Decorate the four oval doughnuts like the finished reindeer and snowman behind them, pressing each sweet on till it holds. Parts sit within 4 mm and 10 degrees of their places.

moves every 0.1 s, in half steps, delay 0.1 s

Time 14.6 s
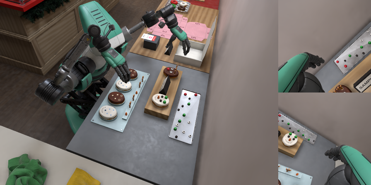C548 R486658420499600500587501451096t515488623i521606624m504606625r487607622l472604602e413665392 L565666485500600500412500548096t515512623i521394624m504394625r487393622l472396602e531664568

hold
Lm500502500
Li498500500m500519499r500511501l500502501
Li496500500m500544485r500542494l502524507
Li495500500m501554462r502563467l506554496
Lm502539457r503549448l507560468
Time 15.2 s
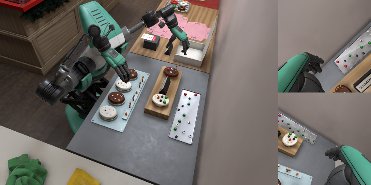C548 R486658420499600500587501451096t515488623i521606624m504606625r487607622l472604602e413665392 L565666485500600500412500548085t515512623i518395624m504429616r487425619l473412608e531664568

Li498500500m502516470l505537455
Lm501504488l501510466
Lm500501494l500500486
Li500501500m500500496r500499495l500499494
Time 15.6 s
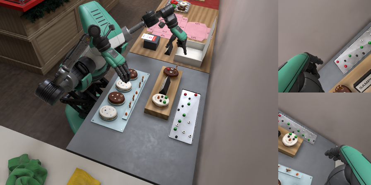C548 R486658420499600500587501451096t515488623i521606624m504606625r487607622l472604602e413665392 L565665485500600500412500548072t515512623i515395624m506456578r490460571l479462564e531664568

L500492500t500494502i500506502m500500497
L500480500t500489501i500511501
L498478501t500489501i500515498r500500499
R498498501 Lt500490499i500511495
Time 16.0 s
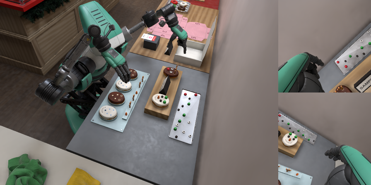C548 R486658420499600500587501451096t515488623i521606624m504606625r487607622l472604602e413665392 L566663485500600500412500548059t515504625i515405626m506456575r490459566l479461560e531663567

Lt500491495i500510488
L500500500t500489489i501511485
Lt500488484i501511488
Lt501491487i501510494
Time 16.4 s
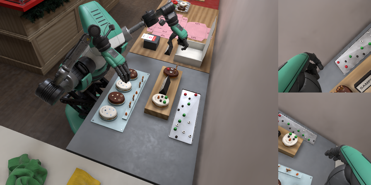C548 R486658420499600500587501451096t515488623i521606624m504606625r487607622l472604602e413665392 L565663485500600500412500548036t516490617i516422611m506456575r490460566l479461560e531663566

Lt501489493i500502499
R500500500 L500500500t500497499i500501500
R500502500 Lt500494498i501508498m500500498r500500499l500499499
Re492494498 L500502500t500500499i500503500m500500499r500501500l500499500e497492507
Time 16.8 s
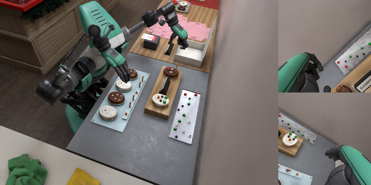C548 R486658420499600500587501451096t515488623i521606624m504606625r487607622l472604602e413665392 L565663485500600500412500548023t516480607i517427608m506456574r490460566l479461560e531663566

Re487490499 Lt500498499m500500501e497486509
R500498500e484484498 Lt501493498i501507498m500500499r500500499l501500499e496482512
R500504500e484486498 Lt501499500i500499500m500500501r500499500l500501500e498484511
Re480480499 Lt500501501e495478515
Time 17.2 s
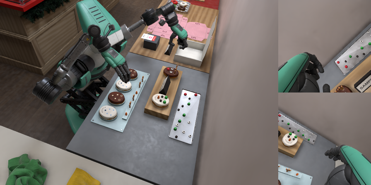C548 R486658420499600500587501451096t515488623i521606624m504606625r487607622l472604602e411663392 L565663485500600500412500548014t517474605i518434606m506456573r490460565l479461559e530661568

Re478480500 L502506499m500500501r500500501l500500501e495476515
Re477474501 L500502500e492472517
Re476474499 Le494472516
Re474470500 L498500501e492468517
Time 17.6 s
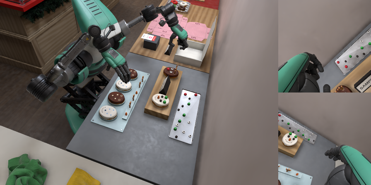C548 R486658420499600500587501451096t515488623i521606624m504606625r487607622l472604602e406657392 L566663485500600500412500548019t517477607i517430607m506456574r490460566l479461560e529654572

Re472468501 Le490464518
R502502499e473468503 Le489464517
R502500499e476468504 Le490466514
Re479472501 Le493470512
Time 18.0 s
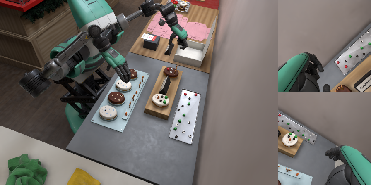C548 R486659420499600500587501451096t515488623i521606624m504606625r487607622l472604602e402652392 L565663485500600500412500548019t517477607i517430607m506456574r490460566l479461560e527648574

Re478468503 L500500500e492468513
Re478466503 Le492464513
Re479464504 Le490464511
Re479464504 L498500501e490462511
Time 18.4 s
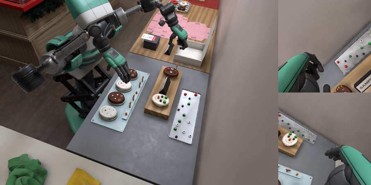C548 R486659419499600500587501451096t515488623i521606624m504606625r487607622l472604602e397645392 L566663485500600500412500548019t517477607i517430607m506456574r490460566l479461560e525642577

R500500500e479462504 Le489462509
Re482462505 L498500501e491462508
R500498500e482462505 Le491462508
Re484466505 Le492464505
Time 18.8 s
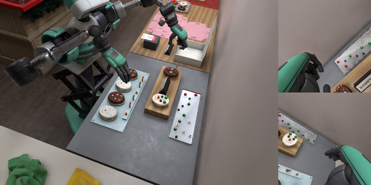C548 R486659420499600500587501451096t515488623i521606624m504606625r487607622l472604602e393638393 L565663485500600500412500548019t517477607i517430607m506456574r490460566l479461560e523634579

Re488470503 L500500500e493470504
R500500500e491476504 Le495476503
Re492476503 L499496498e495478503
Re494482502 L498500501e497484502
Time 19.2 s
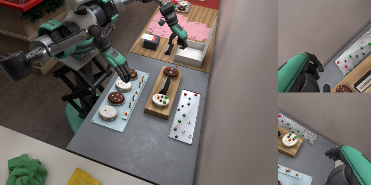C548 R486659419499600501587501451096t515488623i521606624m504606625r487607622l472604602e390631394 L566663485500600500412500548019t517477607i517430607m506456574r490460566l479461560e521627579

R500494500e494482502 Le497482502
Re494486502
L498498501
hold
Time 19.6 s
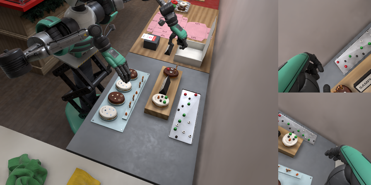C548 R486658420499600500587501451096t515488623i521606624m504606625r487607622l472604602e389627394 L565663485500600500412500548019t517477607i517430607m506456574r490460566l479461560e521624580

hold
hold
hold
hold
B502497497
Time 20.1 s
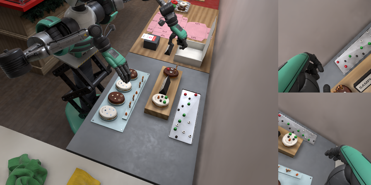C548 R486658419499600501587501451096t515488623i521606624m504606625r487607622l472604602e389627394 L565663485500600500412500548019t517477607i517430607m506456574r490460566l479461560e521624580

B506488489
B511476479
B516463468
B521453460
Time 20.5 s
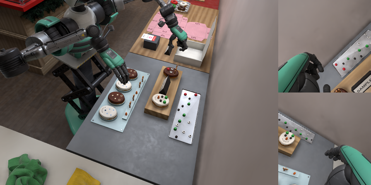C548 R483658415499600500586501449096t515488623i521606624m504606625r487607622l472604602e385627390 L565663478500600499414500550019t517477607i517430607m506456574r490460566l479461560e522624572

B524445453
B525441449
B526439446
L498496504500500500500 B525440447
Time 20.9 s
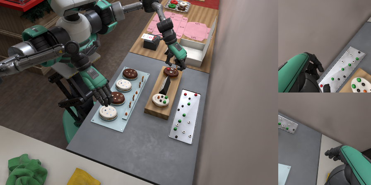C548 R466659382499600501579501438096t515488623i521606624m504606625r487607622l472604602e366627372 L555663434500600500421500561019t517477607i517430607m506456574r490460566l479461560e526624535

B524444450
B521450456
B518459464
B514470474
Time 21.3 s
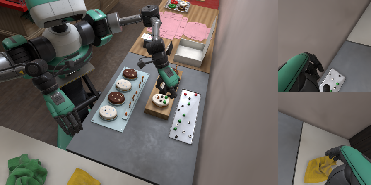C548 R440659348499600501568501427096t515488623i521606624m504606625r487607622l472604602e338627354 L536663385500600501431499573019t517477607i517430607m506456574r490460566l479461560e523624487

B509483484
hold
hold
hold
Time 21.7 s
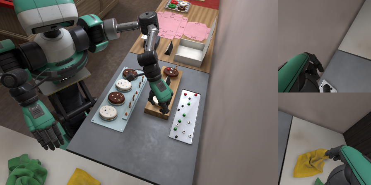C548 R433659340500600501565501424096t515488623i521606624m504606625r487607622l472604602e333627351 L530663374500600501434499575019t517477607i517430607m506456574r490460566l479461560e522624479

hold
hold
hold
hold
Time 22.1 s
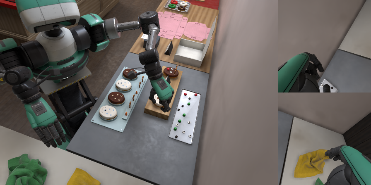C548 R434658341499600501565501424096t515488623i521606624m504606625r487607622l472604602e334627351 L531662375500600500434500575019t517477607i517430607m506456574r490460566l479461560e522624480

L501498502
hold
hold
hold
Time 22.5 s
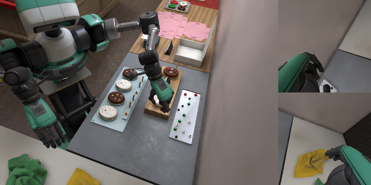C548 R434658341499600501565501424096t515488623i521606624m504606625r487607622l472604602e334627351 L531662375500600500434500575019t517477607i517430607m506456574r490460566l479461560e522624479

hold
L502500499500502500500
L505500497499506503500e503512498
L508500495498508504500e507526500
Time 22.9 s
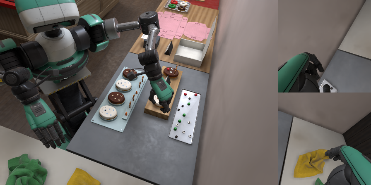C548 R433658341499600501565501424096t515488623i521606624m504606625r487607622l472604602e334627351 L531662375500600500435500576019t517477607i517430607m506456574r490460566l479461560e522624479

L513502494497510507500e509534499
L518504495497512507500e512538500
L525506498495512508500e509546499
L534510501495512508500e509552506
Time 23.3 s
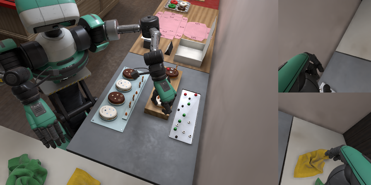C548 R434658341499600501565501424096t515488623i521606624m504606625r487607622l472604602e334627351 L533663374496600499440498580019t517477607i517430607m506456574r490460566l479461560e523630479

L546516508494514509500e508560509
L559520517494514509500e506564513
L571528528492510510500e504566517
L580538538493508507500e501566523
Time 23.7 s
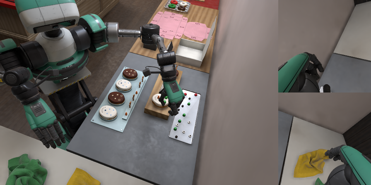C548 R433658341499600501565501424096t515488623i521606624m504606625r487607622l472604602e334627351 L542666375489599496448498586019t517477607i517430607m506456574r490460566l479461560e525642480

L589546552493506507500e497570528
L594554567494504506500e495566532
L599562581493502504500e492562536
L598568596e489556541
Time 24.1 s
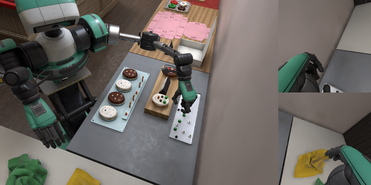C548 R434658341499600501565501424096t515488623i521606624m504606625r487607622l472604602e334627351 L559676385483598492453499588019t517477607i517430607m506456574r490460566l479461560e524655485

L593572606e485552543
L586574613499498498500e483546544
L578574619500496500500e483540544
L569568620501496497500e483532544
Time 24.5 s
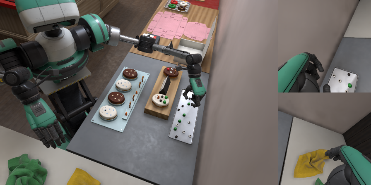C548 R434658341499600501565501424096t515488623i521606624m504606625r487607622l472604602e334627351 L578691407481598489453501588019t517477607i517430607m506456574r490460566l479461560e522666494

L558562618502496496500e483528540
L548554610504496495500e484522537
L536546599505496497500e486516530
L529538584e488512525
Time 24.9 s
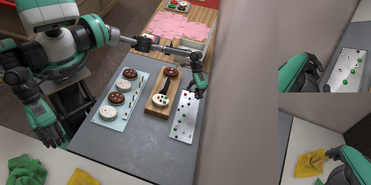C548 R434658341499600501565501424096t515488623i521606624m504606625r487607622l472604602e334627351 L590705431483598489450501587019t517477607i517430607m506456574r490460566l479461560e518672502

L520528568503498498500e490508521
L514520551503498498500e492506517
L508510531
L503504512502500499500
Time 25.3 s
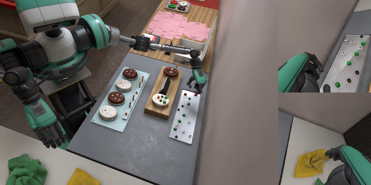C548 R434658341499600501565501424096t515488623i521606624m504606625r487607622l472604602e334627351 L594712446485598490448500586019t517477607i517430607m506456574r490460566l479461560e516674507

hold
hold
hold
hold
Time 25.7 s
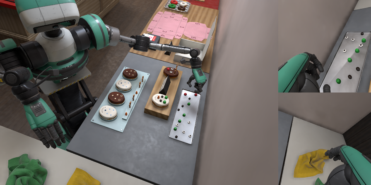C548 R434658341499600501565501424096t515488623i521606624m504606625r487607622l472604602e334627351 L594712448485598491448500586019t517477607i517430607m506456574r490460566l479461560e516674507

L490504480501504497500t500498499i500501500
L479510461502508496500t500495499i500504499m500500498r500500498l500500498
L468518440501512494500t500498500i500501500m500500499r500500499l500500499
L465520428501514494500t500501500m500500501r499500500
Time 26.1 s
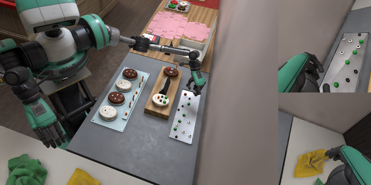C548 R434658341499600501565501424096t515488623i521606624m504606625r487607622l472604602e334627351 L592714443486599493452500588015t517474606i517432607m506456573r490460565l479461559e515675507

L460526421503514493500m500500501r500500501l500500501
L460526421502516492500r500500501
L460528421502516492500
L461528423502516492500
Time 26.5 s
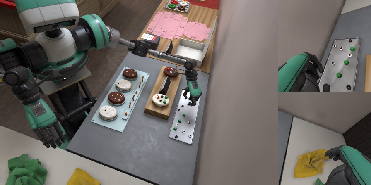C548 R434658341499600501565501424096t515488623i521606624m504606625r487607622l472604602e334627351 L584719427491599495461501592017t517476606i517431607m506457574r490460566l478461560e515680502

L462528424503516493500
L462530424503516493500
L462536424502514492500
L464540430502514492500
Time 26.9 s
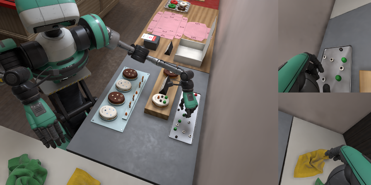C548 R434658341499600501565501424096t515488623i521606624m504606625r487607622l472604602e334627351 L577725411496600499472500596017t517476606i517431607m506457574r490460566l478461560e514684493

L472538446501512494500
L481534464501510494500
L491522482501506497500
hold
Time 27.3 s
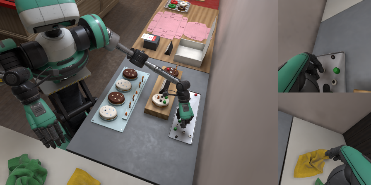C548 R434658341499600501565501424096t515488623i521606624m504606625r487607622l472604602e334627351 L572733400500600500480500598017t517476606i517431607m506457574r490460566l478461560e512687486

hold
L501500502
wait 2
L499502503
L499506506
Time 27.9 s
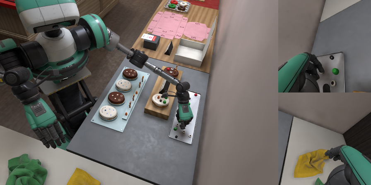C548 R434658341499600501565501424096t515488623i521606624m504606625r487607622l472604602e334627351 L572733400500600500481500598017t517476606i517431607m506457574r490460566l478461560e512687485

L499508506
L499510506
L499510506
L499510506
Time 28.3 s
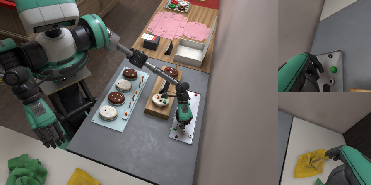C548 R434658341499600501565501424096t515488623i521606624m504606625r487607622l472604602e334627351 L572735401500600500481500598017t517476606i517431607m506457574r490460566l478461560e512688486

L499510503
L498512501
L498512501
L498510501
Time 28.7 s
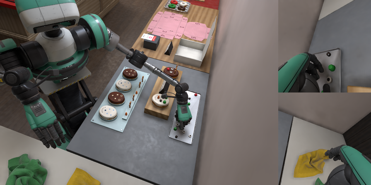C548 R434658341499600501565501424096t515488623i521606624m504606625r487607622l472604602e334627351 L572738402500600500481500598017t517476606i517431607m506457574r490460566l478461560e511688486

L500510500
L500510500
L500510500
L500510500
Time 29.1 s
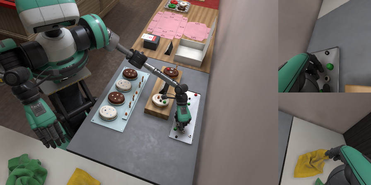C548 R434658341499600501565501424096t515488623i521606624m504606625r487607622l472604602e334627351 L572740402500600500481500598017t517476606i517431607m506457574r490460566l478461560e511689486

L500512500
L500512500
L500510500
L500510500
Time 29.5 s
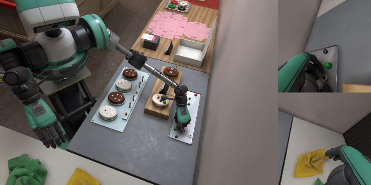C548 R434658341499600501565501424096t515488623i521606624m504606625r487607622l472604602e334627351 L572742402500600500481500598017t517476606i517431607m506457574r490460566l478461560e511689485

L500498500i500499501
L498498501
hold
hold
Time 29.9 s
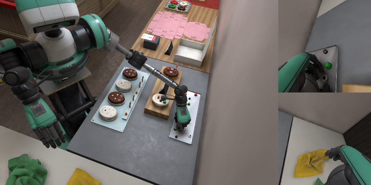C548 R434658341499600501565501424096t515488623i521606624m504606625r487607622l472604602e334627351 L571742402500600500481500598018t517476606i517431607m506457574r490460566l478461560e510689485

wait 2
Lt501496500i500504500
L498498501t501495500i500505500
hold
Li500505500
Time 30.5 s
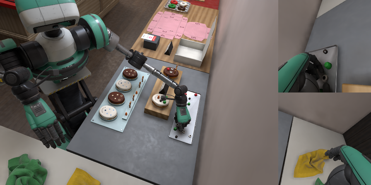C548 R434658341499600501565501424096t515488623i521606624m504606625r487607622l472604602e334627351 L571742402500600500481500598013t517473606i517433608m506457574r490460566l478461560e510689485

Lt500499500i501505500
Lt500498500i501505500
Lt500497500i501505500
Lt500497500i500505500
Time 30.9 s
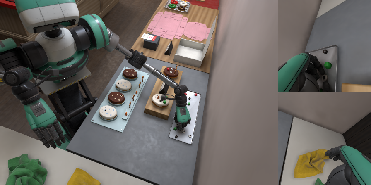C548 R434658341499600501565501424096t515488623i521606624m504606625r487607622l472604602e334627351 L571742402500600500481500598008t517470606i518439608m506457574r490460566l478461560e510689486

Lt500497500i500505500
Lt500500499i500501499
Lt501498498i501503497m500500498r500500498l501500498
Lt501497498m500500497r500500497
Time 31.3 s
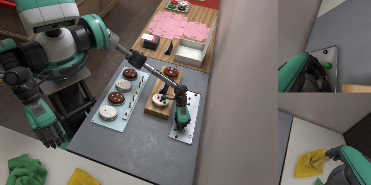C548 R434658341499600501565501424096t515488623i521606624m504606625r487607622l472604602e334627351 L571742402500600500481500598004t517469606i518442609m506457574r490460566l478461560e510689486

L500496500t501496499i501504498m500500497r500500497l501500497
L498478501t500497499i501505498m500500497r500500497
L497454502502502499500m500500497r500500497l501500498
L488426503502514499500m500500497r500500497l500500498
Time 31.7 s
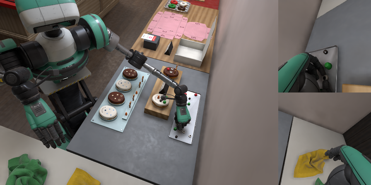C548 R434658341499600501565501424096t515488623i521606624m504606625r487607622l472604602e334627351 L571740402500600500481500598004t518467606i519441608m506457570r490460563l479461557e511689486

L477408508500526500500
L461402513500534500500t499497498m500500497r500500497l500500498
L447406521500538500500
L428418525501540502500
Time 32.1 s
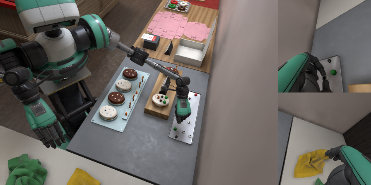C548 R434658341499600501565501424096t515488623i521606624m504606625r487607622l472604602e334627351 L567723403501600500496500600004t518467606i519441608m506456567r490460560l479461554e513685490

L415430531502540503500m500499498r500499499l500499499
L404448536502538503500
L398462538501538502500
L394476538501540502500r499499499l500499499
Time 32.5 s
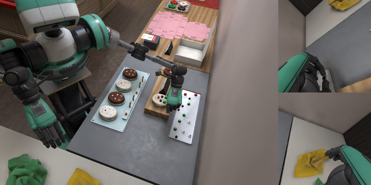C548 R434658341499600501565501424096t515488623i521606624m504606625r487607622l472604602e334627351 L551709409501600500523499597004t518467606i519441608m506456564r491460558l479460553e514682498

L392486539501540502500
L390496541502540503500
L391504542502540503500r500498499
L391512542501538504500
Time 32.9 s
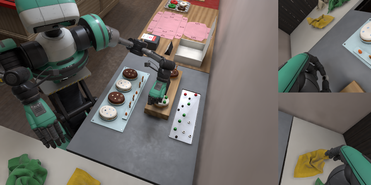C548 R434658341499600501565501424096t515488623i521606624m504606625r487607622l472604602e334627351 L530705417502600500548499588004t518467606i519441608m506455564r490459557l478459552e511682509

L393518541501538504500
L393524541501540502500
L395528540501540502500
L396534539501538502500
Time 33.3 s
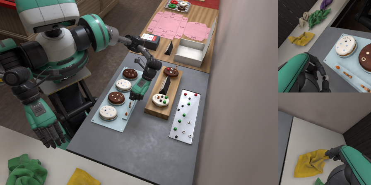C548 R434658341499600501565501424096t515488623i521606624m504606625r487607622l472604602e334627351 L508708425501600500570499572004t518467606i519441608m506455564r490457556l478459552e507682517

L399540540502538503500
L405546538501538502500
L412550534499536503500
L433546525499530503500
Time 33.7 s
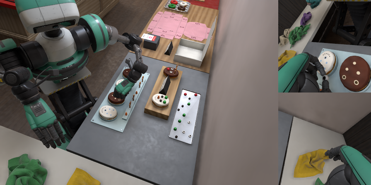C548 R434658341499600501565501424096t515488623i521606624m504606625r487607622l472604602e334627351 L488717433501600500586499551004t518467606i519441608m506455564r490457556l478459552e503683523

L456538517501522502500
L479522509
hold
hold
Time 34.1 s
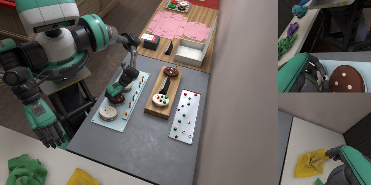C548 R434658341499600501565501424096t515488623i521606624m504606625r487607622l472604602e334627351 L477724436501600500593499536004t518467606i519441608m506455564r490457556l478459552e500685524

L500500500
L501500502
L502502503
L504502507
L504502509
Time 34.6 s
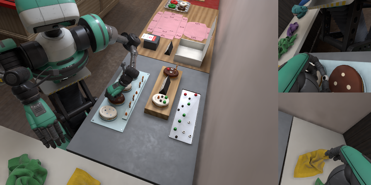C548 R434658341499600501565501424096t515488623i521606624m504606625r487607622l472604602e334627351 L477725437500600500593499536004t518467606i519441608m506455564r490457556l478459552e500685524

L507502510
L505504508
L507506507
L506508506
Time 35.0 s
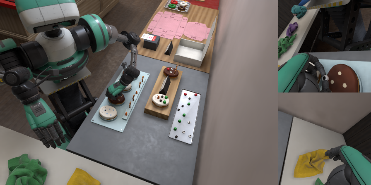C548 R434658341499600501565501424096t515488623i521606624m504606625r487607622l472604602e334627351 L479726438500600500593500536004t518467606i519441608m506455564r490457556l478459552e500683526

L504508507
L502508503
L501510502
L500510500
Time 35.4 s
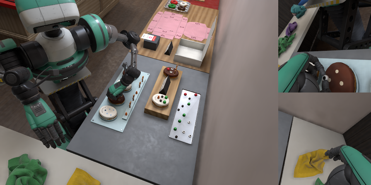C548 R434658341499600501565501424096t515488623i521606624m504606625r487607622l472604602e334627351 L479727439500600500593500536004t518467606i519441608m506455564r490457556l478459552e499682528

L499510503
L500510500
L500510500
L499510498
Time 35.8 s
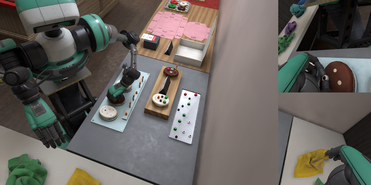C548 R434658341499600501565501424096t515488623i521606624m504606625r487607622l472604602e334627351 L479730440500600500593500536004t518467606i519441608m506455564r490457556l478459552e499683528

L499510498
L499510496
L500498500
hold
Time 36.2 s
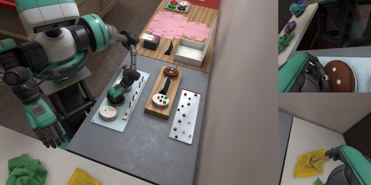C548 R433658341499600501565501424096t515488623i521606624m504606625r487607622l472604602e334627351 L479731439500600500593500536004t518467606i519441608m506455564r490457556l478459552e498684527

hold
hold
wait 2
L500500500
L500502500
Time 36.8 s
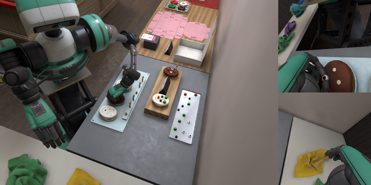C548 R434658341499600501565501424096t515488623i521606624m504606625r487607622l472604602e334627351 L479731439500600500593500536004t517467606i519441608m506455564r490457556l478459552e499683527

hold
hold
L500490500t500498499i500504498
L500480500t500499500i500502500
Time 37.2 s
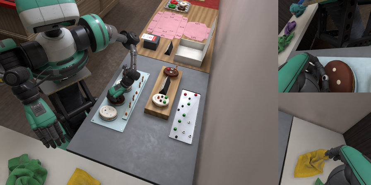C548 R434658341499600501565501424096t515488623i521606624m504606625r487607622l472604602e334627351 L479731439500600500593499536004t517467606i519441608m506455564r490457556l478459552e498683528

L500482500t500501500i500499500
L500490500t500502500i500498500
L501494502t500505500i500494500m500501503r500501502l500500502
L501492502t500502500i499497500m500501506r500502504l500501504
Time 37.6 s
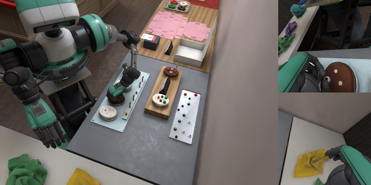C548 R434658341499600501565501424096t515488623i521606624m504606625r487607622l472604602e334627351 L479728439500600500593499536005t517468606i519441608m506455564r490457556l478459552e499682527

L506478501t500503500i499495499m500501507r500501503l500501503
L516462499500496500500m500500506r500501506l501502503
L542444499500484500500m500500504r500501505l501501504
L568434498500472500500r500501505
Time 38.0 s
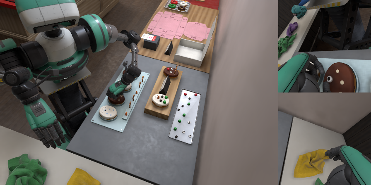C548 R434658341499600501565501424096t515488623i521606624m504606625r487607622l472604602e334627351 L481724439500600500593500537011t517471606i518435608m506457571r490459561l478460555e500681528

L589434497500466500500r500500502
L600442497500464500500m500500501r500500501l500500501
L608450497500462500500
L609456495500462500500
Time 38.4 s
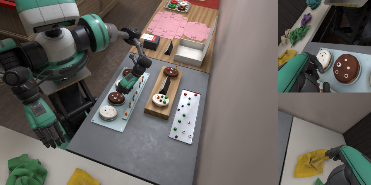C548 R433658341499600501565501424096t515488623i521606624m504606625r487607622l472604602e334627351 L498711439500600500582500557012t518472606i517434607m506457574r490460566l479461559e501676530

L612462496502462499500
L615468497501462497500
L615474497501462497500
L616482498499464498500
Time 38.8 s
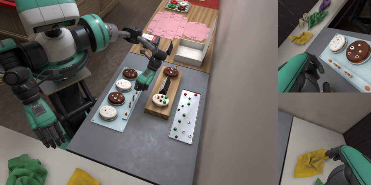C548 R434658341499600501565501424096t515488623i521606624m504606625r487607622l472604602e334627351 L521703439500600500564500577012t518472606i517434607m506457574r490460566l478461559e504673528

L618490497499464498500
L619496499501462497500
L619504499501462497500
L619514499501462497500
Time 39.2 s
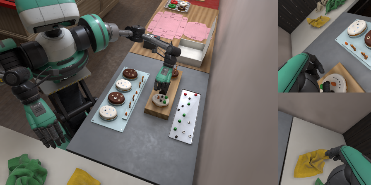C548 R434658341499600501565501424096t515488623i521606624m504606625r487607622l472604602e334627351 L544700439499600500542500591012t518472606i517434607m506457574r490460566l478461559e509668525

L616528498499462498500
L612542499499462498500
L602560498501462497500
L590574499501462497500
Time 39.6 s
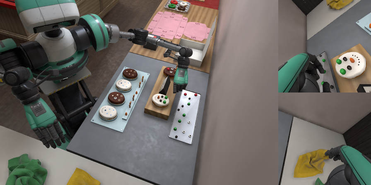C548 R434658341499600501565501424096t515488623i521606624m504606625r487607622l472604602e334627351 L568705440499600500516501599012t518472606i517434607m506457574r490460566l478461559e513670517

L573590498501464497500
L555596497499466496500
L535584499499472496500
L519566500501478497500
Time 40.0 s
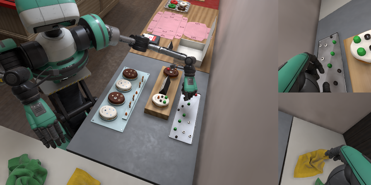C548 R434658341499600501565501424096t515488623i521606624m504606625r487607622l472604602e334627351 L583722439499600500491500600012t517472606i517434607m506457574r490460566l478461559e514676509

L507538500
L502514499
hold
L499500498
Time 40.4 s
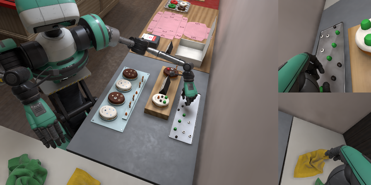C548 R434658341499600501565501424096t515488623i521606624m504606625r487607622l472604602e334627351 L586731440499600500481500598012t518472606i517434607m506457574r490460566l478461559e513679507

L499502498
L497514495
L496526491
L496538491
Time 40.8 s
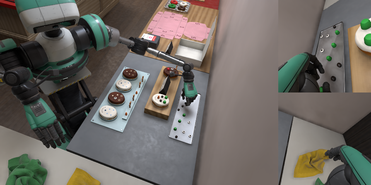C548 R434658341499600501565501424096t515488623i521606624m504606625r487607622l472604602e334627351 L585732439500600500481500598012t518472606i517434607m506457574r490460566l478461559e513679507

L497542492499498498500t500497500i500502500
L498536497t500495500i500505500
L500526500
Li501505500
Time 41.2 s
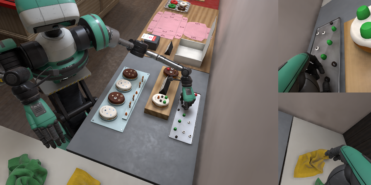C548 R434658341499600501565501424096t515488623i521606624m504606625r487607622l472604602e334627351 L585740437500600500480500598008t518469606i518436608m506457574r490460566l478461559e512683505

Li501505500
Lt500499500i501505500
L500500500t500498500i500505500
Lt500500499i500501499
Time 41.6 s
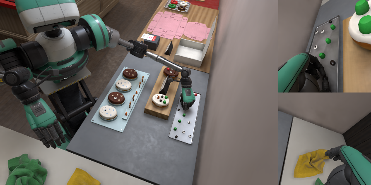C548 R434658341499600501565501424096t515488623i521606624m504606625r487607622l472604602e334627351 L585742437500600500480500598003t517467606i519442608m506457574r490460566l478461559e512683504

Lt500498498i500502498m500500497r500500498l501500498
Lt501497498r500500497
Lt501496498i501504498m500500497r500500497l501500497
L500494500m500500497r500500497
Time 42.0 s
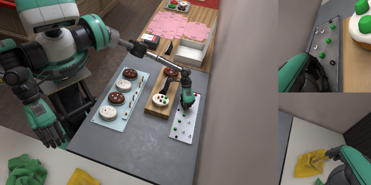C548 R434658341499600501565501424096t515488623i521606624m504606625r487607622l472604602e334627351 L585742437500600500480500598002t518466606i518442608m506457572r490460564l479461558e512683504

L498476501t500497499m500500497r500500497l500500498
L497450499500502500500m500500497r500500497l500500498
L486424497500508500500m500500497r500500497l500499498
L474406493501514502500
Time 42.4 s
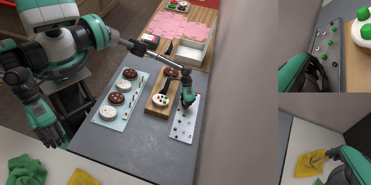C548 R434658341499600501565501424096t515488623i521606624m504606625r487607622l472604602e334627351 L585737437501600500481500598002t518466606i519442608m506457568r490460560l479461555e512682506

L457402490501518502500m500500497r500499498l500499498e509462532
L444406487501520502500
L428416485501520502500
L417424483499520503500m500499499r499499499l500499499
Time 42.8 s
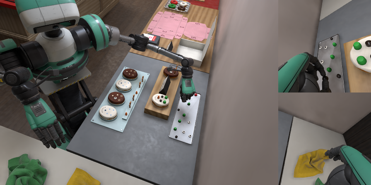C548 R434658341499600501565501424096t515488623i521606624m504606625r487607622l472604602e334628351 L577718435501600500492500600002t518466606i519442608m506457565r490459558l479460552e514675512

L408436479499520503500
L400448479499522503500
L396458477501522502500
L394468476501520502500
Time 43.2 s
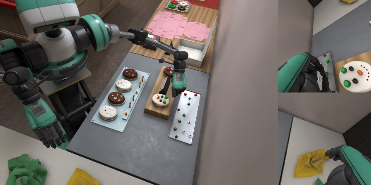C548 R434658341499600501565501424096t515488623i521606624m504606625r487607622l472604602e334627351 L560704431501600500506500600002t518466606i519442608m506456564r490458557l478459552e513669519

L391476476499520503500
L389482477499520503500
L388490475499520503500
L388496475499520503500
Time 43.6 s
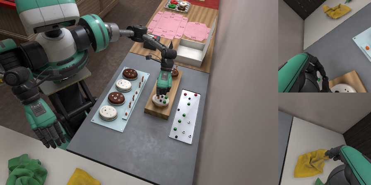C548 R434658341499600501565501424096t515488623i521606624m504606625r487607622l472604602e334627351 L538698426501600500520499598002t518466606i519442608m506456564r490458557l478459552e511666523

L389504477499520503500
L390510478498520501500
L390516478498520501500
L392522477499520503500
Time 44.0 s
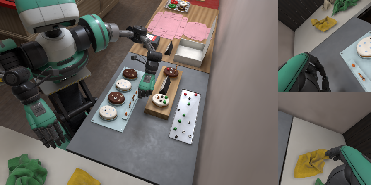C548 R434658341499600501565501424096t515488623i521606624m504606625r487607622l472604602e334627351 L516698421501600500534500594002t518466606i519442608m506456564r490458557l478459552e511668522

L395528478499520503500
L398536478500520500500
L400544479500520500500
L406552480498520501500
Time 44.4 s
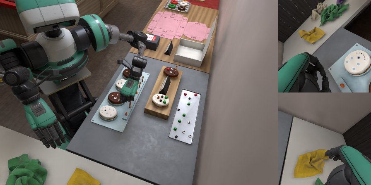C548 R434658341499600501565501424096t515488623i521606624m504606625r487607622l472604602e334627351 L494704416501600500547499588002t518466606i519442608m506456564r490458557l478459552e511676517

L417564483499520503500
L428570485498518501500
L450564490498514501500
L470550494500510500500
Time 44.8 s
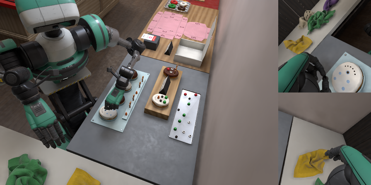C548 R434658341499600501565501424096t515488623i521606624m504606625r487607622l472604602e334627351 L476717411500600500559500581002t518466606i519442608m506456564r490458557l478459552e508687510

L487528499500506500500
L497510499
hold
hold
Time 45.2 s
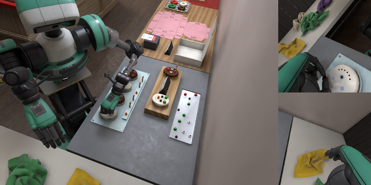C548 R434658341499600501565501424096t515488623i521606624m504606625r487607622l472604602e334627351 L472724410500600500563500578002t518466606i519442608m506456564r490458557l478459552e506690509

L493508504
L486520507
L487528506
L494530502
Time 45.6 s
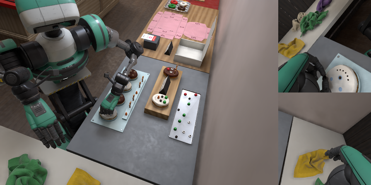C548 R434658341499600501565501424096t515488623i521606624m504606625r487607622l472604602e334627351 L471726411500600500563500578002t518466606i519442608m506456564r490458557l478459552e505690509

L499526498
L501518494
L501508494
hold
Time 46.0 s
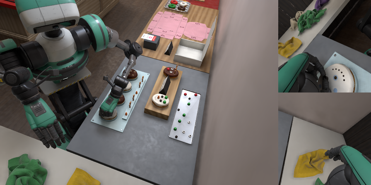C548 R434658341499600501565501424096t515488623i521606624m504606625r487607622l472604602e334627351 L470731411500600500563500578003t518466606i519442607m506456564r490458557l478459552e504692510

hold
L502502499t500498499r500499500
L502498499t500499500i500501500
Lt500501500i500499500r500501500
L502496499t500502500r500501500
Lt500503500i500498499
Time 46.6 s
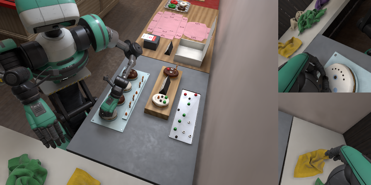C548 R433658341499600501565501424096t515488623i521606624m504606625r487607622l472604602e334628351 L470731410500600500563500578003t518467606i519442608m506456564r490458557l478459552e504692510

L501490502t500501500i500500499
L503476501t500503500i500496500
L508456502500498500500i499494501m500501505r500501504l500501504
L525434505500494500500m500501507l500501503
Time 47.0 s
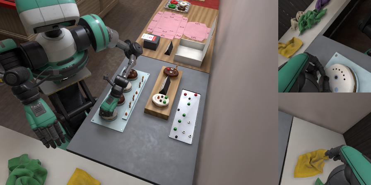C548 R434658341499600501565501424096t515488623i521606624m504606625r487607622l472604602e334627351 L471729411500600500563500578007t518469606i519440607m506456564r490459557l478459552e504691509

L546418508500490500500t499501500m500501507l501503504
L567418511501488502500m500500505r500499504l501502503
L583426513501488502500m500499503r500500504l501501503
L595438514502488499500m500499502r500499503
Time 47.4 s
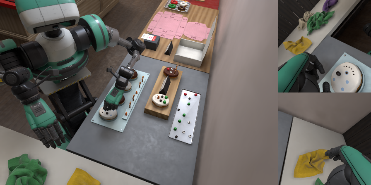C548 R433658341499600501565501424096t515488623i521606624m504606625r487607622l472604602e334627351 L479713412500600500558500582011t517471606i518435608m506457572r490460562l479462556e509684511

L601446515502488499500r500500502l500500502
L606456517500488500500
L610464519500486500500l500499501
L613474519502486499500
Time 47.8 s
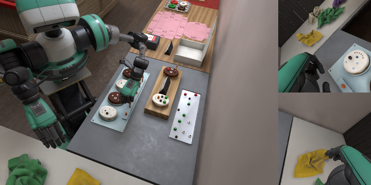C548 R434658341499600501565501424096t515488623i521606624m504606625r487607622l472604602e334628351 L500702416500600500551500586012t517472606i518434608m506456574r490459565l478462559e512674516

L615482518502488499500
L616490517499488498500
L615496518499486498500
L615504518502486499500
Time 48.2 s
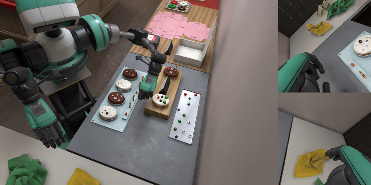C548 R434658341499600501565501424096t515488623i521606624m504606625r487607622l472604602e334628351 L523698420499600500543501590012t517472606i518434608m506456574r490459566l478461559e513669519

L615510518502486499500
L615522518501488497500
L612532518501488497500
L606544519501486497500
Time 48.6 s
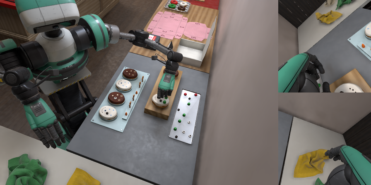C548 R434658341499600501565501424096t515488623i521606624m504606625r487607622l472604602e334628351 L546700425499600500534501594012t517472606i518434608m506456574r490459566l478461559e514671515

L602556517501486497500
L592570516501486497500
L583580513501488497500
L567590511501488497500
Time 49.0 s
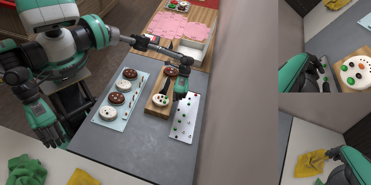C548 R434658341499600501565501424096t515488623i521606624m504606625r487607622l472604602e334628351 L569713429499600500524501597012t517472606i518434608m506456574r490459566l478461559e516675505

L552594507501488497500
L534584504501490497500
L520564501501492497500
L508536502
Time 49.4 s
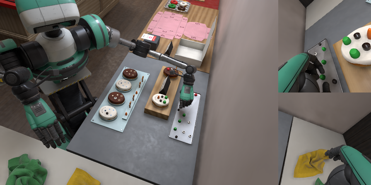C548 R434658341499600501565501424096t515488623i521606624m504606625r487607622l472604602e334628351 L578729431499600500517501598012t517472606i518434608m506456574r490459566l478461559e516679499

hold
hold
hold
L499500498
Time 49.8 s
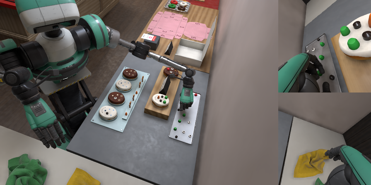C548 R434658341499600501565501424096t515488623i521606624m504606625r487607622l472604602e334627351 L579734431500600500515500599012t517472606i518434608m506456574r490459566l478461559e515680498

hold
hold
L499498498
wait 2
L500500500
L500502500
L496510498
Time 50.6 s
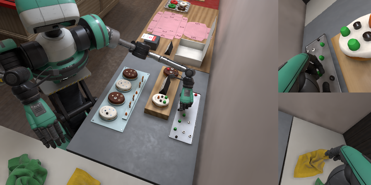C548 R434658341499600501565501424096t515488623i521606624m504606625r487607622l472604602e334627351 L578734430500600500516500599012t517472606i518434608m506456574r490459566l478461559e515680498

L493520493
L493528493
L496530498t500498501i500503500
L498526501t500495500i500505500
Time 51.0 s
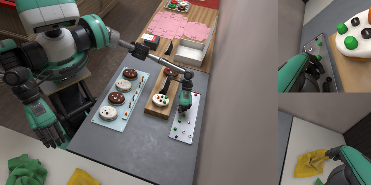C548 R434658341499600501565501424096t515488623i521606624m504606625r487607622l472604602e334627351 L577738429500600500516500599011t517472606i518435608m506456574r490459566l478461559e515682497

L500520500t500496500i500505500
Lt500497500i500505500
Li500505500
Lt500498500i500505500
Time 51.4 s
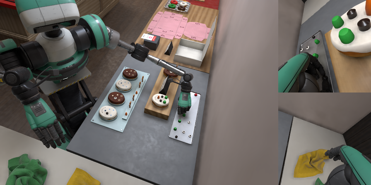C548 R434658341499600501565501424096t515488623i521606624m504606625r487607622l472604602e334627351 L577742429500600500516500599004t517467606i518440608m506456574r490459566l478461559e514683496

Lt500501499i500501499
Lt501498498i501502498m500500498r500500499l501500498
Lt501497498i501503498m500500497r500500497
Lt501496498i501504498m500500497l501500497
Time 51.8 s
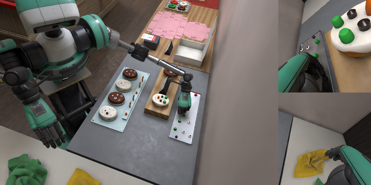C548 R434658341499600501565501424096t515488623i521606624m504606625r487607622l472604602e334627351 L577742429500600500516500599003t518467606i519442608m507456573r490459565l479461558e514683496

Lt500497499i500505498m500500497r500500497
Lt500497499m500500497r500500497l500500498
Lm500500497l500500498
Li501505498m500500497r500500497l500500498
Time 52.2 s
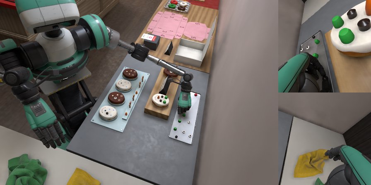C548 R434658341499600501565501424096t515488623i521606624m504606625r487607622l472604602e334627351 L577742429500600500516500599002t518466606i518442608m507456569r490460561l479461555e514683496

L501498502
Lm500500497r500499497l500499498
hold
hold
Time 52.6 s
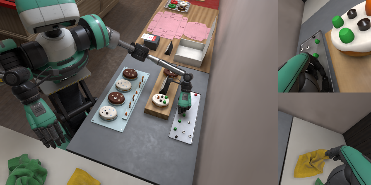C548 R434658341499600501565501424096t515488623i521606624m504606625r487607622l472604602e334627351 L577742429500600500516500599002t518466606i518442608m507456565r490459558l478460553e514683496

L498478501m500499499r500499499l500499499
L496452501
L487424499500506500500
L476408496501514502500
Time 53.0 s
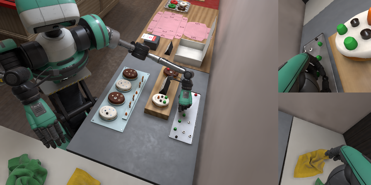C548 R434658341499600501565501424096t515488623i521606624m504606625r487607622l472604602e334627351 L577735429500600500516500599003t518466606i518442608m507455564r490458557l478459552e514682498

L463398495501520502500e509468525
L451398494501520502500e507468529
L439406494501520502500e504472531
L428412492499520503500
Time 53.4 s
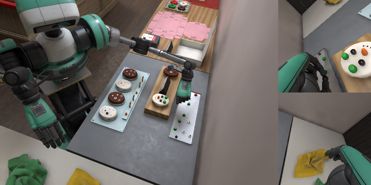C548 R434658341499600501565501424096t515488623i521606624m504606625r487607622l472604602e334627351 L569715428501600501528499596003t518466606i518442608m507455564r490458557l478459552e516676503

L418422491499520503500
L410430490499520503500
L402440490499520503500
L398448490501520502500
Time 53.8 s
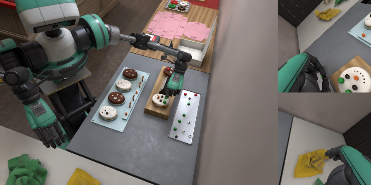C548 R434658341499600501565501424096t515488623i521606624m504606625r487607622l472604602e334627351 L553699427500600500541500591003t518466606i518442608m507455564r490458557l478459552e516672510

L394458491501520502500
L390466488499522503500
L388478490499522503500
L387486488499520503500
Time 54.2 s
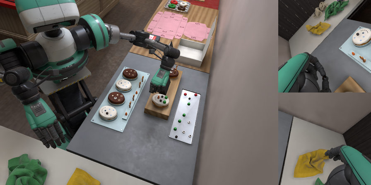C548 R434658341499600501565501424096t515488623i521606624m504606625r487607622l472604602e334627351 L531691424501600500554499584003t518466606i518442608m507455564r490458557l478459552e515670514

L385496489499520503500
L385506489499520503500
L388520490499520503500
L391530490499520503500
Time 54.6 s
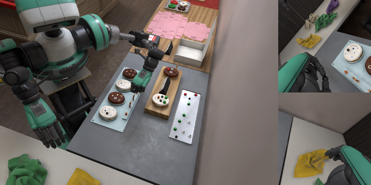C548 R434658341499600501565501424096t515488623i521606624m504606625r487607622l472604602e334627351 L508690421501600500565499576003t518466606i518442608m507455564r490458557l478459552e514671514

L396544491499520503500
L404554491499520503500
L414568492498520501500
L425578492498520501500
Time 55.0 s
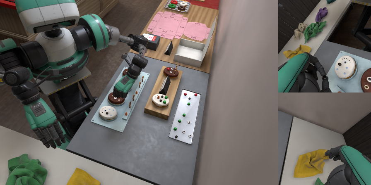C548 R434658341499600501565501424096t515488623i521606624m504606625r487607622l472604602e334627351 L487700419500600500576500565003t518466606i518442608m507455564r490458557l478459552e512677512

L439590494500518500500
L455592496500518500500
L470578498500516500500
L483558499498512501500
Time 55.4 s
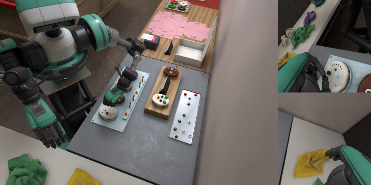C548 R434658341499600501565501424096t515488623i521606624m504606625r487607622l472604602e334627351 L476718418500600501584500555003t518466606i518442608m507455564r490458557l478459552e508686509

L493532500
hold
hold
hold
L494508506
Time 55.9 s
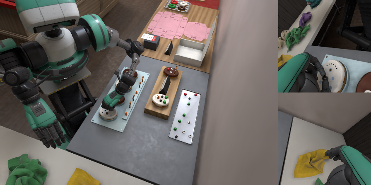C548 R434658341499600501565501424096t515488623i521606624m504606625r487607622l472604602e334627351 L474724417500600500586500552003t518466606i518442608m507455564r490458557l478459552e506688509

L489516509
L491526508
L495528503
L497526499
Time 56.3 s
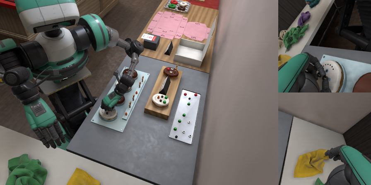C548 R433658341499600501565501424096t515488623i521606624m504606625r487607622l472604602e334627351 L473728419500600500586500552003t518466606i518442608m507455564r490458557l478459552e505688511

L499518496
L499508496
hold
hold
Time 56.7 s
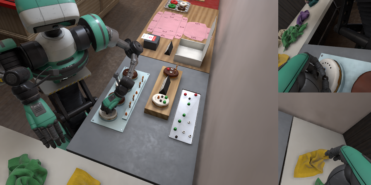C548 R434658341499600501565501424096t515488623i521606624m504606625r487607622l472604602e334627351 L472731418500600500586500552003t518466606i518443608m507455564r490458557l478459552e505690511

Lt500499500i501503499
L499498498t501500500i500501500
Lt500501500i500499500
L500498500t500502500i500498500
L502496499t500503500i500497500
L504492499t499503500i499497500
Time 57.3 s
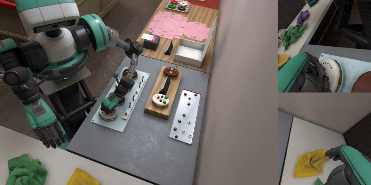C548 R434658341499600501565501424096t515488623i521606624m504606625r487607622l472604602e334627351 L473731418500600500586500552006t518468607i519441608m507455564r490458557l478459552e505690511

L512484497i499495500m500501502r500501502l500501501
L526476495500496500500m500501505r500502503l500500503
L555478486500482500500m500500506r500501506l500501504
L580484479500468500500t500502500i500497500m500500506l500501502
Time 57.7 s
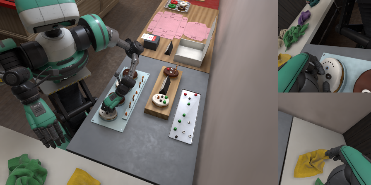C548 R433658341499600501565501424096t515488623i521606624m504606625r487607622l472604602e334627351 L475728417500600500585500553010t517471607i518436608m507456566r490459559l478459553e506689510

L595490474500460500500i500498499m500500505r500501503l501502503
L598494474500458500500m500501504r500500502l501501503
L598496474499458498500r500500502l501500504
L596496475501458497500l500500502
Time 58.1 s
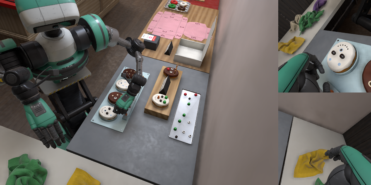C548 R434658341499600501565501424096t515488623i521606624m504606625r487607622l472604602e334627351 L493726413499600500569501572013t517473607i518434608m507456573r490460564l479461557e507686512

L595498474501458497500r500500502l500500501
L597498473499458498500
L596498475499460498500
L596500475499460498500
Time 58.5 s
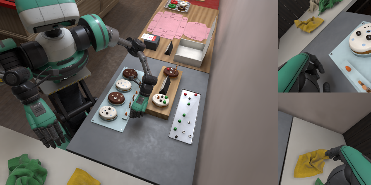C548 R434658341499600501565501424096t515488623i521606624m504606625r487607622l472604602e334627351 L513725408500600500544500590013t517473607i518434607m507457574r490460566l479461559e509685510

L595500474499460498500
L596502475499458498500
L596502475499458498500
L598504474499458498500
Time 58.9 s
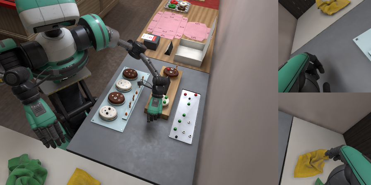C548 R434658341499600501565501424096t515488623i521606624m504606625r487607622l472604602e334627351 L533726403499600500517500599013t517473607i518434607m507457574r490460566l479461559e510686505

L598506474499458498500
L598508474499458498500
L596510475499460498500
L596512475501460497500
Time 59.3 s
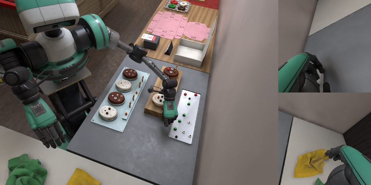C548 R434658341499600501565501424096t515488623i521606624m504606625r487607622l472604602e334627351 L553727399499600500487500599013t517473607i518434607m507457574r490460566l479461559e511687496

L596516475501458497500
L592518476499458498500
L575524480499466498500
L557524484499474496500
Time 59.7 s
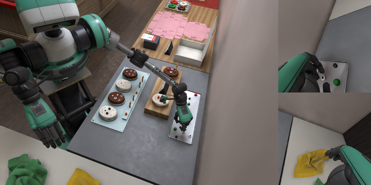C548 R434658341499600501565501424096t515488623i521606624m504606625r487607622l472604602e334627351 L572730394498600500459499591013t517473607i518434607m507457574r490460566l479461559e513686483

L531516492499484496500
L509506496
hold
hold
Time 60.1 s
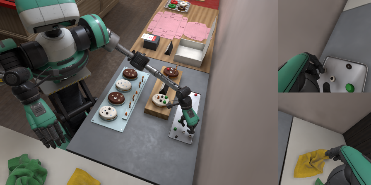C548 R434658341499600501565501424096t515488623i521606624m504606625r487607622l472604602e334627351 L580734392500600500448500585013t517473607i518434607m507457574r490460566l479461559e513685477

L498510497
L497522495
L496530493
L497530495t500497500i500502500
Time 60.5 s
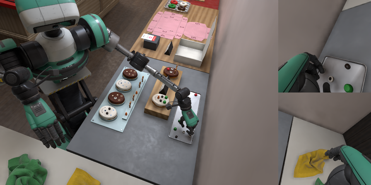C548 R434658341499600501565501424096t515488623i521606624m504606625r487607622l472604602e334627351 L579736391500600500448500586013t517473607i518434607m507457574r490460566l479461559e513685476

L499524498t500495500i500505501
L500518500
Lt500497500i500505500
L500502500i501506500
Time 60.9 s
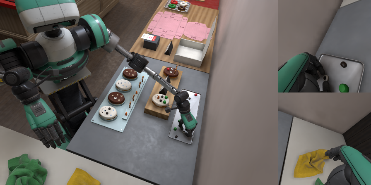C548 R434658341499600501565501424096t515488623i521606624m504606625r487607622l472604602e334627351 L579742391500600500448500586006t517468607i518438608m507457574r490460566l479461559e511687475

Lt500498500i501506500
Lt500502499i500501499
L500500500t500499498i500502498m500500499r500500498l500500499
Lt501497497i501503497m500500497r500500497l501500497
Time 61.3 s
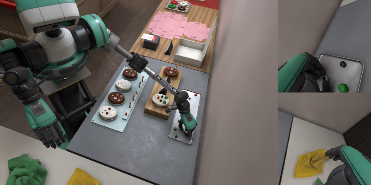C548 R434658341499600501565501424096t515488623i521606624m504606625r487607622l472604602e334627351 L579742391500600500448500586005t517469607i518442609m507457574r490460566l479461559e511687475

Lt501496498i501502498
Lt501496499i501504498m500500497r500500497l501499497
L500496500t500497499m500500497r500500497
L498478501m500500497l500500498
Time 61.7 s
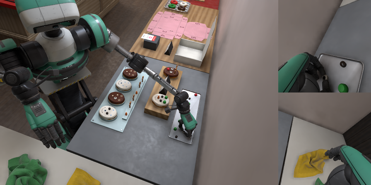C548 R434658341499600501565501424096t515488623i521606624m504606625r487607622l472604602e334627351 L579742391500600500448500586004t518467606i519441608m507457571r491460563l479461556e511687475

L497454502500502500500m500500497r500500497l500500498
L490430507502516499500
L480414510503528501500m500500497r499499498l500499498
L467410519501536502500
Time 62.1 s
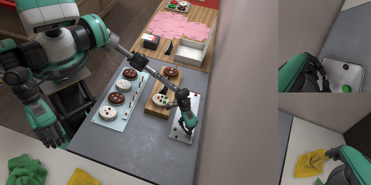C548 R434658341499600501565501424096t515488623i521606624m504606625r487607622l472604602e334627351 L578731391501600500454500589003t518467606i519441608m507457567r491460559l479460553e514684478

L455416527501538502500e516478547
L441426534501540502500m500499498r500499499l500499499
L431438538501542502500
L423450543501542502500
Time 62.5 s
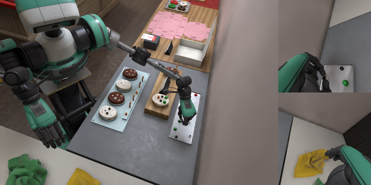C548 R434658341499600501565501424096t515488623i521606624m504606625r487607622l472604602e334627351 L570716396501600500476500597004t518467606i519441608m507456564r490459558l479459552e516681486

L419462548501540502500r500499499
L416472550502540503500
L414482551502540503500
L411490551501540502500
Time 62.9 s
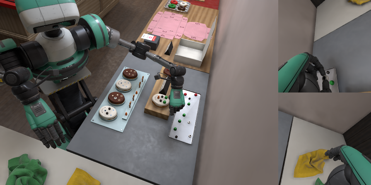C548 R434658341499600501565501424096t515488623i521606624m504606625r487607622l472604602e334627351 L554708405501600500504500600004t518467606i519441608m507456563r490458557l478458552e515680499

L410496552501540502500
L410500552502542503500
L412506552502542503500
L414510551502540503500
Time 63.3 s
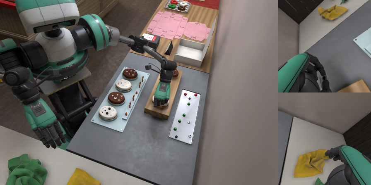C548 R434658341499600501565501424096t515488623i521606624m504606625r487607622l472604602e334627351 L536706415501600500531499595004t518467606i519441608m507456563r490458557l478458552e513677511

L414514551502540503500
L411518551499540503500
L411522551499540503500
L414524551501540502500
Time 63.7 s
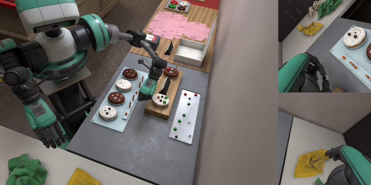C548 R434658341499600501565501424096t515488623i521606624m504606625r487607622l472604602e334627351 L519709425501600500556500583004t518467606i519441608m507456563r490458557l478458552e509674522

L416526550501540502500e476502530
L416530550502540503500
L417532549502540503500
L420536550501540502500
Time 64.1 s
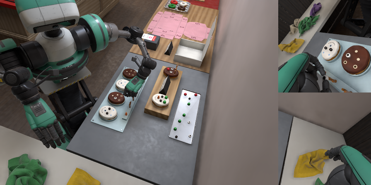C548 R434658341499600501565501424096t515488623i521606624m504606625r487607622l472604602e334627351 L501714435501600500577500564004t518467606i519441608m507456563r490458557l478458552e504673529

L425540546500538500500
L439538538500532500500
L455532527501524502500
L478518514501514502500
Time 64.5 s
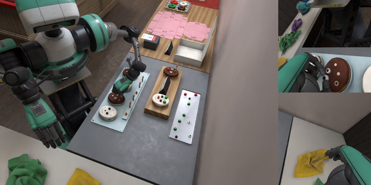C548 R433658341499600501565501424096t515488623i521606624m504606625r487607622l472604602e334627351 L485723445501600500592499540004t518467606i519441608m507456563r490458557l478458552e499675533

L493506504
L500500500
hold
L500500500
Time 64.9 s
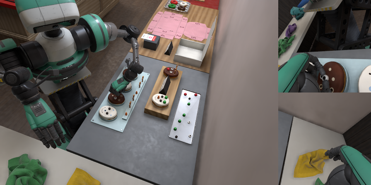C548 R434658341499600501565501424096t515488623i521606624m504606625r487607622l472604602e334627351 L483725446500600500593500536004t518467606i519441608m507456563r490458557l478458552e499675533

L498508508
L497518514
L498526511
L498528504
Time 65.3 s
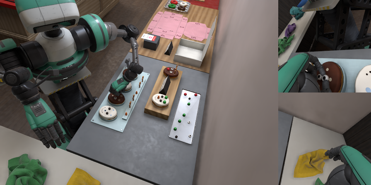C548 R434658341499600501565501424096t515488623i521606624m504606625r487607622l472604602e334627351 L483727448500600500593500536004t518467606i519441608m507456563r490458557l478458552e497675535

L499524498
L499516496
L499508496
hold
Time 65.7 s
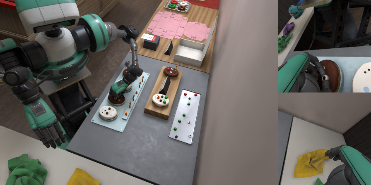C548 R434658341499600501565501424096t515488623i521606624m504606625r487607622l472604602e334627351 L483731447500600500593500536004t518467606i519441608m507456563r490458557l478458552e497676535

hold
hold
Lt499498499i500504498
L500500500t500499500i500501500
Lt500501500i500499500
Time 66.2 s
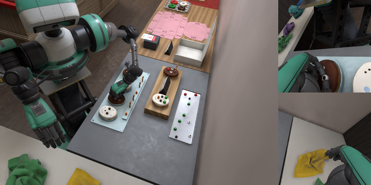C548 R433658341499600501565501424096t515488623i521606624m504606625r487607622l472604602e334627351 L483731447500600500593500536004t518467606i518441608m507456563r490458557l478458552e497676534

L499498498t500502500
L499496498t500503501i500498500
L500492500t500501500i500499500
L503478498500498500500t500503500i500496500m500500501
L510462493501494502500t499502500i499495500m500501505r500500503l501502503
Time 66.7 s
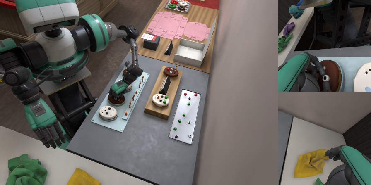C548 R434658341499600501565501424096t515488623i521606624m504606625r487607622l472604602e334627351 L483731447500600500593500536007t519470607i518439608m507456563r490458557l478458552e497676534

L524450482501482504500i499496500m500500506r500501504
L536448472502470506500m500500506r500501503l501502504
L548454464502462506500m500500506r500503504l500501505
L556460461502460506500
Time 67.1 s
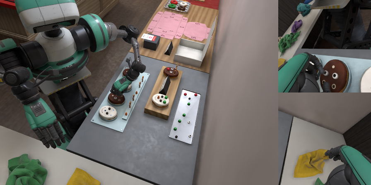C548 R433658341499600501565501424096t515488623i521606624m504606625r487607622l472604602e334627351 L487721444498600500588502547012t518471607i517434608m507456569r490459561l479461555e498675533

L559466459501460509500r500501503
L560472456501460509500l500500501
L560476456500460507500
L561480455502460506500r500499501
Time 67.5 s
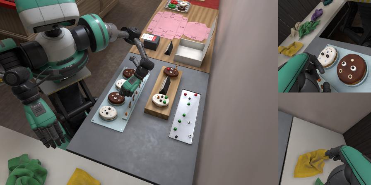C548 R434658341499600501565501424096t515488623i521606624m504606625r487607622l472604602e334627351 L499714436491600500572506570012t518472607i517434608m507456574r490461564l479461559e502675530

L564484456502460506500e522492479
L564486456500462507500r500499501
L564488456499462506500
L563490454499460506500
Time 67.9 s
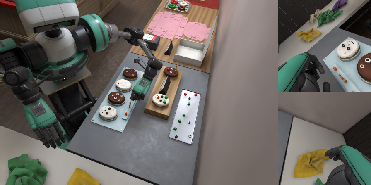C548 R434658341499600501565501424096t515488623i521606624m504606625r487607622l472604602e334627351 L511711427486599498549508587012t518472607i517434608m507456574r490460565l479461559e506675525

L563494454500460507500
L563496454502460506500
L565498453502460506500
L566500455499460506500
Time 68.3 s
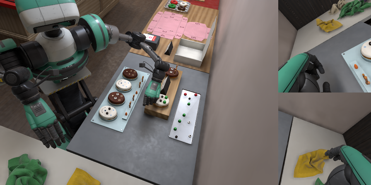C548 R434658341499600501565501424096t515488623i521606624m504606625r487607622l472604602e334627351 L524709417482598495523510597012t518472607i517434608m507456574r490460566l479461559e509677518

L564504456499460506500
L563506457500460507500
L563510457502460506500
L564514456502462506500
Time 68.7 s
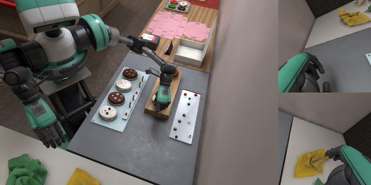C548 R434658341499600501565501424096t515488623i521606624m504606625r487607622l472604602e334627351 L538710408478597490494509599012t518472607i517434608m507456574r490460566l479461559e511681510

L563518457501462504500
L561522458499460506500
L559528459499460506500
L558532460502460506500
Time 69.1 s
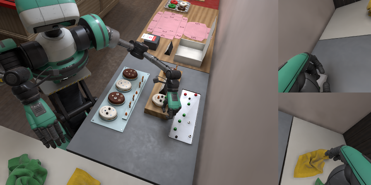C548 R434658341499600501565501424096t515488623i521606624m504606625r487607622l472604602e334627351 L550713399477596484467507594012t518472607i517434608m507456574r490460566l479461559e513683501

L554540462502460506500
L551546464502460506500
L546556468501460504500
L540558474499460506500
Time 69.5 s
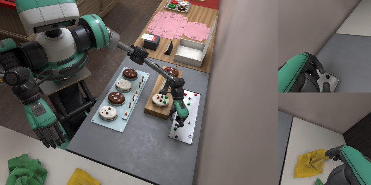C548 R434658341499600501565501424096t515488623i521606624m504606625r487607622l472604602e334627351 L562721391476595479442503582012t518472607i517434608m507456574r490460566l479461559e513686491

L528560481499466506500
L520552490501472504500
L508532495501482502500
L502512499
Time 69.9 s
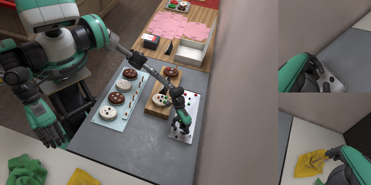C548 R434658341499600501565501424096t515488623i521606624m504606625r487607622l472604602e334627351 L568733386477594474424500565012t518472607i517434608m507456574r490460566l479461559e511689484

L498502501
hold
hold
hold
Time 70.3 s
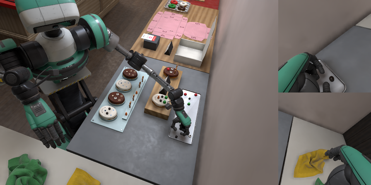C548 R434658341499600501565501424096t515488623i521606624m504606625r487607622l472604602e334627351 L568734386478594473422500563012t518472607i517434608m507456574r490460566l479461559e510690483

L496506491
L494514483
L492524481
L496530486t500497500i500503500
L497528492t500495500i501505500
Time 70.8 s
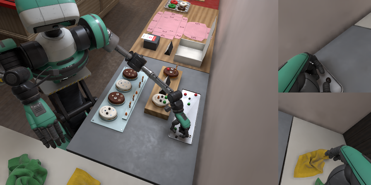C548 R434658341499600501565501424096t515488623i521606624m504606625r487607622l472604602e334627351 L567737383478594473422500563012t518472607i517434608m507456574r490460566l479461559e509691481

L499520498i501505500
L499510503i501505500
Li500505500
Lt500498500i500505500
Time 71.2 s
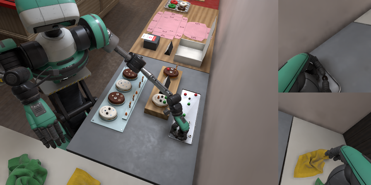C548 R434658341499600501565501424096t515488623i521606624m504606625r487607622l472604602e334627351 L567742382478594474422500563004t518467607i518440608m507456574r490460566l479461559e508692479

Lt500501499i500501499
Lt501498498i501502498m500500498r500500498l500499499
Li501503497m500500497r500500497l501500497
Lt500496498i500504498m500500497l501499497
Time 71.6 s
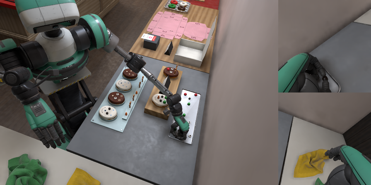C548 R434658341499600501565501424096t515488623i521606624m504606625r487607622l472604602e334627351 L567742382478594473422500563003t518467606i519442608m507456573r490460565l478461559e508692479

Lm500500497r500500497
L500496500m500500497r500500497l500500498
L500478500i501505498m500500497l500500498
L497456502500502500500m500500497r500500497l500500498
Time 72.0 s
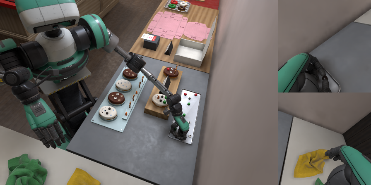C548 R434658341499600501565501424096t515488623i521606624m504606625r487607622l472604602e334627351 L567741382478594474422500563002t518466606i518442608m507456569r491460561l479460556e508692479

L492428510500510500500
L484410520500520500500m500500497r499499498l500499498e524472532
L473404532500528500500
L460410545501532502500
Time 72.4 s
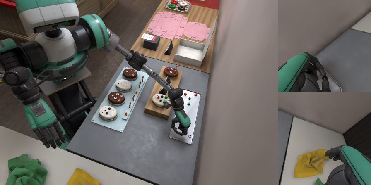C548 R434658341499600501565501424096t515488623i521606624m504606625r487607622l472604602e334627351 L565726385477594475428500569002t518466606i518442608m507456565r490459558l479460553e512687486

L447422558501532502500m500499499r500499499l500499499
L439436568501532502500
L434452574501532502500
L430464579501532502500
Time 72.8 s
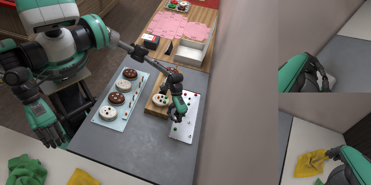C548 R434658341499600501565501424096t515488623i521606624m504606625r487607622l472604602e334627351 L556712395473594480442501582003t518466606i518442608m507455564r490459557l478458552e513684497

L428476583501532502500
L426486584502532503500
L426494584502532503500
L425500582501532502500
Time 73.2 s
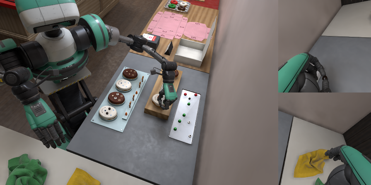C548 R434658341499600501565501424096t515488623i521606624m504606625r487607622l472604602e334627351 L541706412469594486461501592003t518466606i518442608m507455564r490458557l478458552e511677515

L425506582501534502500e459488570
L425512582501534502500
L428516583502532503500
L430520584501532502500
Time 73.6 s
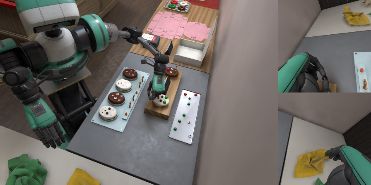C548 R433658341499600501565501424096t515488623i521606624m504606625r487607622l472604602e334627351 L526707429467594494482501598003t518466606i518442608m507455564r490458557l478458552e502675530

L430524584501532502500
L430528584501532502500
L432532583501530502500
L433536580501530502500
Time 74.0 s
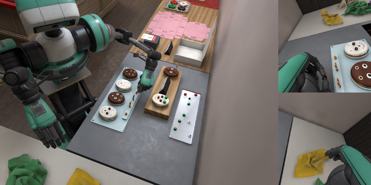C548 R434658341499600501565501424096t515488623i521606624m504606625r487607622l472604602e334627351 L512712446467594501504501600003t518466606i518442608m507455564r490458557l478458552e487683538

L436540578501530502500
L440542573503530501500e434494531
L452540558503526501500
L467534541501518502500
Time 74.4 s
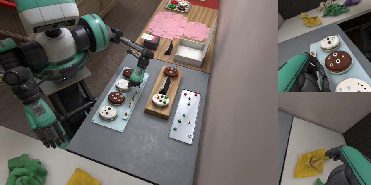C548 R433658341499600501565501424096t515488623i521606624m504606625r487607622l472604602e334627351 L498720462467594508524500597003t518466606i518442608m507455564r490458557l478458552e471685544

L483520521501510502500
L494508509
hold
hold
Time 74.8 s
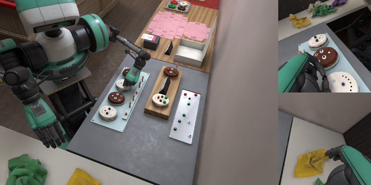C548 R434658341499600501565501424096t515488623i521606624m504606625r487607622l472604602e334627351 L493724467468594511533500595003t518466606i518442608m507455564r490458557l478458552e466684546

L489506505
L479512511
L479524511
L487530506
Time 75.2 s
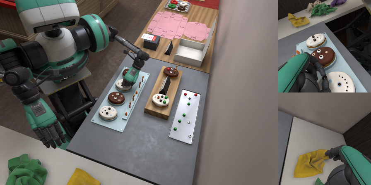C548 R434658341499600501565501424096t515488623i521606624m504606625r487607622l472604602e334627351 L491726469468594511532500595003t518466606i518442608m507455564r490458557l478458552e463684547

L494528502
L498520497
L501510497
hold
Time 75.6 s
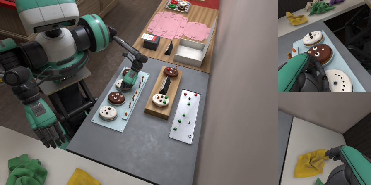C548 R434658341499600501565501424096t515488623i521606624m504606625r487607622l472604602e334627351 L489731469468594511533500595003t518466606i518442608m507455564r490458557l478458552e461684547

L500502500
hold
Lt500498499i501504498r500499499
L500500500t500499500i500501500r500499500
Lt500501500i500499500r500501500
Lt500502500r500501500
L500498500t500502500i500498500
L499496503t500503500i500497500
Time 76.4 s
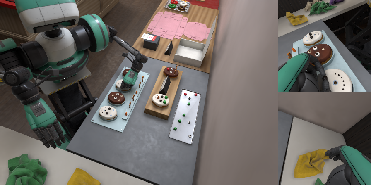C548 R434658341499600501565501424096t515488623i521606624m504606625r487607622l472604602e334627351 L489731469468594511532500595005t518468606i519441608m507455564r490459557l478458552e461684547

L498492501t500503500i499496500
L497482492t500501500i499496500m500501505r500501503l500501501
L500468478500496500500t499501500i499496500m500500506r500501506l501503503
L513456451499486498500t499502500i499496500m499500506r500500504l501502505
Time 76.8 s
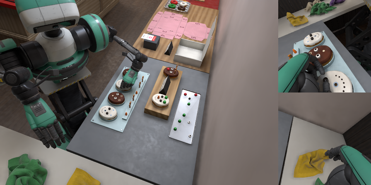C548 R433658341499600501565501424096t515488623i521606624m504606625r487607622l472604602e334627351 L489728467468594511531500595010t518471606i518436608m507456568r490460560l478460553e462685547

L530448425501474497500m499500506r500500503l500501503
L548448416501468497500i500499500r500500502l500500502
L563452418502466496500r500500502l500500502
L575456425501466494500m500500501r500500502
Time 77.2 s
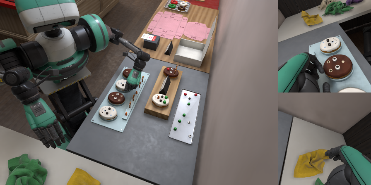C548 R433658341499600501565501424096t515488623i521606624m504606625r487607622l472604602e334627351 L497719453468594506515498599013t517473606i517433608m506456573r490460563l478461557e472686543

L582460428501464494500r500500502l500500502e582482465
L586464430499464496500r500500502e579474467
L589468432499464496500l501500502
L592472435499466496500
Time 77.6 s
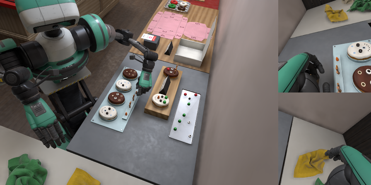C548 R434658341499600501565501424096t515488623i521606624m504606625r487607622l472604602e334627351 L514711439470595500490497599013t517473606i517433608m506456574r490460566l478461559e489683536

L597476437501466494500
L599482440500464493500
L603486442500464493500
L606492447500464493500e543486445
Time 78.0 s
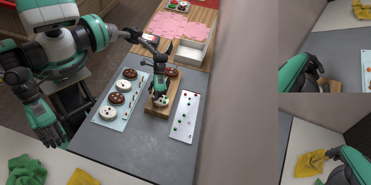C548 R434658341499600501565501424096t515488623i521606624m504606625r487607622l472604602e334627351 L534706426474596495467496594013t517473606i517433608m506456574r490460566l479461560e504674528

L609496451500464493500
L609506451498464494500
L609516455501464494500
L607530459501464494500
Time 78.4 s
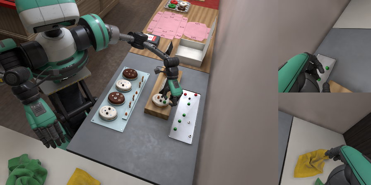C548 R434658341499600501565501424096t515488623i521606624m504606625r487607622l472604602e334627351 L556706415478597489445497583013t517473606i517433608m506456574r490460566l479461560e512674515

L606540464500464493500
L601556475500464493500
L593570485502466492500
L579584496503466493500
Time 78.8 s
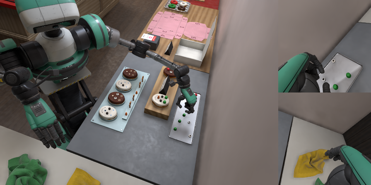C548 R434658341499600501565501424096t515488623i521606624m504606625r487607622l472604602e334627351 L577715409484598486426498567013t517473606i517433608m506456574r490460566l479461560e515680500

L564590503501468494500
L546580508501474494500
L527564509501480494500
L512536507
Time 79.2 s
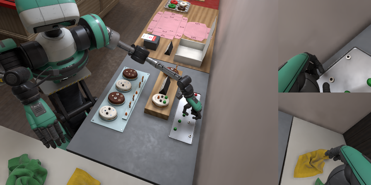C548 R434658341499600501565501424096t515488623i521606624m504606625r487607622l472604602e334627351 L589731410490598485414499551013t517473606i517433608m506456574r490460566l479461560e514684492

L502516503
hold
hold
L500508493
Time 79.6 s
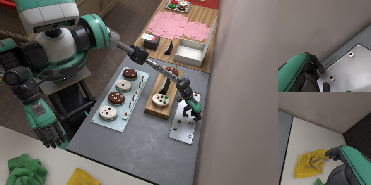C548 R434658341499600501565501424096t515488623i521606624m504606625r487607622l472604602e334627351 L590734410491598485413500548013t517473606i517433608m506456574r490460566l479461560e513685491

L497518485
L497528485500498500500
L500530488t500497500i500503500
L501526494t500495500i500505500
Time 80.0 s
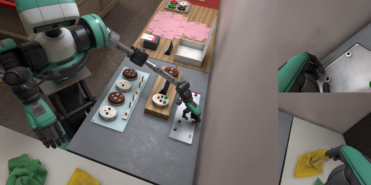C548 R434658341499600501565501424096t515488623i521606624m504606625r487607622l472604602e334627351 L590739408492598485412500548013t517473606i517433608m506456574r490460566l479461560e513686488

L499518498i501505500
Li501506500
Li501506500
L500500500t500499500i500506500
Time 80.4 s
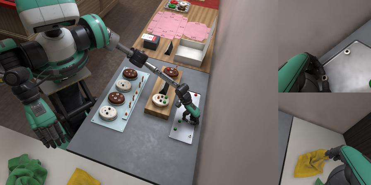C548 R434658341499600501565501424096t515488623i521606624m504606625r487607622l472604602e334627351 L589742407492598485412500548005t517468606i518440608m506456574r490460566l479461560e512687487

Lt501502500i500501499
Lt501499499i501502498m500500499r500500499l500500499
Lt501496498i501503497m500500497r500500497l500500497
Lt500496498
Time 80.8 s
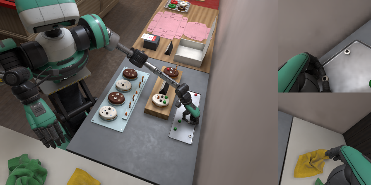C548 R434658341499600501565501424096t515488623i521606624m504606625r487607622l472604602e334627351 L589742407492598485412500548004t518468606i519442608m506456572r490460565l479461559e512687487

Lt500496498i500505498m500500497r500500497l501500497
L500496500m500500497r500500497l501499497
L498478501m500500497r500500497
L498452504500502500500m500500497r500500497l500500498
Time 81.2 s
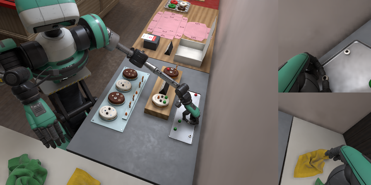C548 R434658341499600501565501424096t515488623i521606624m504606625r487607622l472604602e334627351 L589741407492598485412500548004t518467606i518441608m506456569r490460561l479460555e512687487

L489424512500506500500m500500497r500500497l500500498
L479406523500508500500
L464404540500510500500m500500497r499499498l500499498e511468572
L453410552501512502500
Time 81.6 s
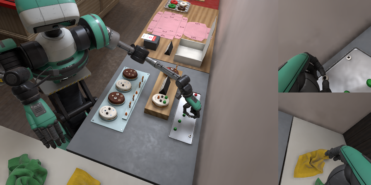C548 R434658341499600501565501424096t515488623i521606624m504606625r487607622l472604602e334627351 L587726410492598485414501551004t518467606i518441608m506456566r491460558l479460553e514684493

L443424566501514502500
L437438572501514502500t499497498m500499499r500498499l500499499
L442458564501512502500
L450474554499510503500
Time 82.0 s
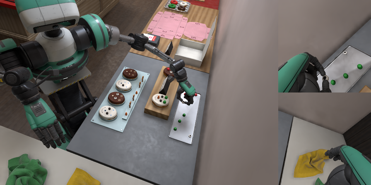C548 R434658341499600501565501424096t515488623i521606624m504606625r487607622l472604602e334627351 L576711424491599486419501558004t518467606i518441608m506456563r490458557l478459551e513676513

L456482546501508504500e487430568
L454484542501508504500e481452558
L452484543501510502500e463512546
L450490552500510500500
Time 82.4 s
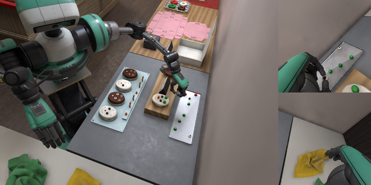C548 R434658341499600501565501424096t515488623i521606624m504606625r487607622l472604602e334627351 L566707434490599486422500562004t517467606i518441608m506455563r490457557l478458551e509664527

L449488562500508500500
L439494575501510502500
L433496587501512502500
L429502592501512502500
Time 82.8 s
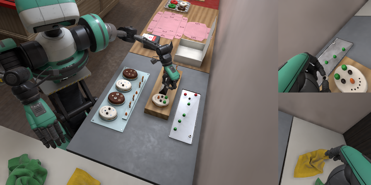C548 R434658341499600501565501424096t515488623i521606624m504606625r487607622l472604602e334627351 L555705447489598487426501567004t517467606i518441608m506455563r490457557l478458551e496676535

L429506592501512502500
L428510590501512502500e390532533
L428514590501512502500
L428520590503512501500
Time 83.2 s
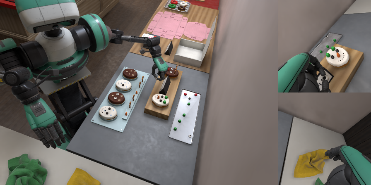C548 R434658341499600501565501424096t515488623i521606624m504606625r487607622l472604602e334627351 L539706466488598488432501573004t517467606i518441608m506455563r490457557l478458551e474687542

L428524590501512502500
L429526589501512502500
L431530588501514502500
L431534588501514502500
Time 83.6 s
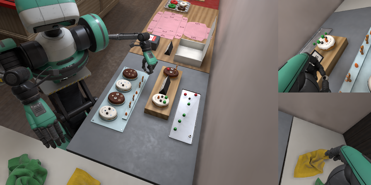C548 R433658341499600501565501424096t515488623i521606624m504606625r487607622l472604602e334627351 L524711484487599489438501578004t517467606i518441608m506455563r490457557l478458551e449689544

L432540585501512502500
L435544583501512502500
L441546574501510502500
L455544556501508502500
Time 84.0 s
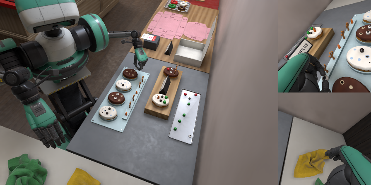C548 R433658341499600501565501424096t515488623i521606624m504606625r487607622l472604602e334627351 L509719500486599491445500584004t517467606i518441608m506455563r490457557l478458551e428687541

L472534535501506502500
L488518518
hold
hold
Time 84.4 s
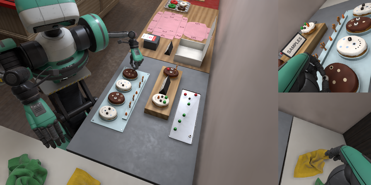C548 R434658341499600501565501424096t515488623i521606624m504606625r487607622l472604602e334627351 L504725507485599491448500586004t517467606i518441608m506455563r490457557l478458551e420686538

hold
L490508499
L479516501
L481524500
L490528499
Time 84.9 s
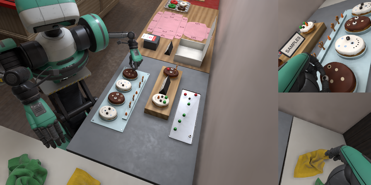C548 R434658341499600501565501424096t515488623i521606624m504606625r487607622l472604602e334627351 L502726507485599492448500586004t517467606i518441608m506455563r490457557l478458551e417685536

L499526498
L504520499
L504510499
hold
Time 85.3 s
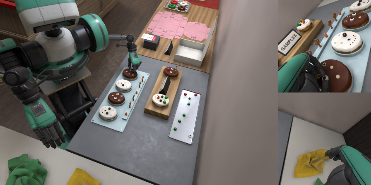C548 R434658341499600501565501424096t515488623i521606624m504606625r487607622l472604602e334627351 L501731506485599491448500586004t517467606i518441608m506455563r490457557l478458551e416686535

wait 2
Lt500499499i501503499
L500500500t499500500i500501500
Lt500501500i500499500
L500498500t500502500i500498500
L500496500t500503500i499497500
L500492500t500503500i499497500
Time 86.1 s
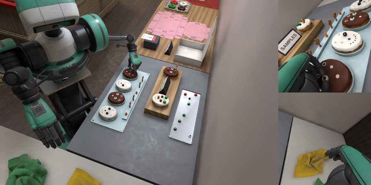C548 R433658341499600501565501424096t515488623i521606624m504606625r487607622l472604602e334627351 L501731506485599491448500586006t517468606i518440608m506455563r490457557l478458551e416686535

L498484501i499495500m500501504r500501502l500501501
L498474501m500502507r500503504l500502505
L499458498m500502507r500502506l500501504
L499448498498500501500m500500506r500500504l500501502
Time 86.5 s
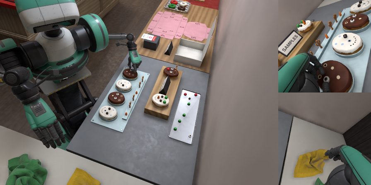C548 R434658341499600501565501424096t515488623i521606624m504606625r487607622l472604602e334627351 L501728507485599492448500586010t517471606i517435608m506457567r490459559l478460553e416686536

L500448500m500499504r500501503l500500502
L500460500m500499503r500500502e507504503
L500478500500500500500r500500502l501500502
Li500501499r500500502l501500502
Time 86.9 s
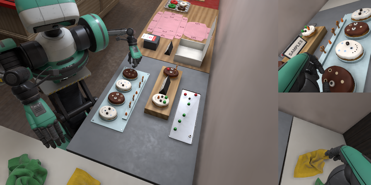C548 R433658341499600501565501424096t515488623i521606624m504606625r487607622l472604602e334627351 L501718506485598491448500586011t517471606i517434608m506457573r490460563l478460556e417684537

Lr500500502
Ll500500502
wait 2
Lt500501501i499499502
Lt501507509i498491511
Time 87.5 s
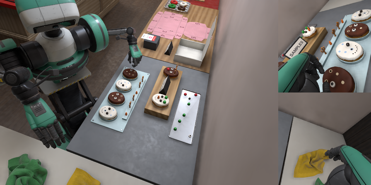C548 R434658341499600501565501424096t515488623i521606624m504606625r487607622l472604602e334627351 L501718506485598491448500586011t517471606i517435608m506456574r490460566l478460559e418685537

Lt501520517i497476517
Lt501530516i498468513
Lt499530507i501475504
Lt497520500i501485498
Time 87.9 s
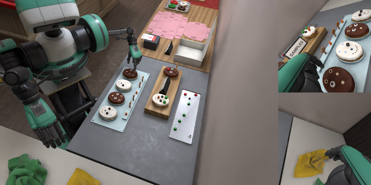C548 R434658341499600501565501424096t515488623i521606624m504606625r487607622l472604602e334627351 L501718506485598491448500586053t518497625i514403626m506456574r490460566l478460559e418685537

Lt497510498
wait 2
Lt500501500
hold
L508494495t500490501i500505501
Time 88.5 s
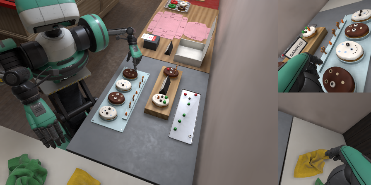C548 R434658341499600501565501424096t515488623i521606624m504606625r487607622l472604602e334627351 L501718506485598491448500586072t515512623i515395624m506456574r490460566l478460559e418685537

L521484484t500487501i500511501
L540474469501500497500t500486501i500512501
L561470455502500496500i500509500
L577470442502500496500i500510500
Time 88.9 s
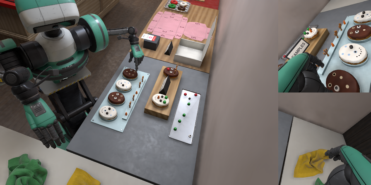C548 R433658341499600501565501424096t515488623i521606624m504606625r487607622l472604602e334627351 L505715504486599491448500586054t515500626i515407626m506456574r490460566l478460559e423686540

L585474437502500496500t500497498i500511499
L585478437502500496500t500492499i500509499
L588480438501500494500t500489500i500510500
L588484438501500494500t500488500i500512500
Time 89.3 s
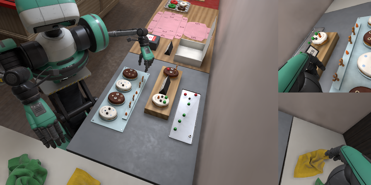C548 R434658341499600501565501424096t515488623i521606624m504606625r487607622l472604602e334627351 L523710492487599493449499586040t515493624i515419625m506456574r490460566l478460559e445687546

L587486436501500494500t500490500i500511500
L589490435501498494500t500491500i500505500
L590494437501498494500t500501500
L590498437501500494500t500497499i500506499m500500499r500500498l501500499
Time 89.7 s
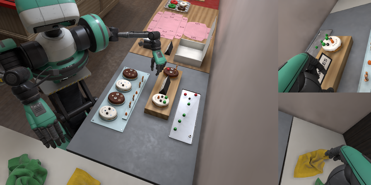C548 R434658341499600501565501424096t515488623i521606624m504606625r487607622l472604602e334627351 L541707479490599495448500586021t515479624i515431625m506456574r490460566l478460560e469685545

L590500437503500493500t500497500i500501500m500500501r500499500l500501500
L590504437m500500501r500500501e591452471
L590510437501500494500t500500501r500500501e587440469
L588518438501500494500t500497499i500505499m500500499r500500499
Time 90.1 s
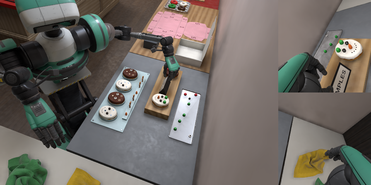C548 R434658341499600501565501424096t515488623i521606624m504606625r487607622l472604602e334627351 L560707466493600497449499586017t515476624i515432625m506457574r490460566l478461559e490677540

L587524436501500494500t500498500i499500500m500500499r499500500
L577528445501498494500t500496499i500503499r500500499
L556528458499500496500t500493499i501506499m500500497r500500497l501499498e560384456
L542528477t499500500i500498500m500500501r500500501l501500500e551352450
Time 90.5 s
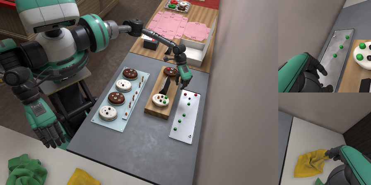C548 R434658341499600501565501424096t515488623i521606624m504606625r487607622l472604602e334627351 L578711454495600499449499586014t516474624i515434625m506457574r490460566l478461560e507660531

L541526483501498497500e545362426
L541534475502496496500r500500502l500500501e537422418
L542548465e534480420
L542562465e533514423
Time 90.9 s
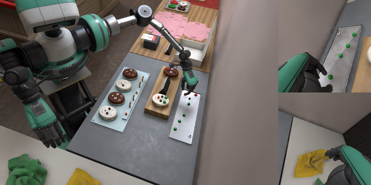C548 R433658341499600501565501424096t515488623i521606624m504606625r487607622l472604602e334627351 L587716449498600500448499586014t515473624i515432625m506457574r490460566l479461559e517635518

L534564471501500497500
L521556481
L512538492
hold
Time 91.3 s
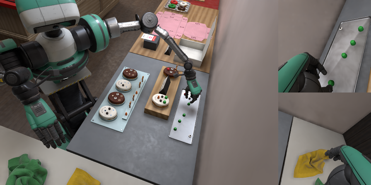C548 R434658341499600501565501424096t515488623i521606624m504606625r487607622l472604602e334627351 L594727443499600501448499586015t515474624i515432625m506457574r490460566l479461559e522639504

hold
L498500501499500498500
hold
hold
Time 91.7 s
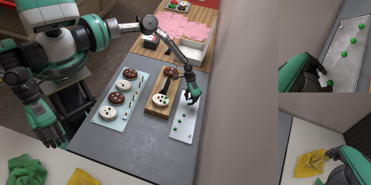C548 R434658341499600501565501424096t515488623i521606624m504606625r487607622l472604602e334627351 L595729443500600500448500586015t515474624i515432625m506457574r490460566l479461559e523640503

L509508503
L517516508e507504471
L514520507e505498468
L508510502e501494480
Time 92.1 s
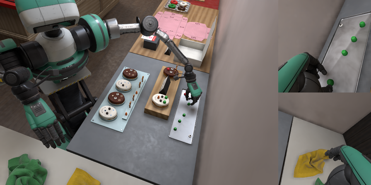C548 R433658341499600501565501424096t515488623i521606624m504606625r487607622l472604602e334627351 L596731444500600500448500586015t515474624i515432625m506457574r490460566l479461559e523641501

hold
hold
hold
Lt500496500i500503500
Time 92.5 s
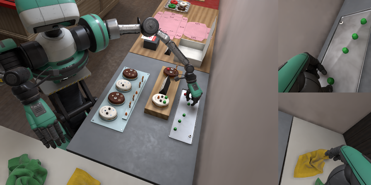C548 R434658341499600501565501424096t515488623i521606624m504606625r487607622l472604602e334627351 L597732444500600500448500586015t515474624i515432625m506457574r490460566l479461559e524641498

hold
Lt500496500i500503500
Lt500497500i500503500
Lt500497500i500503500
Lt500497500i500503500
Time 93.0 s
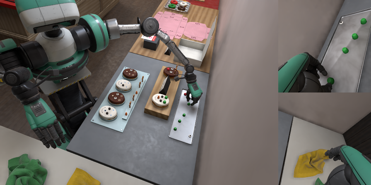C548 R434658341499600501565501424096t515488623i521606624m504606625r487607622l472604602e334627351 L597732444500600500448500586008t515469624i515436625m506457574r490460566l479461559e524641498

Lt500497500i500503500
Lt500497500i500504500
Lt500497500
Lt500497500i500504500
Lt500497500i501504500
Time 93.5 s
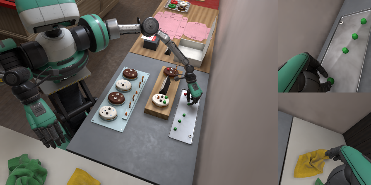C548 R434658341499600501565501424096t515488623i521606624m504606625r487607622l472604602e334627351 L597732444500600500448500586001t515465624i516441625m506457574r490460566l479461559e524641498

Lt500497500i501504500
Lt500497500i501504500
Lt500496500i500504500
Li500504500
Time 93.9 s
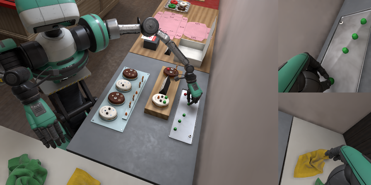C548 R434658341499600501565501424096t515488623i521606624m504606625r487607622l472604602e334627351 L597732444500600500448500586000t515461624i517445625m506457574r490460566l479461559e524641498

Lt500499500i500502500
Lt500495498i501506498m500500499r500500499l500500499
Lt501490496i502510496m500500497r500500497l501500497
Lt501489496i502511496
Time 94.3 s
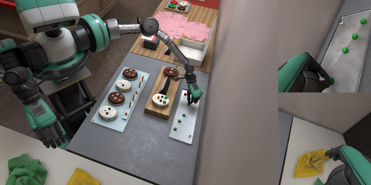C548 R434658341499600501565501424096t515488623i521606624m504606625r487607622l472604602e334627351 L597732444500600500448500586000t515460624i517448626m506457574r490460566l479461559e524641498

Lt501490497m500500497r500500497l501499497
Lm500500497r500500497
Lm500500497r500500497l500500498
Lm500500497r500500497l500500498
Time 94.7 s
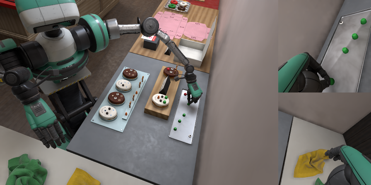C548 R434658341499600501565501424096t515488623i521606624m504606625r487607622l472604602e334627351 L597732444500600500448500586000t515459624i517449625m506456570r490460562l479460556e524641498

L500498500t501492497i501507497r500500499
L500496500t500502499i499498499m500500502r500500502l500500502
L501488502t500512500i498487500m500500506r500500504l500500503
L501476504t500515500i498485500m500500506r500501503l500501503e498494516
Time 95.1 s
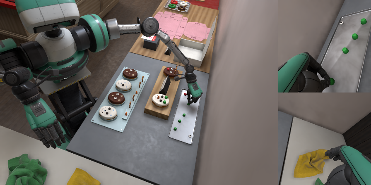C548 R434658341499600501565501424096t515488623i521606624m504606625r487607622l472604602e334627351 L597732444500600500448500586000t515459624i517448625m506457568r490460560l479460554e524641498

L502466506t500512501m500500502r500500502l500500502e493492526
L502460506m500500501r500500502l500500502e494486523
L502468506e494486516
L501484504i500499500r500500502l500500502e497492507
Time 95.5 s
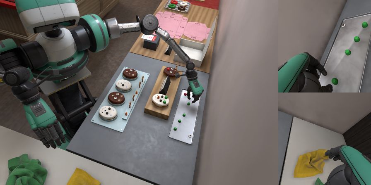C548 R434658341499600501565501424096t515488623i521606624m504606625r487607622l472604602e334627351 L598725445500600500448500586014t515474624i515433625m507456574r490460565l478461558e523638503

Lr500499501e498500504
Ll501500501
hold
hold
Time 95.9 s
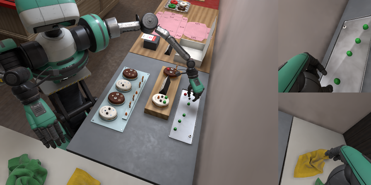C548 R434658341499600501565501424096t515488623i521606624m504606625r487607622l472604602e334627351 L598724446500600500448500586015t515474625i515433625m507456574r490460566l478461560e523638503

hold
L502494506
L504486514502500499500
L508478526501498497500
L511472538501498497500
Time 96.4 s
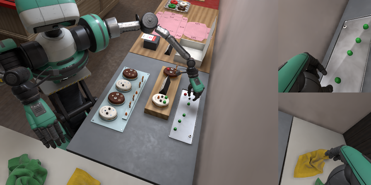C548 R434658341499600501565501424096t515488623i521606624m504606625r487607622l472604602e334627351 L598723447500600500448500586015t515474625i515433625m507456574r490460566l479461560e522637504

L513466549501498497500
L510464556502498499500e485502546
L507466562502496499500e478508555
L505468566e478518557
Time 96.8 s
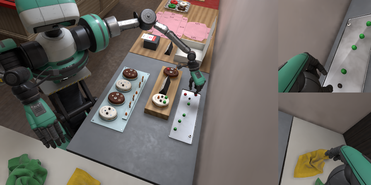C548 R434658341499600501565501424096t515488623i521606624m504606625r487607622l472604602e334627351 L600717456502600501447500585015t515474625i515433625m507456574r490460566l479461560e520637512

L499474565501496502500e475524552
L493484559501496502500e476532551
L488496551501496502500
L485504539501498504500
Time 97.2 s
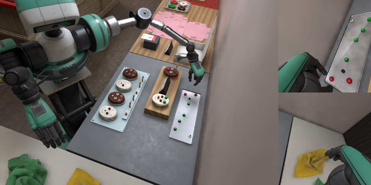C548 R434658341499600501565501424096t515488623i521606624m504606625r487607622l472604602e334627351 L599712469501600501445500583015t515474625i515433625m507456574r490460566l479461560e515642523

L482512524501498504500e479556526
L483514506501498504500e480570518
L480518487501500504500e484580505
L483512466498502504500e491572489
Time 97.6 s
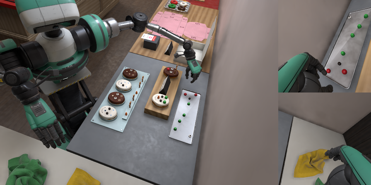C548 R433659341499600501565501424096t515488623i521606624m504606625r487607622l472604602e334628351 L595715475498600501443498582015t515474625i515433625m507456574r490460566l479461560e510653530

L483514456498504501500e496570479
L487504444e500562471
L489498436499504498500e502556463
L488492431e506550458
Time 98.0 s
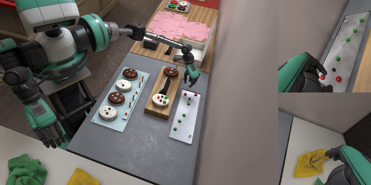C548 R434658341499600501565501424096t515488623i521606624m504606625r487607622l472604602e334627351 L592718465496600500445498584015t515474625i515433625m507456574r490460566l479461560e509667526

L491484432501502497500e507540455
L493482438499502496500e508534457
L496478443499504496500e507524460
L495484453498502497500e507520467
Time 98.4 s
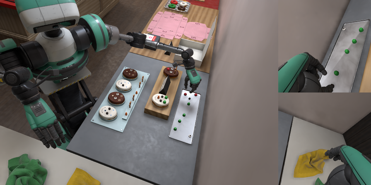C548 R434658341499600501565501424096t515488623i521606624m504606625r487607622l472604602e334627351 L590715451498600500447499585015t515474625i515433625m507456574r490460566l479461560e510676517

L497484466e504512476
L499490479499500498500e502508484
L499492491
hold
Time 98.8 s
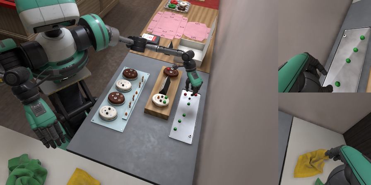C548 R434658341499600501565501424096t515488623i521606624m504606625r487607622l472604602e334627351 L590713443500600500448500585015t515474625i515433625m507456574r490460566l479461560e512679511

hold
hold
L506514501
L514532503
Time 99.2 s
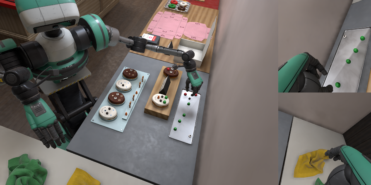C548 R434658341499600501565501424096t515488623i521606624m504606625r487607622l472604602e334627351 L590712443500600500448500585015t515474625i515433625m507456574r490460566l479461560e512679511

L519556504
L522570505502502499500
L519566504
L515548505
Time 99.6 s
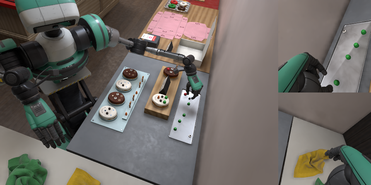C548 R434658341499600501565501424096t515488623i521606624m504606625r487607622l472604602e334627351 L593723444499600500449500586015t515474625i515433625m507456574r490460566l479461560e511682508

L507526503
hold
hold
hold
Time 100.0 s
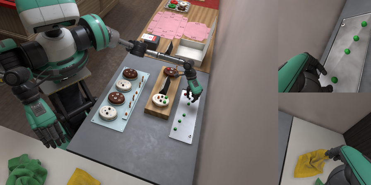C548 R434658341499600501565501424096t515488623i521606624m504606625r487607622l472604602e334627351 L595729444500600500449499586015t515474625i515433625m507456574r490460566l479461560e511683505

L499510496499498498500
L499520491
L497530492
L499532496t500496500i500502500
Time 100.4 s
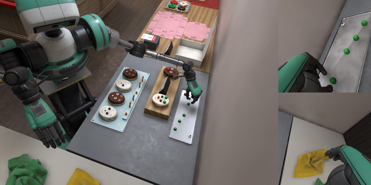C548 R434658341499600501565501424096t515488623i521606624m504606625r487607622l472604602e334627351 L595732443501600500448500586015t515474625i515433625m507456574r490460566l479461560e511684505

L499528498t500494500i500504500
L500518500t500494500i500504500
L500508500t500495500i500504500
Lt500495500i500504500
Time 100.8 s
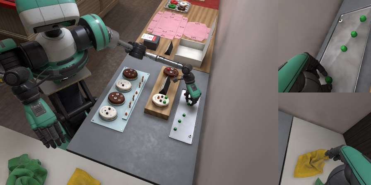C548 R434658341499600501565501424096t515488623i521606624m504606625r487607622l472604602e334627351 L595737443500600500448500586007t515468625i515436625m507457574r490460566l479461560e510686504

Lt500495500i501504500
Lt500498499i500501499
Lt501495498i501505498m500500499r500500499l500500499
Lt501491497i501509497m500500497r500500497l500500497
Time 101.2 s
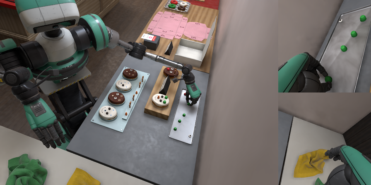C548 R434658341499600501565501424096t515488623i521606624m504606625r487607622l472604602e334627351 L595737442501600500448500586004t515466625i515438625m507456574r490460566l479461560e510686503

Lt501490497i501510498
Li501509498m500500497r500500497l501500497
L500496500t501490497m500500497r500500497
L497476499m500500497l500500498
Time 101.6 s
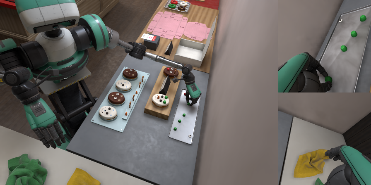C548 R434658341499600501565501424096t515488623i521606624m504606625r487607622l472604602e334627351 L595737442501600500448500586003t515465624i515439625m507456570r491460562l479460556e510686503

L494450499500502500500m500500497r500500497l500500498
L482422495500510500500
L466404491500518500500m500500497r499500497l500499498
L445400486501524502500
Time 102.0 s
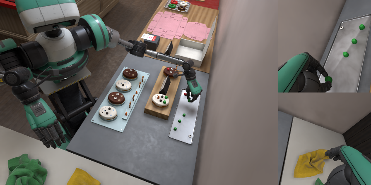C548 R434658341499600501565501424096t515488623i521606624m504606625r487607622l472604602e334627351 L593725442501600500452501588003t515465624i515439625m507456567r491460559l479460554e511684506

L429408482501526502500m500500497r500499498l500499498
L413422476501528502500
L400436472499528503500
L392450470499526503500m500499499r499499499l500499499
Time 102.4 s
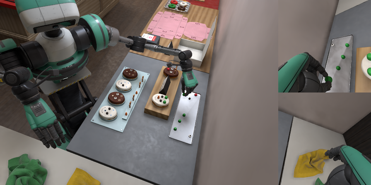C548 R434658341499600501565501424096t515488623i521606624m504606625r487607622l472604602e334627351 L578708438501600500469500595003t515465624i515439625m507456564r490459557l479459552e511680513

L387462469499526503500
L384476468501526502500
L381484468501528502500r500498499
L381492468499528503500
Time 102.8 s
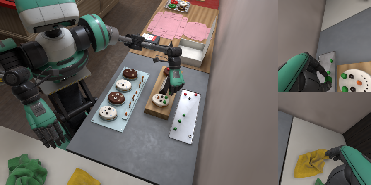C548 R434658341499600501565501424096t515488623i521606624m504606625r487607622l472604602e334627351 L553700430502600500489500599003t515465624i515439625m507455563r490458556l478458551e507680519

L381500468501526504500
L381506468501526504500
L382510469499526503500
L382516469499526503500
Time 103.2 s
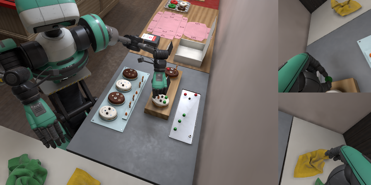C548 R434658341499600501565501424096t515488623i521606624m504606625r487607622l472604602e334627351 L532700424501600500505500600003t515465624i515439625m507455563r490457556l478458551e506682519

L383520471499526503500
L385524470498526501500
L388528471500526500500
L388534471501526502500
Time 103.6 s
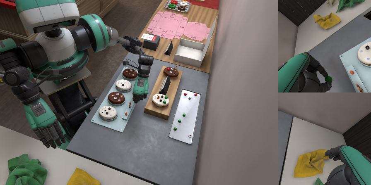C548 R434658341499600501565501424096t515488623i521606624m504606625r487607622l472604602e334627351 L508704417501600500523500597003t515465624i515439625m507455563r490457556l478458551e504686518

L392540473499526503500
L396548472499524503500
L405552476498524501500
L428550480498520501500
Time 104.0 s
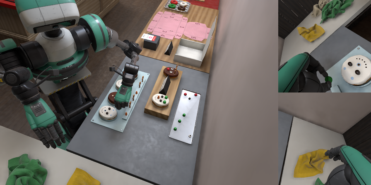C548 R434658341499600501565501424096t515488623i521606624m504606625r487607622l472604602e334627351 L486713411500600501540499592003t515465624i515439625m507455563r490457556l478458551e503691512

L451542487498514501500
L475526495500508500500
hold
L500500500
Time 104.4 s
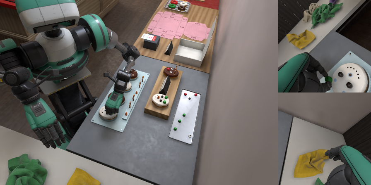C548 R434658341499600501565501424096t515488623i521606624m504606625r487607622l472604602e334627351 L477720408501600500548499587003t515465624i515439625m507455563r490457556l478458551e500696508

hold
L500500500
L495508503
L492518505498500501500
L492524505
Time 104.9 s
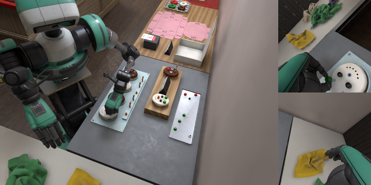C548 R434658341499600501565501424096t515488623i521606624m504606625r487607622l472604602e334627351 L476722409500600500548500587003t515465624i515439625m507455563r490457556l478458551e499696509

L497526502
L501522497
L502516496
L502508496
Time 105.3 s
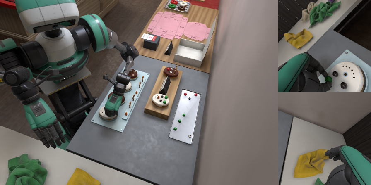C548 R433658341499600501565501424096t515488623i521606624m504606625r487607622l472604602e334627351 L476726409500600499548500587003t515465624i515439625m507455563r490457556l478458551e498697510

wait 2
L502504499t501493498i501507498
L502502499t500498499i500502499
L502500499t500501500i500499500
Lt500501500i500498500
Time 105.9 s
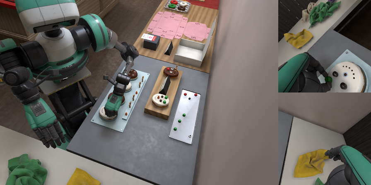C548 R433658341499600501565501424096t515488623i521606624m504606625r487607622l472604602e334627351 L476726408500600499549500587005t516467624i516439625m507455563r490457556l478458551e498697510

L500498500t500501500i500498500
L498492501t500502500i500498500
L500478500t500503500i500498500e500504493
L509466499500498500500t500503500m500500502r500501501l500501501e505500490
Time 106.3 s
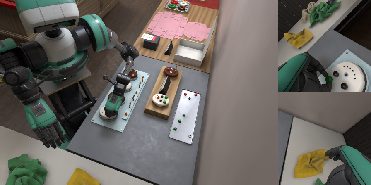C548 R434658341499600501565501424096t515488623i521606624m504606625r487607622l472604602e334627351 L476726409500600500548500587008t516468624i516437625m507455563r490457556l478458551e498697510

L541466493501494502500t500505500i500496500m500499504r500501502l500500503
L578472487500488500500m500500505r500502506l500501504
L600484485500484500500m499502507r500501504l501502506
L607494485500482500500r500501507
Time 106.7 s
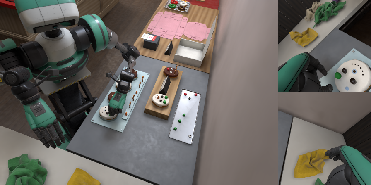C548 R433658341499600501565501424096t515488623i521606624m504606625r487607622l472604602e334627351 L484719407500600500545500589015t515473624i516433625m507455567r490458559l478459554e500695508

L609504484500482500500m500501504r500501505l500500502
L611506483501482497500r500501503l500500502
L609510484501482497500m500500502r500500501
L609512484500482500500r500500501
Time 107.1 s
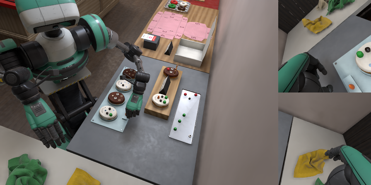C548 R434658341499600501565501424096t515488623i521606624m504606625r487607622l472604602e334627351 L506720405500600500533500594015t515474624i516432625m507457573r490460565l478460558e504693506

L607514485500482500500
L609514484499482498500m500499501
L606514483499482498500
L606516483499482498500
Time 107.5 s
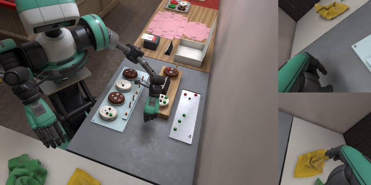C548 R434658341499600501565501424096t515488623i521606624m504606625r487607622l472604602e334627351 L531723401499600500520500598015t515474624i516432625m506457574r490460566l478461559e507692499

L607516485501482497500
L609518484501482497500
L607518485501482497500
L601518487499482498500
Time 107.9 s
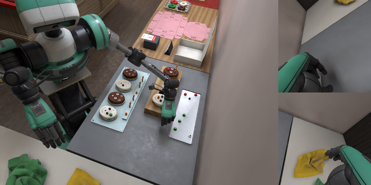C548 R434658341499600501565501424096t515488623i521606624m504606625r487607622l472604602e334627351 L550726399499600500509500600015t515474624i516432625m506456574r490460566l478461559e510690491

L582512490498486497500
L559508492499490496500
L530504495501494497500
L511502498
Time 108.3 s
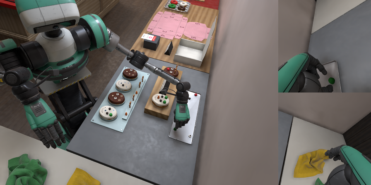C548 R434658341499600501565501424096t515488623i521606624m504606625r487607622l472604602e334627351 L567729397499600500499500600015t515474624i516432625m506456574r490460566l478461559e513687482

hold
hold
L494508494
L491518489
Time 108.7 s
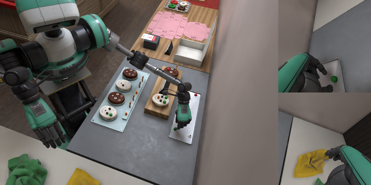C548 R434658341499600501565501424096t515488623i521606624m504606625r487607622l472604602e334627351 L568730396500600500498500600015t515474624i516432625m506456574r490460566l478461559e513686481

L492528491
L495530496t500497500i500502500
L497526499t500495500i500504500
L500520500
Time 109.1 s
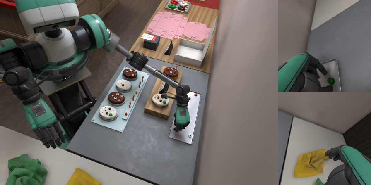C548 R434658341499600501565501424096t515488623i521606624m504606625r487607622l472604602e334627351 L567734395500600500498500600015t515474624i516432625m506456574r490460566l478461559e512688479

Lt500495500i500504500
L500502500t500496500i500504500
Lt500496500i500504500
Lt499495500i500505500
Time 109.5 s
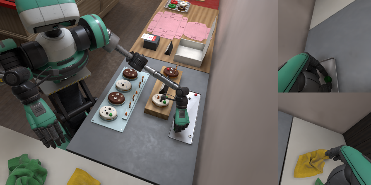C548 R434658341499600501565501424096t515488623i521606624m504606625r487607622l472604602e334627351 L567737395500600500498500600006t516468625i516437625m506456574r490460566l478461559e511688479

Lt500497499i500503499m500500499
L500500500t501493497i501507497m500500497r500500497l501500498
Lt501490496i501509496
Lm500500497r500500497l501499497
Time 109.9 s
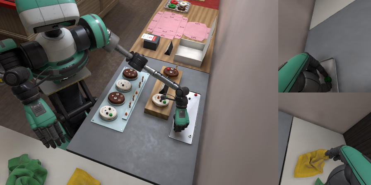C548 R434658341499600501565501424096t515488623i521606624m504606625r487607622l472604602e334627351 L567737395500600500498500600005t515467624i516439625m506456573r490460565l478461559e511688479

L498496501m500500497r500500497
L491482501m500500497r500500497l500500498
L477468505500502500500i502509498m500500497r500500497l500500498
L445466514500510500500
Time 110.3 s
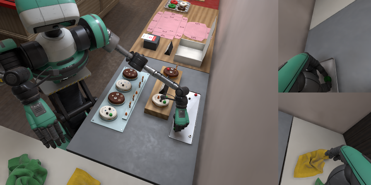C548 R434658341499600501565501424096t515488623i521606624m504606625r487607622l472604602e334627351 L566736395500600500498500600004t515466624i515439625m507456569r490460561l479460556e511688480

L411472525500520500500m500500497r500499497l500499498
L392478528500526500500
L387480531501526502500t501491498m500500497r500499498l500499498
L387482531501526502500
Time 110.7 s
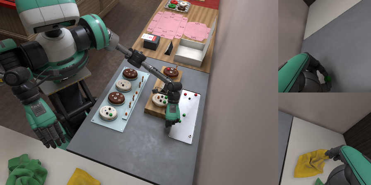C548 R434658341499600501565501424096t515488623i521606624m504606625r487607622l472604602e334627351 L548729399501600499511500599004t515466624i516439625m507456566r490459558l478459553e508692495

L385482529501528502500m500499497r500499499l500499498
L385484529501528502500
L387484531502528503500
L387484531502528503500r499499499
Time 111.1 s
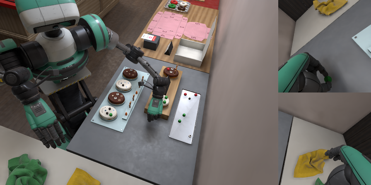C548 R434658341499600501565501424096t515488623i521606624m504606625r487607622l472604602e334627351 L528726404501600500527500596004t515466624i516439625m507455563r490458557l478458551e506692503

L387484531499528503500
L387486531499528503500
L388486533501526502500
L389488532501526502500
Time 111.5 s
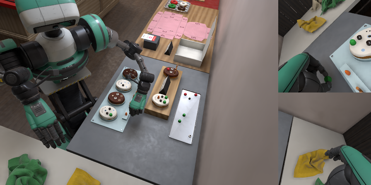C548 R434658341499600501565501424096t515488623i521606624m504606625r487607622l472604602e334627351 L505723410501600499545500589004t515466624i516439625m507455562r490458556l478458551e503691511

L393490529501526502500
L413492524501522502500e487508509
L437496517501516502500e489508505
L466500510e494504502
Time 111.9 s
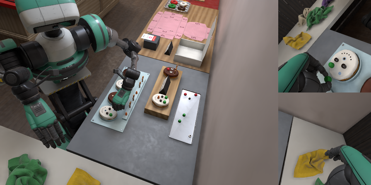C548 R433658341499600501565501424096t515488623i521606624m504606625r487607622l472604602e334627351 L483720416501600500561500579004t515466624i516439625m507455562r490458556l478458551e500691515

hold
hold
hold
hold
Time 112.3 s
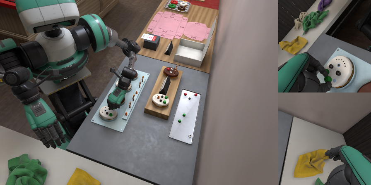C548 R434658341499600501565501424096t515488623i521606624m504606625r487607622l472604602e334627351 L480721417501600500563500578004t515466624i516439625m507455562r490458556l478458551e500692515

L496508505
L493518507
L494524506
L498526501
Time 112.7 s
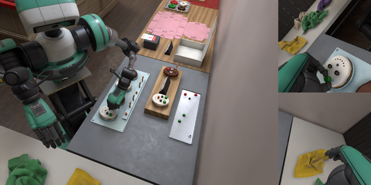C548 R434658341499600501565501424096t515488623i521606624m504606625r487607622l472604602e334627351 L479722418500600500562500578004t515466624i516439625m507455562r490458556l478458551e500692517

L501522497t502491497i500510497
L499516496
hold
hold
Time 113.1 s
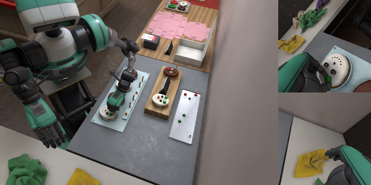C548 R434658341499600501565501424096t515488623i521606624m504606625r487607622l472604602e334627351 L479727418500600500563500578004t516466624i515439625m507455562r490458556l478458551e498692517

L502502499
hold
Lt501492498i501506498
L502500499t500497499i500502499
Lt500501500i500499500
L502498499t500501500i500499500
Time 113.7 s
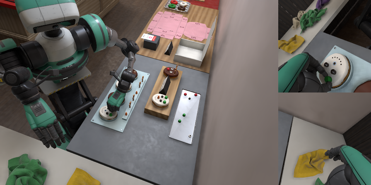C548 R433658341499600501565501424096t515488623i521606624m504606625r487607622l472604602e334627351 L479727417500600500563500578006t517467624i515439625m507455562r490458556l478458551e498692517

L500498500t500502500i500498500
L497496499t500502500i500498500
L497492499t500502500i500498500
L501476502t500502500m500500502r500501501l500501501
L513460506500498500500t500503500i500498500m500501503r500501502l500501502
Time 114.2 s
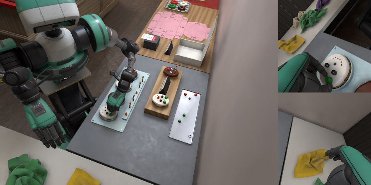C548 R434658341499600501565501424096t515488623i521606624m504606625r487607622l472604602e334627351 L479726417500600500563500578010t517470624i516436625m507455562r490458556l478458551e499692517

L544448517501486504500t499504500i500496500m500503504r500501504l500501503
L574444528500474507500t499504500m500502505l501503504e505462544
L593446537499466510500m500500507r500501506l501502505e494462554
L600452540499464510500t499501500i499499500m500499506l500500503e486474548
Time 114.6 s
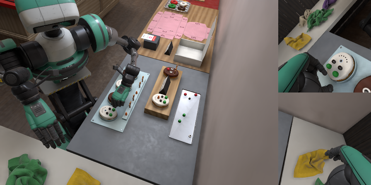C548 R434658341499600501565501424096t515488623i521606624m504606625r487607622l472604602e334627351 L489715422497600499552502585015t516475624i516432625m507457568r490459560l478461555e500685524

L606458541499462510500r500500504l501500503
L609464539500462507500m499500502r500500502
L610468540501462509500m499500502r500500502
L611470542501462509500l500500501
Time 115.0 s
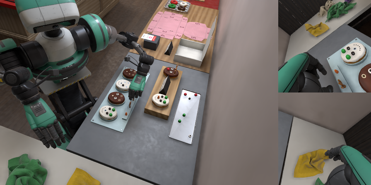C548 R433658341499600501565501424096t515488623i521606624m504606625r487607622l472604602e334627351 L508707430491600497531506595016t515475624i515432625m507457573r490460565l479461558e497684529

L612474544501460509500
L614478543500460507500
L614484543500462507500
L615488544501462509500
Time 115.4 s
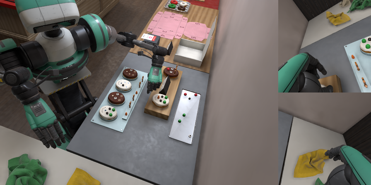C548 R434658341499600501565501424096t515488623i521606624m504606625r487607622l472604602e334627351 L530702439486599493503507600016t515475624i515431625m506457574r490460566l478461559e496684530

L615492544499462510500
L615498544498460508500
L615506544500460507500
L613514545500462507500
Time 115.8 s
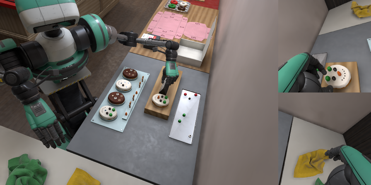C548 R434658341499600501565501424096t515488623i521606624m504606625r487607622l472604602e334627351 L553700448481597487476508597016t515475624i515431625m506457574r490460566l478461559e499682529

L612526547500462507500e525476491
L608538544500460507500
L604554542501460509500
L594568539500460507500
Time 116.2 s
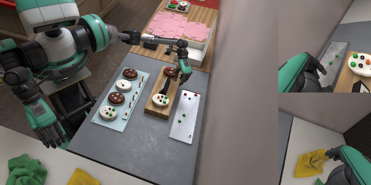C548 R434658341499600501565501424096t515488623i521606624m504606625r487607622l472604602e334627351 L575705458478596481451506587016t515475624i515431625m506457574r490460566l478461559e504677527

L580584534500462507500
L562594526500462507500
L540584517502470506500
L523566509502478503500
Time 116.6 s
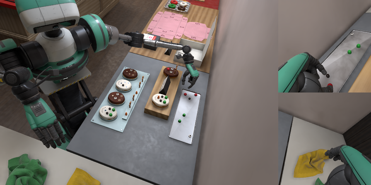C548 R434658341499600501565501424096t515488623i521606624m504606625r487607622l472604602e334627351 L591720464477594475429502571016t515475624i515431625m506457574r490460566l478461559e507678521

L509538503500488500500
L503518501500494500500
hold
hold
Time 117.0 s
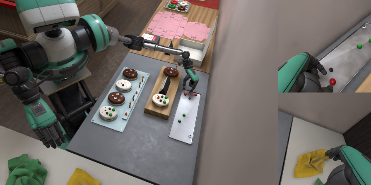C548 R434658341499600501565501424096t515488623i521606624m504606625r487607622l472604602e334627351 L594730465478594473422500563016t515475624i515431625m506457574r490460566l478461559e507681519

L495508492
L491516487502500499500
L492528488
L497532492t500497500i500502500
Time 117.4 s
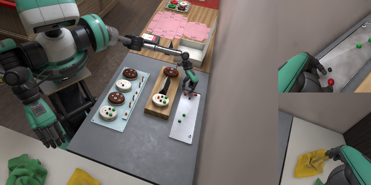C548 R434658341499600501565501424096t515488623i521606624m504606625r487607622l472604602e334627351 L593731464478594473422500563016t515475624i515431625m506457574r490460566l478461559e506682518

L498530497t500495500i500504500
L500520500t500495500
Lt500495500i500504500
L500502500t500496500i500504500
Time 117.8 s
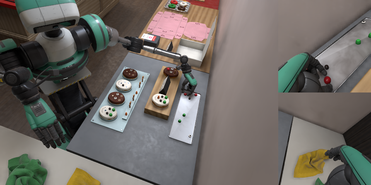C548 R434658341499600501565501424096t515488623i521606624m504606625r487607622l472604602e334627351 L592737463478594474422500563011t515471624i515434625m506457574r490460566l478461559e506684517

Lt500496500i501504500
Lt500495500i501505500
Lt500497499i500503499
Lt500493498i500507498m500500497r500500498l501500498
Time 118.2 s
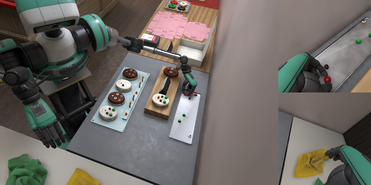C548 R434658341499600501565501424096t515488623i521606624m504606625r487607622l472604602e334627351 L592737463479594474422500563006t515468625i516437626m506457574r490460566l478461559e506684517

Lt501490497i501509497r500500497
Lm500500497r500500497l501500497
L500496500t501489497i502510497m500500497r500500497
L499478498m500500497r500500497l501500497
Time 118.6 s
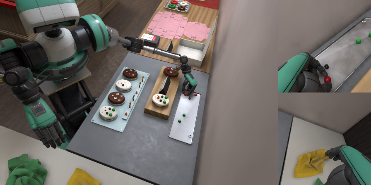C548 R434658341499600501565501424096t515488623i521606624m504606625r487607622l472604602e334627351 L592737463479594474422500563005t515467625i515438625m506456572r490460564l479461557e506684517

L496456498500502500500m500500497r500500497
L486428497500514500500i501510497m500500497r500500497l500500498
L472410494500528500500m500500497r500499497l500500498
L454406492500536500500
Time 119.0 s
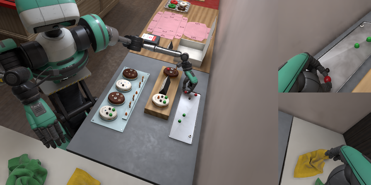C548 R434658341499600501565501424096t515488623i521606624m504606625r487607622l472604602e334627351 L591729463478594474424500565005t515467625i516438625m506456568r490460560l479461554e506682519

L435414488501538502500m500500497r500499498l500499498
L418430484501540502500e491480530
L405444483501542502500
L397462481501542502500m500499498r500499499l500499499
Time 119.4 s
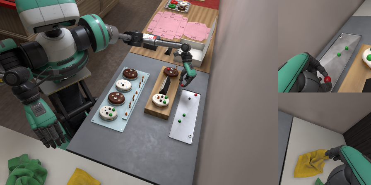C548 R434658341499600501565501424096t515488623i521606624m504606625r487607622l472604602e334627351 L580712461473594481443500582005t515467625i515438625m506456564r490459557l479460552e506677524

L391476480499540503500
L390488481499540503500
L388494482499540503500r499499499l500499500
L387502481499540503500
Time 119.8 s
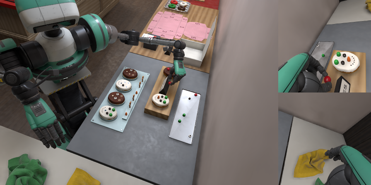C548 R434658341499600501565501424096t515488623i521606624m504606625r487607622l472604602e334627351 L558706457469594489469500595005t515467625i515438625m506455562r490458557l478459551e500679529

L387508481501540502500
L388514482502540503500e477514513
L388516482501540504500e477512513
L388520482499540503500
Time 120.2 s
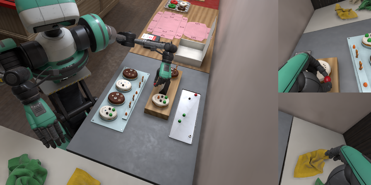C548 R434658341499600501565501424096t515488623i521606624m504606625r487607622l472604602e334627351 L536706453467594499496500600005t515467625i515438625m506455562r490457556l478458551e494684531

L388522482499540503500
L389526484499540503500
L391528483499540503500
L391530483501538502500
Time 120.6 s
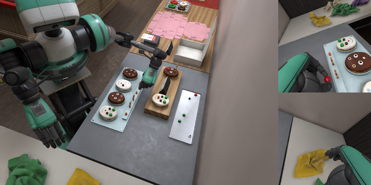C548 R434658341499600501565501424096t515488623i521606624m504606625r487607622l472604602e334627351 L514711450467594508524500597005t515467625i515438625m506455562r490457556l478458551e490686533

L391530483501538502500
L394530483498538501500
L400530486498536501500
L419524489498530501500
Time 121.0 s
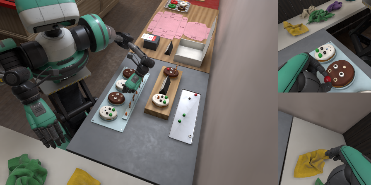C548 R434658341499600501565501424096t515488623i521606624m504606625r487607622l472604602e334627351 L492717446471594517549499587005t515467625i515438625m506455562r490457556l478458551e490687532

L440516492499520503500
L468508495498510501500
L489502498500504500500
L500500500
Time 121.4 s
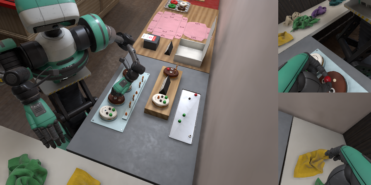C548 R434658341499600501565501424096t515488623i521606624m504606625r487607622l472604602e334627351 L479721444474594521563500578005t515467625i515438625m506455562r490457556l478458551e491688530

hold
hold
hold
L490504507
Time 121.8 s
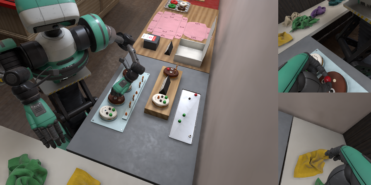C548 R434658341499600501565501424096t515488623i521606624m504606625r487607622l472604602e334627351 L479721444474594522563500578005t515467625i515438625m506455562r490457556l478458551e491688530

L482510512
L482520512
L490528507
L494528502
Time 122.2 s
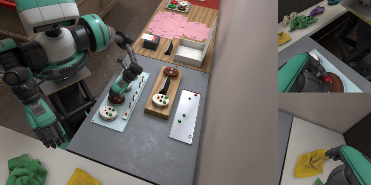C548 R433658341499600501565501424096t515488623i521606624m504606625r487607622l472604602e334627351 L476724446474594522563499578005t515467625i515438625m506455562r490457556l478458551e489688532

L499520498
L499510498
hold
hold
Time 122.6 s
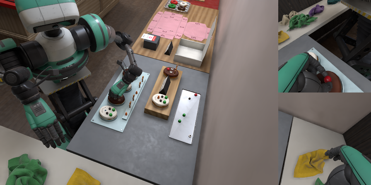C548 R433658341499600501565501424096t515488623i521606624m504606625r487607622l472604602e334627351 L476727445474594522563500578006t517467625i516439625m506455562r490457556l478458551e488689532

hold
L500504500t499494498i500504499
L500502500t499500500i500500501
L500502500t500501500i500499500
L500500500t500501500i500499500
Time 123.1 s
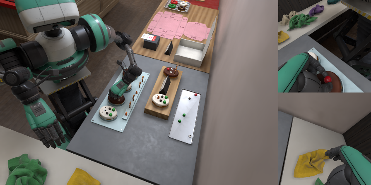C548 R433658341499600501565501424096t515488623i521606624m504606625r487607622l472604602e334627351 L476727445474594522563499578008t517469625i515438626m506455562r490457556l478458551e488689532

L498498501t500502500i500498499
L498492501t500502500i500497500
L498482501t500503500i500497500
L498470501t500503500i500499500m500501503r500501502l500501502
L500462500t499502499i500499500m500501506r500501504l500501503
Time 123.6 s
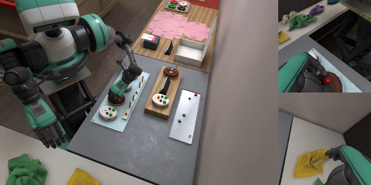C548 R434658341499600501565501424096t515488623i521606624m504606625r487607622l472604602e334627351 L475725445474594522563499578012t517472625i516435625m506455562r490457556l478458551e488688533

L500460500m500500506r501503505l501502506
L500474500m500500504r500501506l501501504
L500490500t499500500m500500502l500500503
Lm500500502r500499503l500500502
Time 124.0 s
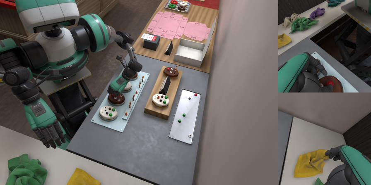C548 R434658341499600501565501424096t515488623i521606624m504606625r487607622l472604602e334627351 L475718445474594522563499578014t516474624i516433625m506456569r490460562l478460556e490687532

Lm500500502r500500502
Li499500500m500500502l501500501
Lt499504501i499494501m500500502r500500501l501500501
Lt499515502i499481502m500500502
Lt500528501i500470500m500500502l500501501
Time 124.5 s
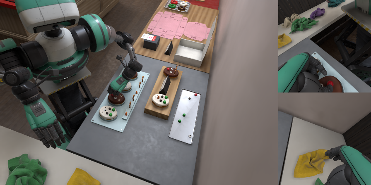C548 R434658341499600501565501424096t515488623i521606624m504606625r487607622l472604602e334627351 L475718445474594522563500578016t515474624i515432626m506457571r490460565l479460558e490687532

Lt500532498i500472498m500500502
Lt501524497i501481497
Lt500512497
hold
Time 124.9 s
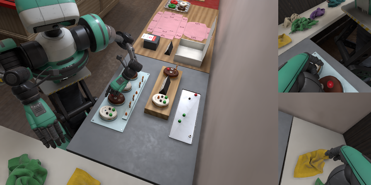C548 R434658341499600501565501424096t515488623i521606624m504606625r487607622l472604602e334627351 L475718445474594522563500578066t515508624i515398625m506457574r490459566l478461559e490687532

Li500498499
hold
hold
hold
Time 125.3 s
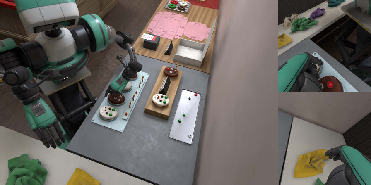C548 R434658341499600501565501424096t515488623i521606624m504606625r487607622l472604602e334627351 L475718445474594522563500578070t515512623i515398625m506457574r490459566l478461559e490687532

L514486493498488501500t500493501i500502500
L531474485498474501500t500487501i500507500
L544472476500464500500t500486500i500510500
L552478473500462500500t500487494i500508498
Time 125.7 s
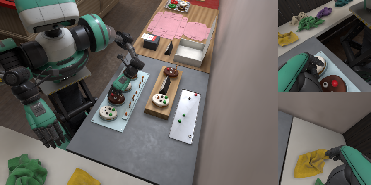C548 R433658341499600501565501424096t515488623i521606624m504606625r487607622l472604602e334627351 L481714443470594517550500586053t515500624i515407626m506457574r490459566l478461559e489688532

L555482471500460500500t500488487i500509490
L557484470500460500500t500489484i500512482
L559486469500460500500t501490489i501510485
L559486469500460500500t501488494i501509492
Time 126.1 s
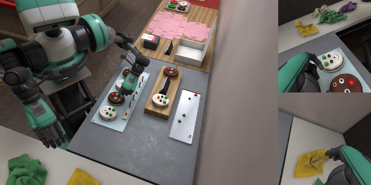C548 R434658341499600501565501424096t515488623i521606624m504606625r487607622l472604602e334627351 L491711437467594509528500596033t516486610i516421612m506457574r490459566l478461559e489689531

L557490470499460498500t501490498i501510498
L557490470499460498500t501496499i501505500
L557492470499460498500i500505500
L559492469499462498500t500501500i500503500
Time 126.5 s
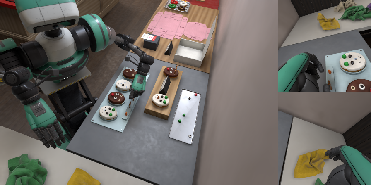C548 R434658341499600501565501424096t515488623i521606624m504606625r487607622l472604602e334627351 L503709431465594500499500600018t517476606i517430608m506457574r490459566l478461559e491689529

L557496470500462500500
L557496470500460500500t500497500
L557496470499460498500t500499500i500502500
L557496470499460498500t500497499i500504499m500500498r500500499l501499499
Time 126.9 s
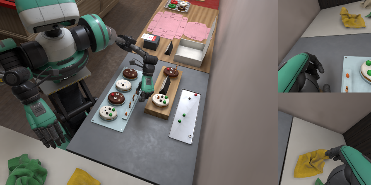C548 R434658341499600501565501424096t515488623i521606624m504606625r487607622l472604602e334627351 L516708424467594489468500595015t517475606i517433608m506457574r490459566l478461559e495689526

L557498470499460498500t500499500i500501500m500500501r500500501l501500500
L559500469499460498500t500498499i500502499m500499500r500501500
L559500469499460498500t501499500i500498500m500500501r500500501
L557500470499460498500
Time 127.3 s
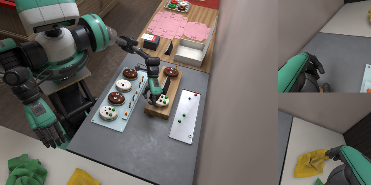C548 R434658341499600501565501424096t515488623i521606624m504606625r487607622l472604602e334627351 L527708418471594482446500584013t517473606i518435607m506456574r490460566l479461559e497689523

L557502470497460499500t500500501
L557504470497460499500
L557506470500460500500
L557506470500458500500
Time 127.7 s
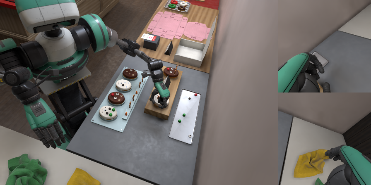C548 R434658341499600501565501424096t515488623i521606624m504606625r487607622l472604602e334627351 L539709412477594474424500566013t517473607i518433607m506457574r490460566l479461560e501690517

L557508470499458498500
L557510470499460498500
L555510471499460498500
L555512471500460500500
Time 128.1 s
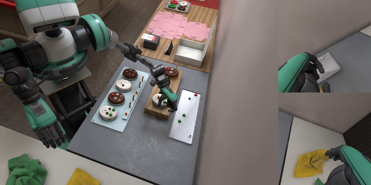C548 R434658341499600501565501424096t515488623i521606624m504606625r487607622l472604602e334627351 L551711405485594468409500541013t517473607i518433607m506457574r490460566l479461560e503693507

L555514471500460500500
L554518469499460498500
L554520469499460498500
L552524471499460498500
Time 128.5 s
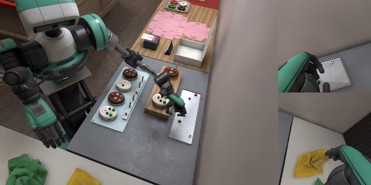C548 R434658341499600501565501424096t515488623i521606624m504606625r487607622l472604602e334627351 L564715398496594465401499511013t517473607i518433607m506457574r490460566l479461560e504696491

L554526472500458500500
L552530473500458500500
L549536473500460500500
L546542475501460497500
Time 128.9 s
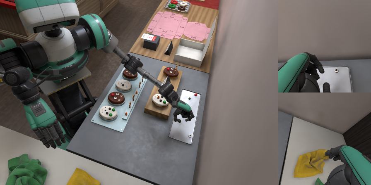C548 R434658341499600501565501424096t515488623i521606624m504606625r487607622l472604602e334627351 L574720393504594466401499485013t517473607i518433607m506457574r490460566l479461560e504696480

L541546478499460498500
L536550481500460500500
L528552484500462500500
L521548489500468500500
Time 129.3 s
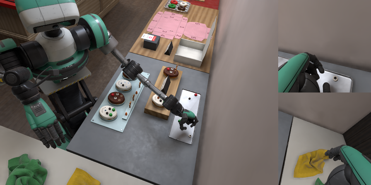C548 R434658341499600501565501424096t515488623i521606624m504606625r487607622l472604602e334627351 L582729389514594469409499459013t517473607i518433607m506457574r490460566l479461560e503694466

L509530496500480500500
L502510499
hold
hold
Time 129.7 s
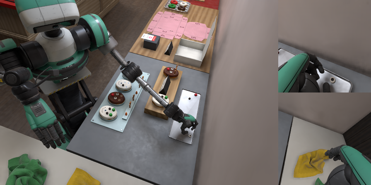C548 R434658341499600501565501424096t515488623i521606624m504606625r487607622l472604602e334627351 L584735388517594471415500448013t517473607i518433607m506457574r490460566l479461560e502691458

L505506492
L511514483
L512522482
L508526487
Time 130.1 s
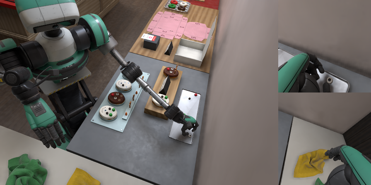C548 R434658341499600501565501424096t515488623i521606624m504606625r487607622l472604602e334627351 L585736386517594471414500448013t517473607i518433607m506457574r490460566l479461560e502689456

L503524493
L501516497499500498500
L500510500
L496506498t500497500i500502501
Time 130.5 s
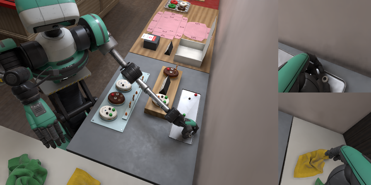C548 R434658341499600501565501424096t515488623i521606624m504606625r487607622l472604602e334627351 L586741384518594471414500448013t517473607i518433607m506457574r490460566l479461560e502687452

L493502497t500495500i500504501
L493500497i500505500
L496502498i500506500
Li501506500
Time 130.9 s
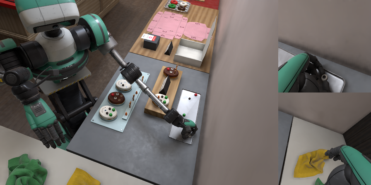C548 R434658341499600501565501424096t515488623i521606624m504606625r487607622l472604602e334627351 L585741384518594471414500448007t517468607i518437608m506457574r490460566l479461560e502688452

Lt500499500i501505500
Lt500498500i501506500
Lt500500499i500502499
Lt501497498i501503497m500500498r500500497l500499498
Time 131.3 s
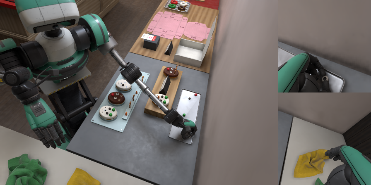C548 R434658341499600501565501424096t515488623i521606624m504606625r487607622l472604602e334627351 L585741384518594470414500448004t517468607i519442609m506457574r490460566l479461560e501687452

Lt501496497m500500497l500500497
Lt501495498i501505498m500500497r500500497
L498498501t500497499i500504499m500500497r500500497l500500498
L495482503t500498499m500500497r500500497l500499498
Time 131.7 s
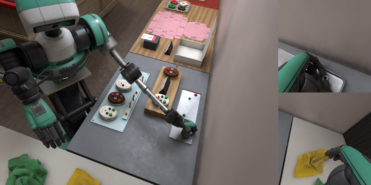C548 R434658341499600501565501424096t515488623i521606624m504606625r487607622l472604602e334627351 L585742384518594470414500448003t518467607i519442608m506457571r490460563l479461557e501687452

L488464508500502500500m500500497r500499498e507514529
L474456515500516500500l500499499
L460458523502530499500
L455460527500536500500
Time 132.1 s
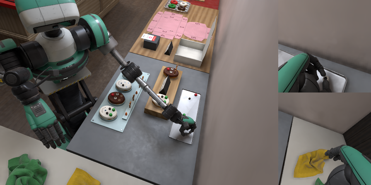C548 R434658341499600501565501424096t515488623i521606624m504606625r487607622l472604602e334627351 L581735385516594469411500454003t518467607i518442609m506457568r490459561l478460555e502691458

L454460528501538502500i501504498r500500499
L453462526501540502500t500497498m500499499l500500499
L453464526502540499500i501505498r500499498
L454464525500540500500t500496497i501505497m500499498l500499498
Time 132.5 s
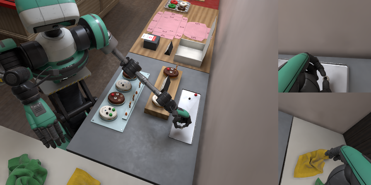C548 R434658341499600501565501424096t515488623i521606624m504606625r487607622l472604602e334627351 L571726391506594466402500483003t518467607i519442609m506456567r490459559l478459554e502698478

L455464527501540502500m500500498r500499498
L455464527501540502500m500500498
L454464525500540500500r499499498l501500499
L454464525500540500500
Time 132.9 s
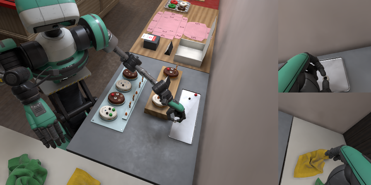C548 R434658341499600501565501424096t515488623i521606624m504606625r487607622l472604602e334627351 L562720396498594466400500507003t518467606i519442609m506456565r490458558l478458552e502698488

L454464525501540502500
L455464527501540502500e512476554
L454464525501540502500
L454466525501540502500
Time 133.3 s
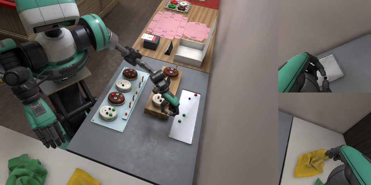C548 R434658341499600501565501424096t515488623i521606624m504606625r487607622l472604602e334627351 L553713401489594468406500534003t518467606i519442609m506456564r490457557l479459552e504695500

L454466525500538500500
L455466527500538500500
L454466528501538502500
L453468526501540502500
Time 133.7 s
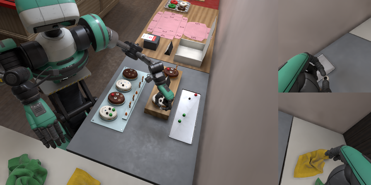C548 R434658341499600501565501424096t515488623i521606624m504606625r487607622l472604602e334627351 L543705407481594472419501558003t518467606i519442609m506456564r490457557l479459552e504691509

L454470525501540502500
L456476524501536502500
L462482522501530502500
L477490513500518500500
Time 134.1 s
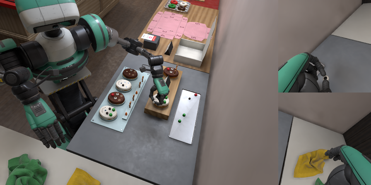C548 R434658341499600501565501424096t515488623i521606624m504606625r487607622l472604602e334627351 L533700412474594479437500578003t518467606i519442609m506456564r490457557l479459552e505687515

L492496505t499498499
Lt499499499i500504498m500500501r500501501l500500501
Lm500500502r500501502l500501502
Lr500501503
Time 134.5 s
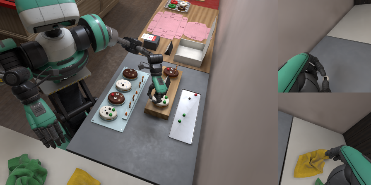C548 R434658341499600501565501424096t515488623i521606624m504606625r487607622l472604602e334627351 L531699413473594480441500581004t518467607i518442608m506456565r490458557l478459552e504686517

Lm500500502l501501502 B498504501
B493512504
B488522507
B484530509
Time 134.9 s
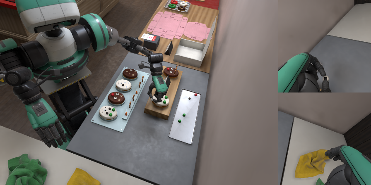C548 R435659343499600501566501425096t515488623i521606624m504606625r487607622l472604602e335627353 L532699416473594480441500580003t518467607i518442608m506456567r490458560l479460554e505686519

L504500509498500501500 B481536511
B478540513
B477542514
B477542513
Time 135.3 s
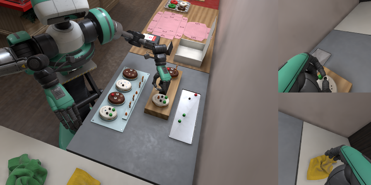C548 R445658362499600501568501427096t515488623i521606624m504606625r487607622l472604602e344627366 L540699437473594479438500578004t518467607i518442608m506456567r490458560l479460555e508686537

B478540513
L500498500 B480536512
B483531510
B487524507
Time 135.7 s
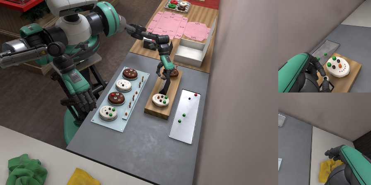C548 R456658383499600500571501430096t515488623i521606624m504606625r487607622l472604602e356627384 L548699462474594477435500576004t518467607i518442608m506456567r490458560l479460555e512686563

B492516505
hold
hold
hold
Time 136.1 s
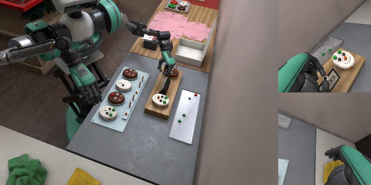C548 R458658387499600500572501430096t515488623i521606624m504606625r487607622l472604602e358627388 L549699468474594477434501575004t518467607i518442608m506456567r490458560l479460555e513686568

hold
hold
hold
hold
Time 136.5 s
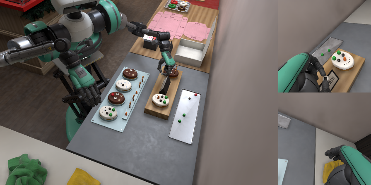C548 R458658386499600501572501430096t515488623i521606624m504606625r487607622l472604602e358627388 L549699467474594477434500575004t518467607i518442608m506456567r490458560l479460555e513686568

hold
hold
L491486504
L483478511500502500500
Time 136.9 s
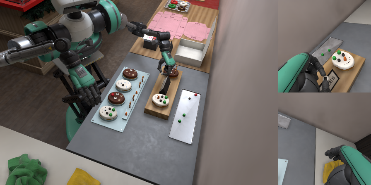C548 R458658386499600501572501430096t515488623i521606624m504606625r487607622l472604602e358627388 L549699467474594477434500575004t518467607i518442608m506456567r490458560l479460555e513686568

L472488519500516500500
L462508522500532500500
L459520525500540500500
L459524525501540502500
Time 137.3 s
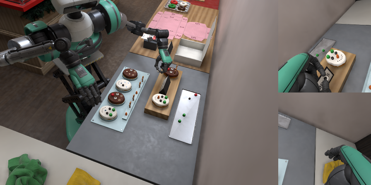C548 R458658386499600501572501430096t515488623i521606624m504606625r487607622l472604602e358627388 L543698470472594481446501584004t518467607i518442608m506456567r490458560l479460555e511686570

L460526523501540502500
L460526523501540502500
L460526523500540500500
L460526523502540499500
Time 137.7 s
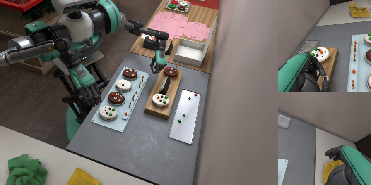C548 R458658386499600501572501430096t515488623i521606624m504606625r487607622l472604602e358627388 L534703476467594490472500596004t518467607i518442608m506456567r490458560l479460555e508687573

L460526523503540501500
L459526525501542502500
L460526523501542502500
L460528523500540500500
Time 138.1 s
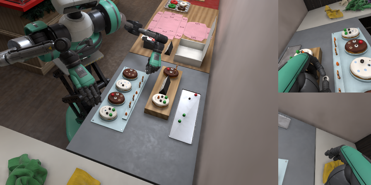C548 R458658386499600501572501430096t515488623i521606624m504606625r487607622l472604602e358627388 L525709481466594500501500600004t518467607i518442608m506456567r490458560l479460555e506688575

L460528523500540500500
L459526525501540502500
L459526525503540501500
L459526525503540501500
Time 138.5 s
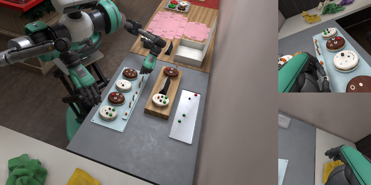C548 R458658386499600501572501430096t515488623i521606624m504606625r487607622l472604602e358627388 L517714486467594510529500596004t518467607i518442608m506456567r490458560l479460555e505688575

L459526525500540500500
L460526523500540500500
L459528525501540502500
L459526525501540502500
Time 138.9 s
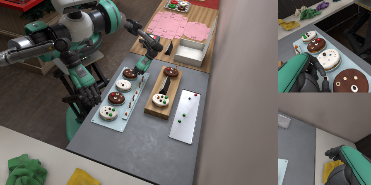C548 R458658386499600501572501430096t515488623i521606624m504606625r487607622l472604602e358627388 L509720491472594519555500583004t518467607i518442608m506456567r490458560l479460555e505687575

L460524523500538500500
L465520520500534500500
L477510513500520500500
L492502505500508500500
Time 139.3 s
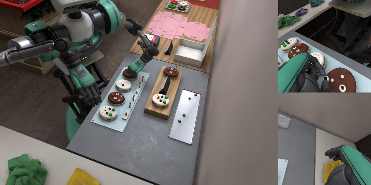C548 R458658386499600501572501430096t515488623i521606624m504606625r487607622l472604602e358627388 L501725495477594525575500567004t518467607i518442608m506456567r490458560l479460555e506687575

hold
hold
L496508505
L491518508
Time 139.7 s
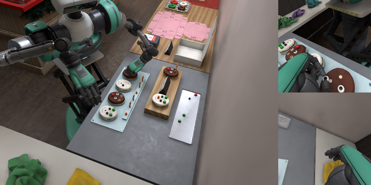C548 R458658386499600501572501430096t515488623i521606624m504606625r487607622l472604602e358627388 L500725496478594526575500566004t518467607i518442608m506456567r490458560l479460555e505687575

L491526508
L495528503
L497526499
L499518498
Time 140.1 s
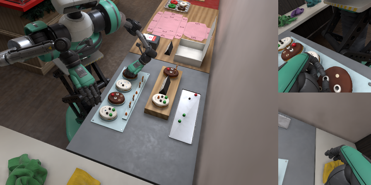C548 R458658387499600501572501430096t515488623i521606624m504606625r487607622l472604602e358627388 L499730497478594526575500566004t518467607i518442608m506456567r490458560l479460555e504688576

L499512498
hold
Lt498498499i501505498
Lr500500499l500500499
Li501504498
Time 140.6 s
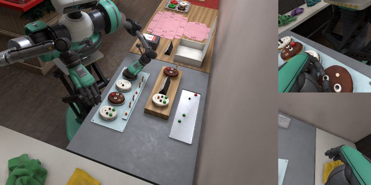C548 R458658387499600501572501430096t515488623i521606624m504606625r487607622l472604602e358627388 L499731497478594525575500566004t519467606i519442608m506456567r490459559l478460554e504688576

L498504501t499499500i500501500
L498500501t500501500i500499500r500500501l500500501
Lt500502500r500500501
L498498501t500503500i499498500
L497496502t500503500i499497500
L499492503i499497500
L504480499t499502500i499495500m500501503r500500502l501500502
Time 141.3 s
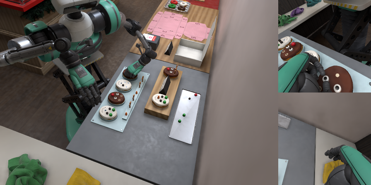C548 R458658386499600501572501430096t515488623i521606624m504606625r487607622l472604602e358627388 L499730497478594526575500566009t519471606i518439608m506456567r490459560l478460555e504688576

L516466495502496499500t499501500m500501505l501501503
L541454483501484497500m500500505r500500502
L565452472500470493500i500499500m500500504r500500502l500501502
L580456465499464491500r500500502l500500502
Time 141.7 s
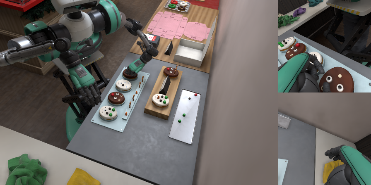C548 R458658386499600501572501430096t515488623i521606624m504606625r487607622l472604602e358627388 L503724495478594525572499569012t518472606i517435608m506457572r490459562l479461557e506687576

L584462464498462489500r500500502
L587468462498462489500
L590474463498462489500r500501501
L592478461499462491500r500501501
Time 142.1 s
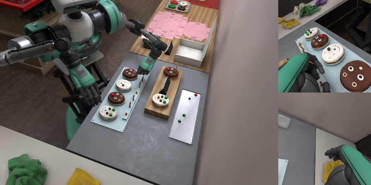C548 R458658386499600501572501430096t515488623i521606624m504606625r487607622l472604602e358627388 L520716488478596518552495586012t518472606i518434608m506457574r490459565l478461559e510685572

L592482461498462489500
L591486460500462488500
L591488460500462488500
L592492461498462489500
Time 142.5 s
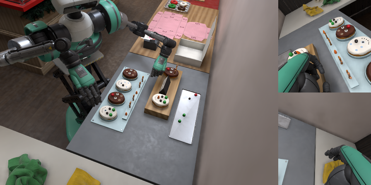C548 R458658386499600501572501430096t515488623i521606624m504606625r487607622l472604602e358627388 L539713480480597513527493596012t518472606i518434608m506457574r490460566l478461559e516684566

L592496461498462489500
L592500461498462489500
L594502460497462488500
L591508460498462487500
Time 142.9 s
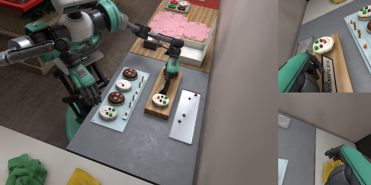C548 R458658386499600501572501430096t515488623i521606624m504606625r487607622l472604602e358627388 L558712472483598507500492600012t518472606i518434608m506457574r490460566l478461559e520684557

L591512460500462488500
L589520461500464488500
L587528462497464488500
L586538463498462487500
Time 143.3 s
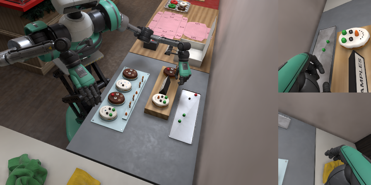C548 R458658386499600501572501430096t515488623i521606624m504606625r487607622l472604602e358627388 L577714464488599504473493596012t518472606i518434608m506457574r490460566l478461559e524684547

L582546465498462487500
L572558467500462488500
L559568473498464489500
L540566481498470489500
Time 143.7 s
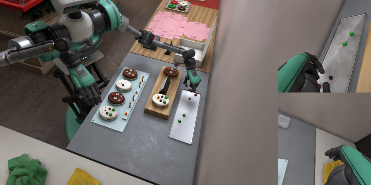C548 R458658386499600501572501430096t515488623i521606624m504606625r487607622l472604602e358627388 L594723457495600501448496585012t518472606i518434608m506457574r490460566l478461559e525685536

L522556490499478491500
L509534496500488493500
L502514499
hold
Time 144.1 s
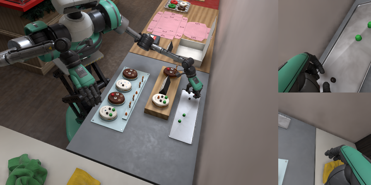C548 R458658386499600501572501430096t515488623i521606624m504606625r487607622l472604602e358627388 L600734455500600500434500575012t518472606i518434608m506457574r490460566l478461559e523688531

L497500499500500500500
L500502500
L496510498
L492520495
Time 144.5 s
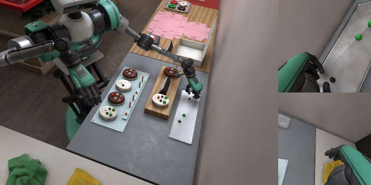C548 R458658386499600501572501430096t515488623i521606624m504606625r487607622l472604602e358627388 L600734455500600500434500575012t518472606i518434608m506457574r490460566l478461559e523688531

L492528495
L496528498t500497500i500503500
L498524501t500495500i501505500
L501518502
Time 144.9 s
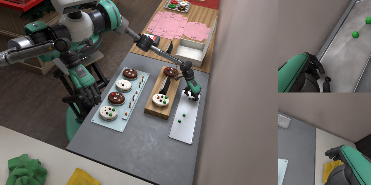C548 R458658386499600501572501430096t515488623i521606624m504606625r487607622l472604602e358627388 L599739454500600500434500575011t518471606i518435608m506457574r490460566l478461559e522689531

Li501505500
Lt500498500i500505500
Li500505500
Lt500502500i500501500
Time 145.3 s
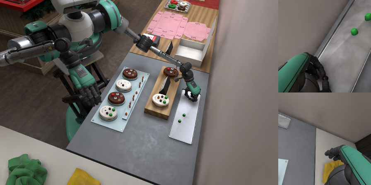C548 R458658386499600501572501430096t515488623i521606624m504606625r487607622l472604602e358627388 L599742454500600500434500575003t518467606i519441608m507457574r490460566l478461559e522690530

L498500501t500499499i500502498m500500499r500500499l501500499
Lt501497498i501503497m500500497r500500497l501500497
L500500500
Lt500496499i501504499m500500497r500500497l501500497
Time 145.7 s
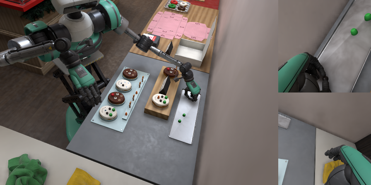C548 R458658386499600501572501430096t515488623i521606624m504606625r487607622l472604602e358627388 L599742454500600500434500575003t518467606i518442607m507457573r490460564l479461558e522690530

L500496500m500500497r500500497
L497478499m500500497l500500498
L494456502500502500500t500496498i500505498m500500497r500500497l500500498
L482432505500514500500
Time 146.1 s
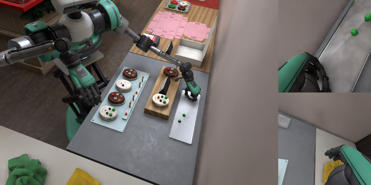C548 R458658386499600501572501430096t515488623i521606624m504606625r487607622l472604602e358627388 L599740454500600500434500575002t518466606i519443608m507457569r490460561l479461555e522690531

L465420509501526502500m500500497r500499498l500499498
L447420511501536502500
L432428513500538500500
L418440518501540502500m500499498r500499499l500499499
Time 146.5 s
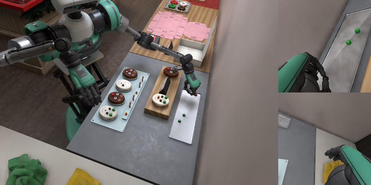C548 R458658386499600501572501430096t515488623i521606624m504606625r487607622l472604602e358627388 L592725455500600500447500585002t518466606i518443608m507457565r490459558l479460553e524687537

L411448517501540502500
L407458518501540502500
L403466520499540503500r499499499
L401474520501540504500
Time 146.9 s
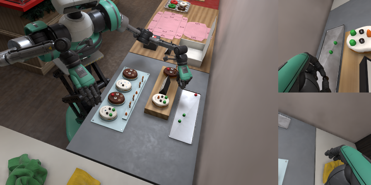C548 R458658386499600501572501430096t515488623i521606624m504606625r487607622l472604602e358627388 L575714458501600500472500596002t518466606i518443608m507456563r490458557l478459552e522686548

L399480521502540503500
L399484521501540502500
L398490523501540502500
L397494522499540503500
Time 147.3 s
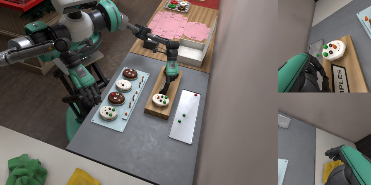C548 R458658386499600501572501430096t515488623i521606624m504606625r487607622l472604602e358627388 L555710462501600500499500600002t518466606i518443608m507456563r490458557l478459552e520685557

L397498522499540503500
L397504522501540502500
L400508522501538502500
L400512522501538502500
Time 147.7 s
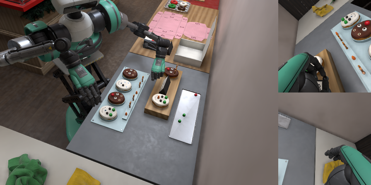C548 R458658386499600501572501430096t515488623i521606624m504606625r487607622l472604602e358627388 L535709467501600500527500596002t518466606i518443608m507456563r490458557l478459552e516685565

L400516522501540502500
L402522521501540502500
L403530520501538504500
L410540520499538503500e480516506
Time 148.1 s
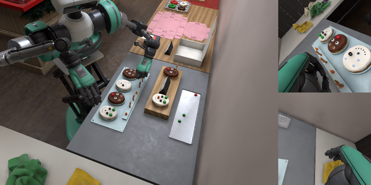C548 R458658386499600501572501430096t515488623i521606624m504606625r487607622l472604602e358627388 L514712471501600500552500585002t518466606i518443608m507456563r490458557l478459552e513685569

L419546519501536502500
L439548513501530502500
L461542509501524502500
L482526505
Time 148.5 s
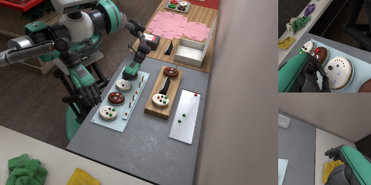C548 R458658386499600501572501430096t515488623i521606624m504606625r487607622l472604602e358627388 L498721474500600500571500570002t518466606i518443608m507456563r490458557l478459552e510688570

L494508502500504500500
hold
hold
L492506505i501506497
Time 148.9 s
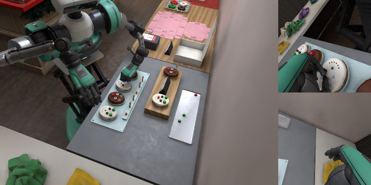C548 R458658386499600501572501430096t515488623i521606624m504606625r487607622l472604602e358627388 L495725474500600500575500566002t518466606i518443608m507456563r490458557l478459552e509689570

L484514508
L484524508
L492528503
L497526499
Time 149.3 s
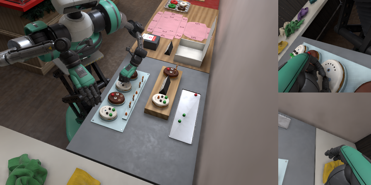C548 R458658386499600501572501430096t515488623i521606624m504606625r487607622l472604602e358627388 L493728476500600500575500566002t518466606i518443608m507456563r490458557l478459552e508689571

L501518494
L499508496
hold
hold
Lt500498499i501503498
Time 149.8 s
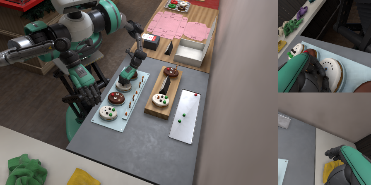C548 R458658387499600501572501430096t515488623i521606624m504606625r487607622l472604602e358627388 L493731475500600500575500566003t518466606i518443608m507456563r490458557l478459552e507690571

L499500498t500499500i500501500
Lt500501500i500499500
L500498500t500502500i500498500
L502496499t500503501i500497500
L503492501t500503501i500497500
L501484502t500503500i499495500m500500502r500501502l500500502
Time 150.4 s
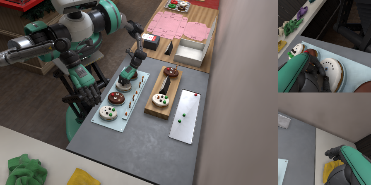C548 R458658386499600501572501430096t515488623i521606624m504606625r487607622l472604602e358627388 L493730475500600500575500566007t518469607i518440608m507456563r490458557l478459552e507690571

L499476503t500501499m500501506
L500460500m500500506r500501506l501502505
L500448500m500500506l500501503
L500450500m500500505r500500503l500500503
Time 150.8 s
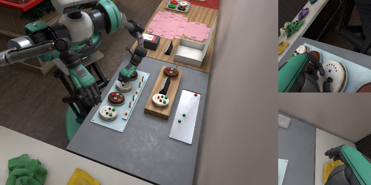C548 R458658386499600501572501430096t515488623i521606624m504606625r487607622l472604602e358627388 L493724475500600500575500566010t518471606i518436608m507456569r490459561l478460555e508688571

L500462500r500500502l500500502
L500478500m500500502r500500502
Lr500500502l501500501
Lr500500502l501500501
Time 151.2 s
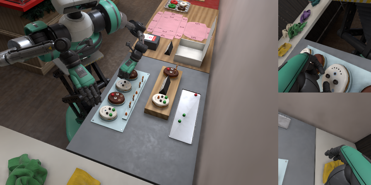C548 R458658386499600501572501430096t515488623i521606624m504606625r487607622l472604602e358627388 L493717475500600500575500566010t518471606i517436608m507456573r490459564l478460558e511687570

hold
Lr500501501
Lt500502504i499496505
Lt500513514i498484515
Lt501528518i498469516m500500501l500500501
Lt499532512i499466508
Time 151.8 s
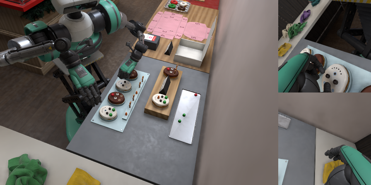C548 R458658386499600501572501430096t515488623i521606624m504606625r487607622l472604602e358627388 L493717475500600500575500566025t518479617i515423621m507456574r490460566l479460559e511687570

Lt498526503l500501501
Lt497514498
Lt498507498i500497499
Li500499500
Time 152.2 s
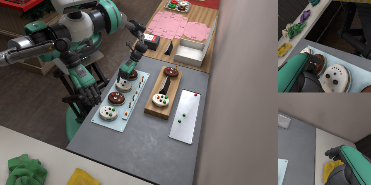C548 R458658386499600501572501430096t515488623i521606624m504606625r487607622l472604602e358627388 L493717475500600500575500566070t516510624i515395624m507456574r490460566l478461560e511687570

hold
hold
L518490491499490503500t499492502i500502501
L539478479499480506500t499486501i500507501
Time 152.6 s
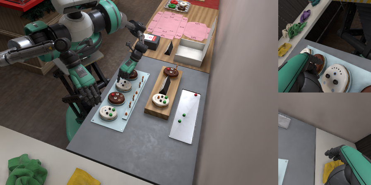C548 R458658386499600501572501430096t515488623i521606624m504606625r487607622l472604602e358627388 L493717475500600500575500566072t516512623i515395624m507456574r490460566l478461560e511687570

L557470467499470506500t500484501i500512501
L567468461500464507500t500488500i500513501
L574468456498460508500t500489500i500512500e510512472
L575470458498458508500t500487500i500512500
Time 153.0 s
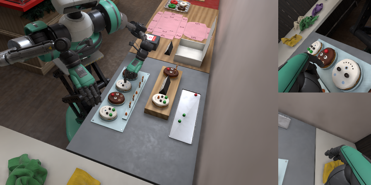C548 R458658386499600501572501430096t515488623i521606624m504606625r487607622l472604602e358627388 L503712469495600499561503579049t515496624i515408625m507456574r490460566l478461560e513687567

L575472458500460507500t500488500i500511500
L575474458499460506500t500490500i500512500
L575476458497460507500t500491500i500512500
L576478460498460508500t500502500i500502500
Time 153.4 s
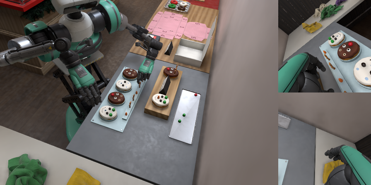C548 R458658386499600501572501430096t515488623i521606624m504606625r487607622l472604602e358627388 L519706461490599497536507593027t515482624i515423626m507456574r490460566l478461560e516689560

L578480459498460508500t501496499i501506499m500500498r500500498l501499498
L577482457497460507500t500499500i500503500m499500500r500499500l501500500
L577484457499458506500t500496500i500504500
L577488457499460506500t500501500i499500500m500500501r500500501
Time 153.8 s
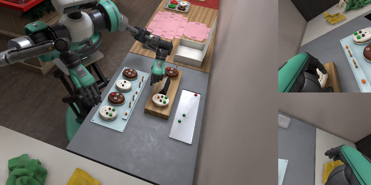C548 R458658386499600501572501430096t515488623i521606624m504606625r487607622l472604602e358627388 L535702452485599492508509599019t515477624i516431625m506456573r490460565l479461559e519689552

L579492456497460507500t500495499i500505499m500500499r500500499l500500499
L579496456498460508500t500498500i500501500m500500501r500501500l500499500
L578500459498460508500t500498500i500502500m500500501r500500499
L578506459499460506500t500495499i500506499m500500498r500500498l500500498
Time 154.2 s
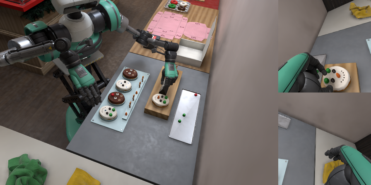C548 R458658386499600501572501430096t515488623i521606624m504606625r487607622l472604602e358627388 L550701443482597487479509597015t515474624i515433625m506457574r490460566l479461559e522688543

L578514459499458506500t500500501i500499500m500499500r500500501l500501500
L575522458499458506500m500500501r500500501
L572532460497460507500t500502501
L569542462497460507500
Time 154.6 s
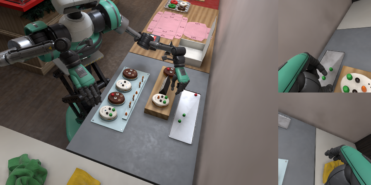C548 R458658386499600501572501430096t515488623i521606624m504606625r487607622l472604602e358627388 L566703435480596482452507587014t515474625i516433625m506456574r490460566l478461559e524687533

L563554468499460506500
L555562471499460506500
L544572476500460507500
L536576481497460507500
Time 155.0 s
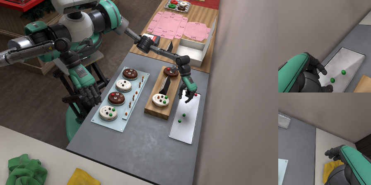C548 R458658386499600501572501430096t515488623i521606624m504606625r487607622l472604602e358627388 L579713428481595476429504571015t515474625i516432625m506457575r490460566l478461560e523688524

L524572489499464506500
L514562493498472504500
L505536497498484501500
L500514500500494500500
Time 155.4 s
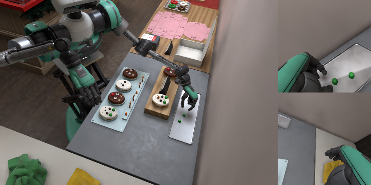C548 R458658386499600501572501430096t515488623i521606624m504606625r487607622l472604602e358627388 L585729424483594470413500550015t515474625i516432625m506457575r490460566l478461560e519691518

hold
hold
L498508489
L496518479
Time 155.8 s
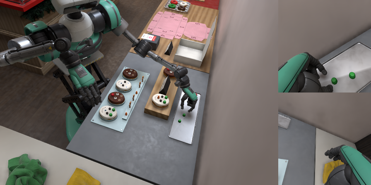C548 R458658386499600501572501430096t515488623i521606624m504606625r487607622l472604602e358627388 L585729424483594470413500549015t515474625i516432625m506457575r490460566l478461560e519691518

L496528479500498500500
L498532487t500495500i500502500
L498530494t500493499i500504500
L499520498
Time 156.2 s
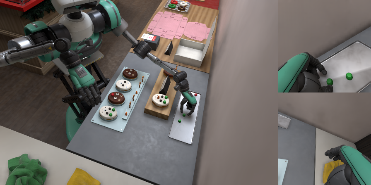C548 R458658386499600501572501430096t515488623i521606624m504606625r487607622l472604602e358627388 L584735421483594470412500548014t515473625i516432625m506457575r490460566l478461560e518691515

L498510501t500495500i500504500
Li500504500
Lt500497500i500504500
Lt500499499i500502499
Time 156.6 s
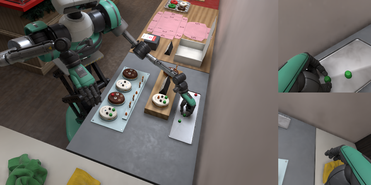C548 R458658387499600501572501430096t515488623i521606624m504606625r487607622l472604602e358627388 L584737420483594470412500548005t515466625i516437626m506457575r490460566l478461560e517692514

Lt500495498i500505498m500500498r500500499l500499499
Lt500491497i501509497m500500497r500500497l501500497
Lt500490497m500500497l501499497
Lt500494499i501505499m500500497r500500497
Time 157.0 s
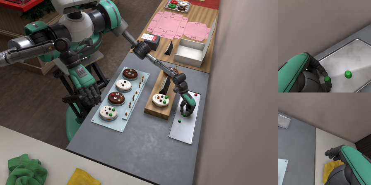C548 R458658386499600501572501430096t515488623i521606624m504606625r487607622l472604602e358627388 L584737420483594470412500548004t515466624i515438625m506456573r490460565l478461558e517692514

Lt500497499i500502499m500500497r500500497l501500498
Lm500500497l500500498
Li500503499m500500497r500499498l500499498
hold
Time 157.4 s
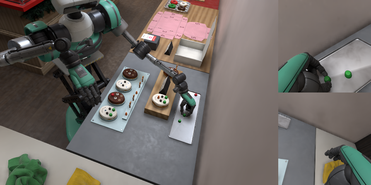C548 R458658386499600501572501430096t515488623i521606624m504606625r487607622l472604602e358627388 L584737420483594470412500548004t515466624i515438625m506456569r490460561l479461555e517692514

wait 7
Lt500498500i501502500
L501496502t500501500i500501500
L503482508i500499500
L504468514t500502500i500498500
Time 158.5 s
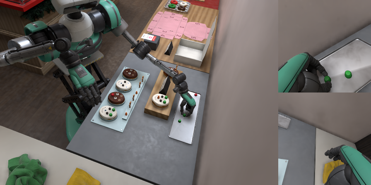C548 R458658386499600501572501430096t515488623i521606624m504606625r487607622l472604602e358627388 L584737420483594470412500548005t515466624i516437625m506456567r490459560l479459554e518692514

L505462518t500502500i500497500
L502466518t500503500i500497500
L502478511t500505500m500500502r500500502l500500502
L501490504t500505500m500499503l500500503
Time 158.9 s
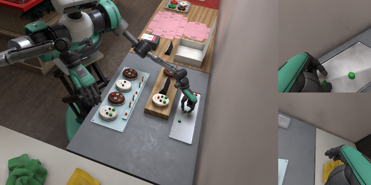C548 R458658386499600501572501430096t515488623i521606624m504606625r487607622l472604602e358627388 L585731424484594470412500548009t515469624i516434625m506456567r490459560l479459554e519692518

L500498500i499499500m500499504r500500502
Lm500500502r500500502
Lm500500502r500500502l500500502
L499498498500502500500m500500502r500500502
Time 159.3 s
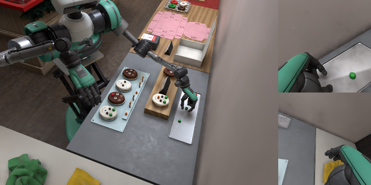C548 R458658386499600501572501430096t515488623i521606624m504606625r487607622l472604602e358627388 L585729424483594470412500548015t515474624i515433625m507456571r490459563l478459557e519692518

L493494490502506499500r500500502
L486490478502510499500m500500502r500500502l500501501
L475492461500516500500
L468498451500520500500
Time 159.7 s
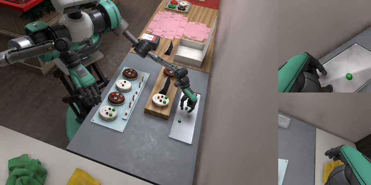C548 R458658386499600501572501430096t515488623i521606624m504606625r487607622l472604602e358627388 L583728421482594471415500552015t515474624i515433625m507456573r490460566l478460559e519691517

L470506455500520500500l501501500
L478508467500514500500
L486506483500508500500
hold
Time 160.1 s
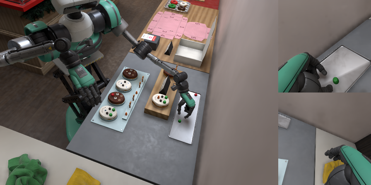C548 R458658386499600501572501430096t515488623i521606624m504606625r487607622l472604602e358627388 L577729413478594474422500563015t515474624i515433625m507456574r490460566l479461559e519689510

L500500500
hold
L499502498
L495506492
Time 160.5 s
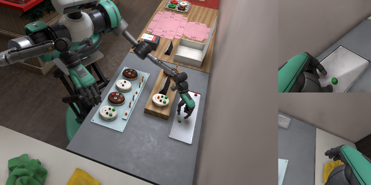C548 R458658386499600501572501430096t515488623i521606624m504606625r487607622l472604602e358627388 L577730413479594474422500563015t515474624i515433625m507456574r490460566l479461559e518689510

L491516482
L491526482
L494534487t500498500i500502500
L497530495t500496500i500504500
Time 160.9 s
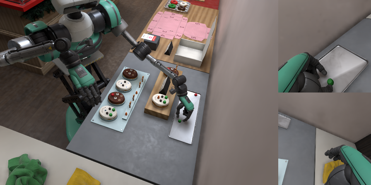C548 R458658386499600501572501430096t515488623i521606624m504606625r487607622l472604602e358627388 L576733410479594474422500563015t515474624i515433625m507456574r490460566l479461559e517689507

L499522498i500505500
Lt500497500i501505500
Lt500497500i501505500
L500502500t500497500i501505500
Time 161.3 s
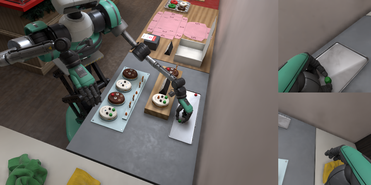C548 R458658387499600501572501430096t515488623i521606624m504606625r487607622l472604602e358627388 L575737409479594474422500563007t515469624i516439625m507456574r490460566l479461559e516689506

Lt499497500i500505500
Lt500498499i500502499
Lt500494498i501506497m500501498r500500498l500499499
Lt501490497i502509496m500500497r500500497l501500497
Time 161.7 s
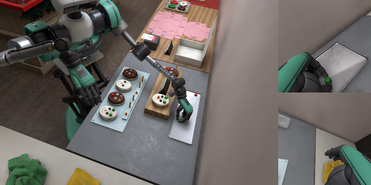C548 R458658386499600501572501430096t515488623i521606624m504606625r487607622l472604602e358627388 L575737409479594474422500563006t515469624i516441625m507456574r490460566l479461559e516689506

Li501508497m500500497l501500497
Lt500491498i501507498m500500497r500500497l501500497
Lm500500497r500500497
L500498500m500500497l500500498
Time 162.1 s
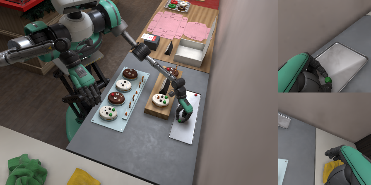C548 R458658386499600501572501430096t515488623i521606624m504606625r487607622l472604602e358627388 L575737409479594474422500563005t516468624i516441625m507456570r490460562l480461556e516689506

L498478501m500500497r500500497l500500498
L497452502500502500500t500494498i501507498m500500497l500500498
L492422505500510500500t500497499i500504499m500500497r499499498l500499498
L482402512500520500500t500498499i500503499l500499500
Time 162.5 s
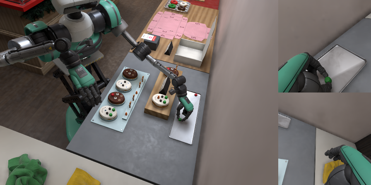C548 R458658386499600501572501430096t515488623i521606624m504606625r487607622l472604602e358627388 L575731409478594474423500564005t515468624i516441625m507456566r491460559l479461553e517689507

L469394522500526500500t501497499m500500501r499499500e525482531
L459398532501528502500t501495499i501504499
L445408541501530502500t501494499i501505499m499500500r500499500
L434418548501530502500t501493498i501506498r500499499l500499499
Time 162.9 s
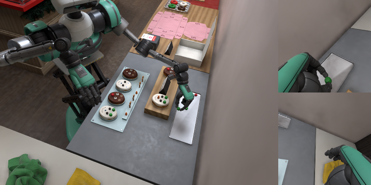C548 R458658386499600501572501430096t515488623i521606624m504606625r487607622l472604602e358627388 L567708415474594479437500578005t515468624i516440625m507456566r490459559l479460553e522686515

L425432556501530502500t501493498i501508497m500499498r500499498
L418444561501530502500t501492498i501509497m500499498l500499498
L413460564501530502500r500499498
L410470566501530502500t501491498i501508498m500500499
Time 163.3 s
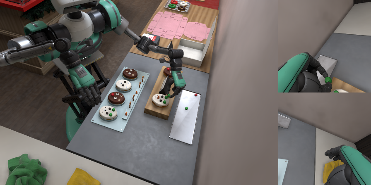C548 R458658386499600501572501430096t515488623i521606624m504606625r487607622l472604602e358627388 L553697426471594484452500588005t515468624i516441625m506455564r490458557l478458552e523688523

L407484570501530502500m500500499
L406494571502530503500
L407504570502530503500
L406514568501530502500
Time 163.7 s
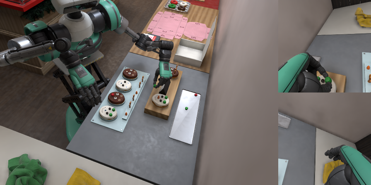C548 R458658386499600501572501430096t515488623i521606624m504606625r487607622l472604602e358627388 L534694440468594490470500595005t515468624i516441625m506455563r490457556l478458551e521691536

L408526567501532502500
L410536566502532503500
L415546563502530503500
L420558560501528502500
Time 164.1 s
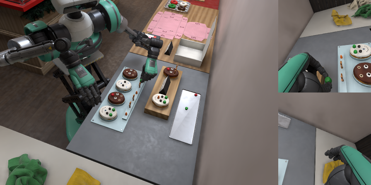C548 R458658386499600501572501430096t515488623i521606624m504606625r487607622l472604602e358627388 L516700454467594497491500600005t515468624i516441625m506455563r490457556l478458551e515694550

L430572553501528502500e454516561
L443578544501528502500t500494498i501507498
L460572531501524502500t500497499i501504499
L478556517500516500500t500498499i500503499m500501502r500501502l501501502
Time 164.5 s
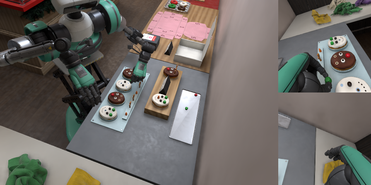C548 R458658387499600501572501430096t515488623i521606624m504606625r487607622l472604602e358627388 L502714464466594504510500599005t515468624i516441625m506455563r490457556l478458551e506697562

L490532507500508500500t500497499m500501503
Lm500501503r500501503l501501502
Lt501495499m500500502l500500502
hold
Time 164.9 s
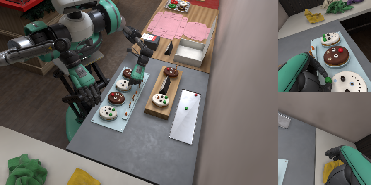C548 R458658386499600501572501430096t515488623i521606624m504606625r487607622l472604602e358627388 L500720465467594505516500599006t515469624i516441625m506456566r490459559l479459553e503697565

L498500501
L488504500
L478512503t500497500i501505499m500500501
L478522500
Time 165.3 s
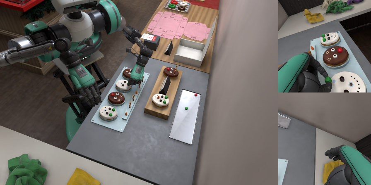C548 R458658386499600501572501430096t515488623i521606624m504606625r487607622l472604602e358627388 L499721465467594506515500599005t516468624i516440625m506456567r490459560l478459554e503698565

L486528500
L494526499
L498520497
hold
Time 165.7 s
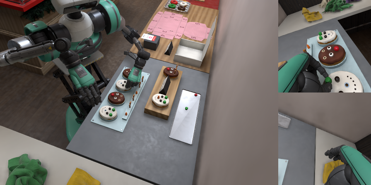C548 R458658386499600501572501430096t515488623i521606624m504606625r487607622l472604602e358627388 L496726465466594506515499599006t515469625i516441626m507456567r490459560l478459554e501698566

L500504500
Lt500494498
Lt500493498i500505498m500500499l501500499
L500502500t500494499i500504499r500500499
L500500500t500498500i500501500l500500499
Lt500501500i500499500m500500501r500500501l500500501
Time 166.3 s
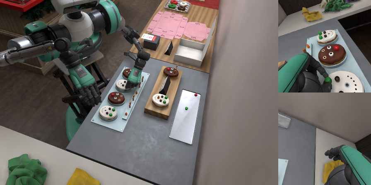C548 R458658386499600501572501430096t515488623i521606624m504606625r487607622l472604602e358627388 L496727465467594505515500599005t515469624i516441625m507456567r490459559l479459554e501699566

L500500500t500502500i500499500m500500501r500500501
L500498500t500502500i500498500l500500501
L498496501t500503500i500497500
L499492503t500504500i500496500
L502478503t500501500i499496500m500500502r500500502l500500501
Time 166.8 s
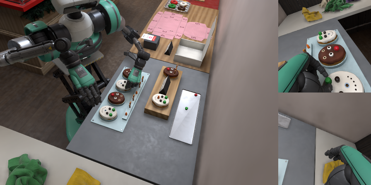C548 R458658386499600501572501430096t515488623i521606624m504606625r487607622l472604602e358627388 L496726465467594506515500599010t515472625i516438625m507456568r490459560l478459555e501699566

L513462501i499497500m500501504r500501503l501501503
L545452499498488501500t500502500i499495500r500501504
L580452498501474502500i500496500m500501503r500501503l501501503
L602456498500464500500m500500502r500500502l500500502e516490495
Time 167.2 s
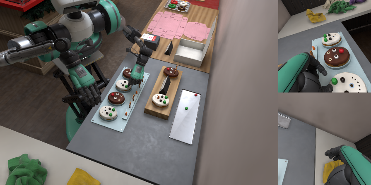C548 R458658386499600501572501430096t515488623i521606624m504606625r487607622l472604602e358627388 L502719465466594503510500600014t515474625i515433625m507457571r490460564l479460557e503697566

L610462497500462500500m500500502r500500502
L612470499500462500500l500500501
L614474499500462500500
L614478499499462498500
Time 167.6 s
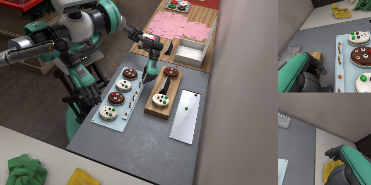C548 R458658386499600501572501430096t515488623i521606624m504606625r487607622l472604602e358627388 L524711465466594495483500599016t515475625i515431626m507457574r490460566l479461559e507695565

L616482498501462497500
L616486498501462497500
L616490498499462498500
L616494498499462498500
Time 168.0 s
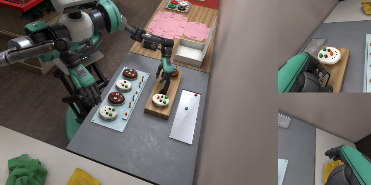C548 R458658386499600501572501430096t515488623i521606624m504606625r487607622l472604602e358627388 L548708465468594486458500591016t515475625i515431626m507457574r490460566l479461559e512692561

L617498500501462497500
L617502500501462497500
L616508498499462498500
L614516499499462498500
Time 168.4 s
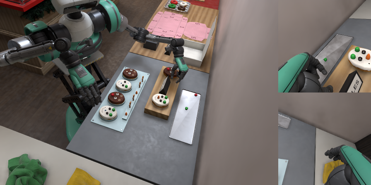C548 R458658386499600501572501430096t515488623i521606624m504606625r487607622l472604602e358627388 L572708465473594478435499576016t515475625i515431626m507457574r490460566l479461559e517690556

L614522499501460497500
L612532499501460497500
L606544498501462497500
L594560498501462497500
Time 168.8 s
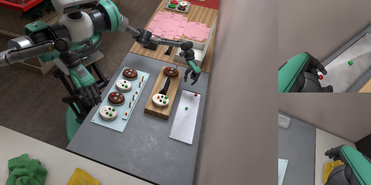C548 R458658386499600501572501430096t515488623i521606624m504606625r487607622l472604602e358627388 L595713465480594472417499556016t515475625i515431626m507457574r490460566l479461559e521688546

L579570501501464497500
L555570500501470497500
L531558499501478497500
L513534498501488497500
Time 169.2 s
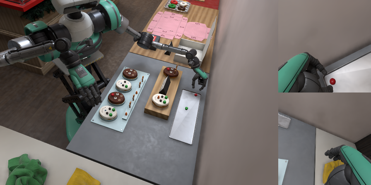C548 R458658386499600501572501430096t515488623i521606624m504606625r487607622l472604602e358627388 L610727465486594468407499536016t515475625i515431626m507457574r490460566l479461560e523688537

hold
hold
L497500499
L498502497
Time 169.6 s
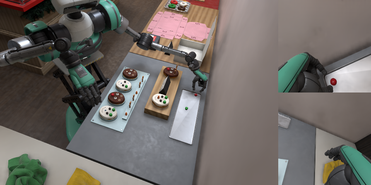C548 R458658386499600501572501430096t515488623i521606624m504606625r487607622l472604602e358627388 L611730465488594468406499533016t515475625i515431626m507457574r490460566l479461560e523689535

L496508491
L496516483499500498500
L496526486
L496532491t500496500i500503500
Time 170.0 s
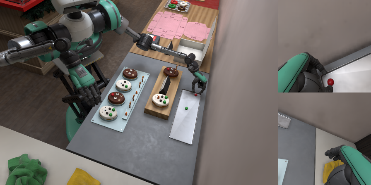C548 R458658386499600501572501430096t515488623i521606624m504606625r487607622l472604602e358627388 L610732462489594468406500533016t515475625i515431626m507457574r490460566l479461560e522689534

L498528497t500494500i500505500
L499520498i500505500
L501510502t500495500i500506500
Lt500495500i500506500
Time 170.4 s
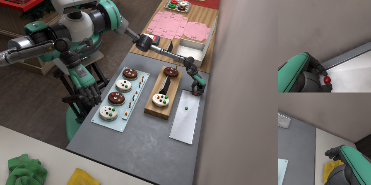C548 R458658386499600501572501430096t515488623i521606624m504606625r487607622l472604602e358627388 L610738462489594468406500533008t515469625i515437626m507457574r490460566l479461560e521691533

Lt500498500i500502500
Lt500496498i501505498r500500499
L500500500t501491497i502509497m500500498r500500497l500500498
Lt501489497i502510497m500500497l501500497
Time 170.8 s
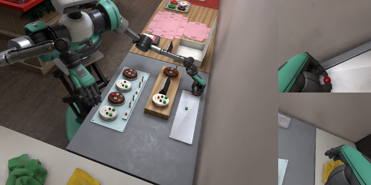C548 R458658386499600501572501430096t515488623i521606624m504606625r487607622l472604602e358627388 L610738462489594468406500533006t515469624i516438626m507457574r490460566l479461559e521691533

Li501510497m500500497r500500497
Lm500500497r500500497l501499497
L500496500m500500497r500500497
L497478499m500500497r500500497l500500498
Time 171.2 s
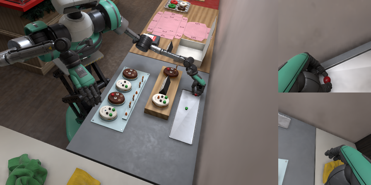C548 R458658386499600501572501430096t515488623i521606624m504606625r487607622l472604602e358627388 L610738462489594468406500533006t515468624i515439625m507457570r490460562l479460556e521691533

L496454501500502500500m500500497r500500497l500500498
L487428506500514500500
L475414509500528500500m500500497r500499498l500499498
L458412516500536500500
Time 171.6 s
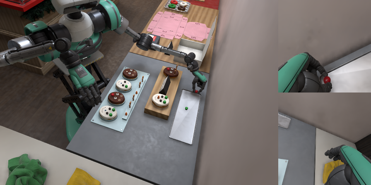C548 R458658386499600501572501430096t515488623i521606624m504606625r487607622l472604602e358627388 L608727462487594468408500539006t515468624i515439625m507456566r491460558l479460553e522689535

L443418518501540502500
L430430524501540502500m500499498r499499499l500499499
L418442528501540502500
L410458530501542502500
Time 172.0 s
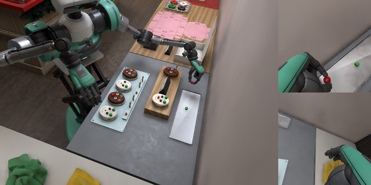C548 R458658386499600501572501430096t515488623i521606624m504606625r487607622l472604602e358627388 L596711467480594473421501561006t515468624i515439625m507456564r490459557l478458552e523687544

L406466532501542502500r500499499
L405476533501542502500
L402484533502542503500
L400492534501542504500
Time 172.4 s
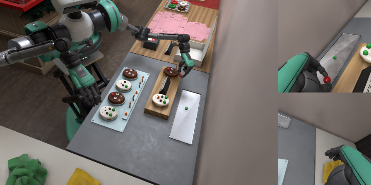C548 R458658386499600501572501430096t515488623i521606624m504606625r487607622l472604602e358627388 L577704473474594480442501581006t515468624i515439625m507455563r490458556l478458551e519687556

L400496534501540504500
L400502534501540502500
L400506534501542502500
L400510534501542502500
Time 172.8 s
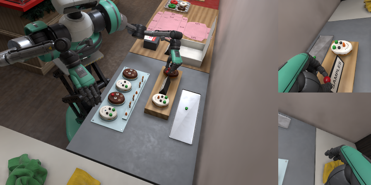C548 R458658386499600501572501430096t515488623i521606624m504606625r487607622l472604602e358627388 L557704480469594488466500594006t515468624i515439625m507455563r490458556l478458551e513689565

L401512536502540503500
L401516536502540503500
L401518536499542503500
L402522533499542503500
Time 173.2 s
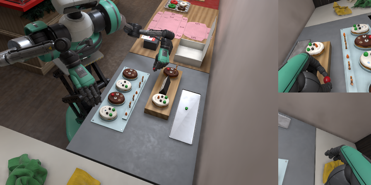C548 R458658386499600501572501430096t515488623i521606624m504606625r487607622l472604602e358627388 L537706488467594498494500600006t515468624i515439625m507455563r490458556l478458551e505691571

L403524535501540502500
L403528535501540502500
L405530533501540502500
L406536532501540502500
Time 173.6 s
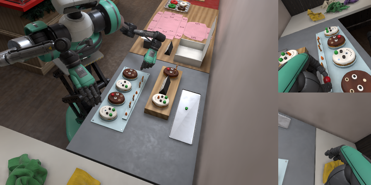C548 R458658386499600501572501430096t515488623i521606624m504606625r487607622l472604602e358627388 L517711494468594507522500598006t515468624i515439625m507455563r490458556l478458551e496694577

L411538532501538502500
L428536525499532503500
L450530518499524503500
L475518509501514502500
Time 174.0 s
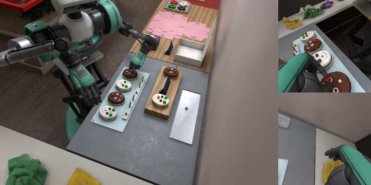C548 R458658386499600501572501430096t515488623i521606624m504606625r487607622l472604602e358627388 L501719500470594515545500589006t515468624i515439625m507455563r490458556l478458551e488694581

L491508504
hold
hold
L490504507
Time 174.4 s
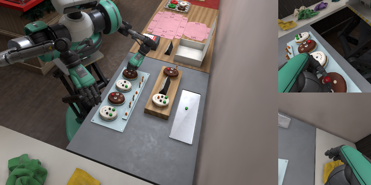C548 R458658386499600501572501430096t515488623i521606624m504606625r487607622l472604602e358627388 L499720501470594517549500587006t515468624i515439625m507455563r490458556l478458551e487694582

L483510514
L483520514
L488528508
L492526503
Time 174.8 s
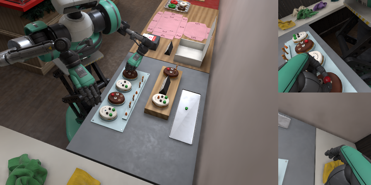C548 R458658387499600501572501430096t515488623i521606624m504606625r487607622l472604602e358627388 L495724503470594517548500588006t515468624i515439625m507455563r490458556l478458551e482694584

L496520498
L499510498
hold
L500502500
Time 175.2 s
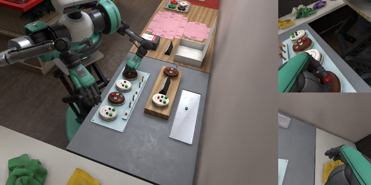C548 R458658386499600501572501430096t515488623i521606624m504606625r487607622l472604602e358627388 L495727503470594517548500588006t516468624i515439625m507455563r490458556l478458551e481694584

hold
Lt500492498i501507498
L500500500t500497499i500502499
Lt500501500i500499500
L500498500t500501500i500499500
Lt500502500i500498500
L500496500t500502500i500498500
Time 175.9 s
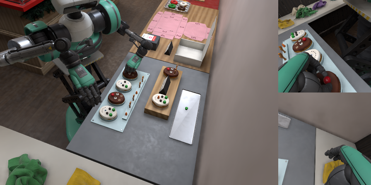C548 R458658386499600501572501430096t515488623i521606624m504606625r487607622l472604602e358627388 L495727503470594517548500588009t515470625i515437625m507455563r490458556l478458551e481694584

L502492499t500504500i500496500
L503476498t500503500m500501503r500502502l500501501
L508460495499498498500m500501507r500502506l501502505
L526446481502486492500t500501500i500499500m499502507l500501503
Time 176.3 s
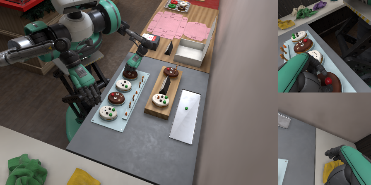C548 R458658386499600501572501430096t515488623i521606624m504606625r487607622l472604602e358627388 L495723503470594517548500588014t515473625i515433625m507456565r490459557l478459552e482694584

L545442463504474488500m499500503l501502504
L561448451506468484500m500500502r500500502l501502503
L569458445505464482500m500500502r500500502e564496466
L573468443504464481500m500500502r500500502l500500502
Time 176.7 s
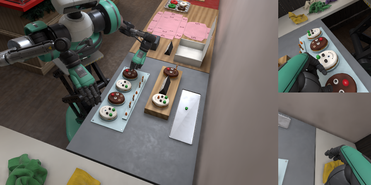C548 R458658386499600501572501430096t515488623i521606624m504606625r487607622l472604602e358627388 L508712494477596515528492596014t515474625i515432625m507457571r490460563l479462558e495693579

L572472441504464481500m500500502r500500502
L574478442505464482500m500500502r500500502
L576482441504464481500l500500501
L576486441504464481500m500499502
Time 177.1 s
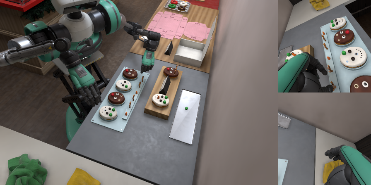C548 R458658386499600501572501430096t515488623i521606624m504606625r487607622l472604602e358627388 L521707483484598515505486599014t515474625i515432625m506457573r490460565l479461559e505690573

L577488438504464481500e548490445
L578492440504464481500
L577496438504464481500
L578500440504464481500
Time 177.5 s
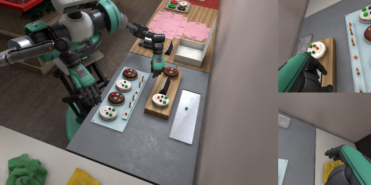C548 R458658386499600501572501430096t515488623i521606624m504606625r487607622l472604602e358627388 L538705471493598516479483596015t515474625i515432625m507457574r490460566l479461559e516687563

L577504438504464481500
L577508438506464480500
L577510438506464480500
L577514438506466480500
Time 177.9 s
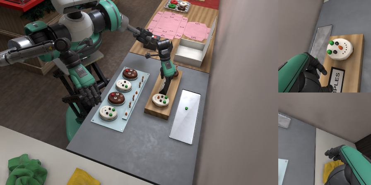C548 R458658386499600501572501430096t515488623i521606624m504606625r487607622l472604602e358627388 L554706459501598520453483586015t515474625i515432625m507457574r490460566l479461559e522687548

L577520438505466478500
L575528439503466479500
L573534440504464481500
L570542442506464480500
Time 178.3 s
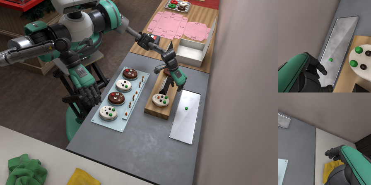C548 R458658386499600501572501430096t515488623i521606624m504606625r487607622l472604602e358627388 L570710447508596525431487571015t515474625i515432625m507456574r490460566l479461559e524686531

L567550442506466480500
L560562449506466480500
L553570456506466480500
L536570467505472482500
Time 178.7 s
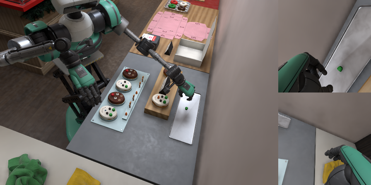C548 R458658386499600501572501430096t515488623i521606624m504606625r487607622l472604602e358627388 L584720436513593533414494551015t515474625i515432625m507456574r490460566l479461559e523684513

L520560480504478488500
L508538490502488492500
hold
hold
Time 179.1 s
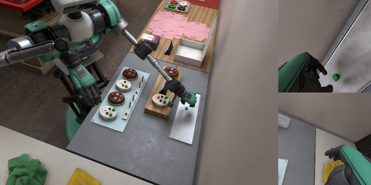C548 R458658386499600501572501430096t515488623i521606624m504606625r487607622l472604602e358627388 L588730433516591537408500538015t515474625i515432625m507456574r490460566l479461559e519682501

hold
hold
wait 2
L498502501
hold
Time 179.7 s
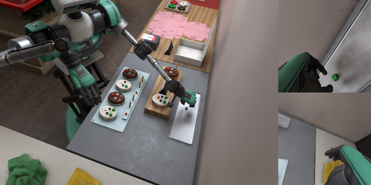C548 R458658386499600501572501430096t515488623i521606624m504606625r487607622l472604602e358627388 L588730433516591537408500539015t515474625i515432625m507456574r490460566l479461559e519683501

hold
hold
L502508496
L507518493
L505526492
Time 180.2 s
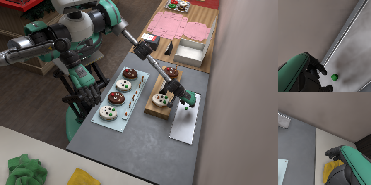C548 R458658386499600501572501430096t515488623i521606624m504606625r487607622l472604602e358627388 L588731433516591537408500539015t515474625i515432625m507456574r490460566l479461559e518683501

L502528496t500496500i500503500
L502524499t500494500i500505500
L500516500t500494500i500505500
L499508498t500495500i500505500
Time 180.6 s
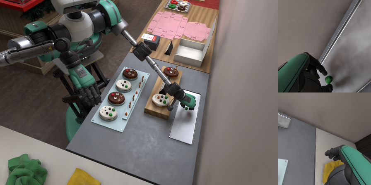C548 R458658386499600501572501430096t515488623i521606624m504606625r487607622l472604602e358627388 L589736432516591538408500539010t515471625i516435626m507456574r490460566l479461559e517683498

Lt500495500i500505500
L501502502t501499500i500501500
Lt502495498i501505498m500500499
Lt502491497i502510497m500500497r500500497l501499498
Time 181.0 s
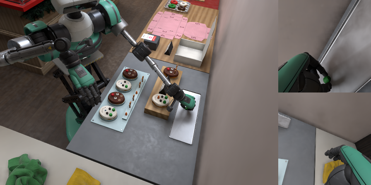C548 R458658386499600501572501430096t515488623i521606624m504606625r487607622l472604602e358627388 L589737431516591537408500539006t514468625i515438626m507456574r490460566l479461559e517683498

Lt502490497
Lt502490497m500500497r500500497l501499497
Li501509497m500500497r500500497
Lm500500497r500500497l500500498
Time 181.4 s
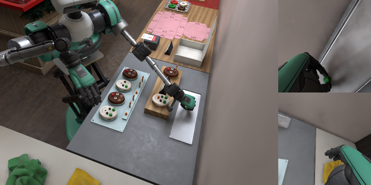C548 R458658386499600501572501430096t515488623i521606624m504606625r487607622l472604602e358627388 L589737432516591537408500539005t515467624i516439626m507456571r490460563l479460557e517683498

L499496503m500500497r500500497l500500498
L499490503497500502500
L501484502487502509500t501492498i501508498m500500497r500499497l500499498
L500482500475502514500t501495499i501505499m500500497r500499498l500499498
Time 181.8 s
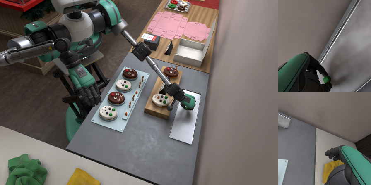C548 R458658386499600501572501430096t515488623i521606624m504606625r487607622l472604602e358627388 L589736432516592537408500539004t515467624i516439625m507456568r490460560l479460554e517683499

L501484502468502516500t500496499i500504499m500500498r500498499l500499499
L501486502465502516500m500500501r500499501l500500501
L502490503466504517500t500495499
L501492504468504516500m500500502r499500502e510514544
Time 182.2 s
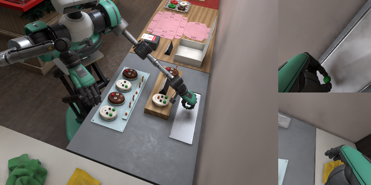C548 R458658386499600501572501430096t515488623i521606624m504606625r487607622l472604602e358627388 L589734431507598517408499540005t515467624i515439626m507456566r490458558l478459553e519686507

L501494504468502516500
L501496502466502517500
L501498502466502517500
L501500502466502517500
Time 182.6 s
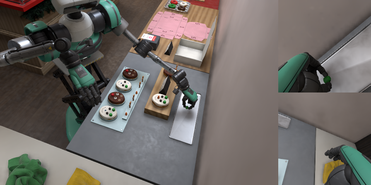C548 R458658386499600501572501430096t515488623i521606624m504606625r487607622l472604602e358627388 L588733431495600493409498542005t515467624i515439626m507456567r490458560l478459554e520689515

L501502502466502517500
L501504502467504515500
L502506503467502515500
L502506503466502517500
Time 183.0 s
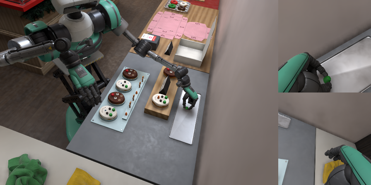C548 R458658386499600501572501430096t515488623i521606624m504606625r487607622l472604602e358627388 L588733430483594470410498544005t515467624i515439626m507456567r490458560l478459554e519692520

L502508503466502517500
L501512502468502516500
L501512502468502516500
L501512502469502515500
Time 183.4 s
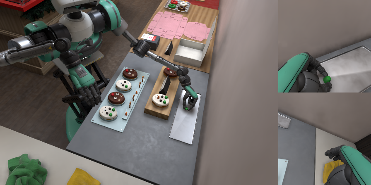C548 R458658386499600501572501430096t515488623i521606624m504606625r487607622l472604602e358627388 L588734429473582449411499546005t515467624i515439626m507456567r490458560l478459554e517695523

L501512502479502509500
L500510500491500504500
L500508500
L500508500
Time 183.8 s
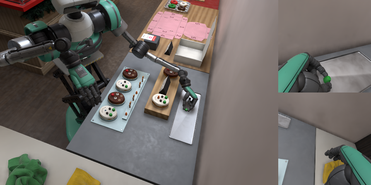C548 R458658386499600501572501430096t515488623i521606624m504606625r487607622l472604602e358627388 L588736429467570437412500547005t515467624i515439626m507456567r490458560l478459554e516696522

hold
hold
hold
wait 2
L500498500
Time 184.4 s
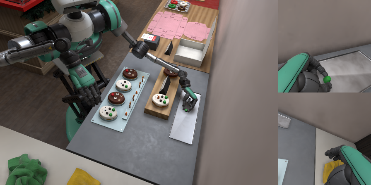C548 R458658386499600501572501430096t515488623i521606624m504606625r487607622l472604602e358627388 L588737429467570437412500547005t515467624i515439626m507456567r490458560l478459554e515696522

hold
L501498502
hold
L500498500
hold
L500500500
L500502500
L500502500
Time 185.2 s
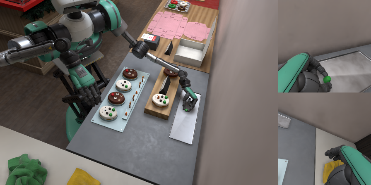C548 R458658386499600501572501430096t515488623i521606624m504606625r487607622l472604602e358627388 L588737429467571437412500547005t515467624i515439626m507456567r490458560l478459554e515696522

hold
hold
L500502500
L500502500502502499500
hold
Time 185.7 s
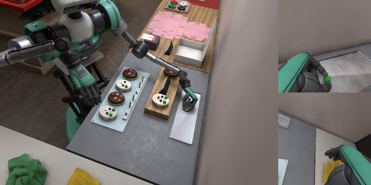C548 R458658386499600501572501430096t515488623i521606624m504606625r487607622l472604602e358627388 L588738429467570437412500547005t515467625i515439626m507456567r490458560l478459554e515696522

L500502500500500500500
hold
hold
Lt499497499i501504499
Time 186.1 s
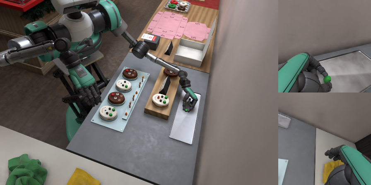C548 R458658386499600501572501430096t515488623i521606624m504606625r487607622l472604602e358627388 L588738429467571438412500547005t515467625i515439626m507456567r490458560l478459554e516696521

L500500500t499499500i500501500
Lt500501500i500499500
Lt500502500i500499500
Lt500503500i500498500
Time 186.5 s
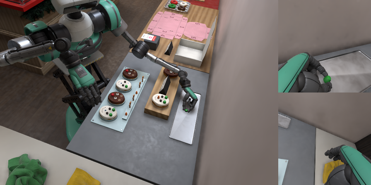C548 R458658386499600501572501430096t515488623i521606624m504606625r487607622l472604602e358627388 L588738429467571438412500547006t515467625i515437626m507456567r490458560l478459554e516696521

Lt500503500i500498500
L498498501t499506500i499495500m500500501r500500501l500500501
L498496501t499507500m500500502r500500502l500500502
L500488500t499506500
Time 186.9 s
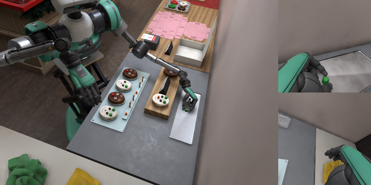C548 R458658386499600501572501430096t515488623i521606624m504606625r487607622l472604602e358627388 L588738429467571438412500547011t516471624i515435626m507456568r490458560l478459554e516696521

L499480498502502499500t500502500m499500502r500500502l500500502
L499476498512506492500t500499500m499500502r500500502
L500478500520510487500m500500502r500500502l500500502
L504478502524512482500m500500502r500500502l501500501
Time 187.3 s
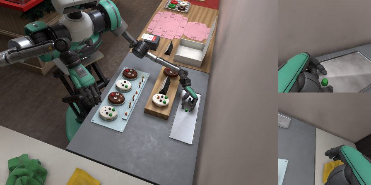C548 R458658386499600501572501430096t515488623i521606624m504606625r487607622l472604602e358627388 L588734429468575442413500549017t515475624i515432626m506456571r490458563l478459557e517695522

L504482507525514484500i500501499m500500502
L505482508525514484500m500500502r500501501l501501501
L505486508525514484500m500500502r500501501
L505486508524512482500
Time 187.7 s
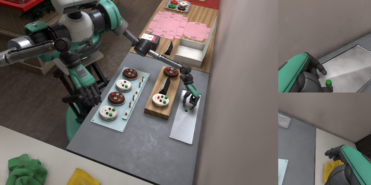C548 R458658386499600501572501430096t515488623i521606624m504606625r487607622l472604602e358627388 L589731431472586457418501557016t515475624i515432625m506456573r490459565l478460558e520692522

L505488508522512483500r500501501l500501501
L503492505515508490500
hold
hold
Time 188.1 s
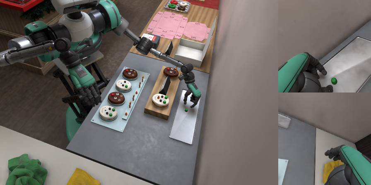C548 R458658386499600501572501430096t515488623i521606624m504606625r487607622l472604602e358627388 L590729433478594473422500563016t515475624i515432625m506456574r490460566l478461560e522688521

L497500499500500500500
hold
hold
L496506491
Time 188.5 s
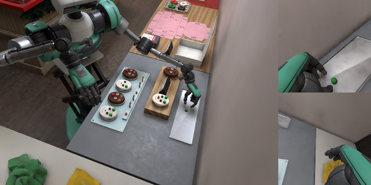C548 R458658386499600501572501430096t515488623i521606624m504606625r487607622l472604602e358627388 L590729433478594474423500563016t515475624i515432625m506456574r490460566l478461560e522688521

L491516482
L490526480
L494532487t500497500i500502500
L497530492t500495500i500504500
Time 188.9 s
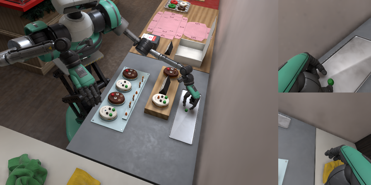C548 R458658386499600501572501430096t515488623i521606624m504606625r487607622l472604602e358627388 L589732430478594474423500563016t515475624i515432625m506456574r490460566l478461560e521689519

L499522498t500495500
L501510502t500495500i500504500
Lt500496500i501504500
L500500500t500496500i501504500
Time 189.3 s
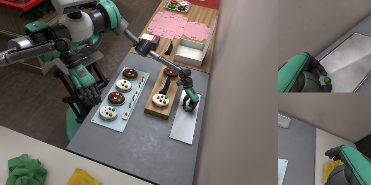C548 R458658386499600501572501430096t515488623i521606624m504606625r487607622l472604602e358627388 L589737429478594474423500563008t515469625i515436625m506456574r490460566l478461560e521689518

Lt500495500i501504500
Lt500498499i500502499
Lt500494498i500506498m500500499r500499498l501499498
Lt501490497i501510497m500500497r500500497
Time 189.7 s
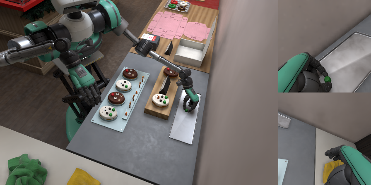C548 R458658386499600501572501430096t515488623i521606624m504606625r487607622l472604602e358627388 L589737429478594473423500563005t515467625i516438626m506456574r490460566l478461560e521689518

Li501509497r500500497l501499497
L498494501t501490497i502509497m500500497r500500497
L498476501m500500497r500500497l501500498
L497450502500502500500m500500497r500500497l500500498
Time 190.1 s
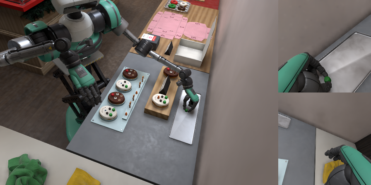C548 R458658386499600501572501430096t515488623i521606624m504606625r487607622l472604602e358627388 L588737429478594473423500563003t515466624i516439625m506456571r490460563l479460557e521690518

L487420506500512500500m500500497r500500497l500500498
L474402512500522500500
L458398520500528500500m500500497r500499497l500499498
L442404528501532502500e516486542
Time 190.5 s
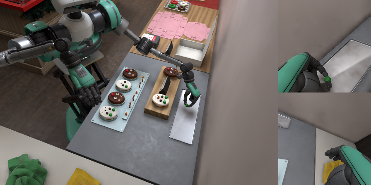C548 R458658386499600501572501430096t515488623i521606624m504606625r487607622l472604602e358627388 L586723431477594475427500569003t515466624i516439625m507456567r490460559l479460554e523688521

L425420539501532502500m500500497l500499498
L411436546501534502500
L400456551501534502500m500499498r500499499l500499499
L395472554501534502500
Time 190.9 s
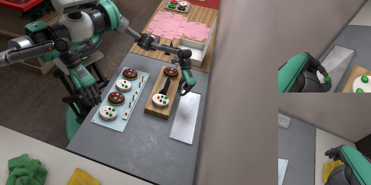C548 R458658386499600501572501430096t515488623i521606624m504606625r487607622l472604602e358627388 L572706438473594480444501583003t515466624i516439625m507456564r490459557l478459552e524687532

L393486556502532503500
L393496556502532503500r500499499
L392508554502534503500
L392516554501534502500
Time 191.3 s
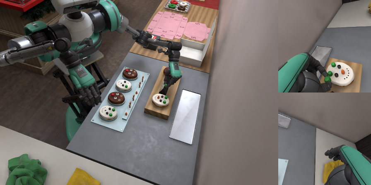C548 R458658386499600501572501430096t515488623i521606624m504606625r487607622l472604602e358627388 L551702449469594487463500593004t515466624i516439625m507455563r490458556l478458551e520690546

L393522556501534502500
L395526554501532502500
L396534553502532503500
L398540552501534504500
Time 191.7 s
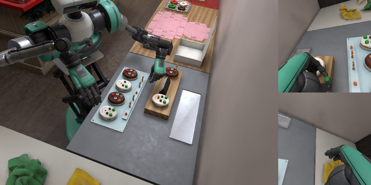C548 R458658386499600501572501430096t515488623i521606624m504606625r487607622l472604602e358627388 L529706460468594495485500599004t515466624i516439625m507455563r490457556l478458551e514691559

L402546552499534503500
L407548548501530502500e454508547
L427546538501524502500
L450538526501518502500
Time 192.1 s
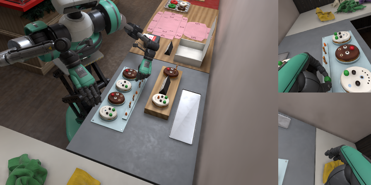C548 R458658386499600501572501430096t515488623i521606624m504606625r487607622l472604602e358627388 L509715471467594502507500600004t515466624i516439625m507455563r490457556l478458551e505692570

L475522514501510502500
hold
L500500500500502500500
hold
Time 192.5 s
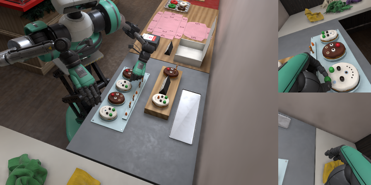C548 R458658386499600501572501430096t515488623i521606624m504606625r487607622l472604602e358627388 L503720474466594505515500599004t515466624i516439625m507455563r490457556l478458551e501693573

L500500500
L498502501
L489506505t502491497
L480512506
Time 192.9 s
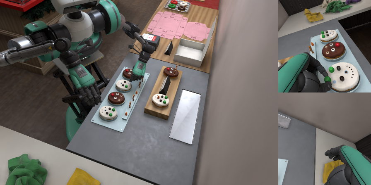C548 R458658386499600501572501430096t515488623i521606624m504606625r487607622l472604602e358627388 L502720474466594506516500599004t515466624i516439625m507455563r490457556l478458551e501693573

L480522506
L488530503
L496526501
L501520497
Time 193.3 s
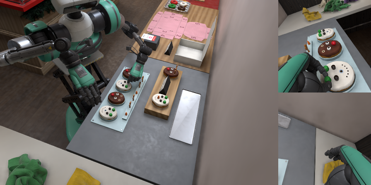C548 R458658386499600501572501430096t515488623i521606624m504606625r487607622l472604602e358627388 L499725475466594506516500599004t516466624i516439625m507455563r490457556l478458551e499693575

hold
hold
hold
Lt500495499i500504499
L500498500t501500500i500501500
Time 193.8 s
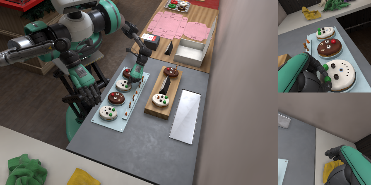C548 R458658386499600501572501430096t515488623i521606624m504606625r487607622l472604602e358627388 L499727475466594506516500599004t516466624i516439625m507455563r490457556l478458551e498694575

Lt500501500i500499500
L500498500t500501500i500498500
L497496499t500502500i500498500
L497490499i500498500
L498476501i500499500
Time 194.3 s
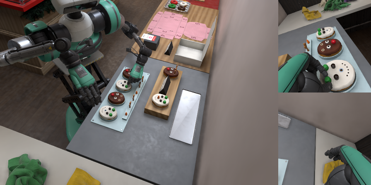C548 R458658386499600501572501430096t515488623i521606624m504606625r487607622l472604602e358627388 L499726475466594506516500599008t516468625i516437625m507455563r490457556l478458551e498694575

L500460500t500502500m500501504r500500503l501502502
L500450500t499502500i499499500m500501506r500501504l500501503
L500450500m500500506r500502507l501502505
L498466501m500502504l500501504
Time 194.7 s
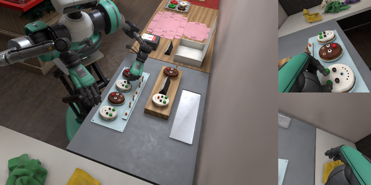C548 R458658386499600501572501430096t515488623i521606624m504606625r487607622l472604602e358627388 L499718475467594505515500599010t516471625i516435625m507456567r490458559l478459554e501692574

Lm500501504r500500503l500500502
L500498500m500501503r500500502l500500502
Lm499499503r500500502
hold
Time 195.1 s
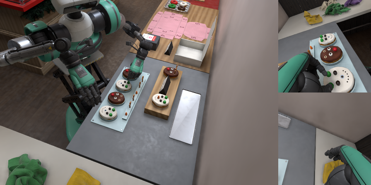C548 R458658386499600501572501430096t515488623i521606624m504606625r487607622l472604602e358627388 L499715475467594505516500599010t515471625i515435625m507457572r490459564l478460557e502692574

Lm500499502r500500502l501500501 B496497500
B490492500
Ll500500501 B481487500
B474482500
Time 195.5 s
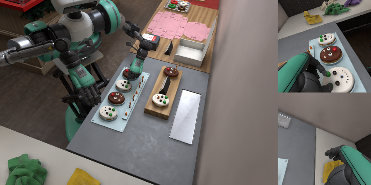C548 R457658387499600501572502430096t515488623i521606624m504606625r487607622l472604602e356627388 L498715475466594506516500599011t515471625i515435625m506456574r490459566l479461559e500692574

B468477500
B463472501
B459469501
B456468500
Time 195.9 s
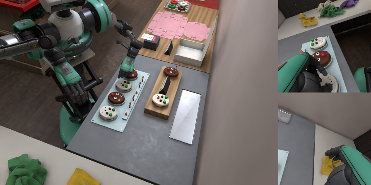C548 R439658389499600501572501430096t515488623i521606624m504606625r487607622l472604602e335627391 L479715478466594505515500599011t515471625i515435625m507456574r490459566l478461559e479692578

B455467500
B455467500
B457468501
B460471500
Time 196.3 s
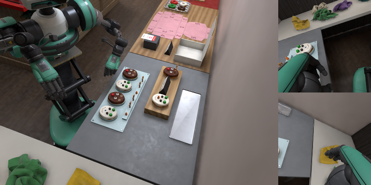C548 R418658392499600501572501430096t515488623i521606624m504606625r487607622l472604602e318627393 L459715480466594505515500599011t515471625i515435625m507456574r490459566l478461559e462692580

B465474500
B470478500
B477483501
B484488500
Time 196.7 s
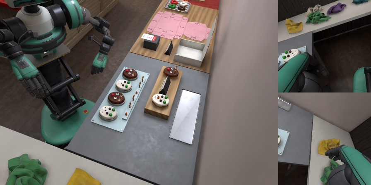C548 R400658395499600501572501430096t515488623i521606624m504606625r487607622l472604602e300627396 L440715483467594505515500599011t515471625i515435625m507456574r490459566l478461559e444692582

B491494500
hold
hold
hold
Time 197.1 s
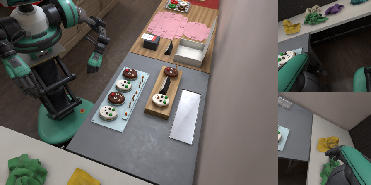C548 R394658396499600501572501430096t515488623i521606624m504606625r487607622l472604602e294627397 L435715484467594505515500599011t515471625i515435625m507456574r490459566l478461559e438692583

hold
hold
hold
hold
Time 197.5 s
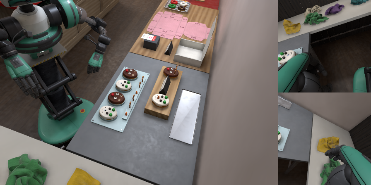C548 R395658396499600501572501430096t515488623i521606624m504606625r487607622l472604602e295627397 L435715484466594505515500599011t515471625i515435625m507456574r490459566l478461559e438692583

hold
L522496500502490496500t500498500i500502500
L542494499503480493500t500496499i500503499m500500499r500500499
L563494497505470490500t500498500i500501500m499500500r500501500
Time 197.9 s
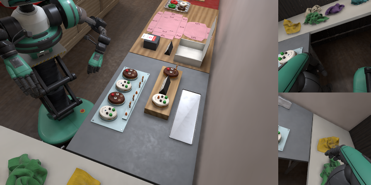C548 R395658396499600501572501430096t515488623i521606624m504606625r487607622l472604602e295627397 L437715484467594505513499599010t515471625i515435625m507456574r490459566l478461559e438691584

L575498499507466488500t500498500i500501500
L580500498507464488500t500494499i500505499m500500498r500500498l501500499
L580502498506464487500t500499500i499500500m501500500r499500500l501500500
L580502498507464486500t500502500m500500501
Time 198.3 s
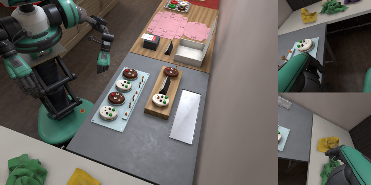C548 R395658396499600501572501430096t515488623i521606624m504606625r487607622l472604602e295627397 L451714484473596503490495599005t515467624i516438625m506456573r490460566l479461559e440689584

L580502498507462486500i500498501r500500501
L580502498506462487500
L580504498506464487500
L580504498507464486500
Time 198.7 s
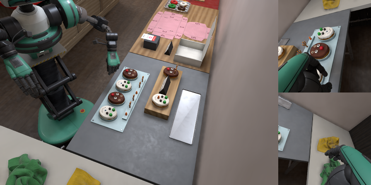C548 R395658396499600501572501430096t515488623i521606624m504606625r487607622l472604602e295627397 L470715484482598501460491591007t515469624i516437626m506456574r490460566l479461559e444688582

L579504496507464486500
L579504496506464487500
L580504498506462487500
L580504498507462486500
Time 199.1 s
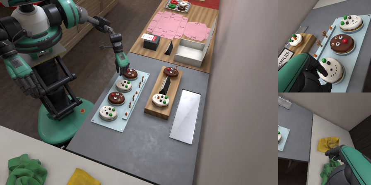C548 R395658396499600501572501430096t515488623i521606624m504606625r487607622l472604602e295627397 L485716484489599503440491580007t515469624i516437626m506456574r490460566l479461559e447688579

L580506498507462486500
L580506498506464487500
L580506498506464487500
L580506498507464486500
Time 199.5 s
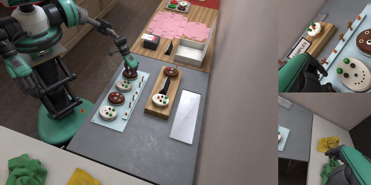C548 R395658396499600501572501430096t515488623i521606624m504606625r487607622l472604602e295627397 L502718484497600506421493561007t515469624i516437626m506456574r490460566l479461559e451689571

L579506496507464486500
L569506496507468488500
L555506497503474491500
L533504500503484493500
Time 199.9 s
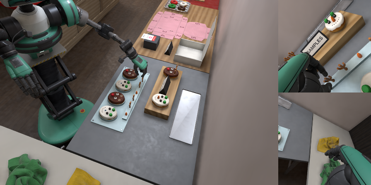C548 R395658396499600501572501430096t515488623i521606624m504606625r487607622l472604602e295627397 L518719483502599512408498539007t515469624i516437626m506456574r490460566l479461559e454690561

hold
hold
hold
L494510506
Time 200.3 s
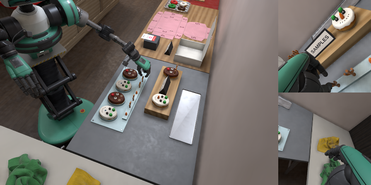C548 R395658396499600501572501430096t515488623i521606624m504606625r487607622l472604602e295627397 L522720483504599513405500533007t515469624i516437626m506456574r490460566l479461559e455690558

L492524513
L492536513
L497540507t500498500i500503500
L498536501t500496500i500505500
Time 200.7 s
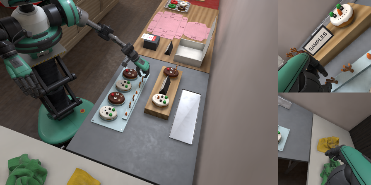C548 R395658396499600501572501430096t515488623i521606624m504606625r487607622l472604602e295627397 L521724485505599513405500533007t515469624i516437626m506456574r490460566l479461559e454691560

L499524498i500505500
L500512500t500496500i501506500
L500504500t500497500i501506500
Lt500497500i501506500
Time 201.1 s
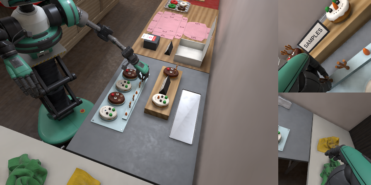C548 R395658396499600501572501430096t515488623i521606624m504606625r487607622l472604602e295627397 L520729485504599514405500533000t515465624i516443626m506456574r490460566l479461559e452693561

Lt499500500i500502499
Lt500495498i501506497m500500499r500500499
Lt501490496i502510495m500500497r500500497l500500497
Lt502485495i502510495
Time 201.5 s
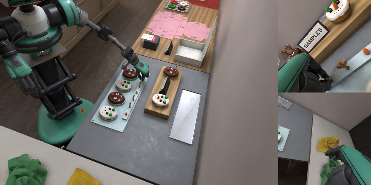C548 R395658396499600501572501430096t515488623i521606624m504606625r487607622l472604602e295627397 L520729485505599513405500533000t515465625i517448626m506456574r490460566l479461559e452693561

Lm500500497r500500497
L500496500t502485496i502513495m500500497r500500497l501499498
L500478500t502487496i502515495m500500497r500500497l501499498
L495458503i502516494m500500497r500500497l500499498
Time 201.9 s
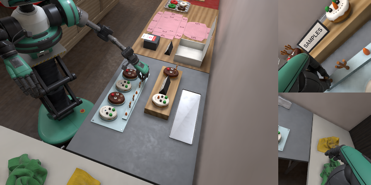C548 R395658396499600501572501430096t515488623i521606624m504606625r487607622l472604602e295627397 L520729485504599514405500533000t515462624i517446626m506456570r490460562l479460556e452693561

L475450524499494498500m500500497r500500497l500500498
L454456542500488500500m500500497l500500498
L447474547498488501500m500500497r500499498l500499498
L456490538498490501500
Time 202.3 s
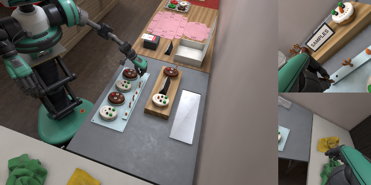C548 R395658395499600501572501430096t515488623i521606624m504606625r487607622l472604602e295627397 L516721489505599513404501529000t515462624i518447626m506456566r490460559l479459553e452691565

L475500524501494502500m500499498l500499498
Lt503487496r499499499
hold
hold
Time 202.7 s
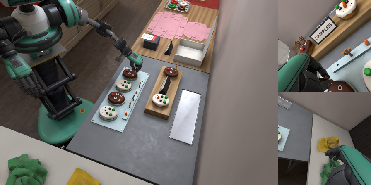C548 R395658396499600501572501430096t515488623i521606624m504606625r487607622l472604602e295627397 L510719495504599513403500524000t515462624i518447626m506455563r490459557l478458551e449691571

Lt504486495r500498499
hold
L501498497
L505498492
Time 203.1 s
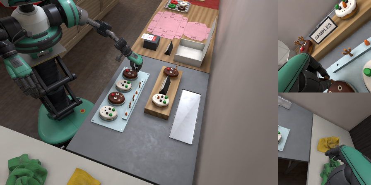C548 R395658396499600501572501430096t515488623i521606624m504606625r487607622l472604602e295627397 L510720495503599513403500524000t516462624i518447626m506455563r490457556l478458551e450691571

L508500487
L511500483500498500500
L508498487
L505498492
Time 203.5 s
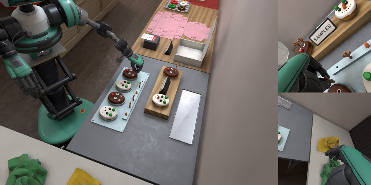C548 R395658396499600501572501430096t515488623i521606624m504606625r487607622l472604602e295627397 L511720492503599513403500524000t516462624i518447626m506455563r490457556l478458551e451691568

hold
hold
L498500501
L493500504
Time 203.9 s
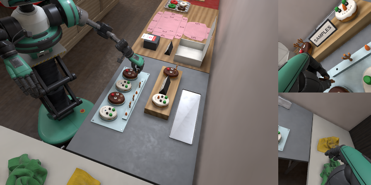C548 R395658396499600501572501430096t515488623i521606624m504606625r487607622l472604602e295627397 L512719491503599513403500523000t516462624i518447626m506455563r490457556l478458551e451691566

L486502507
L477502513
L471504514e491494527
L474506515
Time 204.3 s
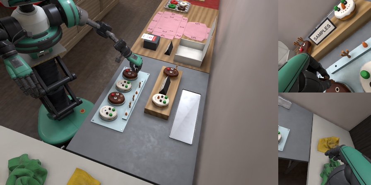C548 R395658396499600501572501430096t515488623i521606624m504606625r487607622l472604602e295627397 L509720493503599513403500523000t516462624i518447626m506455563r490457556l478458551e450691569

L480506510
L487506506
L496506505t505486495
L502506503
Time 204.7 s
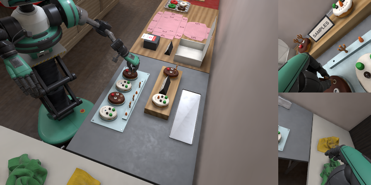C548 R395658396499600501572501430096t515488623i521606624m504606625r487607622l472604602e295627397 L505721495503599513403500523000t516462624i518447626m506455563r490457556l478458551e448691573

L503506501
L500504500
L500502500
hold
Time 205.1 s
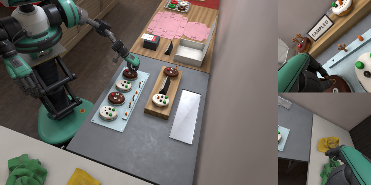C548 R395658396499600501572501430096t515488623i521606624m504606625r487607622l472604602e295627397 L505722495503599513403500523000t518462624i518447626m506455563r490457556l478458551e448691573

hold
L500502500500512500500
L499506498500524500500
L499508498500530500500
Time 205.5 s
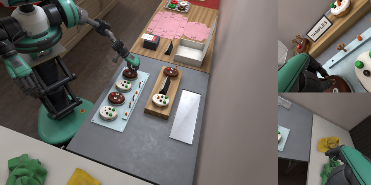C548 R395658396499600501572501430096t515488623i521606624m504606625r487607622l472604602e295627397 L506723495504599513404500528000t518462624i518447626m506455563r490457556l478458551e448690574

L499508498500526500500
L499508498500516500500
L498510497500508500500
hold
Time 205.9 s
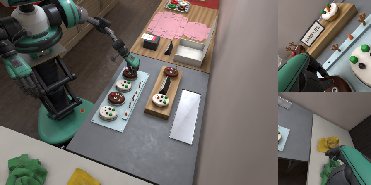C548 R395658396499600501572501430096t515488623i521606624m504606625r487607622l472604602e295627397 L505724495506599513409500542000t518462624i518447626m506455563r490457556l478458551e447688578

L500506500
Lt501486495
Lt496495498i500506497m500500499
Lt495498499i499503499
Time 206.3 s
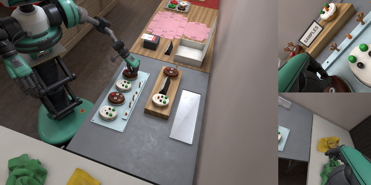C548 R395658396499600501572501430096t515488623i521606624m504606625r487607622l472604602e295627397 L505725495506599513410500543000t521458623i518451624m506455563r490457556l478458551e447688578

Lt495498499m500500501r500500501l500500501
Lt496500500i500500499r500501502l501501502
L501498502t496505500i499494500m500501504r500502506l501502505
Lt497509501i499489501m500501509r500502508l501502507
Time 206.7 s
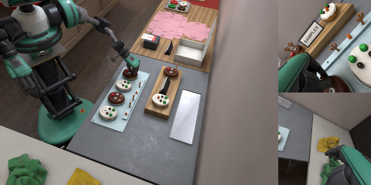C548 R395658396499600501572501430096t515488623i521606624m504606625r487607622l472604602e295627397 L505725495506599513410500543000t518460624i517449625m506455564r490458558l479459552e447688578

Lt498509501m500501505
Lt499507501r500501504l500501504
Lt499502500m500500502r500500502l500500502
Lr500500501l500500501
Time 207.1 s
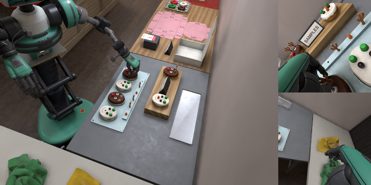C548 R395658396499600501572501430096t515488623i521606624m504606625r487607622l472604602e295627397 L506725495506599513410500543008t515470624i516438626m506456571r490460566l479461559e447688578

Li499499499
Lm500500502
hold
hold
L500498500
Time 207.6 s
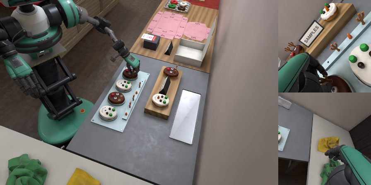C548 R395658396499600501572501430096t515488623i521606624m504606625r487607622l472604602e295627397 L506725495506599513410500543008t515469624i515438625m506456574r490460566l479461560e447688578

L497498499m500500501
hold
L497496502
L497490502
L497480502
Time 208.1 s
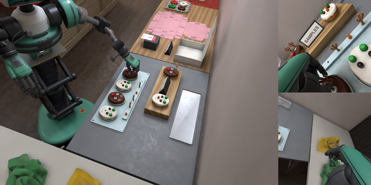C548 R395658396499600501572501430096t515488623i521606624m504606625r487607622l472604602e295627397 L505724495506599513410500543008t515469624i515437625m506456575r490460566l479461560e447688578

L500468500
L500458500
L501454494
L511468469
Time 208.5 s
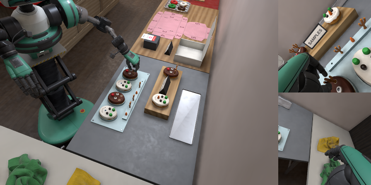C548 R395658396499600501572501430096t515488623i521606624m504606625r487607622l472604602e295627397 L505718495506599512410500543008t515469624i515437625m506456575r490460566l479461560e448686578

L522490438500502500500
L530512414500504500500
L532524403500506500500
L526524416499506498500
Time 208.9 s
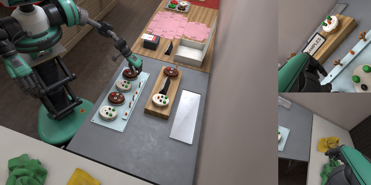C548 R395658396499600501572501430096t515488623i521606624m504606625r487607622l472604602e295627397 L509716482506599513411500545008t515469624i515437625m506456575r490460566l479461560e453689566

L520520439499504498500
L511512469499502498500
hold
hold
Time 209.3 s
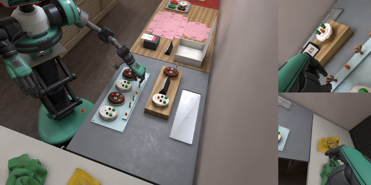C548 R395658396499600501572501430096t515488623i521606624m504606625r487607622l472604602e295627397 L513720470506599513412500547008t515469624i515437625m506456575r490460566l479461560e455692553

hold
L512510504
L522522505
L518536505
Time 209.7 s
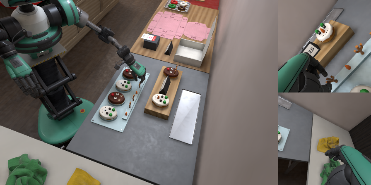C548 R395658396499600501572501430096t515488623i521606624m504606625r487607622l472604602e295627397 L514721471507599512412500548008t515469624i515437625m506456575r490460566l479461560e455692553

L508542502t500498500i500501500
L501538502t500495500i500504500
L500526500
L500514500t500496500i500504500
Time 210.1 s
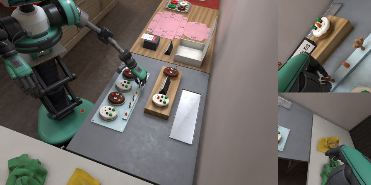C548 R395658396499600501572501430096t515488623i521606624m504606625r487607622l472604602e295627397 L516729471507599512412500547004t515466624i516439625m506456575r490460566l479461560e454693554

Lt500496500i500504500
Lt500496500i500504500
Lt500496500i500504500
L498500501t501497499i501503499m500500499
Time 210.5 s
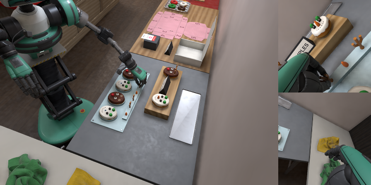C548 R395658396499600501572501430096t515488623i521606624m504606625r487607622l472604602e295627397 L516730471507599512412500547000t515463625i516443626m506456575r490460566l479461560e453694554

Lt501492497i501508497m500500497r500500498l500500498
Lt502487495i503513495r500500497l501500497
Li502513495m500500497r500500497
L500496500t501487495i502514495m500500497r500500497l501499497
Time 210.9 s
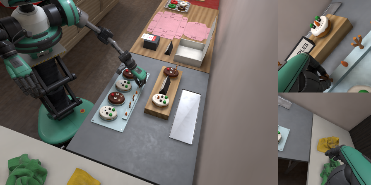C548 R395658396499600501572501430096t515488623i521606624m504606625r487607622l472604602e295627397 L516730472507599512412500547000t515461624i517444625m506456572r490460564l479461557e453694554

L500482500m500500497r500500497
L499466503m500500497r500500497l500500498
L499450520m500500497r500500497l500500498
L498446542
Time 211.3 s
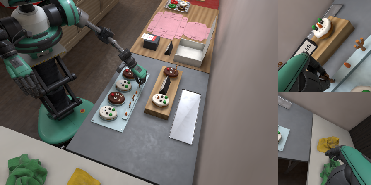C548 R395658396499600501572501430096t515488623i521606624m504606625r487607622l472604602e295627397 L516726472507599512412500548000t514461624i516445625m506456568r490460560l479460554e454693554

L497460569500498500500t503487496m500500497r500499497l500499498
L495480584e494470583
L495494591501496502500m500500497l500499498
L496500586m500499498r499499499
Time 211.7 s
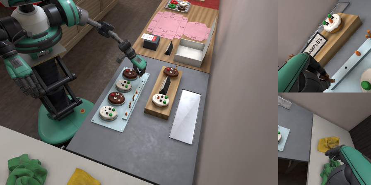C548 R395658396499600501572501430096t515488623i521606624m504606625r487607622l472604602e295627397 L515719486507599512411501546000t514461624i516445625m506456565r490459557l479459552e454689566

L498504566
L496506545
L498506523m500500499r500498499l500499500
L500502507
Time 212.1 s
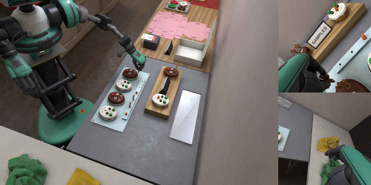C548 R395658396499600501572501430096t515488623i521606624m504606625r487607622l472604602e295627397 L515720499507599512411501545000t514461624i516445625m506455563r490458556l478459551e450683579

hold
hold
L490500507
L480502513
L473504517
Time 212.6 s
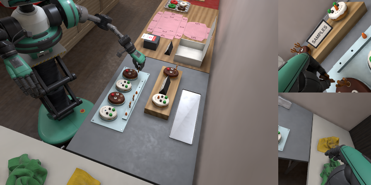C548 R395658396499600501572501430096t515488623i521606624m504606625r487607622l472604602e295627397 L514720500506599512411500545000t514461624i516445625m506455563r490457556l478458551e449682582

L473506517501498502500
L478506514
L485504510
L493506504
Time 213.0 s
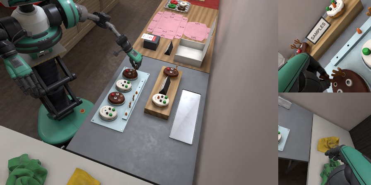C548 R395658396499600501572501430096t515488623i521606624m504606625r487607622l472604602e295627397 L509721503506599513410500544000t514461624i516445625m506455563r490457556l478458551e447681585

L499506503
L503506501
L503506501
L501506502
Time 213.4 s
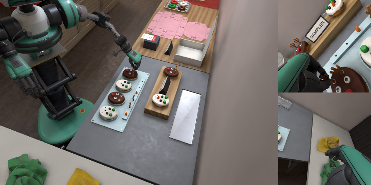C548 R395658396499600501572501430096t515488623i521606624m504606625r487607622l472604602e295627397 L508722504506599513410500544000t514461624i516445625m506455563r490457556l478458551e446681585

hold
hold
hold
L500498500
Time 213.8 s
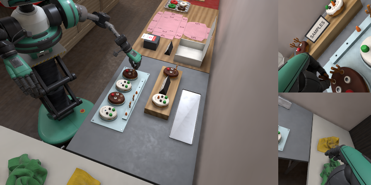C548 R395658396499600501572501430096t515488623i521606624m504606625r487607622l472604602e295627397 L509722504506599513410500544000t514461624i516445625m506455563r490457556l478458551e446681585

L503490498
L513488494
L521488489t504489496i502511496
L523494487
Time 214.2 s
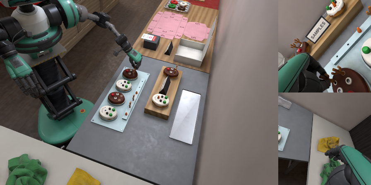C548 R395658396499600501572501430096t515488623i521606624m504606625r487607622l472604602e295627397 L510721504506599513410499544000t514461624i516445625m506455563r490457556l478458551e447681585

L520496487t503489496
L513498491t502491497i501509497
L505498497499500498500t502493498i501507498
L500500500t502495498i501505498m500500501r500501501l501501501
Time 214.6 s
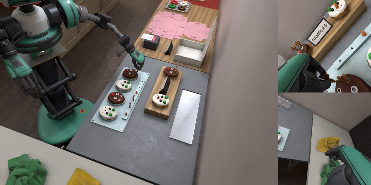C548 R395658396499600501572501430096t515488623i521606624m504606625r487607622l472604602e295627397 L514720501506599513410499544000t516461624i516445625m506455563r490457556l478458551e449682581

Li501506498
L497500502t501494498m500500502
L486502507
L474502512t500493498i501507497
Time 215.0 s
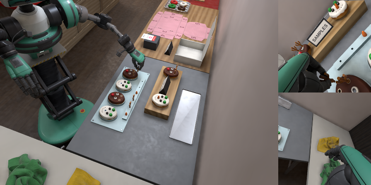C548 R395658396499600501572501430096t515488623i521606624m504606625r487607622l472604602e295627397 L514720501506599513410500544000t516462624i516444626m507455564r490458557l479459552e449682582

L473504513
L476504511m500500499
L488506508t501492498i501507498
L498506504r500499499l500500499
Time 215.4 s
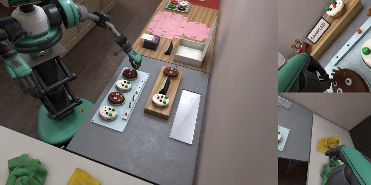C548 R395658396499600501572501430096t515488623i521606624m504606625r487607622l472604602e295627397 L508721504506599512410500544000t515462624i516445625m507455564r490458557l479459552e446681586

L503508501i501508498m500500499
L501508502i501509497l500499499
Lt501492497m500500499
Lt502491497i502510496
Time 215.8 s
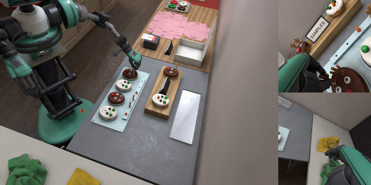C548 R395658396499600501572501430096t515488623i521606624m504606625r487607622l472604602e295627397 L509722504506599513410500544000t515462624i516444626m507455563r490457556l478459551e446681586

Lt502489497i502511496
Lt502487496i502512495
L500500500t502486495i502513495
L502494499
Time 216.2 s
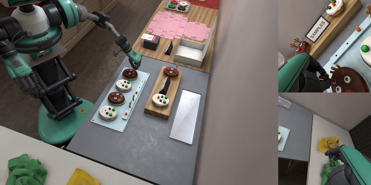C548 R395658396499600501572501430096t515488623i521606624m504606625r487607622l472604602e295627397 L509722504506599513410500544000t515461624i516445625m507455563r490457556l478458551e446681586

L503488498
L513486494
L521488489
L525494486
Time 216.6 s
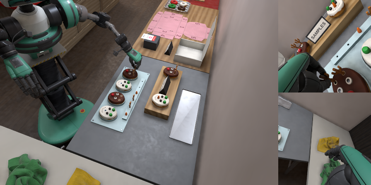C548 R395658396499600501572501430096t515488623i521606624m504606625r487607622l472604602e295627397 L510720504506599513410500544000t516461624i516445625m507455563r490457556l478458551e447681585

L521496489t501490496i502512495
L513498494t500494498i501507497
Lt500495499i501506498m500500501l500501501
L500500500i501505498r500501501
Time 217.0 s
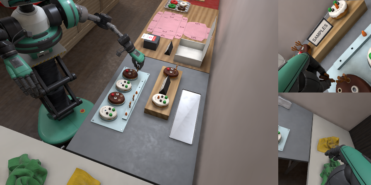C548 R395658396499600501572501430096t515488623i521606624m504606625r487607622l472604602e295627397 L514720501506599513410500544000t515462624i516445625m507455563r490457556l478458551e449682582

Lt501494498l501501501
Lm500501501l501500501
hold
L492500503e498492508
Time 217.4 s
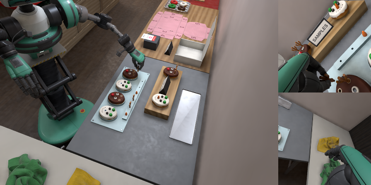C548 R395658396499600501572501430096t515488623i521606624m504606625r487607622l472604602e295627397 L514720501506599513410500544000t515462624i516444625m507455564r490458557l478459552e449682582

L478502510
L471504514
L473506513
L482506509
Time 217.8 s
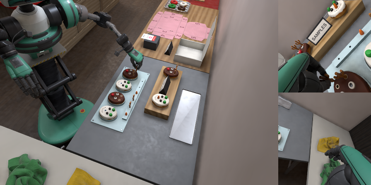C548 R395658396499600501572501430096t515488623i521606624m504606625r487607622l472604602e295627397 L510720503506599513410500544000t515462624i516444625m507456565r490458557l479459552e448680585

L493508504
L501508502
L503508501
hold
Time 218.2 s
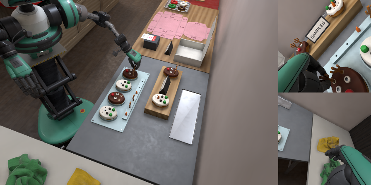C548 R395658396499600501572501430096t515488623i521606624m504606625r487607622l472604602e295627397 L508722504506599513410500544000t515462624i516444625m507456565r490458557l479459552e446680586

hold
L500494500
L503488501
L513484494
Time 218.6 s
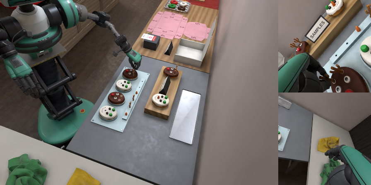C548 R395658396499600501572501430096t515488623i521606624m504606625r487607622l472604602e295627397 L508722504506599513410500544000t515462624i516444625m507456565r490458557l479459552e446680586

L521488489
L525494486
L521498489
L513498494
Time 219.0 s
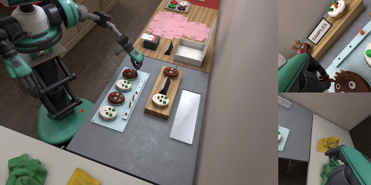C548 R395658396499600501572501430096t515488623i521606624m504606625r487607622l472604602e295627397 L512720502506599513410500544000t515462624i516444625m507456565r490458557l479459552e449680583

L505498497
hold
hold
L491502504
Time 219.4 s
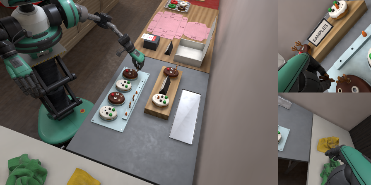C548 R395658396499600501572501430096t515488623i521606624m504606625r487607622l472604602e295627397 L514720501506599513410500544000t515462624i516444625m507456565r490458557l479459552e450681582

L481502508
L476504511
L473504510
L479506509
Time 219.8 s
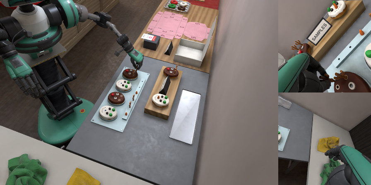C548 R395658396499600501572501430096t515488623i521606624m504606625r487607622l472604602e295627397 L511720503506599513410500544000t515462624i516444625m507456565r490458557l479459552e448680584

L486506507
L495506503499502503500
L499506503
L503506501500500500500
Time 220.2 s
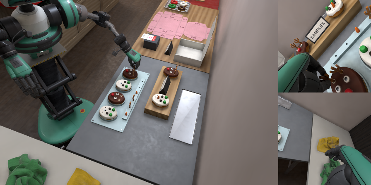C548 R395658396499600501572501430096t515488623i521606624m504606625r487607622l472604602e295627397 L508721504506599512410500544000t515462624i516444625m507456565r490458557l479459552e446680586

L501506502
L500504500
hold
Lt502492498i501506498
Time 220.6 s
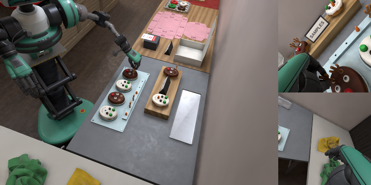C548 R395658396499600501572501430096t515488623i521606624m504606625r487607622l472604602e295627397 L508722504506599512410500544000t515462624i516445625m507456565r490458557l479459552e446680586

Lt502491498i501508498m500499499
Lt502489497i501510497r500499499l500500499
L502496499t503488496i502512496
L504488499t503487495i502513495m500500499e507490500
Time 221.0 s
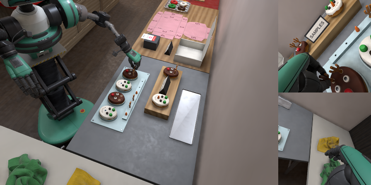C548 R395658396499600501572501430096t515488623i521606624m504606625r487607622l472604602e295627397 L508722504506599512410500544000t515461624i516444625m507455564r490457557l478459552e446680586

L513486494t502489496i502511496
L520488490t501494498i501507498l500499500
L525494486t501495498i501505498
L523496487m500500501r500501501l501500501
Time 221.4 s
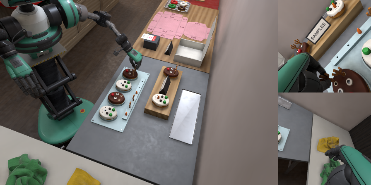C548 R395658396499600501572501430096t515488623i521606624m504606625r487607622l472604602e295627397 L510720503506599512410500544000t516461624i516444625m507455563r490457556l478459551e448679585

Lm500500502
hold
L500500500
hold
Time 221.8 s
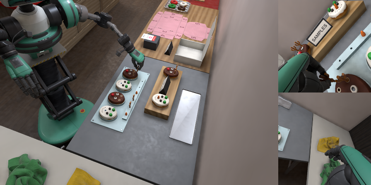C548 R395658396499600501572501430096t515488623i521606624m504606625r487607622l472604602e295627397 L513720502506599512410500545000t516462624i516444625m507455565r490458557l479459552e450680583

hold
L487502506
L475504514
L472506516
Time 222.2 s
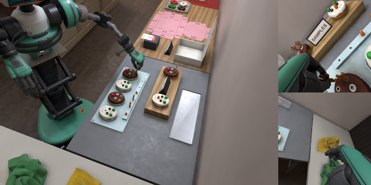C548 R395658395499600501572501430096t515488623i521606624m504606625r487607622l472604602e295627397 L512720502506599512410500544000t516461624i516444625m507455565r490458557l479459552e449680583

L477506513
L488506508
L498508504
L503508501
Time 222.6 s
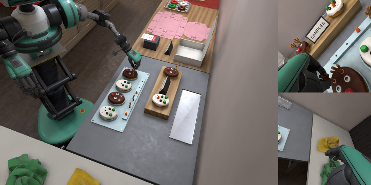C548 R395658396499600501572501430096t515488623i521606624m504606625r487607622l472604602e295627397 L508721505506599512410500544000t516461624i516444625m507455565r490458557l479459552e446679587

L503506501
hold
L498502501
hold
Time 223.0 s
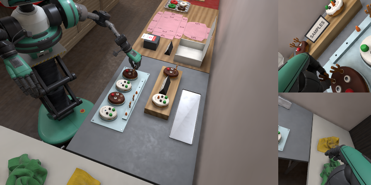C548 R395658396499600501572501430096t515488623i521606624m504606625r487607622l472604602e295627397 L508722505506599512410500544000t516461624i516444625m507455565r490458557l479459552e446679587

L500502500i501507498
Lt501492498i502509497
L500494500t501491497i502511496m500500499r499499499
L502488499t501489497i501512496m500500498l500500499
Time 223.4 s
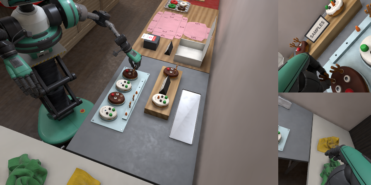C548 R395658396499600501572501430096t515488623i521606624m504606625r487607622l472604602e295627397 L508722505506599512410500544000t515461624i517444625m507455565r490458557l479459552e446679587

L513486494t501491497i501510496
L521488489t501495498i501505498r500500499
L525492486m500500501
L523496487r500500501l500500501
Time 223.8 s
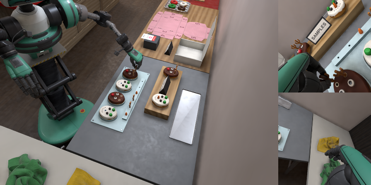C548 R395658396499600501572501430096t515488623i521606624m504606625r487607622l472604602e295627397 L511720503506599512410500544000t515462624i516445625m507455563r490457556l478459551e448679585

L514498493t501494499
hold
hold
hold
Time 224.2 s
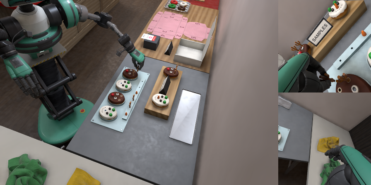C548 R395658396499600501572501430096t515488623i521606624m504606625r487607622l472604602e295627397 L514720502506599512410500545000t515462624i517444625m507455564r490457557l478459552e450680583

L486502504
L475506509e491490520
L473508513
L478506510
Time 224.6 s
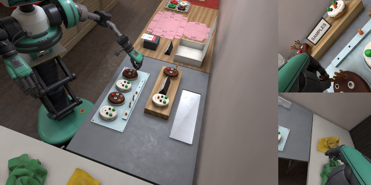C548 R395658396499600501572501430096t515488623i521606624m504606625r487607622l472604602e295627397 L510721503506599512410500544000t515462624i517444625m507455564r490457558l478459552e449679585

L487506506
L498508504
L503508501
L503506501
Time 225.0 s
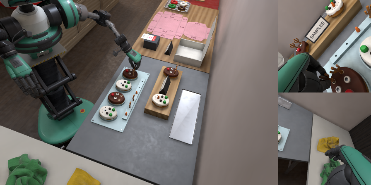C548 R395658396499600501572501430096t515488623i521606624m504606625r487607622l472604602e295627397 L508722504506599512410500544000t515462624i517444625m507455564r490457558l478459552e447678587

hold
Lt501494498i501506498m500500501r500501500
Lt501492497i501508498
Lt501491497i501509497m500500499r500500499l501500499
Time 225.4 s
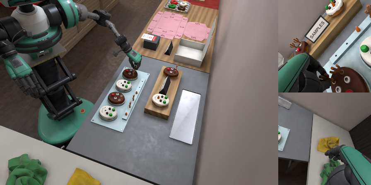C548 R395658396499600501572501430096t515488623i521606624m504606625r487607622l472604602e295627397 L509722504506599512410500544000t515461624i517444625m507455565r490458558l478459552e447679587

Lt502489496i502512496
L500500500t502488496i502513495l500500499
L500496500500498500500t502487495r500499499
L499492503500494500500m500500499
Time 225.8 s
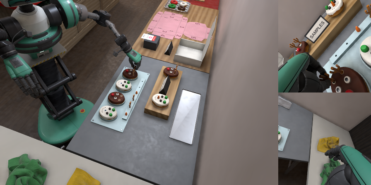C548 R395658396499600501572501430096t515488623i521606624m504606625r487607622l472604602e295627397 L509722504506599512410500544000t515461624i516445625m507455564r490457557l478459551e447679587

L501492504500488500500t501492497i501509497
L501494504499484498500t501496499i501505499
L502498503499482498500m500500501r500501501l501500501
hold
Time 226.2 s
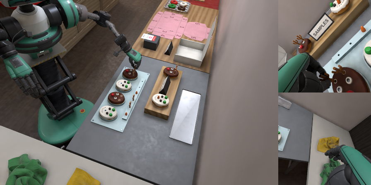C548 R395658396499600501572501430096t515488623i521606624m504606625r487607622l472604602e295627397 L509721505505599512407501536000t515462624i516444626m507455563r490457556l478459551e447679586

Lt501494498i501506498m500500502
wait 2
L500500500
L500502500
L500504500
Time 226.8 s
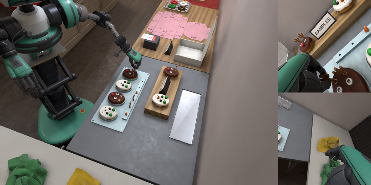C548 R395658396499600501572501430096t515488623i521606624m504606625r487607622l472604602e295627397 L509721505505599513406501533000t515462624i516445626m507455565r490458557l478459552e447680585

L500506500
L500506500
L500506500
hold
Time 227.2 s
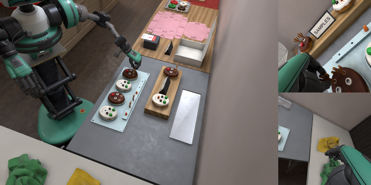C548 R395658396499600501572501430096t515488623i521606624m504606625r487607622l472604602e295627397 L509723505505599513406501533000t515462624i516445626m507455565r490458557l478459552e447681585

hold
hold
L497502502500496500500
L495504503500494500500
L496506501
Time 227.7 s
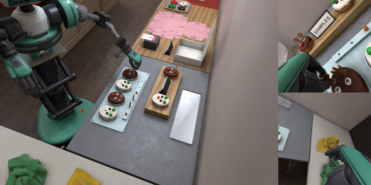C548 R395658396499600501572501430096t515488623i521606624m504606625r487607622l472604602e295627397 L509723505505599513405501532000t515462624i516445626m507455565r490458557l478459552e447681585

L497510499
L500510500
L501510502
hold
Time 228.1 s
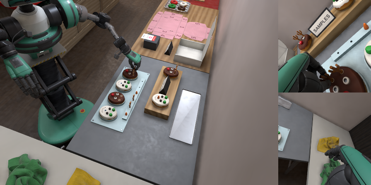C548 R395658396499600501572501430096t515488623i521606624m504606625r487607622l472604602e295627397 L508725505505599513405501531000t515462624i516445625m507455565r490458557l478459552e446682585

Lr500500501l500500501
Lt501492498i501507497r499500500
Lt501491497i501509496m500500499r500500499l500500499
L500502500t501492498i501507498l500500499
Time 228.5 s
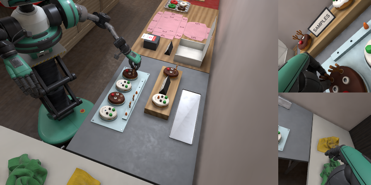C548 R395658396499600501572501430096t515488623i521606624m504606625r487607622l472604602e295627397 L508725505505599513405501531000t515462624i516445625m507455565r490458558l478459553e446682585

Lt500498499i500502500r501500500
L500500500t500501500i500499500m500500501r500500501l500500501
Lt500502500i500498500m500500501
Lt500502500i500498500
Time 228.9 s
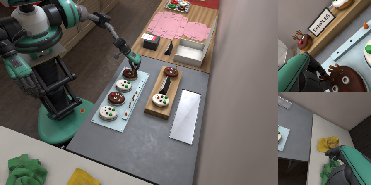C548 R395658396499600501572501430096t515488623i521606624m504606625r487607622l472604602e295627397 L508725505505599513405501531000t515463624i516444625m507455564r490458557l478459552e446682585

Lt500502500i500497500
Lt500505500i499495500m500501501r500500501l501500501
Li499495500m500501505r500500502l501501503
Lm499500504
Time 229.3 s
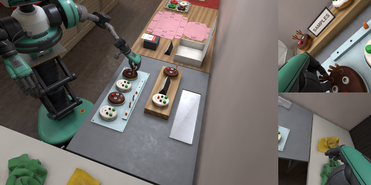C548 R395658396499600501572501430096t515488623i521606624m504606625r487607622l472604602e295627397 L508725505505599513405501531003t515466624i516441625m507455565r490458558l478459553e446682585

Lm499499504r500503504l500500503
Lm500500502r500502504l500501504
Lm500500502r500501505
L500498500m500500502r500500502
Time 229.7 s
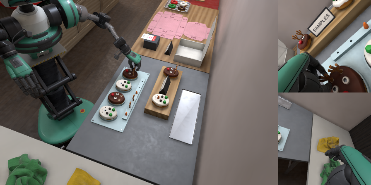C548 R395658396499600501572501430096t515488623i521606624m504606625r487607622l472604602e295627397 L508725505505599513405501531008t515469624i515437625m506455570r490460563l478460557e446682585

L499498498m500500502r500500502
L499496498m500500502l501500501
L498494497
L498490497m500501501
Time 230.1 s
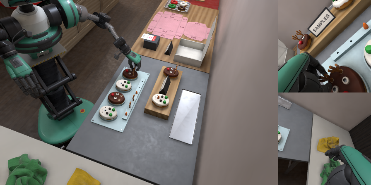C548 R395658396499600501572501430096t515488623i521606624m504606625r487607622l472604602e295627397 L508725505505599513405501531008t515469624i515437625m507456573r490460566l478461559e446682585

L499482498m500501501
L500470500
L500456500
L498452494
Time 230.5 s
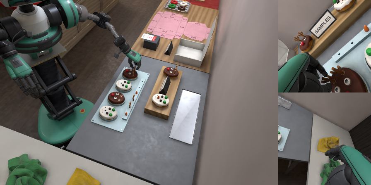C548 R395658396499600501572501430096t515488623i521606624m504606625r487607622l472604602e295627397 L508721505505599513405501531007t515469624i515437625m507457574r490460566l479461560e447681584

L498458471501498502500
L498470439
L499488410
L497500392
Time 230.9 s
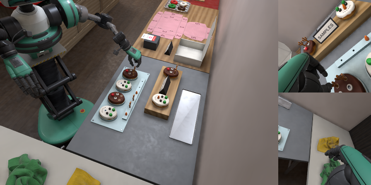C548 R395658396499600501572501430096t515488623i521606624m504606625r487607622l472604602e295627397 L508713499504599513405500530007t515469624i515437625m507457574r490460566l479461560e452681578

L497508385
L496510383
L496516383
L496518383
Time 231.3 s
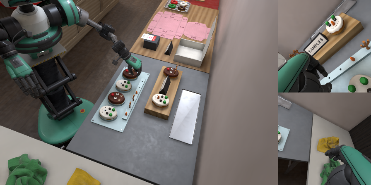C548 R395658396499600501572501430096t515488623i521606624m504606625r487607622l472604602e295627397 L507714475503599514405499531007t515469624i515437625m507457574r490460566l479461560e457689556

L496520388
L497520392
L497518411
L499514436
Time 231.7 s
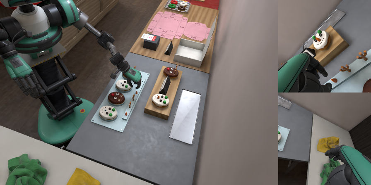C548 R395658396499600501572501430096t515488623i521606624m504606625r487607622l472604602e295627397 L506718452504599514405499531007t515469624i515437625m507457574r490460566l479461560e457691533

L501508468
L499504491
hold
hold
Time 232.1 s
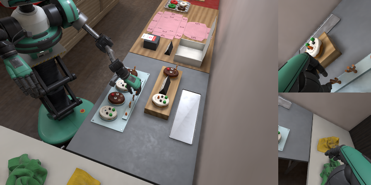C548 R395658396499600501572501430096t515488623i521606624m504606625r487607622l472604602e295627397 L506720443504599514405499531007t515469624i515437625m507457574r490460566l479461560e456690525

hold
hold
L499514498
L499528498
L499538498e497506507
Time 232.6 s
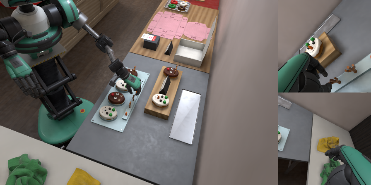C548 R395658396499600501572501430096t515488623i521606624m504606625r487607622l472604602e295627397 L506721443504599514405500531007t515469624i515437625m507457574r490460566l479461560e455691525

L500538500t500498500i500502500
L500532500t500496500i500505500
L498524501t500496500
Lt500496500i501505500
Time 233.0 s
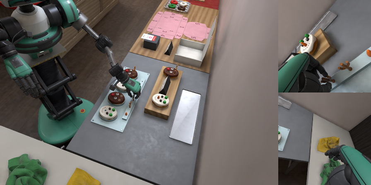C548 R395658396499600501572501430096t515488623i521606624m504606625r487607622l472604602e295627397 L506728443504599514405499531004t515467624i515439626m507457574r490460566l479461560e455692526

Lt500496500i501505500
L500500500t500496500i501505500
L500500500t500499500i500502500
Lt501494498i501506497m500500499r500500499l500500499
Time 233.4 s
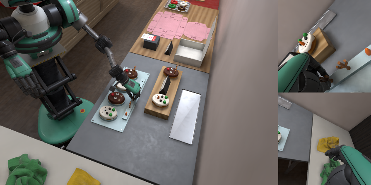C548 R395658396499600501572501430096t515488623i521606624m504606625r487607622l472604602e295627397 L506730443504599514405500531000t515464625i516444626m507457574r490460566l479461560e454692526

Lt502489496i502511495m500500497r500500497l500500497
Lt501486494i502514494
Lt501487495i502513495m500500497r500500497l501500497
L500496500t501487495m500500497r500500497
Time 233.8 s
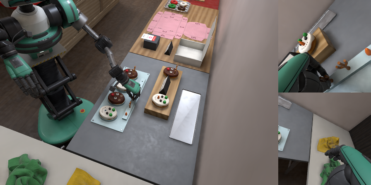C548 R395658396499600501572501430096t515488623i521606624m504606625r487607622l472604602e295627397 L506730443504599514405500531000t515462624i516445625m507457572r490460563l479461557e454693526

L500480500t502487496m500500497r500500497l501499498
L496460501m500500497r500500497l500500498
L472450504499496498500
L448454508499492498500i502514495m500500497r500499497l500500498
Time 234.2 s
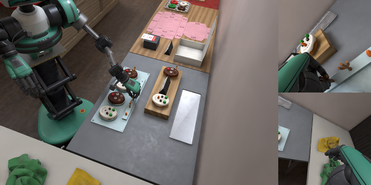C548 R395658396499600501572501430096t515488623i521606624m504606625r487607622l472604602e295627397 L506726443504599514405500531000t515462624i516445625m507456568r490460560l479460554e455692526

L442472509500490500500
L451488508499492503500m500500497l500499498
L470500505
L489500502500498500500m500499498r499499499l500499499
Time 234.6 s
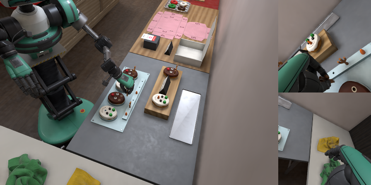C548 R395658396499600501572501430096t515488623i521606624m504606625r487607622l472604602e295627397 L495720444504599513403500526000t515462624i516446625m507456565r490459557l479460552e453694527

hold
hold
L483502504501500502500r500498499l500499499
L468504506
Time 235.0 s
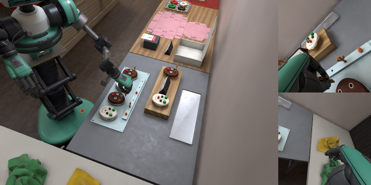C548 R395658396499600501572501430096t515488623i521606624m504606625r487607622l472604602e295627397 L494720444504599513403501525000t515462624i516446625m507455563r490459557l478459551e453694527

L466506506
L474506505
L486506504
L497508502
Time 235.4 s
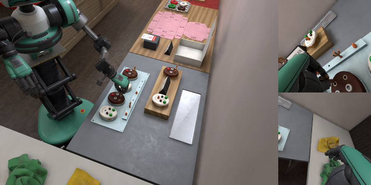C548 R395658396499600501572501430096t515488623i521606624m504606625r487607622l472604602e295627397 L488721445503599513403500525000t515462624i516446625m507455563r490457556l478458551e452696528

L502508503
L501506502
L501502502
L500500500
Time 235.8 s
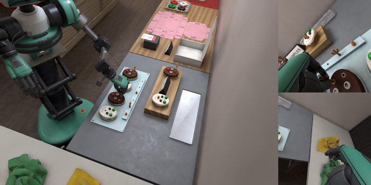C548 R395658396499600501572501430096t515488623i521606624m504606625r487607622l472604602e295627397 L488722446503599513403500525000t515462624i516446625m507455563r490457556l478458551e451697529

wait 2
L500506500500504500500
L498510501500506500500
L498512501500506500500
L498512501
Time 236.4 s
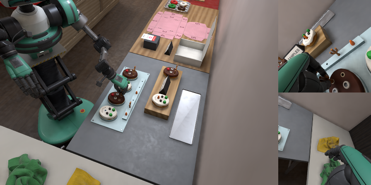C548 R395658396499600501572501430096t515488623i521606624m504606625r487607622l472604602e295627397 L488724446503599513404500527000t515462624i516446625m507455563r490457556l478458551e451697529

hold
hold
hold
L500504500t502490496i502510496
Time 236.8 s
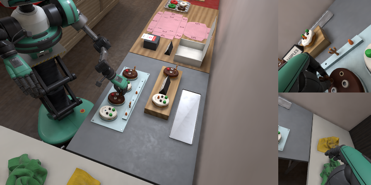C548 R395658396499600501572501430096t515488623i521606624m504606625r487607622l472604602e295627397 L488724446504599513404500528000t515462624i516446625m507455563r490457556l478458551e451697530

L500502500t501496499i501503499
L500500500t500501500i500499500
Lt500501500i499499500
Lt500502500i499498500
L498498501t500502500i499498500
L498496501t500505500i499493500m500500502r500501501l500501501
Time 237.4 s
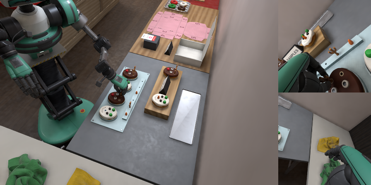C548 R395658396499600501572501430096t515488623i521606624m504606625r487607622l472604602e295627397 L488724446504599513404500528001t514465624i516444625m507455563r490457556l478458551e451697530

L498490501i499494500m500501505r500501502l501503503
L498480501t501502500m500501504r500502506l500501504
L498468501m500502505r500501504l501502504e510486493
L500458500m500502504r500501507l501501505
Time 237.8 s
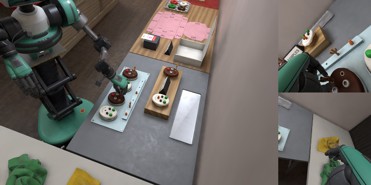C548 R395658396499600501572501430096t515488623i521606624m504606625r487607622l472604602e295627397 L487722446504599513404500528008t515469624i515437626m507456568r490459560l478460554e452696530

L504452495m500501504
L517468475r500501503l500500503
L533490452502502499500m499499502r500500501
L546512434r500500501l500500501
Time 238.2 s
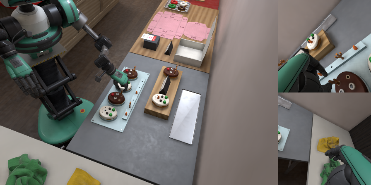C548 R395658396499600501572501430096t515488623i521606624m504606625r487607622l472604602e295627397 L489714444504599513404500528007t515469624i515437626m507458572r490460565l479461558e453693526

L549524429500504500500m500499502
L543526441
L532520458499504498500m500499501
L516510477
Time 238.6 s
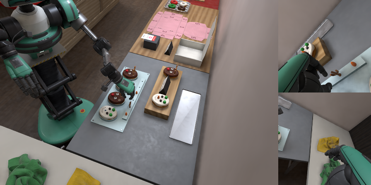C548 R395658395499600501572501430096t515488623i521606624m504606625r487607622l472604602e295627397 L498719430503599514405499531007t515469624i515437626m507457574r490460566l479461559e453688513

L505504492
L500500500497500499500
L500500500
L500502500
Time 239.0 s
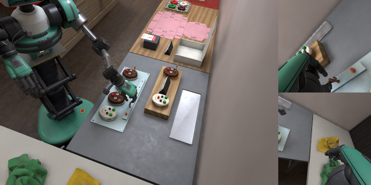C548 R395658396499600501572501430096t515488623i521606624m504606625r487607622l472604602e295627397 L500720429504599514405500532007t515469624i515437626m506456574r490460566l479461559e452688512

L503514501
L506526501
L506536501
L502540499t500498500i501503500
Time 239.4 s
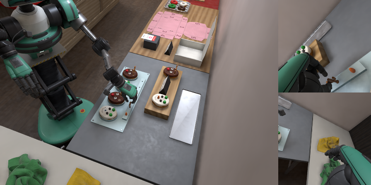C548 R395658396499600501572501430096t515488623i521606624m504606625r487607622l472604602e295627397 L501723429504599513405500531007t515469624i515437626m506456574r490460566l479461559e452689512

L500534500t500496500i501506500
L500524500t500496500
Lt500496500i500506500
L498504501t500496500i501506500
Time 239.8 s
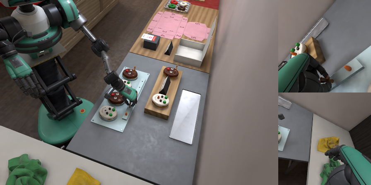C548 R395658396499600501572501430096t515488623i521606624m504606625r487607622l472604602e295627397 L501730428504599513405500531001t515465624i516442626m506456574r490460566l479461559e450690512

Lt500496500i501506500
Lt500498499i501504498
Lt501493497i501509496m500500498r500500498l500499499
Lt502487495i502513494m500500497r500500497l501500497
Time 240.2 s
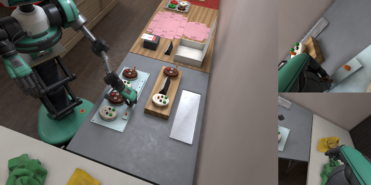C548 R395658396499600501572501430096t515488623i521606624m504606625r487607622l472604602e295627397 L501730429504599513405500531000t515464625i517446626m506456574r490460566l479461559e450690513

Lt502483494m500500497r500500497l501499497
Lm500500497r500500497
L500496500t501486495m500500497r500500497l501500498
L500480500i502514494m500500497r500500497l500500498
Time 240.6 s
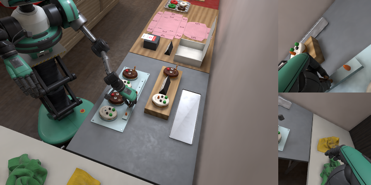C548 R395658396499600501572501430096t515488623i521606624m504606625r487607622l472604602e295627397 L501730429504599513405500531000t515463624i516446626m506456570r490460563l479460556e450690513

L497462502e512490504
L479450516500494500500t502488496m500500497r500500497l500500498e513496513
L464452528500488500500e506506520
L457468533500488500500m500500497r500499497l500499498e498514523
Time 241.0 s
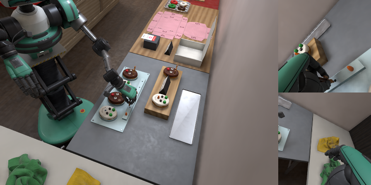C548 R395658395499600501572501430096t515488623i521606624m504606625r487607622l472604602e295627397 L499724430504599513405500530000t515462624i516446625m506456567r490460559l479460554e452689514

L462486530500490500500e496514519
L476500518m500499498l500499499
Lm500499498r499499499l500499499
hold
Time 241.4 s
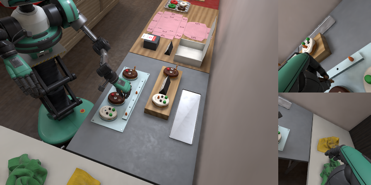C548 R395658396499600501572501430096t515488623i521606624m504606625r487607622l472604602e295627397 L492720435504599513403501524000t515463624i516446625m506455564r490459557l478459552e452692518

hold
L489500502t503488496r500498499
L478500507
L469502508
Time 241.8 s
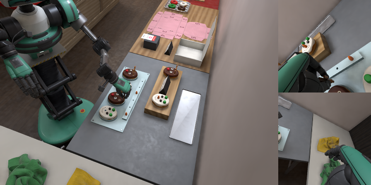C548 R395658396499600501572501430096t515488623i521606624m504606625r487607622l472604602e295627397 L491720435503599513403500524000t515463624i516446625m506455563r490457556l478458551e451693518

L469504508
L476506506
L484504505501498502500
L492504503
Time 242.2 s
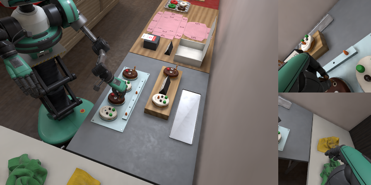C548 R395658396499600501572501430096t515488623i521606624m504606625r487607622l472604602e295627397 L485721437504599513403500524000t516463624i516446625m506455563r490457556l478458551e450694519

L499506503
L502508503
L502506503
hold
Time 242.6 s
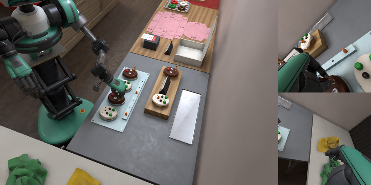C548 R395658396499600501572501430096t515488623i521606624m504606625r487607622l472604602e295627397 L485722437503599514403500523000t516463624i516446625m506455563r490457556l478458551e450695520

hold
hold
L499506498500506500500
L499512498499512498500
L499514498499510498500
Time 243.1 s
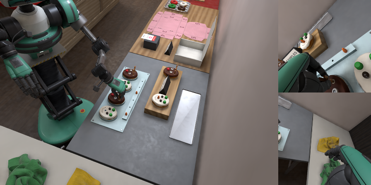C548 R395658396499600501572501430096t515488623i521606624m504606625r487607622l472604602e295627397 L485723437503599514403500524000t516463624i516446625m506455563r490457556l478458551e450695520

L499510498
hold
L500504500
L500504500
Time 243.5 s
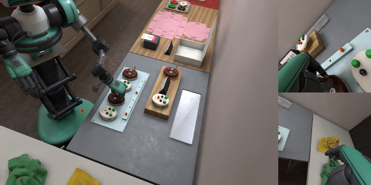C548 R395658396499600501572501430096t515488623i521606624m504606625r487607622l472604602e295627397 L485724437504599513404501528000t515463624i516446625m506455563r490457556l478458551e450696522

hold
Lt502491497i502510496
L500502500t501497499i501503499
L500500500t500501500i500499500
Lt500501500
L500498500t500502500i499498500
Lt500502500i499498500
L498496501t500505500i499493500m500500502r500501501l500501501
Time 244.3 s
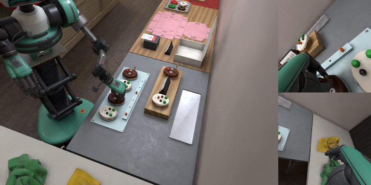C548 R395658396499600501572501430096t515488623i521606624m504606625r487607622l472604602e295627397 L485725437504599513404500528000t515465624i516444625m506455563r490457556l478458551e450696522

L499494503t500504500m500499504r500501502
L499492503t500502500m500500505r500502506l501502505
L499482503m500502507r500501504l501501504
L498468501r500501506l501502503
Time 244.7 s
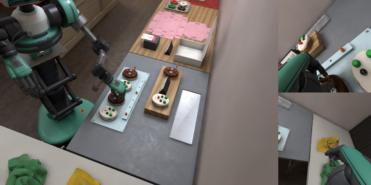C548 R395658396499600501572501430096t515488623i521606624m504606625r487607622l472604602e295627397 L485724437504599513404500528008t515469624i515438625m506454567r490458558l478460553e450696522

L500456500m500501504r500501505l500500504
L501452497500502500500m500500502l500500504
L505468482502510499500m500500502
L511490469503518498500r500500501
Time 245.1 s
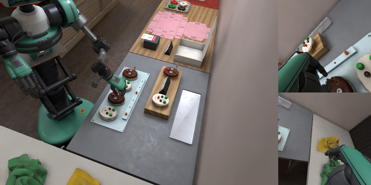C548 R395658396499600501572501430096t515488623i521606624m504606625r487607622l472604602e295627397 L485716437504599513404501529007t515469624i515437625m507457572r490460565l478461559e451694520

L515506464503528498500
L513510465503536498500
L512512471504538495500
L510514472504538495500t500503501i500497500e512488507
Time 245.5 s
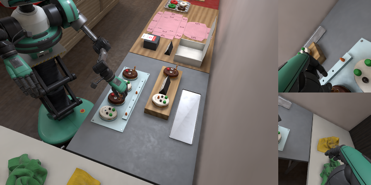C548 R395658395499600501572501430096t515488623i521606624m504606625r487607622l472604602e295627397 L487715430508599514411501546007t515469624i515437625m507457574r490460566l478461560e452691518

L510514472502538496500
L512514471502538496500t500502500i500498500
L512518471502538496500
L512516471504538495500
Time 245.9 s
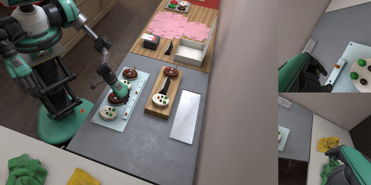C548 R395658396499600501572501430096t515488623i521606624m504606625r487607622l472604602e295627397 L490718424515598514427501568011t515472625i515435625m507457574r490460566l478461560e454689518

L510516472502538496500
L510514472502538496500
L511516473503538498500
L510514475502534496500
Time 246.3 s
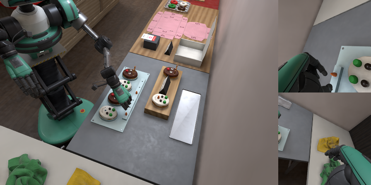C548 R395658396499600501572501430096t515488623i521606624m504606625r487607622l472604602e295627397 L493722418521597512448501585011t515472624i515435625m507457574r490460566l478461560e455687517

L506510484501522497500
L501504494
hold
L498498501500500500500
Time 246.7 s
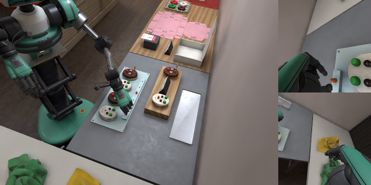C548 R395658395499600501572501430096t515488623i521606624m504606625r487607622l472604602e295627397 L494724415524597509463500593011t515472624i515435625m507457574r490460566l478461560e455686516

L501502502
L506510498
L511520498
L509530499
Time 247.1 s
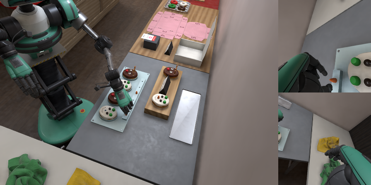C548 R395658396499600501572501430096t515488623i521606624m504606625r487607622l472604602e295627397 L495725415524597509463500593011t515472624i515435625m507457574r490460566l478461560e455686516

L503534501t500497500i500503500
L500530500t500495500i500505500
L500520500i500505500
Lt500496500i500505500
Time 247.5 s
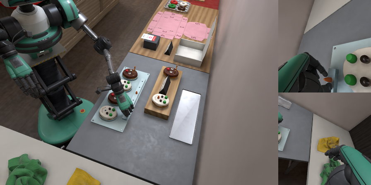C548 R395658396499600501572501430096t515488623i521606624m504606625r487607622l472604602e295627397 L496732414524597509463500593006t515468624i515438626m507457574r490460566l478461560e454687515

Lt500496500i501505500
Li501506500
Lt500499500i500504499
Lt501494498i501508497m500500499r500500499l501500499
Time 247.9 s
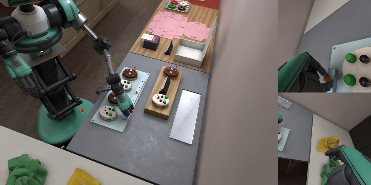C548 R395658396499600501572501430096t515488623i521606624m504606625r487607622l472604602e295627397 L496732414524597509463501593002t515466625i516441627m507457574r490460566l478461560e454688515

Lt501488496i502512495m500500497r500500497l501500497
Lt502487495i502512495
Lt502486496i502513496m500500497r500500497l501500497
L500498500m500500497r500500497
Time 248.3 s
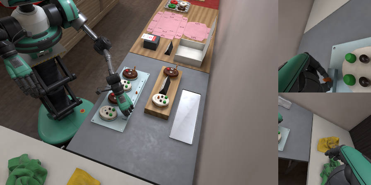C548 R395658396499600501572501430096t515488623i521606624m504606625r487607622l472604602e295627397 L496732414524597509463500593001t515465624i516443625m507457571r490460563l479461557e454688515

L500480500t502488496i502511496m500500497r500500497l500500498
L501458504t502490497i502510496m500500497r500500497l500500498
L496432524500508500500t501494498i501506498m500500497r500500497l500500498
L492422546502516499500m500500497r500499498l500499498
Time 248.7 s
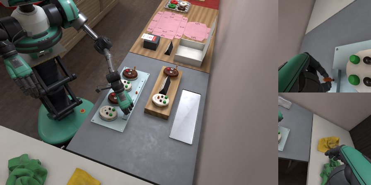C548 R395658395499600501572501430096t515488623i521606624m504606625r487607622l472604602e295627397 L496727415524597509463500593001t515466624i516443625m507456567r490460560l479461554e455687516

L488430573502526499500m500499498
L485442591501530502500t501492498i501508498r499498499l500499499
L483458602501532502500t501490497i501509497m500499499l500499499
L483468606503534501500t502489497i502511496m500500498r500499499e522482614
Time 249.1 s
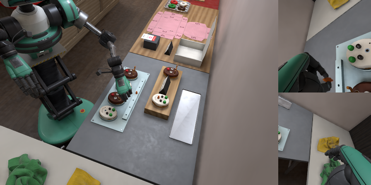C548 R395658396499600501572501430096t515488623i521606624m504606625r487607622l472604602e295627397 L493713430526596504481501598002t515466624i516443626m507455565r490458558l478459552e460686530

L483480609503534501500t502488497i502512496r500499498l500499499
L481488610501532502500t502486496i502512496m500500499
L481500610502532503500
L483514609502534503500i502513495
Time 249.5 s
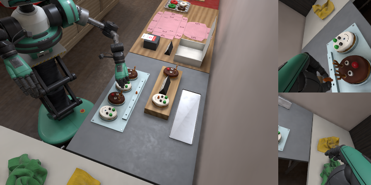C548 R395658396499600501572501430096t515488623i521606624m504606625r487607622l472604602e295627397 L489709452527596498503501600001t515465624i516443626m507455563r490457556l478458551e463681554

L486532600501534502500t501487496
L488548587501530502500
L492554560501524502500
L496548534501518502500t502489496i502511496m500500499
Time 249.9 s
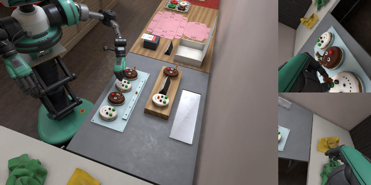C548 R395658396499600501572501430096t515488623i521606624m504606625r487607622l472604602e295627397 L486718472525596492527500596001t515465624i516443626m507455563r490457556l478458551e458670578

L500528514t501493498i501507498
L499510506500504500500t501494498i501505498m500500501r500500501
Lm500500502l501501501
Lm500501502r500500502
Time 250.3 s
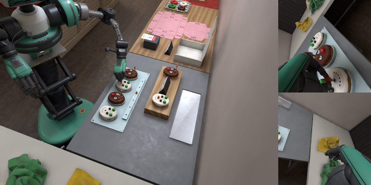C548 R395658396499600501572501430096t515488623i521606624m504606625r487607622l472604602e295627397 L486722474525596491532500595002t515466624i516442626m507455564r490458557l478458551e458670579

L500500500m500501502l501501502
L500506500
L498510501503500501500
L500510500
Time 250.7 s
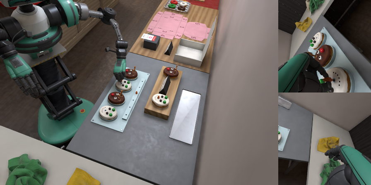C548 R395658396499600501572501430096t515488623i521606624m504606625r487607622l472604602e295627397 L486723474524597492532500595002t515466624i516442625m507456566r490458558l479459553e458670579

L503506498
L503506498
L501506497
L499504498
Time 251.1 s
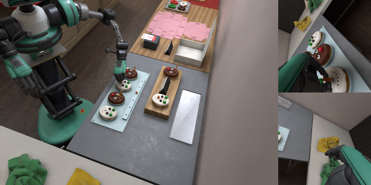C548 R395658396499600501572501430096t515488623i521606624m504606625r487607622l472604602e295627397 L486724473524597493532499595002t515466624i516442625m507456566r490458558l479459553e458672578

hold
hold
L500504500
L498510501497500499500
L498514501
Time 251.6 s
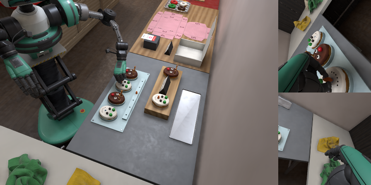C548 R395658396499600501572501430096t515488623i521606624m504606625r487607622l472604602e295627397 L486725473524597492532499595002t515466624i516442625m507456566r490458558l479459553e457672578

L499512503
hold
L500504500t502493498i501507498
Lt502492498i501508498l500500499
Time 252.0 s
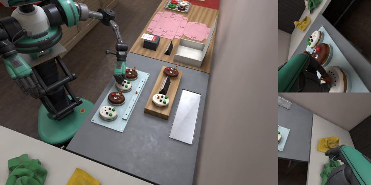C548 R395658396499600501572501430096t515488623i521606624m504606625r487607622l472604602e295627397 L486727474525596491532501595002t515466624i516442625m507456566r490458558l479459553e457672579

Lt502490497i501509497m500499499r500500499l500499499
Lt501492498i501507498
Lt500497499i500502499m500500499l500500501
Lt500501500i500499500m500501501r500500501
Lt500502500i500498500
L500500500t500502500i500498500
Lt501502500i500497500
Lt500502500i499497500
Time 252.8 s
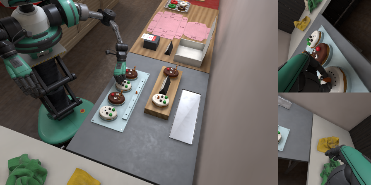C548 R395658396499600501572501430096t515488623i521606624m504606625r487607622l472604602e295627397 L486727473525597491532500595005t515468624i516441625m507456566r490458559l478459553e457672579

Lt500501500i499497500
Li500497500
Li500498500
hold
L500498500
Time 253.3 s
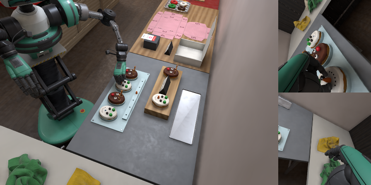C548 R395658396499600501572501430096t515488623i521606624m504606625r487607622l472604602e295627397 L486727473525597491532500595008t515469624i516437625m507456566r490458559l478459553e457672579

Li500500501
L500494500
L501492502m500500502r500501502l500500501
L501486502i500500499m500501503r500502503l500500502
L498480501m500502504r500501504
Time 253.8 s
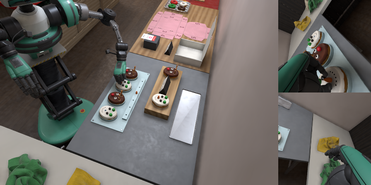C548 R395658396499600501572501430096t515488623i521606624m504606625r487607622l472604602e295627397 L486726474525597491532500595008t515470624i516437626m507456567r490458560l478459554e457672579

L498470501m499501504r500501504l500500502
L503466498r500501503
L520474487m500500502r500500502l500500502
L540488474t500502500i499498500m500499502r500500502
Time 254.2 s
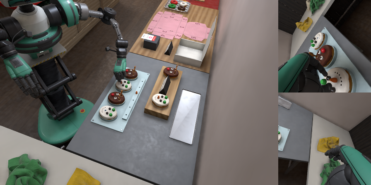C548 R395658396499600501572501430096t515488623i521606624m504606625r487607622l472604602e295627397 L488719473525596491532500595007t515470624i516437625m506458572r490460565l478459557e458671578

L560504461l501502503
L572512453502498499500
L571518451m500499502
L565518457
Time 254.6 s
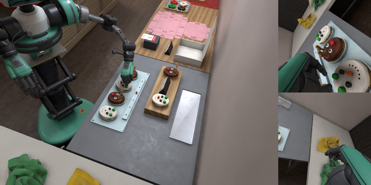C548 R395658396499600501572501430096t515488623i521606624m504606625r487607622l472604602e295627397 L499721465524597492531500595011t515471624i515435625m506457573r490460566l479461559e460677568

L552516466
L537512476
L518506488
L508502497
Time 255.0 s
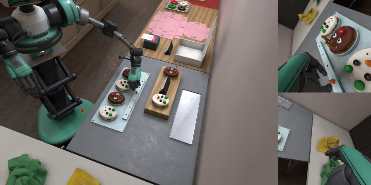C548 R395658396499600501572501430096t515488623i521606624m504606625r487607622l472604602e295627397 L508724459524597492531500595011t515471624i515435625m506456574r490460566l479461560e462681556

hold
hold
L507508496
L512518490
L511528491
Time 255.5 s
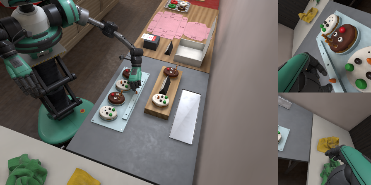C548 R395658396499600501572501430096t515488623i521606624m504606625r487607622l472604602e295627397 L509725458525597492531500595011t515471624i515435625m506456574r490460566l479461560e462682554

L504532495t500498500i500502500
L500530500t500495500i500504500
L498520501
L500510500t500496500i500504500
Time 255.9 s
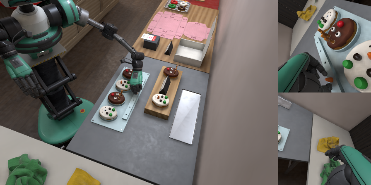C548 R395658396499600501572501430096t515488623i521606624m504606625r487607622l472604602e295627397 L511731457524597492531500595008t515469624i515436625m506456575r490460566l479461560e462684552

Lt500496500i500504500
L500500500t500496500i501504500
Lt500500499i500501500
Lt501496498i501505498m500500499r500500499l500500499
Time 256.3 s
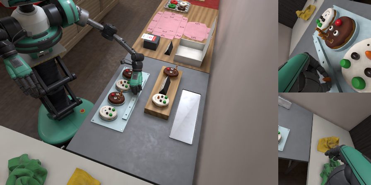C548 R395658396499600501572501430096t515488623i521606624m504606625r487607622l472604602e295627397 L511732457525597492531500595002t515465625i516440626m506456575r490460566l479461560e461684552

Lt501491497i501510497m500500497r500500497l500500498
Lt501488497i502512496l501500497
Lm500500497r500500497
Lt501493498i501507498
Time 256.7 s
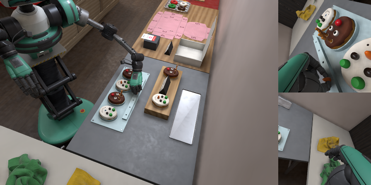C548 R395658396499600501572501430096t515488623i521606624m504606625r487607622l472604602e295627397 L511732457525597492531500595001t515465624i516442625m506456572r490460564l479461558e461684552

L500498500t500498499i500502499m500500501r500500501l500500501
L500494500t500501500i500499500
L499482503t500501500i500499500
L496470505t500502500i500498500
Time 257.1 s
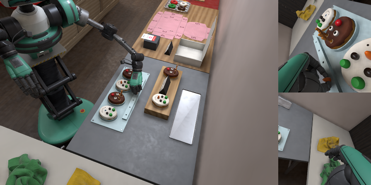C548 R395658396499600501572501430096t515488623i521606624m504606625r487607622l472604602e295627397 L511732457525597492531500595002t515466624i516441625m507456572r490460564l479461557e461684552

L494464506t500503500i499498500
L495466508t500504500i499496500
L498476504m500500501r500500501l500500501
Lt500502500i500497500
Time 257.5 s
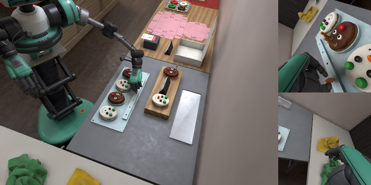C548 R395658396499600501572501430096t515488623i521606624m504606625r487607622l472604602e295627397 L510725458525597492531500595007t515469624i515438625m507456573r490460564l479461558e462682554

Li500498500r500500501l500500501
Lt500501500m500500501r500500501l500500501
hold
hold
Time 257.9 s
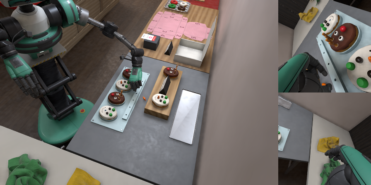C548 R395658396499600501572501430096t515488623i521606624m504606625r487607622l472604602e295627397 L510724458525597492531500595010t515471624i515435625m507456574r490460565l479461559e462682554

hold
hold
hold
L500498500498500501500
hold
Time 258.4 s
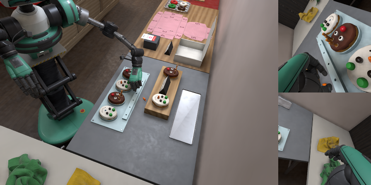C548 R395658396499600501572501430096t515488623i521606624m504606625r487607622l472604602e295627397 L510724458525597492531500595011t515471624i515435625m507456574r490460566l479461559e462682554

hold
hold
hold
L502496499495486503500
L505494497490470507500
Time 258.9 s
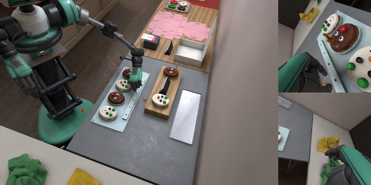C548 R395658396499600501572501430096t515488623i521606624m504606625r487607622l472604602e295627397 L510724458524597491531501595011t515471624i515435625m507456574r490460566l479461559e462682554

L507496496488462508500
L506498494489462509500
L507500493489462509500e495500515
L507500493487462509500
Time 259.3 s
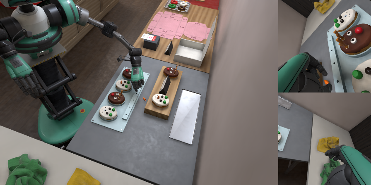C548 R395658396499600501572501430096t515488623i521606624m504606625r487607622l472604602e295627397 L511724457521597490504509599011t515471624i515435625m507456574r490460566l479461559e461683557

L508502495487462509500
L507502496488464508500
L507502496489464509500
L506502494489462509500
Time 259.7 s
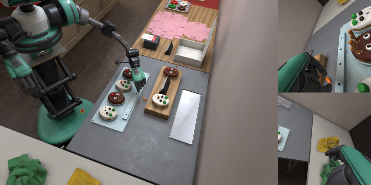C548 R395658396499600501572501430096t515488623i521606624m504606625r487607622l472604602e295627397 L513724456518598487477517596011t515471624i515435625m507456574r490460566l479461559e460684560

L506504494489462509500
L507502493487462509500
L508504495487462509500
L507504496488462508500
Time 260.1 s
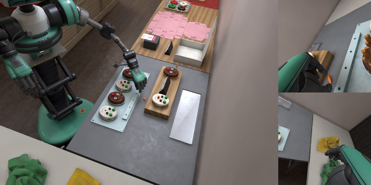C548 R395658396499600501572501430096t515488623i521606624m504606625r487607622l472604602e295627397 L515725455515597483451522584011t515471624i515435625m507456574r490460566l479461559e457687559

L507504496489462509500
L507502496489462509500
L507504496489462509500
L507504496488462508500
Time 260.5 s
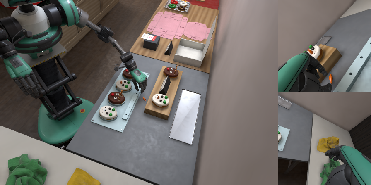C548 R395658396499600501572501430096t515488623i521606624m504606625r487607622l472604602e295627397 L516726454514597479426524563011t515471624i515435625m507456574r490460566l479461559e453694555

L507504496488462508500
L508502495489462509500
L506504494489462509500
L507504496489462509500
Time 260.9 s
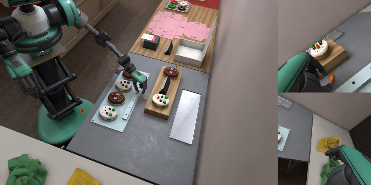C548 R395658396499600501572501430096t515488623i521606624m504606625r487607622l472604602e295627397 L517727453514596476412523542011t515471624i515435625m507456574r490460566l479461559e450698551

L507506496488462508500
L508504495488462508500
L507504496489462509500
L507504496489462509500e489508464
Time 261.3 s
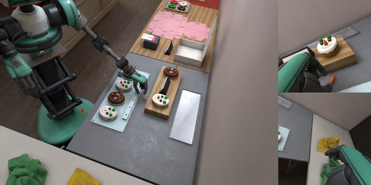C548 R395658396499600501572501430096t515488623i521606624m504606625r487607622l472604602e295627397 L519728452515595472403520515011t515471624i515435625m507456574r490460566l479461559e445703544

L507504496488462508500
L507504496488462508500
L507506496489462509500
L508506495489462509500
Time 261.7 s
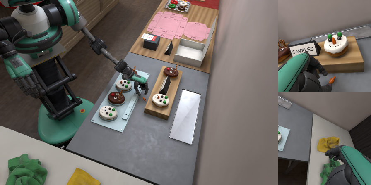C548 R395658396499600501572501430096t515488623i521606624m504606625r487607622l472604602e295627397 L520729451517593468402513487011t515471624i515435625m507456574r490460566l479461559e443705536

L507506496489462509500
L507506496489462509500
L507504496487462509500
L505504497488464508500
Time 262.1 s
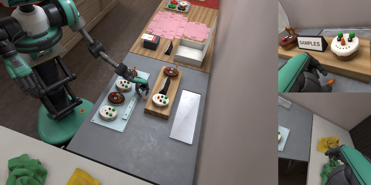C548 R395658396499600501572501430096t515488623i521606624m504606625r487607622l472604602e295627397 L521731450520592466409505460011t515471624i515435625m507456574r490460566l479461559e441705527

L503504498494478506500
hold
L501498502500498500500
hold
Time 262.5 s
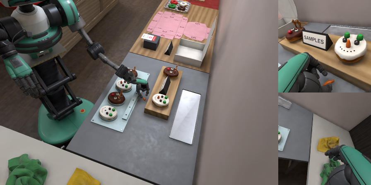C548 R395658396499600501572501430096t515488623i521606624m504606625r487607622l472604602e295627397 L522731449521591465415500448011t515471624i515435625m507456574r490460566l479461559e440703521

hold
L503510501503504501500
L506522501505506504500t501495499i501505499m500500499r500500499
L504528502505504504500t501500500i499500500m500501500r499500500
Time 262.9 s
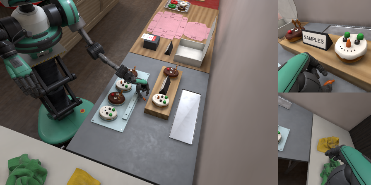C548 R395658396499600501572501430096t515488623i521606624m504606625r487607622l472604602e295627397 L522732449521592466414500449011t515471624i515435625m507456574r490460566l479461559e440704521

L503528501503502501500t500501500i499500500
L500524500r500500501
L500516500500502500500
hold
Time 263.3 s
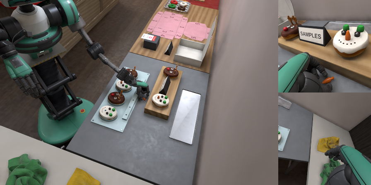C548 R395658396499600501572501430096t515488623i521606624m504606625r487607622l472604602e295627397 L523738450519593468413500450010t515471624i515436625m507457574r490460566l479461559e440704521

L500502500
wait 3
L501500502
L502502503
hold
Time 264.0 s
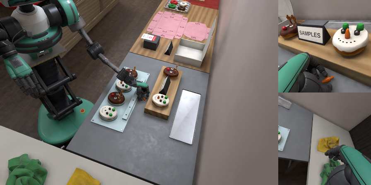C548 R395658396499600501572501430096t515488623i521606624m504606625r487607622l472604602e295627397 L523739450519593467413500451010t515471624i515436625m507457574r490460566l479461559e440704521

L501502502t500498500i500502500
Lt500496500i501504500
hold
Lt499496500i500504500
Lt499497500i500504500
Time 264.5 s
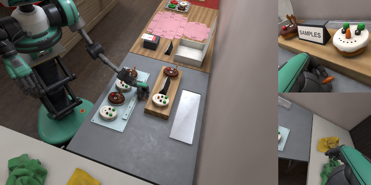C548 R395658396499600501572501430096t515488623i521606624m504606625r487607622l472604602e295627397 L523739450519593467413500451006t516469624i516440625m507457574r490460566l479461559e440704522

Lt499496500i500504500
Lt499496500
Lt500498499
Lt500494498i501507498m500500498r500499498l500499499
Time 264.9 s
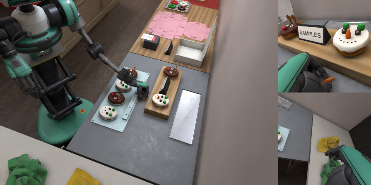C548 R395658396499600501572501430096t515488623i521606624m504606625r487607622l472604602e295627397 L523739450519593467413500451002t516467625i516442626m507457574r490460566l479461559e440704522

Lt500490497i502511496m500500497r500500497l501500497
Lt500490497m500500497r500500497l501499497
L500500500t500488497i502511496m500500497r500500497
Lm500500497r500500497l501500498
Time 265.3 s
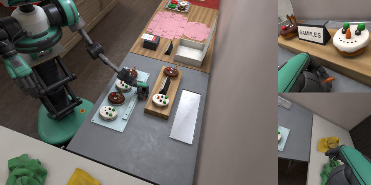C548 R395658396499600501572501430096t515488623i521606624m504606625r487607622l472604602e295627397 L523739450519593467413500451001t516466624i516444625m507457572r490460563l479461557e440704522

Lm500500497r500500497l500500498
Lt500490497i501509497m500500497r500500497l500500498
Lt501489496i502511496m500500497r500500497l500500498
Lt500492498i501507498m500500497l500499498
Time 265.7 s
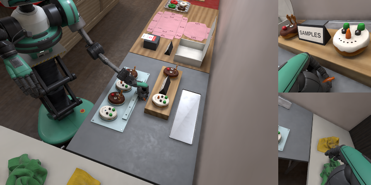C548 R395658396499600501572501430096t515488623i521606624m504606625r487607622l472604602e295627397 L523739450519593467413500451000t516465624i516444625m507457568r490460560l479460554e440704522

Lt500496499i501505499r500499499
Lm500499499r499498500
L500498500t500494498i501507497
L500494500i501506498
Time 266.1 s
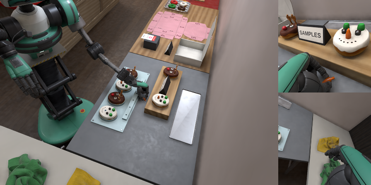C548 R395658396499600501572501430096t515488623i521606624m504606625r487607622l472604602e295627397 L523739450519593467413500451001t516466624i516443626m507456565r490459558l479459552e440704522

L500486500t500495498i500505498m500500501l500500501
L500474500
L500466500t501495499r500500501
L500462500m500500501
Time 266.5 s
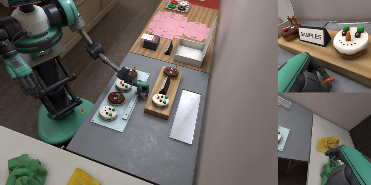C548 R395658396499600501572501430096t515488623i521606624m504606625r487607622l472604602e295627397 L523736450519593467413500451002t515466624i516443625m507456566r490458559l478459553e440704522

L499458498
L496458493
L487460484
L467474460500510500500e513488494
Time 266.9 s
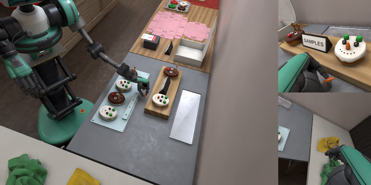C548 R395658396499600501572501430096t515488623i521606624m504606625r487607622l472604602e295627397 L523728449519593467413500451002t516466624i516443625m507456567r490458559l478459553e441702520

L446486435501520502500e509490492
L434494421501526502500e507490488
L430498414500530500500e502490482
L430498414500530500500t501494498e507486481
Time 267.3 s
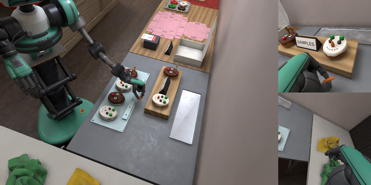C548 R395658396499600501572501430096t515488623i521606624m504606625r487607622l472604602e295627397 L513724438515593466408500461002t516466624i516443625m507456567r490458559l478459553e443700518

L430500414500530500500t501493498i501507498r500500499e509482477
L431504416501530502500t501492498i501508498m500500499l501500499e514476477
L431504416499530503500t501491498i502509497m500500498r500499498e504478469
L432504418498530501500t501490497i502510496m500500497r500499498l500499498e489484462
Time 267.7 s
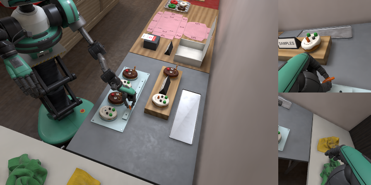C548 R395658396499600501572501430096t515488623i521606624m504606625r487607622l472604602e295627397 L499724420508593464402501481001t516466624i516443626m507456566r490458559l478459553e445697513

L431506416498530501500t501489497i502511496r500499498e480488455
L431508416500530500500t501489496m500499498e478484452
L431510416500528500500e476482449
L433510415500528500500
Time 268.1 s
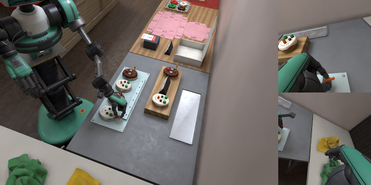C548 R395658396499600501572501430096t515488623i521606624m504606625r487607622l472604602e295627397 L485725402499593463400500502001t516465624i517444625m507455563r490457557l478458551e442693504

L433516415498530501500e478470448
L432520418498530501500e486456449
L436524425500528500500e489448450
L453526442500522500500e486454457
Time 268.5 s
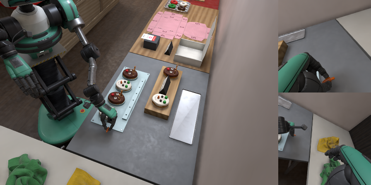C548 R395658396499600501572501430096t515488623i521606624m504606625r487607622l472604602e295627397 L471729385491593464403500523001t516465624i517444625m507455563r490457557l478458551e437687493

L469530460498516501500e485468467
L485530481498508501500e489480479
L496532493e492488488
L500526500t502491498i501509497r500499499e496492493
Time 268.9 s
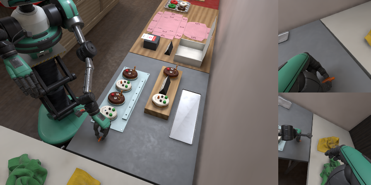C548 R395658395499600501572501430096t515488623i521606624m504606625r487607622l472604602e295627397 L463734375487593465406500534001t516465624i517444625m507455563r490457557l478458551e434679486

L501522502t501495499i500506498e497496495
L501510502t501496499i500505498m500501502r500500501l501501501
Lt501494498i501506498r500501502
L501510502t501493498i501507498
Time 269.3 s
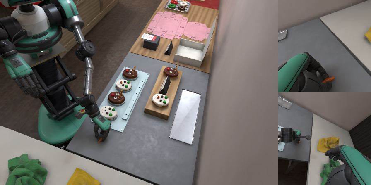C548 R395658396499600501572501430096t515488623i521606624m504606625r487607622l472604602e295627397 L463737375487593464406500534002t516466624i516443625m507455563r490457556l478458551e434678485

Lt501492498i501509497r499500500
Lt501494499i501507498m500500499r500500499
L501506502t500498499i500502499
L501504502t500501500i500499500m500500501r501500500
Lt500502500i500498500m500500501
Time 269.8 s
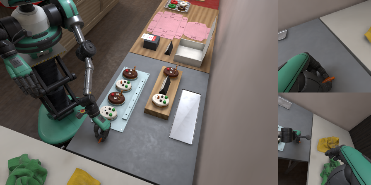C548 R395658396499600501572501430096t515488623i521606624m504606625r487607622l472604602e295627397 L463738375487593464406500535002t516466624i516443625m507456564r490458557l479459552e434678485

L501502502t500502500i500498500e506492498
Lt500503500i500497500e506490498
Lt500506500i499494500m500500501r499500501l500500501
L499500503493500504500t499506500i499493500m500501505r499501502l500502503e519504514
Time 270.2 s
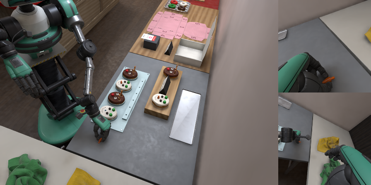C548 R395658396499600501572501430096t515488623i521606624m504606625r487607622l472604602e295627397 L464738375487593465406500534005t517467624i516441625m507456565r491458558l479459552e435677485

L499500506484500508500t498506501i499494500r500503504l500501505e537510528
L500500507476500511500t498505501i499496500m499499504r500503504l500501504
L500502507472500511500m499499503r500502503l500500503e538520544
L500502507468498514500t498502500i500501500r500500502
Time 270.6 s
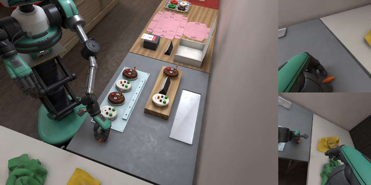C548 R395658395499600501572501430096t515488623i521606624m504606625r487607622l472604602e295627397 L464737375484588456406500534014t516474624i515434625m507456570r490460562l478461557e440678490

L499502506468498514500m500500502r500500502l501500502
L499500506472500511500m500500502
L501500504478500507500t500499500r500500502
L501500502486500504500t501497500r500499501
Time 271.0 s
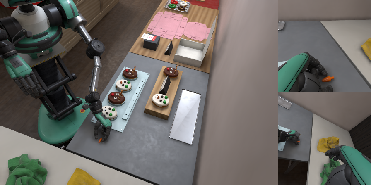C548 R395658396499600501572501430096t515488623i521606624m504606625r487607622l472604602e295627397 L464737376478575438406500533016t514475624i515434625m506456573r490461564l479461559e445684498

Lt501496500m500501501r500499501
hold
hold
hold
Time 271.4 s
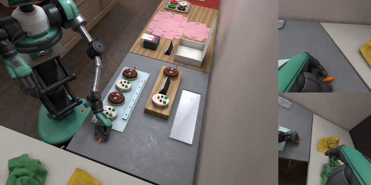C548 R395658396499600501572501430096t515488623i521606624m504606625r487607622l472604602e295627397 L464737376477571433406500533011t515472624i515435625m506457574r490460566l479461559e445686500

L501502497
L501504494498498501500
L502504496
Lt500498500i500502500
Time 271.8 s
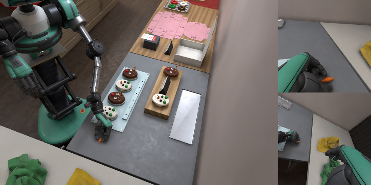C548 R395658396499600501572501430096t515488623i521606624m504606625r487607622l472604602e295627397 L464738375477570433405500532011t515471624i515435625m506457574r490460566l479461559e444686499

L500502500t499496500i500504500
Lt499495500i500504500
Lt499495500i500505500
Lt499495500i501505500
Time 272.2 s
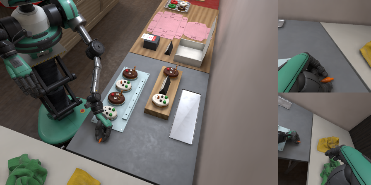C548 R395658396499600501572501430096t515488623i521606624m504606625r487607622l472604602e295627397 L464738375477570433405500532005t516467625i515439625m506457574r490460566l479461559e444686499

Lt499495500i501505500
hold
Lt499495498i501505498
Lt499490496i501509496m500500497r500499498l500500498
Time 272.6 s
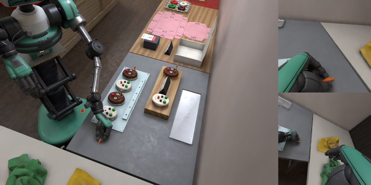C548 R395658396499600501572501430096t515488623i521606624m504606625r487607622l472604602e295627397 L464738375477570433405500532001t517465625i516442626m506457574r490460566l479461559e444686499

L500500500t500487495i502512495r500500497
Lm500500497r500500497l501500497
Lt499490497i501510497m500500497r500500497
Lt499494498i500506498m500500497r500500497l501499498
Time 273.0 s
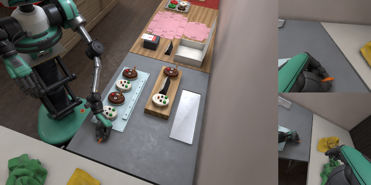C548 R395658396499600501572501430096t515488623i521606624m504606625r487607622l472604602e295627397 L464738375477570433405500532000t517464624i516442625m506457571r490460563l479461557e444686499

L500500500t499495499i500505499m500500497r500500497l500500498
Lm500500497r500499498l500500498
Ll500499498
Lt500493498i501507498m500499498r499499499
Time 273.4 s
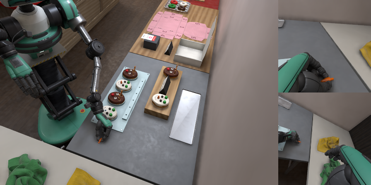C548 R395658396499600501572501430096t515488623i521606624m504606625r487607622l472604602e295627397 L464738375477570433405500532000t516465625i516442626m506456567r491459559l479460554e444686499

Lt500492497i501508497m500499498r499499498l500499499
Lt500491497i501509497m500499498l500499498
L500498500m500500498r500499498
L500488500t500493498i501507498
L500476500t500494498i501505498r500499499
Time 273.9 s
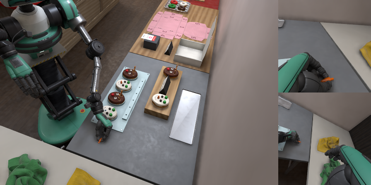C548 R395658396499600501572501430096t515488623i521606624m504606625r487607622l472604602e295627397 L464738375477570433405500532001t516464624i516442625m507455564r490458557l478459552e444686499

L500460500t500495498r500500501l500500501
L500452500m500500501
L500452500m500500502l500501501
L500460500r500500501
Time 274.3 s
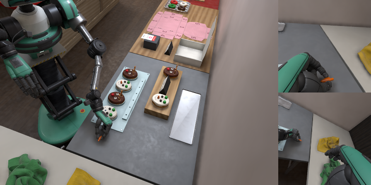C548 R395658396499600501572501430096t515488623i521606624m504606625r487607622l472604602e295627397 L464731375477570433405500532001t516465624i516442625m507455564r490458557l478458552e447684500

L500476500
hold
hold
L502492511503514491500
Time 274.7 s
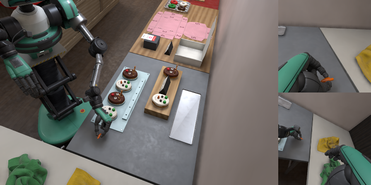C548 R395658396499600501572501430096t515488623i521606624m504606625r487607622l472604602e295627397 L464726375477570433405500532001t516465624i516442625m507456566r490458558l478459553e448683501

L504486524510526482500
L506484532512532478500t501494499e543470529
L505488533512532478500l501500501
L505488533511532476500t501493498i501506498l501500500
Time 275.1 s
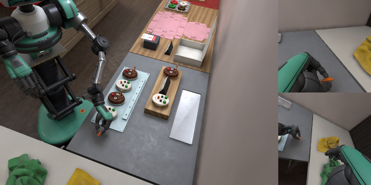C548 R395658396499600501572501430096t515488623i521606624m504606625r487607622l472604602e295627397 L464724379475576440411507546001t516465624i516442625m507456566r490458558l478459553e454680505

L503490534511532476500t500495499i500505499m500500499
L505490533512534478500
L505490533512534478500m500500501
L505490533512532478500t501494498i501506498m500500501
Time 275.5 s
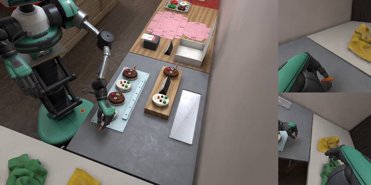C548 R395658396499600501572501430096t515488623i521606624m504606625r487607622l472604602e295627397 L465722386476585452426516565001t516465624i516442626m507456565r490458559l479459553e460674511

L503492534512532478500t501495498
L505490533512532478500
L502490532511534476500i501505498
L503492534511532476500
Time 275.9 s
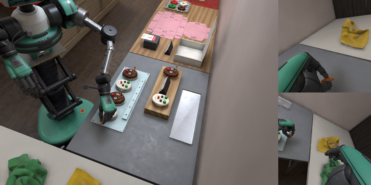C548 R395658396499600501572501430096t515488623i521606624m504606625r487607622l472604602e295627397 L466720393481592465446520582001t517465624i516442625m507456566r490458559l479459553e465667515

L503494534512532478500
L503492534512532478500e513462513
L502492532512534478500t500494499
L502492532512534478500
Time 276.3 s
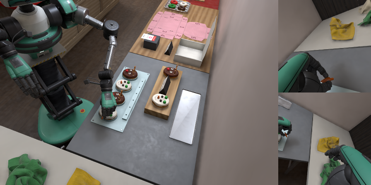C548 R395658396499600501572501430096t515488623i521606624m504606625r487607622l472604602e295627397 L467719401489597476470520593001t517465624i516442625m507456566r490458559l479459553e468660519

L503496534512532478500
L503494534511532476500
L501496535512532475500
L501494535512532475500
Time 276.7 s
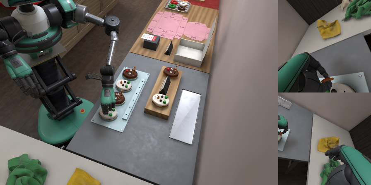C548 R395658396499600501572501430096t515488623i521606624m504606625r487607622l472604602e295627397 L468718408501599486495514599001t517465625i516442625m507456566r490458559l479459553e470655522

L501496535512532478500
L503498534512532478500
L501500531510530479500
L500500519507520486500
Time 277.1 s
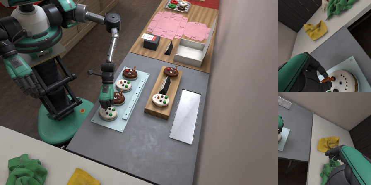C548 R395658396499600501572501430096t515488623i521606624m504606625r487607622l472604602e295627397 L469717416517598493522503597001t517465625i516442625m507456566r490458559l479459553e471652526

hold
L498500501
hold
hold
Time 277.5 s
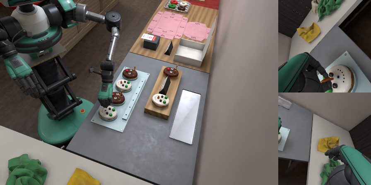C548 R395658396499600501572501430096t515488623i521606624m504606625r487607622l472604602e295627397 L469717418521598494528500596001t517465625i516442625m507456566r490458559l479459553e471652526

L493504500497500488500
L486508500491502472500
L481508500487504465500e502492503
L481510500487506465500
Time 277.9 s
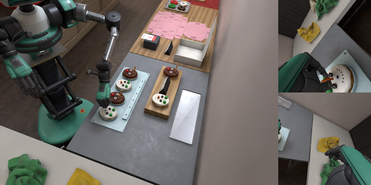C548 R395658396499600501572501430096t515488623i521606624m504606625r487607622l472604602e295627397 L468718417533594491529499596001t517465625i516442625m507456566r490458559l479459553e471651526

L481514500489504464500t501494498
L484516501489504464500
L487516502486504464500
L491514501488504467500
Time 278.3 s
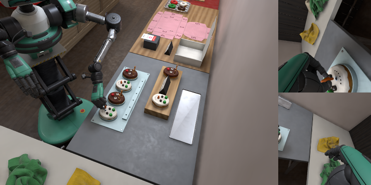C548 R395658396499600501572501430096t515488623i521606624m504606625r487607622l472604602e295627397 L465721417557580481532500595001t517464624i516442625m507456566r490458559l479459553e471656527

L494508499493502478500
hold
hold
hold
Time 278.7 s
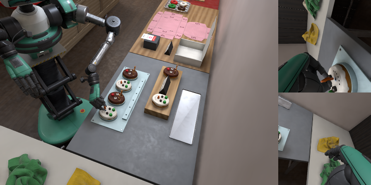C548 R395658396499600501572501430096t515488623i521606624m504606625r487607622l472604602e295627397 L465722417564574478533500594001t517464624i516442625m507456566r490458559l479459553e471658526

L502502503
L503504505
L502506503
L500506500
L502506499
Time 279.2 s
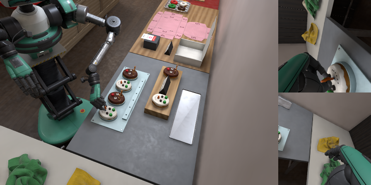C548 R395658396499600501572501430096t515488623i521606624m504606625r487607622l472604602e295627397 L465723417564574478533500594001t517464624i516442625m507456566r490458559l479459553e471659527

L503504498
L503504498
hold
L500502500499500498500
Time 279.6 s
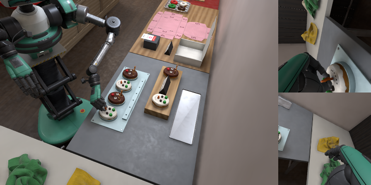C548 R395658396499600501572501430096t515488623i521606624m504606625r487607622l472604602e295627397 L466724417564574478533500594001t517464624i516442625m507456566r490458559l479459553e471659527

L500502500
hold
hold
L500500500
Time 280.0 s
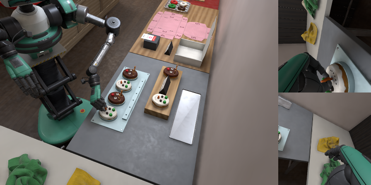C548 R395658396499600501572501430096t515488623i521606624m504606625r487607622l472604602e295627397 L466724417564573478533500594001t517464624i516442625m507456566r490458559l479459553e470660526

hold
hold
L500504500
L500510500
L498514501e498500497
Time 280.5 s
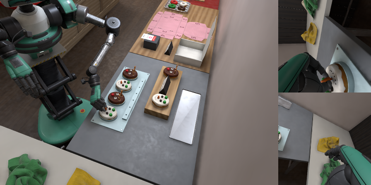C548 R395658396499600501572501430096t515488623i521606624m504606625r487607622l472604602e295627397 L466725417564573478533500594001t517464624i516442625m507456566r490458559l479459553e470660526

L498512501
L501508502
Lt502493498i501507498m500500499
Lt502492498i501508498m500500498r500499499l500499499
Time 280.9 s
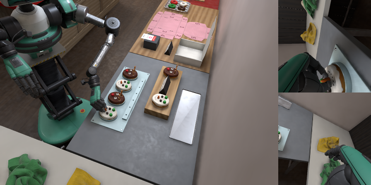C548 R395658396499600501572501430096t515488623i521606624m504606625r487607622l472604602e295627397 L466726417565573477533500594001t516464624i516442625m507456566r490458559l479459553e470660526

Lt502490497i501510497r500499498
Lt502492498i501508498
Lt501497499i501502499m500500501r500501500l500501500
L503500501t500501500i500499500r500501501l500501501
Lt500502500i500498500
Lt500502500i500498500r500500501
L502498499t500503500i500497500
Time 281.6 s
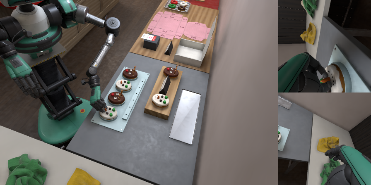C548 R395658396499600501572501430096t515488623i521606624m504606625r487607622l472604602e295627397 L466727417565573478533500594003t516466624i516440625m507455565r490458558l478459553e470660526

hold
L500494500i499498500
L498490501
L500476500t500501500m500500502r500500502l501500501
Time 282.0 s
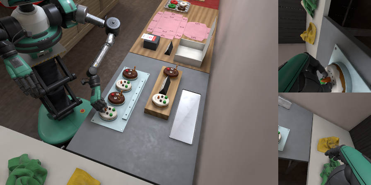C548 R395658396499600501572501430096t515488623i521606624m504606625r487607622l472604602e295627397 L466726417565573478533500594007t516468624i516438625m507455565r490458558l478459553e470660526

L500460500t500503500i500498500m500499503r500500503l501502503
L506430498t500509500i500492500m500501506r500500504l501502503
L511408495t500514500i500487500l500502503
L522394490t499517500i499484500m499501504l500500502e508438509
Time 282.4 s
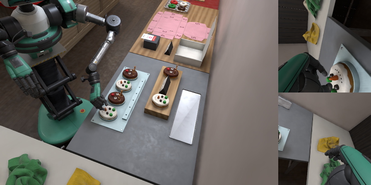C548 R395658396499600501572501430096t515488623i521606624m504606625r487607622l472604602e295627397 L466718417565573478533500594012t516472624i515434625m507455569r490458562l479461555e471656527

L529400490t500514500i500486500m499500503r499500502l500500502e507440510
L525416491e504452509
L513440494t500504500l500500502e502468506
L506466498i500499500r500501501
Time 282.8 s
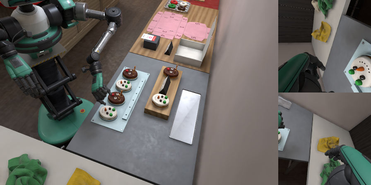C548 R395658396499600501572501430096t515488623i521606624m504606625r487607622l472604602e295627397 L471697415564573478533500594039t515490624i515416625m506456574r490458564l479462558e472643529

L503488501500500500500l500499501
L500498500
Lr500501501
hold
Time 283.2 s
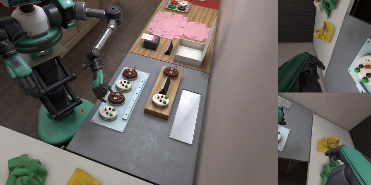C548 R395658396499600501572501430096t515488623i521606624m504606625r487607622l472604602e295627397 L472694415564573478533500594040t515491624i515416625m506456574r490459565l478461559e472643529

hold
hold
hold
hold
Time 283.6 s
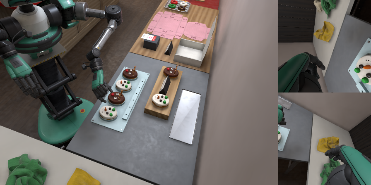C548 R395658396499600501572501430096t515488623i521606624m504606625r487607622l472604602e295627397 L472694415564573478533500594040t515491624i515416625m506456574r490460566l478461560e472643529

hold
hold
hold
hold
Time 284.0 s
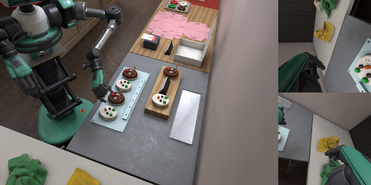C548 R395658396499600501572501430096t515488623i521606624m504606625r487607622l472604602e295627397 L472694415564573478533500594040t515491624i515416625m506456574r490460566l478461560e472643529

done
